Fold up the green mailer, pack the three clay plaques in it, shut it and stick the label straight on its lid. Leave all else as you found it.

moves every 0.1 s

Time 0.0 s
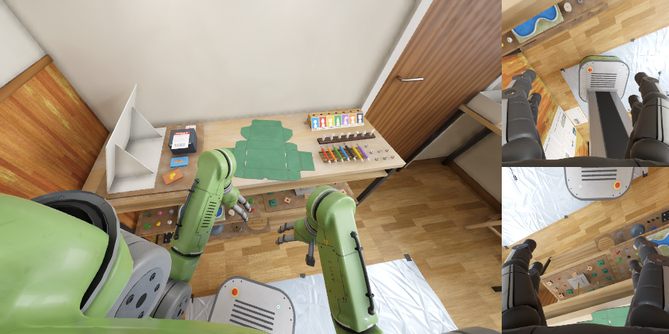C552 R541651291500600500404500526126t518426647i518574647m482574647r482426647e552616220 L479651319500600500596500474126t518574647i518426647m482426647r482574647e454616252 E515552

R500501500 L500501500
R500498500 L500498500
R500491500e500490500 L500491500e500490500
R500483499e500482500 L500483499e500482500
R500477500e500477500 L500477499e500479501
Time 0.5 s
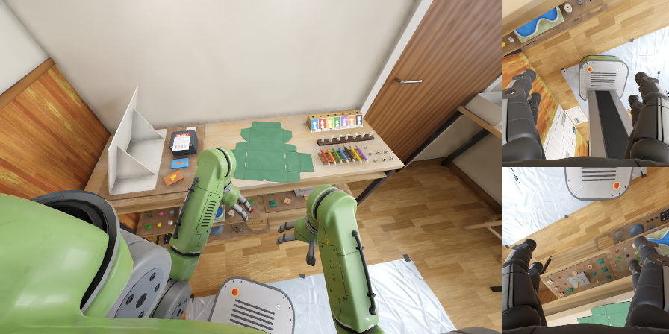C552 R541650291500600500404500526126t518426647i518574647m482574647r482426647e552617220 L479650319500600500596500474126t518574647i518426647m482426647r482574647e454616252 E515552

R500477500e500476500 L500477499e500479501
R500478500e500477500 L500478500e500478501
R500482499e500481499 L500482500e500478499
R500490499e500488499 L500490500e500485499
hold
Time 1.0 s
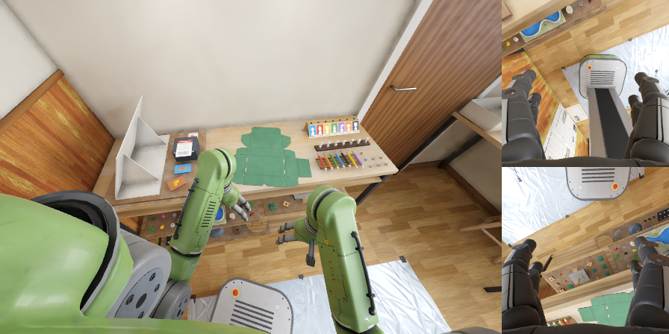C552 R541651291500600500404500526126t518426647i518574647m482574647r482426647e552616220 L479651319500600500596500474126t518574647i518426647m482426647r482574647e454616252 E515552

hold
hold
hold
B501499501
B506494509
B515486524
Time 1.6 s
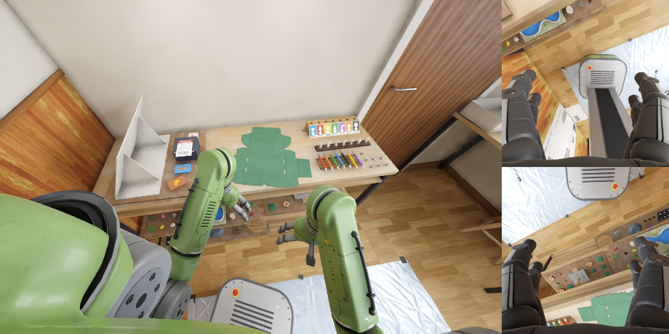C552 R541650291500600500404500526126t518426647i518574647m482574647r482426647e553616221 L479650320500600500596500474126t518574647i518426647m482426647r482574647e454615253 E515552

B527477540
B536469553
B543463563
B547459570
B549459572
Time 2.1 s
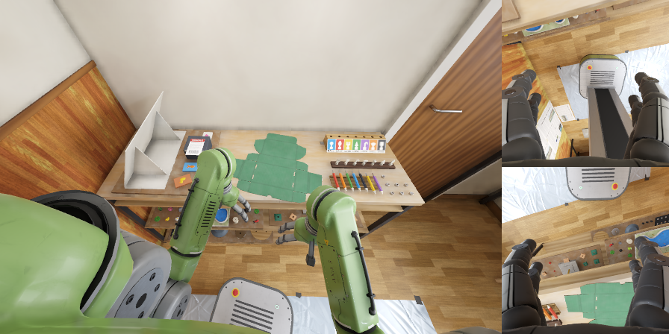C552 R541650291500600500404500526126t518426647i518574647m482574647r482426647e552616220 L479650319500600500596500474126t518574647i518426647m482426647r482574647e453615252 E515552

B547461569
B542465562
B534470552
B525478539
B515487523
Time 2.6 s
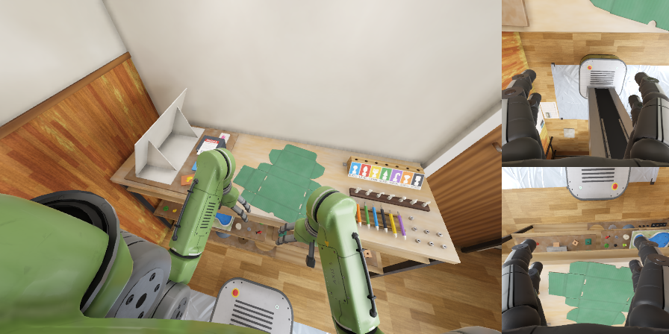C552 R540651289499600500404499526126t518426647i518574647m482574647r482426647e550615216 L478651317500600499596500474126t518574647i518426647m482426647r482574647e451615248 E515552

hold
hold
hold
hold
hold
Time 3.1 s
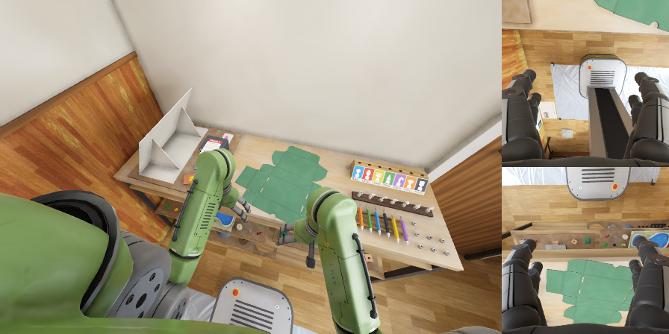C552 R541650290500600500404500526126t518426647i518574647m482574647r482426647e553616218 L479650318500600500596500474126t518574647i518426647m482426647r482574647e454615250 E515552

hold
L500500499 E487505
E464513
E443520
E438521
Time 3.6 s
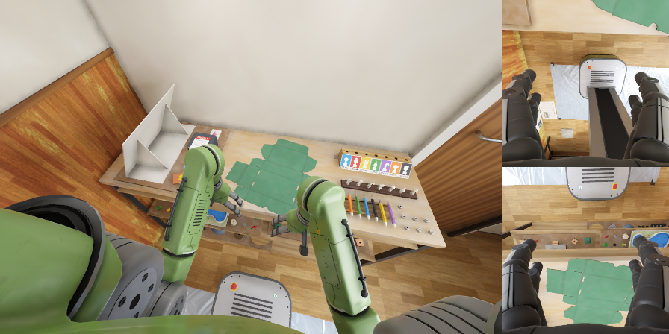C555 R534650294500600500401500516126t518426647i518574647m482574647r482426647e554615224 L469650316500600500599500484126t518574647i518426647m482426647r482574647e451614245 E509554

E455515
hold
hold
R500500498
hold
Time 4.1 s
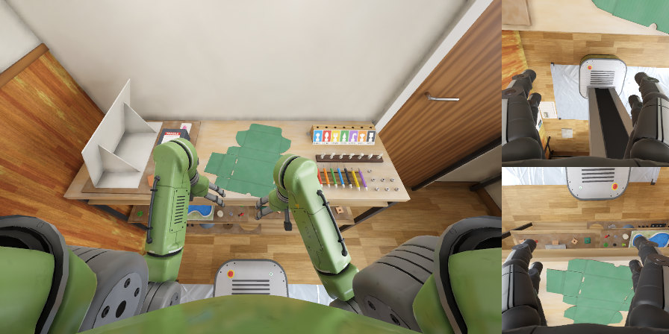C558 R524649299500600500400500500126t518426647i518574647m482574647r482426647e554614233 L457649310500600500600500500126t518574647i518426647m482426647r482574647e450613238 E500557

hold
hold
hold
hold
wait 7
R510501510505493495500t500503500i500498500m500498500r500502500 L483500508504500508500
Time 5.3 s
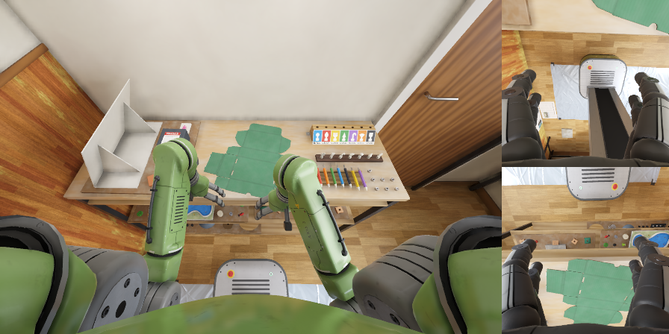C558 R524649299500600500400500500126t518426647i518574647m482574647r482426647e554614233 L457649310500600500600500500126t518574647i518426647m482426647r482574647e450613238 E500557

R520501522511486491500t500508500i500492500m500492500r500508500e496514506 L466500518507500516500e501503506
R526500530514482488500t500512500i500488500m500488500r500512500 L458498525509502520500
R527497533515482486500t500511500i500489500m500489500r500511500 L458495528511504521500
R527492536515482484500t500508500i500489500m500489500r500511500 L459490532512508522500
R527488537516481482500t500506500i500489500m500489500r500511500 L462486536511512522500
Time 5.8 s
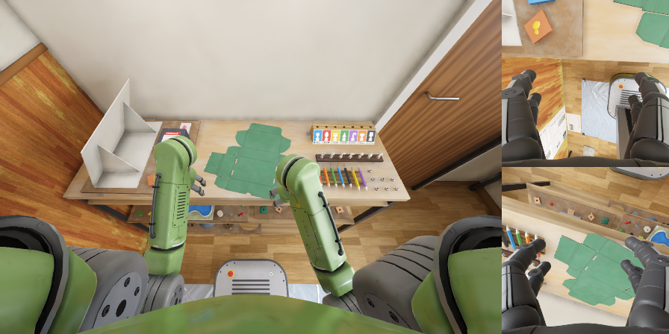C558 R537647316517595525407524473104t518440647i518560647m482560647r482440647e553621235 L436646324469593517595532497126t518574647i518426647m482426647r482574647e450617241 E500557

R527483539517482480500t500504500i500489500m500489500r500511500 L466482539511514522500
R527478541519482478500t500505500i500489500m500489500r500511500 L469478540512514522500
R526471541519483476500t500507499i500489497m500489497r500511497 L473473542512514523500
R525464540520484474500t500508500i500489493m500489493r500511493 L476468544513515524500
R522458538520485473500t500509499i500488487m500488487r500512487 L480464544513515525500
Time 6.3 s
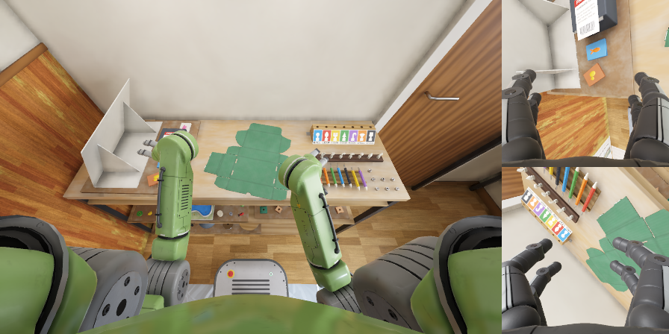C558 R551634338538571560436567462077t518450647i518542644m482542644r482458644e552627237 L420633347444570544572568486126t518574647i518426647m482426647r482574647e451622249 E500557

R518454535520486472500t500509497i500489486m500489486r500511486e499506502 L484460544513515525500
R513450531519487471500t500509493i500496493m500496493r500504493 L490454543514515526500
R509447526519488470500t500509490i500497495m500497495r500503495 L494449542515515527500
R504442522520489469500t500510487 L499442539517513528500
R499440517520490468500t500509495i500496498m500496498r500504498 L503438536518512529500
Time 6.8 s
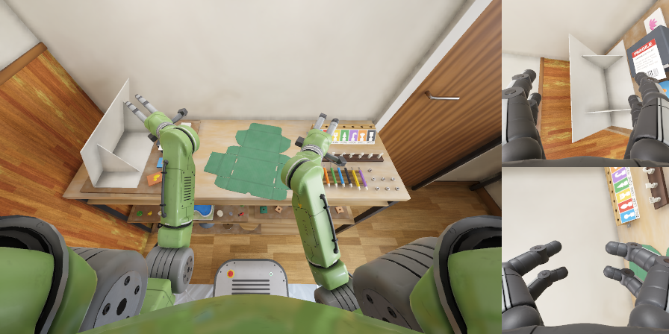C558 R558606355546524586487597480051t518465636i518532631m482532631r482468631e551629237 L414607371435526571531595493126t518574647i518426647m482426647r482574647e451625256 E500557

R492437512521491466500t500508502i500488496m500488496r500512496 L510437531519511529500
R485436506521491465500t500497503i500501500m500501500r500499500 L517439526518511528500
R476439500521492464500t500499495i500503500m500503500r500497500 L527440521518512528500
R470442495521493464500t500499495 L536441518518514530500
R463449490520492464500t500501496i500503501m500503501 L546448515516515530500
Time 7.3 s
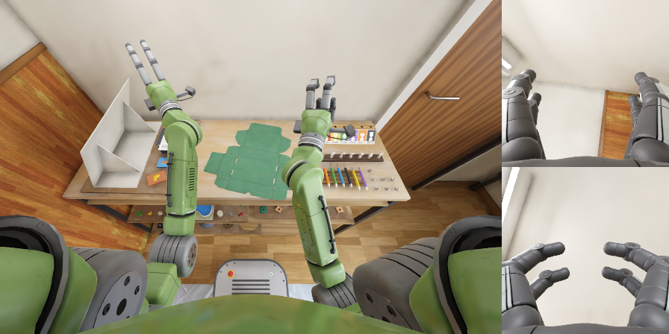C558 R548572358530467590547587516046t518468632i518530630m482530630r482470630e551633238 L425574385452471583482596523126t518574647i518426647m482426647r482574647e452627264 E500557

R457458487518492464500t500501499 L553456513514517530500
R449470486516491463500t500500499 L562469513510519530500
R442482487513491462500 L567484514504520530500
R439499490508490461500 L567504516497520529500
R440515494503490461500 L564520516492519528500
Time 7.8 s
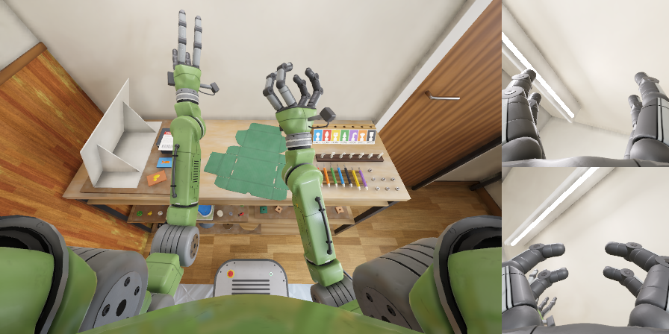C558 R520559352484441579584534542047t518469631i518531631m482531631r482469630e551634238 L458560393501449586449574545126t518574647i518426647m482426647r482574647e452625268 E500557

R446533498497491460500 L557536516486518526500
R453548502492493460500 L549548515481515524500
R464559505488496462500e502468491 L539559512477512523500e500472500
R474564506486498464500 L531566509475510523500
R485567505484499465500e499487500 L522571506473508522500e501484509
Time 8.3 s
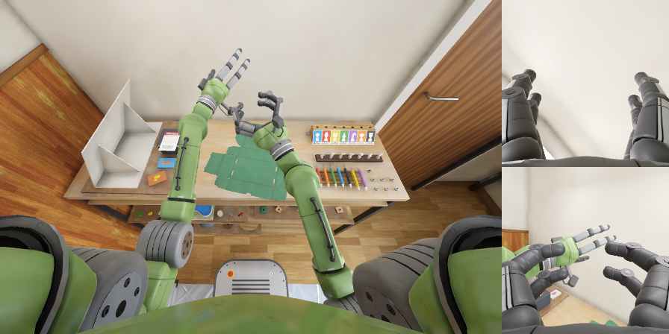C558 R497585355447478582585481549047t518469631i518531631m482531631r482469630e553619232 L482588402537487592431562537126t518574647i518426647m482426647r482574647e452610267 E500557

R493568502484499466500e498503505 L516570500473507521500e502494510
R502567498484500467500e498512507 L509566493474505521500e502505511
R507566493484500467500 L504562487475504520500
R513563488484499467500 L500559482476504520500
R518561484484497468500 L497555477477505520500
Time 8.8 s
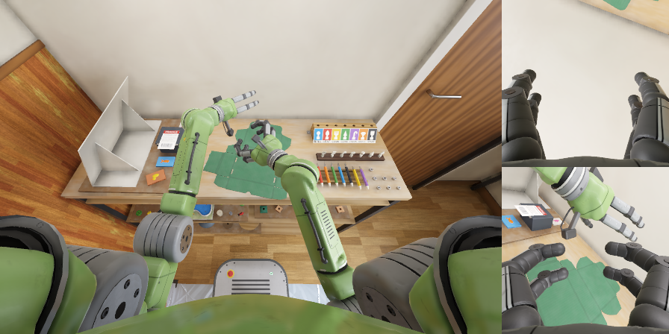C558 R498619353450533580563451560047t518469631i518531631m482531631r482469630e553617231 L487620398540542581413546520126t518574647i518426647m482426647r482574647e453605269 E500557

R522557481484496469500 L493553473477506519500
R525552479485496470500 L490547471478505518500
R527545476485495471500 L488542469479505518500
R529539475485495472500 L486539466480506518500
R530533474486494474500 L483533464480506518500
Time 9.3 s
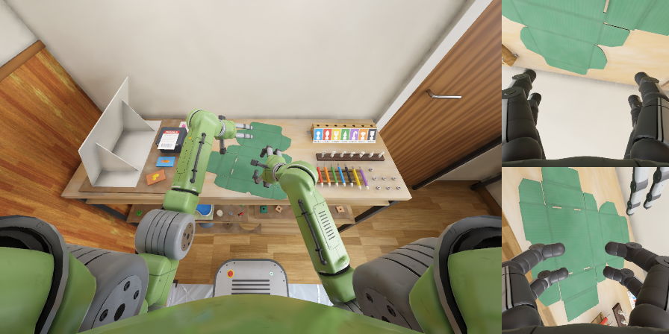C558 R512646342474574562529444578047t518469631i518531631m482531631r482469630e554614230 L481646382526580554403521516126t518574647i518426647m482426647r482574647e454604271 E500557

R530530473486494476500 L482528465481506517500
R530525472486494477500 L482522466483506516500
R528520473487494479500 L483517468484506514500
R519512481491496486500 L488510478489505510500
R508506491495498494500 L495503491
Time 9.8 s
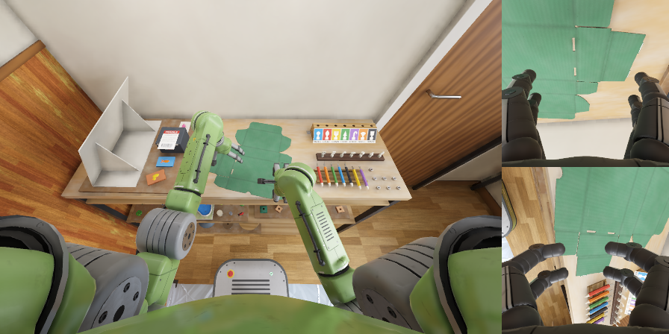C558 R527657330499590544501456590047t518469631i518531631m482531631r482469630e554614230 L472658365507596527402500522126t518574647i518426647m482426647r482574647e455604271 E500557

hold
hold
hold
hold
R499500498 L500500497
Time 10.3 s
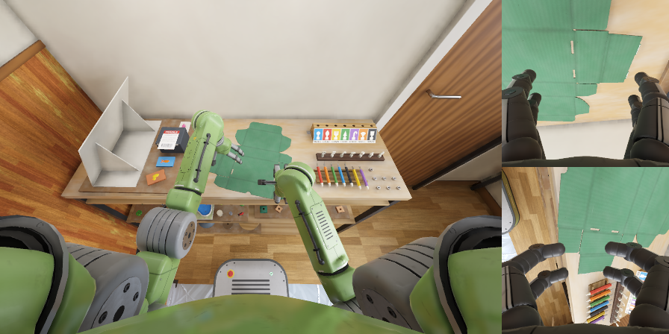C558 R528658329500591542500458591047t518469631i518531631m482531631r482469630e554614231 L471658365506596527403500523126t518574647i518426647m482426647r482574647e455604272 E500557

R499500497 L500500496
hold
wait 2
Lt500501500i500499500m500499500r500501500
Lt500506497i500494497m500494497r500506497
Lt500516490i500484491m500484491r500516491
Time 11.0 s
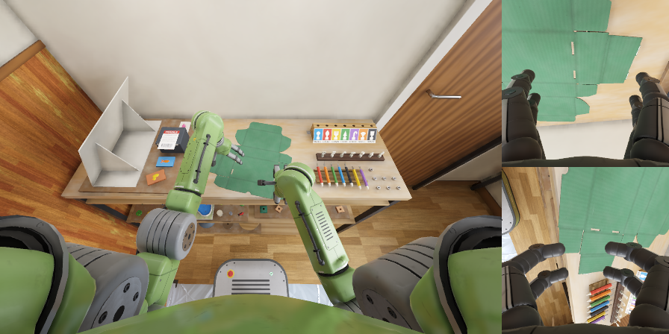C558 R528658329500591542500458591047t518469631i518531631m482531631r482469630e554614230 L471658365506596527403500523126t518577645i518423645m482423645r482577645e455604271 E500557

Lt500523484i500477485m500477485r500523485
Lt500521484i500477485m500477485r500523485
Lt500513489
Lr500508494
Li500498498m500498498
hold
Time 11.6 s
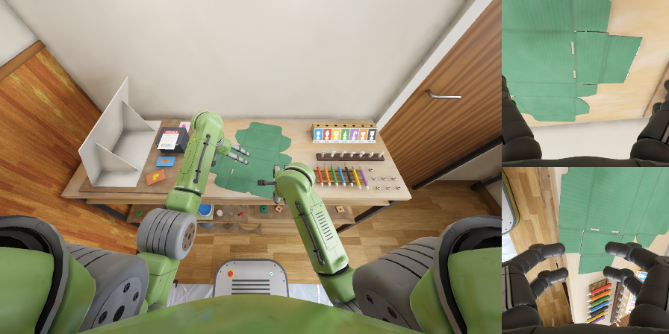C558 R528658329500591542500458591047t518469631i518531631m482531631r482469630e554614230 L471658365506596527403500523126t518601627i518398629m482398629r482602629e455604271 E500557

R496506497501500500500e498502504 L502504501498500500500e502504512
R486524492502500500500e500503502 L507516511493500502500e507506532
R477541488502500500500e503504500 L512526521488500503500e512501551
R473550487502500500500e504504501 L515530525485500503500e515495560
R476544488503500500500e503504503 L514531523486500503500e515496557
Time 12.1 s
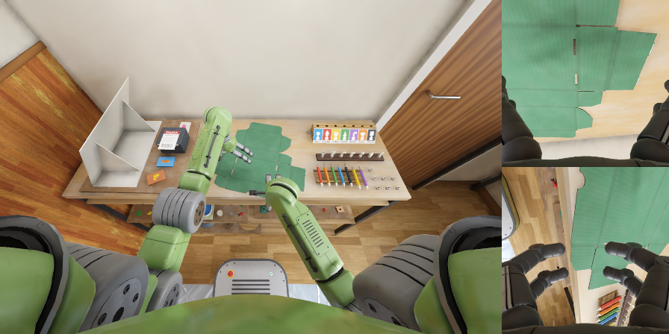C558 R520673326500590544500456590047t518469631i518531631m482531631r482469630e557615230 L476668372503599511403500523126t518601627i518398629m482398629r482603629e459605288 E500557

R486525491e502503503 L511531517490500503500e512502546
Re500502501 L507532510493500502500e509505534
L503533502
L501530499
L500523498
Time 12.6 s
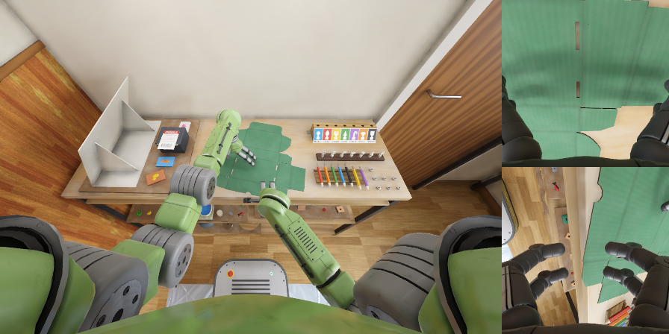C558 R516678323500589545500455589047t518469631i518531631m482531631r482469630e558615230 L479684377500600499403500523126t518601627i518398629m482398629r482603629e463607302 E500557

L500514499
L500511498
L499513495500499500500r500499501
L496513489499496500500t500499500r500498501
L493513482499493501500
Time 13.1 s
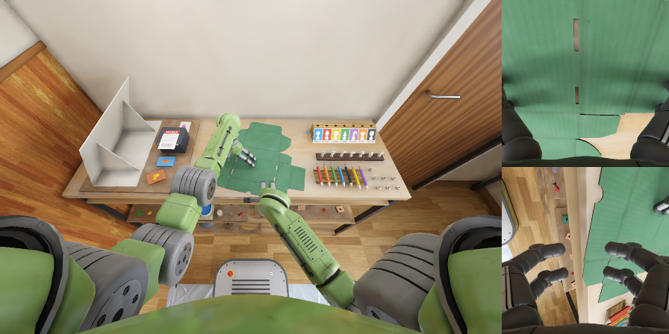C557 R516678324500589545500455589047t518469631i518531631m482531631r482469630e558616231 L479687378501600501402500521126t518602627i518396627m482396627r482605627e462609303 E500557

L492513478498492501500i500502502m500502502r500497503
L491513475498491500500i500503502m500503502
L490512475498491500500i500504503m500504503r500497502
L490512475498491500500i500505503m500505503
R499500500 L489513476498491500500t502500500i500504503m500504503
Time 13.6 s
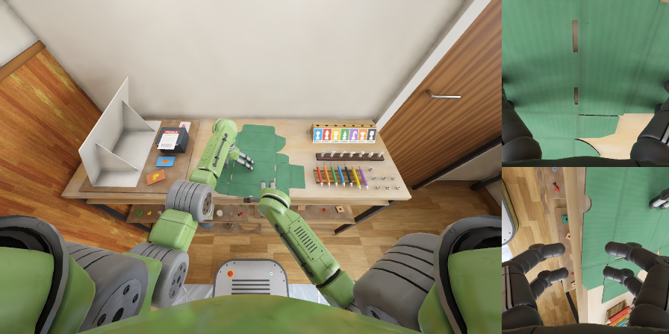C557 R516678324500589545500455589047t518469631i518531631m482531631r482469630e558616231 L475687369500600501400500508126t518601627i518396628m482397628r482603628e460612293 E500557

L489513476498492500500i500504503
L489513476498492501500r500496503
L491513478498493501500i500504503
L493513484498498500500
L495513489498502500500
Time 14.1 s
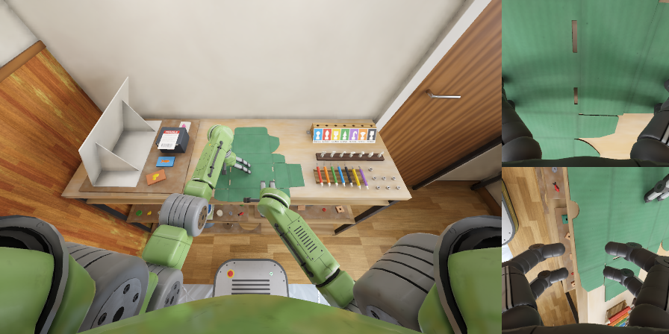C557 R516678324500589545500455589047t518469631i518531631m482531631r482469630e558616231 L472687362500600502400500498126t519601627i518397628m482397628r482603628e458615285 E500557

Li500505503
Lr500496503
hold
Lt500501500m500503502
R499503500e498507502 Li500504503e500503502
R501512502 L497512493m500503502r500495503
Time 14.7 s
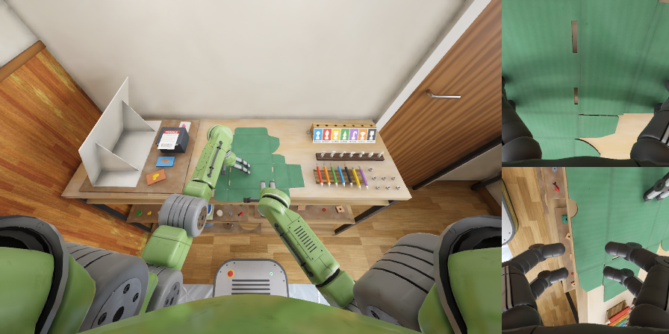C557 R516679324500589545500455589047t518469631i518531631m482531631r482469630e557616231 L472686362501600502400501499126t519602627i518398628m482398629r482603628e457614285 E500557

R502520504500499500500 L497511493
R502521507 L497511493
R501518509500499500500 Lt500499500i500505503
R500510512
R499502513
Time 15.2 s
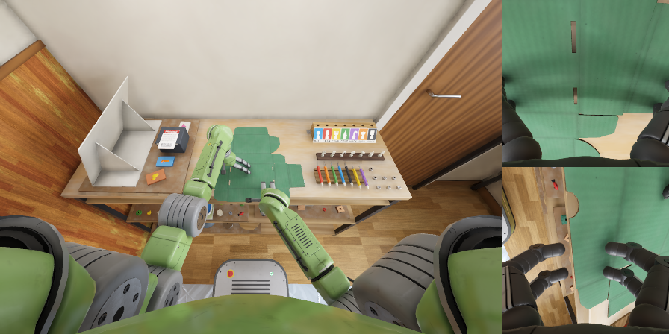C558 R517687329499589545499455589047t518469631i518531631m482531631r482469630e555620233 L472686362500600502400500499126t519601627i518398629m482398629r482602629e458614285 E500557

R499496512
R500493509499500500500 Li500504503
R499488506
R499484504498500500500
R500480505498500500500
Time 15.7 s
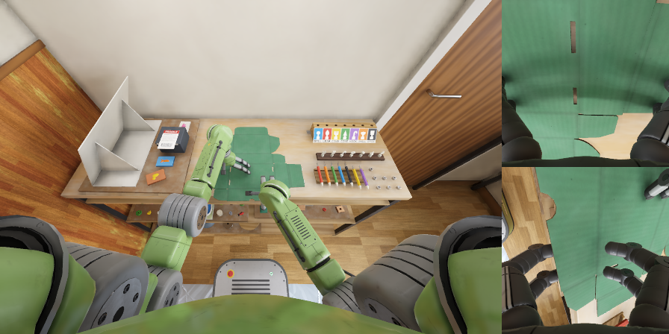C558 R517683333499590544499456590048t518468631i518531631m482531631r482467631e553619237 L472686362500600502400500499126t519601627i518398628m482398629r482602629e458614285 E500557

R499478509497500500500r500502500
R499478513497500500500t500503499r500503500 L498512493m500502501r500497502
R499480518497500500500t500503499i500498499m500498499r500504499 Lm500501501
R499483523497500500500t500505498i500494498m500494498r500508498
R499488525497500500500t500506499r500509498 Lr500498502
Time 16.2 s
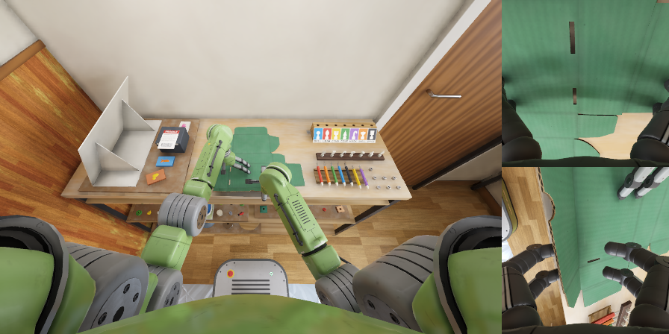C557 R517674340499592539499461592047t518467631i518530630m482530630r482466631e549617244 L472686362500600501400500499126t519601627i518397628m482398629r482602629e458614285 E500557

R499493526497500500500t500505499r500507498 Lm500501501
R499499525497500500500 Lr500498502
R499503524498500500500t500502499i500501501m500501501r500503499 Lt500501500r500497502
R499506520498500500500i500502501m500502501r500501500
R499507515t500501499
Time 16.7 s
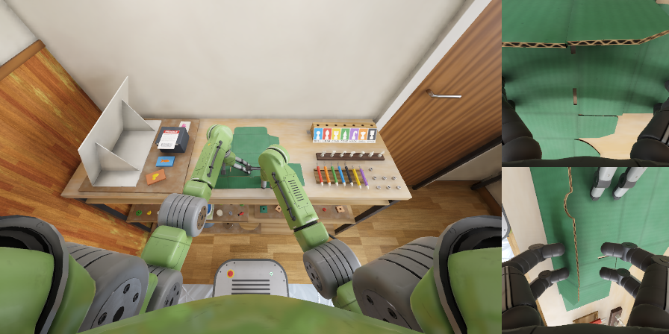C558 R517674351499594534498466594042t518468631i518527630m482527630r482470630e544617257 L472686362500600501400500498126t519602627i518398628m482398628r482602628e458614285 E500557

R499506512499501500500i500502500m500502500
R499506508i500502501m500502501 Li500505504
R499505506
R499506505500500500500i500502500m500502500
R499505503
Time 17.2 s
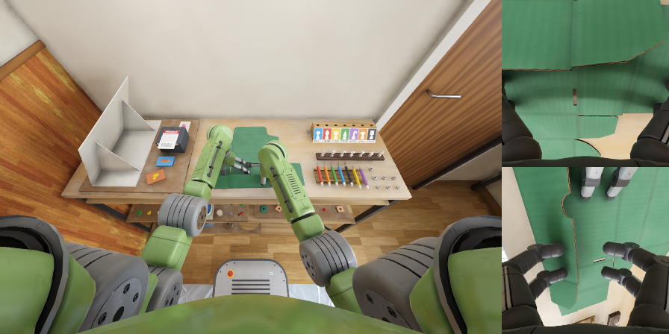C557 R517675355500595532499468595045t518468630i518529631m482529631r482468630e543617262 L472686362500600502400500499126t519602627i518398628m482397628r482602629e458614286 E500557

R499499493i500501500m500501500 Lt500499501
R500494483t500502501
R500494475 Lt499499500
R500497472i500498500m500498500 Lm500503502
R500504472i500501500m500501500r500499500 Lt499499500
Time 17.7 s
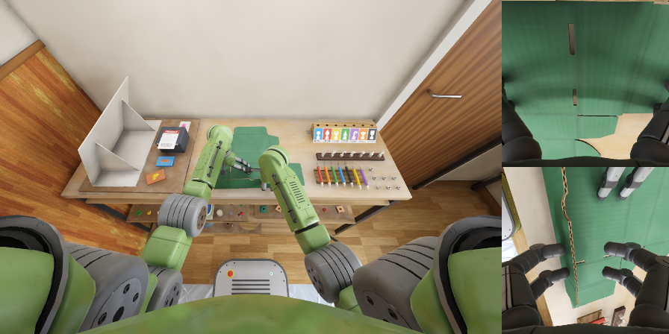C558 R517673346499595533499467595044t518470630i518530630m482530630r482470630e545616253 L472686362500600501400500499126t518601627i518397628m482397628r482602629e458614285 E500557

R504509475499500500500t500499500 Lt500499500i500506504
R518513482496500500500t500499500
R532514490493500500500
R541514495491500500500
R543513498491500500500
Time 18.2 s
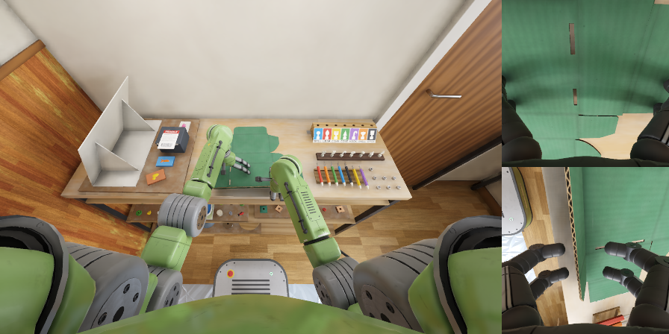C558 R528679338499597525499475597046t518469630i518531630m482531630r482469630e548616247 L472686362501600501400501499126t518600627i518398629m482398629r482602628e458614285 E500557

R544513499491500499500 Lt500501500
R539511498492500499500 Li500504503m500501501
R522506499495500499500
R507502499
hold
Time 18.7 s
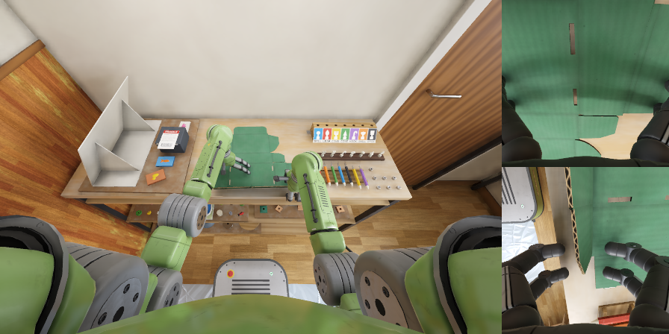C558 R544683337499599514499486599046t518469630i518531630m482531630r482469630e548616251 L472686362500600501400501499126t518601627i518398629m482397628r482602628e457614285 E500557

hold
R497497510500493499500
R496494520500485498500
R495492524500481497500 Lt501499500i500504503
R495494521500481497500
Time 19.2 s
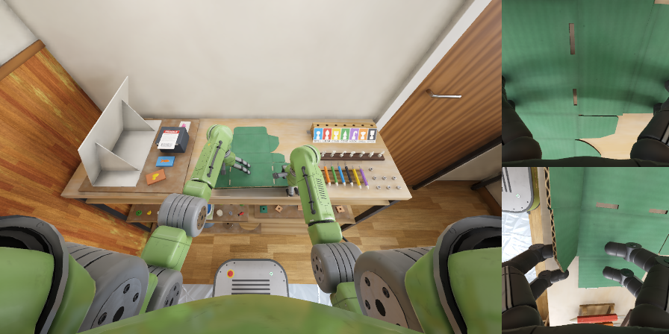C558 R543681344500599513481487597046t518469630i518531630m482531630r482469630e548616257 L472686362500600501400500499126t518601627i518398629m482397628r482602628e458614285 E500557

R493495517501482499500
R492496512501482500500
R491497510501481500500t500501500
R490498510501481500500
R490498509501481501500 Lt500501500
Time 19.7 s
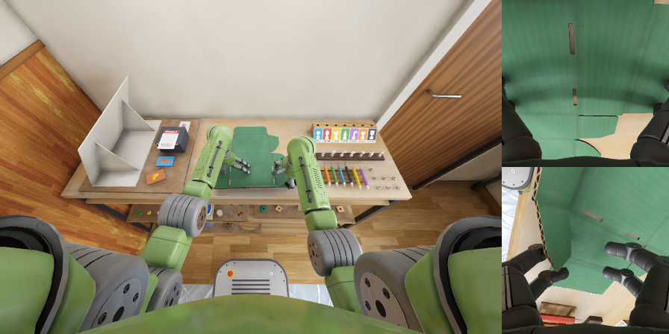C558 R539679351496599514449486585047t518468631i518531630m482531630r482469630e547617264 L472686362500600501400500499126t519600627i518398628m482397628r482602629e458614285 E500557

R489498508501481501500
R488498507502482501500t500502500 Lm500503502r500498502
R487498506502482501500
R486499504502482501500
R486499503502481501500
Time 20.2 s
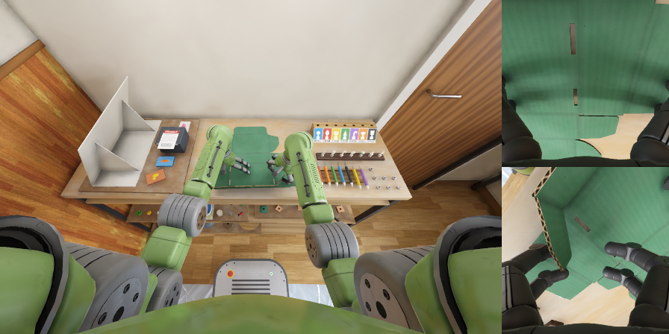C558 R532678355490598514424483563046t518469631i518531630m482531630r482469630e546617268 L472686362501600501400501499126t519602627i518398629m482398629r482604628e457614285 E500557

R485499503502481502500 Lr500496503
R485499502502482502500 Lt500499500m500501501
R485499500503482502500
R485499499504482502500 Lr500496503
R485499497504482502500
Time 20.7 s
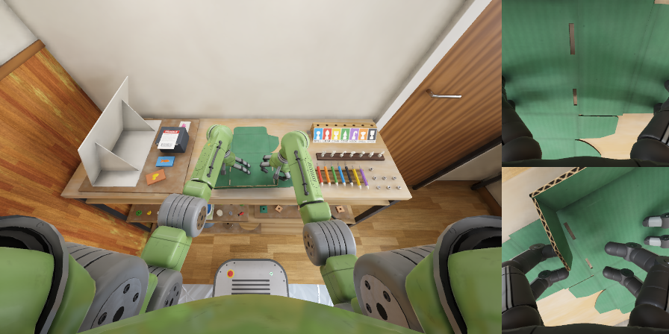C558 R525677355482597514408478533046t518469631i518531630m482531630r482469630e546618269 L472686362500600501400501499126t519601627i518398629m482397628r482603628e458614285 E500557

R484499496504482502500 Li500503503
R484500495504482502500
R484500494504482502500 Lt499500500
R485501492504482502500
R485501491504483503500 Li500505504
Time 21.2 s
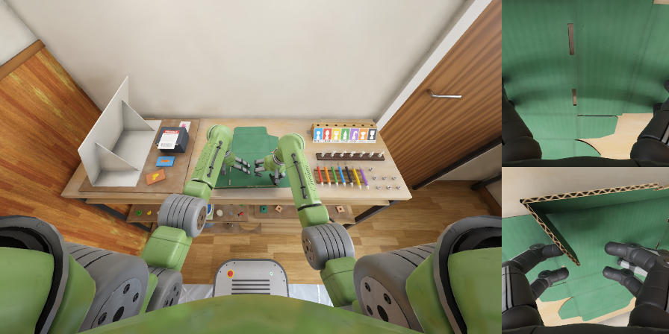C558 R516677353474595514404474499046t518469631i518531630m482531630r482469630e545620267 L472686362500600501400500499126t518601627i518397628m482397628r482602629e458614285 E500557

R486502490504487503500t501500500
R487502490503492503500t500499500
R489502491501496503500t500499500 Li500505504
R493501493t499500500 Li500506504m500503502
R502500501500500499500
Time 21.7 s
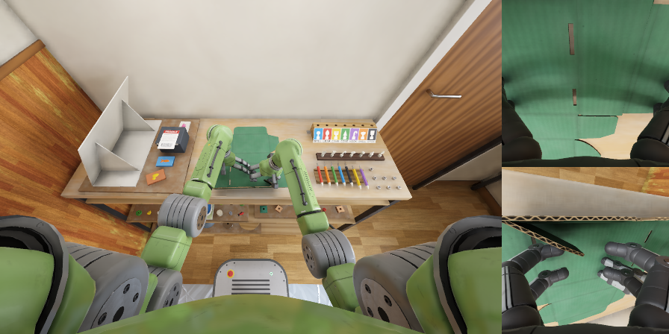C558 R510677349467594514406469485047t518468631i518531630m482531630r482469630e545621263 L472686362500600501400500499126t518601627i518397628m482397628r482602629e458614285 E500557

R512499509500501495500 Lt501500500m500503502
R520497511499503493500
R523496508499504494500e501503512 Li500504503e500502503
R526492503498506495500e503502507
R526490503498507496500e503497508
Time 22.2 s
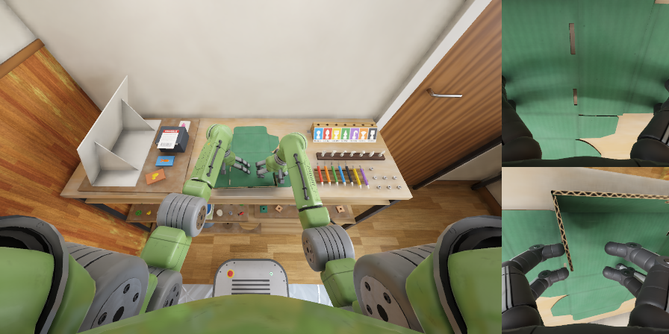C558 R521675352477596514403478490046t518469631i518531630m482531630r482469630e546621267 L472685362501600501400501499126t519601627i518398629m482398629r482603628e458612285 E500557

R523495517496506498500e502491525
R519503533494504499500e501489546 Li500504503m500501501r500496503
R518508544493502497500
R519511546493501495500
R522512545494500493500 Lt499500500i500504503
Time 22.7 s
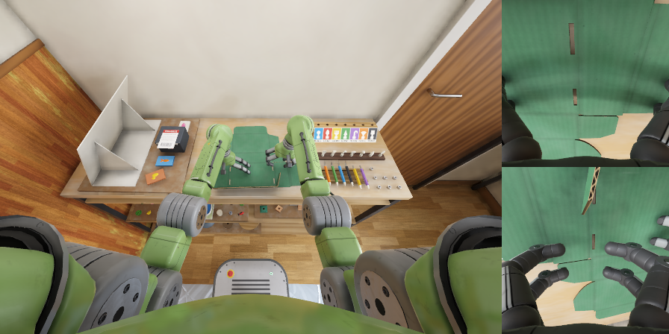C558 R532676369482598504402482499046t518469631i518531630m482531630r482469630e547614288 L472685361500600501400500499126t519601627i518398629m482397628r482603628e458612284 E500557

R523511540496500492500
R516506525498499494500
hold
Li500504503
hold
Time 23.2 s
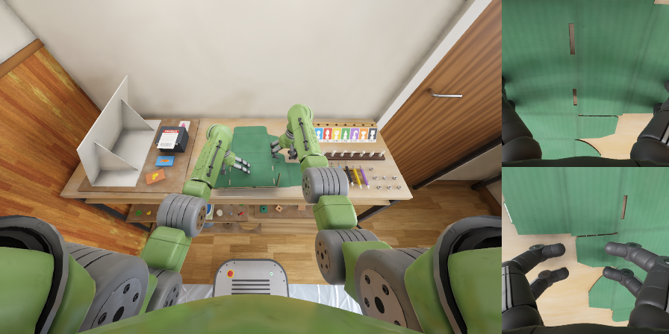C558 R539679380489599499401489499046t518469631i518531630m482531630r482469630e547608302 L472685361500600501400500499126t518601627i518398628m482397628r482602628e458612284 E500557

R499501500
R498505500
R497509500
R496512499
R496512499 Lt501500500
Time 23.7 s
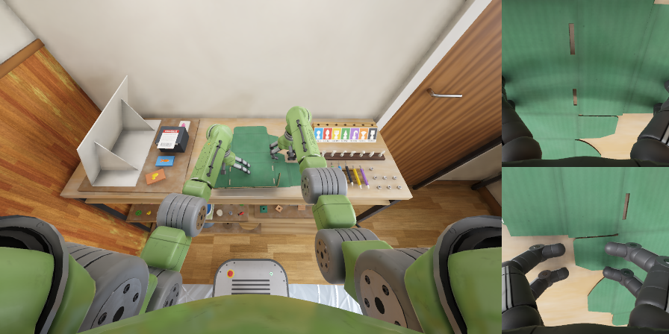C558 R538682380489599500401489498046t518469631i518531630m482531630r482469630e547609303 L472685361500600501400500499126t518601627i518398628m482397628r482602628e458612284 E500557

R494507500
R493502499
R492501499 Lm500503502
R493501498t501500500
R495500499500500504500
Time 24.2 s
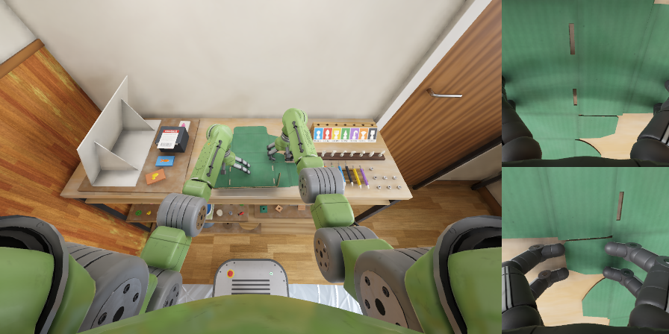C558 R535684380490599500401490498047t518468630i518531630m482531630r482469630e546610303 L472685362500600501400501499126t519601627i518398629m482398629r482603628e458612284 E500557

R497498498500500508500
R499497498500500510500 Lt500500501
R499496498500500510500t500503500r500501500
R498494499500500510500 L498511494498501501500t499499501
R498492499500500510500t500504500r500502500 Lm500501501
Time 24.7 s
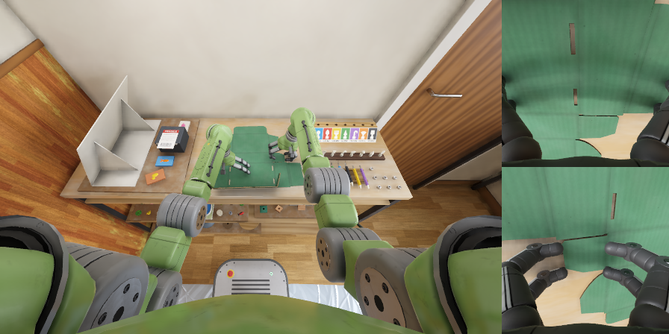C558 R534682380475597500403475498049t519466631i518531630m482531630r482467631e549609303 L472685361500600501400500499126t519602627i518398629m482398629r482603628e457612284 E500557

R498491499500500510500 Li500503502
R497491499500501509500t499505499
R493488499t499506498r500503499
R488484499500500499500 Lt500499500r500495503
R482482499500500495500t500507498r500504499
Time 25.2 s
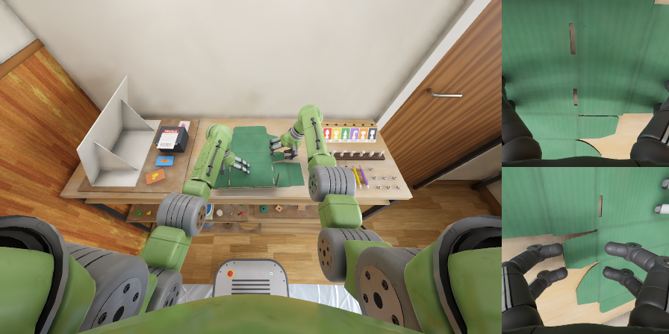C558 R533676380466594500406466498048t518467631i518531630m482531630r482468631e551607303 L471685361500600501400500499126t518601627i518398629m482398628r482603628e457612285 E500557

R478484499500500494500 Lr500495503
R475488499500500493500t500507499 Lr500496503
R472493498500500493500t500506500r500502501 Lr500496503
R471498498499500495500t500504501r500500502 Li500502502
R471503498499500497500t500501502r500498503
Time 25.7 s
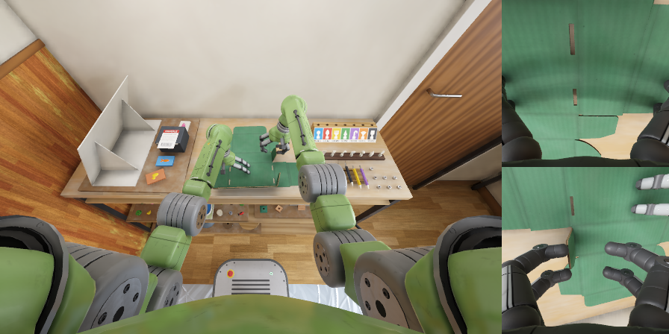C557 R522668380478598500402478498041t518474628i518531630m482531630r482474628e543604303 L471685362500600501400500499126t518601627i518398628m482397628r482602629e458612285 E500557

R473507499500500498500t501499502r500495503
R476511498t501497503r500495503 Lr500496503
R479513498t500494503r500497500 L500511494i500504503
R481514498500500501500t500495502
R484515499t500496501 Li500504504m500503503
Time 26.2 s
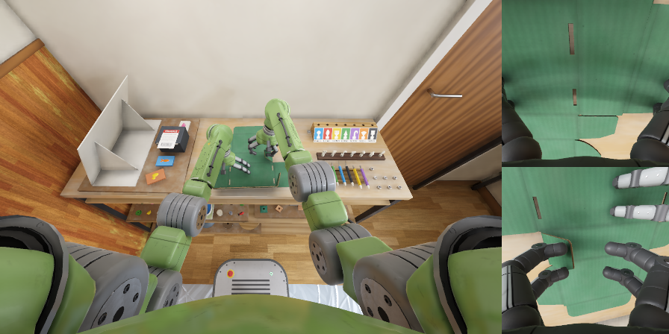C558 R510673380480598500402480498044t519471631i518531630m482531630r482469631e538604304 L472685361500600501400500499126t518600627i518397628m482397628r482602629e458612285 E500557

R488515499t500497501 Lt500501500i500504503
R493513499
R495511498t500498500 Li500505504m500504503
R496509499 Lr500497503
R499506499
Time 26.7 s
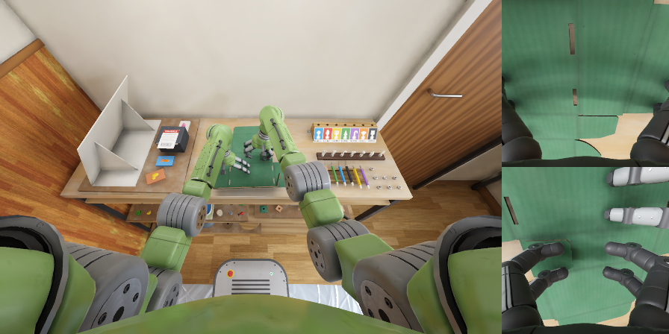C558 R506680380479598500402479498048t519467632i518531630m482531630r482469631e536606305 L472685361500600501400500499126t518602627i518397628m482397628r482603628e458612284 E500557

R508495499t499500500
R518484499 Lt501499500r500495504
R525480499t499501500
R528482498t500501500
R533483496 Lr500495504
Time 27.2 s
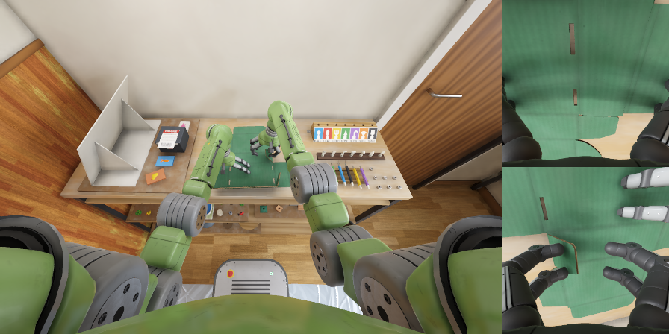C558 R515673380479598500402479498047t518468631i518531630m482531630r482469631e540605303 L472685361500600501400500499126t519601627i518398628m482398629r482603628e458612285 E500557

R537483494t501501499
R541489488501500500500 Lr500495504
R544495483502501500500e519512482 Le501502504
R545502478503501499500 Lt499500500
R544506476503501499500
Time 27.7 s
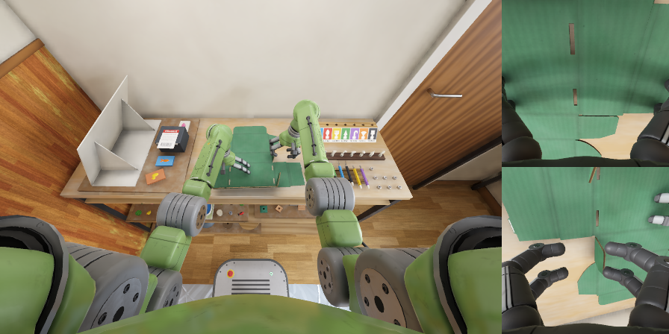C558 R537668373479598504402479499046t519469631i518531630m482531630r482469631e549609293 L472685361500600501400500499126t519601627i518397628m482398628r482603628e458612285 E500557

R540513472501500497500 Lr500494504
R536519469498500495500
R531524467496500493500
R527524468495500492500 Li500505504r500495504
R516516479
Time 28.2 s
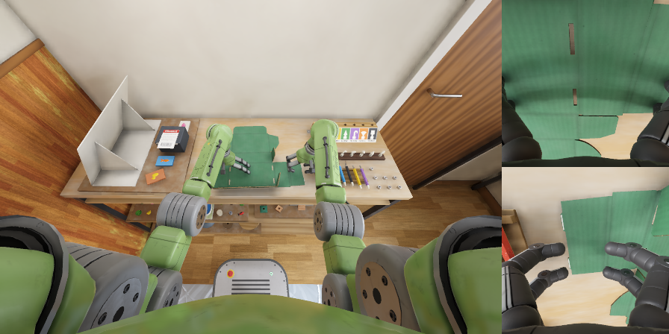C558 R556677357488599501401488499046t519469631i518531630m482531630r482469631e553616279 L472685362500600501400500499126t518601627i518397628m482398628r482602629e458612285 E500557

hold
hold
hold
hold
R499505499 Lt501500500
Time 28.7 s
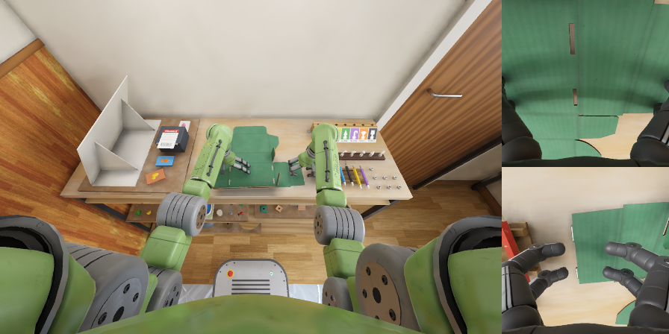C558 R557679356489599500401489499046t519469631i518531630m482531630r482469631e554617278 L472685362500600501400500499126t518601627i518398628m482398628r482603628e458612285 E500557

R498510499
R497513500
R496511500
R495507499
R493502499
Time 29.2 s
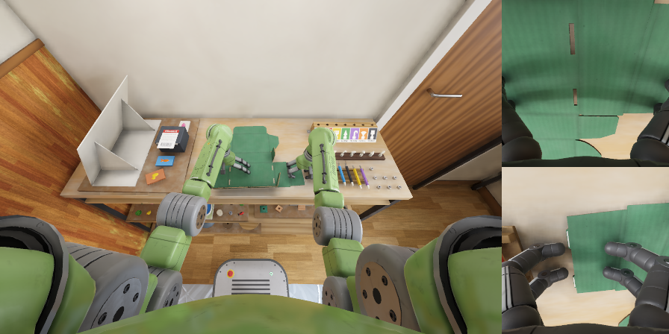C558 R556684356489599500401489499046t519469630i518531630m482531630r482469630e553619278 L472685362500600501400500499126t519601627i518398628m482398628r482603628e458612285 E500557

R492501499
R493501500
R495500500500500504500 Lt500500501
R497498500500500508500
R498497500500500510500t499505500 Lt499499501r500494505
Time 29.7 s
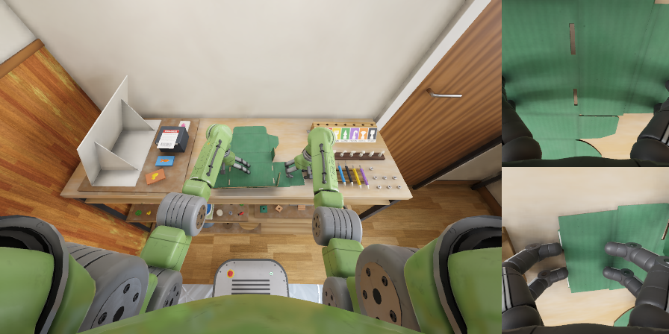C558 R553683356485599500401485499050t519465631i518531630m482531630r482469631e553618278 L471685362500600501400501499126t519602627i518398629m482398629r482603628e457612285 E500557

R498496500500500511500
R498493500500500514500t499507499
R499490500500500518500t500508499 Lr500493505
R499488500500500520500t500509498
R498488500500500519500t500510497 Lt500498501
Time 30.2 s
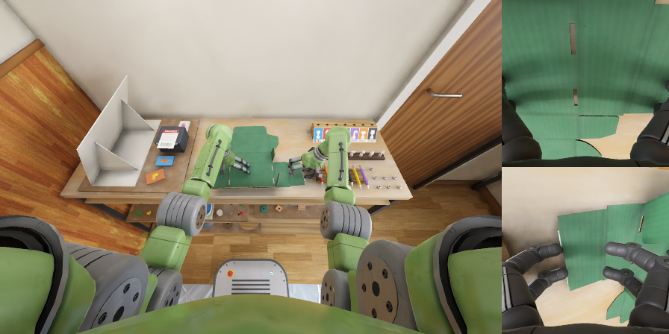C558 R553679355460592499408460499051t518464632i518531630m482531630r482468631e558616280 L471685362501600501400501499126t518602627i518398629m482398629r482603628e457612285 E500557

R497490500500500516500t500511497 Lr500493505
R496492500500501512500
R495493500500501510500t500510498
R494493500500500510500t501509499
R493490500500500511500 Lm500502502
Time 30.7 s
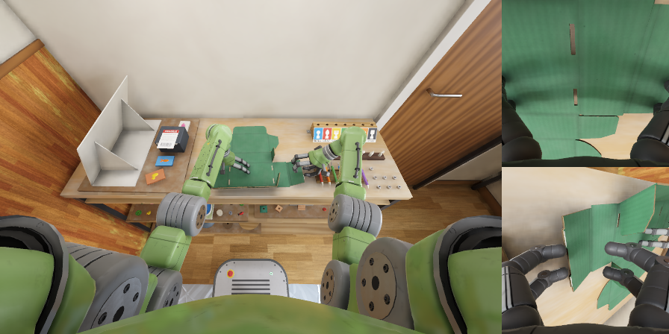C557 R553673356442581499419442498044t518472628i518531630m482531630r482468631e563613283 L471685362500600501400500499126t518601627i518398629m482398629r482602628e457612285 E500557

R491485500500501512500t501505501
R487481499499501509500t500502502
R484478499499500505500t500500503 Lt501499500
R479476499500500503500t500498503
R476476499t500497502
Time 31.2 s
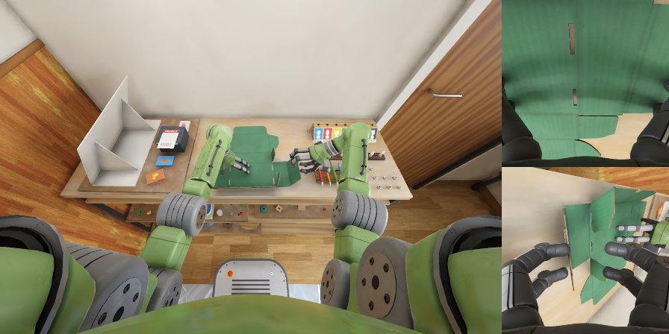C558 R547663355432574499426432499041t519474630i518531630m482531630r482468631e563608283 L471685362500600501400500499126t519600627i518397628m482397628r482602629e457612285 E500557

R473477499500500500500t500497502
R470479500500500498500t500497501
R465482499500500496500t500497500 Lt500501500m500504503
R462485499500500492500
R460489499500500487500 Lr500494504
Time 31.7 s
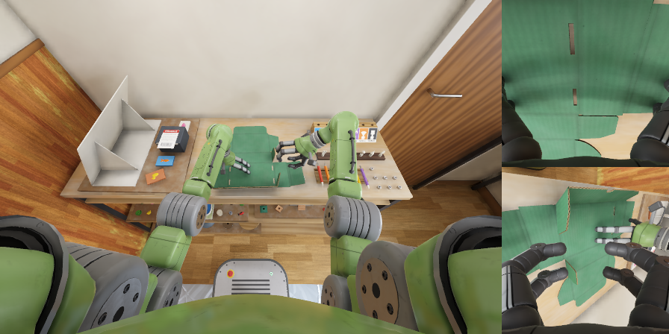C558 R531653355438578499422438499045t519470631i518531630m482531630r482468631e556605279 L471685362500600501400500499126t519601627i518397628m482398628r482602629e458612285 E500557

R459494499500500483500
R460500499500500482500 Lr500495504
R463501499501500482500
R478491499501500483500 Lt499500500
R493479500500500485500
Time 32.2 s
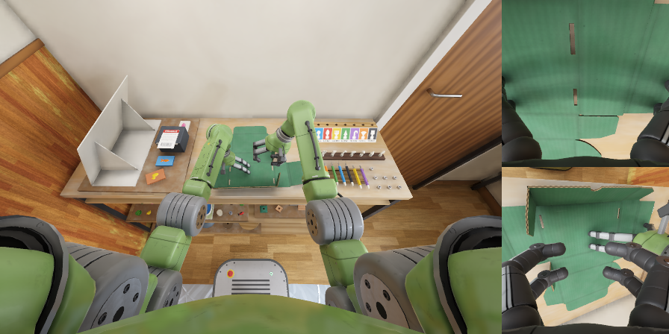C558 R513651355465594500406465499046t519469631i518531630m482531630r482468631e545602278 L472685362500600501400500499126t519601627i518398628m482398629r482603628e458612285 E500557

R500483500500500491500
R501494499 Lr500494505
hold
Lm500503502
hold
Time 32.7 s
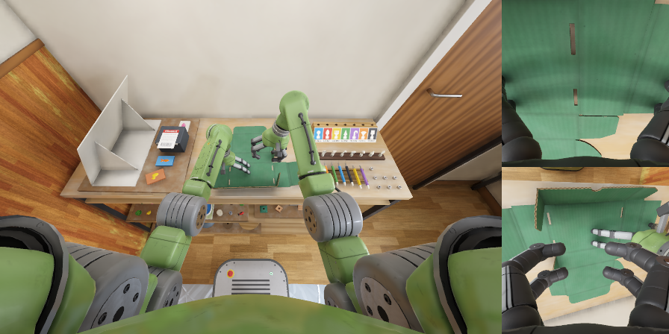C558 R514646355473596500404473499046t519469631i518531630m482531630r482468631e543599279 L472685362501600501400501499126t518601627i518398629m482398629r482603628e458612285 E500557

hold
R500501500
R501502500 Lr500493505
Lm500502501
hold
Lr500493505
Lt501500500i500504503m500501501
R509505500500500499500
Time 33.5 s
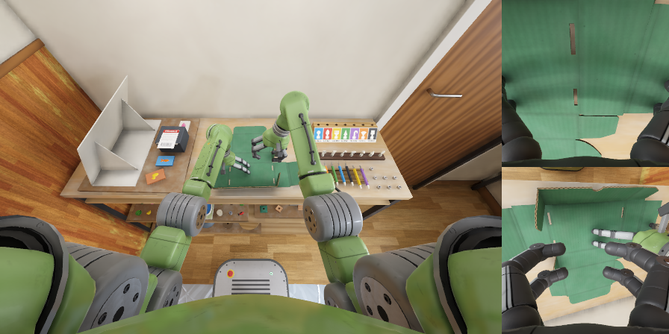C558 R514646355473596500404473499046t519469631i518531630m482531630r482468631e543599279 L472685362501600501400501499126t518601627i518398629m482398629r482602628e458612285 E500557

R527513501500499497500
R541519502500499496500 Lr500493505
R546520502500499495500
R545521502500500495500
R543523502500500495500
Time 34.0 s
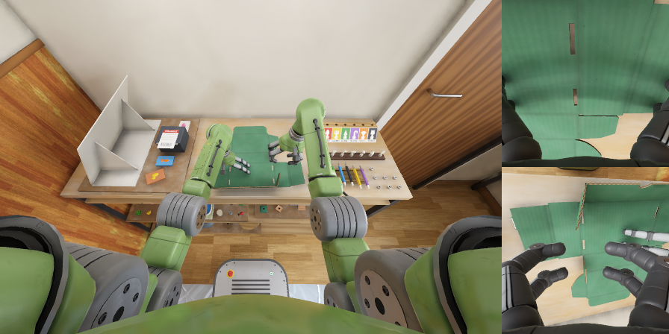C558 R533655356479598499402479498046t519469631i518531630m482531630r482468631e548603279 L472685362500600501400500499126t519601627i518398629m482398628r482602629e458612285 E500557

R540527501500499495500 Lt499500500
R536533501501499495500
R532538501501500495500
R530540500500501495500
R524537500500500496500
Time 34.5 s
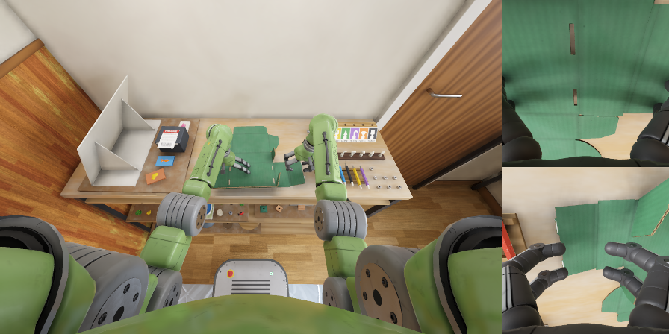C558 R552673357487599499401487497046t519469631i518531630m482531630r482468631e553612280 L472685362500600501400500499126t518601627i518398629m482398628r482602629e458612285 E500557

R514531500501500497500 Li500503503
R505523499 Lt500499501r500494505
R499517499
R497511499
Li500505504
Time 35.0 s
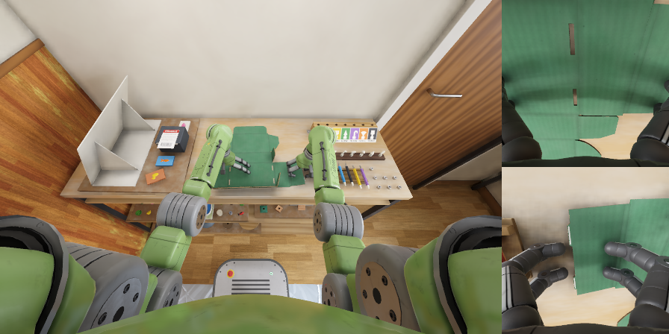C558 R556684357489599500401489497046t519469631i518531630m482531630r482469630e553617280 L472685362500600501400500499126t518601627i518397628m482397628r482603628e458612285 E500557

hold
hold
R496502499500500501500r500501500 Lm500503502
R493501499500500503500
R491501499500500504500i500501501 Lr500493506
R491500499499500504500t499499500
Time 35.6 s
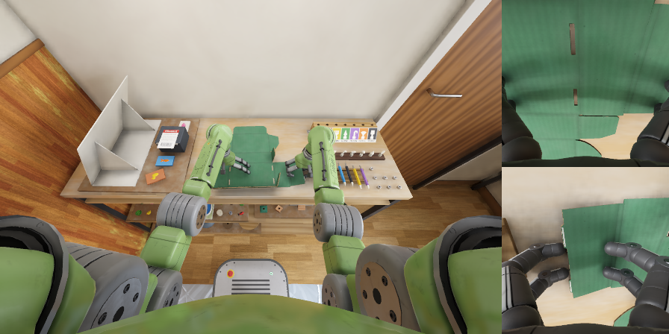C558 R554684357487599500401487497046t519469631i518531630m482531630r482469630e553617280 L472685362501600501400501499126t518601627i518398628m482398629r482603628e458612285 E500557

R494498499499500508500
R497495499500500512500 Lt501499500r500492506
R500493499500500513500
R500492499500500513500 Lm500501501
R499492500500500514500t501500500 Lr500492506
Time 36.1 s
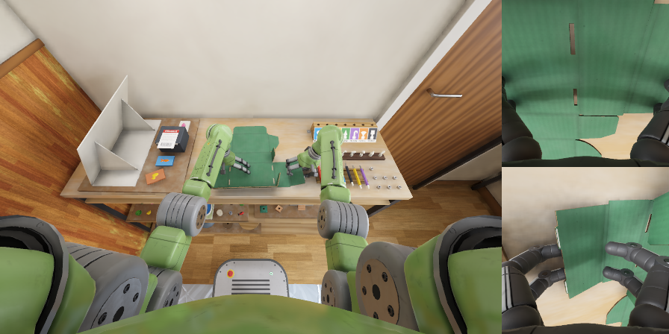C558 R552681357469595499405469497047t518468631i518532631m482531630r482469630e556615281 L472685362500600501400500499126t519601627i518398628m482398629r482602628e458612285 E500557

R499492500499500514500
R500491500499500513500
R499491499499500513500
R498490499500500513500
R498490499500500512500 Lt500501500i500505504m500503502
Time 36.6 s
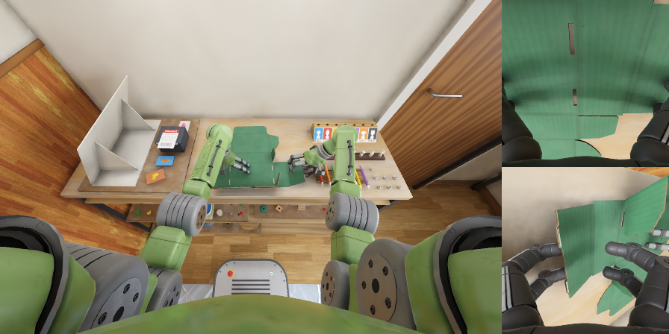C558 R551676357447584498416446497047t519468631i518532631m482531630r482469630e562612284 L471685361500600501400500499126t519600627i518397628m482397628r482602629e458612285 E500557

R497490499500500512500 Lt499501500
R497492499499500511500
R498495500499500507500r500499500 Li500505504
Re501511503
Re500513501 Le501502504
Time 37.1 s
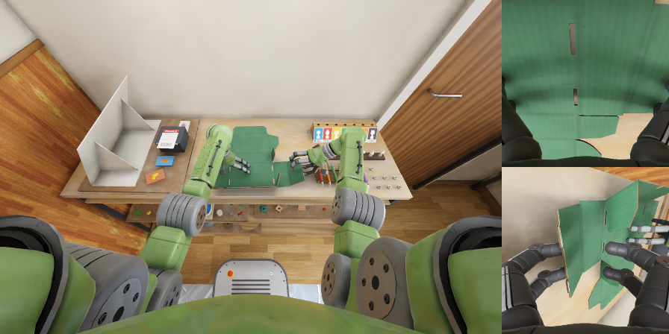C558 R550672357435576498424434498047t519468631i518532631m482531630r482468631e564611286 L471685361500600501400500499126t518602627i518398629m482398629r482602628e457612285 E500557

hold
R499500499t500501500r500501500
Lt500499501
hold
Lm500501501
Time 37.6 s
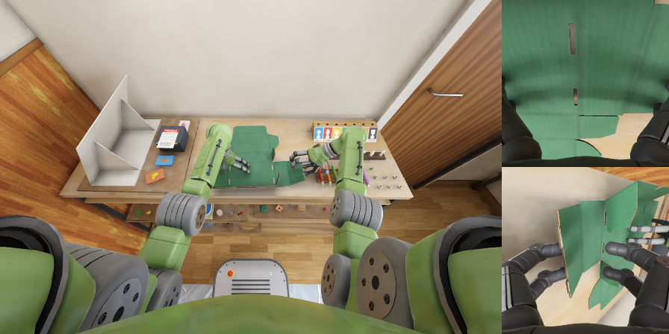C558 R550671357435576498424435498047t519469631i518532631m482531630r482469631e564613286 L471684361500600501400500499126t518601627i518398628m482397628r482602628e458611285 E500557

hold
R499500499
hold
Rt499501500
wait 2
R493491499500500501500 Lt501499500
R487481499500500502500i500499500
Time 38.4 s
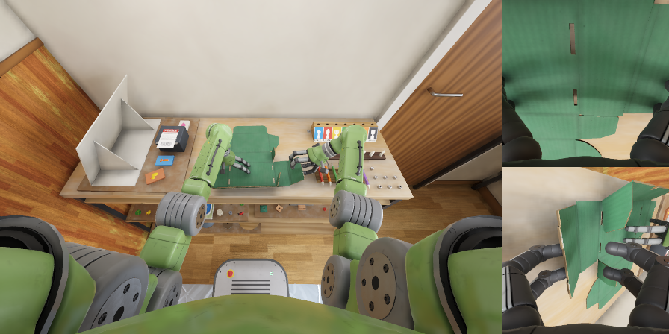C558 R548668357434575498425434498047t518469631i518532631m482531630r482469631e564612285 L471684361500600501400500499126t519601627i518398628m482397628r482602628e457611285 E500557

R482475499500500503500
R480475499 Lt500499500
R477475499
R473477499500500498500t500500499
R467480499500500495500
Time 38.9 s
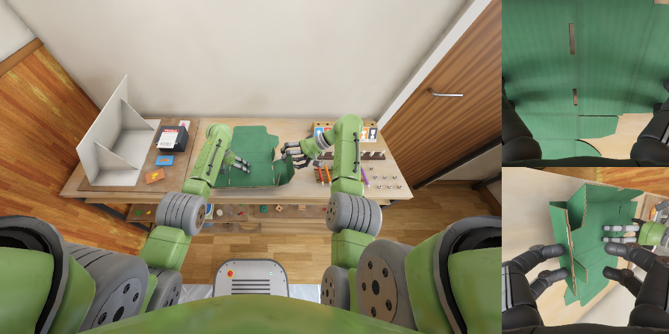C558 R536656357434575498425434498046t518469631i518531631m482531630r482469631e559607282 L471684361500600501400500499126t519600627i518398628m482397628r482602629e458611285 E500557

R463483498500500491500t501500499
R460489498500500486500 Lt500501500
R458495498501500483500 Lm500503502
R458502499501500482500t500500501
R462502499500500483500
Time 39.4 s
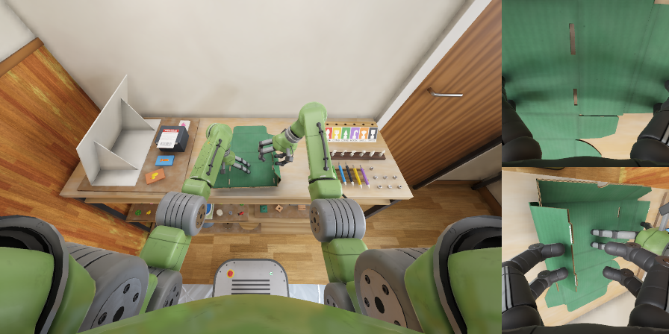C558 R516653356457591499410457498046t519469630i518531631m482531630r482468631e548606279 L472684362500600501400500499126t519601627i518398629m482398629r482602629e458611285 E500557

R477488499500500484500
R494474499501500486500 Lr500493506
R501478499500500492500 Lt499500500
Lr500493506
Lm500501501r500492506
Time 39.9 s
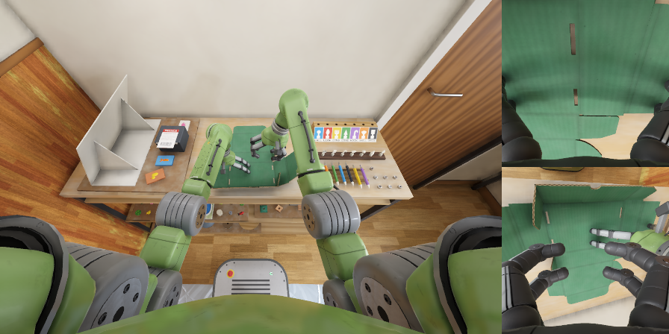C558 R513645356473596499404473498046t518469631i518531631m482531630r482469631e543600281 L472684362501600501400501499126t518601627i518398629m482398629r482603628e458611285 E500557

R501501500500500500500
hold
Lr500492506
L498505494
L496491494499500500500
R500509502500500497500 L493479493499496500500
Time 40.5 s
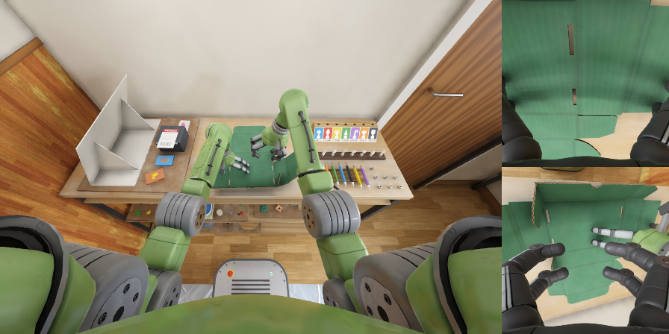C558 R513645356473596499404473498046t518469631i518531631m482531630r482469631e543600280 L471683360500600500400500499126t518601627i518400630m482398629r482599631e457610283 E500557

R501526507501500491500 L493472491501490500500t501500500i500501501r500497503
R502540512501500487500 L493474489501485500500i500497498m500499499r500504497
R502546514501500485500 L493479489501483500500i500496497r500506495
R502546513501499486500 L494481490502483500500r500506495
R502545510501499489500 L495483490502483499500
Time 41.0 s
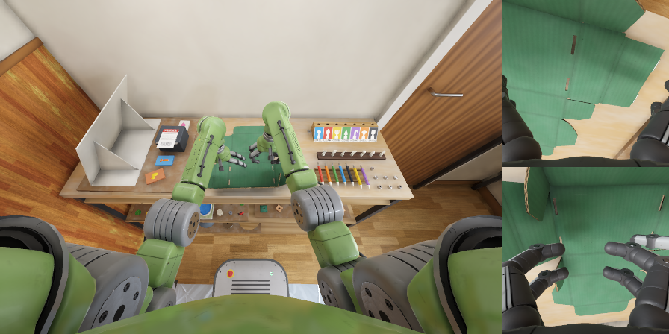C558 R515665362493600499400493497046t518469631i518531631m482531630r482469631e538607287 L468670356500600503403501474126t519601627i518398629m482398629r482601630e456606276 E500557

R502542506501500492500 L495482490501483499500i500499499
R501539502 L495482489501483499500
R500532500 L495482489501483500500
R500521498 L494483489501483500500
R500511499 L496481494502486500500
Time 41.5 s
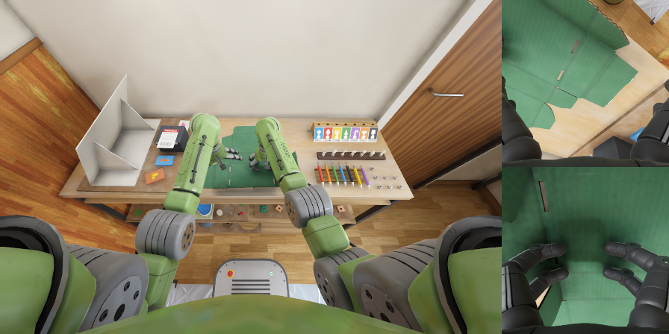C558 R515682364500600499400500497046t518469631i518531631m482531630r482469631e536613289 L465661351500600505416503445126t519601627i518398629m482398629r482602629e454605270 E500557

R500508499 L498490496
R501509498i500501500 L499497498501498500500
R501512498
R501513498 L500502500
R501513498m500500502
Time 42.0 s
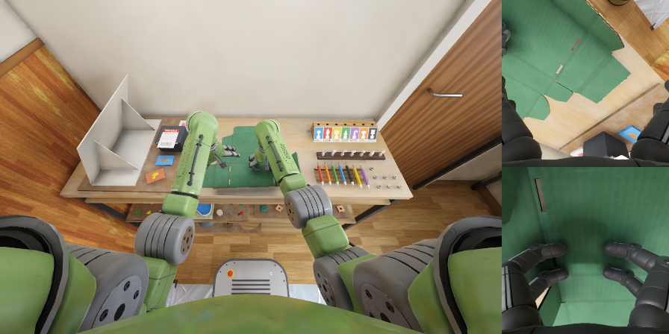C557 R515683366500600501400500497046t518469630i518531629m482531629r482469629e536614291 L464658351500600508420504440126t519601627i518398629m482398629r482602629e454606270 E500557

Ri500501502r500499502
hold
Ri500501503
Rm500501503
Rt500501502i500502503r500499503
L500502502
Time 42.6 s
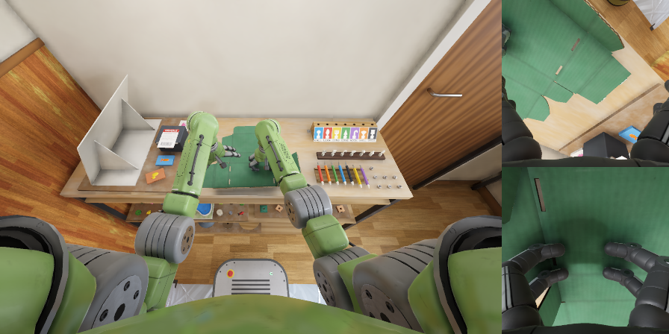C557 R515683366500600501400500497046t518469630i518530629m482531630r482469630e536614291 L464659351500600507420504440126t519601627i518398629m482398629r482602629e454606271 E500557

Rt500501502i500502503m500501503
Ri500502504m500501503r500499503
hold
Rm500501503r500498503
hold
Ri500503504m500502503 Lt500497502i500503502m500502502r500497502
Lt500490509i500511508m500510508r500489508
Lt500480516i500520514m500520514r500480514
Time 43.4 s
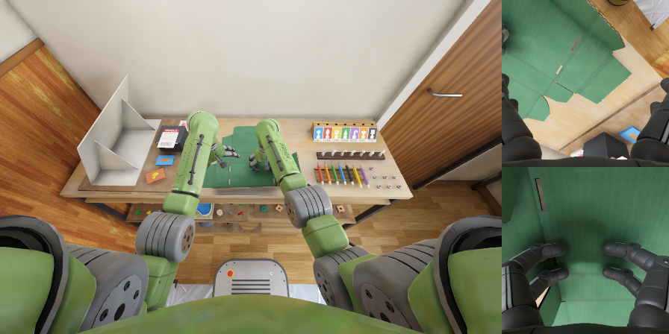C557 R515683366500600501400500497045t518469631i518530630m482530631r482469631e536614291 L464659352500600507420504440126t519595632i518403633m482403633r482597633e454606271 E500557

Ri500504503 Lt500477516i500524515m500525515r500476515
Lt500481511i500520511m500520511r500481511
Lt500490505i500512506r500488506
hold
Rm500503502 Lt500499501
Ri500505503r500497502 Lt500499501i500503501m500503501r500497501
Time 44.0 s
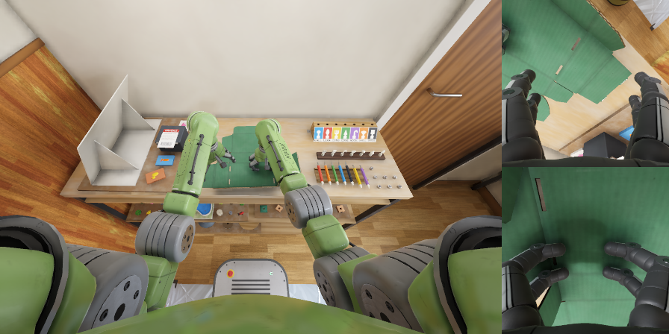C557 R515683366500600501400500497045t518469631i518530630m482531631r482469631e536614291 L464659352500600507420504440126t519573646i518426646m482425646r482574646e454606271 E500557

L500502499500497500500t500493500i500508500m500509500r500492500
Rt500500501 L499503496500492499500t500489500i500513500m500513500r500487500
L498504494500490499500t500489500i500511500m500512500r500488500
L498504493500489499500t500491500i500511500m500511500r500489500
Rr500496503 L498503493501489499500t500494500i500512500m500512500r500488500
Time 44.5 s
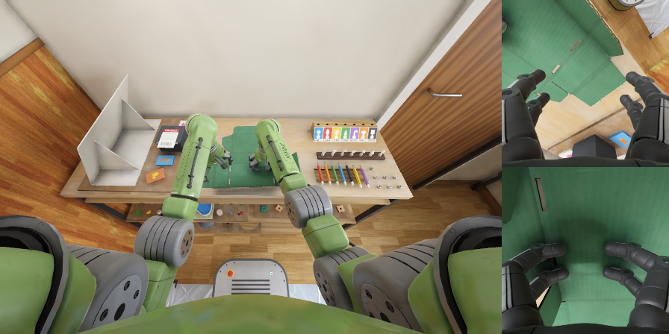C557 R515683366500600501400500497045t519469631i518531630m482531630r482470630e536614291 L463660349500600508429505430105t519561647i518440647m482440647r482560647e454607269 E500557

L499503494501489499500t500495500i500512500m500512500r500488500
Rt499499501 L499504494501489499500t500495500i500511500m500512500r500488500
L499504494500489499500t500493499i500512495m500512494r500488495
Ri500505504m500503503 L498504494500489499500t500492500i500512492m500512491r500488491
Rt500499501i500506504 L498503494500489499500t500491499i500512486m500512485r500487485
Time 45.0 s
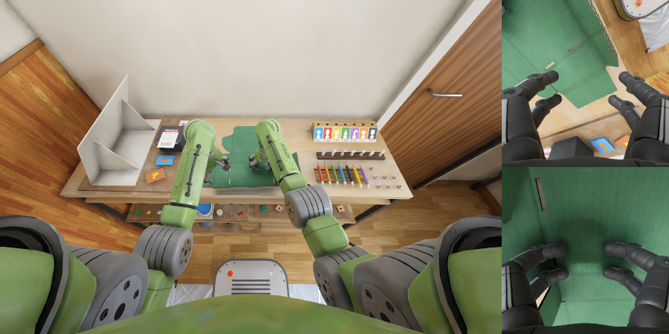C557 R515683366500600501400500497045t518470630i518531630m482531630r482469630e536614291 L463661346500600509444508417076t519551647i518459643m482460642r482540643e453609264 E500557

Rr500495503 L498503493501490499500t500491497i500510488m500505493r500493490
Rm500504503 L499504493501490499500t500490493i500504493m500504493r500496493
L499504494501489499500t500491490i500502497m500503497r500498497
L499503494500489499500t500489487
Rt501498502 L499503494500489499500t500490495i500505497m500505499r500495498
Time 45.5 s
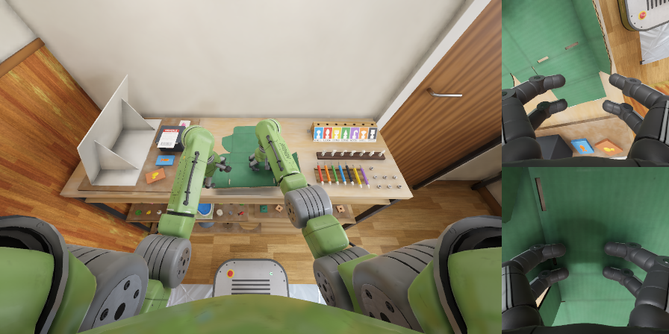C557 R515683366500600501400500496045t518469630i518531630m482531630r482469630e536614291 L462662342500599511462510408051t519535636i518468631m482469631r482531631e452611260 E500557

Rt501498501 L499504494501489499500t500502502i500500499m500500499r500500499
Ri500507504 L498504494501489499500t500502501
L498503493500490499500t500499497i500502500m500502499r500498500
L498503494500490499500t500492496i500510497m500510496r500490497
Rm500504502 L499503494501489499500t500498497i500499500m500499500r500501500
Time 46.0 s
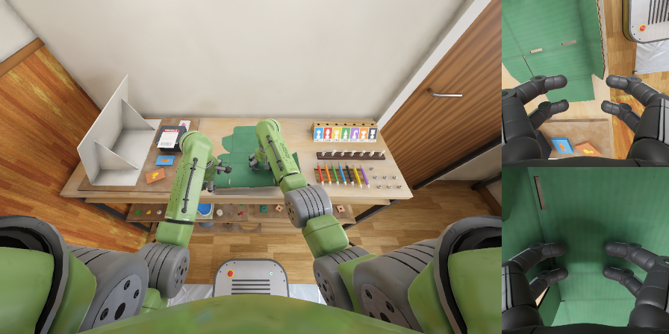C557 R515683366499600501400499497046t519469631i518531630m482531631r482468630e536614291 L461664339500599512481512403043t519531633i518472630m482472630r482528630e452612255 E500557

L499503494501489499500t500500498i500497501r500503501
Rm500505502 L499503493501489499500t500502498m500494502
Rt499499501 L499504493500489499500
L499504494500490499500
L499510496500493499500
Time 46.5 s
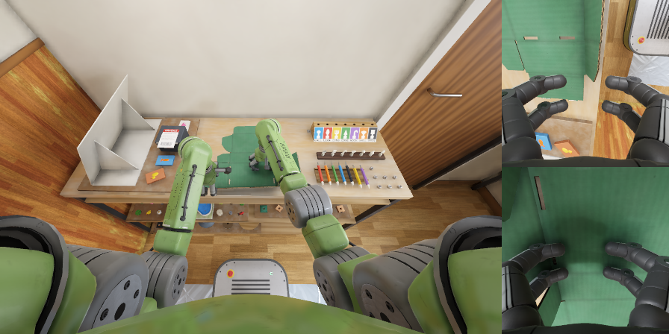C557 R515683366499600501400500497047t518469631i518531630m482531631r482469630e536614291 L460665335499599513501513401045t519531631i518469631m482469630r482530631e451613251 E500557

L499517498
L500522500
Rt500499502 L500523500
L500523501
L500522502
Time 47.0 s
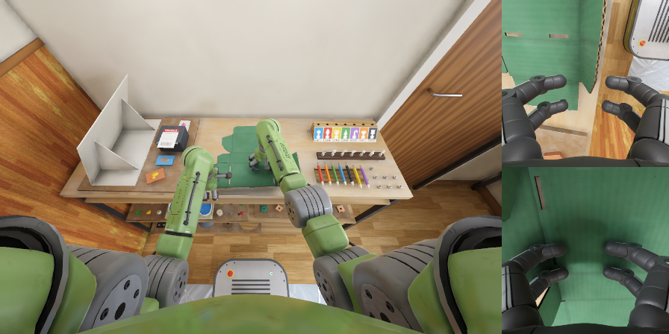C557 R515683366500600501400500497047t518469631i518532630m482531631r482469630e536614291 L460675335499599513504513401046t519531631i518469631m482469630r482530631e451617250 E500557

Rm500504502 L500519505
L500516508
Rt501499501 L501510506
L500504503
hold
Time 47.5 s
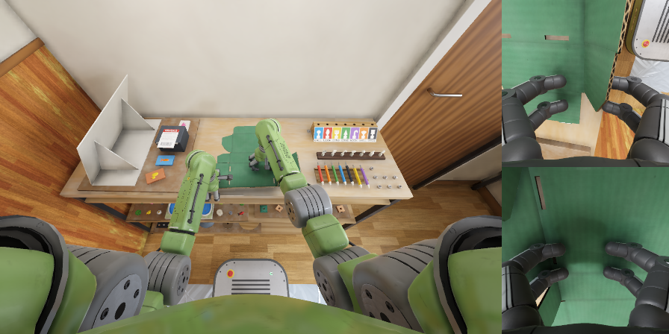C557 R515683366500600501400500497047t519469631i518532630m482531630r482469630e536614291 L460682337499599513503513401046t519531631i518469631m482469630r482530631e451619252 E500557

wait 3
Rt500499502
Rr500495504 L501500500
Rm500503503
Rt499499501i500505504
hold
Rt499499501i500505504m500503502r500495503
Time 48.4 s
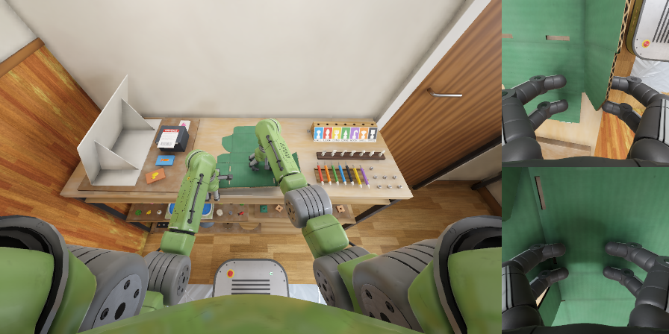C557 R515683366500600501400500497046t518469631i518531631m482531631r482469631e536614291 L460681337499599513503513401046t519531631i518469631m482469630r482530631e451619252 E500557

L500500504500503500500
L500498512500510501500
L501496518500516502500
L502495519500518502500
L504496517500519502500
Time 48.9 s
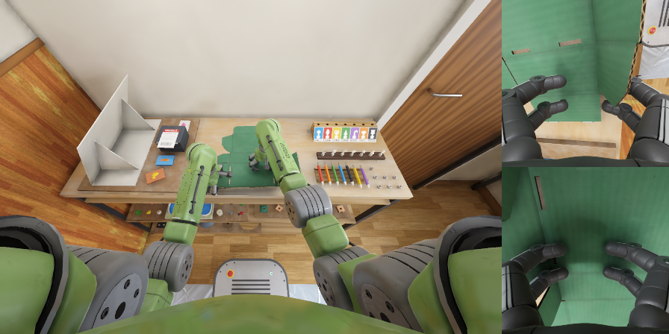C557 R515683366500600501400500497046t518469631i518531631m482531631r482469631e536614291 L460679344500599513481513403046t519531631i518469631m482469630r482530631e452619258 E500557

Rt501499502 L506497515501519501500
L508496513501519500500
L508497511501519500500
L509497510501519500500
L510497510501518499500
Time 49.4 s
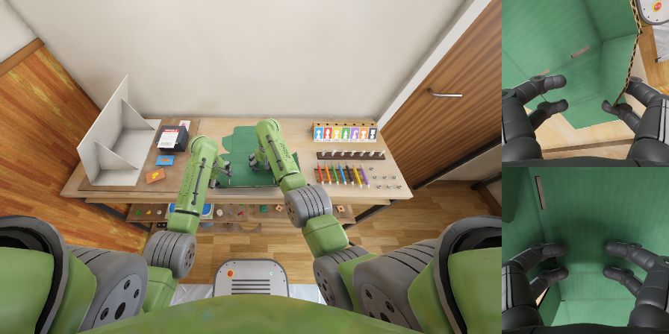C557 R515683366500600501400500497046t519469631i518531631m482531631r482469631e536614291 L465677350504599514448515416046t519532631i518469631m482469630r482530631e453619264 E500557

Rt500499501 L511497509501518499500
Rr500495502 L512497507501519499500
Rm500503501 L512498506502519499500
L513499505502518499500t499498499
L514498505502518499500
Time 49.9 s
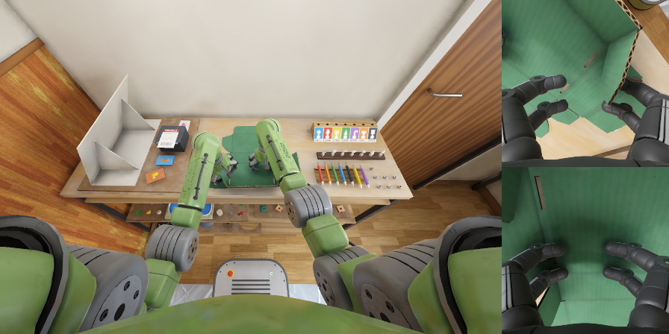C557 R515683366500600501400500497046t519469631i518531631m482531631r482469631e536614291 L471676353511598515423518438046t518532631i518469631m482469630r482530631e454620267 E500557

L514498504502518498500
L514499503502519498500
L515499502503519498500
L516499500503518498500
L515499499504518498500
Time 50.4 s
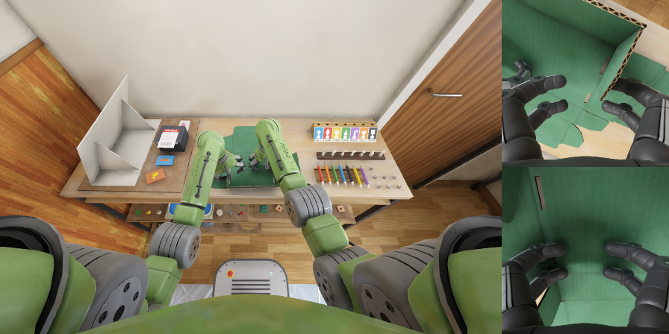C557 R515683366500600500400500497046t519469631i518531631m482531631r482469630e536613291 L479675354519597515408523468046t518531630i518469631m482469630r482530631e455620269 E500557

L515500498504518498500
Rt499499502 L515501496504518498500
Rr500496503 L516501495504518498500
L516502493505518498500t501499500
L515503492504516497500
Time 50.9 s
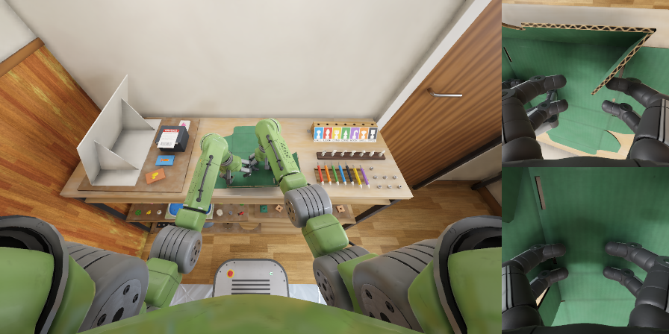C557 R515683366500600500400500497046t518470631i518531631m482531631r482469631e536613291 L487675351527595515404527502045t518530630i518469631m482469630r482530631e455622267 E500557

L514503491503511497500
Ri500505503 L512503492502506497500
L511504493501503497500
Rt500498501 L505503496500501499500
Rt501498501 L494499504500500503500
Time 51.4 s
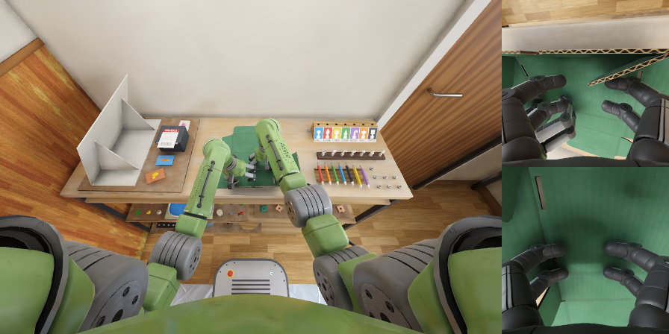C557 R515683366500600501400500497046t518470631i518531630m482531630r482469631e536613291 L492675348532594515405530511045t519530630i518469631m482469630r482530631e455624263 E500557

L484496510499499506500
L478495510498497507500t500501500
L475495505498495506500
L472492500498493504500
L472493505497492503500
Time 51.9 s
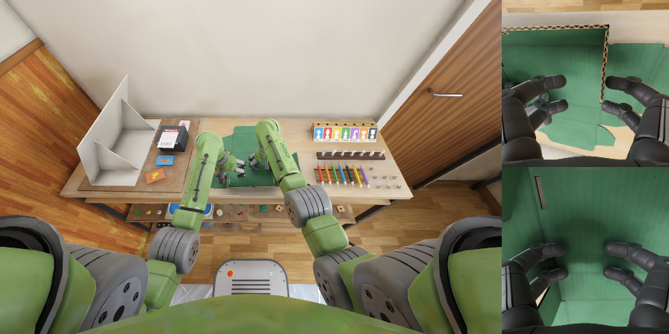C557 R515683366500600501400500497046t519469631i518531630m482531630r482469631e536614291 L479672351522597514402522503046t519531630i518469631m482469630r482530631e454621266 E500557

L478501524495494502500
L483509541494497501500
L482513548493499503500
Ri500504504m500502502 L478514548494500505500
Rt499499502 L474513546494501507500
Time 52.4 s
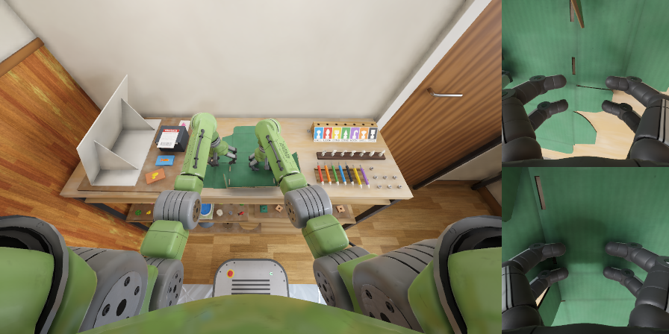C557 R515683366500600501400500497046t519469631i518531630m482531630r482469631e536614291 L468677372516599503401516497046t519531630i518469631m482469630r482530631e453615289 E500557

L476511537496501508500
L486505520498501505500
L496502506500500502500
hold
hold
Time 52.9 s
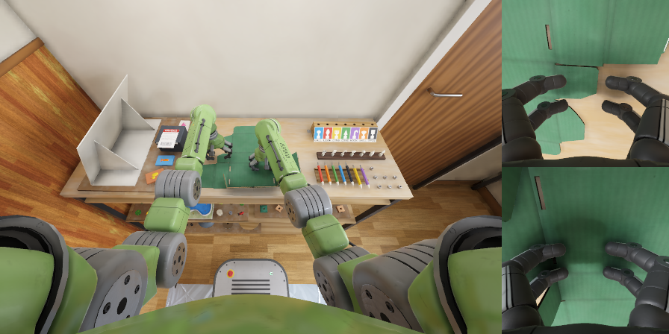C557 R515683366500600501400500497046t518469631i518531630m482531631r482469631e536614291 L462679379511599500401511497046t519531630i518469631m482469630r482530631e453610302 E500557

hold
L502506500
L503511500
Rt501499502 L503513500
L503512500500501500500
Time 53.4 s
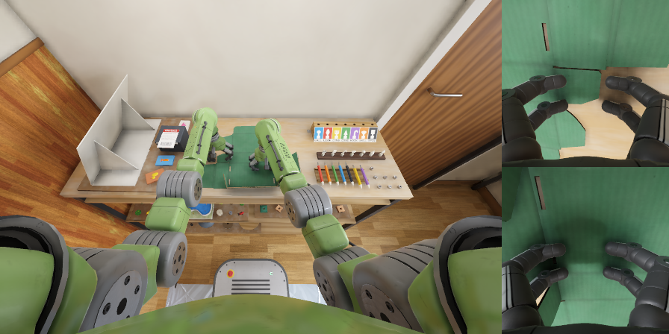C557 R515683366500600501400500497046t518469631i518531631m482531631r482469631e536613291 L463683379510599500401510497046t519531630i518469631m482469630r482530631e453611302 E500557

L505508501
Rt500499501r500496502 L506504500
L508503499r500501501
L508503499t500500501
Rr500497502 L506501499500500496500
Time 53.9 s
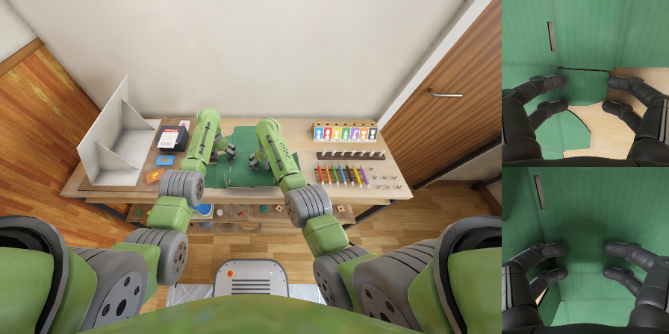C557 R515683366500600501400500497046t519469631i518531631m482531631r482468631e536614291 L466683380510599500401510498048t519534630i518469631m482469630r482531630e454611303 E500557

L504500499500500492500
L502499499500499489500t500496500
L502498499500499489500t500495500
Rr500498502 L502497499500500489500t500494500
L503495499500500490500t499493499
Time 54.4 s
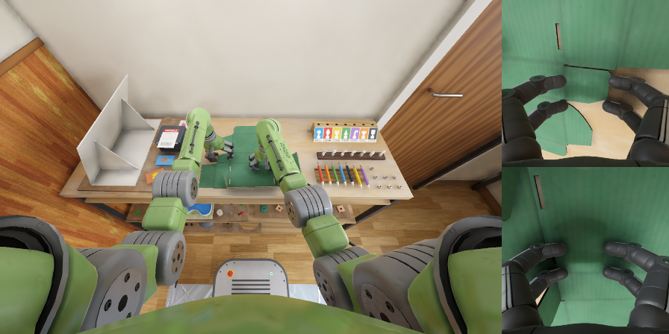C557 R515683366500600501400500497046t519469631i518531631m482531631r482468631e537613291 L466681379527596500404527498050t519535632i518469631m482469630r482531631e451611302 E500557

Ri500505503 L503493499500500490500
L505491500500500490500t500491498
Rm500503501 L509488500500499495500
Rr500499502 L514485500500499501500t500490497r500499499
L519484499500500504500t500489497
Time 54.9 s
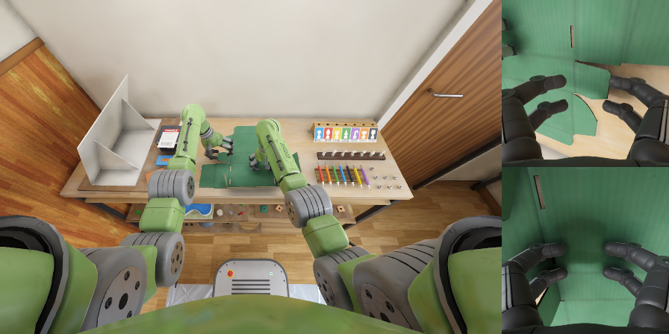C557 R516683366500600501400500497046t519469631i518531630m482531630r482468631e537614291 L468674380533594501406533498050t518535631i518469631m482469630r482531631e449609302 E500557

R501514495499500500500i500506504 L523485500500500506500t500488497
Rt499500502 L527490500499499506500t500488497
Rr500500502 L530495500499499506500
L529499499500500505500t500497502
Ri500506504 L528502500500500504500t500502505
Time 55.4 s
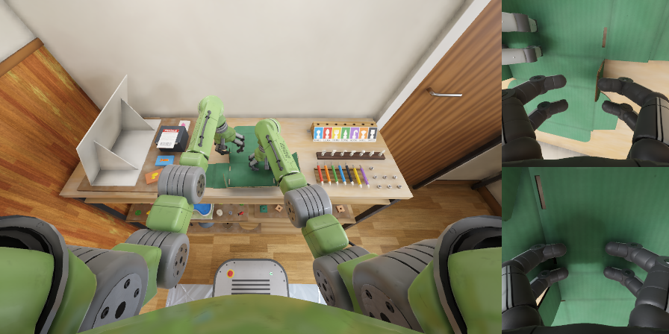C557 R515683366500600501400500497046t518470631i518532630m482532630r482469631e536613291 L480668380522598500402522498036t518521626i518469631m482469630r482531630e456605302 E500557

L526505500t501505505
L525508500t501507505
Ri500505504m500501502 L522512499t501508504
L519514500t500506502
Rt501498502 L515516500t500505501
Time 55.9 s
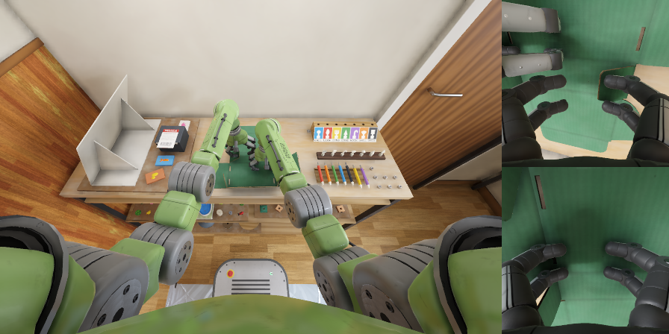C557 R515683366500600501400500497046t518470631i518532630m482532631r482469631e536613291 L491674380521598500402521498045t519530632i518469631m482469630r482531630e462605304 E500557

L512516499
L508513500
Rm500501502r500500502 L505511499
L503509500t499500499
Ri500505504 L501507500
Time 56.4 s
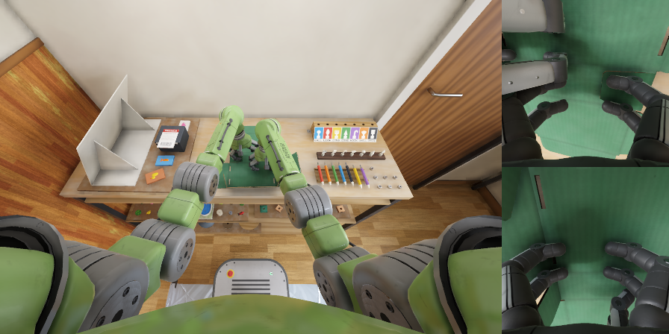C557 R515683366500600501400500497046t519470631i518531631m482531631r482468631e536614291 L495679380521598500402521498047t519532631i518469631m482469630r482531630e464607305 E500557

Rt500498501m500501501 L492496500e497502501
L482485498
Rr500500501 L475480499
L472482498
Rr500501501 L468483496t500499500
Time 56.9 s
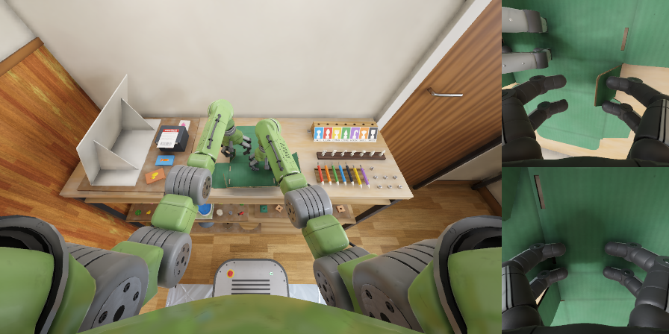C557 R515683366500600501400500497046t519469631i518531630m482531631r482468631e536613291 L484671379521598501402521497047t518532631i518469631m482469630r482531630e460607303 E500557

Rm500501501 L464484492
L460489487501500501500
L457496481502499501500
Rt499498502 L455502477503499501500
Ri500506504 L456507475503499501500
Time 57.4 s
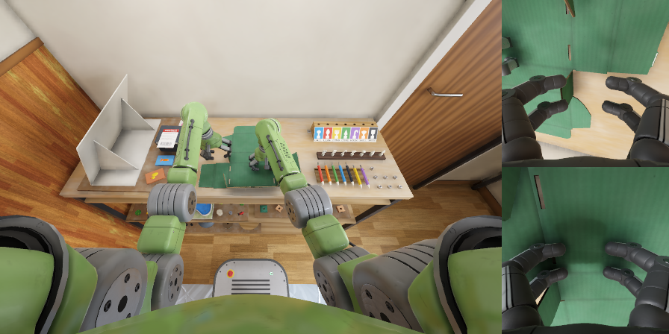C557 R515683366500600501400500497046t518469631i518531630m482531631r482468631e536613291 L462668371520598505402520497046t518531631i518469631m482469630r482531630e451610292 E500557

Rr500502502 L461514471501500503500
L466520469498501505500
Rm500500501 L470524467496501507500
Rr500502501 L474524469495501507500
L484516480496500505500
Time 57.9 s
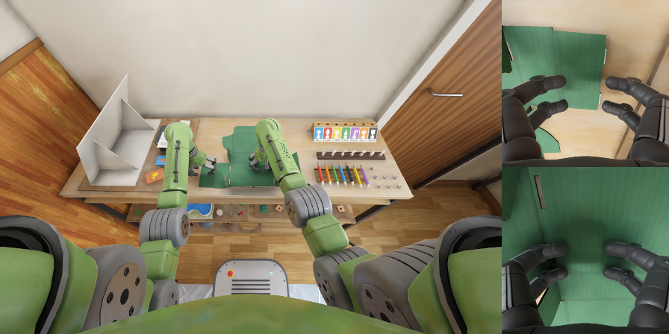C557 R515683366500600501400500497046t518469631i518531631m482531631r482468631e536613291 L445678355511599501401511498046t518531631i518469631m482469630r482531630e447618278 E500557

Rt500498501 L495507493
Rt501498501 L500502499
hold
hold
Rr500502501 L502505501
L503510501
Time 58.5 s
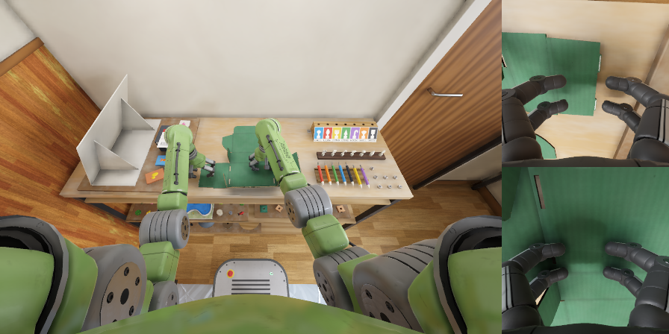C557 R515683366500600501400500497046t519469631i518531630m482531631r482469631e536613291 L445679354510599500401510497046t518531631i518469631m482469630r482531630e447618277 E500557

L504513500
L504512499
Ri500507504 L506507500
Rt500499502 L507503500
L508503500r500500501
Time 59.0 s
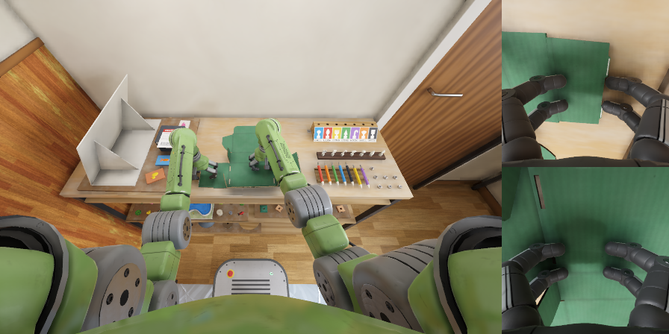C557 R515683366500600501400500497046t519469631i518531630m482531631r482469631e536614291 L447683355510600500401510497046t518531630i518469631m482469630r482531630e448620277 E500557

L508503500500500499500
Rr500502501 L506501500500501495500t501499500
Rr500502501 L505500499500501491500t501497500
Rt499500501 L503499500500500490500r500496500
L503498500500500489500t500495499r500495500
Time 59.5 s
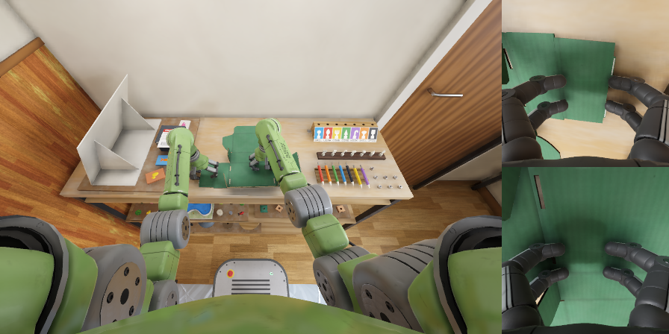C557 R516683366500600501400500497046t519469631i518531630m482531631r482469631e536613291 L449682355518598501402518498049t518535632i518469631m482469630r482535631e447619277 E500557

L503495499500500485500t500494499r500494499
L504492499500500482500t500493498r500493499
L504489500500500480500t500495499i500503499m500503499r500493499
Ri500508504r500501501 L504488501500500480500t500493498i500506498m500506498r500490498
L505490501500500484500
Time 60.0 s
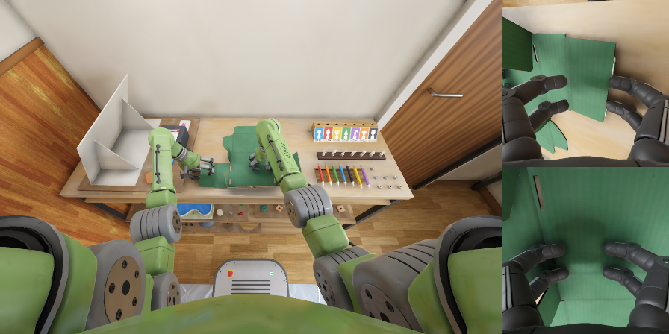C557 R516683366500600501400500497046t518469631i518530630m482531630r482469631e537613291 L449677354546589501411546498048t518535632i518472630m482472630r482535632e441617279 E500557

Rt500500502 L506493501500500488500r500491498
Rm500501501 L506494500500500490500t500495500i500501500m500500501r500494499
Rt501500502 L507494500501500490500t500497501i500498501m500498501r500497500
Ri500509504 L508491500501500488500i500497501m500497501r500498500
Rr500500501 L511486501500500487500r500499500
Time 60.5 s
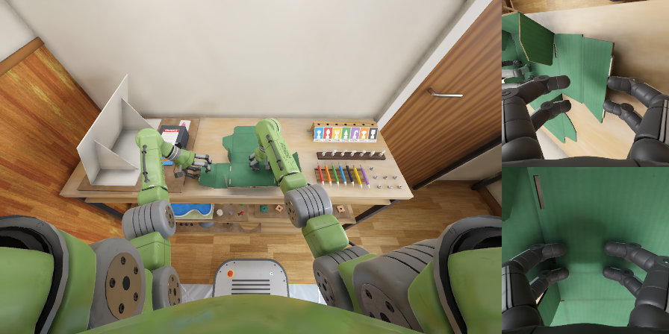C557 R516683366500600501400500497046t518469631i518531630m482531630r482470631e537613291 L450672354561579501421561498044t518533630i518474629m482473630r482532631e438614281 E500557

L516483501500500490500t500498501i500498501m500498501
L520481501
L523480500500500497500t500499500r500498499
Ri500509504 L524479500
Rr500499501 L526478500500500500500r500499499
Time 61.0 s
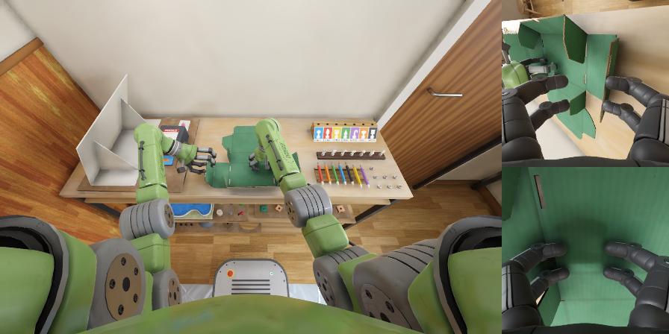C557 R515683366500600501400500496045t519470631i518531630m482531630r482470630e536613291 L458661355568574502426568498043t518531630i518472630m482472630r482532630e439611280 E500557

Ri500509504 L529479500500500502500r500499500
Rr500498501 L534481501500500505500
L538484501500501508500
L540490501500501513500i500499500m500499500
L541496501499500517500t500500501i500497500m500497500
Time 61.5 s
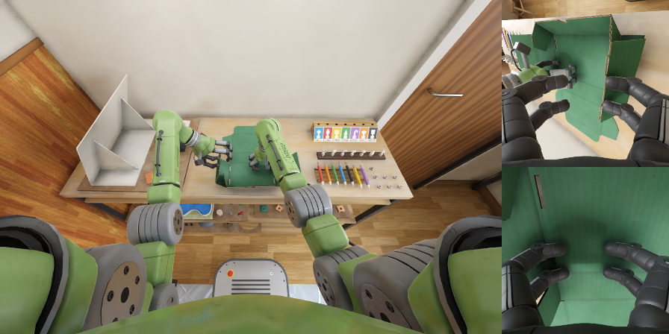C557 R515683366500600501400500496045t519470631i518531630m482531630r482470630e536613291 L475652355557582501418557498043t518531630i518472630m482471630r482532630e447607277 E500557

Rr500497501 L541501501499500518500
Rt499498501 L538502501500500517500m500498500
L523490500500500516500
Rm500501502 L507476500500500514500
Rt500498502r500497502 L498480500500500509500
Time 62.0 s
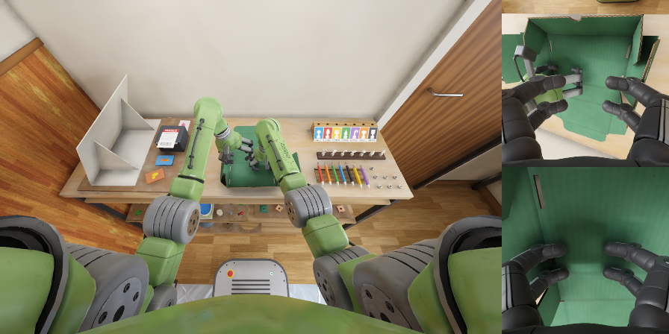C557 R515683366500600501400500497046t518469630i518531630m482531630r482470630e536613291 L489648355530595501405530498046t518531631i518469630m482469630r482531630e457602280 E500557

L498492500
Ri500510505
hold
R501514495r500497502
hold
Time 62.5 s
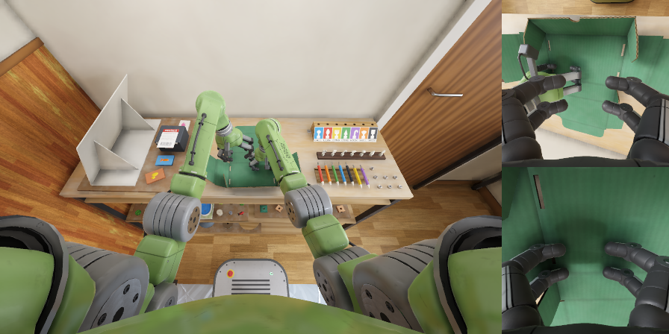C557 R515683366500600501400500496046t518469630i518531630m482531630r482469630e536613291 L488645355527596501404527498046t518531631i518469630m482469630r482531630e457601280 E500557

R501509495r500496502 L494504510501500502500t500496500i500505500m500505500r500495500
R500500494 L485509529504499506500t500491500
R495494487 L479513544506499509500t500494500i500505500m500505500r500495500
R487492476500501499500t501500500r500499500 L478516547508499510500t500496500i500505500m500505500r500495500
R482495469t500501499i500500499m500499499r500502499 L480521543509499511500i500505500m500505500r500495500
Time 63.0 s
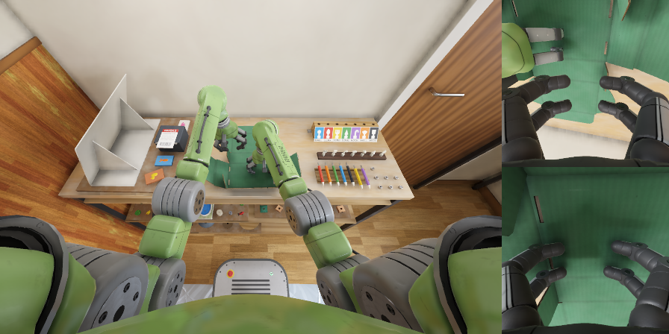C558 R512680358500600500400500498056t519468632i518540635m482532632r482466632e536613285 L480652372515599508401515498033t518524631i518475630m482475630r482525630e458602289 E500557

R482501468500501500500i500493497r500503499 L484529539510499512500t500499500
R487506476t500501499i500492496 L488535534509499511500t500503500i500501500m500501500r500499500
R494509488t500500499i500493497 L492538527508499509500t500499499i500504499m500504499r500496499
R498508497m500500499 L495537518506500506500i500501500m500501500r500500501
R500508499 L498533507504500503500i500503499m500503499r500497499
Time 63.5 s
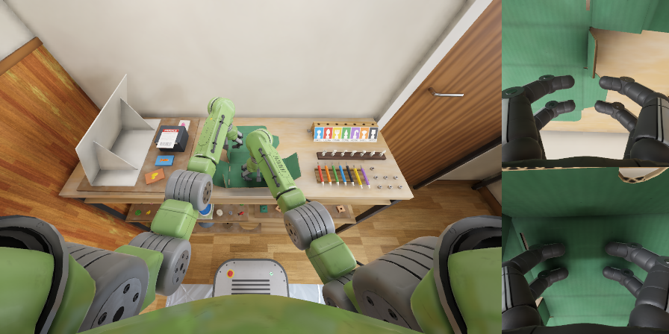C558 R507683351500600500400500498047t518469631i518531630m482531630r482469630e535616278 L474670388500598519400500498028t518523630i518479630m482479630r482521630e460608298 E500557

R501510498 L500524500t500495499i500506498m500506498r500493498
R501512497 L501512498t500496501i500504501m500504501r500495500
R501513497 Lt500496501i500504501m500504501r500496501
Rm500501501 Lt500497501i500503502m500503502r500497502
R501513497i500500502 Lt500496500i500504500m500504500r500496500
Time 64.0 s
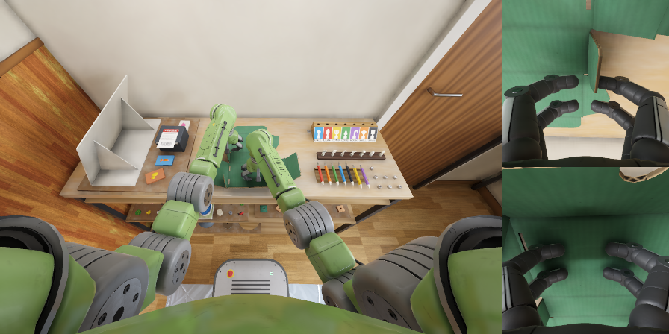C557 R507683353500600501400500498047t518468629i518531629m482531629r482468629e535616280 L474674389499598521400500498017t518518631i518485631m482485631r482515631e461611299 E500557

Rt500501502m500501502 Lt500496500i500505500m500505500r500495500
Ri500500503r500501502 Lt500496500i500505500m500505500r500495500
Lt500496500i500505500m500505500r500495500
Rm500501502 Lt500496500i500505500m500505500r500495500
Rt500501502i500500503m500502503r500501503 Lt500496500i500505500m500505500r500495500
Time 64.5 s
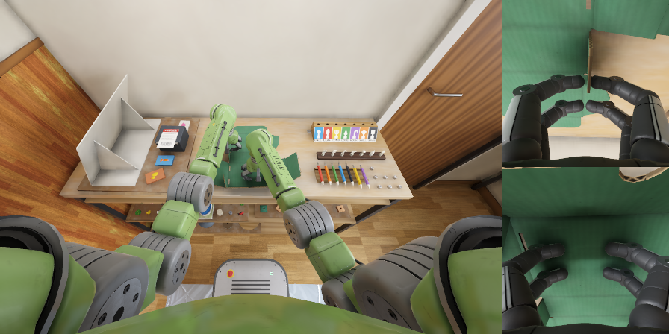C557 R507683353500600501400500498047t518468630i518531629m482531630r482468630e535616280 L474674389499598521400500498004t518512631i518492631m482492631r482508631e461611299 E500557

Ri500500504 Lt500496500i500505500m500505500r500495500
Rt500502502 Lt500495500
Rm500502503 Lt500498498i500504497m500504497r500496497
Lt500495495i500509493m500509493r500491493
Lt500492493i500515489m500514489r500486489
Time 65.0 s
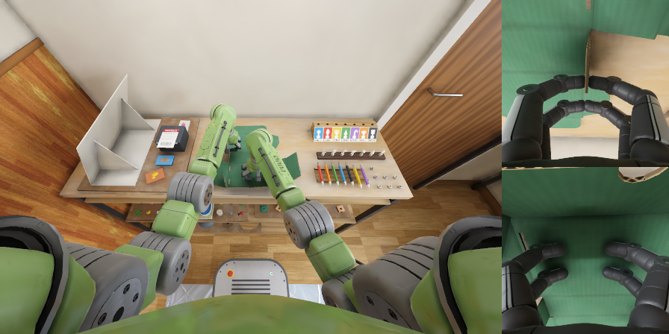C557 R507683353500600501400500498046t518469631i518531630m482530631r482469630e535616280 L474674389499598521400500498000t518509630i518495630m482494630r482506630e461611300 E500557

Rm500503502 Lm500514490r500486490
Lt500491494i500514491m500515490r500485490
Rr500502502
L500498498501500500500
L500494493505500500500
L500491489508500500500
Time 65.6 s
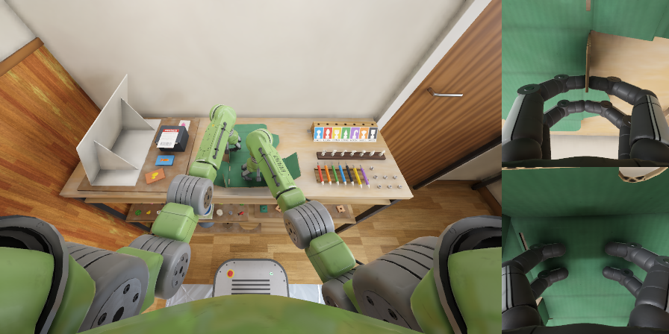C557 R507683353500600501400500498046t518469631i518531630m482530631r482469630e535616280 L474673388499597524400500498000t518509630i518495630m482494630r482506630e460612296 E500557

Rt500500501m500504502 L500491486509500500500
L500492484509500500500
Ri500501503 L500493483509500500500
L500495482508500501500
L501498481508500501500
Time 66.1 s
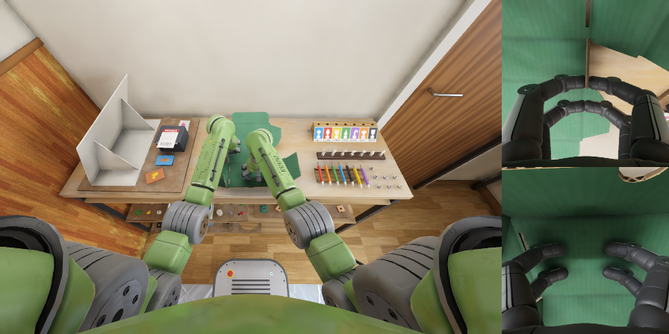C557 R507683353500600501400500498046t518469631i518531630m482530631r482469630e535616280 L474668381499592540400500498000t518509630i518495630m482494630r482506630e458620280 E500557

L501500481509500500500
L500502480509500500500
L500504481509500500500
Rm500505502 L501506482509500501500
L501508483508500501500
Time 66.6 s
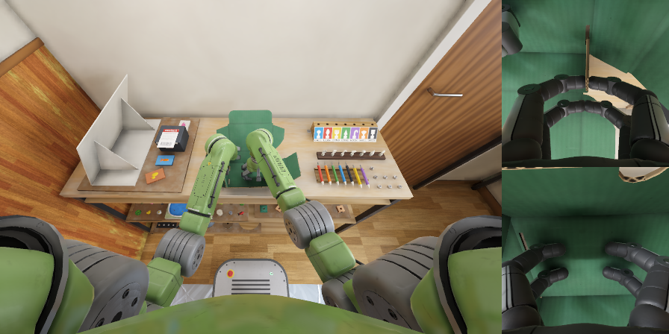C557 R507683353500600501400500498046t518469631i518531630m482531631r482469631e535616280 L475667373499583556400500498000t518509630i518495630m482494630r482506630e456627264 E500557

Rt500499501 L500510485507500500500
L500512487506500500500
L500513488505501500500
L500513491504501501500
L500510495
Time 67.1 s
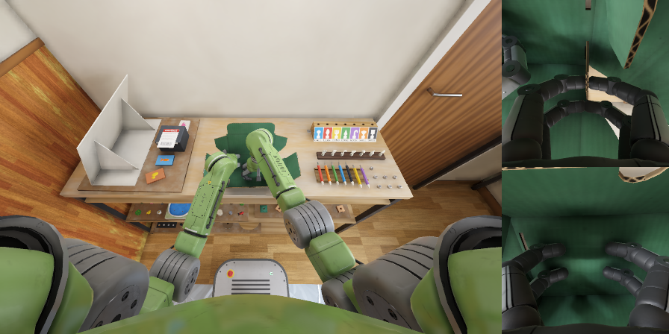C557 R507683353500600501400500498046t518469631i518531630m482531631r482469631e535616281 L475670368499576565400500498000t518509629i518495630m482494630r482506630e453631253 E500557

Rm500505502
L500507499499500500500
hold
R503507497t500506500i500495501m500496500r500506500
R508493497m500495500 L500506500t500491496i500515490
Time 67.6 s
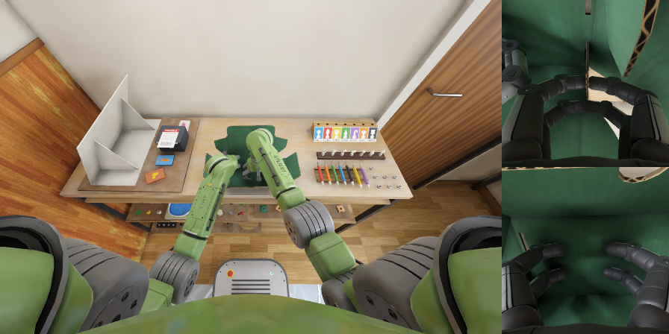C557 R507683353499600501400500498045t518470631i518531631m482531631r482470631e535616280 L475670367499576565400500498000t518509629i518495630m482494630r482506630e453631252 E500557

R513478498i500494500m500496500
R515464500501500500500t500503500i500494500m500495500r500504500
R520462501503500500500t500502500i500496499m500495500r500503500
R527465504506500499500t500497500i500499500m500499500r500501500
R532472505508500499500t500503498i500491496m500492497r500509497
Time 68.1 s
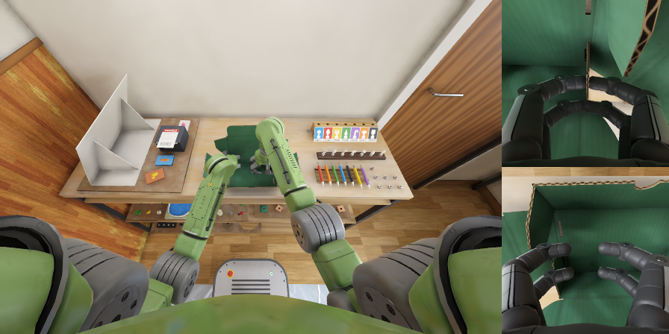C558 R517667353500600505400500498032t518476631i518524631m482524631r482476631e539611276 L475670366499576565400500498000t518509630i518495630m482494630r482506630e453631251 E500557

R532487504506500500500t500499500i500499500m500499500r500501500
R526501502502500500500t500502499i500496499m500496499r500504499
R517512500499500500500t500500501i500504501m500502501r500497501
R509517500498500499500i500503501
R504519499497500499500
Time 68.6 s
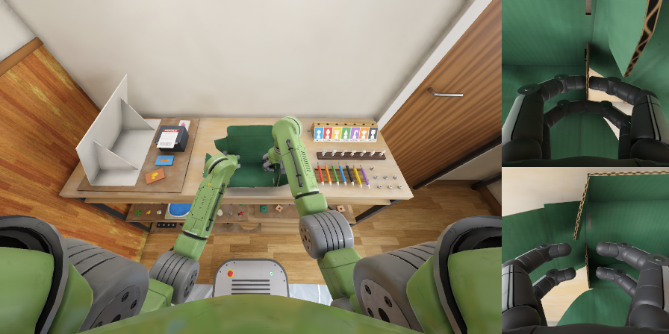C558 R528667355500600508400500498030t518476631i518522630m482522630r482479630e543613273 L475670366499576565400500498000t518509630i518495630m482494630r482506630e453631251 E500557

R501519499497500500500
R500520499497500500500
R500517499497500500500t500502500i500499500m500499500r500501500
R499509499t500504498i500495498m500495498r500504498
R498502499t500505500i500496500m500496500r500504500
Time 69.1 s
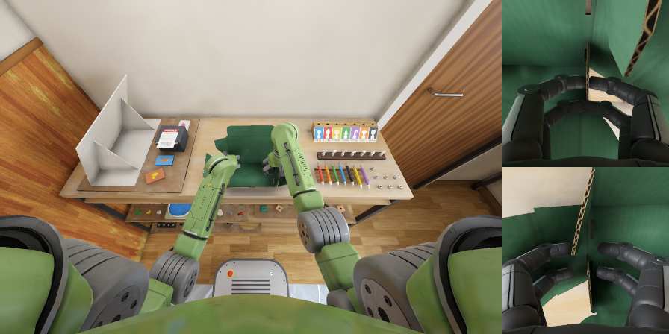C558 R528675354500600503400500498028t518478630i518522630m482522630r482479630e543615276 L475670366499576565400500498000t518509630i518495630m482494630r482506630e453631251 E500557

Rt500502500i500498500m500498500r500502500
R498500499t500503499i500495498m500496499r500505499
R498500499t500499501i500499501m500499501r500501501
R498501499t500503501i500496501m500496501r500504501
R498501499t500503501i500497501m500496501r500503501
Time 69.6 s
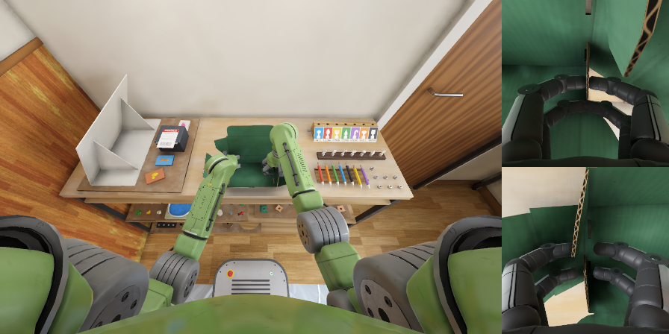C558 R527675354500600503400500498020t518481631i518517630m482518630r482483630e543615276 L475670366499576565400500498000t518509630i518495630m482494630r482506630e453631251 E500557

Rt500505500i500495500m500495500r500504500 Li499515489
R499500499t500504500i500496500m500496500r500504500
Rt500504500i500495500m500495500r500505500
Rt500504500i500495500m500495500r500505500
Rt500504499i500495500m500495500r500505500
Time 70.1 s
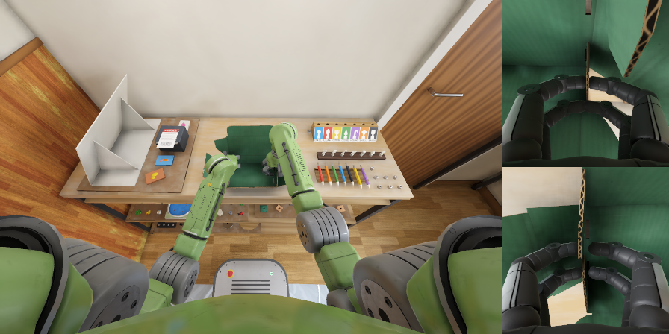C558 R527675354500600503400500498007t518488631i518511631m482511631r482489630e542615276 L475670366499576565400500498000t518509630i518495630m482494630r482506630e453631251 E500557

Rt500504499i500495500m500495500r500505500
Rt500504500i500495500m500495500r500505500
Rt500504500m500500499r500500499
Rt500504497i500493495m500492495r500508495
Rt500509492i500485488m500484488r500516488
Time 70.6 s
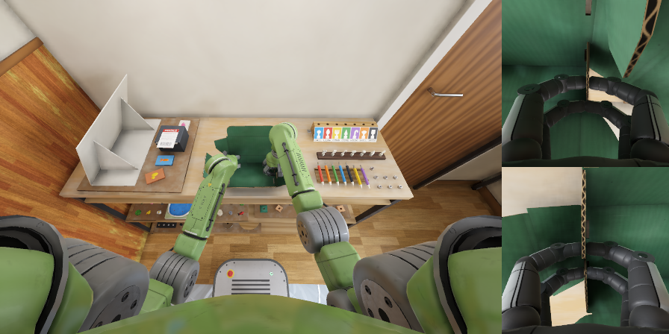C558 R527676354500600503400500498000t518492630i518507631m482507630r482492630e542615276 L475670366499576565400500498000t518509630i518495630m482494630r482506630e453631251 E500557

Rt500513489i500478482m500478483r500522483
Ri500479484m500479484r500521484
Rt500512491
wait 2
R501501499508500500500
R501503499516500500500
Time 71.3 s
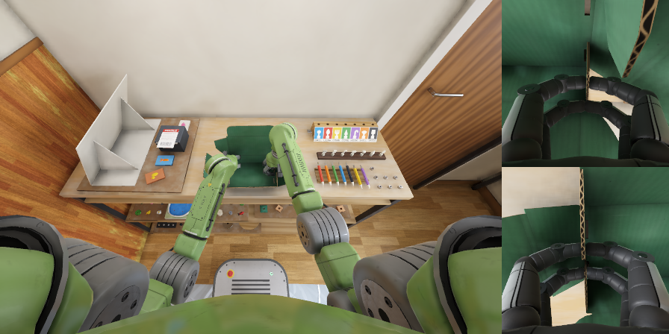C558 R527676354500600507400500498000t518492629i518506630m482507630r482493630e543616273 L475670366499576565400500498000t518509630i518495630m482494630r482506630e453631251 E500557

R501504499520500500500
R500505499520500500500
R500505500520500500500
R500506500521500500500
R500506500521500500500
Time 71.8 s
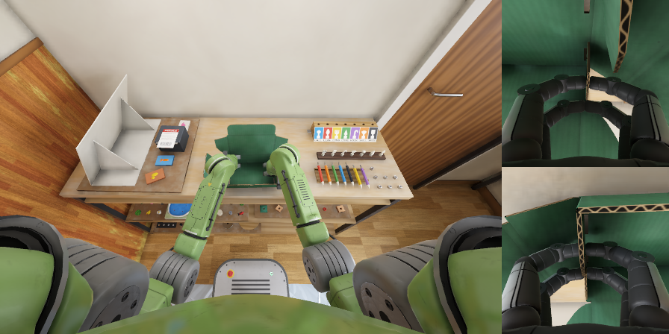C558 R527677356500592540400500499000t518492629i518506629m482507630r482493630e546624256 L475670367499576565400500498000t518509630i518495630m482494630r482506630e453631252 E500557

R500506499521500500500
R500506500520500500500 Lt501492496i499515488
R500506500519500500500 Li499515488
R500505499513500500500 Li499515488
R500503499i500480486 Li499515489
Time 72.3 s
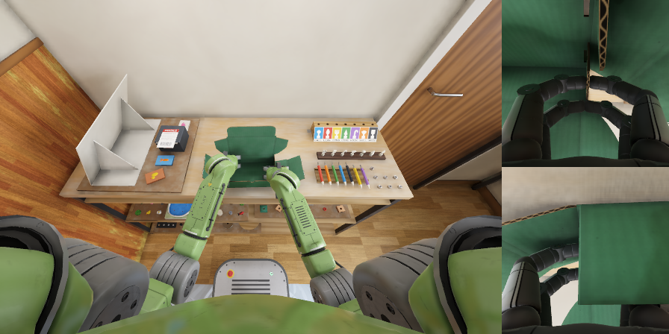C558 R527678357499575566400500499000t518492629i518506629m482507630r482493630e550630242 L475670366499576565400500498000t519509630i518495629m482494630r482506630e453631252 E500557

hold
R500503499
Lt500494497i499512492m500512493r500488493
L499503499t500498499i500504498m500504498r500496498
L499502499t500501500i500499500m500499500r500501500
L500501499
L500500499t500502500i500498500m500498500r500502500
L500499499t500503500i500498500m500498500r500502500
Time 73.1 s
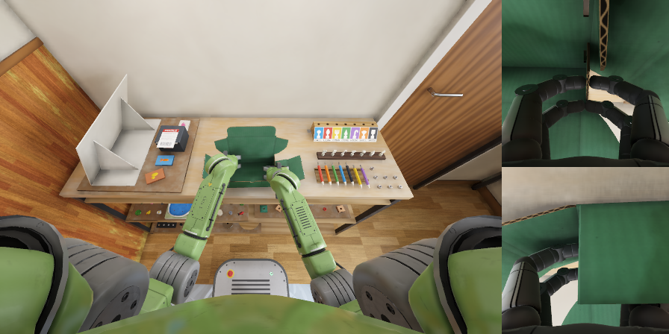C558 R527678357499575566400500499000t518492629i518506629m482507630r482493630e550630241 L475670366499576565400500498002t519511630i518493630m482492630r482507630e453631252 E500557

L500496499t500507501i500492500m500493500r500507500
Rt500512492i500481487m500478483 L500485500t500509501i500488501m500490500r500511500
L499474499t500506500m500491500
L497469497496500500500t500502500m500494500
L494471494491500500500r500503500
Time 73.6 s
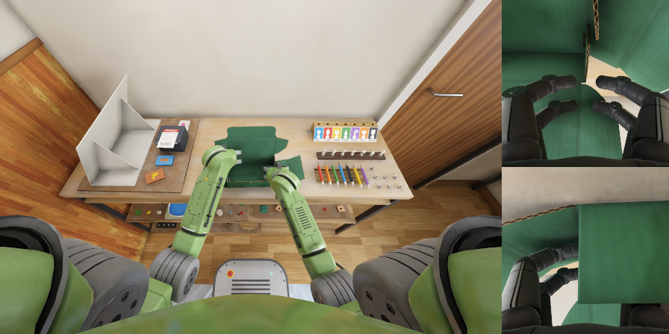C558 R527678357499575566400500499000t518492629i518506629m482507630r482493630e550630241 L474659365499578562400500498022t519519630i518481631m482482630r482518630e453628253 E500557

L491479491486500500500
L489489489482499500500
L489495488480500499500
L488497488480500499500
L486497488481500500500
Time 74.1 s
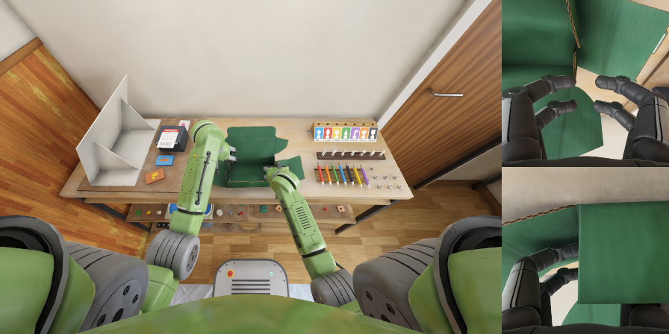C558 R527678357499575566400500499000t518492629i518506629m482507630r482493630e550630241 L468655359500594535400500498022t519519630i518481631m482481630r482519630e454619263 E500557

L483497488481500501500t500496500i500503500m500503500r500497500
L475498489482500501500t500494500i500505500m500505500r500495500
L466499490484499502500i500505500
Ri500481488m500478482r500521483 L457500494490499504500t500496500i500505500m500505500r500495500
L450501497496500505500i500505500m500505500r500495500
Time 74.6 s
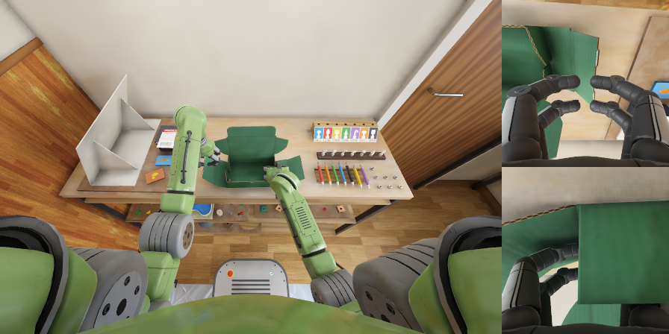C558 R527678357499575566400500499000t518492629i518506629m482507630r482493630e550630241 L451654354496599510400496498010t519513631i518486631m482487630r482513630e452611272 E500557

L447502499499500505500t500498500
L448503499500500506500t500501499i500502499m500502499r500498499
L453512499500500508500t500497498i500507497m500506497r500494497
R500504499502500500500 L460523499500500509500t500501500i500501500m500501500r500499500
L475537499500500510500t500498499i500504498m500504498r500496498
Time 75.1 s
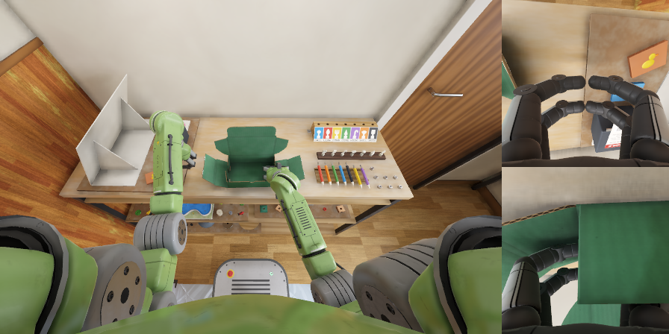C558 R527678357499575566400500499000t518492629i518506629m482507630r482493630e550630241 L427661354484598509401484498003t519511630i518492629m482492629r482508629e447615273 E500557

L489547499500500511500t500499502i500498502m500498502r500502502
L499547499501500509500t500499501i500498501
L502540499501500505500
L502524499
hold
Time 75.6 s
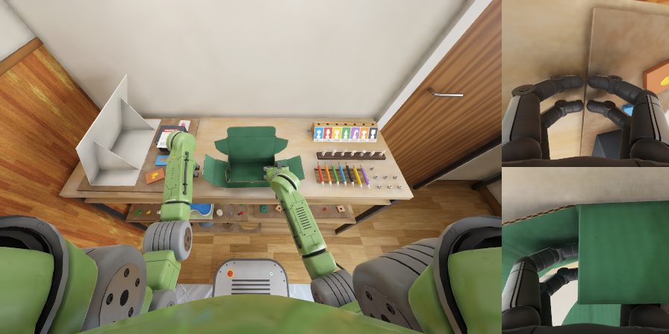C558 R527678357499575566400500499000t518492629i518506629m482507630r482493630e550630241 L425680354474596509403474498004t519510631i518490630m482491631r482510631e448623271 E500557

hold
Rt500512493i500482489m500478481r500522483
hold
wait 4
L509498499500500493500t500505500i500494500m500494500r500506500
L517496499500500485500t500502500i500497500m500497500r500503500
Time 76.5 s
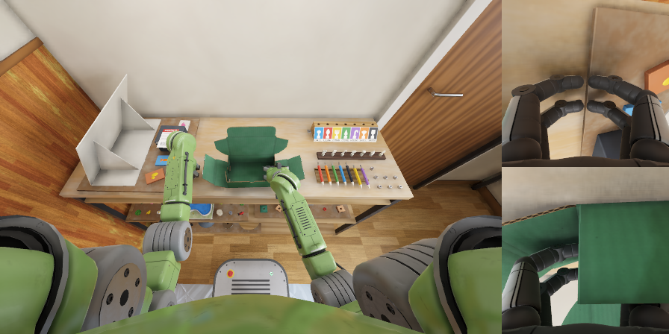C558 R527678357499575566400500499000t518492629i518506629m482507630r482493630e550630241 L427679354478597510403478498006t519511631i518489630m482490631r482511631e448623271 E500557

L521493499501499481500t500507500i500492500m500492500r500508500
L522493499501499480500t500511500i500489500m500489500r500511500
L523492499500500480500t500513500i500487500m500487500r500513500
L523492500500500481500m500490500
L524492499501500481500
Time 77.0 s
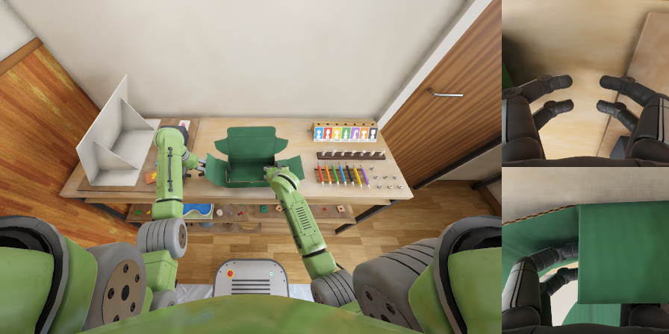C558 R527678357499575566400500499000t518492629i518506629m482507630r482493630e550630241 L439675354512599510401512497034t519525631i518475631m482476631r482525631e446620271 E500557

Rt500511493m500477480r500522482 L524492498501500480500
L523489497500500480500
L522486498500500481500
L523482499501500482500
L526481499501500483500i500499500
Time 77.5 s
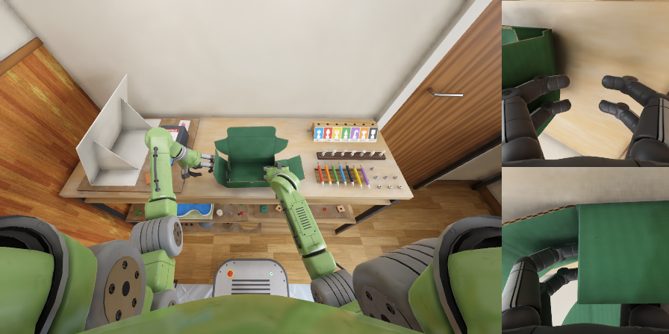C558 R527678357499575566400500499000t518492629i518506629m482507630r482493630e550630241 L453669354544589512410545497037t519527631i518474631m482473631r482527631e444617271 E500557

L529484500500500486500
L532489500500500489500
L531495501500500490500
L529502500500500491500i500501500m500501500r500499500
L525507500501500491500t500499500
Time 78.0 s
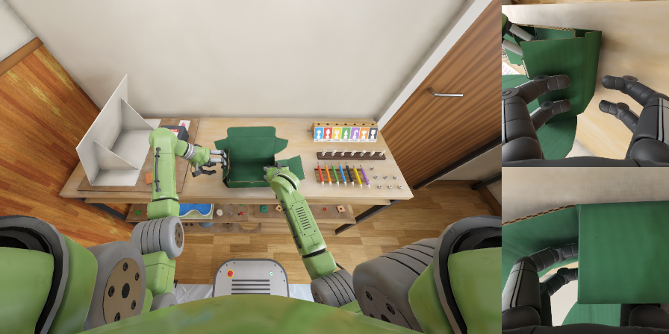C558 R527678357499575566400500499000t518492629i518506629m482507630r482493630e550630241 L468664354561578512421562497037t519527631i518474630m482473631r482527631e445616270 E500557

L522509500502500493500t499500500i500500501m500500499r500500499
Ri500482490m500477479 L518512500502499498500i500499501m500499500r500501500
L515513501503498504500m500501500r500500499
L512513500503497510500m500501500r500499500
L509512500504496516500t500499500m500501500r500499500
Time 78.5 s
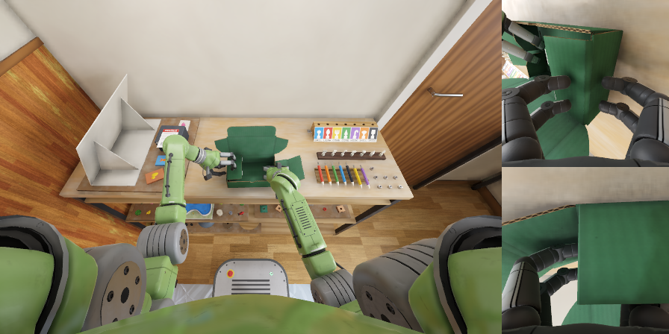C558 R527678357499575566400500499000t518492629i518506629m482507630r482493630e550630241 L477669355561578516422562498036t518527631i518474629m482474631r482526630e448620268 E500557

L506512500506496519500i500498502
L504511500507496519500m500502500r500498500
L502511499507496518500t500497499i500505499m500504499r500496499
L501511499507497518500t500496499i500507498m500506498r500495498
L500511499507497519500i500508497
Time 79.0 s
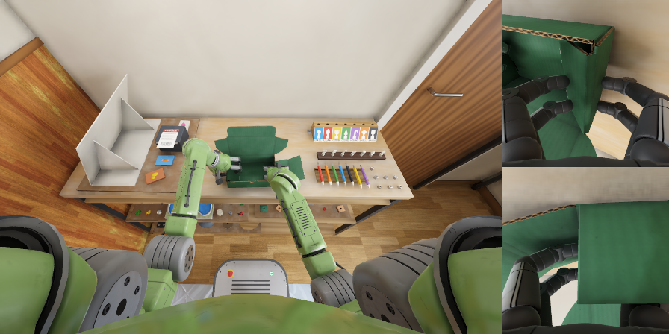C558 R527678357499575566400500499000t518492629i518506630m482507630r482493630e550630241 L478674356532590528406534498035t518526630i518475630m482477630r482523630e452622261 E500557

L500510500506498519500t500496500i500505499r500497499
L500510499506498519500t500496499i500504499m500503499r500497499
L499510499506499518500t500496499i500504499m500504499r500496499
L499507499504499512500t500496499i500505499m500505499r500494499
L498503499501500506500t500495500i500506499m500505499r500493499
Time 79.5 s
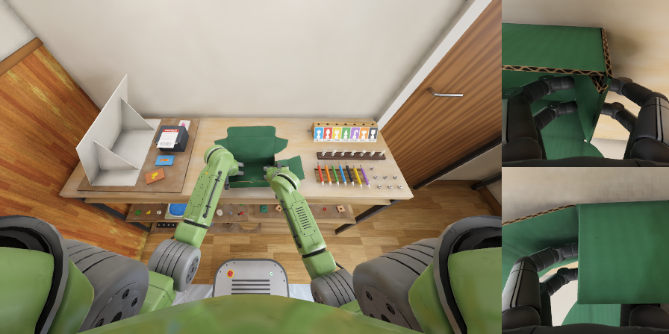C558 R527678357499575566400500499000t518492629i518506630m482507630r482493630e550630241 L477678356504593537400505497025t518521629i518480628m482483628r482519628e454624258 E500557

L497501499500500503500t500495499i500507499m500505498r500492498
L498501499500500502500t500495499i500508498m500506498r500492498
L498501499500500502500t500495499i500508498m500507498r500491497
L498501499500500503500t500495499i500509497m500507498r500491497
L498501499m500508497r500491497
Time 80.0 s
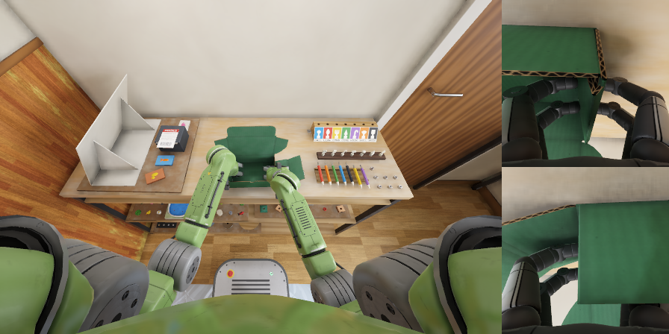C558 R527678357499575566400500499000t518492629i518506630m482507630r482493630e550630241 L476679356499593537400500497015t518515629i518484629m482487628r482515628e455624258 E500557

Lt500496498i500509495m500509495r500490496
Li500510495m500510495
Lt501496498i500511494m500510494r500489495
Lm500511494
Lt500495498i500512493m500512492r500488494
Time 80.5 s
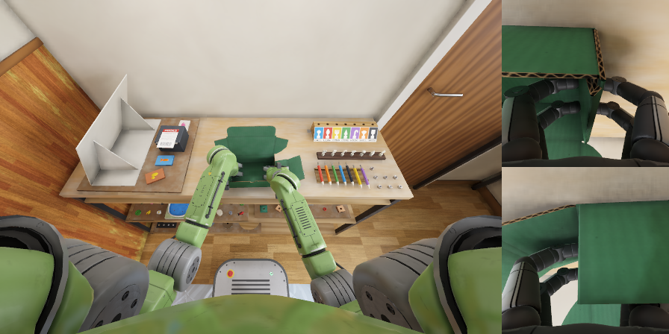C558 R527678357499575566400500499000t518492629i518506630m482507630r482493630e550630241 L475679356499593537400500497013t519514628i518485629m482487628r482514628e455624258 E500557

Lm500513492
Rt500511494i500483491m500477478r500522481 Lt500495498i500513493r500487494
Lt500494498i500513492m500514491r500486493
Li500514491m500515490
L500500499t500494497r500485492
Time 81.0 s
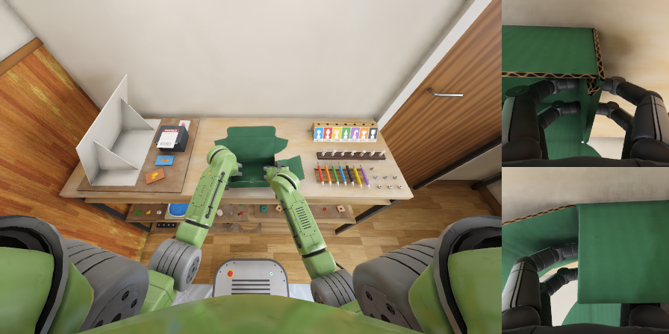C558 R527678357499575566400500499000t519492629i518506630m482507630r482493630e550630241 L475679356499593537400500497011t518513628i518486629m482487628r482513627e455624258 E500557

Lt500494497i500515490m500516489
Lt500493496i500516489m500517488r500484491
hold
Li500516489m500518487r500483491
Lt500493497
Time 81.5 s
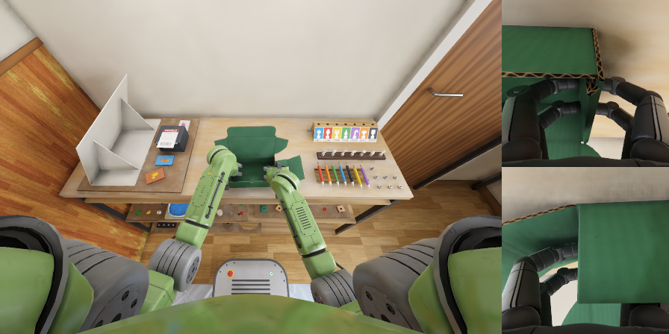C558 R527678357499575566400500499000t519492629i518506630m482507630r482493630e550630241 L475679356499593537400500497010t518513628i518487629m482488628r482513627e455624258 E500557

hold
Lt500494498i500513492m500514490r500486493
Lt500498499i500505497m500506497r500494498
L500502499t500501500i500500501m500501500r500499500
L500503499t500500499i500500499m500501500
L500503499501500500500i500501500m500501500r500499500
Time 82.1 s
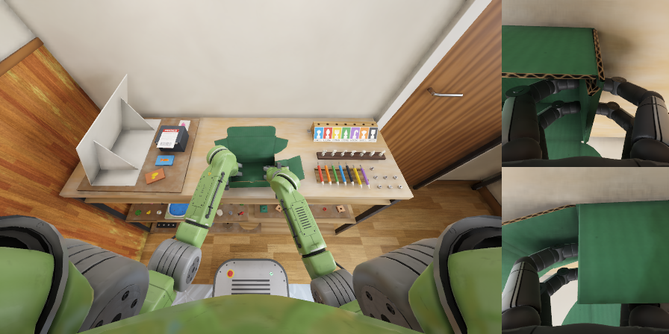C558 R527678357499575566400500499000t519492629i518506630m482507630r482493630e550630241 L475679356499593537400500497013t518514628i518486629m482487628r482514627e455625258 E500557

L500500499506500500500t500499500m500501500
L500494498512500500500i500501500
L500490497516500501500m500501499
L500487498518500501500t500498500i500502499
L500487498518500501500t500498499r500498498
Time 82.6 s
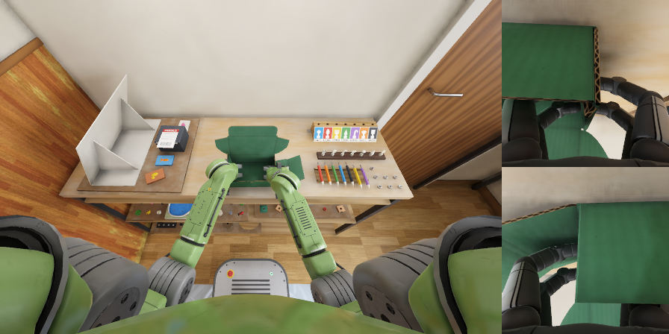C558 R527678357499575567400499499000t519492630i518506630m482507630r482493630e550630241 L475674356498581558400500497013t518514629i518485630m482487628r482514628e452627248 E500557

L500488499517500500500i500503498m500502499
R500503499 L500488499517500500500i500504498m500501499r500498498
R500501499 L500488499516500501500
R500500499 L500492498511501501500t500498498i500504498r500498499
Lm500499500
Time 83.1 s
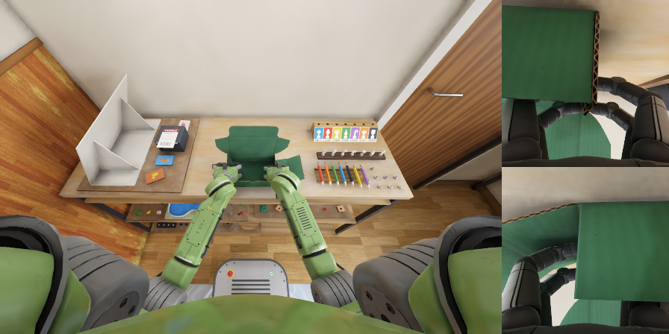C558 R527677357499574567400499499000t519492630i518506631m482507630r482493630e550630241 L475669356498565576400500498012t518513628i518486629m482489627r482513627e448630237 E500557

Li500504498
Lt500501502i500500501m500498503r500503503
Li500499502m500501504r500504504
Lt500501502
Lm500504501
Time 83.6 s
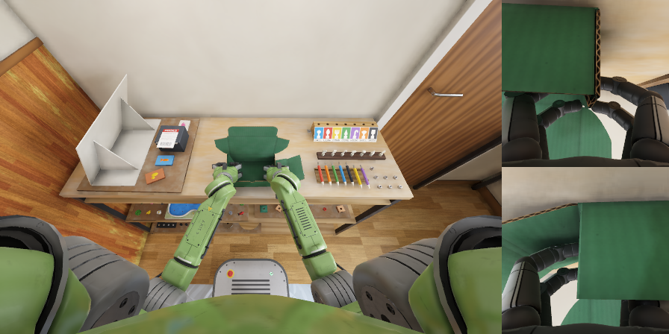C558 R527677357499574567400500499000t519492630i518506631m482507630r482493630e550630240 L475669356498565576400500498016t518515630i518483632m482488631r482516630e447630236 E500557

Li500501499m500505499
Lm500506499r500501500
Lm500505500
Lt500497498i500506497m500503498r500496498
Ri500483489 Lt500491495i500515492m500510492r500487493
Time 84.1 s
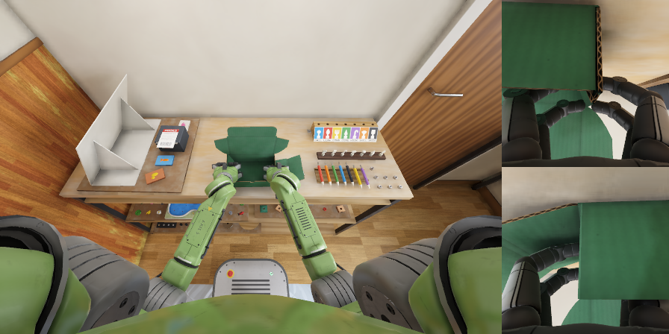C558 R527677357499574567400500499000t519492630i518506631m482507630r482493630e550630240 L475669356498565576400500498016t518515630i518483631m482493631r482515630e447630236 E500557

Lt500486491i500522486m500518486r500480488
Lt500485491i500521487m500520484r500480488
L500503499496500500500m500521484
L500506499492500500500i500517490
L500508499490500500500r500481487
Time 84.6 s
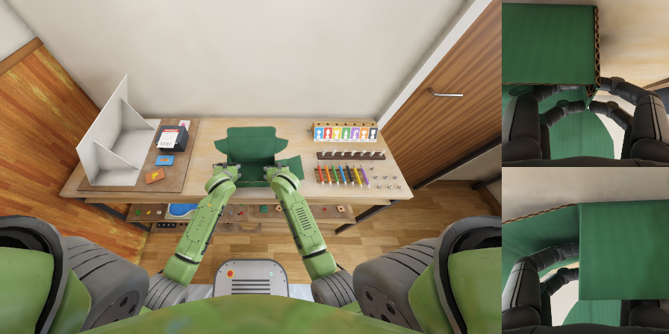C558 R527677357499574567400500499000t519492630i518506630m482507630r482493630e550630241 L475670357498570572400500498008t518513630i518489629m482493630r482513629e448629238 E500557

L500509499489500500500r500480486
L500510499488499500500t501488491i500514492m500519486r500482488
L500510499487499500500t501486490i500515491m500520485r500480486
L499511498486500500500t500486490m500520486r500480487
L499512498486500500500r500480489
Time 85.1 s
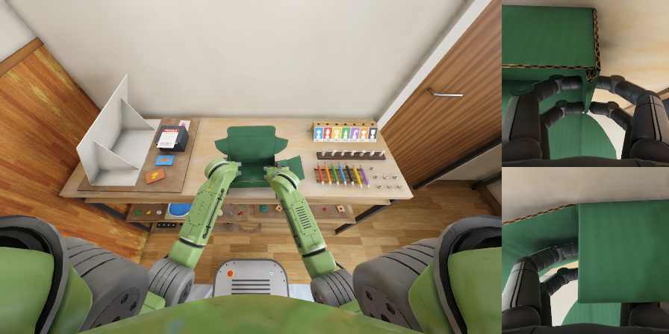C557 R527678357499575566400500499000t519492630i518505630m482507630r482493630e550630242 L475672357499582557400500498007t519512630i518490629m482492627r482513627e451627247 E500557

L499512498490500500500m500520489r500481490
Li500517487m500521488
L499511497
hold
hold
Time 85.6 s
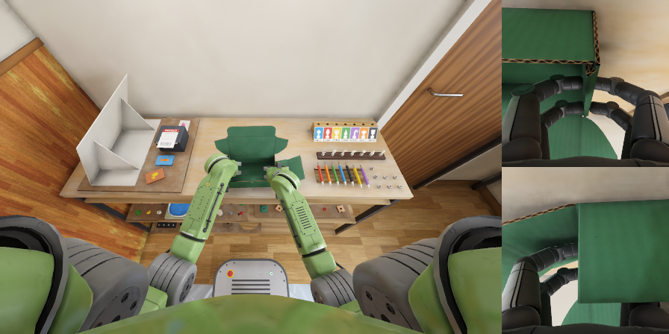C557 R527678357499575566400500499000t519492630i518505630m482507630r482493630e550630242 L475672357499585553400500498006t518512630i518491629m482492628r482513627e452626250 E500557

hold
hold
L500512497
L500514497
L499516497
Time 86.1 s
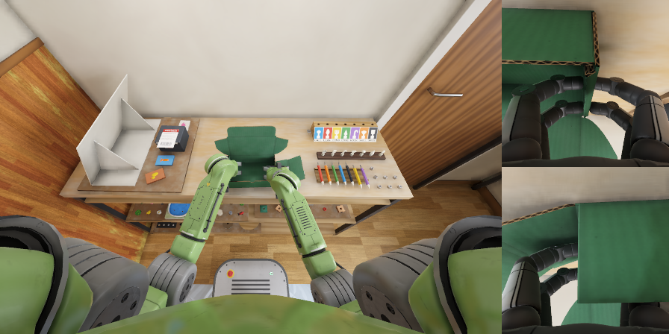C557 R527678358499575566400500499000t519492630i518505630m482507630r482493630e550630242 L475672357499585553400500498005t518512629i518491628m482492628r482513627e452626250 E500557

L499517497
L499517497
Li500515490
hold
hold
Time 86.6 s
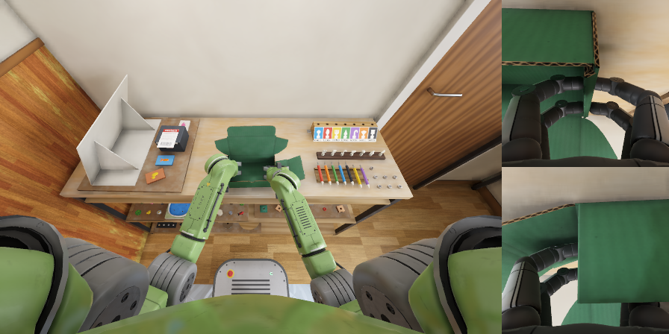C557 R527678358499575566400500499000t519492630i518505630m482507630r482493630e550630242 L475673358499585553400500498005t518512629i518491628m482492628r482513627e452626251 E500557

Le502509505
L500517497
L500519497
L499521497
L499523497
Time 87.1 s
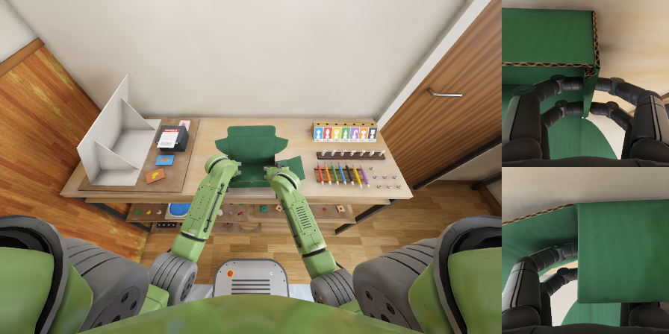C557 R527678358499575566400500499000t519492630i518505630m482507630r482493630e550630242 L475673358499584554400500498005t518512628i518491627m482492628r482513627e452627251 E500557

Ri500483488m500477479r500522482 L499524497
Lt501487493
hold
L499523496
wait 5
Le501508503
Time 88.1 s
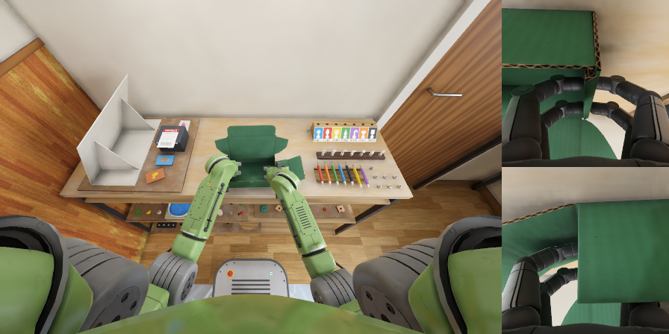C557 R527678358499575566400500499000t519492630i518505630m482507630r482493630e550630242 L475673358499585553400500498005t519512628i518492626m482492628r482513627e452627251 E500557

hold
hold
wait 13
Rt500512492i501482488m501477480
hold
hold
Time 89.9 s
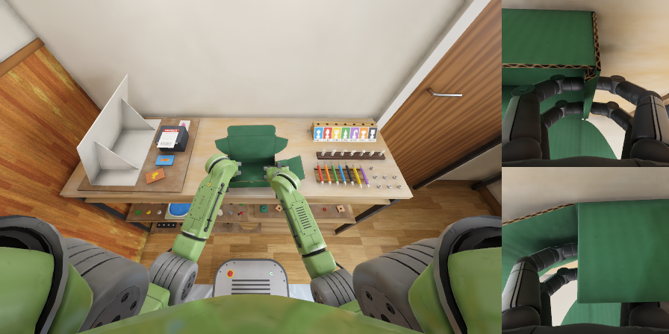C557 R527677358499575566400500499000t519492630i518505630m482507630r482493630e550630242 L475673358499585553400500498005t519512628i518492626m482492628r482513627e452628251 E500557

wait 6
R499500500 L499518496t500492496i500509495m500513493r500488495
R499499500 L499515496t500499499i500502499m500503499r500497499
L499512496t500501500i500499500m500500501r500500501
L500507496m500499500r500501500
L500497498
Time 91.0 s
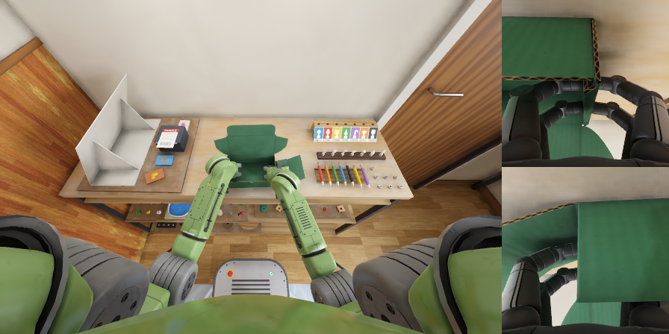C558 R527677357499575566400500498000t519492630i518505630m482507630r482493630e550630240 L475675356498586551400500498007t519514628i518490626m482491628r482514627e452628250 E500557

L501494498501500500500
L500493497507499499500r500499500
L500493497513498499500
L500493497517498499500t500499499i500502499m500501500r500498499
L500493497517498499500
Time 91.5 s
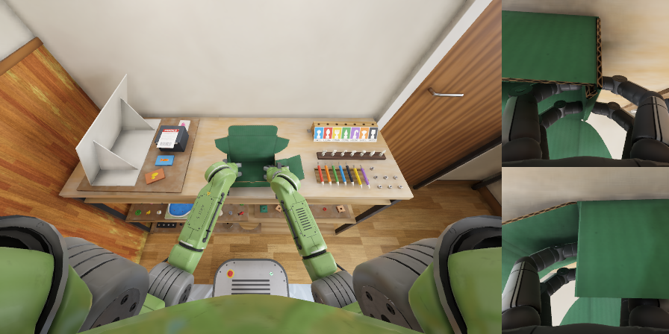C558 R527677357499574567400500499000t519492630i518506631m482507630r482492630e550630240 L475671356498577564400501496010t519515629i518489627m482490628r482514628e450629243 E500557

Ri501482487m501478481r501522482 L499493497517498499500i500503499
L500494498516499499500m500502499
L500496498511499499500t500498498m500503498
Lt500497498i500503499
hold
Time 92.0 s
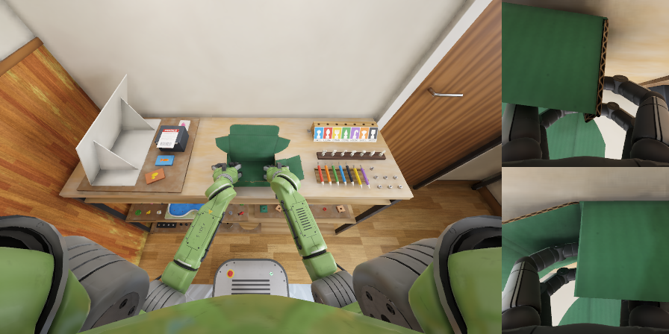C558 R527677357499574567400499499000t519492630i518506631m482507630r482492630e550630240 L475668356498562578400504494010t519516629i518490627m482490629r482513627e447631235 E500557

Lt499499501i500498503m500499501r500502504
Lt499500502i500496503r500499504
Ri501481486m501478482r501522482 Lm500499501
Lm500499501r500496501
Lr500498500
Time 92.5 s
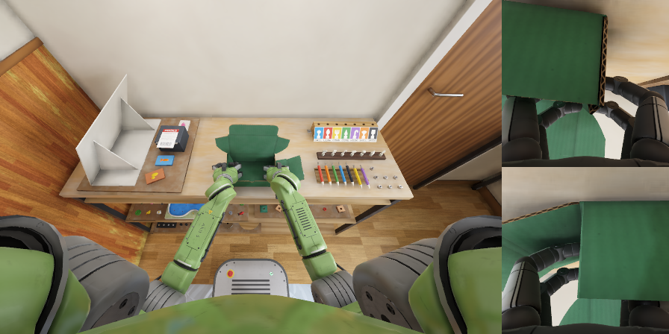C558 R527677357499574567400500499000t519492630i518506631m482507630r482492630e550630240 L475668356498562578400504494016t518516631i518485631m482489630r482513631e447631235 E500557

Lt500492496i500509495m500508496r500492495
Lt500487493i500518490m500516490r500484490
Lt500483490i500523485m500521485r500479485
Lt500486491i500518489m500521485r500481487
hold
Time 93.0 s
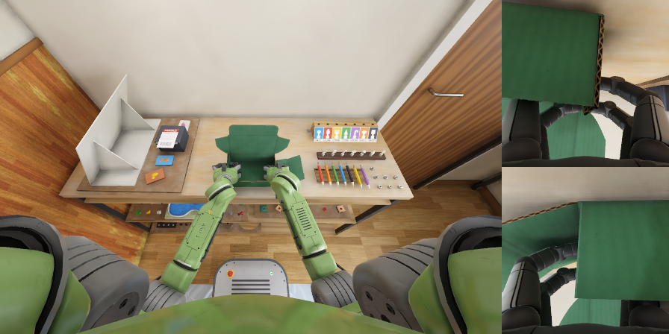C558 R527677357499574567400499499000t519492630i518506631m482507630r482492630e550630240 L475669356498562578400503494007t518513630i518490629m482490630r482510629e447631235 E500557

L501499499
hold
hold
L500502499500500499500
L500504499499500500500
L501506500498500500500
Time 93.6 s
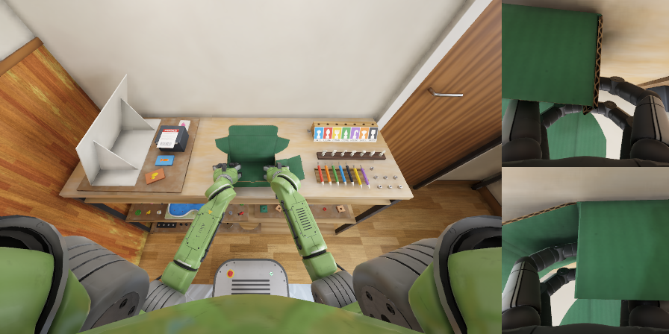C558 R527677357499574567400499499000t519492630i518506631m482507630r482492630e550630240 L475669356498563578400503495006t518512630i518490629m482490630r482510629e447631235 E500557

L501506500496500500500t500490494i500513492m500517489r500485491
L500507500491501501500t500497498i500505498m500506497r500494497
L500508500486502501500t500501500i500499500m500499500r500499500
L501508500484502501500t500502499m500498500r500501500
L501510499482501501500t500502499i500498499m500497501r500501500
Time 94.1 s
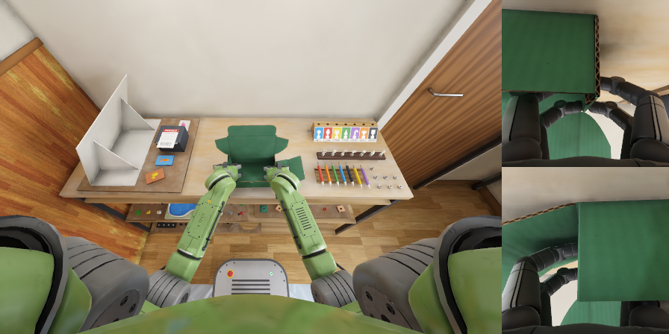C558 R527677357499575566400500499000t519492630i518506630m482507630r482493630e550630241 L475673356499575567400501497009t518514630i518489629m482490629r482512629e450630242 E500557

L500511499482501501500t500503500i500498500m500497501r500502500
L500511499482501500500t500505501i500495500m500493501r500504500
L500511499482500500500t500505501i500494501r500505501
L499508500483500500500t500502500i500494501r500505501
L499505499489500500500i500495501
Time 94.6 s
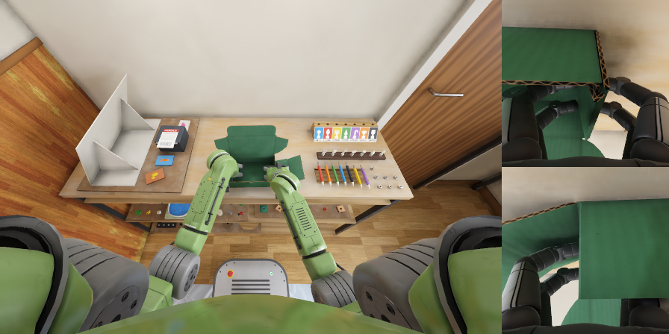C558 R527677357499574567400500499000t519492630i518506630m482507630r482493630e550630240 L476678356499591540400500497021t518519630i518482630m482483630r482518630e454626256 E500557

Ri501481485m501478482r501522482 Lt500499500i500497501m500499500r500501500
Li500498501
Lt500496501i500498501m500503500r500497500
L500500499t500495500i500499500m500505500r500495500
Li500501500m500501500
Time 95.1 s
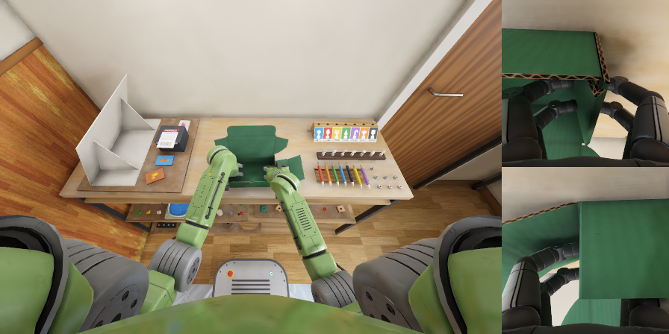C558 R527677357499574567400500499000t519492630i518506630m482507630r482493630e550630240 L475679356499593537400500497022t518516631i518478631m482483631r482517630e455626258 E500557

Lt500501500i500501500m500499500r500495500
Lm500501499r500499500
Lt500496497i500509496m500511495r500492496
Lt500489493i500518490m500520489r500484489
Ri501481485m501478483r501522482 Lt500485491i500522487m500524485r500478485
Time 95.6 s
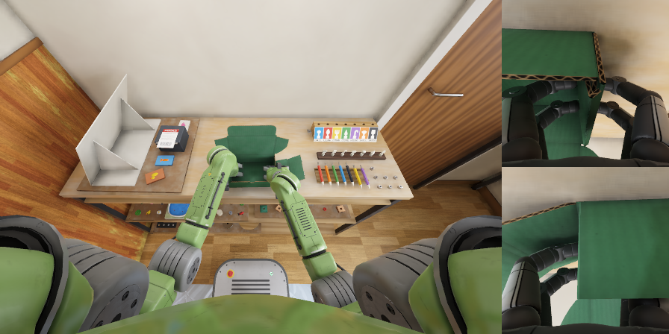C558 R527677357499574567400500499000t519492630i518505630m482507630r482493630e550630240 L475679355499593537400500497011t518513629i518486627m482488629r482512629e454626257 E500557

Lt500489493i500515491m500518488r500481488
R499500499 Lt500491496i500510495m500516490r500483491
Li500511494
Lm500517489
Lt500492495r500484490
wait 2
L501501499
L501503499t500494496i500509494m500513491r500487492
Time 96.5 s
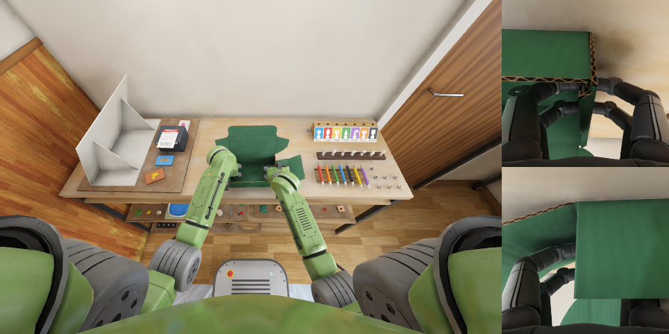C558 R527677357499574567400500499000t519492630i518505630m482507630r482493630e550630240 L475679355499593537400500497005t518510628i518489627m482490629r482510628e454626257 E500557

L501503500t500498499i500503499m500505498r500495498
Lt500501500i500500501m500499500r500500501
Rt499512492i501481485m501479483r501522482 Lt500501500i500499500r500501500
Ri501481485m501479483r501522482 Lt500502500i500498500m500498500r500502500
Ri501481485m501479483r501522482 Lt500502500i500497500m500498500r500502500
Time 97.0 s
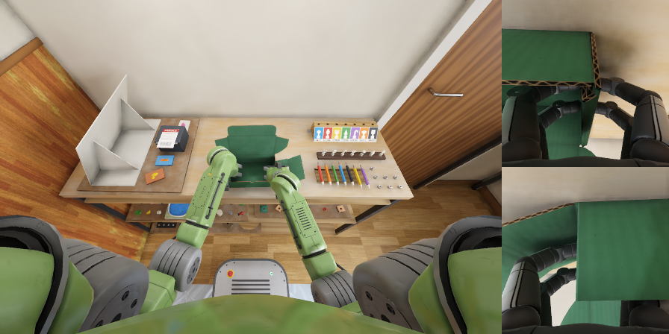C558 R527677357499574567400500499000t518492630i518505630m482507630r482493630e550630240 L475680356499593537400500497008t518512628i518488627m482488629r482512629e454626258 E500557

Ri501481486m501478483r501522482 Lt500505501i500494501m500494500r500505500
Ri501481486m501478483r501522482 Lt500506502i500492503m500493501r500506501
Ri501481486m501478483r501522482 Lt500507502i500492503m500494501r500507501
Ri501481485m501478483r501522482 Lt500503502i500493504m500497501r500504502
Li500495503r500501502
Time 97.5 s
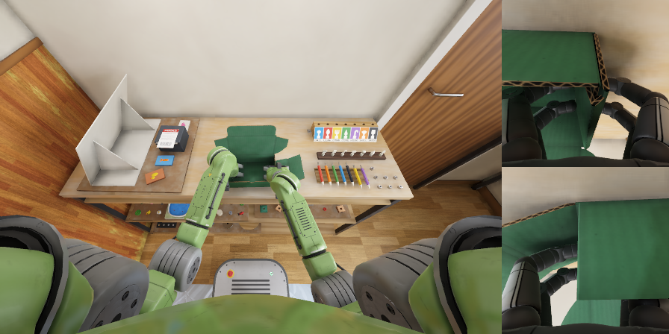C558 R527677357499574567400500499000t517492630i518505630m482507630r482493630e550630240 L475680356499593537400500497026t518520630i518478630m482481630r482519630e455626258 E500557

R500499499498500500500 Lr500499501
R500499498495500499500 Li500499501r500499500
Li500501500m500501500
R500499499 Li500503499
hold
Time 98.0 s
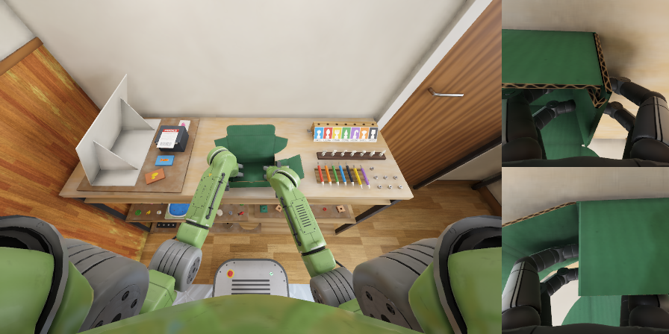C558 R527677357500577564400500499000t517492630i518506630m482507630r482493630e550629242 L475680356499593537400500497028t518520631i518476632m482480631r482519631e455626258 E500557

Li500503499m500502500
Li500503499
Li500504499
R501500498 Li500503498
L499499498i500503498
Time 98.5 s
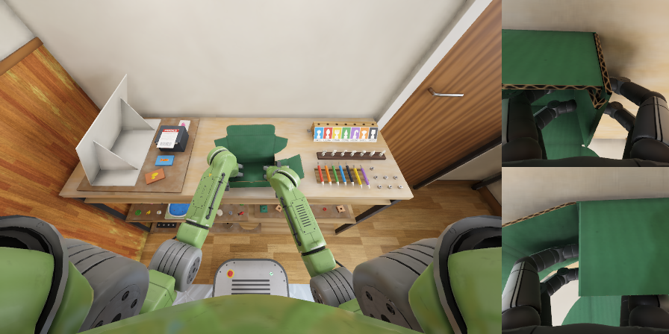C558 R527677357500577564400501499000t517492630i518506630m482507630r482493630e550629242 L475680356499593537400500497025t518519631i518478631m482481631r482519631e455626258 E500557

hold
hold
Li500502499
Lm500500499
L500499500503500500500
L500498503508500500500
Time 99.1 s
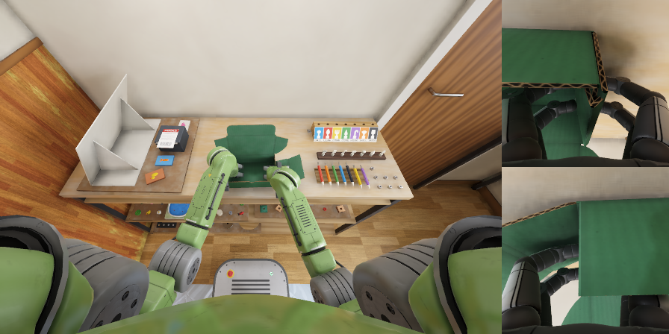C558 R527677357500577564400501499000t517492630i518506630m482507630r482493630e550629242 L475680356499592538400500497024t518519631i518479630m482482630r482519631e454626257 E500557

L499497505512500500500
L499496506513500500500m500499501
L499496506513500501500i500501500
L500497506513500501500
R500500499500499500500 L500497505511500500500i500501501
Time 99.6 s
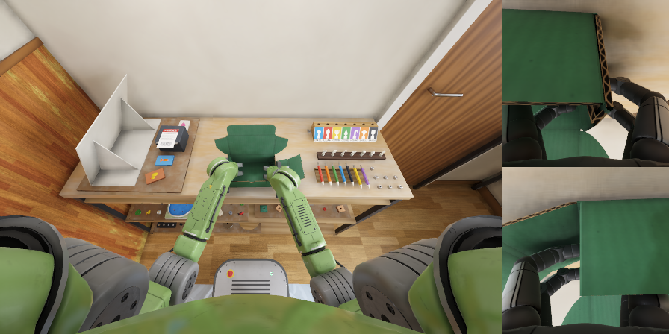C558 R527677357500577564400500499000t517492630i518506630m482507630r482493630e550629242 L475678360498582557400500497024t518519631i518479630m482481631r482519631e452629250 E500557

hold
hold
Li500501500
Lt501495500m500505500r500495500
Li500500499
Li500500499m500505500r500495500
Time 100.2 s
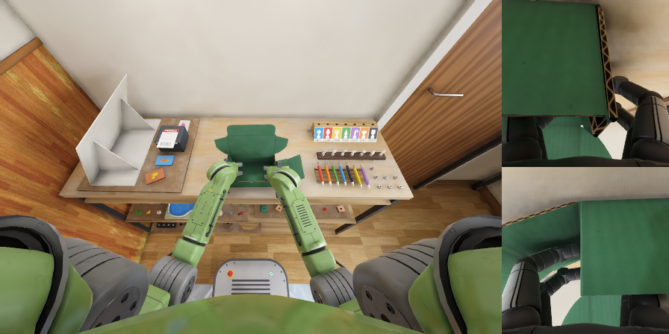C558 R527677357499577564400500499000t517492630i518506630m482507630r482493630e550629242 L475677361498579561400500497021t519516631i518479631m482484631r482516631e452630248 E500557

Lt500497500i500501500m500506500r500495500
Lt500497500i500500501m500501500r500495500
Lm500500499r500499500
Lt500500498i500503499m500504497r500497498
Lt500497497i500509496m500512494r500492495
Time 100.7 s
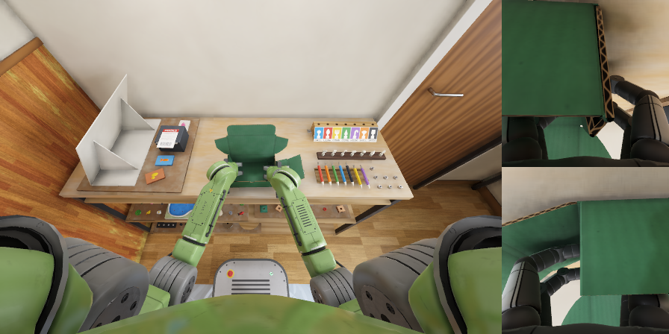C558 R527677357499577564400500499000t517492630i518506630m482507630r482493630e550629242 L475677361498579561400500497018t519513631i518479631m482484631r482513631e452630248 E500557

Lt500493495i500514493m500517491r500486492
R500499499500500500500 Lt500492495i500514493m500516491r500486492
Li500508496
Lt500496497
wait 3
Lt500496498
hold
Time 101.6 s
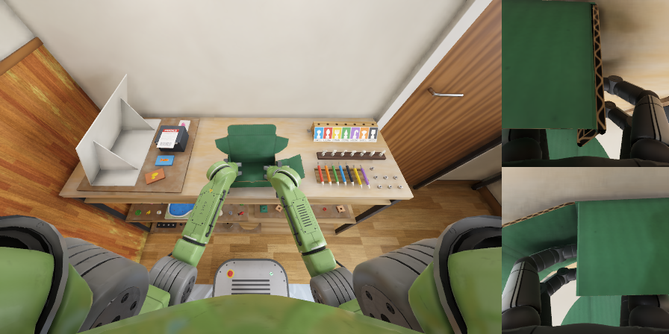C558 R527677357499577564400500499000t517492630i518505630m482507630r482493630e550629242 L475677361498579561400500497006t519510628i518488627m482489630r482510629e452630248 E500557

hold
L501502499501500500500i500505497m500513492r500489494
L501504499503500500500t499497499m500513493
L500505499504500500500i500504497m500512493r500490495
L500505498503500500500t500498499i500504498
L500507498503500500500
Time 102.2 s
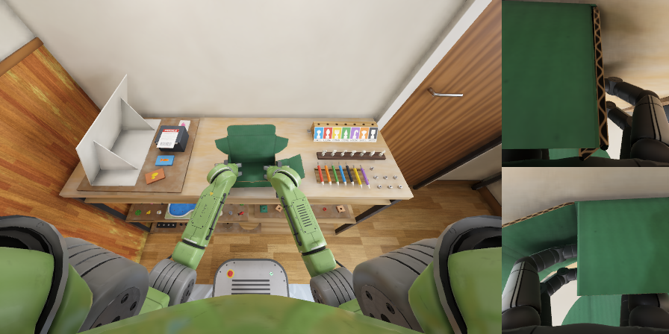C558 R527677357499577564400500499000t517492630i518505630m482507630r482493630e550629242 L475678361498576565400500497006t518510628i518488626m482489630r482510629e451631247 E500557

L500509497503500500500t500498500i500503499
Rt501512492m500479484r500522481 L500511497503500501500m500511494
L500513497503500501500
L500514496503500501500t500497498
L500516496503500501500
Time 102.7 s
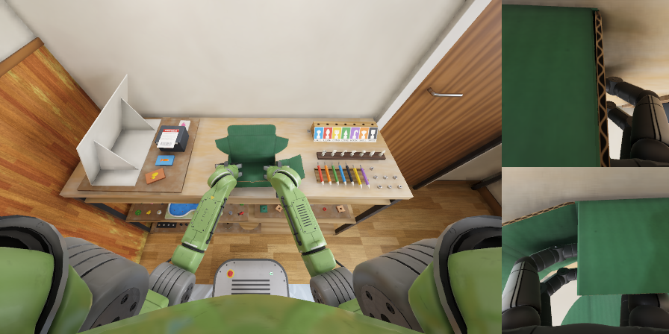C557 R527677357499577564400500499000t518492630i518505630m482507630r482493630e550629243 L475678362498572569400500497005t518510628i518489626m482489630r482510629e451632245 E500557

hold
R499500500 Lt500497499r500490495
Lm500510494
hold
L499516496
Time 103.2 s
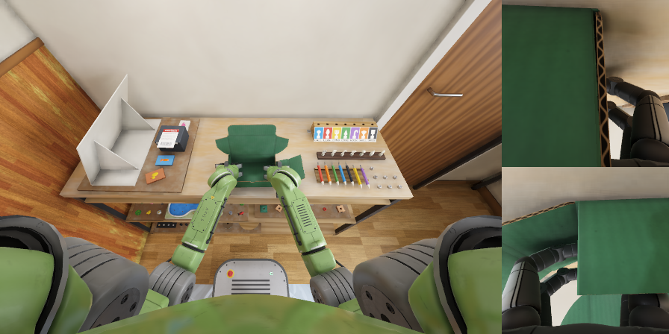C557 R527677357499577564400500499000t518492630i518505630m482507630r482493630e549629243 L475679362498573569400500498005t518510627i518489626m482489630r482510629e451632246 E500557

L499517496
L499519496
L499521496504499500500
L498522496
L498523496
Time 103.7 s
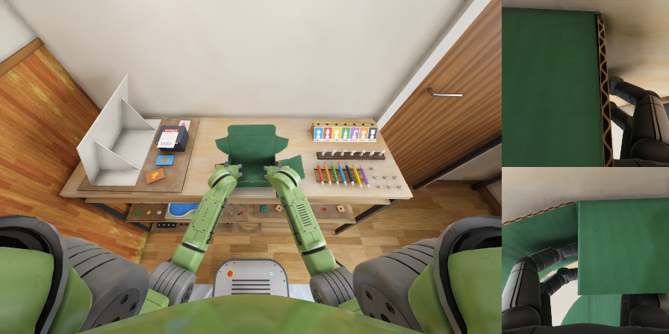C557 R527677357499577564400500499000t518492630i518505630m482507630r482493630e549629243 L475679362498572569400501497005t518511627i518489626m482489630r482510629e451632246 E500557

L498524496504500501500
hold
L497524496
hold
hold
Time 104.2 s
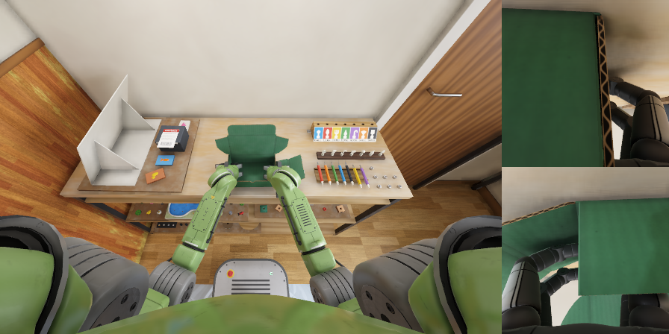C557 R527677358499577564400500499000t518492630i518505630m482507630r482493630e549629244 L475679363498573569400500497005t518511628i518489626m482489629r482510628e451632247 E500557

hold
hold
R499499501t500510494i499484488m499482488r499519486 L498521496503500501500
R499498501t500504498i500493496m500493496r500508495 L499518497500500501500t500493496i500508496m500516490r500484491
R499497501t500499500i500500501m500500501r500500501 L499515497499500500500t500490495i500512494m500519487r500481488
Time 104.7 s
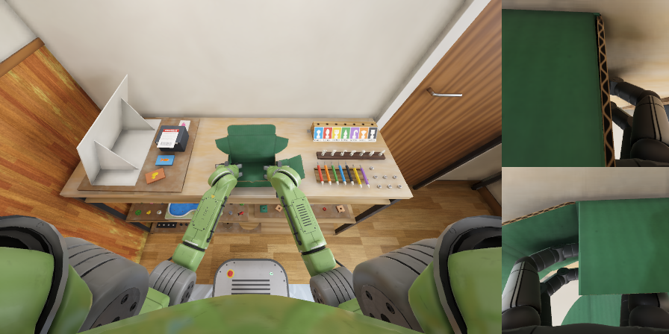C557 R527676357499577564400500499000t518492630i518505630m482507630r482493630e549629243 L475679362498574567400500497005t518511628i518489626m482489629r482511628e451632247 E500557

R499497501i500501500m500501500r500499500 L500512498498500500500t500490494i500512493m500520487r500480488
R500497500t500498500i500502500m500502500r500498500 L500509498496501500500
R500495500t500498499i500503499m500502499r500498499 L500506498496501501500
R500485500t500495500i500506499m500506499r500495499 L501506498497501501500
R501474499499500500500t500490500i500512500m500510500r500490500
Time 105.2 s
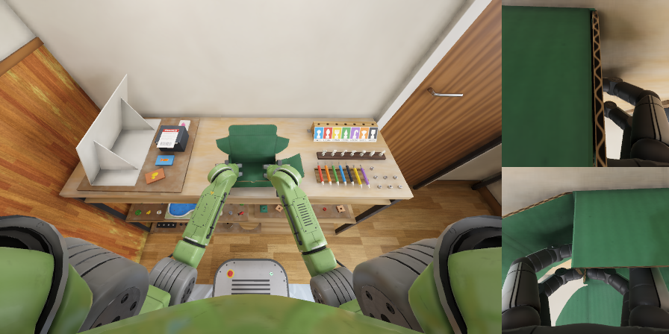C558 R527673357499577564400500499005t518488630i518509630m482510630r482489630e550628242 L476679362499577563400500498005t518510628i518489627m482489629r482511628e452631248 E500557

R503468499496500500500i500510500 L500506498499500500500
R505470499492500500500t500495500r500494500
R508475500488500500500t501500500r500498500
R511483500484500500500t500501500
R513488500482500500500
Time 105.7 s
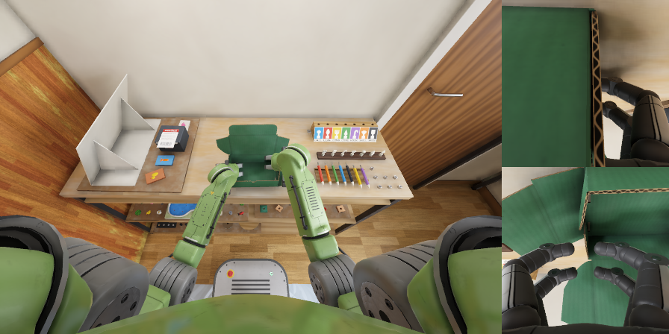C558 R530659357499586550400500498023t519480631i518519630m482519631r482481631e548622251 L476679362499577564400500498005t518510628i518489627m482489629r482510628e452631248 E500557

R513490499481500499500t500501500e495487538
R514491499482500499500e496488539
R517491500482501499500t500503500i500497500m500497500r500503500e498485539
R524492500482501497500t500505500i500495500m500495500r500505500e500484539 Le501503504
R531493500484500496500m500495500e503485535
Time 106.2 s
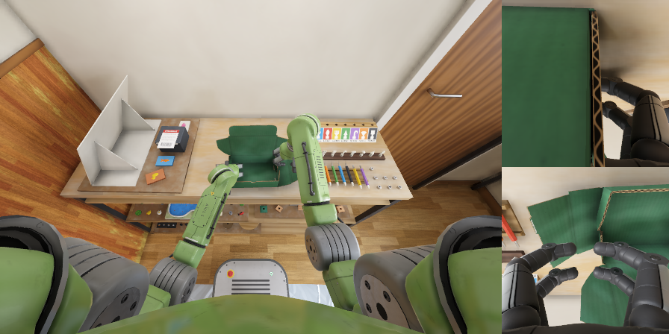C558 R539655356501598520400501499018t518483631i518517630m482517631r482483631e546615268 L476680362499577564400500498005t518510628i518489627m482489629r482510628e452632248 E500557

R539496500489500493500t500504500i500495500m500495500r500505500e506491525
R546498501495500491500t500503500i500495500m500495500r500505500
R550501500499500490500t500503500
R550500500500500490500t500501500i500499500m500499500r500501500
R550501501500500490500t500502499i500496498m500495498r500504498
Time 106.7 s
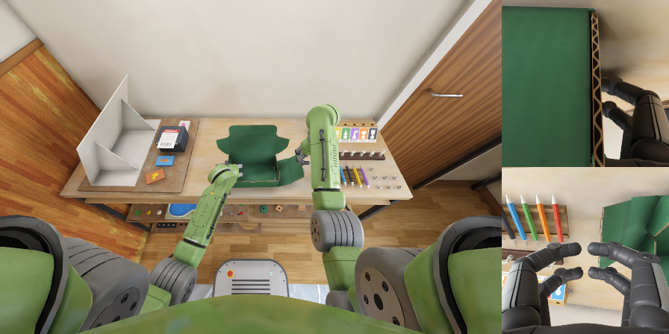C558 R563654356515598510401515498007t519488631i518511630m482511631r482489631e550613275 L476680362499577564400500498005t518510628i518489627m482489629r482510628e452632248 E500557

R546501501501500490500t500501500i500499500m500499500r500501500
R530501500t500501499i500497499m500497498r500503499
Rt500504498i500494497m500495497r500506497 L499506498
Rt500501501i500501501m500501501r500499501
R499501499500500499500t500500501
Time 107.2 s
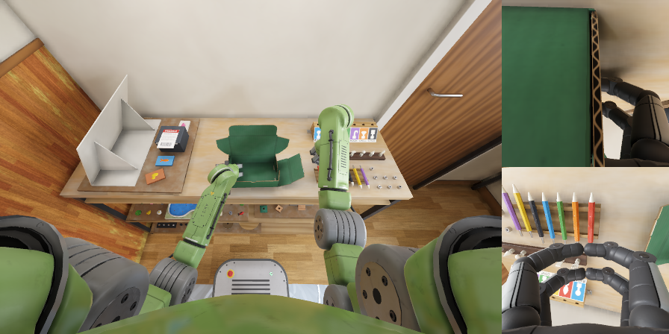C558 R576654357523597511403524498000t519491629i518506628m482507629r482493629e553615275 L476680362499577564400500498005t518510628i518489627m482489629r482510628e452632248 E500557

Rm500503502 Li500513491r500481489
R500502499500500498500
R501515500500500494500
R502529501500500489500
R502536502501500486500
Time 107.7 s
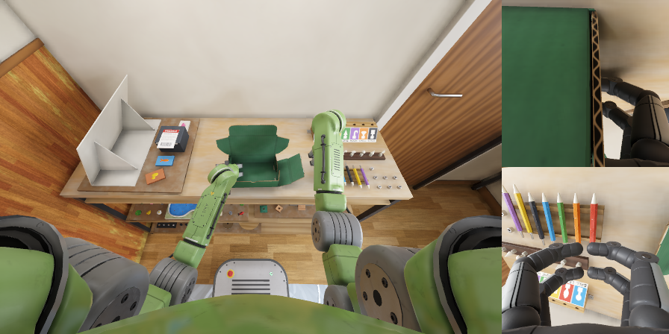C558 R577660357532594510405532498004t519490631i518510631m482510631r482490631e551619275 L476680362499577564400500498005t518510628i518489627m482489629r482510628e452632248 E500557

R502535501501499487500
R501533500501499491500
R499528499500500497500t500497500i500503500m500503500r500498500
R495517499500500507500t500495500i500505500m500505500r500495500
R490507499500500515500t500498500i500502500m500502500r500498500
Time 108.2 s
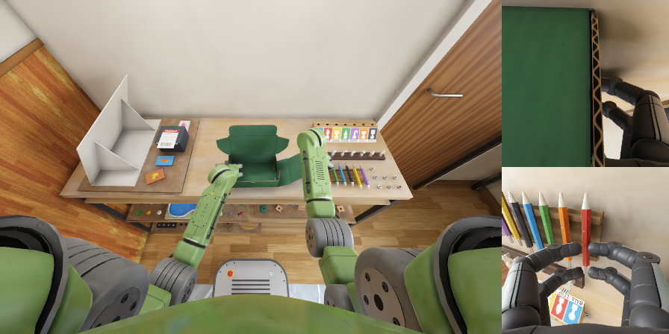C558 R577675357540591511409541498009t519488631i518512631m482512631r482488631e550625273 L476680361499577564400500498005t518510628i518489627m482489629r482510628e452632248 E500557

R487502499500500519500t500494500i500506500m500506500r500493500
R486501499500500520500t500490500i500511500m500511500r500489500
R486499499500500520500t500487501i500513500m500514500r500487500
R485499499500500520500r500490500
R484499499499500520500t500495500
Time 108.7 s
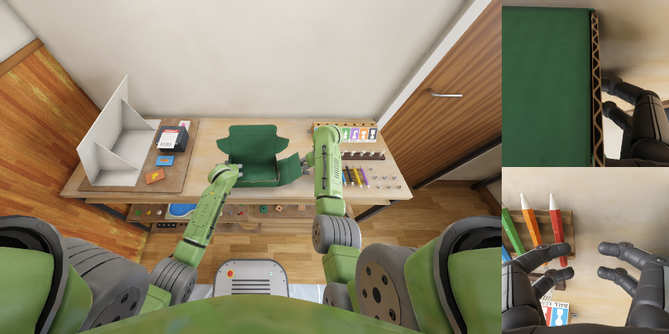C558 R569676357507599511400507498034t519475631i518525631m482525631r482475631e553622274 L476680362499577564400500498005t518510628i518489627m482489629r482510628e452632248 E500557

R483498499500500520500m500502500
R481496498500500520500i500501500
R480495496499500519500
R480492497499500519500
R480489497500500519500
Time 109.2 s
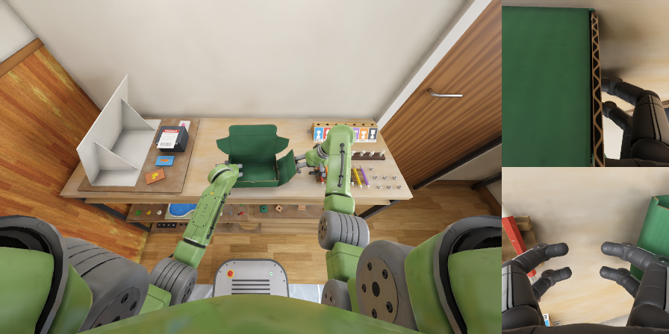C558 R558673356472596510404472498038t519473631i518527631m482527631r482473631e557619275 L476680362499577564400500498005t518510628i518489627m482489629r482510628e452632248 E500557

R479484498500500520500
R476482498499500519500
R472482499500500516500
R469485498500500512500
R468492498500500510500i500501500
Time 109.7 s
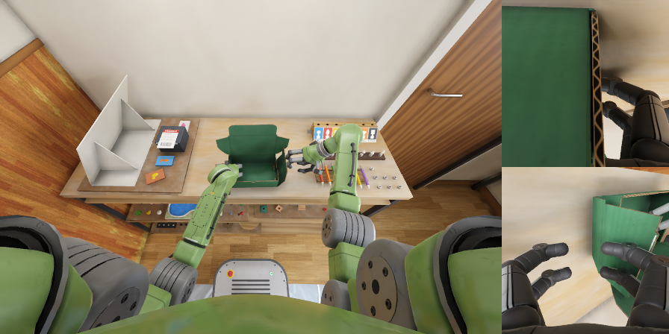C558 R544664356445583510416445498038t519473631i518526631m482527631r482473631e558615275 L476680362499577564400500498005t518510628i518489627m482489629r482510628e451632248 E500557

R469499499500500509500t500502499i500499499m500499499r500501499
R472505499500500509500t500501500i500499500m500499500r500501500
R476508499500500509500i500501500
R480510500501501506500
R483512500502502501500
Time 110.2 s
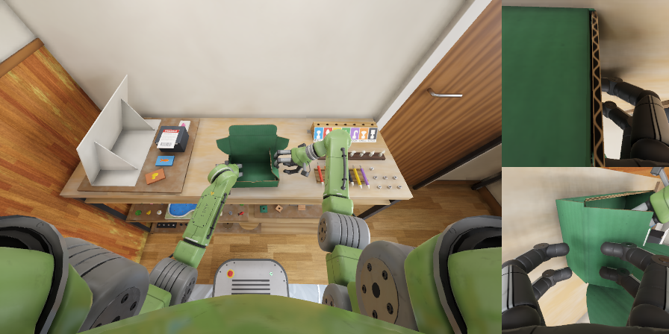C558 R530666356434574510425433499037t519474631i518526630m482526631r482474631e555618273 L476680362499577564400500498005t518510628i518489627m482489629r482510628e452632248 E500557

R487512500504503493500i500501501m500501500r500499500
R490513501505504486500i500501502m500500499r500500499
R492511502507505483500i500501503m500500499r500500499
R495510502509505483500t500502500i500502503m500498500r500502500
R498508502511506484500t500502499i500498500m500497499r500503499
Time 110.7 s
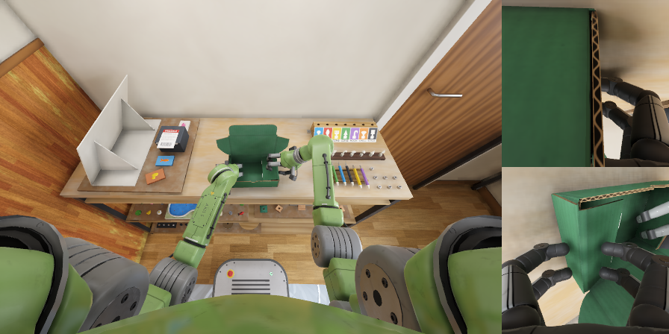C558 R526671358451585522413451498037t519474631i518527631m482526630r482474630e551622266 L476680362499577564400500498005t518510628i518489627m482489629r482510628e452632248 E500557

R500508503512506485500t500504498i500494498m500494498r500506498
R500507504513505485500
R500507504513504485500m500496499r500504499
R500508504513504485500t500502500
R501509503513503485500t500502500i500496500
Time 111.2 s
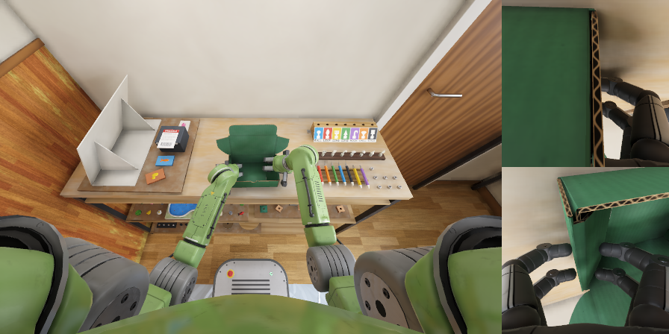C558 R526675360477587544403475498030t519478629i518524629m482520628r482480628e548627256 L476680362499577564400500498005t518510628i518489627m482489629r482510628e452632248 E500557

R501509503513502484500t500503500i500495500m500498500r500502500
R501508503511502484500t500503500i500494500m500497500r500503500 Li500514490r500481490
R502505502508502489500t500504499i500493498m500495499r500505499
R503502502505501494500t500504499i500493498m500495499r500506499
R503501501504500497500t500505499i500492498m500494499r500506499
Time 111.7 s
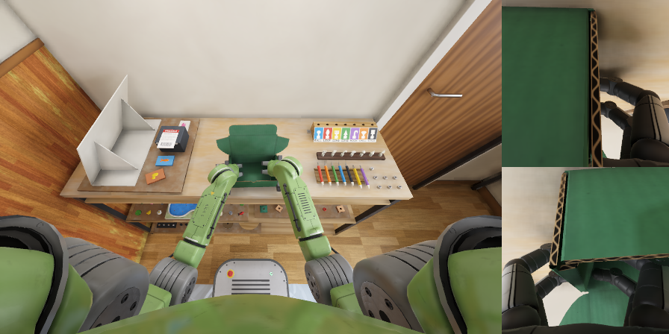C558 R527677362496581558400496498022t519482629i518520629m482516628r482483628e548630250 L476680362499577564400500498005t518510628i518489627m482489629r482510628e452632248 E500557

R504501501503500498500i500491497m500495498r500506498
R504502500503500497500t500504499i500489497r500507497
R505502501t500504498i500488496m500494497r500507496
R504502500501500498500i500487496m500493497r500508496
Rt500504497i500486495m500493496r500509495
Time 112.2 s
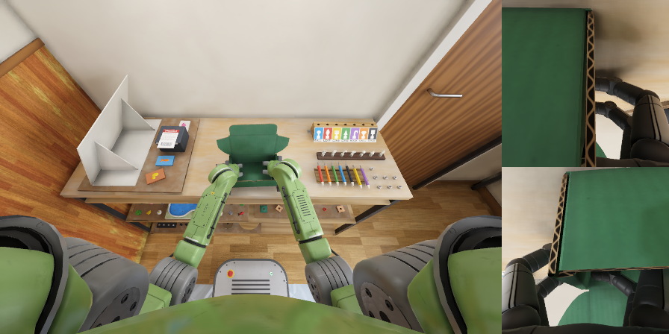C558 R528677363498579561400499498021t519484629i518521629m482514628r482485629e548630249 L476680362499577564400501498005t518509628i518488627m482489629r482510628e452632248 E500557

Rt500505498i500485495m500492496
Rt500505497i500484494m500491495r500510494
Rt500506497m500490495
Ri500483493m500489494r500511493
Rt500507496i500483493r500512493
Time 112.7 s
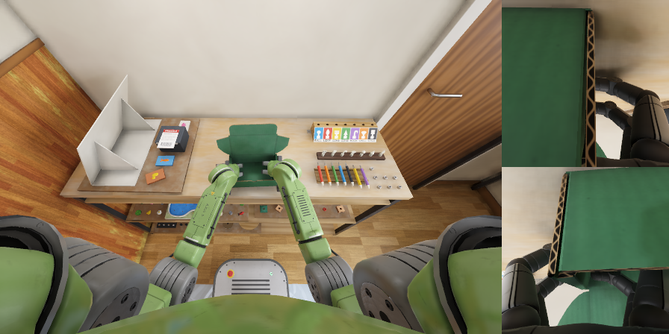C558 R528677363498579561400499498020t519484629i518520629m482514628r482485629e548630249 L476680362499577564400501498005t518509628i518488627m482489629r482510628e452632248 E500557

Ri500482492m500488493r500513492
hold
Rt500507496m500488494r500513491
Ri500488494r500513492
Rm500489495
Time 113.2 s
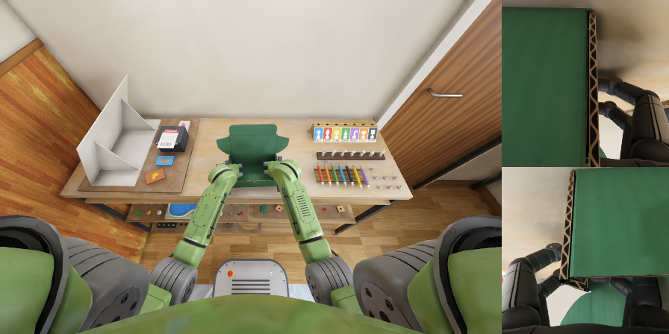C558 R528677363499579561400500498006t519488627i518510626m482511625r482489627e548631249 L476680362499577564400501498005t518510628i518489627m482489629r482510628e452632248 E500557

Ri500493497
Rt500505497i500492496m500488494r500513492
Rt500506497i500491495m500487494r500514491
hold
Rm500487493
Rr500514490
R500501500501500500500t500504497i500493496m500490495r500512492
R500503500502500500500t500502499i500496498m500493497r500509494
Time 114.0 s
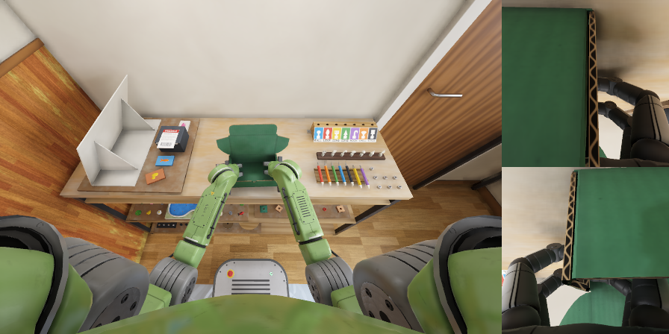C558 R528677363499578562400500498006t519489627i518510626m482511626r482489627e548631249 L476680362499577564400501498005t518510628i518489627m482489629r482510628e452632248 E500557

R500505499502500500500t500501499i500497499m500494497r500508494
R501508499502500500500i500498500m500494498r500507495
R501510499502500500500t499500500i500499500m500495498
R501511498502500500500t500500501i500500501r500506497
R500512498502500500500t500499501r500505497
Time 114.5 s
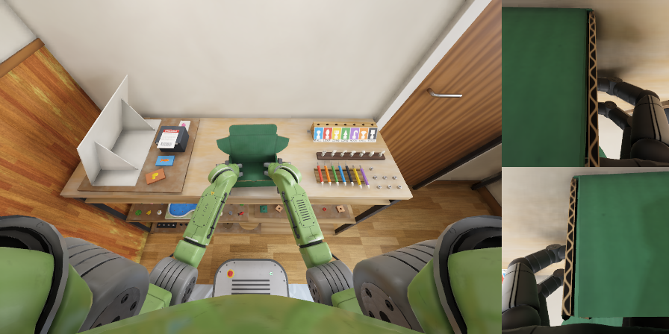C557 R529679363498575566400500498007t518488627i518511627m482511626r482489626e548632247 L476680362499577564400501498005t518510628i518489627m482489629r482510628e452632248 E500557

R500511498503500500500m500496499
R500510498503500500500r500504498
R501512497502500500500r500504499 Li500515488
R501514497502500500500
R501516497503500499500i500498498m500497499r500503500
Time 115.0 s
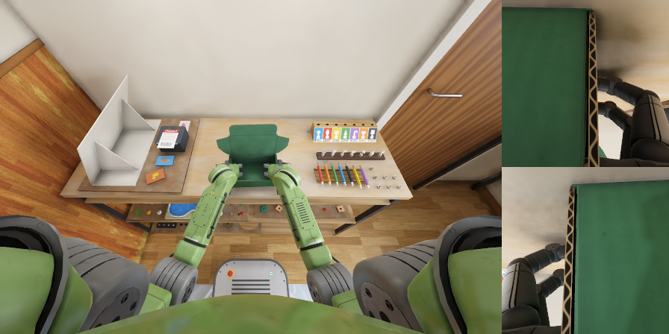C557 R528680364498573568400500498008t519487627i518511627m482511626r482489626e549633246 L476680362499577564400501498005t518510628i518489627m482489629r482510628e452632249 E500557

R501518497504500499500
R501520497505500500500
R502521497
R502521496505500500500t500503500i500496499m500495499r500506499
Rt500506499i500493499m500492499r500509498
hold
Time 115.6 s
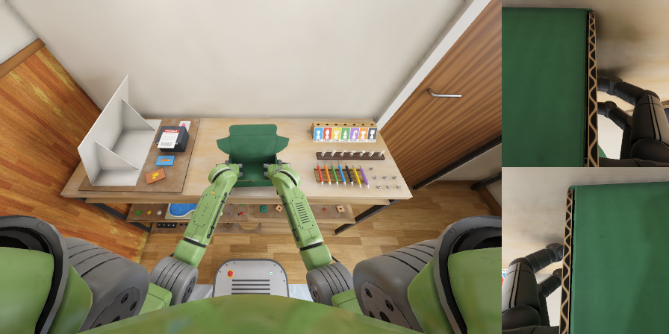C557 R528680364498573568400500497006t519488628i518509626m482510627r482488627e549633247 L476680363499577564400501498005t518510628i518489627m482489629r482510628e452632249 E500557

Rm500493498
R502520497t500503499i500497499m500496498r500506498 Lt500495497i500510494m500513493r500488495
R502518497503501499500t500500499i500499499m500499499r500501499 L499506498t500499499i500502499m500503499r500497499
R502516497502501499500t500499500i500501500m500501500r500499500 Lt500501500i500499500m500499500r500501500
R502513497501500500500t500498500i500502500m500502500r500498500 L500506498t500502500i500498500
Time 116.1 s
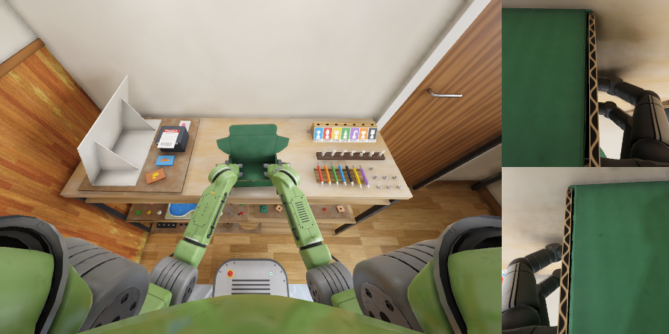C557 R528680364498574567400500498007t519487628i518510626m482511627r482488627e549633247 L476680362499577564400500498007t518511628i518488627m482488629r482511628e452632249 E500557

R502510497500500500500t500498500i500503500m500502500r500498500 L500505499t500502500i500498500m500498500r500502500
R501508498499500499500t500497500i500504501m500503500r500497500 Lt500503500i500497500m500498500r500503500
R501505498498500499500t500492501i500510503m500508501r500492501 L501503498t500509501i500490502m500491500r500509501
R501502498498500500500t500490501i500517505m500512502r500489502 L501502498t500513502i500482505m500487501r500514502
R500498498498501500500t500496501i500513506m500505502r500496502 L501500498499499500500t500504502i500487506m500495501r500505502
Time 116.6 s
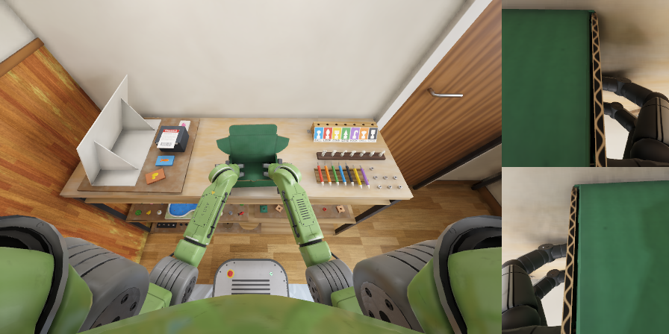C558 R529680363498578563400500498024t519478629i518518626m482520628r482479628e548632247 L476680362499578563400500498026t518521630i518480627m482479630r482521630e452632248 E500557

R499493498t500494501i500518506m500508502r500493502 L500495498t500505501i500483505m500494501r500506501
R499488498499500499500t500493502i500519505m500509502r500492502 L500490497t500508501i500480505m500492501r500508501
R500484497499500500500i500509501r500492501 L500485497499500501500i500486502r500508500
R500482496498500500500i500501500 L500482495497500501500i500499499m500494500
R500481494496500500500t500498500i500495498 L500481493495500500500i500507498
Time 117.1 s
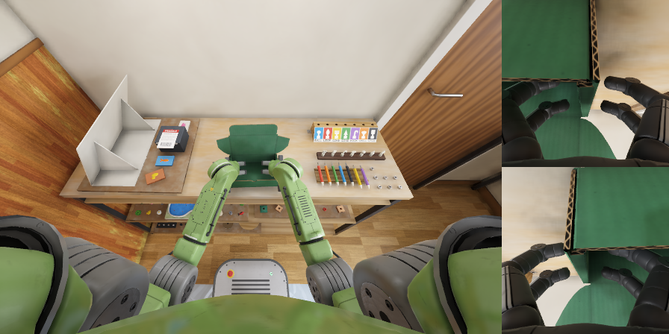C558 R529673361499580560400500498047t519471631i518533631m482529630r482471630e548630248 L476674360498580560400500498051t518530631i518463631m482471631r482529630e452630249 E500557

R500478493494500500500i500496499 L500479493494500500500i500508499
R500478493493500500500 L500478493494500500500
R502477492493500500500t500497501i500502502m500504502r500496502 L499476492493500500500t500504504i500496506m500493506r500507506
R506473491492500500500t500494507i500508510m500509510r500491510 L495473490492500500500t500508510i500489513m500488513r500512513
R511469489491500500500t500489513i500509513m500510513r500491513 L489470488491500500500t500511513i500489513m500488513r500512513
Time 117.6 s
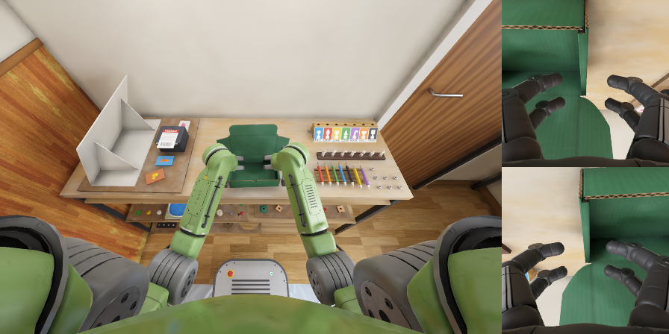C558 R530660357499587550400500498054t519466635i518536636m482536636r482464636e547624251 L475661355499587550400500498059t518536638i518461640m482461639r482539639e453625252 E500557

R518466487490500499500t500490513 L482467486490500500500m500493509r500507509
R520470487491500499500i500505506m500505506r500495506 L480470487491500500500t500505506
R513483492494500500500t500495503m500503503 L487483492494500500500t500503502
Rt500499501 Lt500501500
Rt500500499r500499501
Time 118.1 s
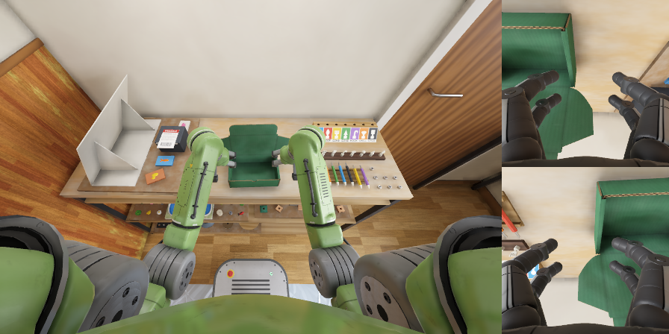C558 R536651353499591541400500498071t519456646i518543645m482543645r482457645e548618254 L469651352499591540400500498070t518543646i518457645m482457645r482543645e453619254 E500557

hold
hold
hold
Lt500504501i500497501m500497501r500503501
Lt500511503i500488503m500488503r500512503
Lt500521503i500480503m500477502r500523502
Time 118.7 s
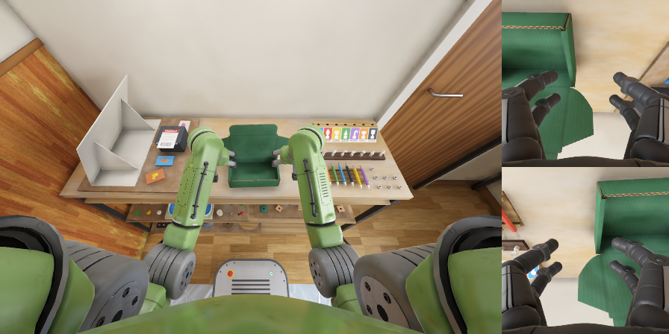C558 R536651353499591540400500498070t519457645i518543645m482543645r482457645e547618254 L469651352499592540400500498077t518547646i518454646m482453647r482547646e453619254 E500557

Lt500524501i500478501m500474500r500526500
Lt500518500i500480499m500480499r500520499
Lt501510499
Lt501506498i500493499
hold
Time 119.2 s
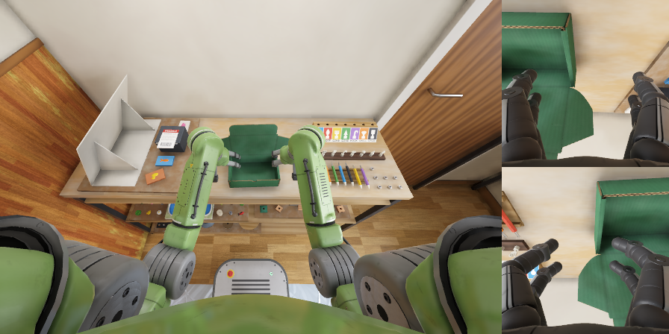C558 R536651353499591540400500498070t519457645i518543645m482543645r482457645e547618254 L469651352499592540400500498126t519573647i518427647m482426647r482574647e453619254 E500557

Lt500501499
Rt500497501i500503501m500503501r500497501
Rt500487503i500512503m500512503r500488503
Rt500477503i500520503m500522502r500477502
Rt500474501i500522502m500525501r500475501
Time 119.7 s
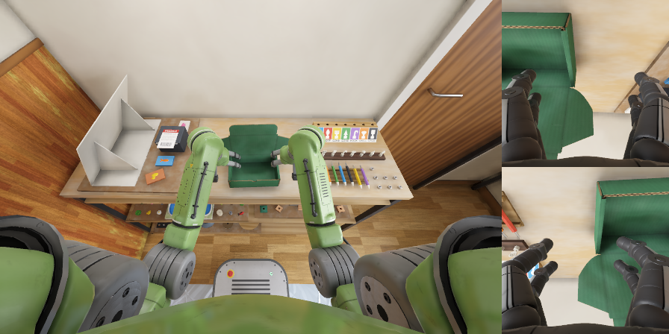C558 R536651353499591540400500498093t519445648i518554648m482554648r482445648e547618254 L469651352499592540400500498126t519574646i518426647m482426647r482574647e453619254 E500557

Rt500482499i500520499m500520499r500481499
hold
Rt500496499
Rt500498499
R500500499t500503500i500499500m500498500r500501500 L499500499t500498500i500502500m500502500r500498500
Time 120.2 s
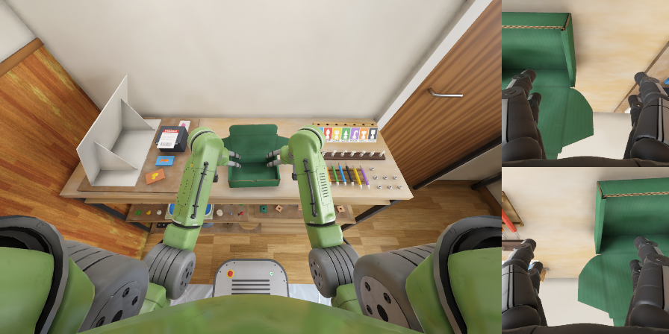C558 R536651353499591540400500498126t519426647i518573647m482574647r482426647e547618254 L469651352499592540400500498126t519574646i518426647m482426647r482574647e453619254 E500557

R502498507501494500500t500513500i500493500m500492500r500507500 L483501499495496500500t500492500i500507500m500508500r500493500e500503512
R504495518502487500500i500489500m500488500r500511500 L462503499489491501500t500488500i500512500m500512500r500488500e498499521
R506494523503483500500t500510499i500489499m500490499r500510499 L449506500487489501500t500489500i500511500m500510499r500489499
R506494522503482500500t500506499i500490499m500490499r500510499 L446508502487489501500t500492500i500511500m500510499r500490499
R506496517503482500500t500505500i500489500m500490500r500510500 L447511501488490500500t500494500i500504499m500509499r500491499
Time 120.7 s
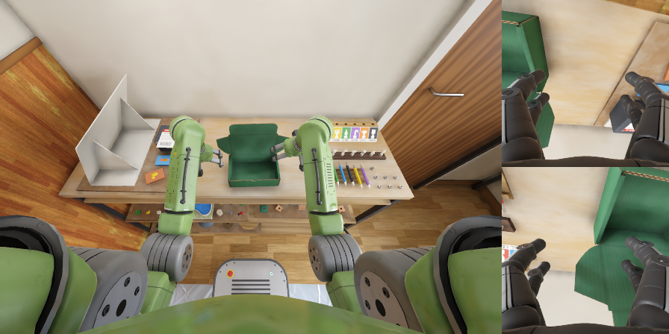C558 R538648362490590542403500476104t519440646i518560647m482561647r482439647e548618262 L450653351494597524401498484104t519560647i518440647m482439647r482560647e451616262 E500557

R506495514504482500500t500505500i500488500m500488500r500512500 L448510500490491500500t500496500i500504500m500504500r500495500
R507496512505482501500t500505500i500488500m500488500r500512500 L447510500491491500500t500497500i500500499r500499500
R507497510505483500500t500506500i500488500m500489500r500511500 L447509500492492500500t500499501i500512501m500510501r500489501
R507498509504483500500t500507500i500488500m500488500r500512500 L447508500494493500500t500503500i500501500m500501500r500499500
R507498508504483500500t500508500i500488500m500488500r500512500 L447507499496493500500t500498500i500502500m500501500
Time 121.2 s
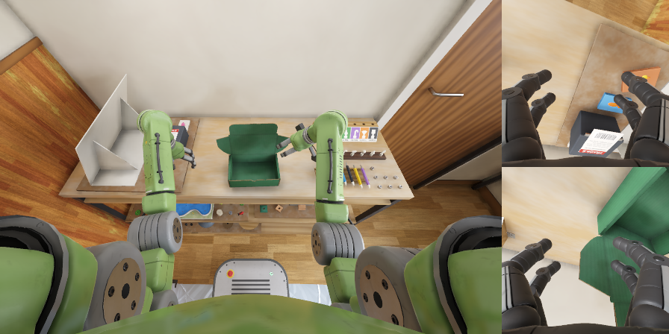C558 R541646369476587543416503447078t519449647i518543647m482544647r482456647e551617268 L423658352493600507405495470092t519556647i518448647m482449647r482550647e444612273 E500557

R507498507505482500500t500509500i500488500m500488500r500512500 L446506498497493499500
R507498505506482500500t500509500i500495500m500494500r500510500 L446506498497493498500r500502500
R508498505506483500500t500509500i500495500m500495500r500505500 L448509497499492498500
R508499505505483500500t500511500i500497500m500496500r500504500 L452513497501492497500
R508499506505483500500t500502500i500496499m500496499r500504499 L468511497501494498500
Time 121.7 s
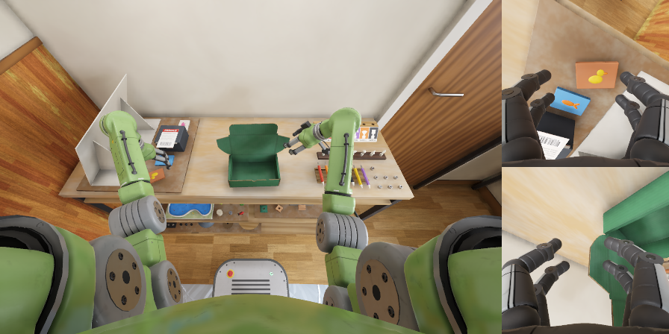C558 R544645372462583541437509423054t519463647i518532647m482533647r482468647e555617274 L395663351498600502409499458092t519554647i518446647m482446647r482554647e431611280 E500557

R508499506506483500500t500505499i500488498m500489498r500511498 L487505498
R508499507506483500500t500503500i500499500m500499500r500501500
R509499508506483500500i500497500m500496500r500503500
R508500510505483500500t500503501i500505501m500504501r500495501 L502499500501500500500
R507500512505483500500t500502500
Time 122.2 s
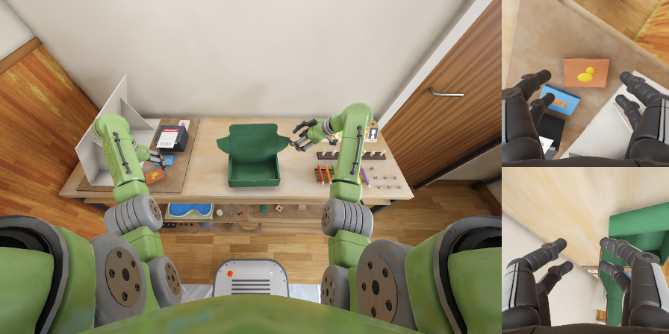C558 R548645377450579535464517408043t519468647i518527646m482527646r482473646e560615282 L392664351498600503410500456092t519554647i518446647m482446647r482554647e429611281 E500557

R507499515505483500500 L500500499
R507499518505483501500
R505499513504488501500
hold
R500500498
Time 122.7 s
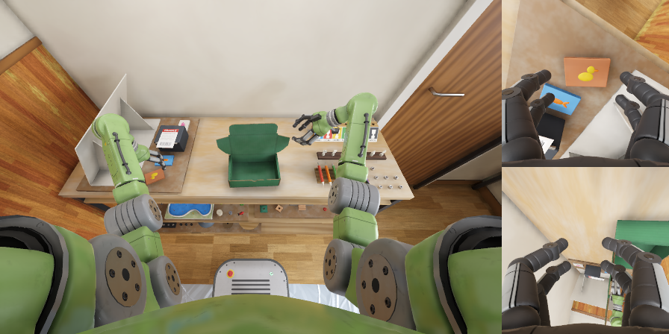C558 R550645384442577527486523404045t519470646i518530647m482530647r482470647e565610293 L392665351498600503410500455092t519554647i518446647m482446647r482554647e429611280 E500557

hold
hold
hold
hold
L501500499
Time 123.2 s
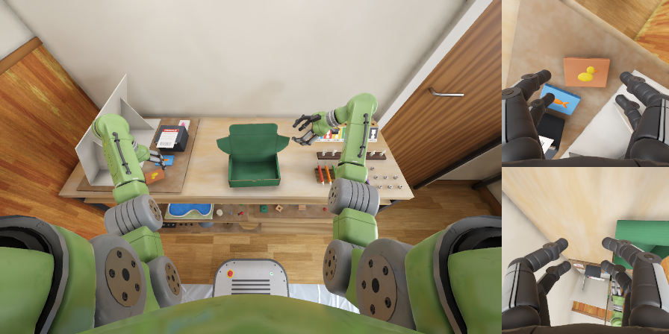C558 R550645384442577527486524404045t519470646i518530647m482530647r482470647e565610293 L392665351498600503410500455092t519554647i518446647m482446647r482554647e430611281 E500557

L501500499
hold
hold
L501508497
L502517496
L502521495500501500500
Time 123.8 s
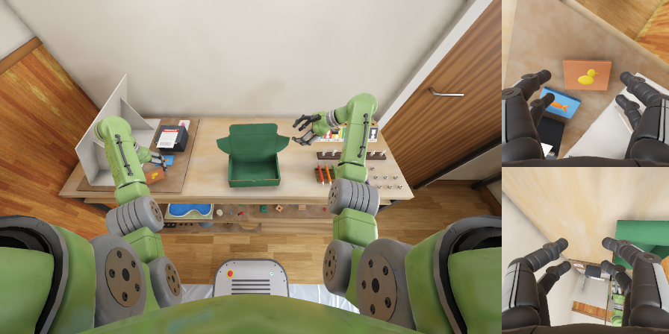C558 R550645384442577527486524404045t519470646i518530647m482530647r482470647e565610293 L392668350499600503410500455092t519554647i518446647m482446647r482554647e430613280 E500557

L501520495t500497500i500503500m500502500r500497500
L501516496i500505500m500504500r500495500
L501511498t500492500i500513500m500512500r500488500
L501508499t500497500i500504500m500503500r500497500
L500507499t500498500i500505500m500504500r500495500
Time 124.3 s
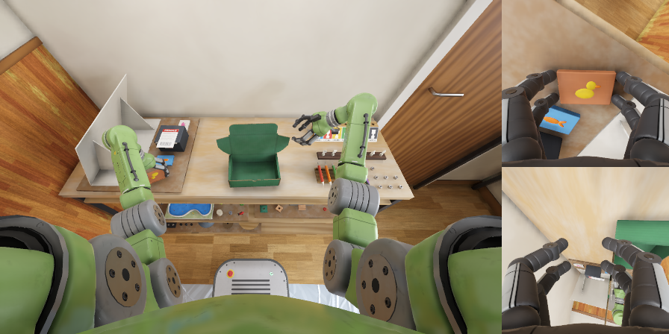C558 R550645384442577528486524404045t519470646i518530647m482530647r482470647e565610293 L392676349498600503410500456078t519548647i518454647m482454647r482547647e431616279 E500557

L500506499t500503500i500503500m500502500
Lt500494500i500514499m500514499r500485499
Lt500486499i500525497m500525497r500475497
L500504498t500481499i500530496m500530495r500469496
Lr500469495
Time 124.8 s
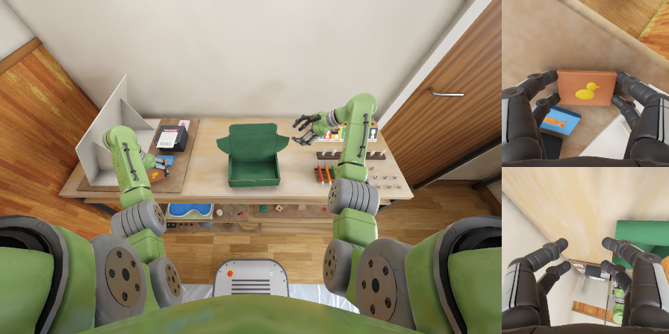C558 R550645384442577527486524404045t519470646i518530647m482530647r482470647e564610293 L392676350499600503410500456075t519547647i518456646m482456647r482546646e430616279 E500557

hold
L500503498
L500498498
L501491497
L504476497502501501500
L510465496503502502500
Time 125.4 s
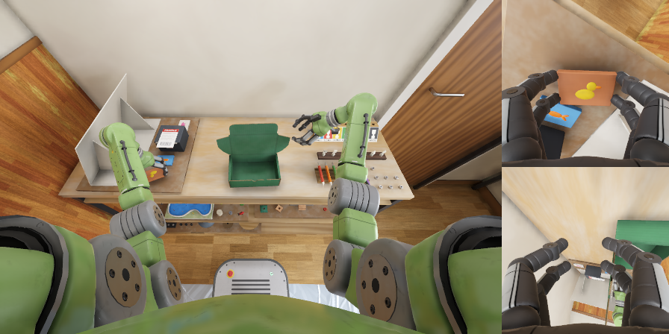C558 R550645384442577527486524404045t519470646i518530647m482530647r482470647e565610292 L394670349498600504410500457074t519547647i518457646m482456647r482546646e431615278 E500557

L527469493504503503500
L543480491504504502500
L552489491503504502500
L554492493502504501500
L554494494501504500500
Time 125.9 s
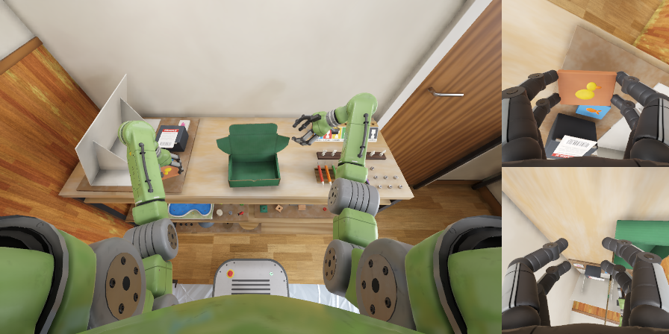C558 R550645384442577527486524404045t519470646i518530647m482530647r482470647e564610293 L416661346494599511407498463074t519547647i518457646m482456647r482546646e442615267 E500557

L554495496500504500500
L554495497500504500500
L554495499500504500500
L555496500499504500500
L555496500499504499500
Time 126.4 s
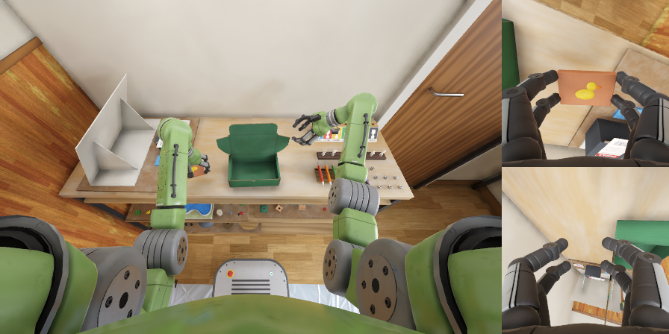C558 R550645384442577527486524404045t519470646i518530647m482530647r482470647e564610293 L445658346493599511405497470074t519547647i518457646m482456647r482546646e449613263 E500557

L554496501500504499500
L554496502500504499500
L554496503499505499500
L554496504499505499500
L554497505499505499500
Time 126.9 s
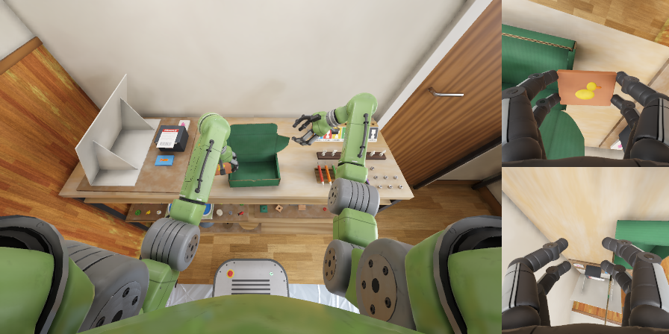C558 R550645384442577528486524404045t519470646i518530647m482530647r482470647e564610293 L473656348495599510403497478074t519547647i518457646m482456647r482546646e456610267 E500557

L553497505498506499500
L553499506498506498500
L552501507498507498500
L548508507497510497500
L541513506496511497500
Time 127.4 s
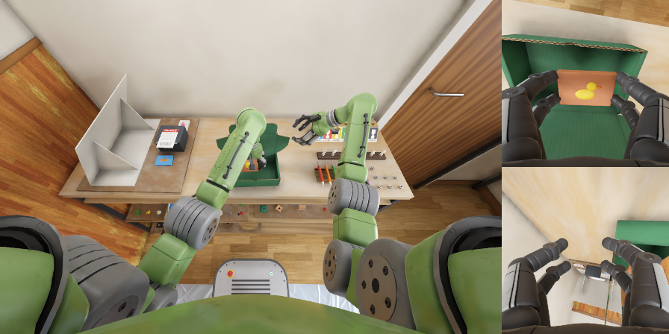C558 R550645384442577528486524404045t519470646i518530647m482530647r482470647e564610293 L500658352498600505400498492074t519547647i518457646m482456647r482546646e466606277 E500557

L523510503497508498500
L508503501
L499500499
L498500498500500499500
L498500498500500499500
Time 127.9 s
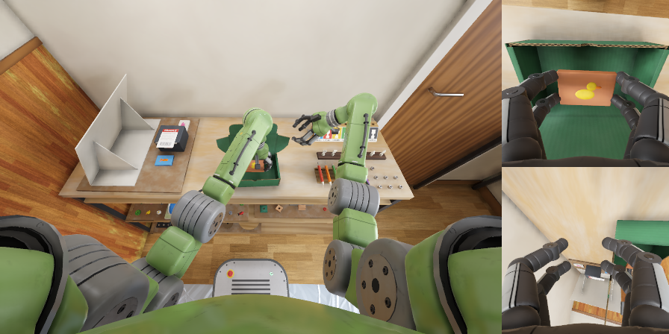C558 R550645384442577528486524404045t519470646i518530647m482530647r482470647e564610293 L504660353500600503400500497074t519547647i518457646m482456647r482546646e470606281 E500557

hold
L499502499
L500516499
L500530499500499500500
L500538499
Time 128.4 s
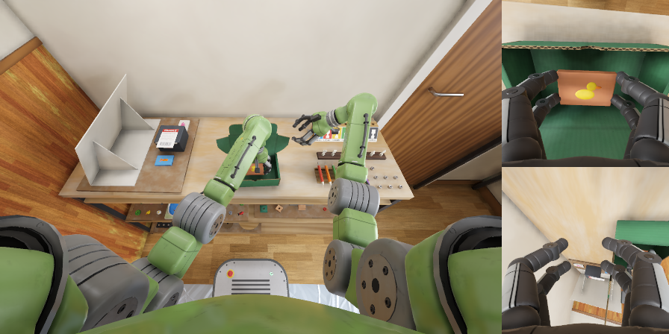C558 R550645384442577528486524404045t519470646i518530647m482530647r482470647e564610293 L504669353500600503400500496074t519547647i518457646m482456647r482546646e469608281 E500557

L500536499501499500500
L500525498501499500500
L499512498
L499506499
L499505498t500488499i500521497m500521497r500477497
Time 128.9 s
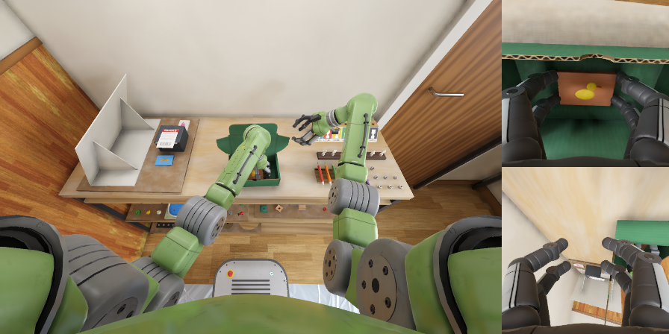C558 R550645384442577528486524404045t519470646i518530647m482530647r482470647e564610293 L504678353500600503400500495074t519547647i518457646m482456647r482546646e469613281 E500557

L499504498t500496500i500507500m500507500r500492500
Lt500501500i500499500m500499500r500501500
L499503498t500501500i500498500r500501500
Lt500501500i500498500m500498500r500501500
Lt500502500i500497501m500498500r500501500
Lt500505500i500492501m500493500r500505500
Lt500505500i500489501m500492500
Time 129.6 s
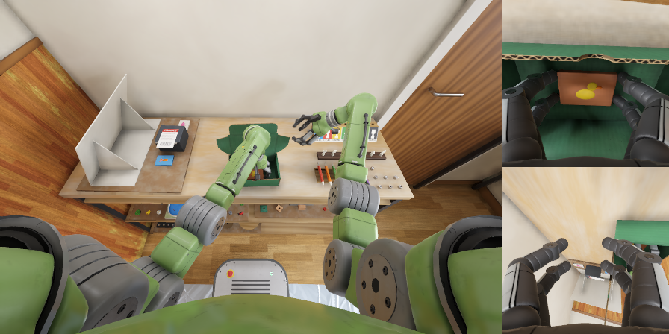C558 R550645384442577528486524404045t519470646i518530647m482530647r482470647e564610293 L504678353500600503400500495079t519551647i518456646m482453647r482550646e469613281 E500557

Li500488501r500503500
Lt500501500i500487501m500498500
Lt500498500i500488500
Lt500498500i500489500
hold
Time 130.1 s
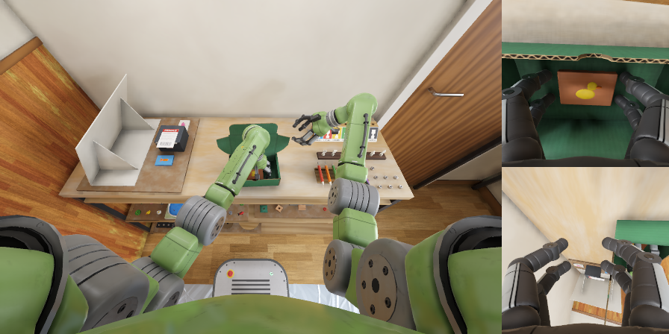C558 R550645384442577528486524404045t519470646i518530647m482530647r482470647e564610293 L504678353501600503400501495090t519553647i518447647m482447647r482553646e469613281 E500557

hold
hold
L500485498i500496500
L500467498t500501500i500495499m500499500r500501500
L500454499i500501500
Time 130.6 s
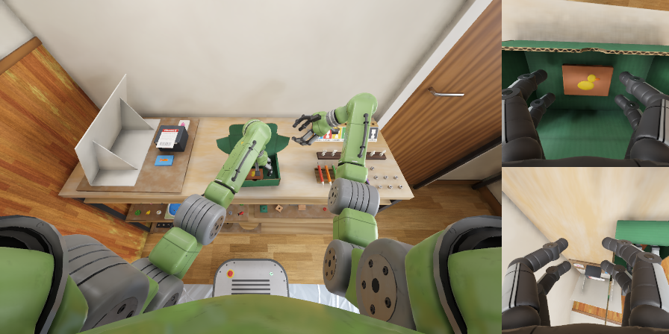C558 R550645384442577527486524404045t519470646i518530647m482530647r482470647e564610293 L504670353500600504400500495096t519553647i518441646m482447647r482553646e469611280 E500557

L495456497501500500500i500504500
L479466494503501498500t500501500i500505500
L460480491505502497500
L449491491504502497500
L445497493503501498500
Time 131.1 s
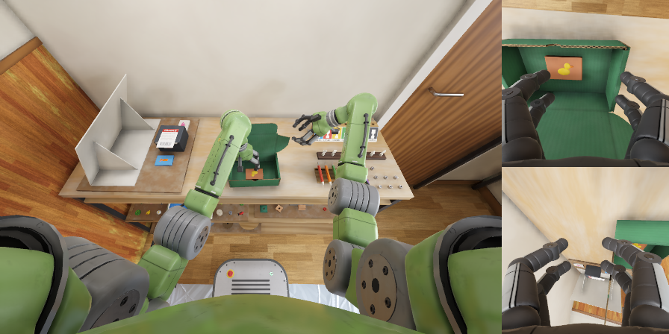C558 R550645384442577527486524404045t519470646i518530647m482530647r482470647e565610293 L488657351504599510400505497093t519554647i518445646m482446647r482554646e462608273 E500557

L445500497502501499500
L445501500
L446502502501500500500
L446502503501500500500
L446502505
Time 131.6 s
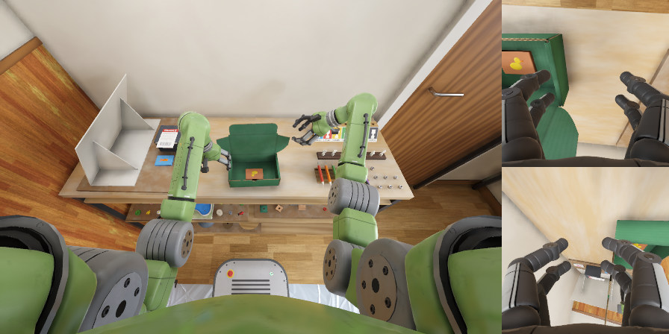C558 R550645384442577527486524404045t519470646i518530647m482530647r482470647e564610293 L460657352506599512400507498093t519554647i518445646m482446647r482554646e452611267 E500557

L446501507
L447501509500501501500
L447501511
L447502513
L449502515499500502500
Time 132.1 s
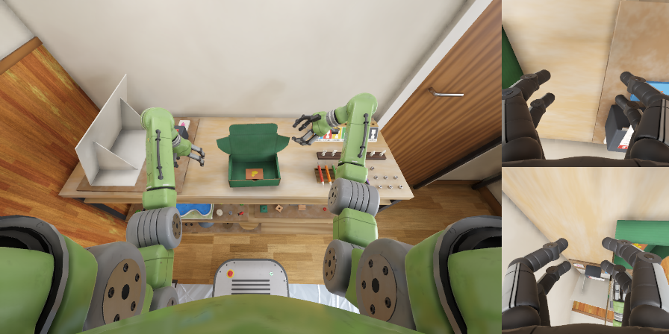C558 R550645384442577528486524404045t519470646i518530647m482530647r482470647e564610293 L432658358506599512400506499093t519554647i518445646m482446647r482554646e444610274 E500557

L450502516
L450502517499500502500
L450503519499500502500
L451505521498500503500
L455512522496500504500
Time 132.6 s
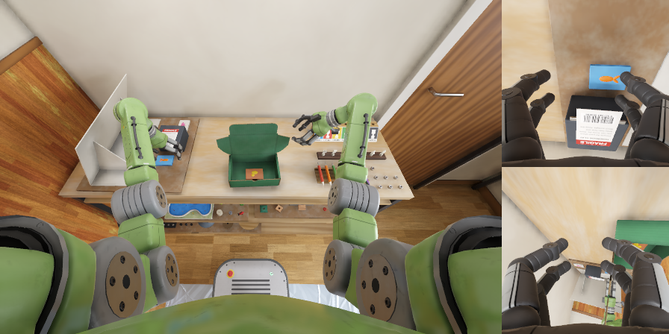C558 R550645384442577528486524404045t519470646i518530647m482530647r482470647e565610293 L406661368504600507400504500093t519554647i518445646m482446647r482554646e433606289 E500557

L462516520495500505500
L477511512
Le495504512
L500500499
L501499499500499501500m500505501
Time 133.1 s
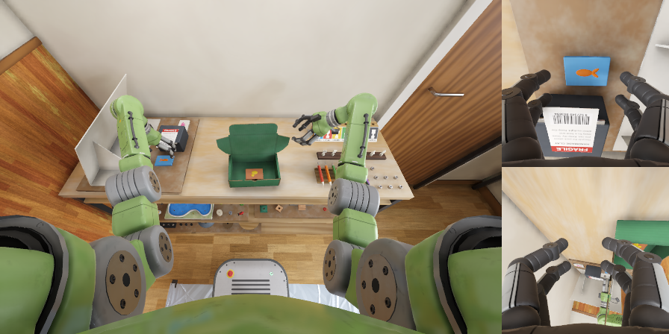C558 R550645384442577528486524404045t519470646i518530647m482530647r482470647e564610293 L397665373500600503400500500093t519554647i518446646m482442646r482554646e427604298 E500557

L501500499
Lm500506501
L501502499
L500508497m500506501
L500516495m500507501
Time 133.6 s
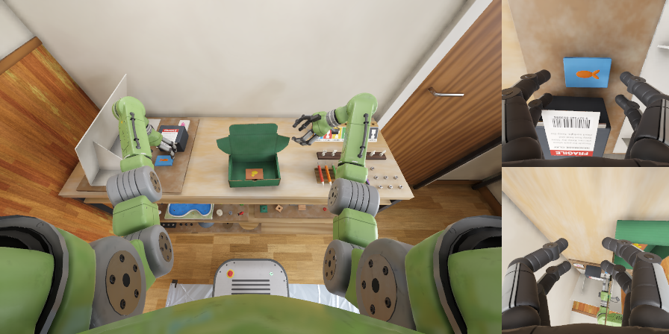C558 R550645384442577527486524404045t519470646i518530647m482530647r482470647e564610293 L397667372500600503400500500093t519554647i518446646m482443646r482554646e427605298 E500557

L500520493
L499521493t500498500i500503500m500503501r500497500
L499517496i500505501m500505501r500495501
L500512498t500492500i500513500m500511500r500487500
L501509499t500486500i500521500m500520500r500479500
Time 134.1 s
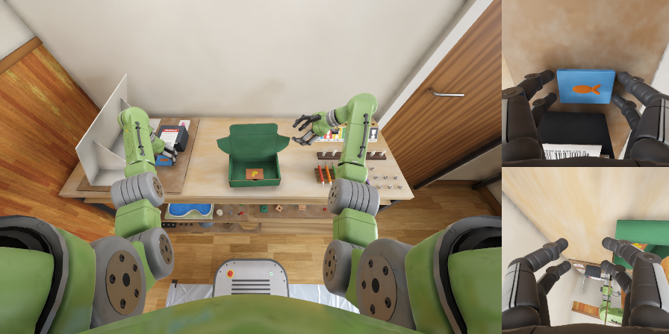C558 R550645384442577527486524404045t519470646i518530647m482530647r482470647e565610293 L397675371500600503400500499080t519549647i518453647m482452647r482547647e428609297 E500557

L502508499t500480499i500529497m500528497r500471497
Lt500483499i500526497m500525497r500473497
Lt500484498r500473496
hold
hold
hold
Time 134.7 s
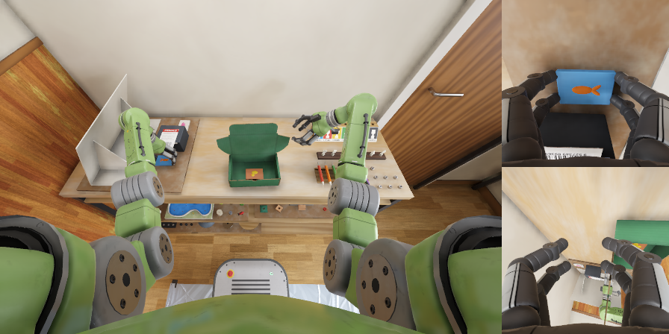C558 R550645384442577528486524404045t519470646i518530647m482530647r482470647e564610293 L397676371500600503400500499074t519545647i518455647m482455647r482545647e427609297 E500557

L501500499
L502492498
L505478496501501500500e503498499
L510466493502502499500e505497495
L524470484502503499500
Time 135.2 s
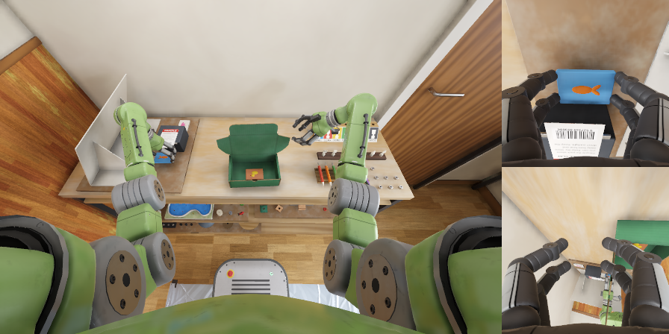C558 R550645384442577527486524404045t519470646i518530647m482530647r482470647e565611292 L400667369500600505400500501074t519545647i518455647m482455647r482545647e429610294 E500557

L538478477502504499500
L547487473501504500500
L549489475
L550492477500502499500
L550493479
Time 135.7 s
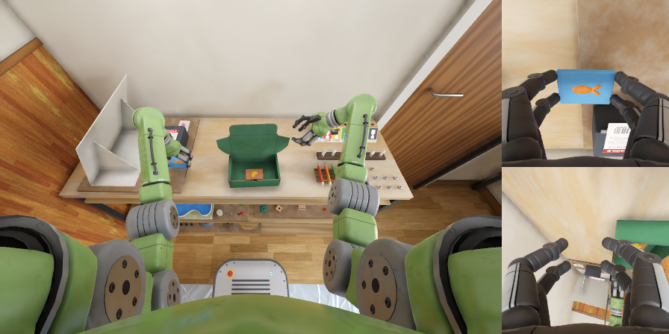C558 R550645384442577527486524404045t519470646i518530647m482530647r482470647e564611293 L424661357501600508400500506074t519545647i518455647m482455647r482545647e441613279 E500557

L551493481500501499500
L552493482
L553494484
L553494486e514501493
L554494488e513502497
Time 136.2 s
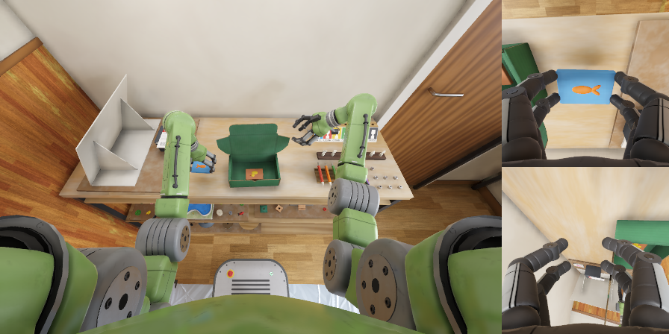C558 R550645384442577527486524404045t519470646i518530647m482530647r482470647e564610293 L451657350501600508400500507074t519545647i518455647m482455647r482545647e450613269 E500557

L554495490e514500500
L554495493e514496504
L554496495499499499500e515495508
L554496498499498499500
L554497500499498500500
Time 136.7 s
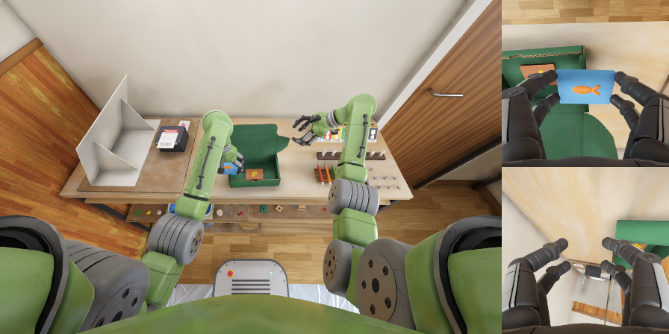C558 R550645384442577527486524404045t519470646i518530647m482530647r482470647e564611293 L479656348501600507400500505074t519545647i518455647m482455647r482545647e457612270 E500557

L553499503499498500500
L552501507499497499500
L548509510498494499500
L541516511498492500500
L524512507
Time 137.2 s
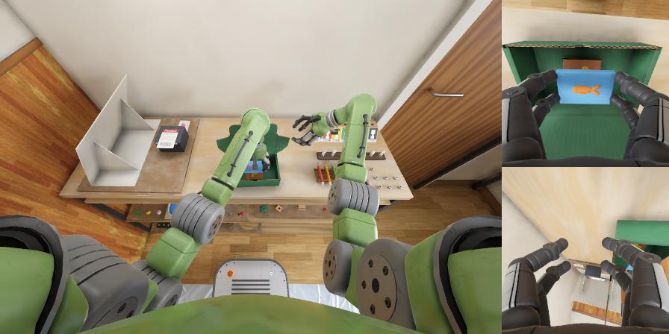C558 R550645384442577528486524404045t519470646i518530647m482530647r482470647e564611293 L504660352499600503400499495074t519545647i518455647m482455647r482545647e469608280 E500557

L508504502500498499500
hold
hold
hold
hold
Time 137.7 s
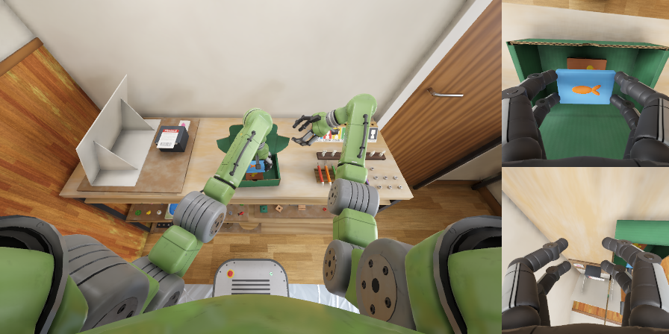C558 R550645384442577528486524404045t519470646i518530647m482530647r482470647e564611293 L504661353500600503400500495074t519545647i518455647m482455647r482545647e470608281 E500557

L499500499
L498500498
hold
hold
hold
hold
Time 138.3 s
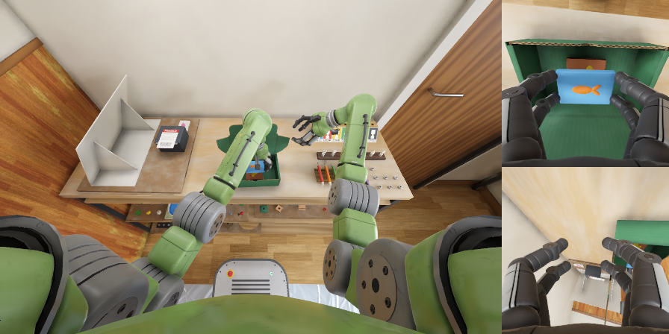C558 R550645384442577528486524404045t519470646i518530647m482530647r482470647e564611293 L504661353500600503400500495074t519545647i518455647m482455647r482545647e470608281 E500557

L499513499
L499526499
L499532499
L500529499
L500521498
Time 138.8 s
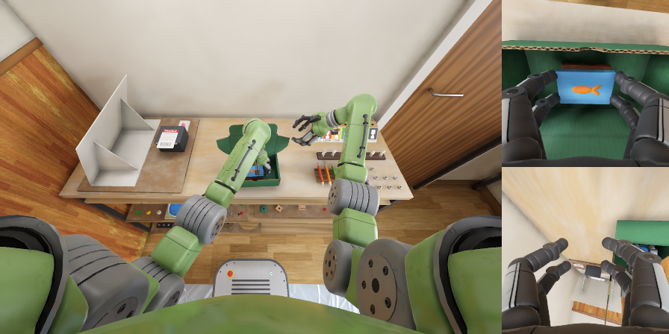C558 R550645384442577527486524404045t519470646i518530647m482530647r482470647e564611293 L504673353500600503400500495074t519545647i518455647m482455647r482545647e469613281 E500557

L499511498
L499505498
L499505498t500489499i500519498m500518498r500480498
Lt500496500i500507500m500506500r500493500
Lt500501500i500499500m500499500r500501500
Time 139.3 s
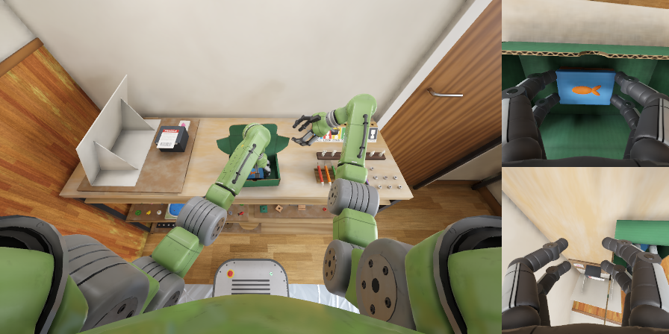C558 R550645384442577528486524404045t519470646i518530647m482530647r482470647e564611293 L504676353500600504400500495075t519546646i518455647m482455647r482546647e469615281 E500557

Lt500501500i500499500m500499500r500501500
Lt500502500i500498500m500498500r500501500
Lt500502500i500498500m500498500r500502500
Lt500505500i500494500m500494500r500505500
Li500495500m500495500r500505500
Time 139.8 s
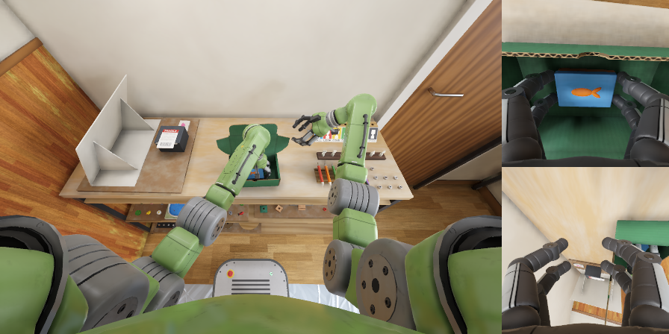C558 R550645384442577527486524404045t519470646i518530647m482530647r482470647e564611293 L504677353500600503400500495082t519549647i518451647m482451647r482549647e469615281 E500557

hold
hold
hold
hold
R511500501 L499481499
R521500504 L499463499t500494500i500503500m500502500r500497500
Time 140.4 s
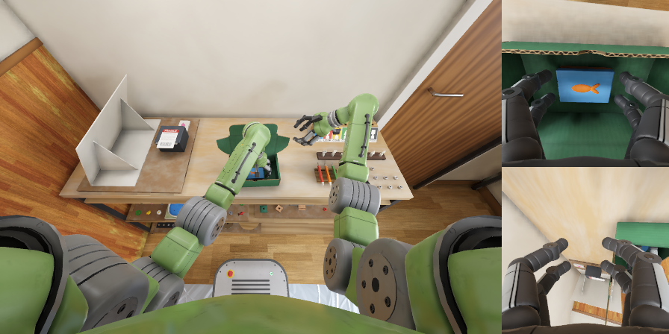C558 R554646385442577527486523404045t519470646i518530647m482530647r482470647e565610293 L504672353500600503400500495089t519552647i518448647m482448647r482552647e469614281 E500557

R517499503 L495455498502499500500t500492500i500508500m500507500r500491500
L488460496504498501500i500505500m500510500r500495500
R500499498500500499500 L471471494505497501500t500498500i500505500m500504500r500495500
L455483492505496501500i500505500m500504500r500495500
L446492493504496501500m500503500e479510484
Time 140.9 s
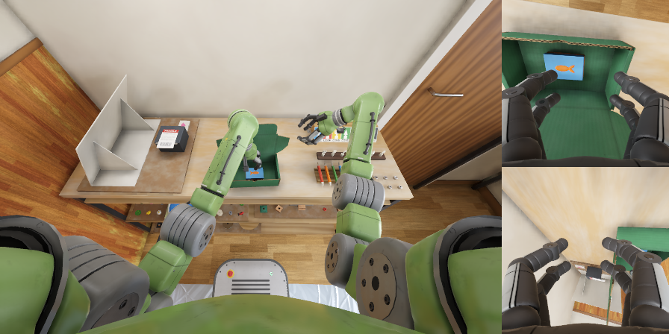C558 R556645386442577527486523404045t519470646i518530647m482530647r482470647e567609295 L490656351499599511401500490074t519546647i518456647m482455647r482544646e464610274 E500557

L445496496503496500500t500499500
L445498499501497500500t500496500
L446498501500497500500t500497500i500505500m500504500r500495500
L446499503500497501500t500493500i500512499m500511499r500489499
L446499505500497501500t500499500i500502500m500502500r500499500
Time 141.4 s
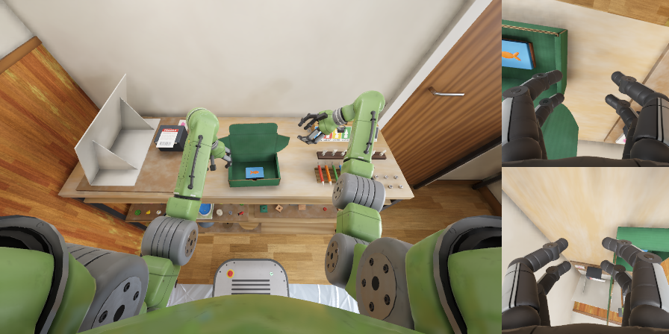C558 R556644386442577527486523404045t519470646i518530647m482530647r482470647e567608295 L462654352498599513401501484061t519541647i518464646m482463647r482536646e454611269 E500557

L446498507499496500500i500496500m500497500r500504500
L447497510498496500500
L447496512497496500500
L448495514496496500500
L448493514494495500500
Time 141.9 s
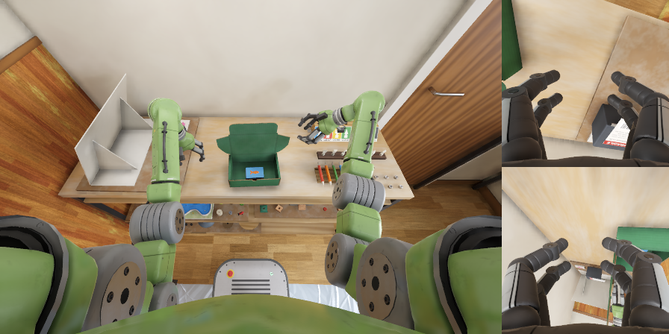C558 R556644386442577527486523404045t519470646i518530647m482530647r482470647e567608295 L434652358499600507403501477068t519542647i518458646m482458647r482542646e446608277 E500557

L452492512494495499500
L470494506496496500500
hold
L500499498
hold
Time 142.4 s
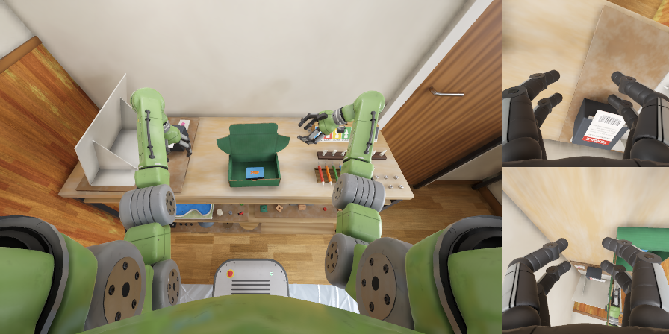C558 R556644385442577527486523404045t519470646i518530647m482530647r482470647e567608295 L424650361499600502404500473068t519542647i518458646m482458647r482542646e441603285 E500557

hold
hold
R498500499 L501501499
L502501499
hold
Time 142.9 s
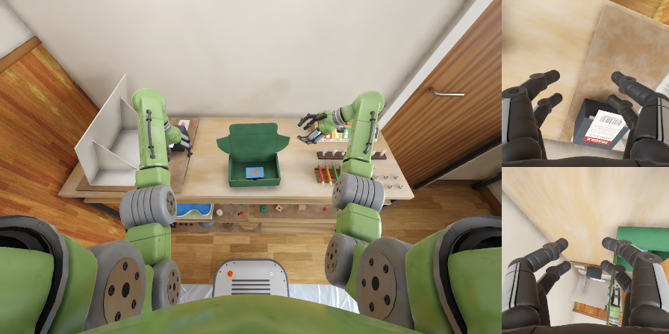C558 R556645385442577527486523404045t519470646i518530647m482530647r482470647e567608295 L424650361499600502404500473068t519542647i518458646m482458647r482542646e441603285 E500557

hold
L500500498
hold
B500503496
B501510486
B503520470
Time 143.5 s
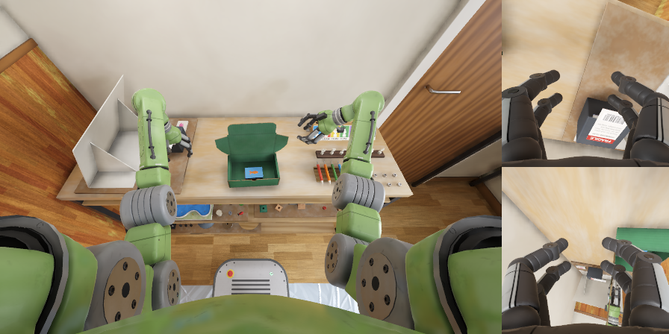C558 R556645386442577527486523404045t519470646i518530647m482530647r482470647e566608296 L424650361499600502404499473068t519542647i518458646m482458647r482542646e440604284 E500557

B505529455
B507537443
B508543434
B509547428
B510548425
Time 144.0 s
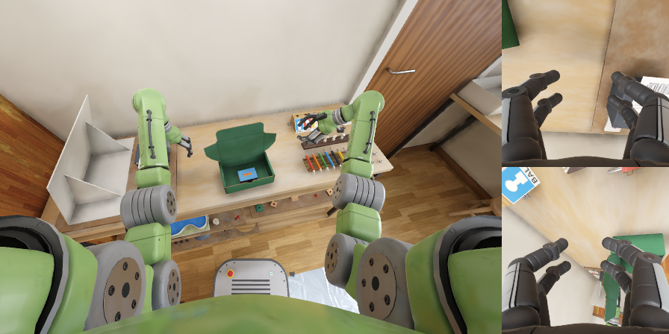C558 R556644386442577527486523404045t519470646i518530647m482530647r482470647e568608297 L424651361499600502404500473068t519542647i518458646m482458647r482542646e442604283 E500557

B510546428
B509542433
B507537442
B505529454
B503520468
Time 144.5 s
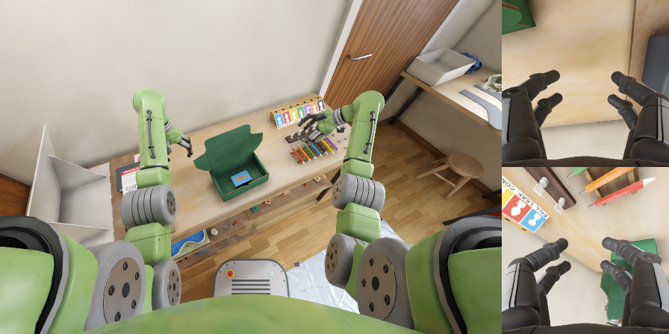C558 R557644385442577527486523404045t519470646i518530647m482530647r482470647e568608295 L425651361499600501404500473068t519542647i518458646m482458647r482542646e442603284 E500557

B502510484
hold
R502500499
hold
hold
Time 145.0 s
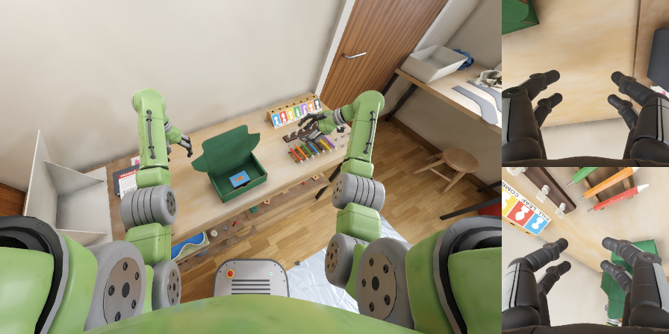C558 R556645386442577527486523404045t519470646i518530647m482530647r482470647e567608295 L424650361499600502404500473068t519542647i518458646m482458647r482542646e441604285 E500557

hold
hold
E512500
E538500
E572500
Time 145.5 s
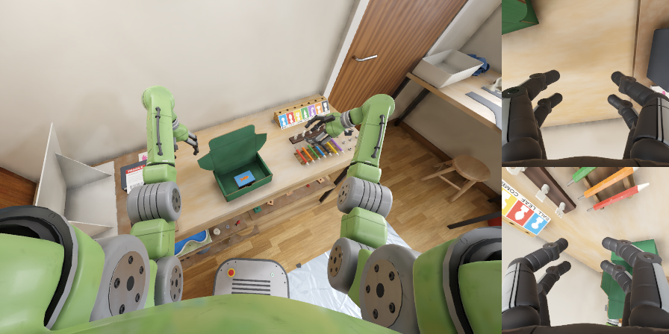C558 R568644381445577532478523405045t519470646i518530647m482530647r482470647e572608290 L435651367499600502402500481068t519542647i518458646m482458647r482542646e445604289 E505557

E601500
E614500
E608500
E582500
hold
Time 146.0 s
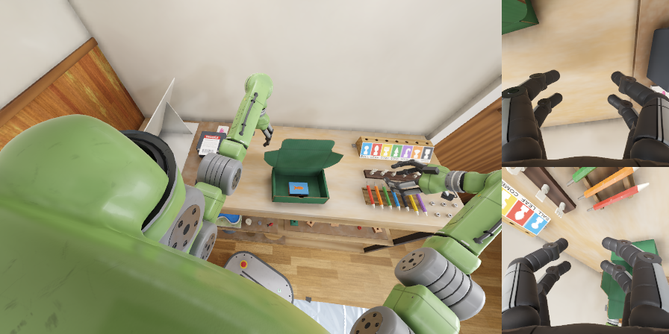C558 R633644327468577555434523429045t519470646i518530647m482530647r482470647e591608246 L510651381500600502405500532068t519542647i518458646m482458647r482542646e481604309 E534557

hold
hold
hold
hold
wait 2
L488499515499498502500
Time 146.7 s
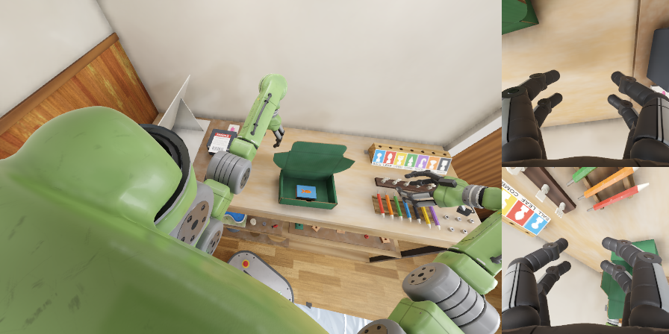C558 R637644321470577556431523432045t519470646i518530647m482530647r482470647e591608242 L517651381500600502407500536068t519542647i518458646m482458647r482542646e484604310 E537557

L478499532497496503500
L473501541497496503500
L472504541499496502500
L470505538500497501500
L467506535501497501500
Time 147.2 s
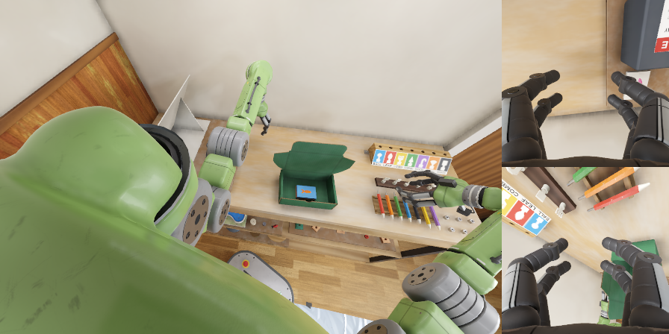C558 R637645321470577556431523432045t519470646i518530647m482530647r482470647e591608241 L502653401496600497405497530068t519542647i518458646m482458647r482542646e483598327 E537557

L464508532502497500500
L462509529502497500500
L459510526502498499500
L458513522503498498500
L460519517505497497500
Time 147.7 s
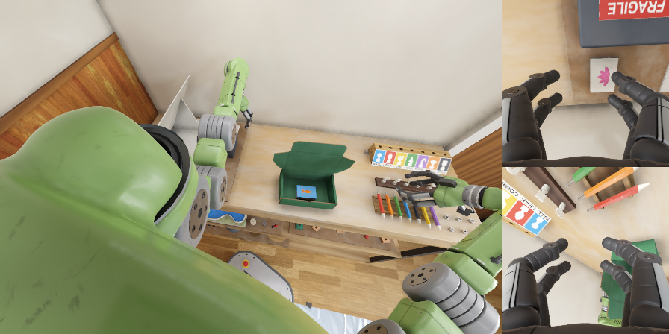C558 R637645321470577556431523432045t519470646i518530647m482530647r482470647e591608241 L482659416498600499403498525068t519542647i518458646m482458647r482542646e475596338 E537557

L465522513506497497500
L478516506504498498500
L492505501
hold
hold
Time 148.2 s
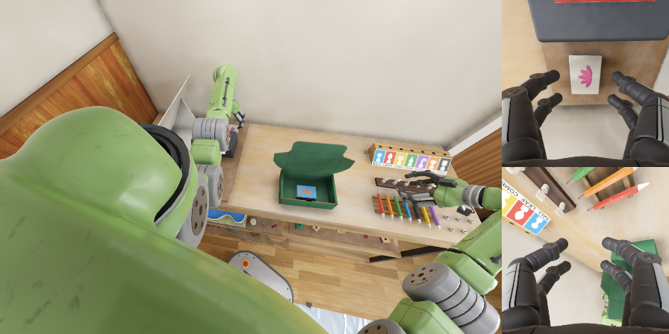C558 R637644321470577556431523432045t519470646i518530647m482530647r482470647e591608242 L475664419501600503403500523068t519542647i518458646m482458647r482542646e470600339 E537557

hold
L499500498
L499504497
L498512495
L498519494500499499500
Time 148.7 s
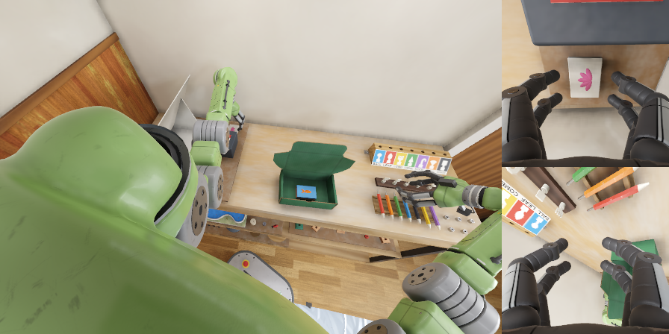C558 R637644321470577556431523432045t519470646i518530647m482530647r482470647e591608242 L475668419501600503403500523068t519542647i518458646m482458647r482542646e470601339 E537557

L498521494
L499517495501499500500t500499500i500502500m500502500r500498500
L499513496t500494500i500508500m500508500r500492500
L499509497t500498500i500502500m500502500r500498500
L500507498t500495500i500505500m500505500r500495500
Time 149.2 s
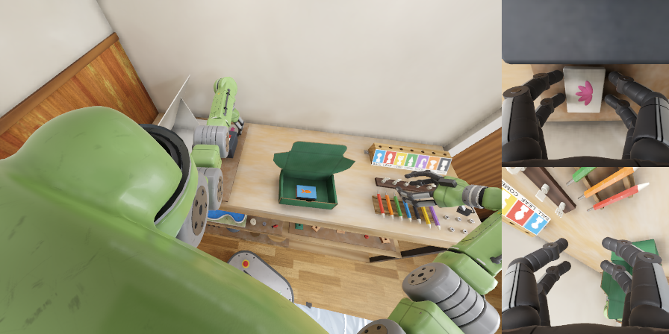C558 R637644321470577556431523432045t519470646i518530647m482530647r482470647e591608242 L474675418501600504402500522060t519538647i518462646m482462647r482538646e469605337 E537557

L500506498t500495500i500505500m500505500r500495500
Lr500495500
Lt500495500m500505500r500495500
Lt500495500m500500499r500501500
Lt500495500
Lt500499500
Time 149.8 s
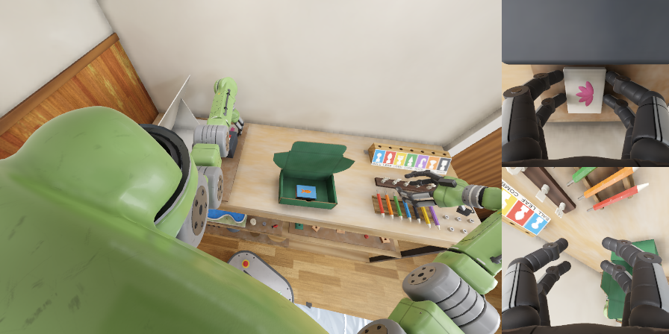C558 R637645321470577557431523432045t519470646i518530647m482530647r482470647e591608242 L474675418501600503402500522055t519534647i518463646m482464647r482535647e469605338 E537557

Li500505500
Lt500501500i500501500
Lt500492499i500510499m500510499r500489499
Lt500484496i500520496m500520496r500479495
Lt500478494i500528493m500528493r500472492
hold
R507500493 L499501497t500481495r500475493
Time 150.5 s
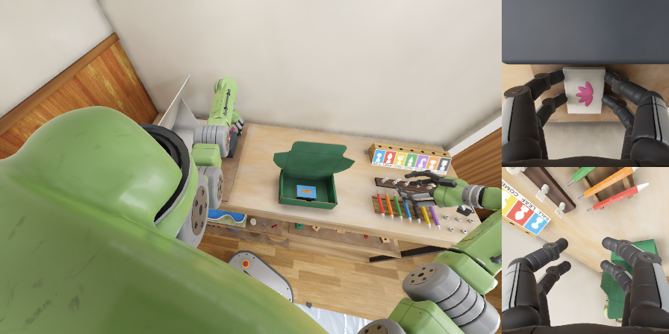C558 R637644321470577557431523432045t519470646i518530647m482530647r482470647e591608242 L474676418501600503402500522050t519531646i518465646m482466646r482532646e469605338 E537557

R525501481 L499495497m500527492
R539502471 L500485497500500500500i500527493
R545502466501501500500 L504470498500501500500
R536502470 L515465496500502500500
R518501483501501499500 L531473492499502500500
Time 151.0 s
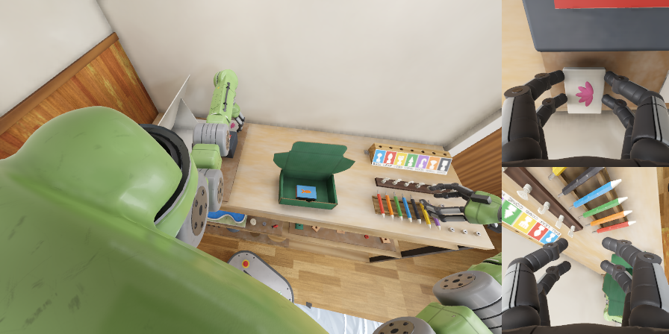C558 R655646308470576557430524432045t519470646i518530647m482530647r482470647e603603238 L477666417501600503403500523050t519531646i518465646m482466646r482532646e470602337 E537557

L543484487499503499500
L547490482499504499500
L544491475499504500500
R499499499 L539490467500504500500e518509480
L534488461500504500500e515512476
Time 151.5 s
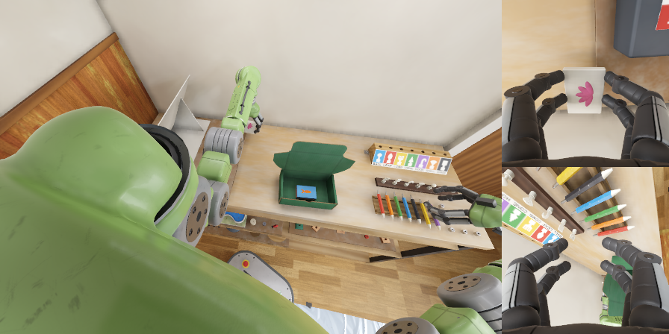C558 R656646307471576558430524433045t519470646i518530647m482530647r482470647e603603237 L499659407501600503404500529050t519531646i518465646m482466646r482532646e480603329 E537557

L530486458500504501500
R498499498 L527485457500504501500
L526486456500504500500
L528486458501504500500
L532487460501504501500
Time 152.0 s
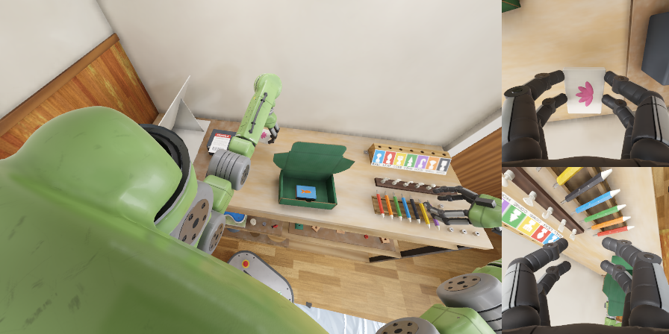C558 R656646307471576558430525433045t519470646i518530647m482530647r482470647e603603238 L515653386500600505407498536050t519531646i518465646m482466646r482532646e484607312 E537557

L527490468
L514496483
L503499495
hold
hold
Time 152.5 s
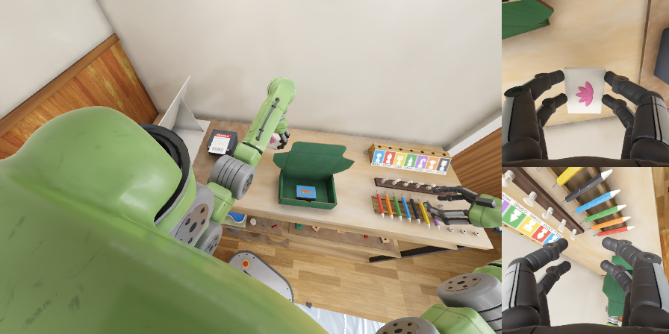C558 R656646307471576558430524433045t519470646i518530647m482530647r482470647e603603238 L522650377499600505407498538050t519531646i518465646m482466646r482532646e486606307 E537557

hold
hold
R499499498 L499499498
R499499498
hold
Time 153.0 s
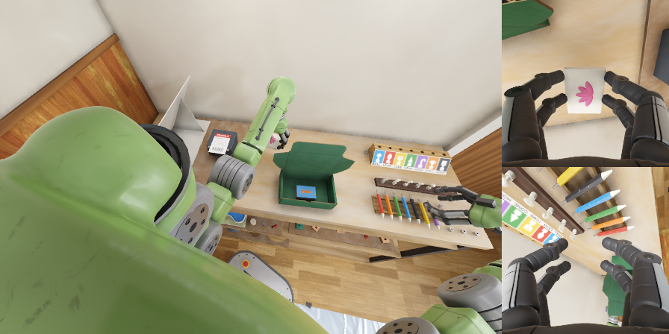C558 R656646307471576558430525433045t519470646i518530647m482530647r482470647e603603238 L522650377500600505407498538050t519531646i518465646m482466646r482532646e486606307 E537557

L499499499
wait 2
B499497507
B497492519
B495487534
B493482547
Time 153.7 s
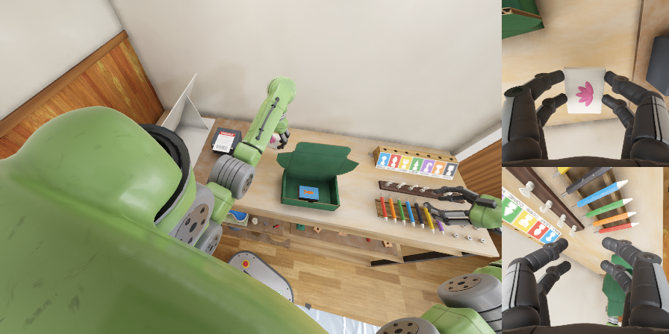C558 R656646307471577558430524433045t519470646i518530647m482530647r482470647e603603237 L522650377499600505407498538050t519531646i518465646m482466646r482532646e486605307 E537557

B491477559
B490474568
B490472573
B490472575
B490472574
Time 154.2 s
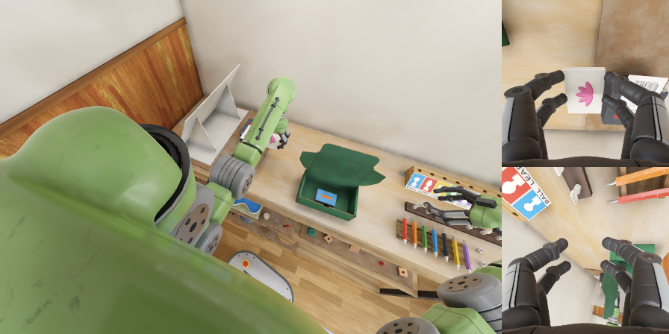C558 R656646307471576558430525433045t519470646i518530647m482530647r482470647e603603238 L522650377500600505407498538050t519531646i518465646m482466646r482532646e486606308 E537557

B491473570
L499500499 B492476562
B493480552
B494486540
B496491526
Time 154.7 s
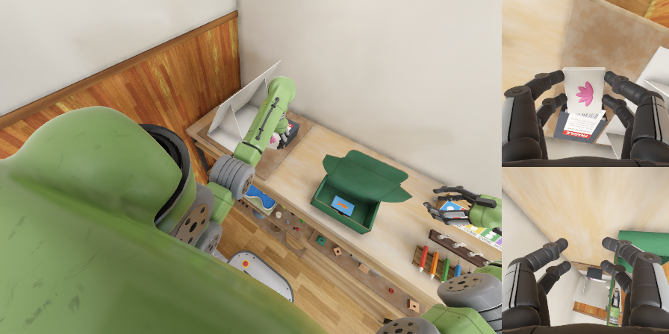C557 R656646307471576558430524433045t519470646i518530647m482530647r482470647e603603238 L522650378500600505407498538050t519531646i518465646m482466646r482532646e486606308 E537557

B498496511
hold
hold
hold
hold
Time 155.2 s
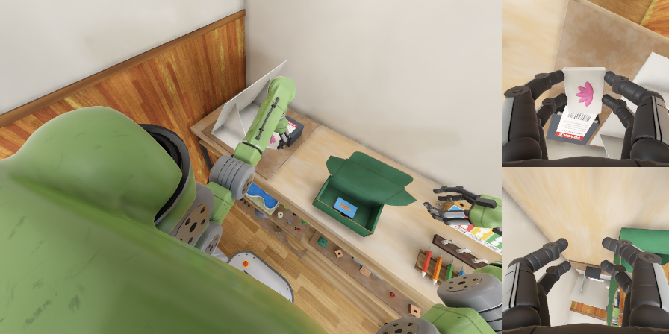C558 R656646307471576558430525433045t519470646i518530647m482530647r482470647e603603238 L522650377500600505407498538050t519531646i518465646m482466646r482532646e486606307 E537557

hold
E492500
E469500
E436500
E402500
E378500
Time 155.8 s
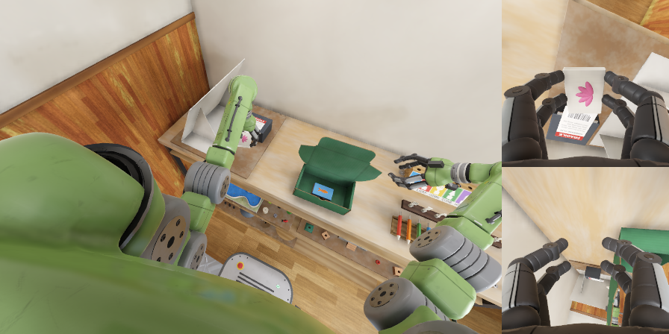C558 R630646346457576548451525417045t519470646i518530647m482530647r482470647e598603265 L483650378498600504401498512050t519531646i518465646m482466646r482532646e467606301 E522557

E369500
E377500
E401500
E437500
hold
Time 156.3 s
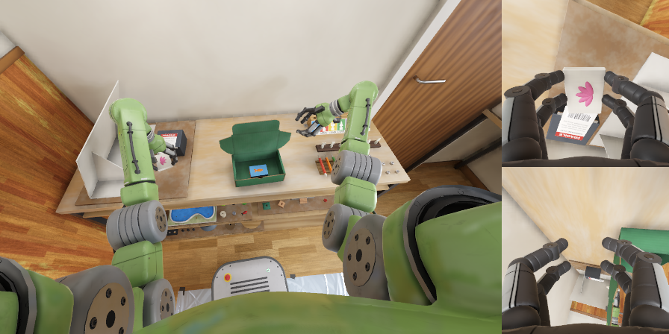C558 R553646397438576519501525403045t519470646i518530647m482530647r482470647e567603311 L410650349496600503409498459050t519531646i518465646m482466646r482532646e436606274 E490557

hold
hold
hold
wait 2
L521504501502502499500
L541508503504504499500
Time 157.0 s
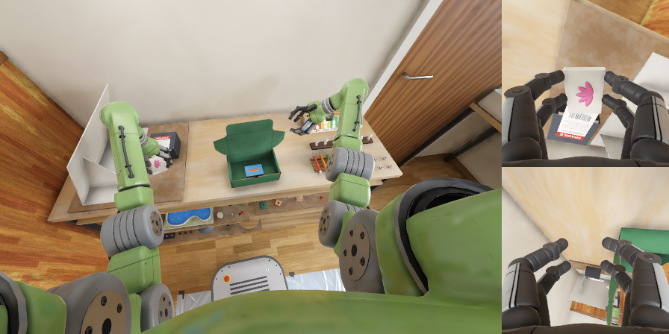C558 R549646399438576517503524403045t519470646i518530647m482530647r482470647e566603313 L410650347497600504410499457050t519531646i518465646m482466646r482532646e437606272 E489557

L552509501505504499500
L552506498504504499500
L552505496503504499500
L551504495503504499500
L551503495503504498500
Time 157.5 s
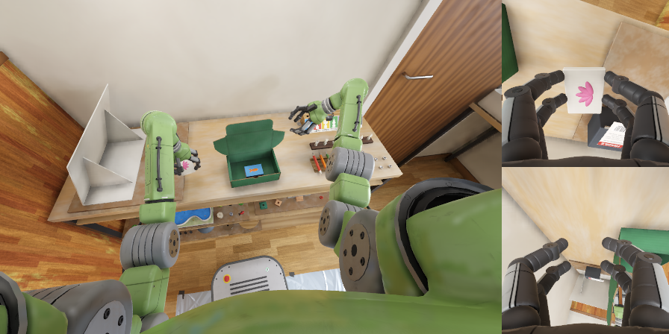C558 R549646399438576517503525403045t519470646i518530647m482530647r482470647e565603313 L437654347498599511407502464050t519531646i518465646m482466646r482532646e446611264 E489557

L552502496502504499500
L552501498501504499500
L552500499500504499500
L551500501500504499500
L551501504499503499500
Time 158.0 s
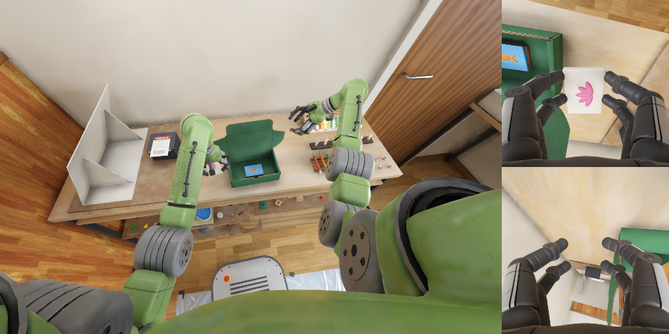C558 R549646399438576517503525403045t519470646i518530647m482530647r482470647e565603313 L465655347499599513404503471050t519531646i518465646m482466646r482532646e454610263 E489557

L551501506499503499500
L550501507499503500500
L550502509498504500500
L550503511498504500500
L547509512496505500500
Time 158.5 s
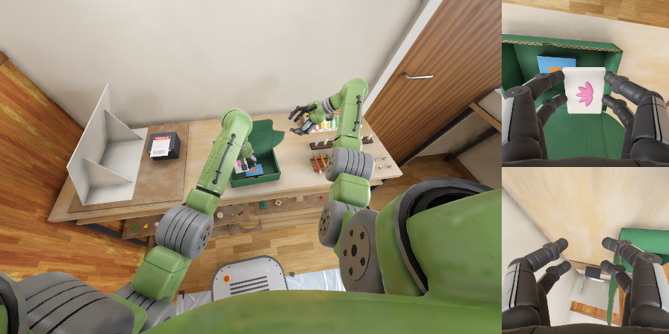C558 R549646399438576517503525403045t519470646i518530647m482530647r482470647e565603313 L492656352499600509403501476050t519531646i518465646m482466646r482532646e465606274 E489557

L541513511495505500500
L525509507496503500500
hold
hold
hold
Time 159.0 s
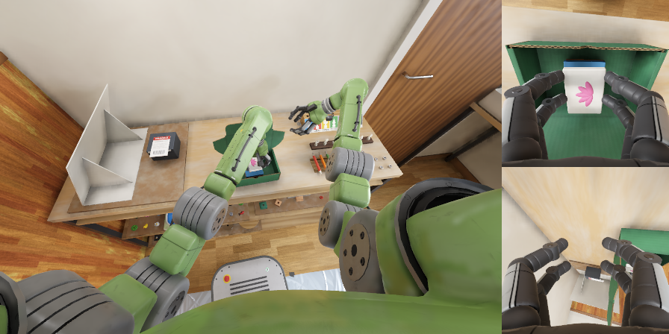C558 R549646399438576517503524403045t519470646i518530647m482530647r482470647e565603313 L503660355499600503402499481050t519531646i518465646m482466646r482532646e471602281 E489557

hold
hold
L499501500
hold
Lt499482496m501528492r501475493
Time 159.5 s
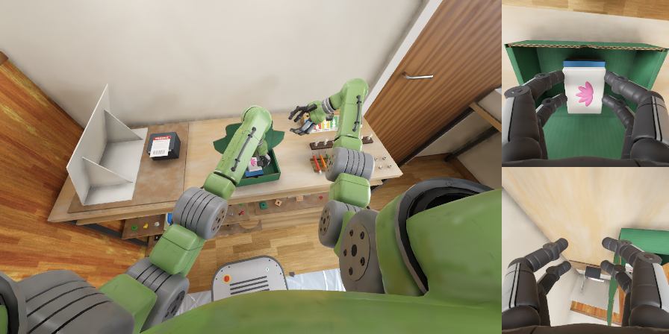C558 R549646399438576517503524403045t519470646i518530647m482530647r482470647e565603313 L503660355499600503402500481050t519531646i518465646m482466646r482532646e471603282 E489557

L498499498
hold
hold
L499510498
L499520498
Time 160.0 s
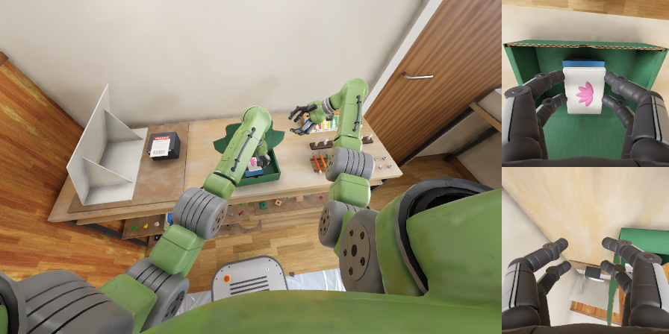C558 R549646399438576517503525403045t519470646i518530647m482530647r482470647e565603313 L503661355499600504402500481050t518532647i518466646m482466646r482532646e471603282 E489557

L499525498
L500523498
L500517498
L500509498501499499500
L499504498
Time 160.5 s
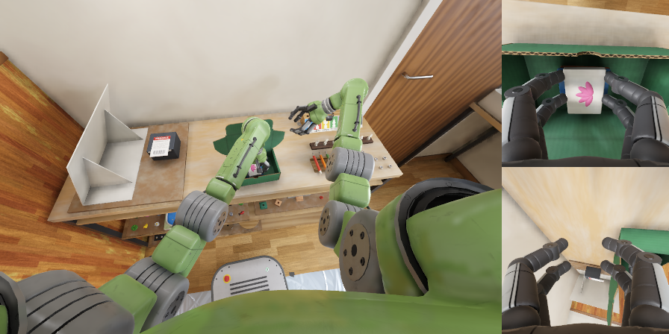C558 R549646399438576517503525403045t519470646i518530647m482530647r482470647e565603313 L503672355499600504402500480050t518532647i518466646m482466646r482532646e471608281 E489557

L498505498500500500500t500486496i500520496m500521494r500481495
Lt500495499i500507499m500507499r500493499
Lt500501500i500499500m500499500r500501500
Lt500501500i500499500m500499500r500501500
Lt500502500i500498500m500498500r500502500
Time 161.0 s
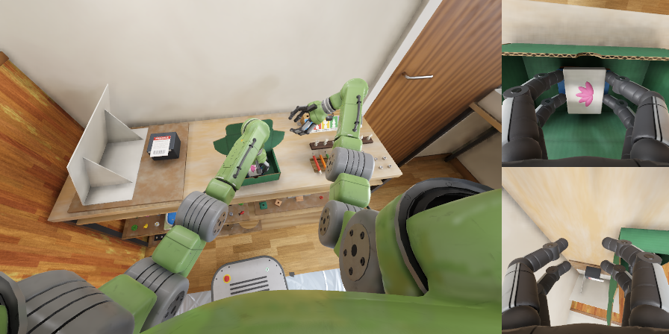C558 R549646399438576517503525403045t519470646i518530647m482530647r482470647e565603313 L503673355499600504402500480054t518533647i518464646m482464646r482534646e471608282 E489557

Lt500502500i500498500m500498500r500502500
Lt500507500i500495500m500495500r500505500
Li500493500m500495500r500505500
Li500492501m500497501
Li500493501
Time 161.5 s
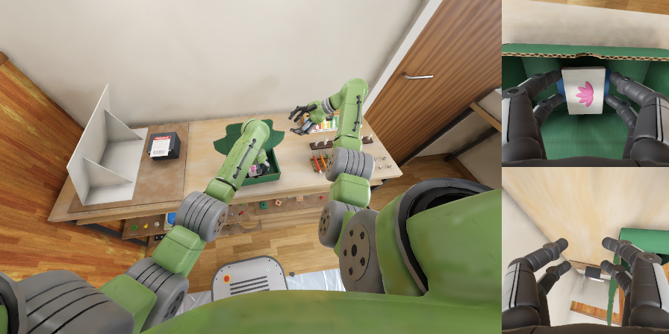C558 R549646399438576517503525403045t519470646i518530647m482530647r482470647e565603313 L503673355499600503402500480066t518540647i518458646m482460646r482539646e471608282 E489557

Li500495501
Li500499500
Li500503500
hold
Li500503500
hold
hold
L499499498
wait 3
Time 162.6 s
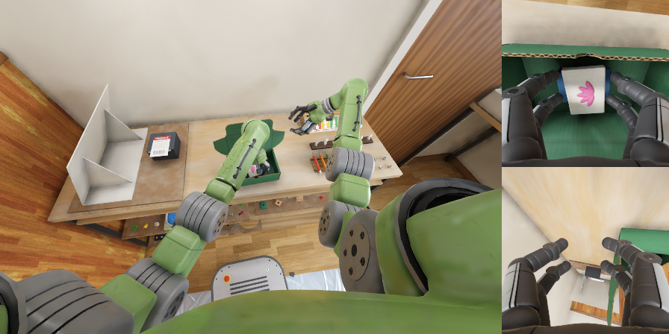C558 R549646399438576517503525403045t519470646i518530647m482530647r482470647e565603313 L503673355499600504402500480068t518541647i518457647m482459647r482540646e471608281 E489557

R490497490500501500500 L499481498e501497504
R483494483499502500500 L499464498t500497500i500503500m500503500r500497501
R486495485 L500461497503504502500t500492500i500508500m500508500r500495501
L500470496505508505500t500495500i500512500m500505500r500495500
L500477497507512507500t500495500i500506500m500505500r500495500
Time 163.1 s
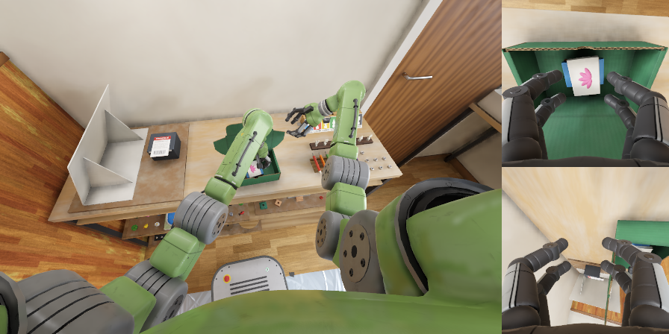C558 R545645395438577518501524403045t519470646i518530647m482530647r482470647e563606309 L503659355496600508401498486056t518535647i518463647m482465647r482536647e472606280 E489557

L501481498507514508500t500495500i500505500m500505500r500495500
L500480498508515508500t500497499i500503499m500505499r500496499
L500478498508515509500t500491498i500513497m500514497r500487497
L499477498507514509500t500498500i500503500m500503500r500497500
R499499497 L500475498507515509500t500493499i500508499m500509498r500491499
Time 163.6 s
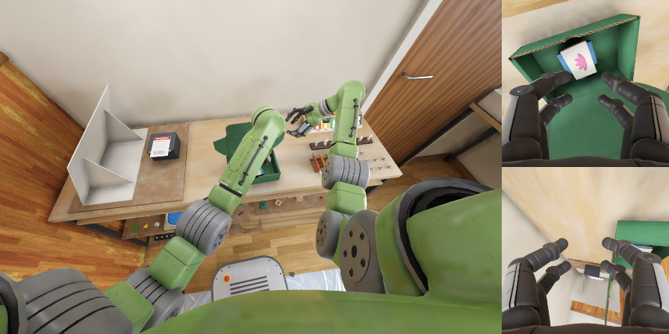C558 R545645395438577518502524403045t519470646i518530647m482530647r482470647e562606309 L503648355486596523402483511037t518527645i518474645m482475645r482526645e474606275 E489557

L499474500507515509500t500503501i500495501m500495501r500505501
L499474501507515510500i500496501m500495501r500504501
L499472502506515510500
L499471502506515510500
L498470504506515509500
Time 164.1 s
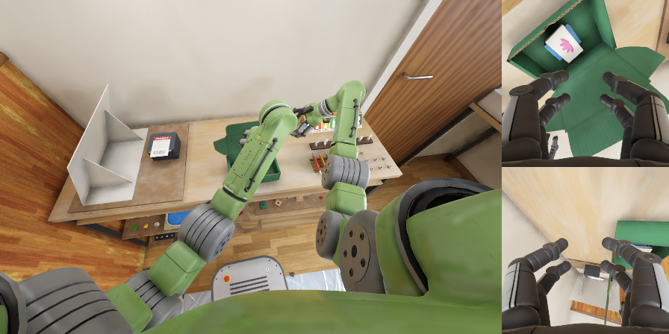C558 R545645394438577518502524403045t519470646i518530647m482530647r482470647e562606308 L503634357479589540413464534044t518530646i518470647m482470647r482530647e476606272 E489557

L498471505506515510500
L498471507506514510500
L497471508506514510500
L497472509507515510500
L497473510507515511500
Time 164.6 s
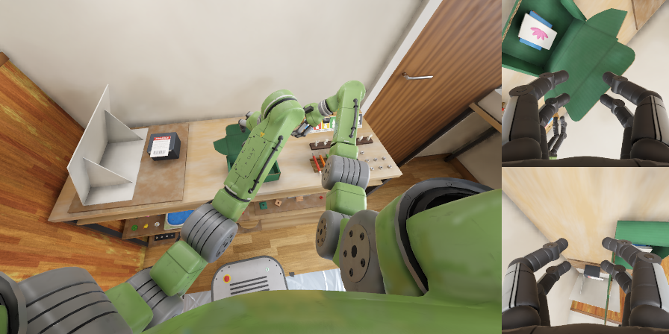C558 R545645394438577518502524403045t519470646i518530647m482530647r482470647e562606308 L502618362476580555433446550044t518530646i518470647m482470647r482530647e477606272 E489557

L496475511506514511500
L496476512506514511500
L495480514507514511500
L495484515507514511500
L495487516508514511500
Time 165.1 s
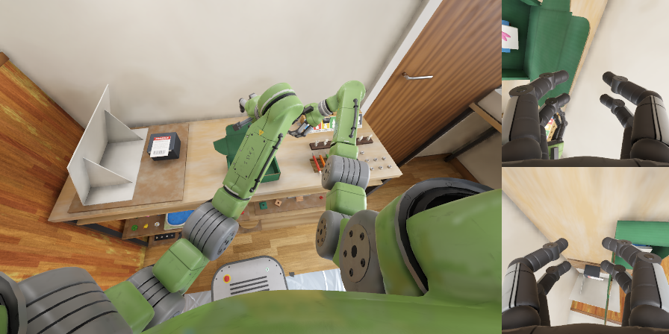C558 R545645394438577518502524403045t519470646i518530647m482530647r482470647e562606308 L500607370477568569459429557044t518530646i518470647m482470647r482530647e477607273 E489557

L495491516508513511500
L495499516508513511500
L495505516508513511500
L495513513506510508500
L496519509504506505500
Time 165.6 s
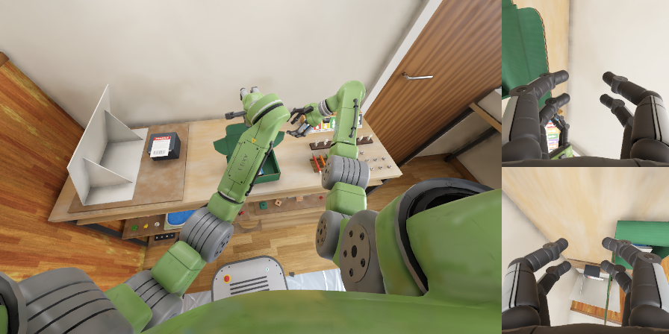C558 R545645394438577518502524403045t519470646i518530647m482530647r482470647e562606308 L498606379483555582486417553044t518530646i518470647m482470647r482530647e474613272 E489557

L498518504
L499513500501501501500
L499510498
L499512498
Li500495501m500495501
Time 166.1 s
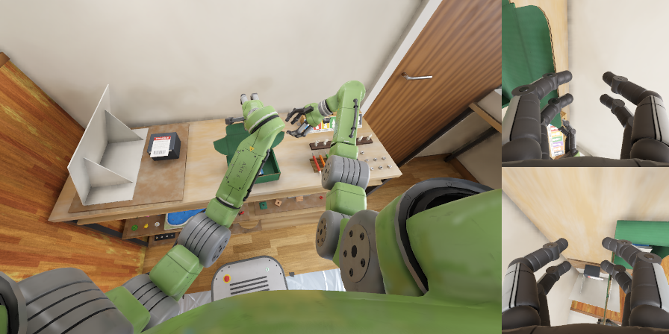C558 R545645395438576518502524403045t519470646i518530647m482530647r482470647e562606309 L498612381484553583490415552039t518530646i518476645m482476646r482530647e472616271 E489557

L499509500i500492501m500492501
L499508500i500490502m500490501
Li500488502m500488502
Li500486502m500486502
Li500485502m500485502
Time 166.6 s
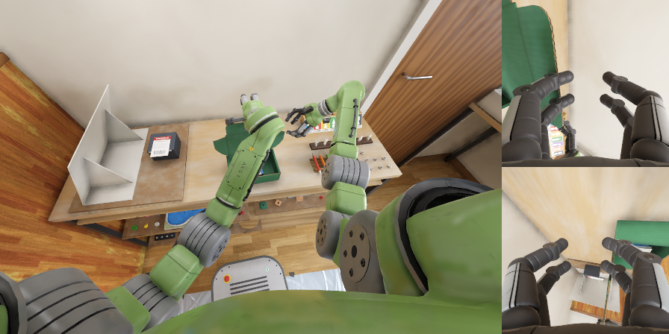C558 R545645395438577518502524403045t519470646i518530647m482530647r482470647e562606309 L498612381484553583489415552038t518530646i518476645m482476645r482530647e472616271 E489557

R498500499 Li500484502m500484502
R498500500 Li500483502m500483502
Li500482502m500482502
Lm500482502
Li500482502m500482502
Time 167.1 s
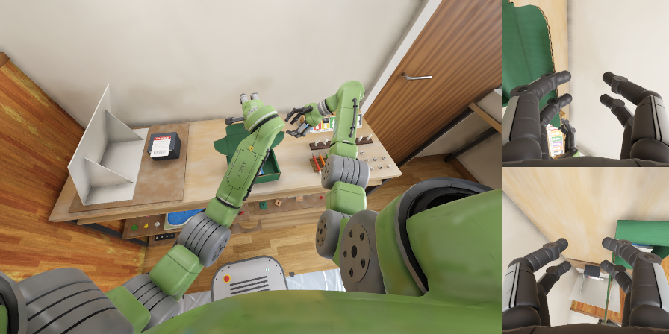C558 R544645395438577518502524403045t519470646i518530647m482530647r482470647e562606310 L498612381484553583489415552041t518530646i518473646m482473646r482530647e472616271 E489557

Li500482502m500482501
R494500498500500502500 Li500481502m500481501
R485501495499500505500 Li500481502
R482502488498500506500 Li500481502
R488502480499500505500 Lm500482501
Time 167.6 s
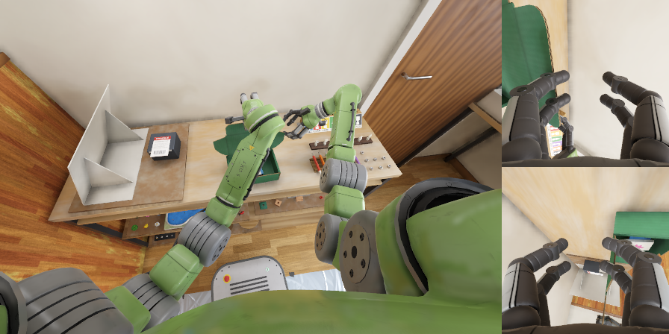C558 R540646392434573516500522403045t519470646i518530647m482528646r482470647e561608308 L498611381483553583489415552043t518530646i518471647m482471646r482530647e472616271 E489557

R492502475499500505500 Lm500482501
R489503473499500505500m500504501 L500512499500500500500i500481501
R486504475499500505500 Lm500482501
R483505478498500507500m500504501
R480506483498500508500t500505500i500495500m500496500r500505500 L499513501m500482501
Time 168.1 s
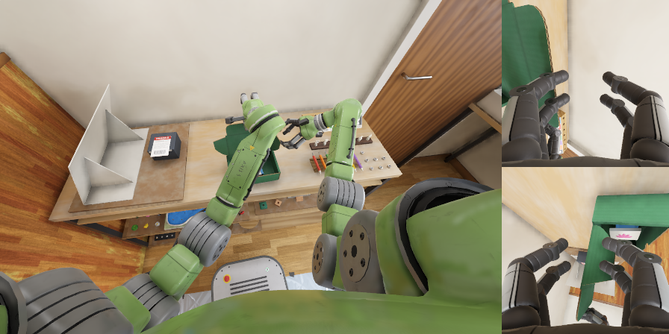C557 R534647380426566515498521402045t519470646i518530647m482528646r482470647e559614297 L498611381484553583489415551044t518530646i518470647m482469646r482530647e473616271 E489557

R478506488498500509500
R479506493498500508500i500495500m500496500r500505500
R483505497499500505500t500504500i500495500m500496501r500505500
R487504499499500503500t500504500i500495500m500497501r500505500 Lm500483502
R488504499499500503500t500504500i500495500m500497501r500501500
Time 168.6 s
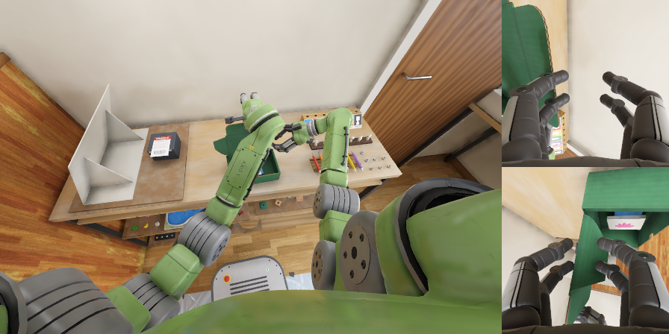C557 R525649377420558514496518402029t519477646i518523647m482521646r482475647e556617294 L498611381484553583489415551045t518530646i518470647m482469647r482530647e472616271 E489557

R488504499t500504500i500495500m500496500
R489503500500500502500t500504500i500495500m500496500 Lm500483501
R492502501500500502500t500504500i500495500m500501500
R494502501t500504500i500495500
R494502501500500501500t500499500i500495500
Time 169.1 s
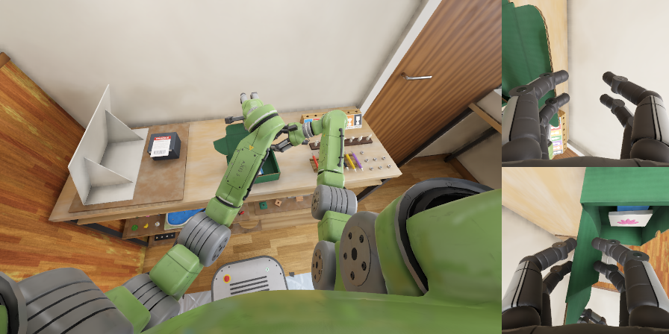C557 R521650378418556514496518402018t519482647i518516647m482520646r482476647e555618293 L498611381484553584489415551045t518530646i518470647m482469647r482530647e472616271 E489557

R494502501499500501500i500495500
R494501501499500501500i500495500
R495500502500500501500i500495500m500501500 Lm500484501
R496500502500500501500i500495500
R496501502500501501500i500495500 Lm500484500
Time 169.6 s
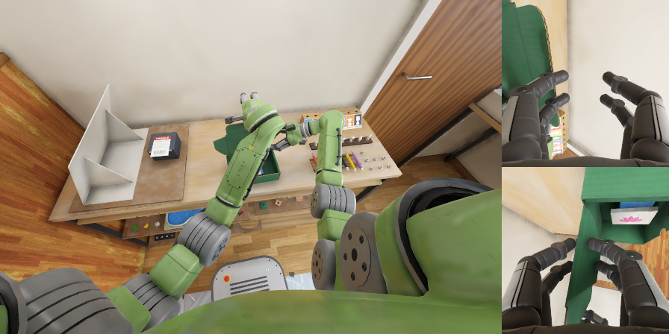C557 R519650378417554513496517401013t519480646i518509647m482522646r482476647e555618294 L498611381484553584489415551045t518530646i518470647m482469647r482530647e472616271 E489557

R496501501500501501500t500501500i500498499m500499500r500502499
R497501500500500501500t500506498i500492496m500492498r500509497
hold
hold
Ri500493497m500496499r500505499
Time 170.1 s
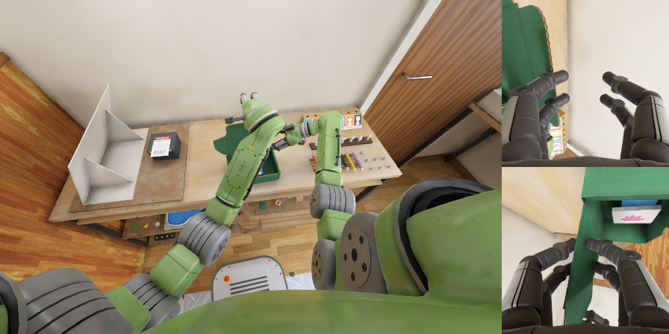C557 R518650379416553513495517401008t519484645i518507646m482514644r482482645e555619294 L498611381484553583489415551045t518530646i518470647m482469647r482530647e472616271 E489557

Rt500505499i500490496m500495499r500507499
Rt500506498i500488495m500495498r500508498
Rt500507498i500487495m500494498r500509498 Lm500485501
Rt500508498i500487495m500494498r500510497
Rt500508497i500487494m500494498r500510496 Li500482500
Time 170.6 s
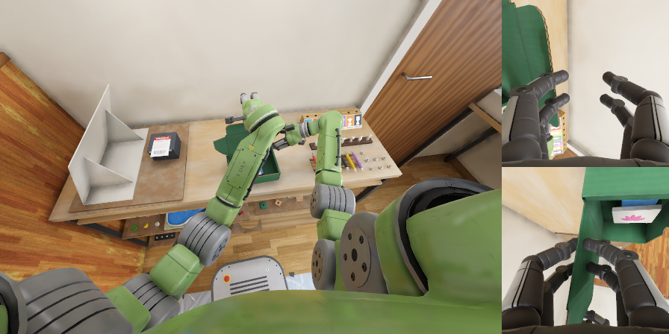C557 R518650379416553513495516401001t519487645i518504645m482507642r482486644e555619294 L498611381484553583489415552044t518530646i518470647m482469647r482530647e472616271 E489557

Rt500508497i500486493m500495498r500511496
Rt500509496i500484492m500495498r500511496
R501500499t500505498i500491496m500497499r500506498
R503500498500500499500t500501500i500499500m500501500r500501500
R506499498501500498500t500499500i500501500r500499500
R509499497501500497500t500498500i500502500m500502500r500498500 Li500482501
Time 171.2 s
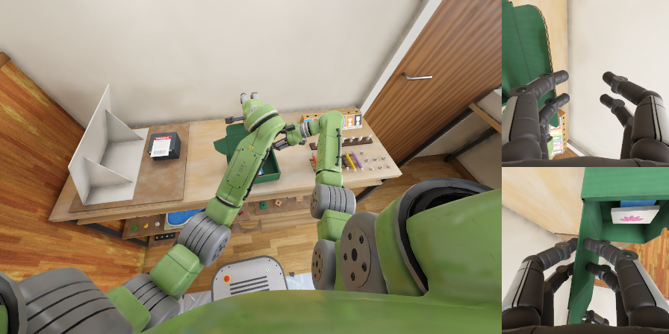C557 R519650378417554513496517402004t519485646i518505646m482508643r482485645e555619294 L498611381484553583489415552044t518530646i518470646m482469647r482530647e473616271 E489557

R512498498501500496500t500498499i500502499m500502499r500498499
R514498499501500495500t500499499i500503500m500502500r500499499
R518497500501500494500t500493500i500513501m500510502r500493500
R523495502501500492500t500486501i500523501m500520503r500485500
R527490504503501490500t500488501i500521501m500524503r500483500
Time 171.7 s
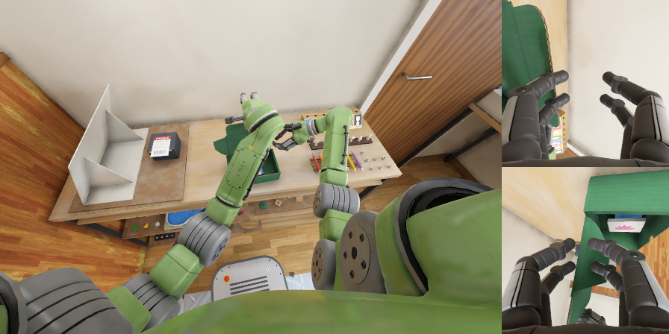C557 R528648378423562514497519402023t519477646i518516646m482518644r482475646e557617294 L498611381484553583489415552044t518530646i518470646m482469647r482530647e472616271 E489557

R528484506505501488500m500514502r500490501 Lm500486501
R525476507507501487500i500507500m500504501r500499501 L499509500
R517465510510502486500r500505500 L498499500
R508457511512503486500r500505500 L491489499498500499500
R499452511513503487500 L480483498494500494500
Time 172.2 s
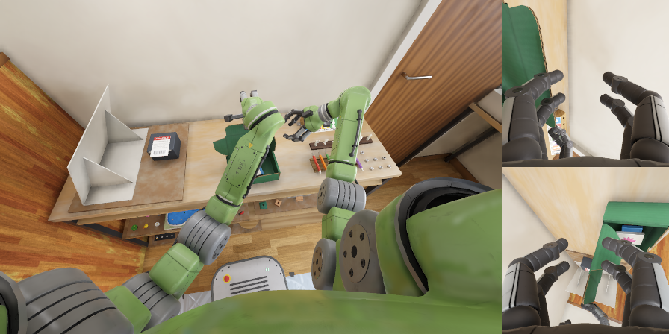C558 R539634383439575527500534406045t519470646i518530647m482531647r482468646e557611294 L497609381484554582489416553055t518530646i518459648m482460648r482530647e472614272 E489557

R491450509513504487500 L469481497491501490500i500495500m500502500
R482452505514505488500 L463485498489502487500i500511500m500511499
R474457502514505489500 L461494498489503487500i500515499m500512499
R468464499514505489500 L459502499489504487500i500514499m500509499
R462471497514505489500 L459511499489505486500i500508499
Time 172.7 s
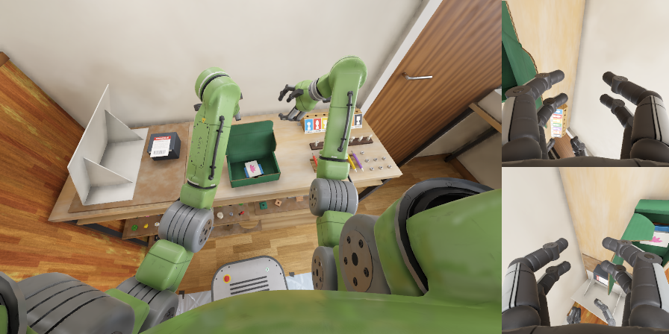C558 R530611387459577550502556417045t519470646i518530647m482531647r482470646e550609293 L479605380501570571475431568048t518530646i518466647m482467647r482530647e462608276 E489557

R457478493515505490500 L459517498489505486500
R453485490515505491500 L460523496490505486500
R452493488516504491500 L462528495490505486500
R455499487516504492500 L465533494491505486500
R460506487516504493500 L468538493491505485500
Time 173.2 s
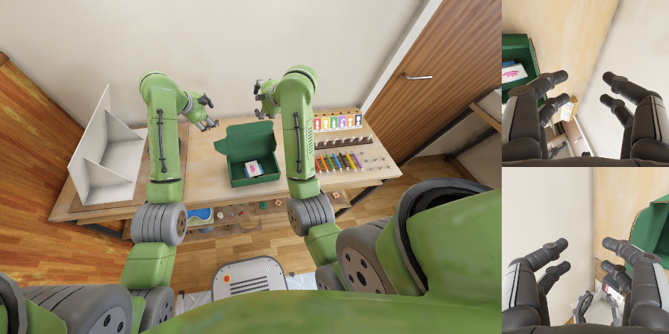C558 R507604383477565573507576435045t519470646i518531647m482531647r482470646e537618284 L460617379526579556467453582045t518530646i518469647m482469647r482530647e447608277 E489557

R469512490515503494500 L472542492491505485500
R482518495511501495500 L478544492491504485500
R492520498507501497500 L485546494491503487500
R498516499 L492545497493502490500
R501513499 L498536498496502494500
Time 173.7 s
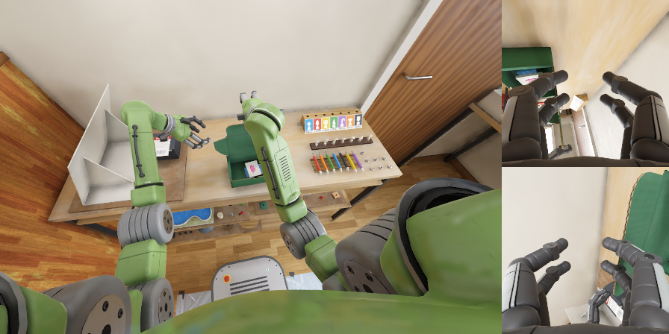C558 R498611381484553583511585449044t519470646i518530646m482530646r482470646e535627275 L450640376549577541464475590045t518530646i518469647m482469647r482530647e438612277 E489557

R502512499 L500519498
R502512499
R501511500499500500500i500507501m500507501
Ri500510502m500510502
R501509501i500512502m500512502
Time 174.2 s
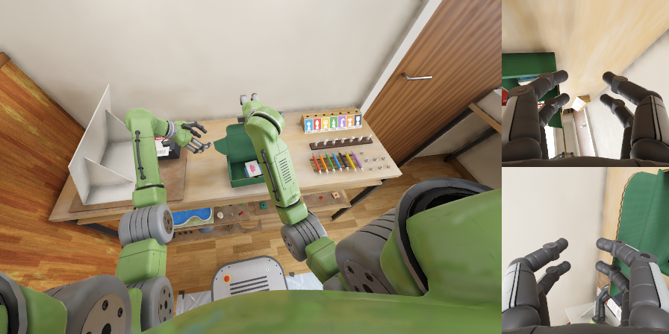C557 R498612381483552584510585449037t519470646i518522645m482522645r482470646e535628275 L450645376550577540464476590045t518530646i518469647m482469647r482530647e438614278 E489557

Ri500514502m500514502
Ri500516502m500516502
Ri500517502m500517502
Ri500518503m500518502 L502501500
Ri500519503m500519502
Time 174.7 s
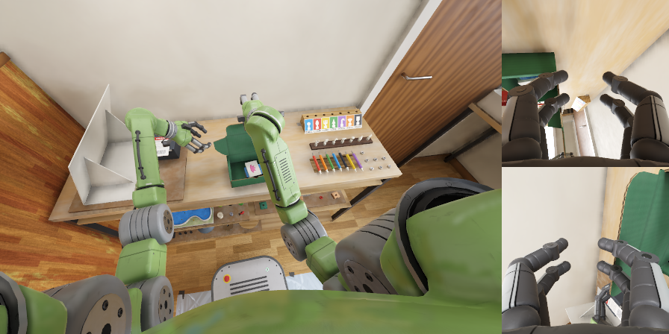C557 R498612381483552584510585449039t519470646i518525645m482525645r482470646e535628275 L450645376550577540464476590045t518530646i518469647m482469647r482530647e438614278 E489557

Ri500519502m500519502
Ri500519502m500519502
Ri500519501m500519502
hold
Ri500519501m500519501
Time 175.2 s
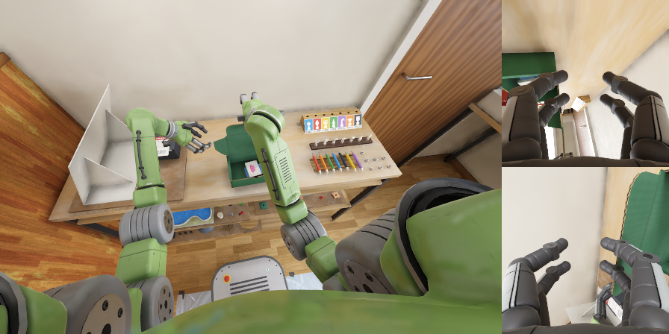C557 R498611381483552584510585449043t519470646i518529647m482529647r482470646e535628275 L450645376550577540464476590045t518530646i518469647m482469647r482530647e438614278 E489557

hold
Ri500519501 L505501501500500498500
Rm500518500 L514502502501500495500
Rm500518500 L520502497502500493500
Rm500518500 L518502487501500495500
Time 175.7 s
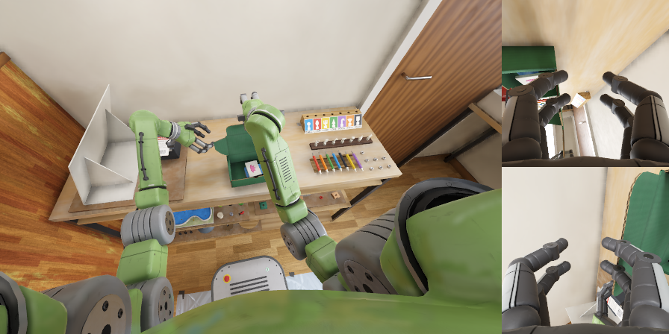C557 R498611381483552583511585449044t519470646i518530647m482530647r482470646e535628275 L454646376554573541463477590045t518530646i518469647m482473646r482530647e439615277 E489557

L519501481501499495500
Rm500518501 L521502480501499495500m500496501
Ri500518500 L522504482501499495500m500496501
Rm500518501 L524505486501500494500m500496501
L525505491501500492500t500495500i500505500m500503501r500495500
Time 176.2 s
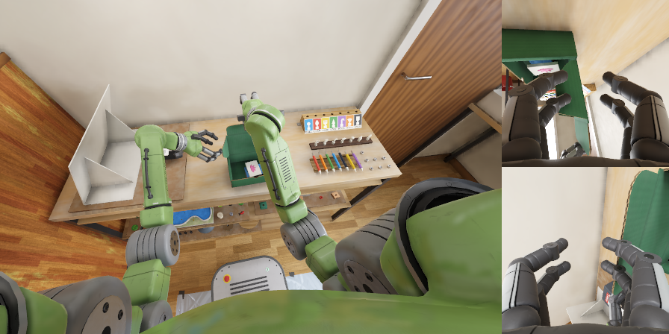C557 R498611381483552583510585449045t519470646i518531647m482531647r482470646e535628276 L464647367561567542461479590045t518530646i518469647m482472646r482530647e442621266 E489557

L525506497502500491500m500504500
L522506501502500492500i500505500m500504500r500495500
L517506503501500495500t500495500i500505500m500504500r500495500
L513504505500500497500t500495500i500505500m500503501r500495500
L512504505500500497500i500505500m500503501r500499500
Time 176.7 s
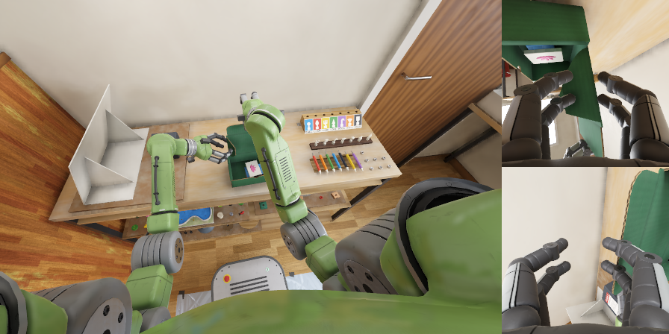C557 R498611381483552583510585449045t519470646i518531647m482531647r482470646e535628276 L474648367568559544458482589031t518523646i518476647m482479646r482526647e444624264 E489557

L511505504t500495500i500505500m500503501
L509503504501500498500t500496500i500505500m500504500
Rm500517500 L507502504501500498500t500496500i500505500m500499500
L506502504t500496500i500505500
L506502504500500499500t500501500i500505500
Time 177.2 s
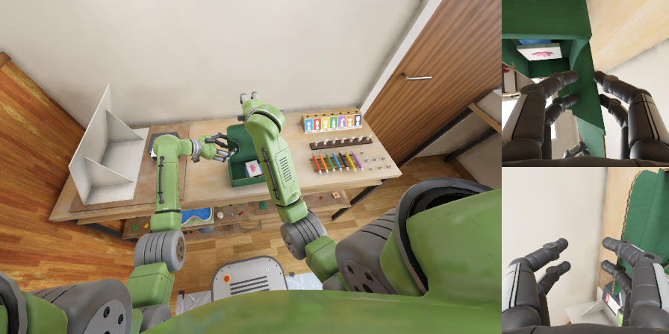C557 R498611381483552583510585449045t519470646i518531647m482531647r482470646e535628276 L478650369570556544458483589019t518518646i518483647m482481646r482525647e445624265 E489557

Rm500516501 L507502504t500501500i500505500
L507502503500500498500i500505500
Ri500517500 L505501503i500505500
L503501503500500499500i500505500
Ri500517501 L503501503500500499500i500505500
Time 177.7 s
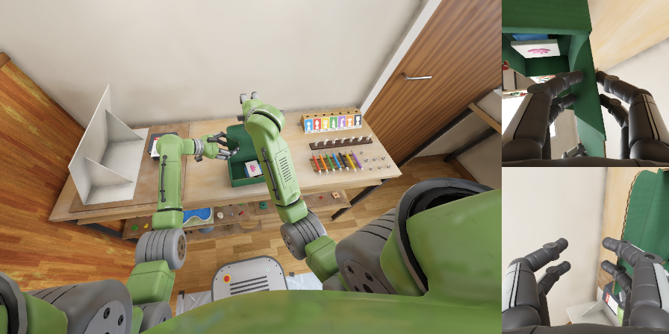C557 R498611381483552583510585449045t519470646i518531646m482531646r482470646e535628276 L480650371571554544458483589013t518519646i518490647m482479646r482525647e445624266 E489557

L503501503i500505500m500499500
Lt500496498i500506497m500506498r500493498
Lt500494498i500508496m500508497r500490497
Ri500516501m500516502 Li500507496m500508498
Lt500495499i500508497m500506499r500494499
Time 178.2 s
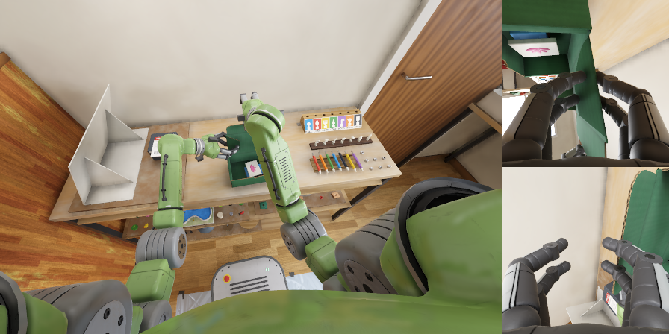C557 R498611381483552583510585449045t519470646i518531647m482531647r482470646e535628276 L481650371572554544457484589007t518516645i518493646m482485644r482518645e445624267 E489557

Rm500515502 Lt500494498i500510496m500505499r500495499
Lt500493498i500511495m500506498r500494498
Lt500492498i500512495m500506498r500492498
Lt500491497i500513494m500506498r500491497
Rm500515501 Lt500490497i500514494m500506498r500490497
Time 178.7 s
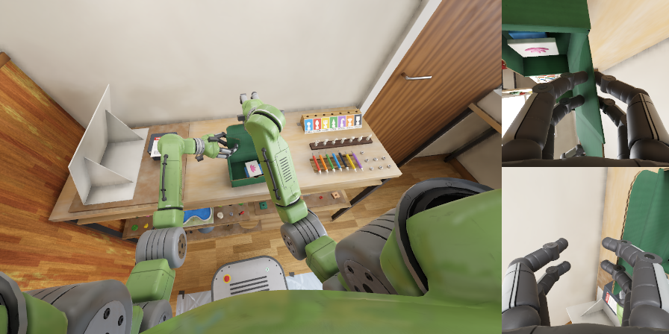C557 R498611381483552583510585449045t519470646i518530647m482531647r482470646e535628275 L481650371572554544457484589002t519514645i518496645m482492642r482514644e445624267 E489557

Lt500489496i500515493m500507498r500490497
R502514499 Li500517492r500489496
R503513493 Lt500488495i500518491m500508497r500488495
R504513486m500515500 Lt500487494i500519489m500510495r500487494
R505515483 Lt500486494i500521488m500512494r500486494
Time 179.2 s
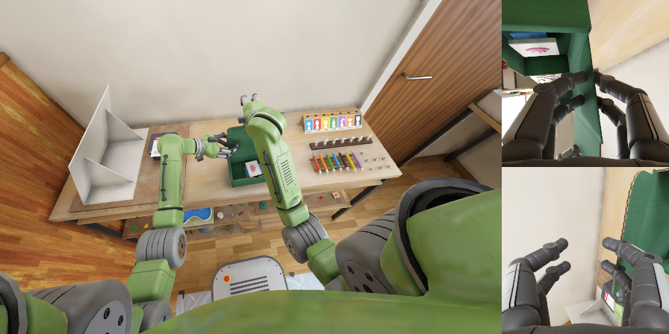C557 R498611378483553583510585449045t519470646i518531647m482531647r482470646e536628273 L481650371572554544458484589001t519513646i518496646m482493643r482513644e445624267 E489557

R505518484 Lt500486493m500513493r500486493
R505521486i500515501 Lt500485493i500522487m500514493r500485493
R504523489m500511500 Lt500484492i500523486m500515492r500483492
R504522491499500500500i500507501m500506500 Lt500483492i500525485m500515492r500481491
R503521493496500499500i500502500m500501500 L501501499501500500500t500482491i500526484m500516491r500480490
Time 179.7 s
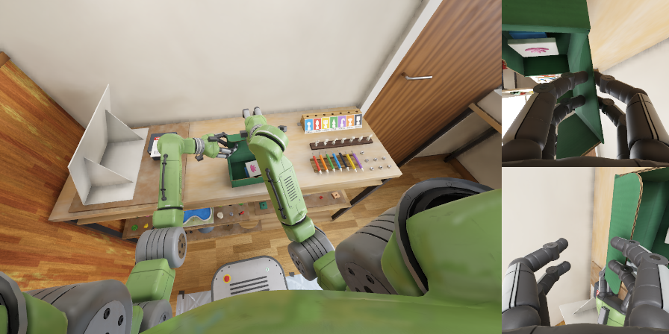C558 R500619370483554583511584447057t519470646i518542648m482542647r482470646e540632264 L481650371572554544458484589000t519513646i518496646m482493642r482513644e445624266 E489557

R502520496491500498500i500499500m500497500 Lt500481491i500526483m500518490r500479490
R500519500487500497500i500497500m500495500 Lt500480490i500527482m500519489r500479489
R500515504484500497500i500497500m500495500 Li500528481m500521488r500478488
R499513506482500497500i500497500m500496500 Lt500479489i500529481m500522487r500477488
R499510507482500496500i500498500m500496500 Lt500478488i500530479m500523486r500476487
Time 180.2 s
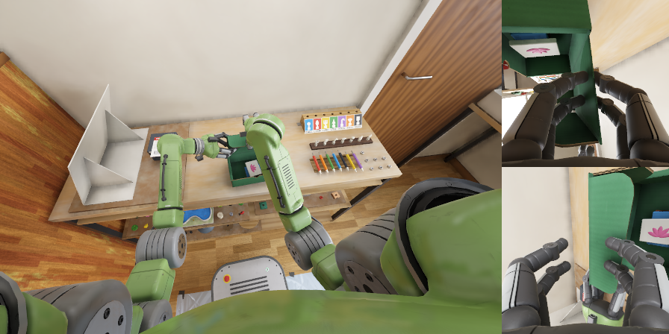C558 R500627370486572568514569429048t519470646i518534647m482534647r482470646e537627271 L481650371572553544458483589000t518513646i518497646m482493642r482512644e445624266 E489557

R499509507482500496500i500499500m500497500 Lt500477488i500531479m500524486r500475487
R499509507482500497500 Lt500477487i500532478m500524485r500474486
R499508508482500497500i500501500m500499500 L500500498t500485493i500522487m500516491r500482492
R499508508482500496500m500499501 L498500496t500496498i500506497m500504498r500496498
R499506506485501497500 L496500495500499501500t500501500i500499500m500499500r500501500
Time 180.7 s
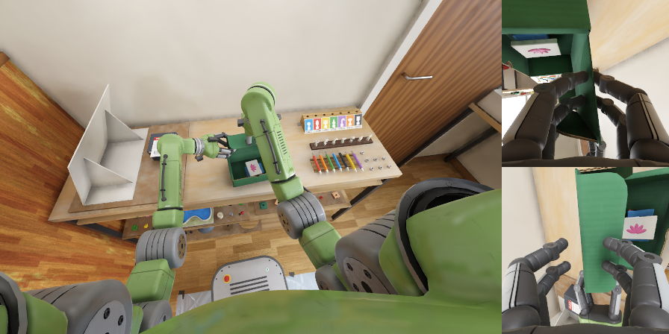C558 R499632374492591541519542411046t519470646i518532647m482532646r482470646e531614286 L481650371572554544458483589000t519513645i518496646m482494642r482513644e445624266 E489557

R500504503491501498500i500499500m500498501 L494499494500499502500t500502500i500499500m500498500r500501500
R501502500 L492499492499500503500t500502500i500498500m500497500r500501500
L489498492499500504500t500502499i500498499m500497500r500501499
L485497492499500506500t500506500i500490500m500492501r500505500
L480495492499500507500t500513500i500479501m500482502r500513500
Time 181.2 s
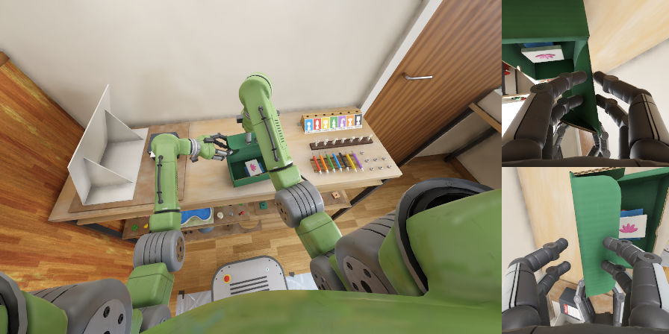C558 R499632374493594533519533408045t519470646i518531647m482530647r482470646e530610290 L476649368568559544459482589009t518518646i518493645m482488643r482520646e445624264 E489557

R501501500501500500500m500499500 L475494491498500509500t500514500i500477501m500476502r500518500
L469491491498500511500t500508501m500482502r500514501
Rm500501500 L464489490497500514500m500493501r500505500
R501502499 L462489490497500515500m500501501r500498501
Rm500503500 L467490491497500513500r500495500
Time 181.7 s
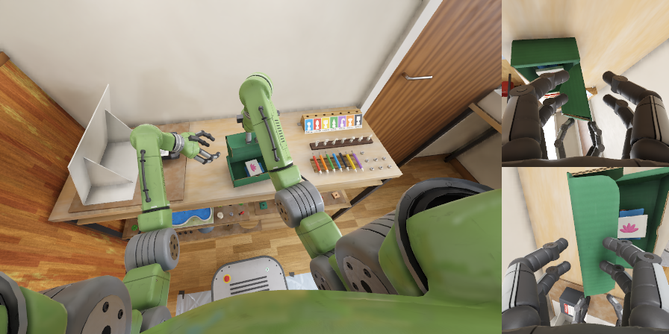C558 R499632374493594533519534408045t519470646i518531647m482528646r482470646e530610290 L458645363554573541463477590044t518530647i518470646m482468646r482534646e442620264 E489557

Rm500503501 L481494494498500508500
Rm500504501 Lr500498500
Rm500504501
hold
Rm500505501
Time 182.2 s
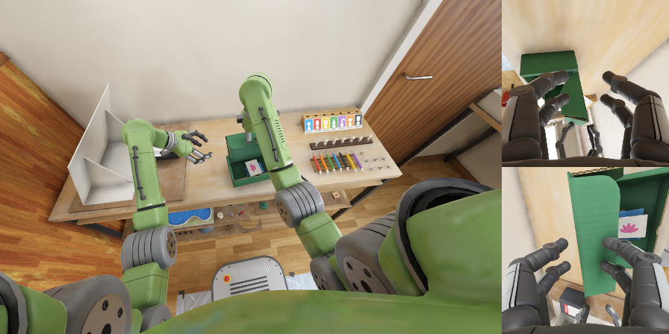C558 R499632374493594533519534408045t519470646i518531647m482529646r482470646e530610290 L453643362549577540464476590044t518530647i518470646m482469647r482531646e441618265 E489557

Rt500501500i500498500m500502501r500501500
R501505495496498499500t500505500i500495500m500497501r500505500
R502510489489496497500t500506500i500494500m500495501r500506500
R503514484485495496500i500494500m500495501r500510500
R504517480485495496500t500505500i500494500m500496501r500504500
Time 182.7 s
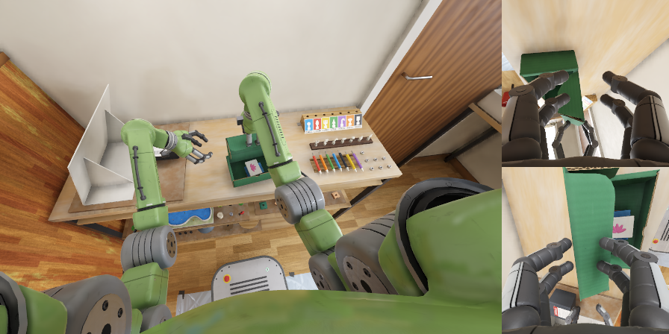C558 R500635370495598520524521405035t519475646i518526647m482523646r482475646e530607292 L453643362549577540464476590044t518530647i518470646m482469647r482531646e441618265 E489557

R506518478488497497500t500505500i500494500m500497501r500504500
R507519476492499498500t500505500i500494500m500501501r500499500
R507520475501500500500t500505498i500491497m500492498r500509498
R507521476510500502500m500491497
R507521478516500504500
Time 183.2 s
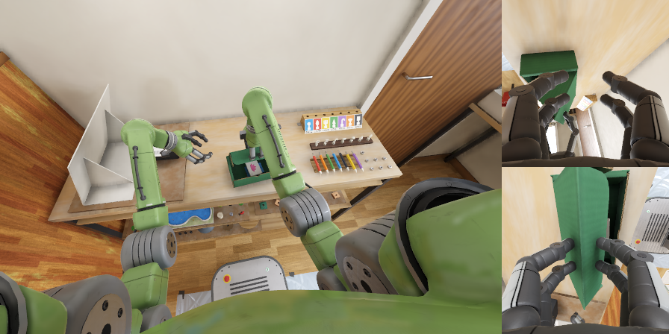C558 R503644359496599515527516405026t519480646i518521647m482521646r482479646e534612283 L453643362549577540464476590044t518530647i518470646m482469647r482531646e441618264 E489557

R506521481518500505500 L500500499
R505521484518500506500
R504522486518500505500
R504524487516500504500t500502500
R504526488513500503500m500494498r500505498
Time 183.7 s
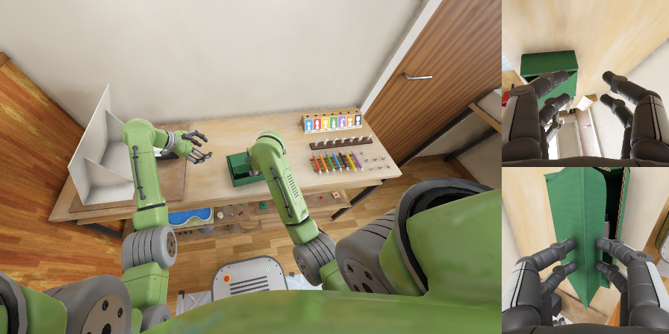C558 R505654352487588545524547415024t519480645i518520646m482520646r482480646e543630259 L453643362549577540464476590044t518530647i518470646m482469647r482531646e441618265 E489557

R504520490503500501500t500501500i500498499m500497499r500502499
R503510491491500497500t500500499i500501500m500500501r500501500
R502502492483500495500t500500499m500501500r500501500
R502500492481500495500t500499499i500502500m500502500r500500499
R502500493481500495500t500497500i500503500m500503499r500499499
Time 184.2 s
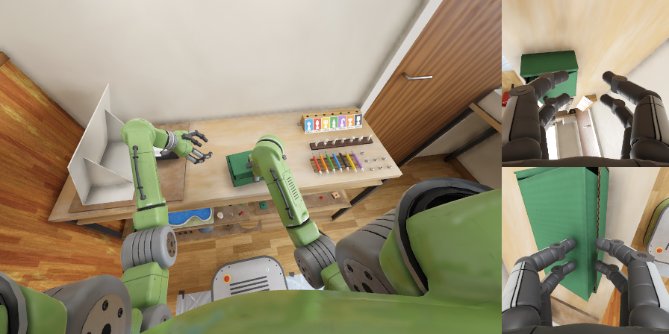C558 R506659347491594532525533409025t519480645i518521646m482521646r482477646e542628261 L453644362549577540464476590044t518530647i518470646m482469647r482531646e441618264 E489557

R502501494481500495500t500496500i500505500m500505500r500498499
R502503495481500494500t500490501i500511500m500511500r500491500
R502506497481500494500i500510501m500510501r500490501
R501509497485500495500t500493502r500490501
R501510497490500497500t500496501r500492501
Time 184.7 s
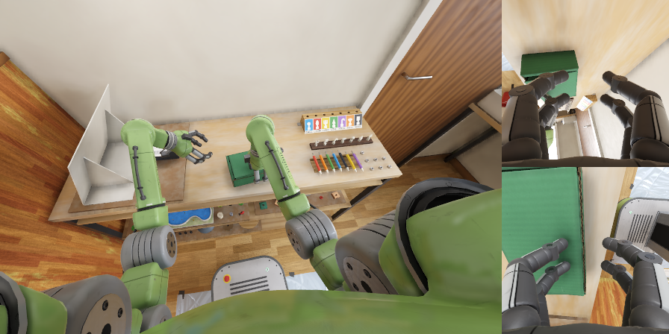C558 R507661345500600500527500404046t519469646i518531646m482531646r482468646e537617275 L453644362549577540464476590044t518530647i518470646m482469647r482531646e441618265 E489557

R501511497494500499500r500494501
R501511497496500499500m500501500
R501508498
hold
hold
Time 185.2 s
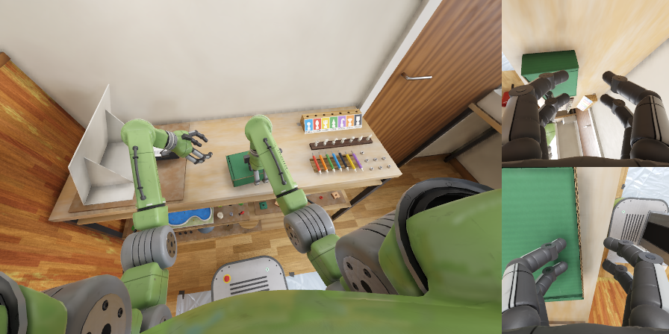C558 R507664345501600495527495404049t519467646i518532647m482533647r482465646e536617278 L453643362549577540464476590044t518530647i518470646m482469647r482531646e441618265 E489557

R501491498 L498482511496501503500t500498500i500501500m500501500r500499500
R501477497498500500500t500502500i500497500m500497500r500500501 L496463521493502507500t500497500i500503500m500503500r500497500
R499472500498504504500t500508500i500492500m500492500r500509500 L496451527492502509500t500493498i500508498m500509498r500492498
R497480499496509507500t500512500i500488500m500488500r500512500 L497453524493501510500t500500499i500501500m500501500r500499500
R493486499495512510500t500511500i500488500m500488500r500512500 L498451524495500510500t500502500
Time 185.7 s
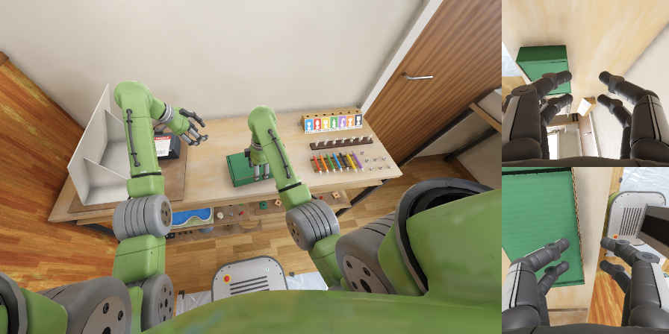C558 R506655344496600492521493403036t519474646i518526647m482527647r482470647e536610277 L451627371541586530469482593034t518525646i518475645m482475646r482526645e440602281 E489557

R489491499495513511500t500504500i500495500m500495500r500512500e501497511 L499452523496499511500r500503501
R484494500494514511500t500504500i500496500m500495500r500506500e500501512 L498453523497499511500
R480495500493514511500i500498500r500506500 L498453523498498510500
R477496500493514511500t500508498i500487496m500487496r500511496 L496453523500497510500
R475498499493515511500t500501500i500499500m500499500r500502500 L496457521500497510500
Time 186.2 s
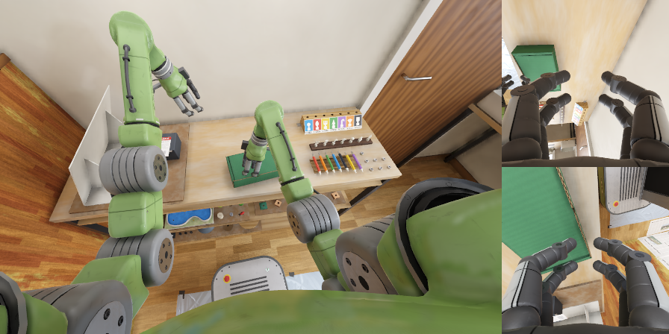C558 R496652344474595484499483401019t519482646i518517646m482517646r482482646e537609281 L449604384524594525470482594041t518529647i518472646m482472646r482528646e442578298 E489557

R473497500493515511500 L498471512501498507500
R472498500493514511500 L500488503
R470498500492514511500
R469499500492514510500
R469499501492514510500
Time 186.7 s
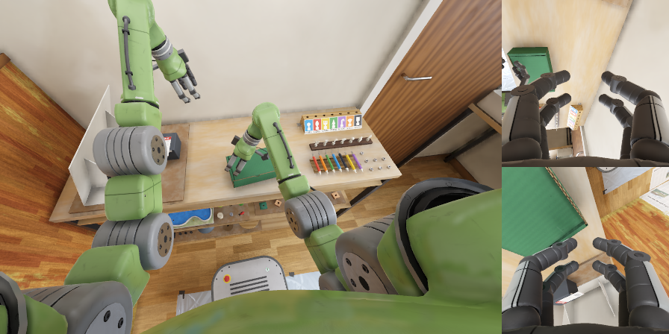C558 R480651345452586481478468408020t519482646i518518647m482518647r482482647e536610283 L448597388517595526470480593041t518529647i518472646m482472646r482528646e444571301 E489557

R469500501491514510500
R469500501491514510500
R469500501491514510500
R470500501491514510500
R470501501491514510500
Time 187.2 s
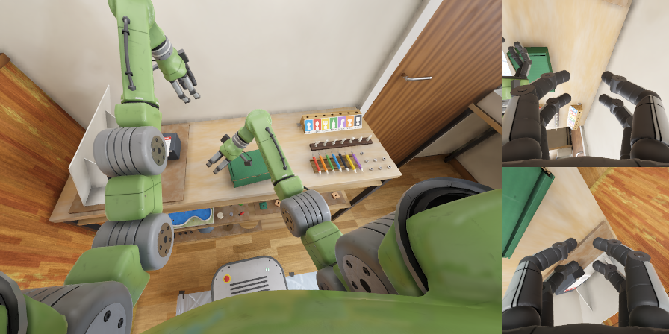C558 R463651346434573482464448423020t519482646i518518647m482518647r482482647e533612285 L448597388517595527470480593041t518529647i518472646m482472646r482528646e444571301 E489557

R471501501490514509500
R472501502490514509500
R473501502490514509500
R473502502490513509500
R474502503490513509500
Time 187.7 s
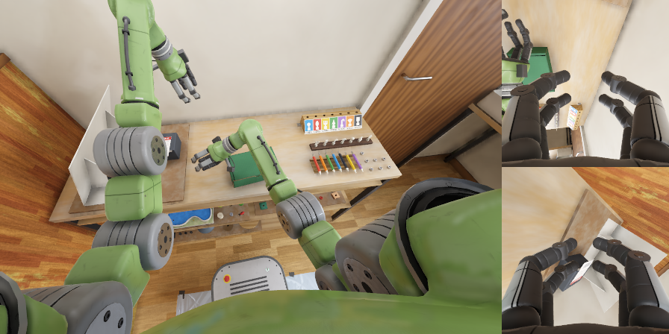C558 R448651348420558487457429445020t519482646i518518647m482518647r482482647e531616285 L448597388517595527470480593041t518529647i518472646m482472646r482528646e444571301 E489557

R475502503489513509500
R476503503489514509500
R477503503489514508500
R478502504489513508500
R479502505489513509500
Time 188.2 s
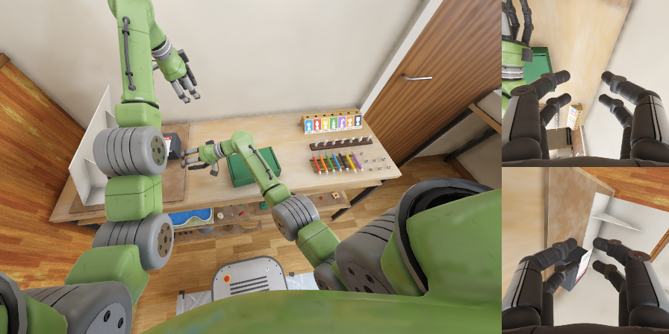C558 R435652351410544497459414471020t519482646i518518647m482518647r482482647e529619284 L448597388517595527470480593041t518529647i518472646m482472646r482528646e444571301 E489557

R480503505488513509500
R481504505488513508500
R482503506488512508500
R483503507488512508500
R484504507488513508500
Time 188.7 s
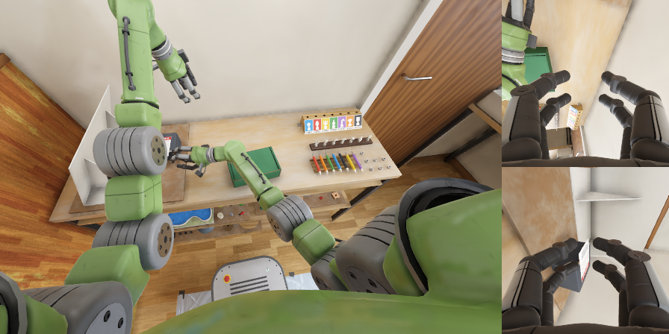C558 R424653355405531509469405500020t519482646i518518647m482518647r482482647e525621284 L448597388517595527470480593041t518529647i518472646m482472646r482528646e444571301 E489557

R484504508488513508500
R485505508488512508500
R487504508489511508500
R493503505493508505500
R498501501
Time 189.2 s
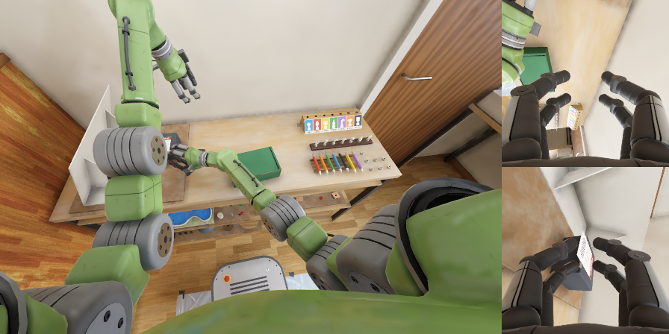C558 R417655360405521523484404524020t519482646i518518647m482518647r482482647e522623285 L448597388517595527470480593041t518529647i518472646m482472646r482528646e444571301 E489557

hold
R501499498
hold
hold
L500500497
R502499498
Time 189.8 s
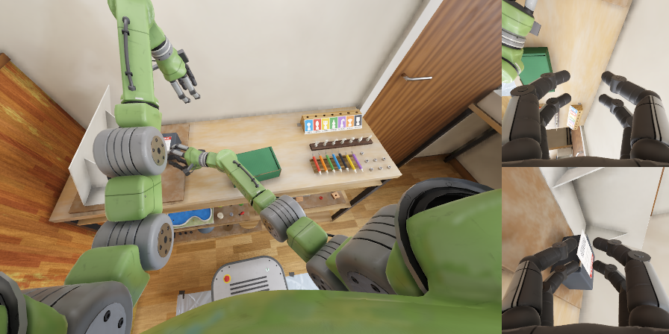C558 R417655360405521524484404524020t519482646i518518647m482518647r482482647e522623285 L448597388517595527470480593041t518529647i518472646m482472646r482528646e444571301 E489557

hold
hold
hold
R490509498
R480518498t500501500i500499500m500499500r500501500
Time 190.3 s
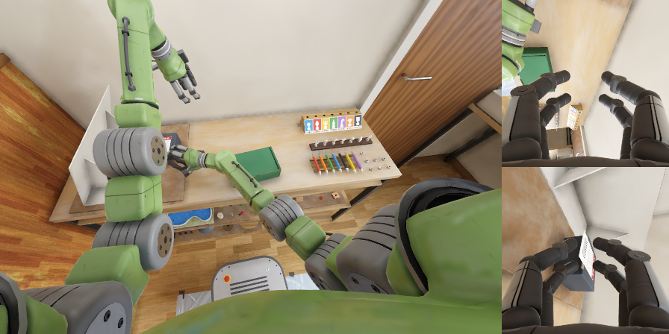C558 R414658360405521524484404524020t519482646i518518647m482518647r482482647e521623285 L448597388517595527470479593041t518529647i518472646m482472646r482528646e443571301 E489557

R476516499t500503499i500495498m500495498r500506498
R478508502t500501500i500499500m500499500r500501500
R480502503t500502500i500496499m500496499r500504499
R481499503t500500501i500501501m500501501r500498501
R482499504
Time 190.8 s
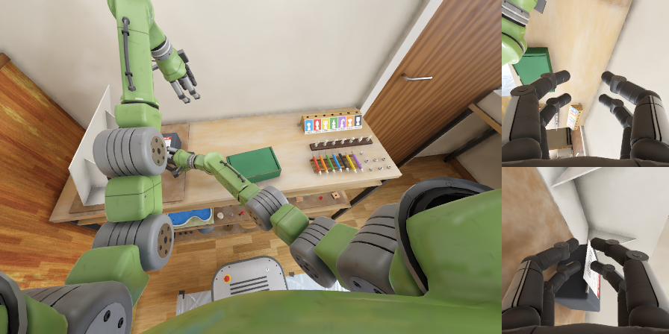C558 R403661362405521524485404524015t519484646i518515646m482515646r482485646e512622291 L448597388517595527470479593041t518529647i518472646m482472646r482528646e444571301 E489557

R483499503t500502501i500499501m500499501r500501501
R490498502t500505500i500496500m500496500r500505500
R497497500t500506500i500495500m500495500
Rt500506500i500495500m500495500r500506500
R502496498t500505500i500495500m500495500r500505500
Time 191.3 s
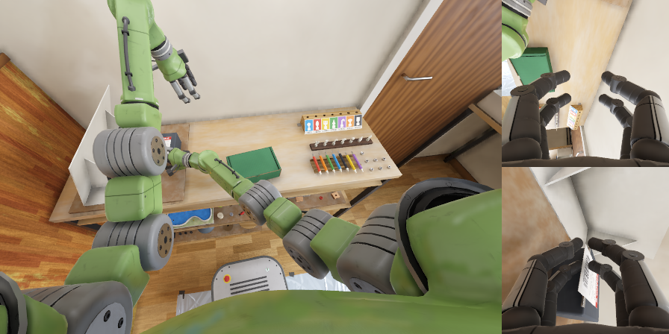C558 R399661363405521524484404524004t519491647i518511647m482511647r482490647e507619294 L448597388517595527470480593041t518529647i518472646m482472646r482528646e444571301 E489557

R502497498t500506500i500495500m500495500r500505500
Ri500495500m500495500r500506500
Rt500502499i500498499m500498499r500503499
Rt500505497i500492496m500492496r500508496
Ri500492496
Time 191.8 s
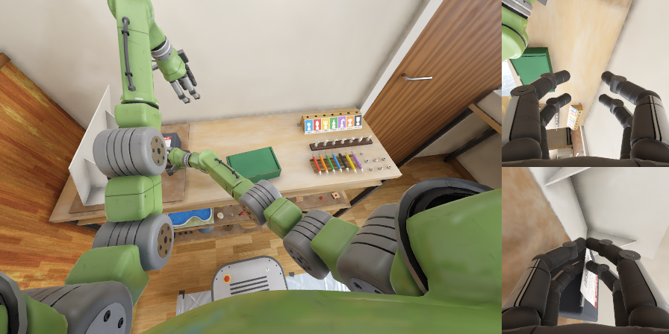C558 R399660364405521524484404524000t519495646i518507646m482507646r482494646e507619294 L448597388517595527470480593041t518529647i518472646m482472646r482528646e444571301 E489557

Rt500503499i500495498m500495498r500504498
Ri500496498m500496498
hold
R503498498
Rt500503498
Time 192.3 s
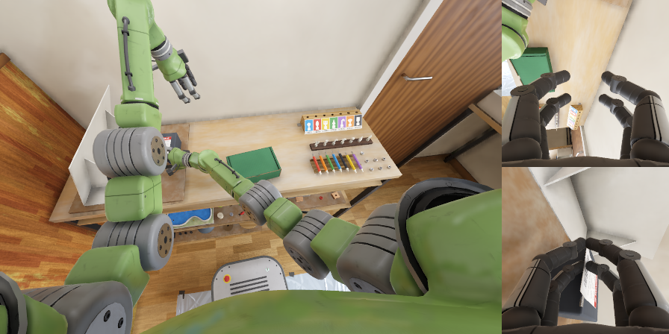C558 R399660363405521524484404524000t519495647i518507646m482507646r482494646e508619294 L448597388517595527470480593041t518529647i518472646m482472646r482528646e444571301 E489557

Rt500502498
hold
hold
Ri500497499
R503495498
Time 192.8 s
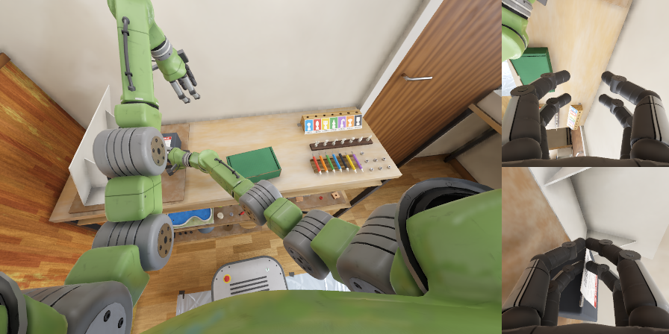C558 R399660363405521524484404524000t519494646i518507646m482507646r482494647e508619294 L448597388517595527470480593041t518529647i518472646m482472646r482528646e444571301 E489557

R503488500
R502482502
R502477504
R502473506
R501469507
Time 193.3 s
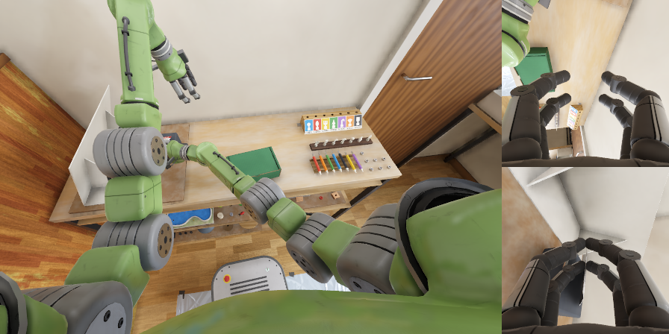C558 R399650366405521524484404524000t519494646i518507646m482507646r482494646e508616294 L448597388517595527470480593041t518529647i518472646m482472646r482528646e444571301 E489557

R500464509
R499459509
R510464505498499500500
R528476498495498501500
R544493492493497501500
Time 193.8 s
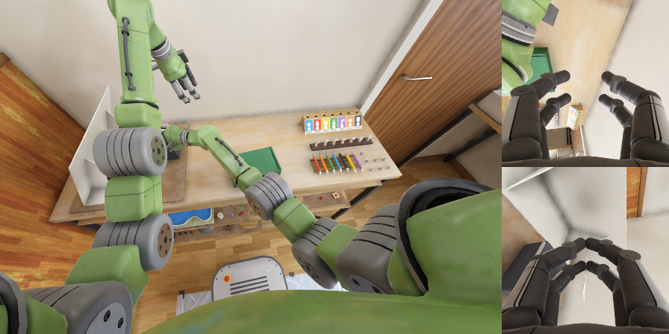C558 R406634369405522521484405528000t519494646i518507646m482507646r482494646e512609295 L448597388518595526470480593041t518529647i518472646m482472646r482528646e444571301 E489557

R551500489493497501500
R553505488494497501500
R553507488496497502500
R553508488496498502500
R553507488496498502500
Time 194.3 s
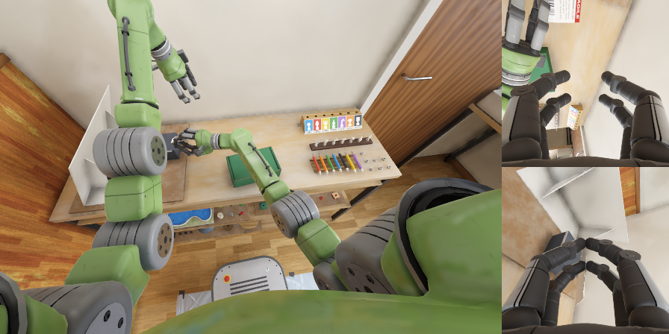C558 R433637363404522516485408537000t519494646i518507646m482507646r482494646e528615285 L448597388517595526470480593041t518529647i518472646m482472646r482528646e444571301 E489557

R553507488496498502500
R553506488497497502500
R553506488497497502500 L505509494
R553505489497498502500e517499491 L513526488
R553504488497498502500 L519539483
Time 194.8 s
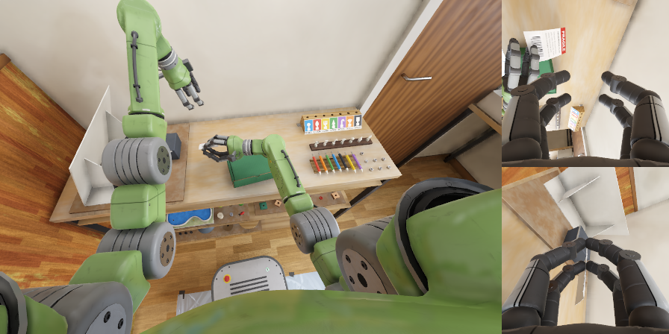C558 R461640358403520512486410542000t519494646i518507646m482507646r482494646e540619276 L452604385517595527470479593041t518529647i518472646m482472646r482528646e445577299 E489557

R553503488497498502500t500503499i500496498 L521542482
R553503488497498501500 L521542482
R553502488498497501500 L521542483
R553502488498497502500 L520543483499499500500
R553502489498498502500 L521542483
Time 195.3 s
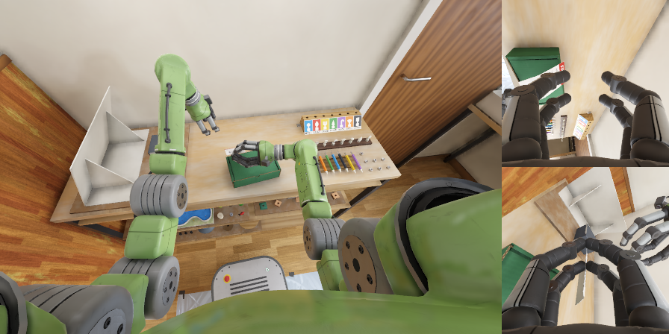C558 R488641353402519507487412545000t519494646i518507646m482507646r482494646e546618271 L462627377517595526469480593041t518529647i518472646m482472646r482528646e450596289 E489557

R552504488497498501500 L521542483
R550508488 L520542482
R538509491498499500500t500502499i500497499 L520543482
R519505495 L520542483
L516533487500499499500
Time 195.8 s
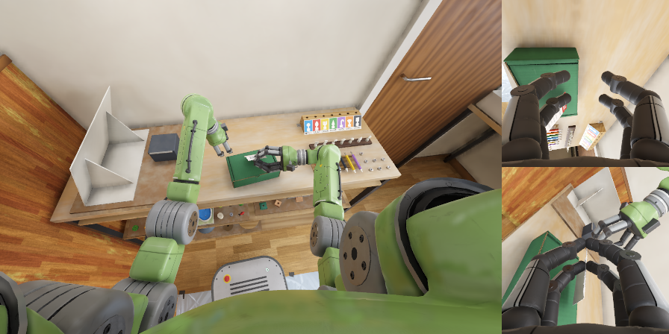C558 R506644349402519506486414549000t519494646i518507646m482507646r482494646e550618270 L473649369517595526469480593041t518529647i518472646m482472646r482528646e454611279 E489557

L507516492
hold
hold
hold
L500500499
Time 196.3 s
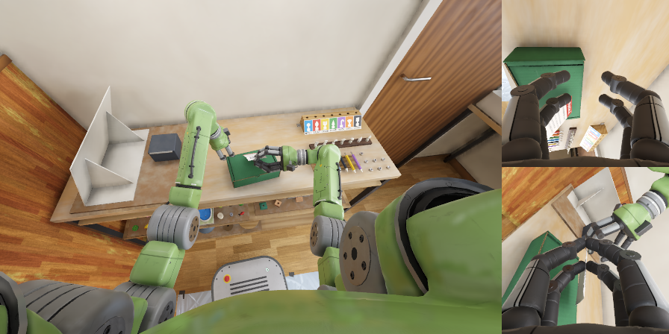C558 R506644349402519505486414548000t519494646i518507646m482507646r482494646e550618271 L474651368517595526468480593041t518529647i518472646m482472646r482528646e454613277 E489557

hold
R498501499
hold
hold
hold
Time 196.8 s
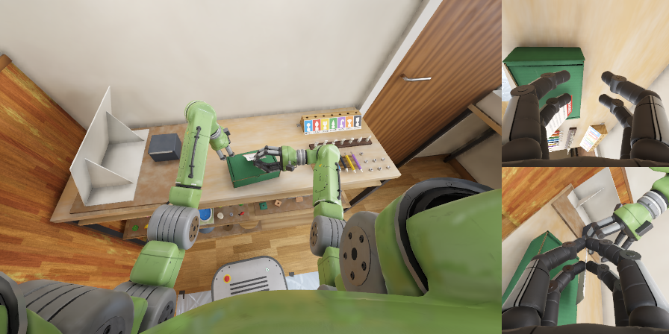C558 R506645349402519505486414548000t519494646i518507646m482507646r482494646e550618271 L474651368517595526468480593041t518529647i518472646m482472646r482528646e455613277 E489557

R499507499494500498500i500496499
R498515499488500496500
R498519500486501496500
R498518500486501496500
R499516500487500496500
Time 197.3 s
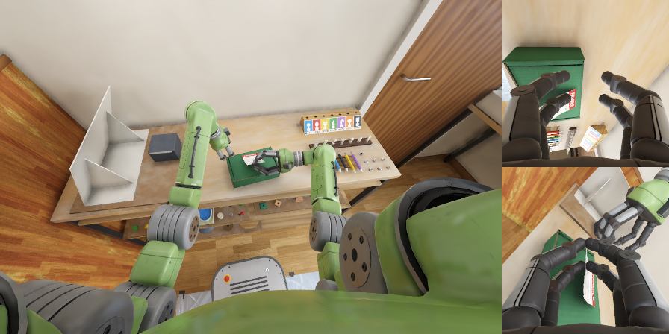C558 R505653349403525501482427565000t519494646i518507646m482507646r482494646e551618274 L474651368517595526468480593041t518529647i518472646m482472646r482528646e454613277 E489557

R499514500489500496500
R500511500492500497500
R500508499494500498500
R500504499
R499501499499501499500
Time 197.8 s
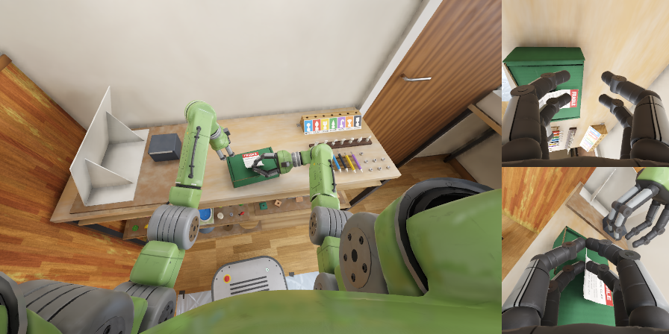C558 R505658350404529498479435573000t519494646i518507646m482507646r482494646e551618277 L474651368517595526468480593041t518529647i518472646m482472646r482528646e454613277 E489557

hold
R500499498500500500500
hold
hold
L514505506498501504500
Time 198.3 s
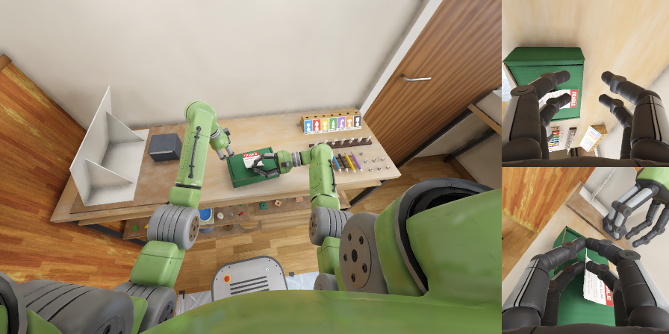C558 R505657350404529498479436574000t519494646i518507646m482507646r482494646e551618277 L474651368517595526468480593041t518529647i518472646m482472646r482528646e455613277 E489557

L528510513496501508500
Re501496506 L535512516495501509500e514492520
L535512516495500509500e526486534
L535512516494500509500e528478534
L533511515495500509500e528473533
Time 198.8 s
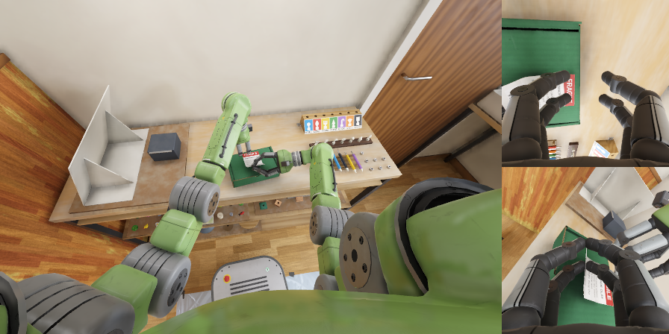C558 R505656350404529498479436574000t519494646i518507646m482507646r482494646e551617277 L492657377501599516472485595041t518529647i518472646m482472646r482528646e466605291 E489557

Re501498506 L524514509497501506500e521482524
L515516503499501504500
L506513499
L501508497
L499506497
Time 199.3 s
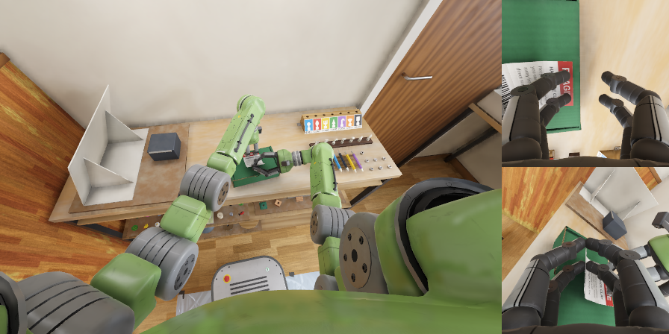C558 R505656350404529498479436574000t519494646i518507646m482507646r482494646e551616277 L498663379496599514474486595041t518529647i518472646m482472646r482528646e473600297 E489557

L499506497
L499508498
L499510498i500499501
Lm500499501
Li500498502
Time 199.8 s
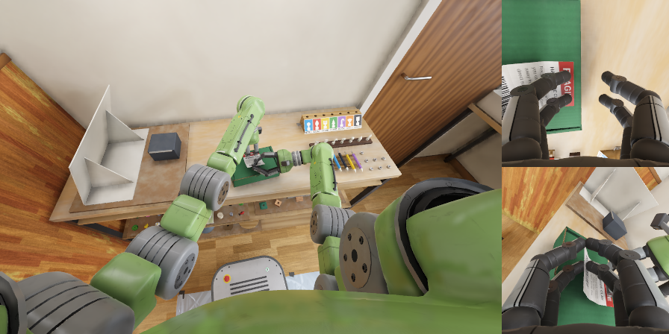C557 R505656350404529498479435574000t519494646i518507646m482507646r482494646e551616278 L498663380497599514474486595040t518529647i518473645m482473645r482528646e473601298 E489557

Lm500498502
Li500497502
Ri500497498 Lm500497502
Rt500499499i500500499m500499499r500501499 Li500496502m500497502
Rt500494500i500505500m500504500r500496500
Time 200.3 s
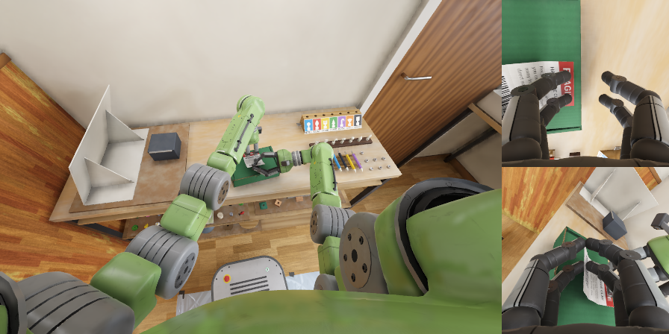C557 R505656350404529498479436574000t519493646i518507646m482507646r482493646e551616278 L498663380497599514474486595040t518529647i518473646m482473646r482528646e473600298 E489557

Rt500491501i500508501m500507501r500492500
Ri500508501m500508501r500491500 Li500496503m500496503
Ri500505501r500492501 Li500495503
Rm500503500r500493501
R500500499r500494501 Lm500496502
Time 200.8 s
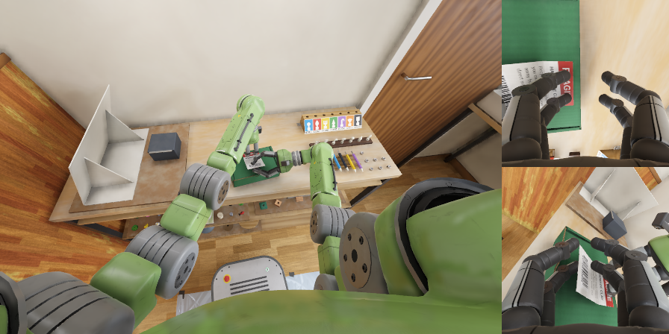C558 R505656350404529498479435574014t519485647i518515647m482515646r482486646e551616278 L498663380497599513474486596040t518529647i518472647m482472647r482528646e473600298 E489557

Li500495502
R500500498r500495501
R500500497
R501500496
R501500496 Lm500496501
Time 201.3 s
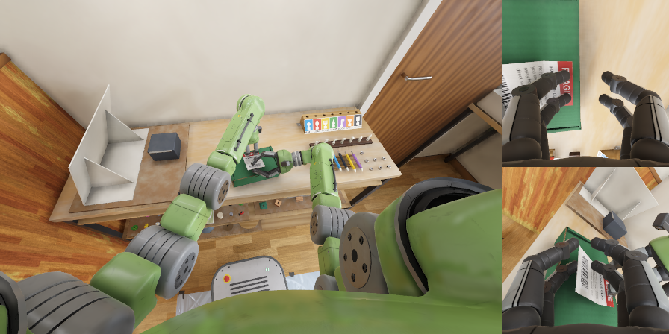C558 R505656350404529498479435573015t519485647i518515647m482515646r482485646e551616278 L498663380497599513474486596041t518529647i518472647m482471647r482528646e473600298 E489557

R501500496r500497501
R501500496 Li500495501
R501500495
R501499495
R501499495
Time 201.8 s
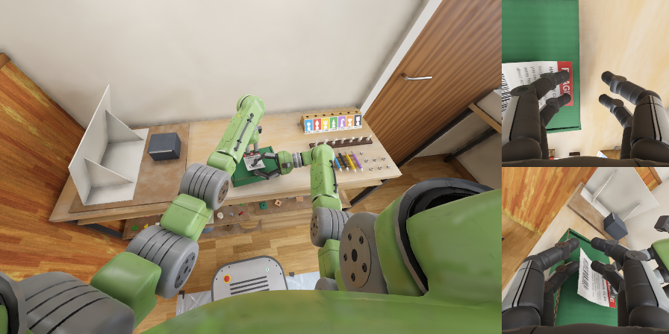C558 R505656348404529498479435573015t519485647i518515647m482515646r482483647e551616276 L498663380497599513474486596041t518529647i518472646m482471646r482528646e473600298 E489557

R501499497r500501500
R501501498 Li500495502
R501501498
R501501497
hold
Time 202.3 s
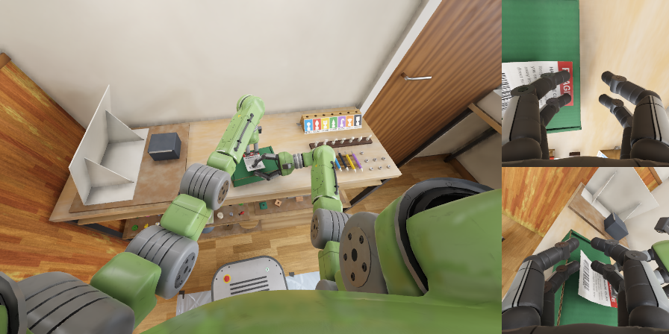C557 R506656347404529498479436574015t519485647i518515647m482515646r482484647e551616275 L498663380497599514474486595041t518529647i518472646m482472646r482528646e473600298 E489557

R500501497r500501500
R501500496
R501500495 Li500494502
R501500495
R501501494 Lm500496502
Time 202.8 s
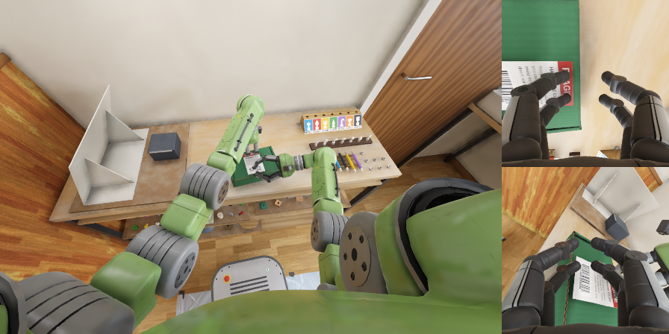C557 R506656345404529498479436574015t519485647i518515647m482515646r482485647e551616274 L498663380497599514474486595041t518529647i518472646m482472646r482528646e473600298 E489557

R501500495
R501500497
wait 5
R500501500
hold
hold
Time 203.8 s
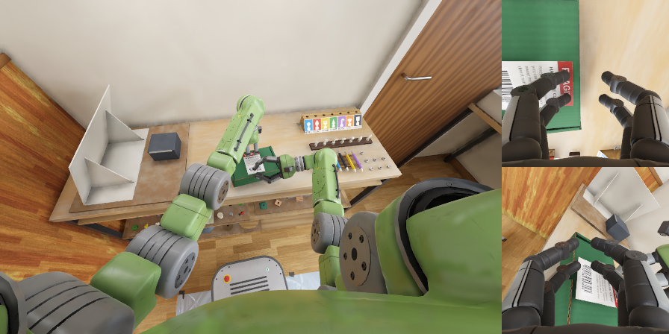C557 R507656344404529498479436574015t519485647i518515647m482515646r482485647e551615273 L498663380497599514474486595041t518529647i518472647m482471647r482528646e473600298 E489557

Li500494503
hold
R501500499 L499509497
R508495493 L499502497
R518489488 L500494495500499500500i500493502
R531480489 L503494484497500499500
R540474493t500498500i500502500m500502500r500497500 L506495472494500498500i500499499m500501499
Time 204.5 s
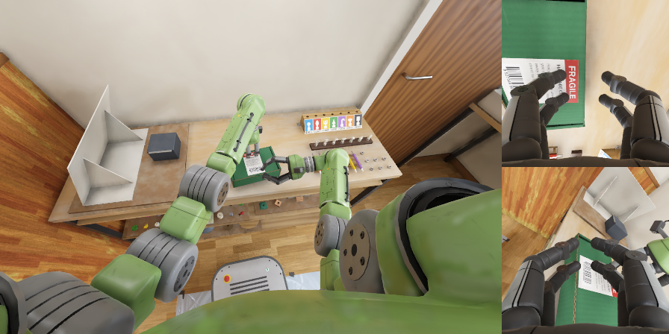C558 R516650340404529499479436574015t519485647i518515647m482515646r482485647e551612269 L499661375497599510473490596047t518529647i518466649m482468648r482528646e473600296 E489557

R545470496t500492500i500508500m500508500r500492500 L508499465491500498500i500504498m500503498
R543472497t500487500i500513500m500513500r500487500 L508501467491500498500i500505498
R527483498t500483500i500517500m500517500r500483500 L505506479494500498500
R510491501t500482500i500519500m500519501r500481500 L501511491i500502499
Rt500485500i500517500m500517500r500483500 L499512498
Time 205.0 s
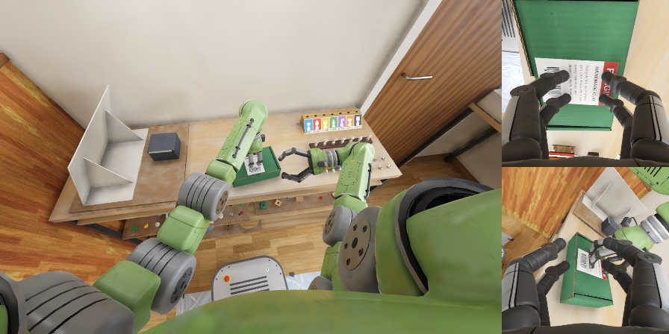C558 R530641340404529498479436574055t519464647i518534647m482535647r482466647e556607272 L501664365500600500473500596041t519528646i518471647m482471646r482528646e472601292 E489557

L498509499
L499508498
L499507497
L499499497r500503501
L499491495t500503501
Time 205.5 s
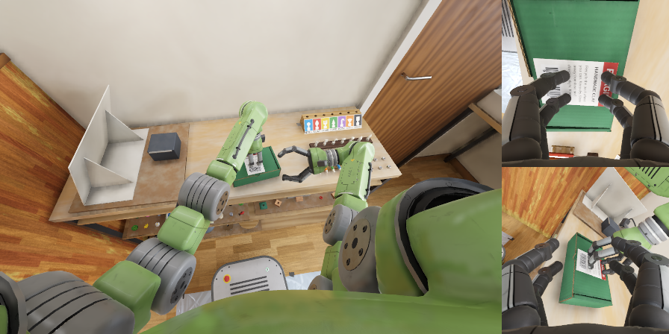C558 R530641340404529498479436574069t519458647i518543647m482543647r482457647e556607273 L501664365500600501473499596041t519528646i518471646m482471646r482528646e473602292 E489557

L502490485r500502501
L506494475t500500501r500500501
L505503478t500499500r500499500
R500498497 L501509490
L499511499
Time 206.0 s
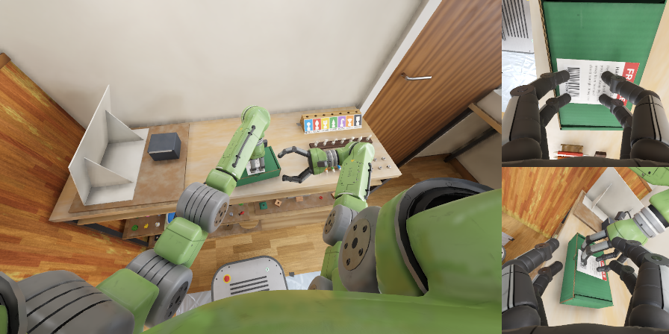C558 R530641340404529498479436574069t519458647i518543647m482543647r482457647e556607273 L503664358500600501473500596041t519528647i518471646m482471646r482528647e472604286 E489557

L499511500
L499508499
L499506497r500503501
L499498497t500503501
L496487497t500506501i500498500m500498500r500507501
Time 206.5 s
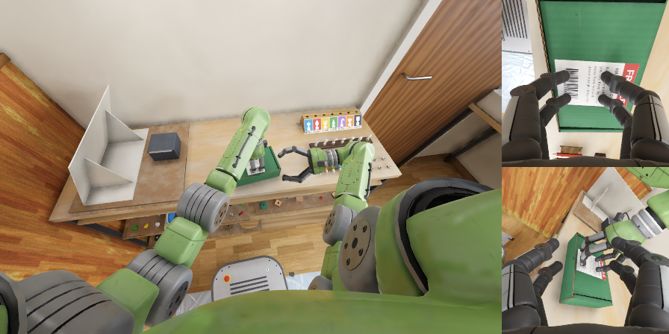C558 R530641340404529498479436574069t519458647i518543647m482543647r482457647e556607273 L503664358500600501473499596041t519528647i518471646m482471646r482528646e472604286 E489557

L488472496t500511500i500492500m500492500r500512500
L479462492t500514500i500487500m500487500r500514500
L474459490i500488500m500488500
L472460490
L472460491i500496500m500496500
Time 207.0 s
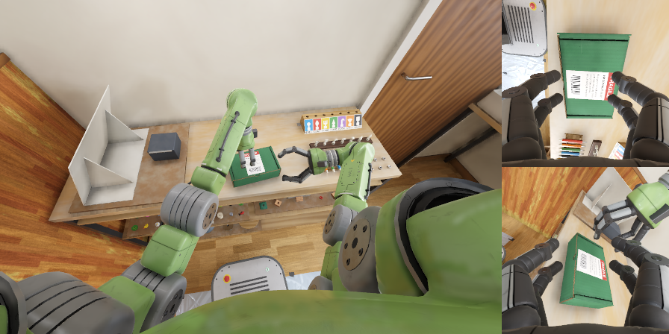C558 R530641340404529498479436574069t519458647i518543647m482543647r482457647e556607273 L492644355501600501473499596068t519543647i518458646m482458646r482542647e467598282 E489557

L474463492
L483477494
L493491496
hold
hold
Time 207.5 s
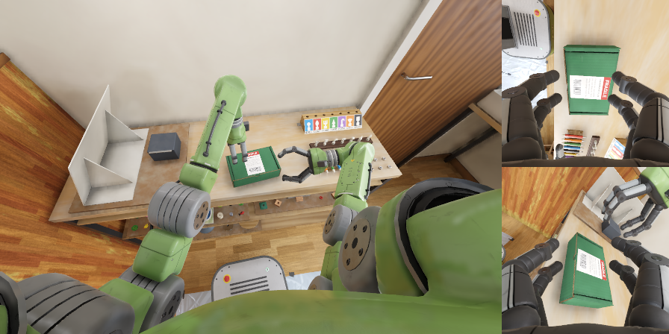C558 R530641340404529498479436574069t519458647i518543647m482543647r482457647e556607272 L487636353500600500473500596069t519543647i518457646m482457646r482543647e464592280 E489557

hold
hold
R499498498 L498500499
hold
R500498498
hold
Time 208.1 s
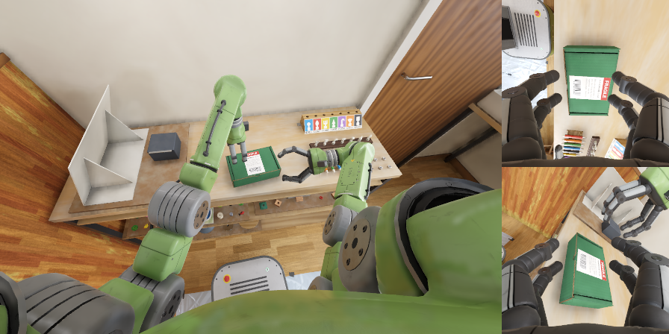C558 R530641340404529498479436574069t519458647i518543647m482543647r482457647e556607272 L486636353500600500473500596069t519543647i518457646m482457646r482543647e464592281 E489557

R500499498
hold
hold
hold
hold
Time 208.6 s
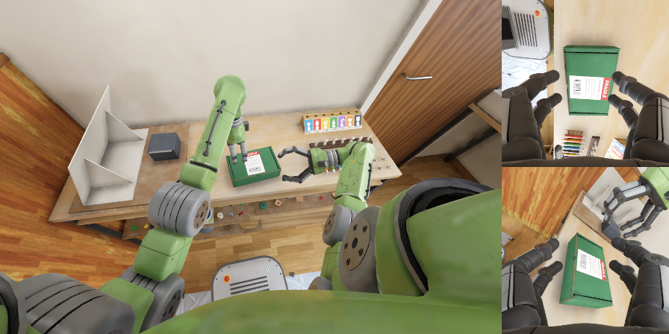C558 R530641339404529498479436574069t519458647i518543647m482543647r482457647e556608272 L486636353500600500473500596069t519543647i518457646m482457646r482543647e464592281 E489557

hold
hold
hold
hold
hold
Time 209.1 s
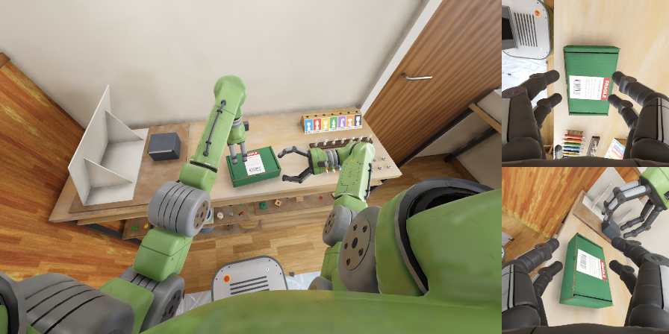C558 R530641339404529498479436574069t519458647i518543647m482543647r482457647e556608272 L486636353500600500473500596069t519543647i518457646m482457646r482543647e464592281 E489557

done
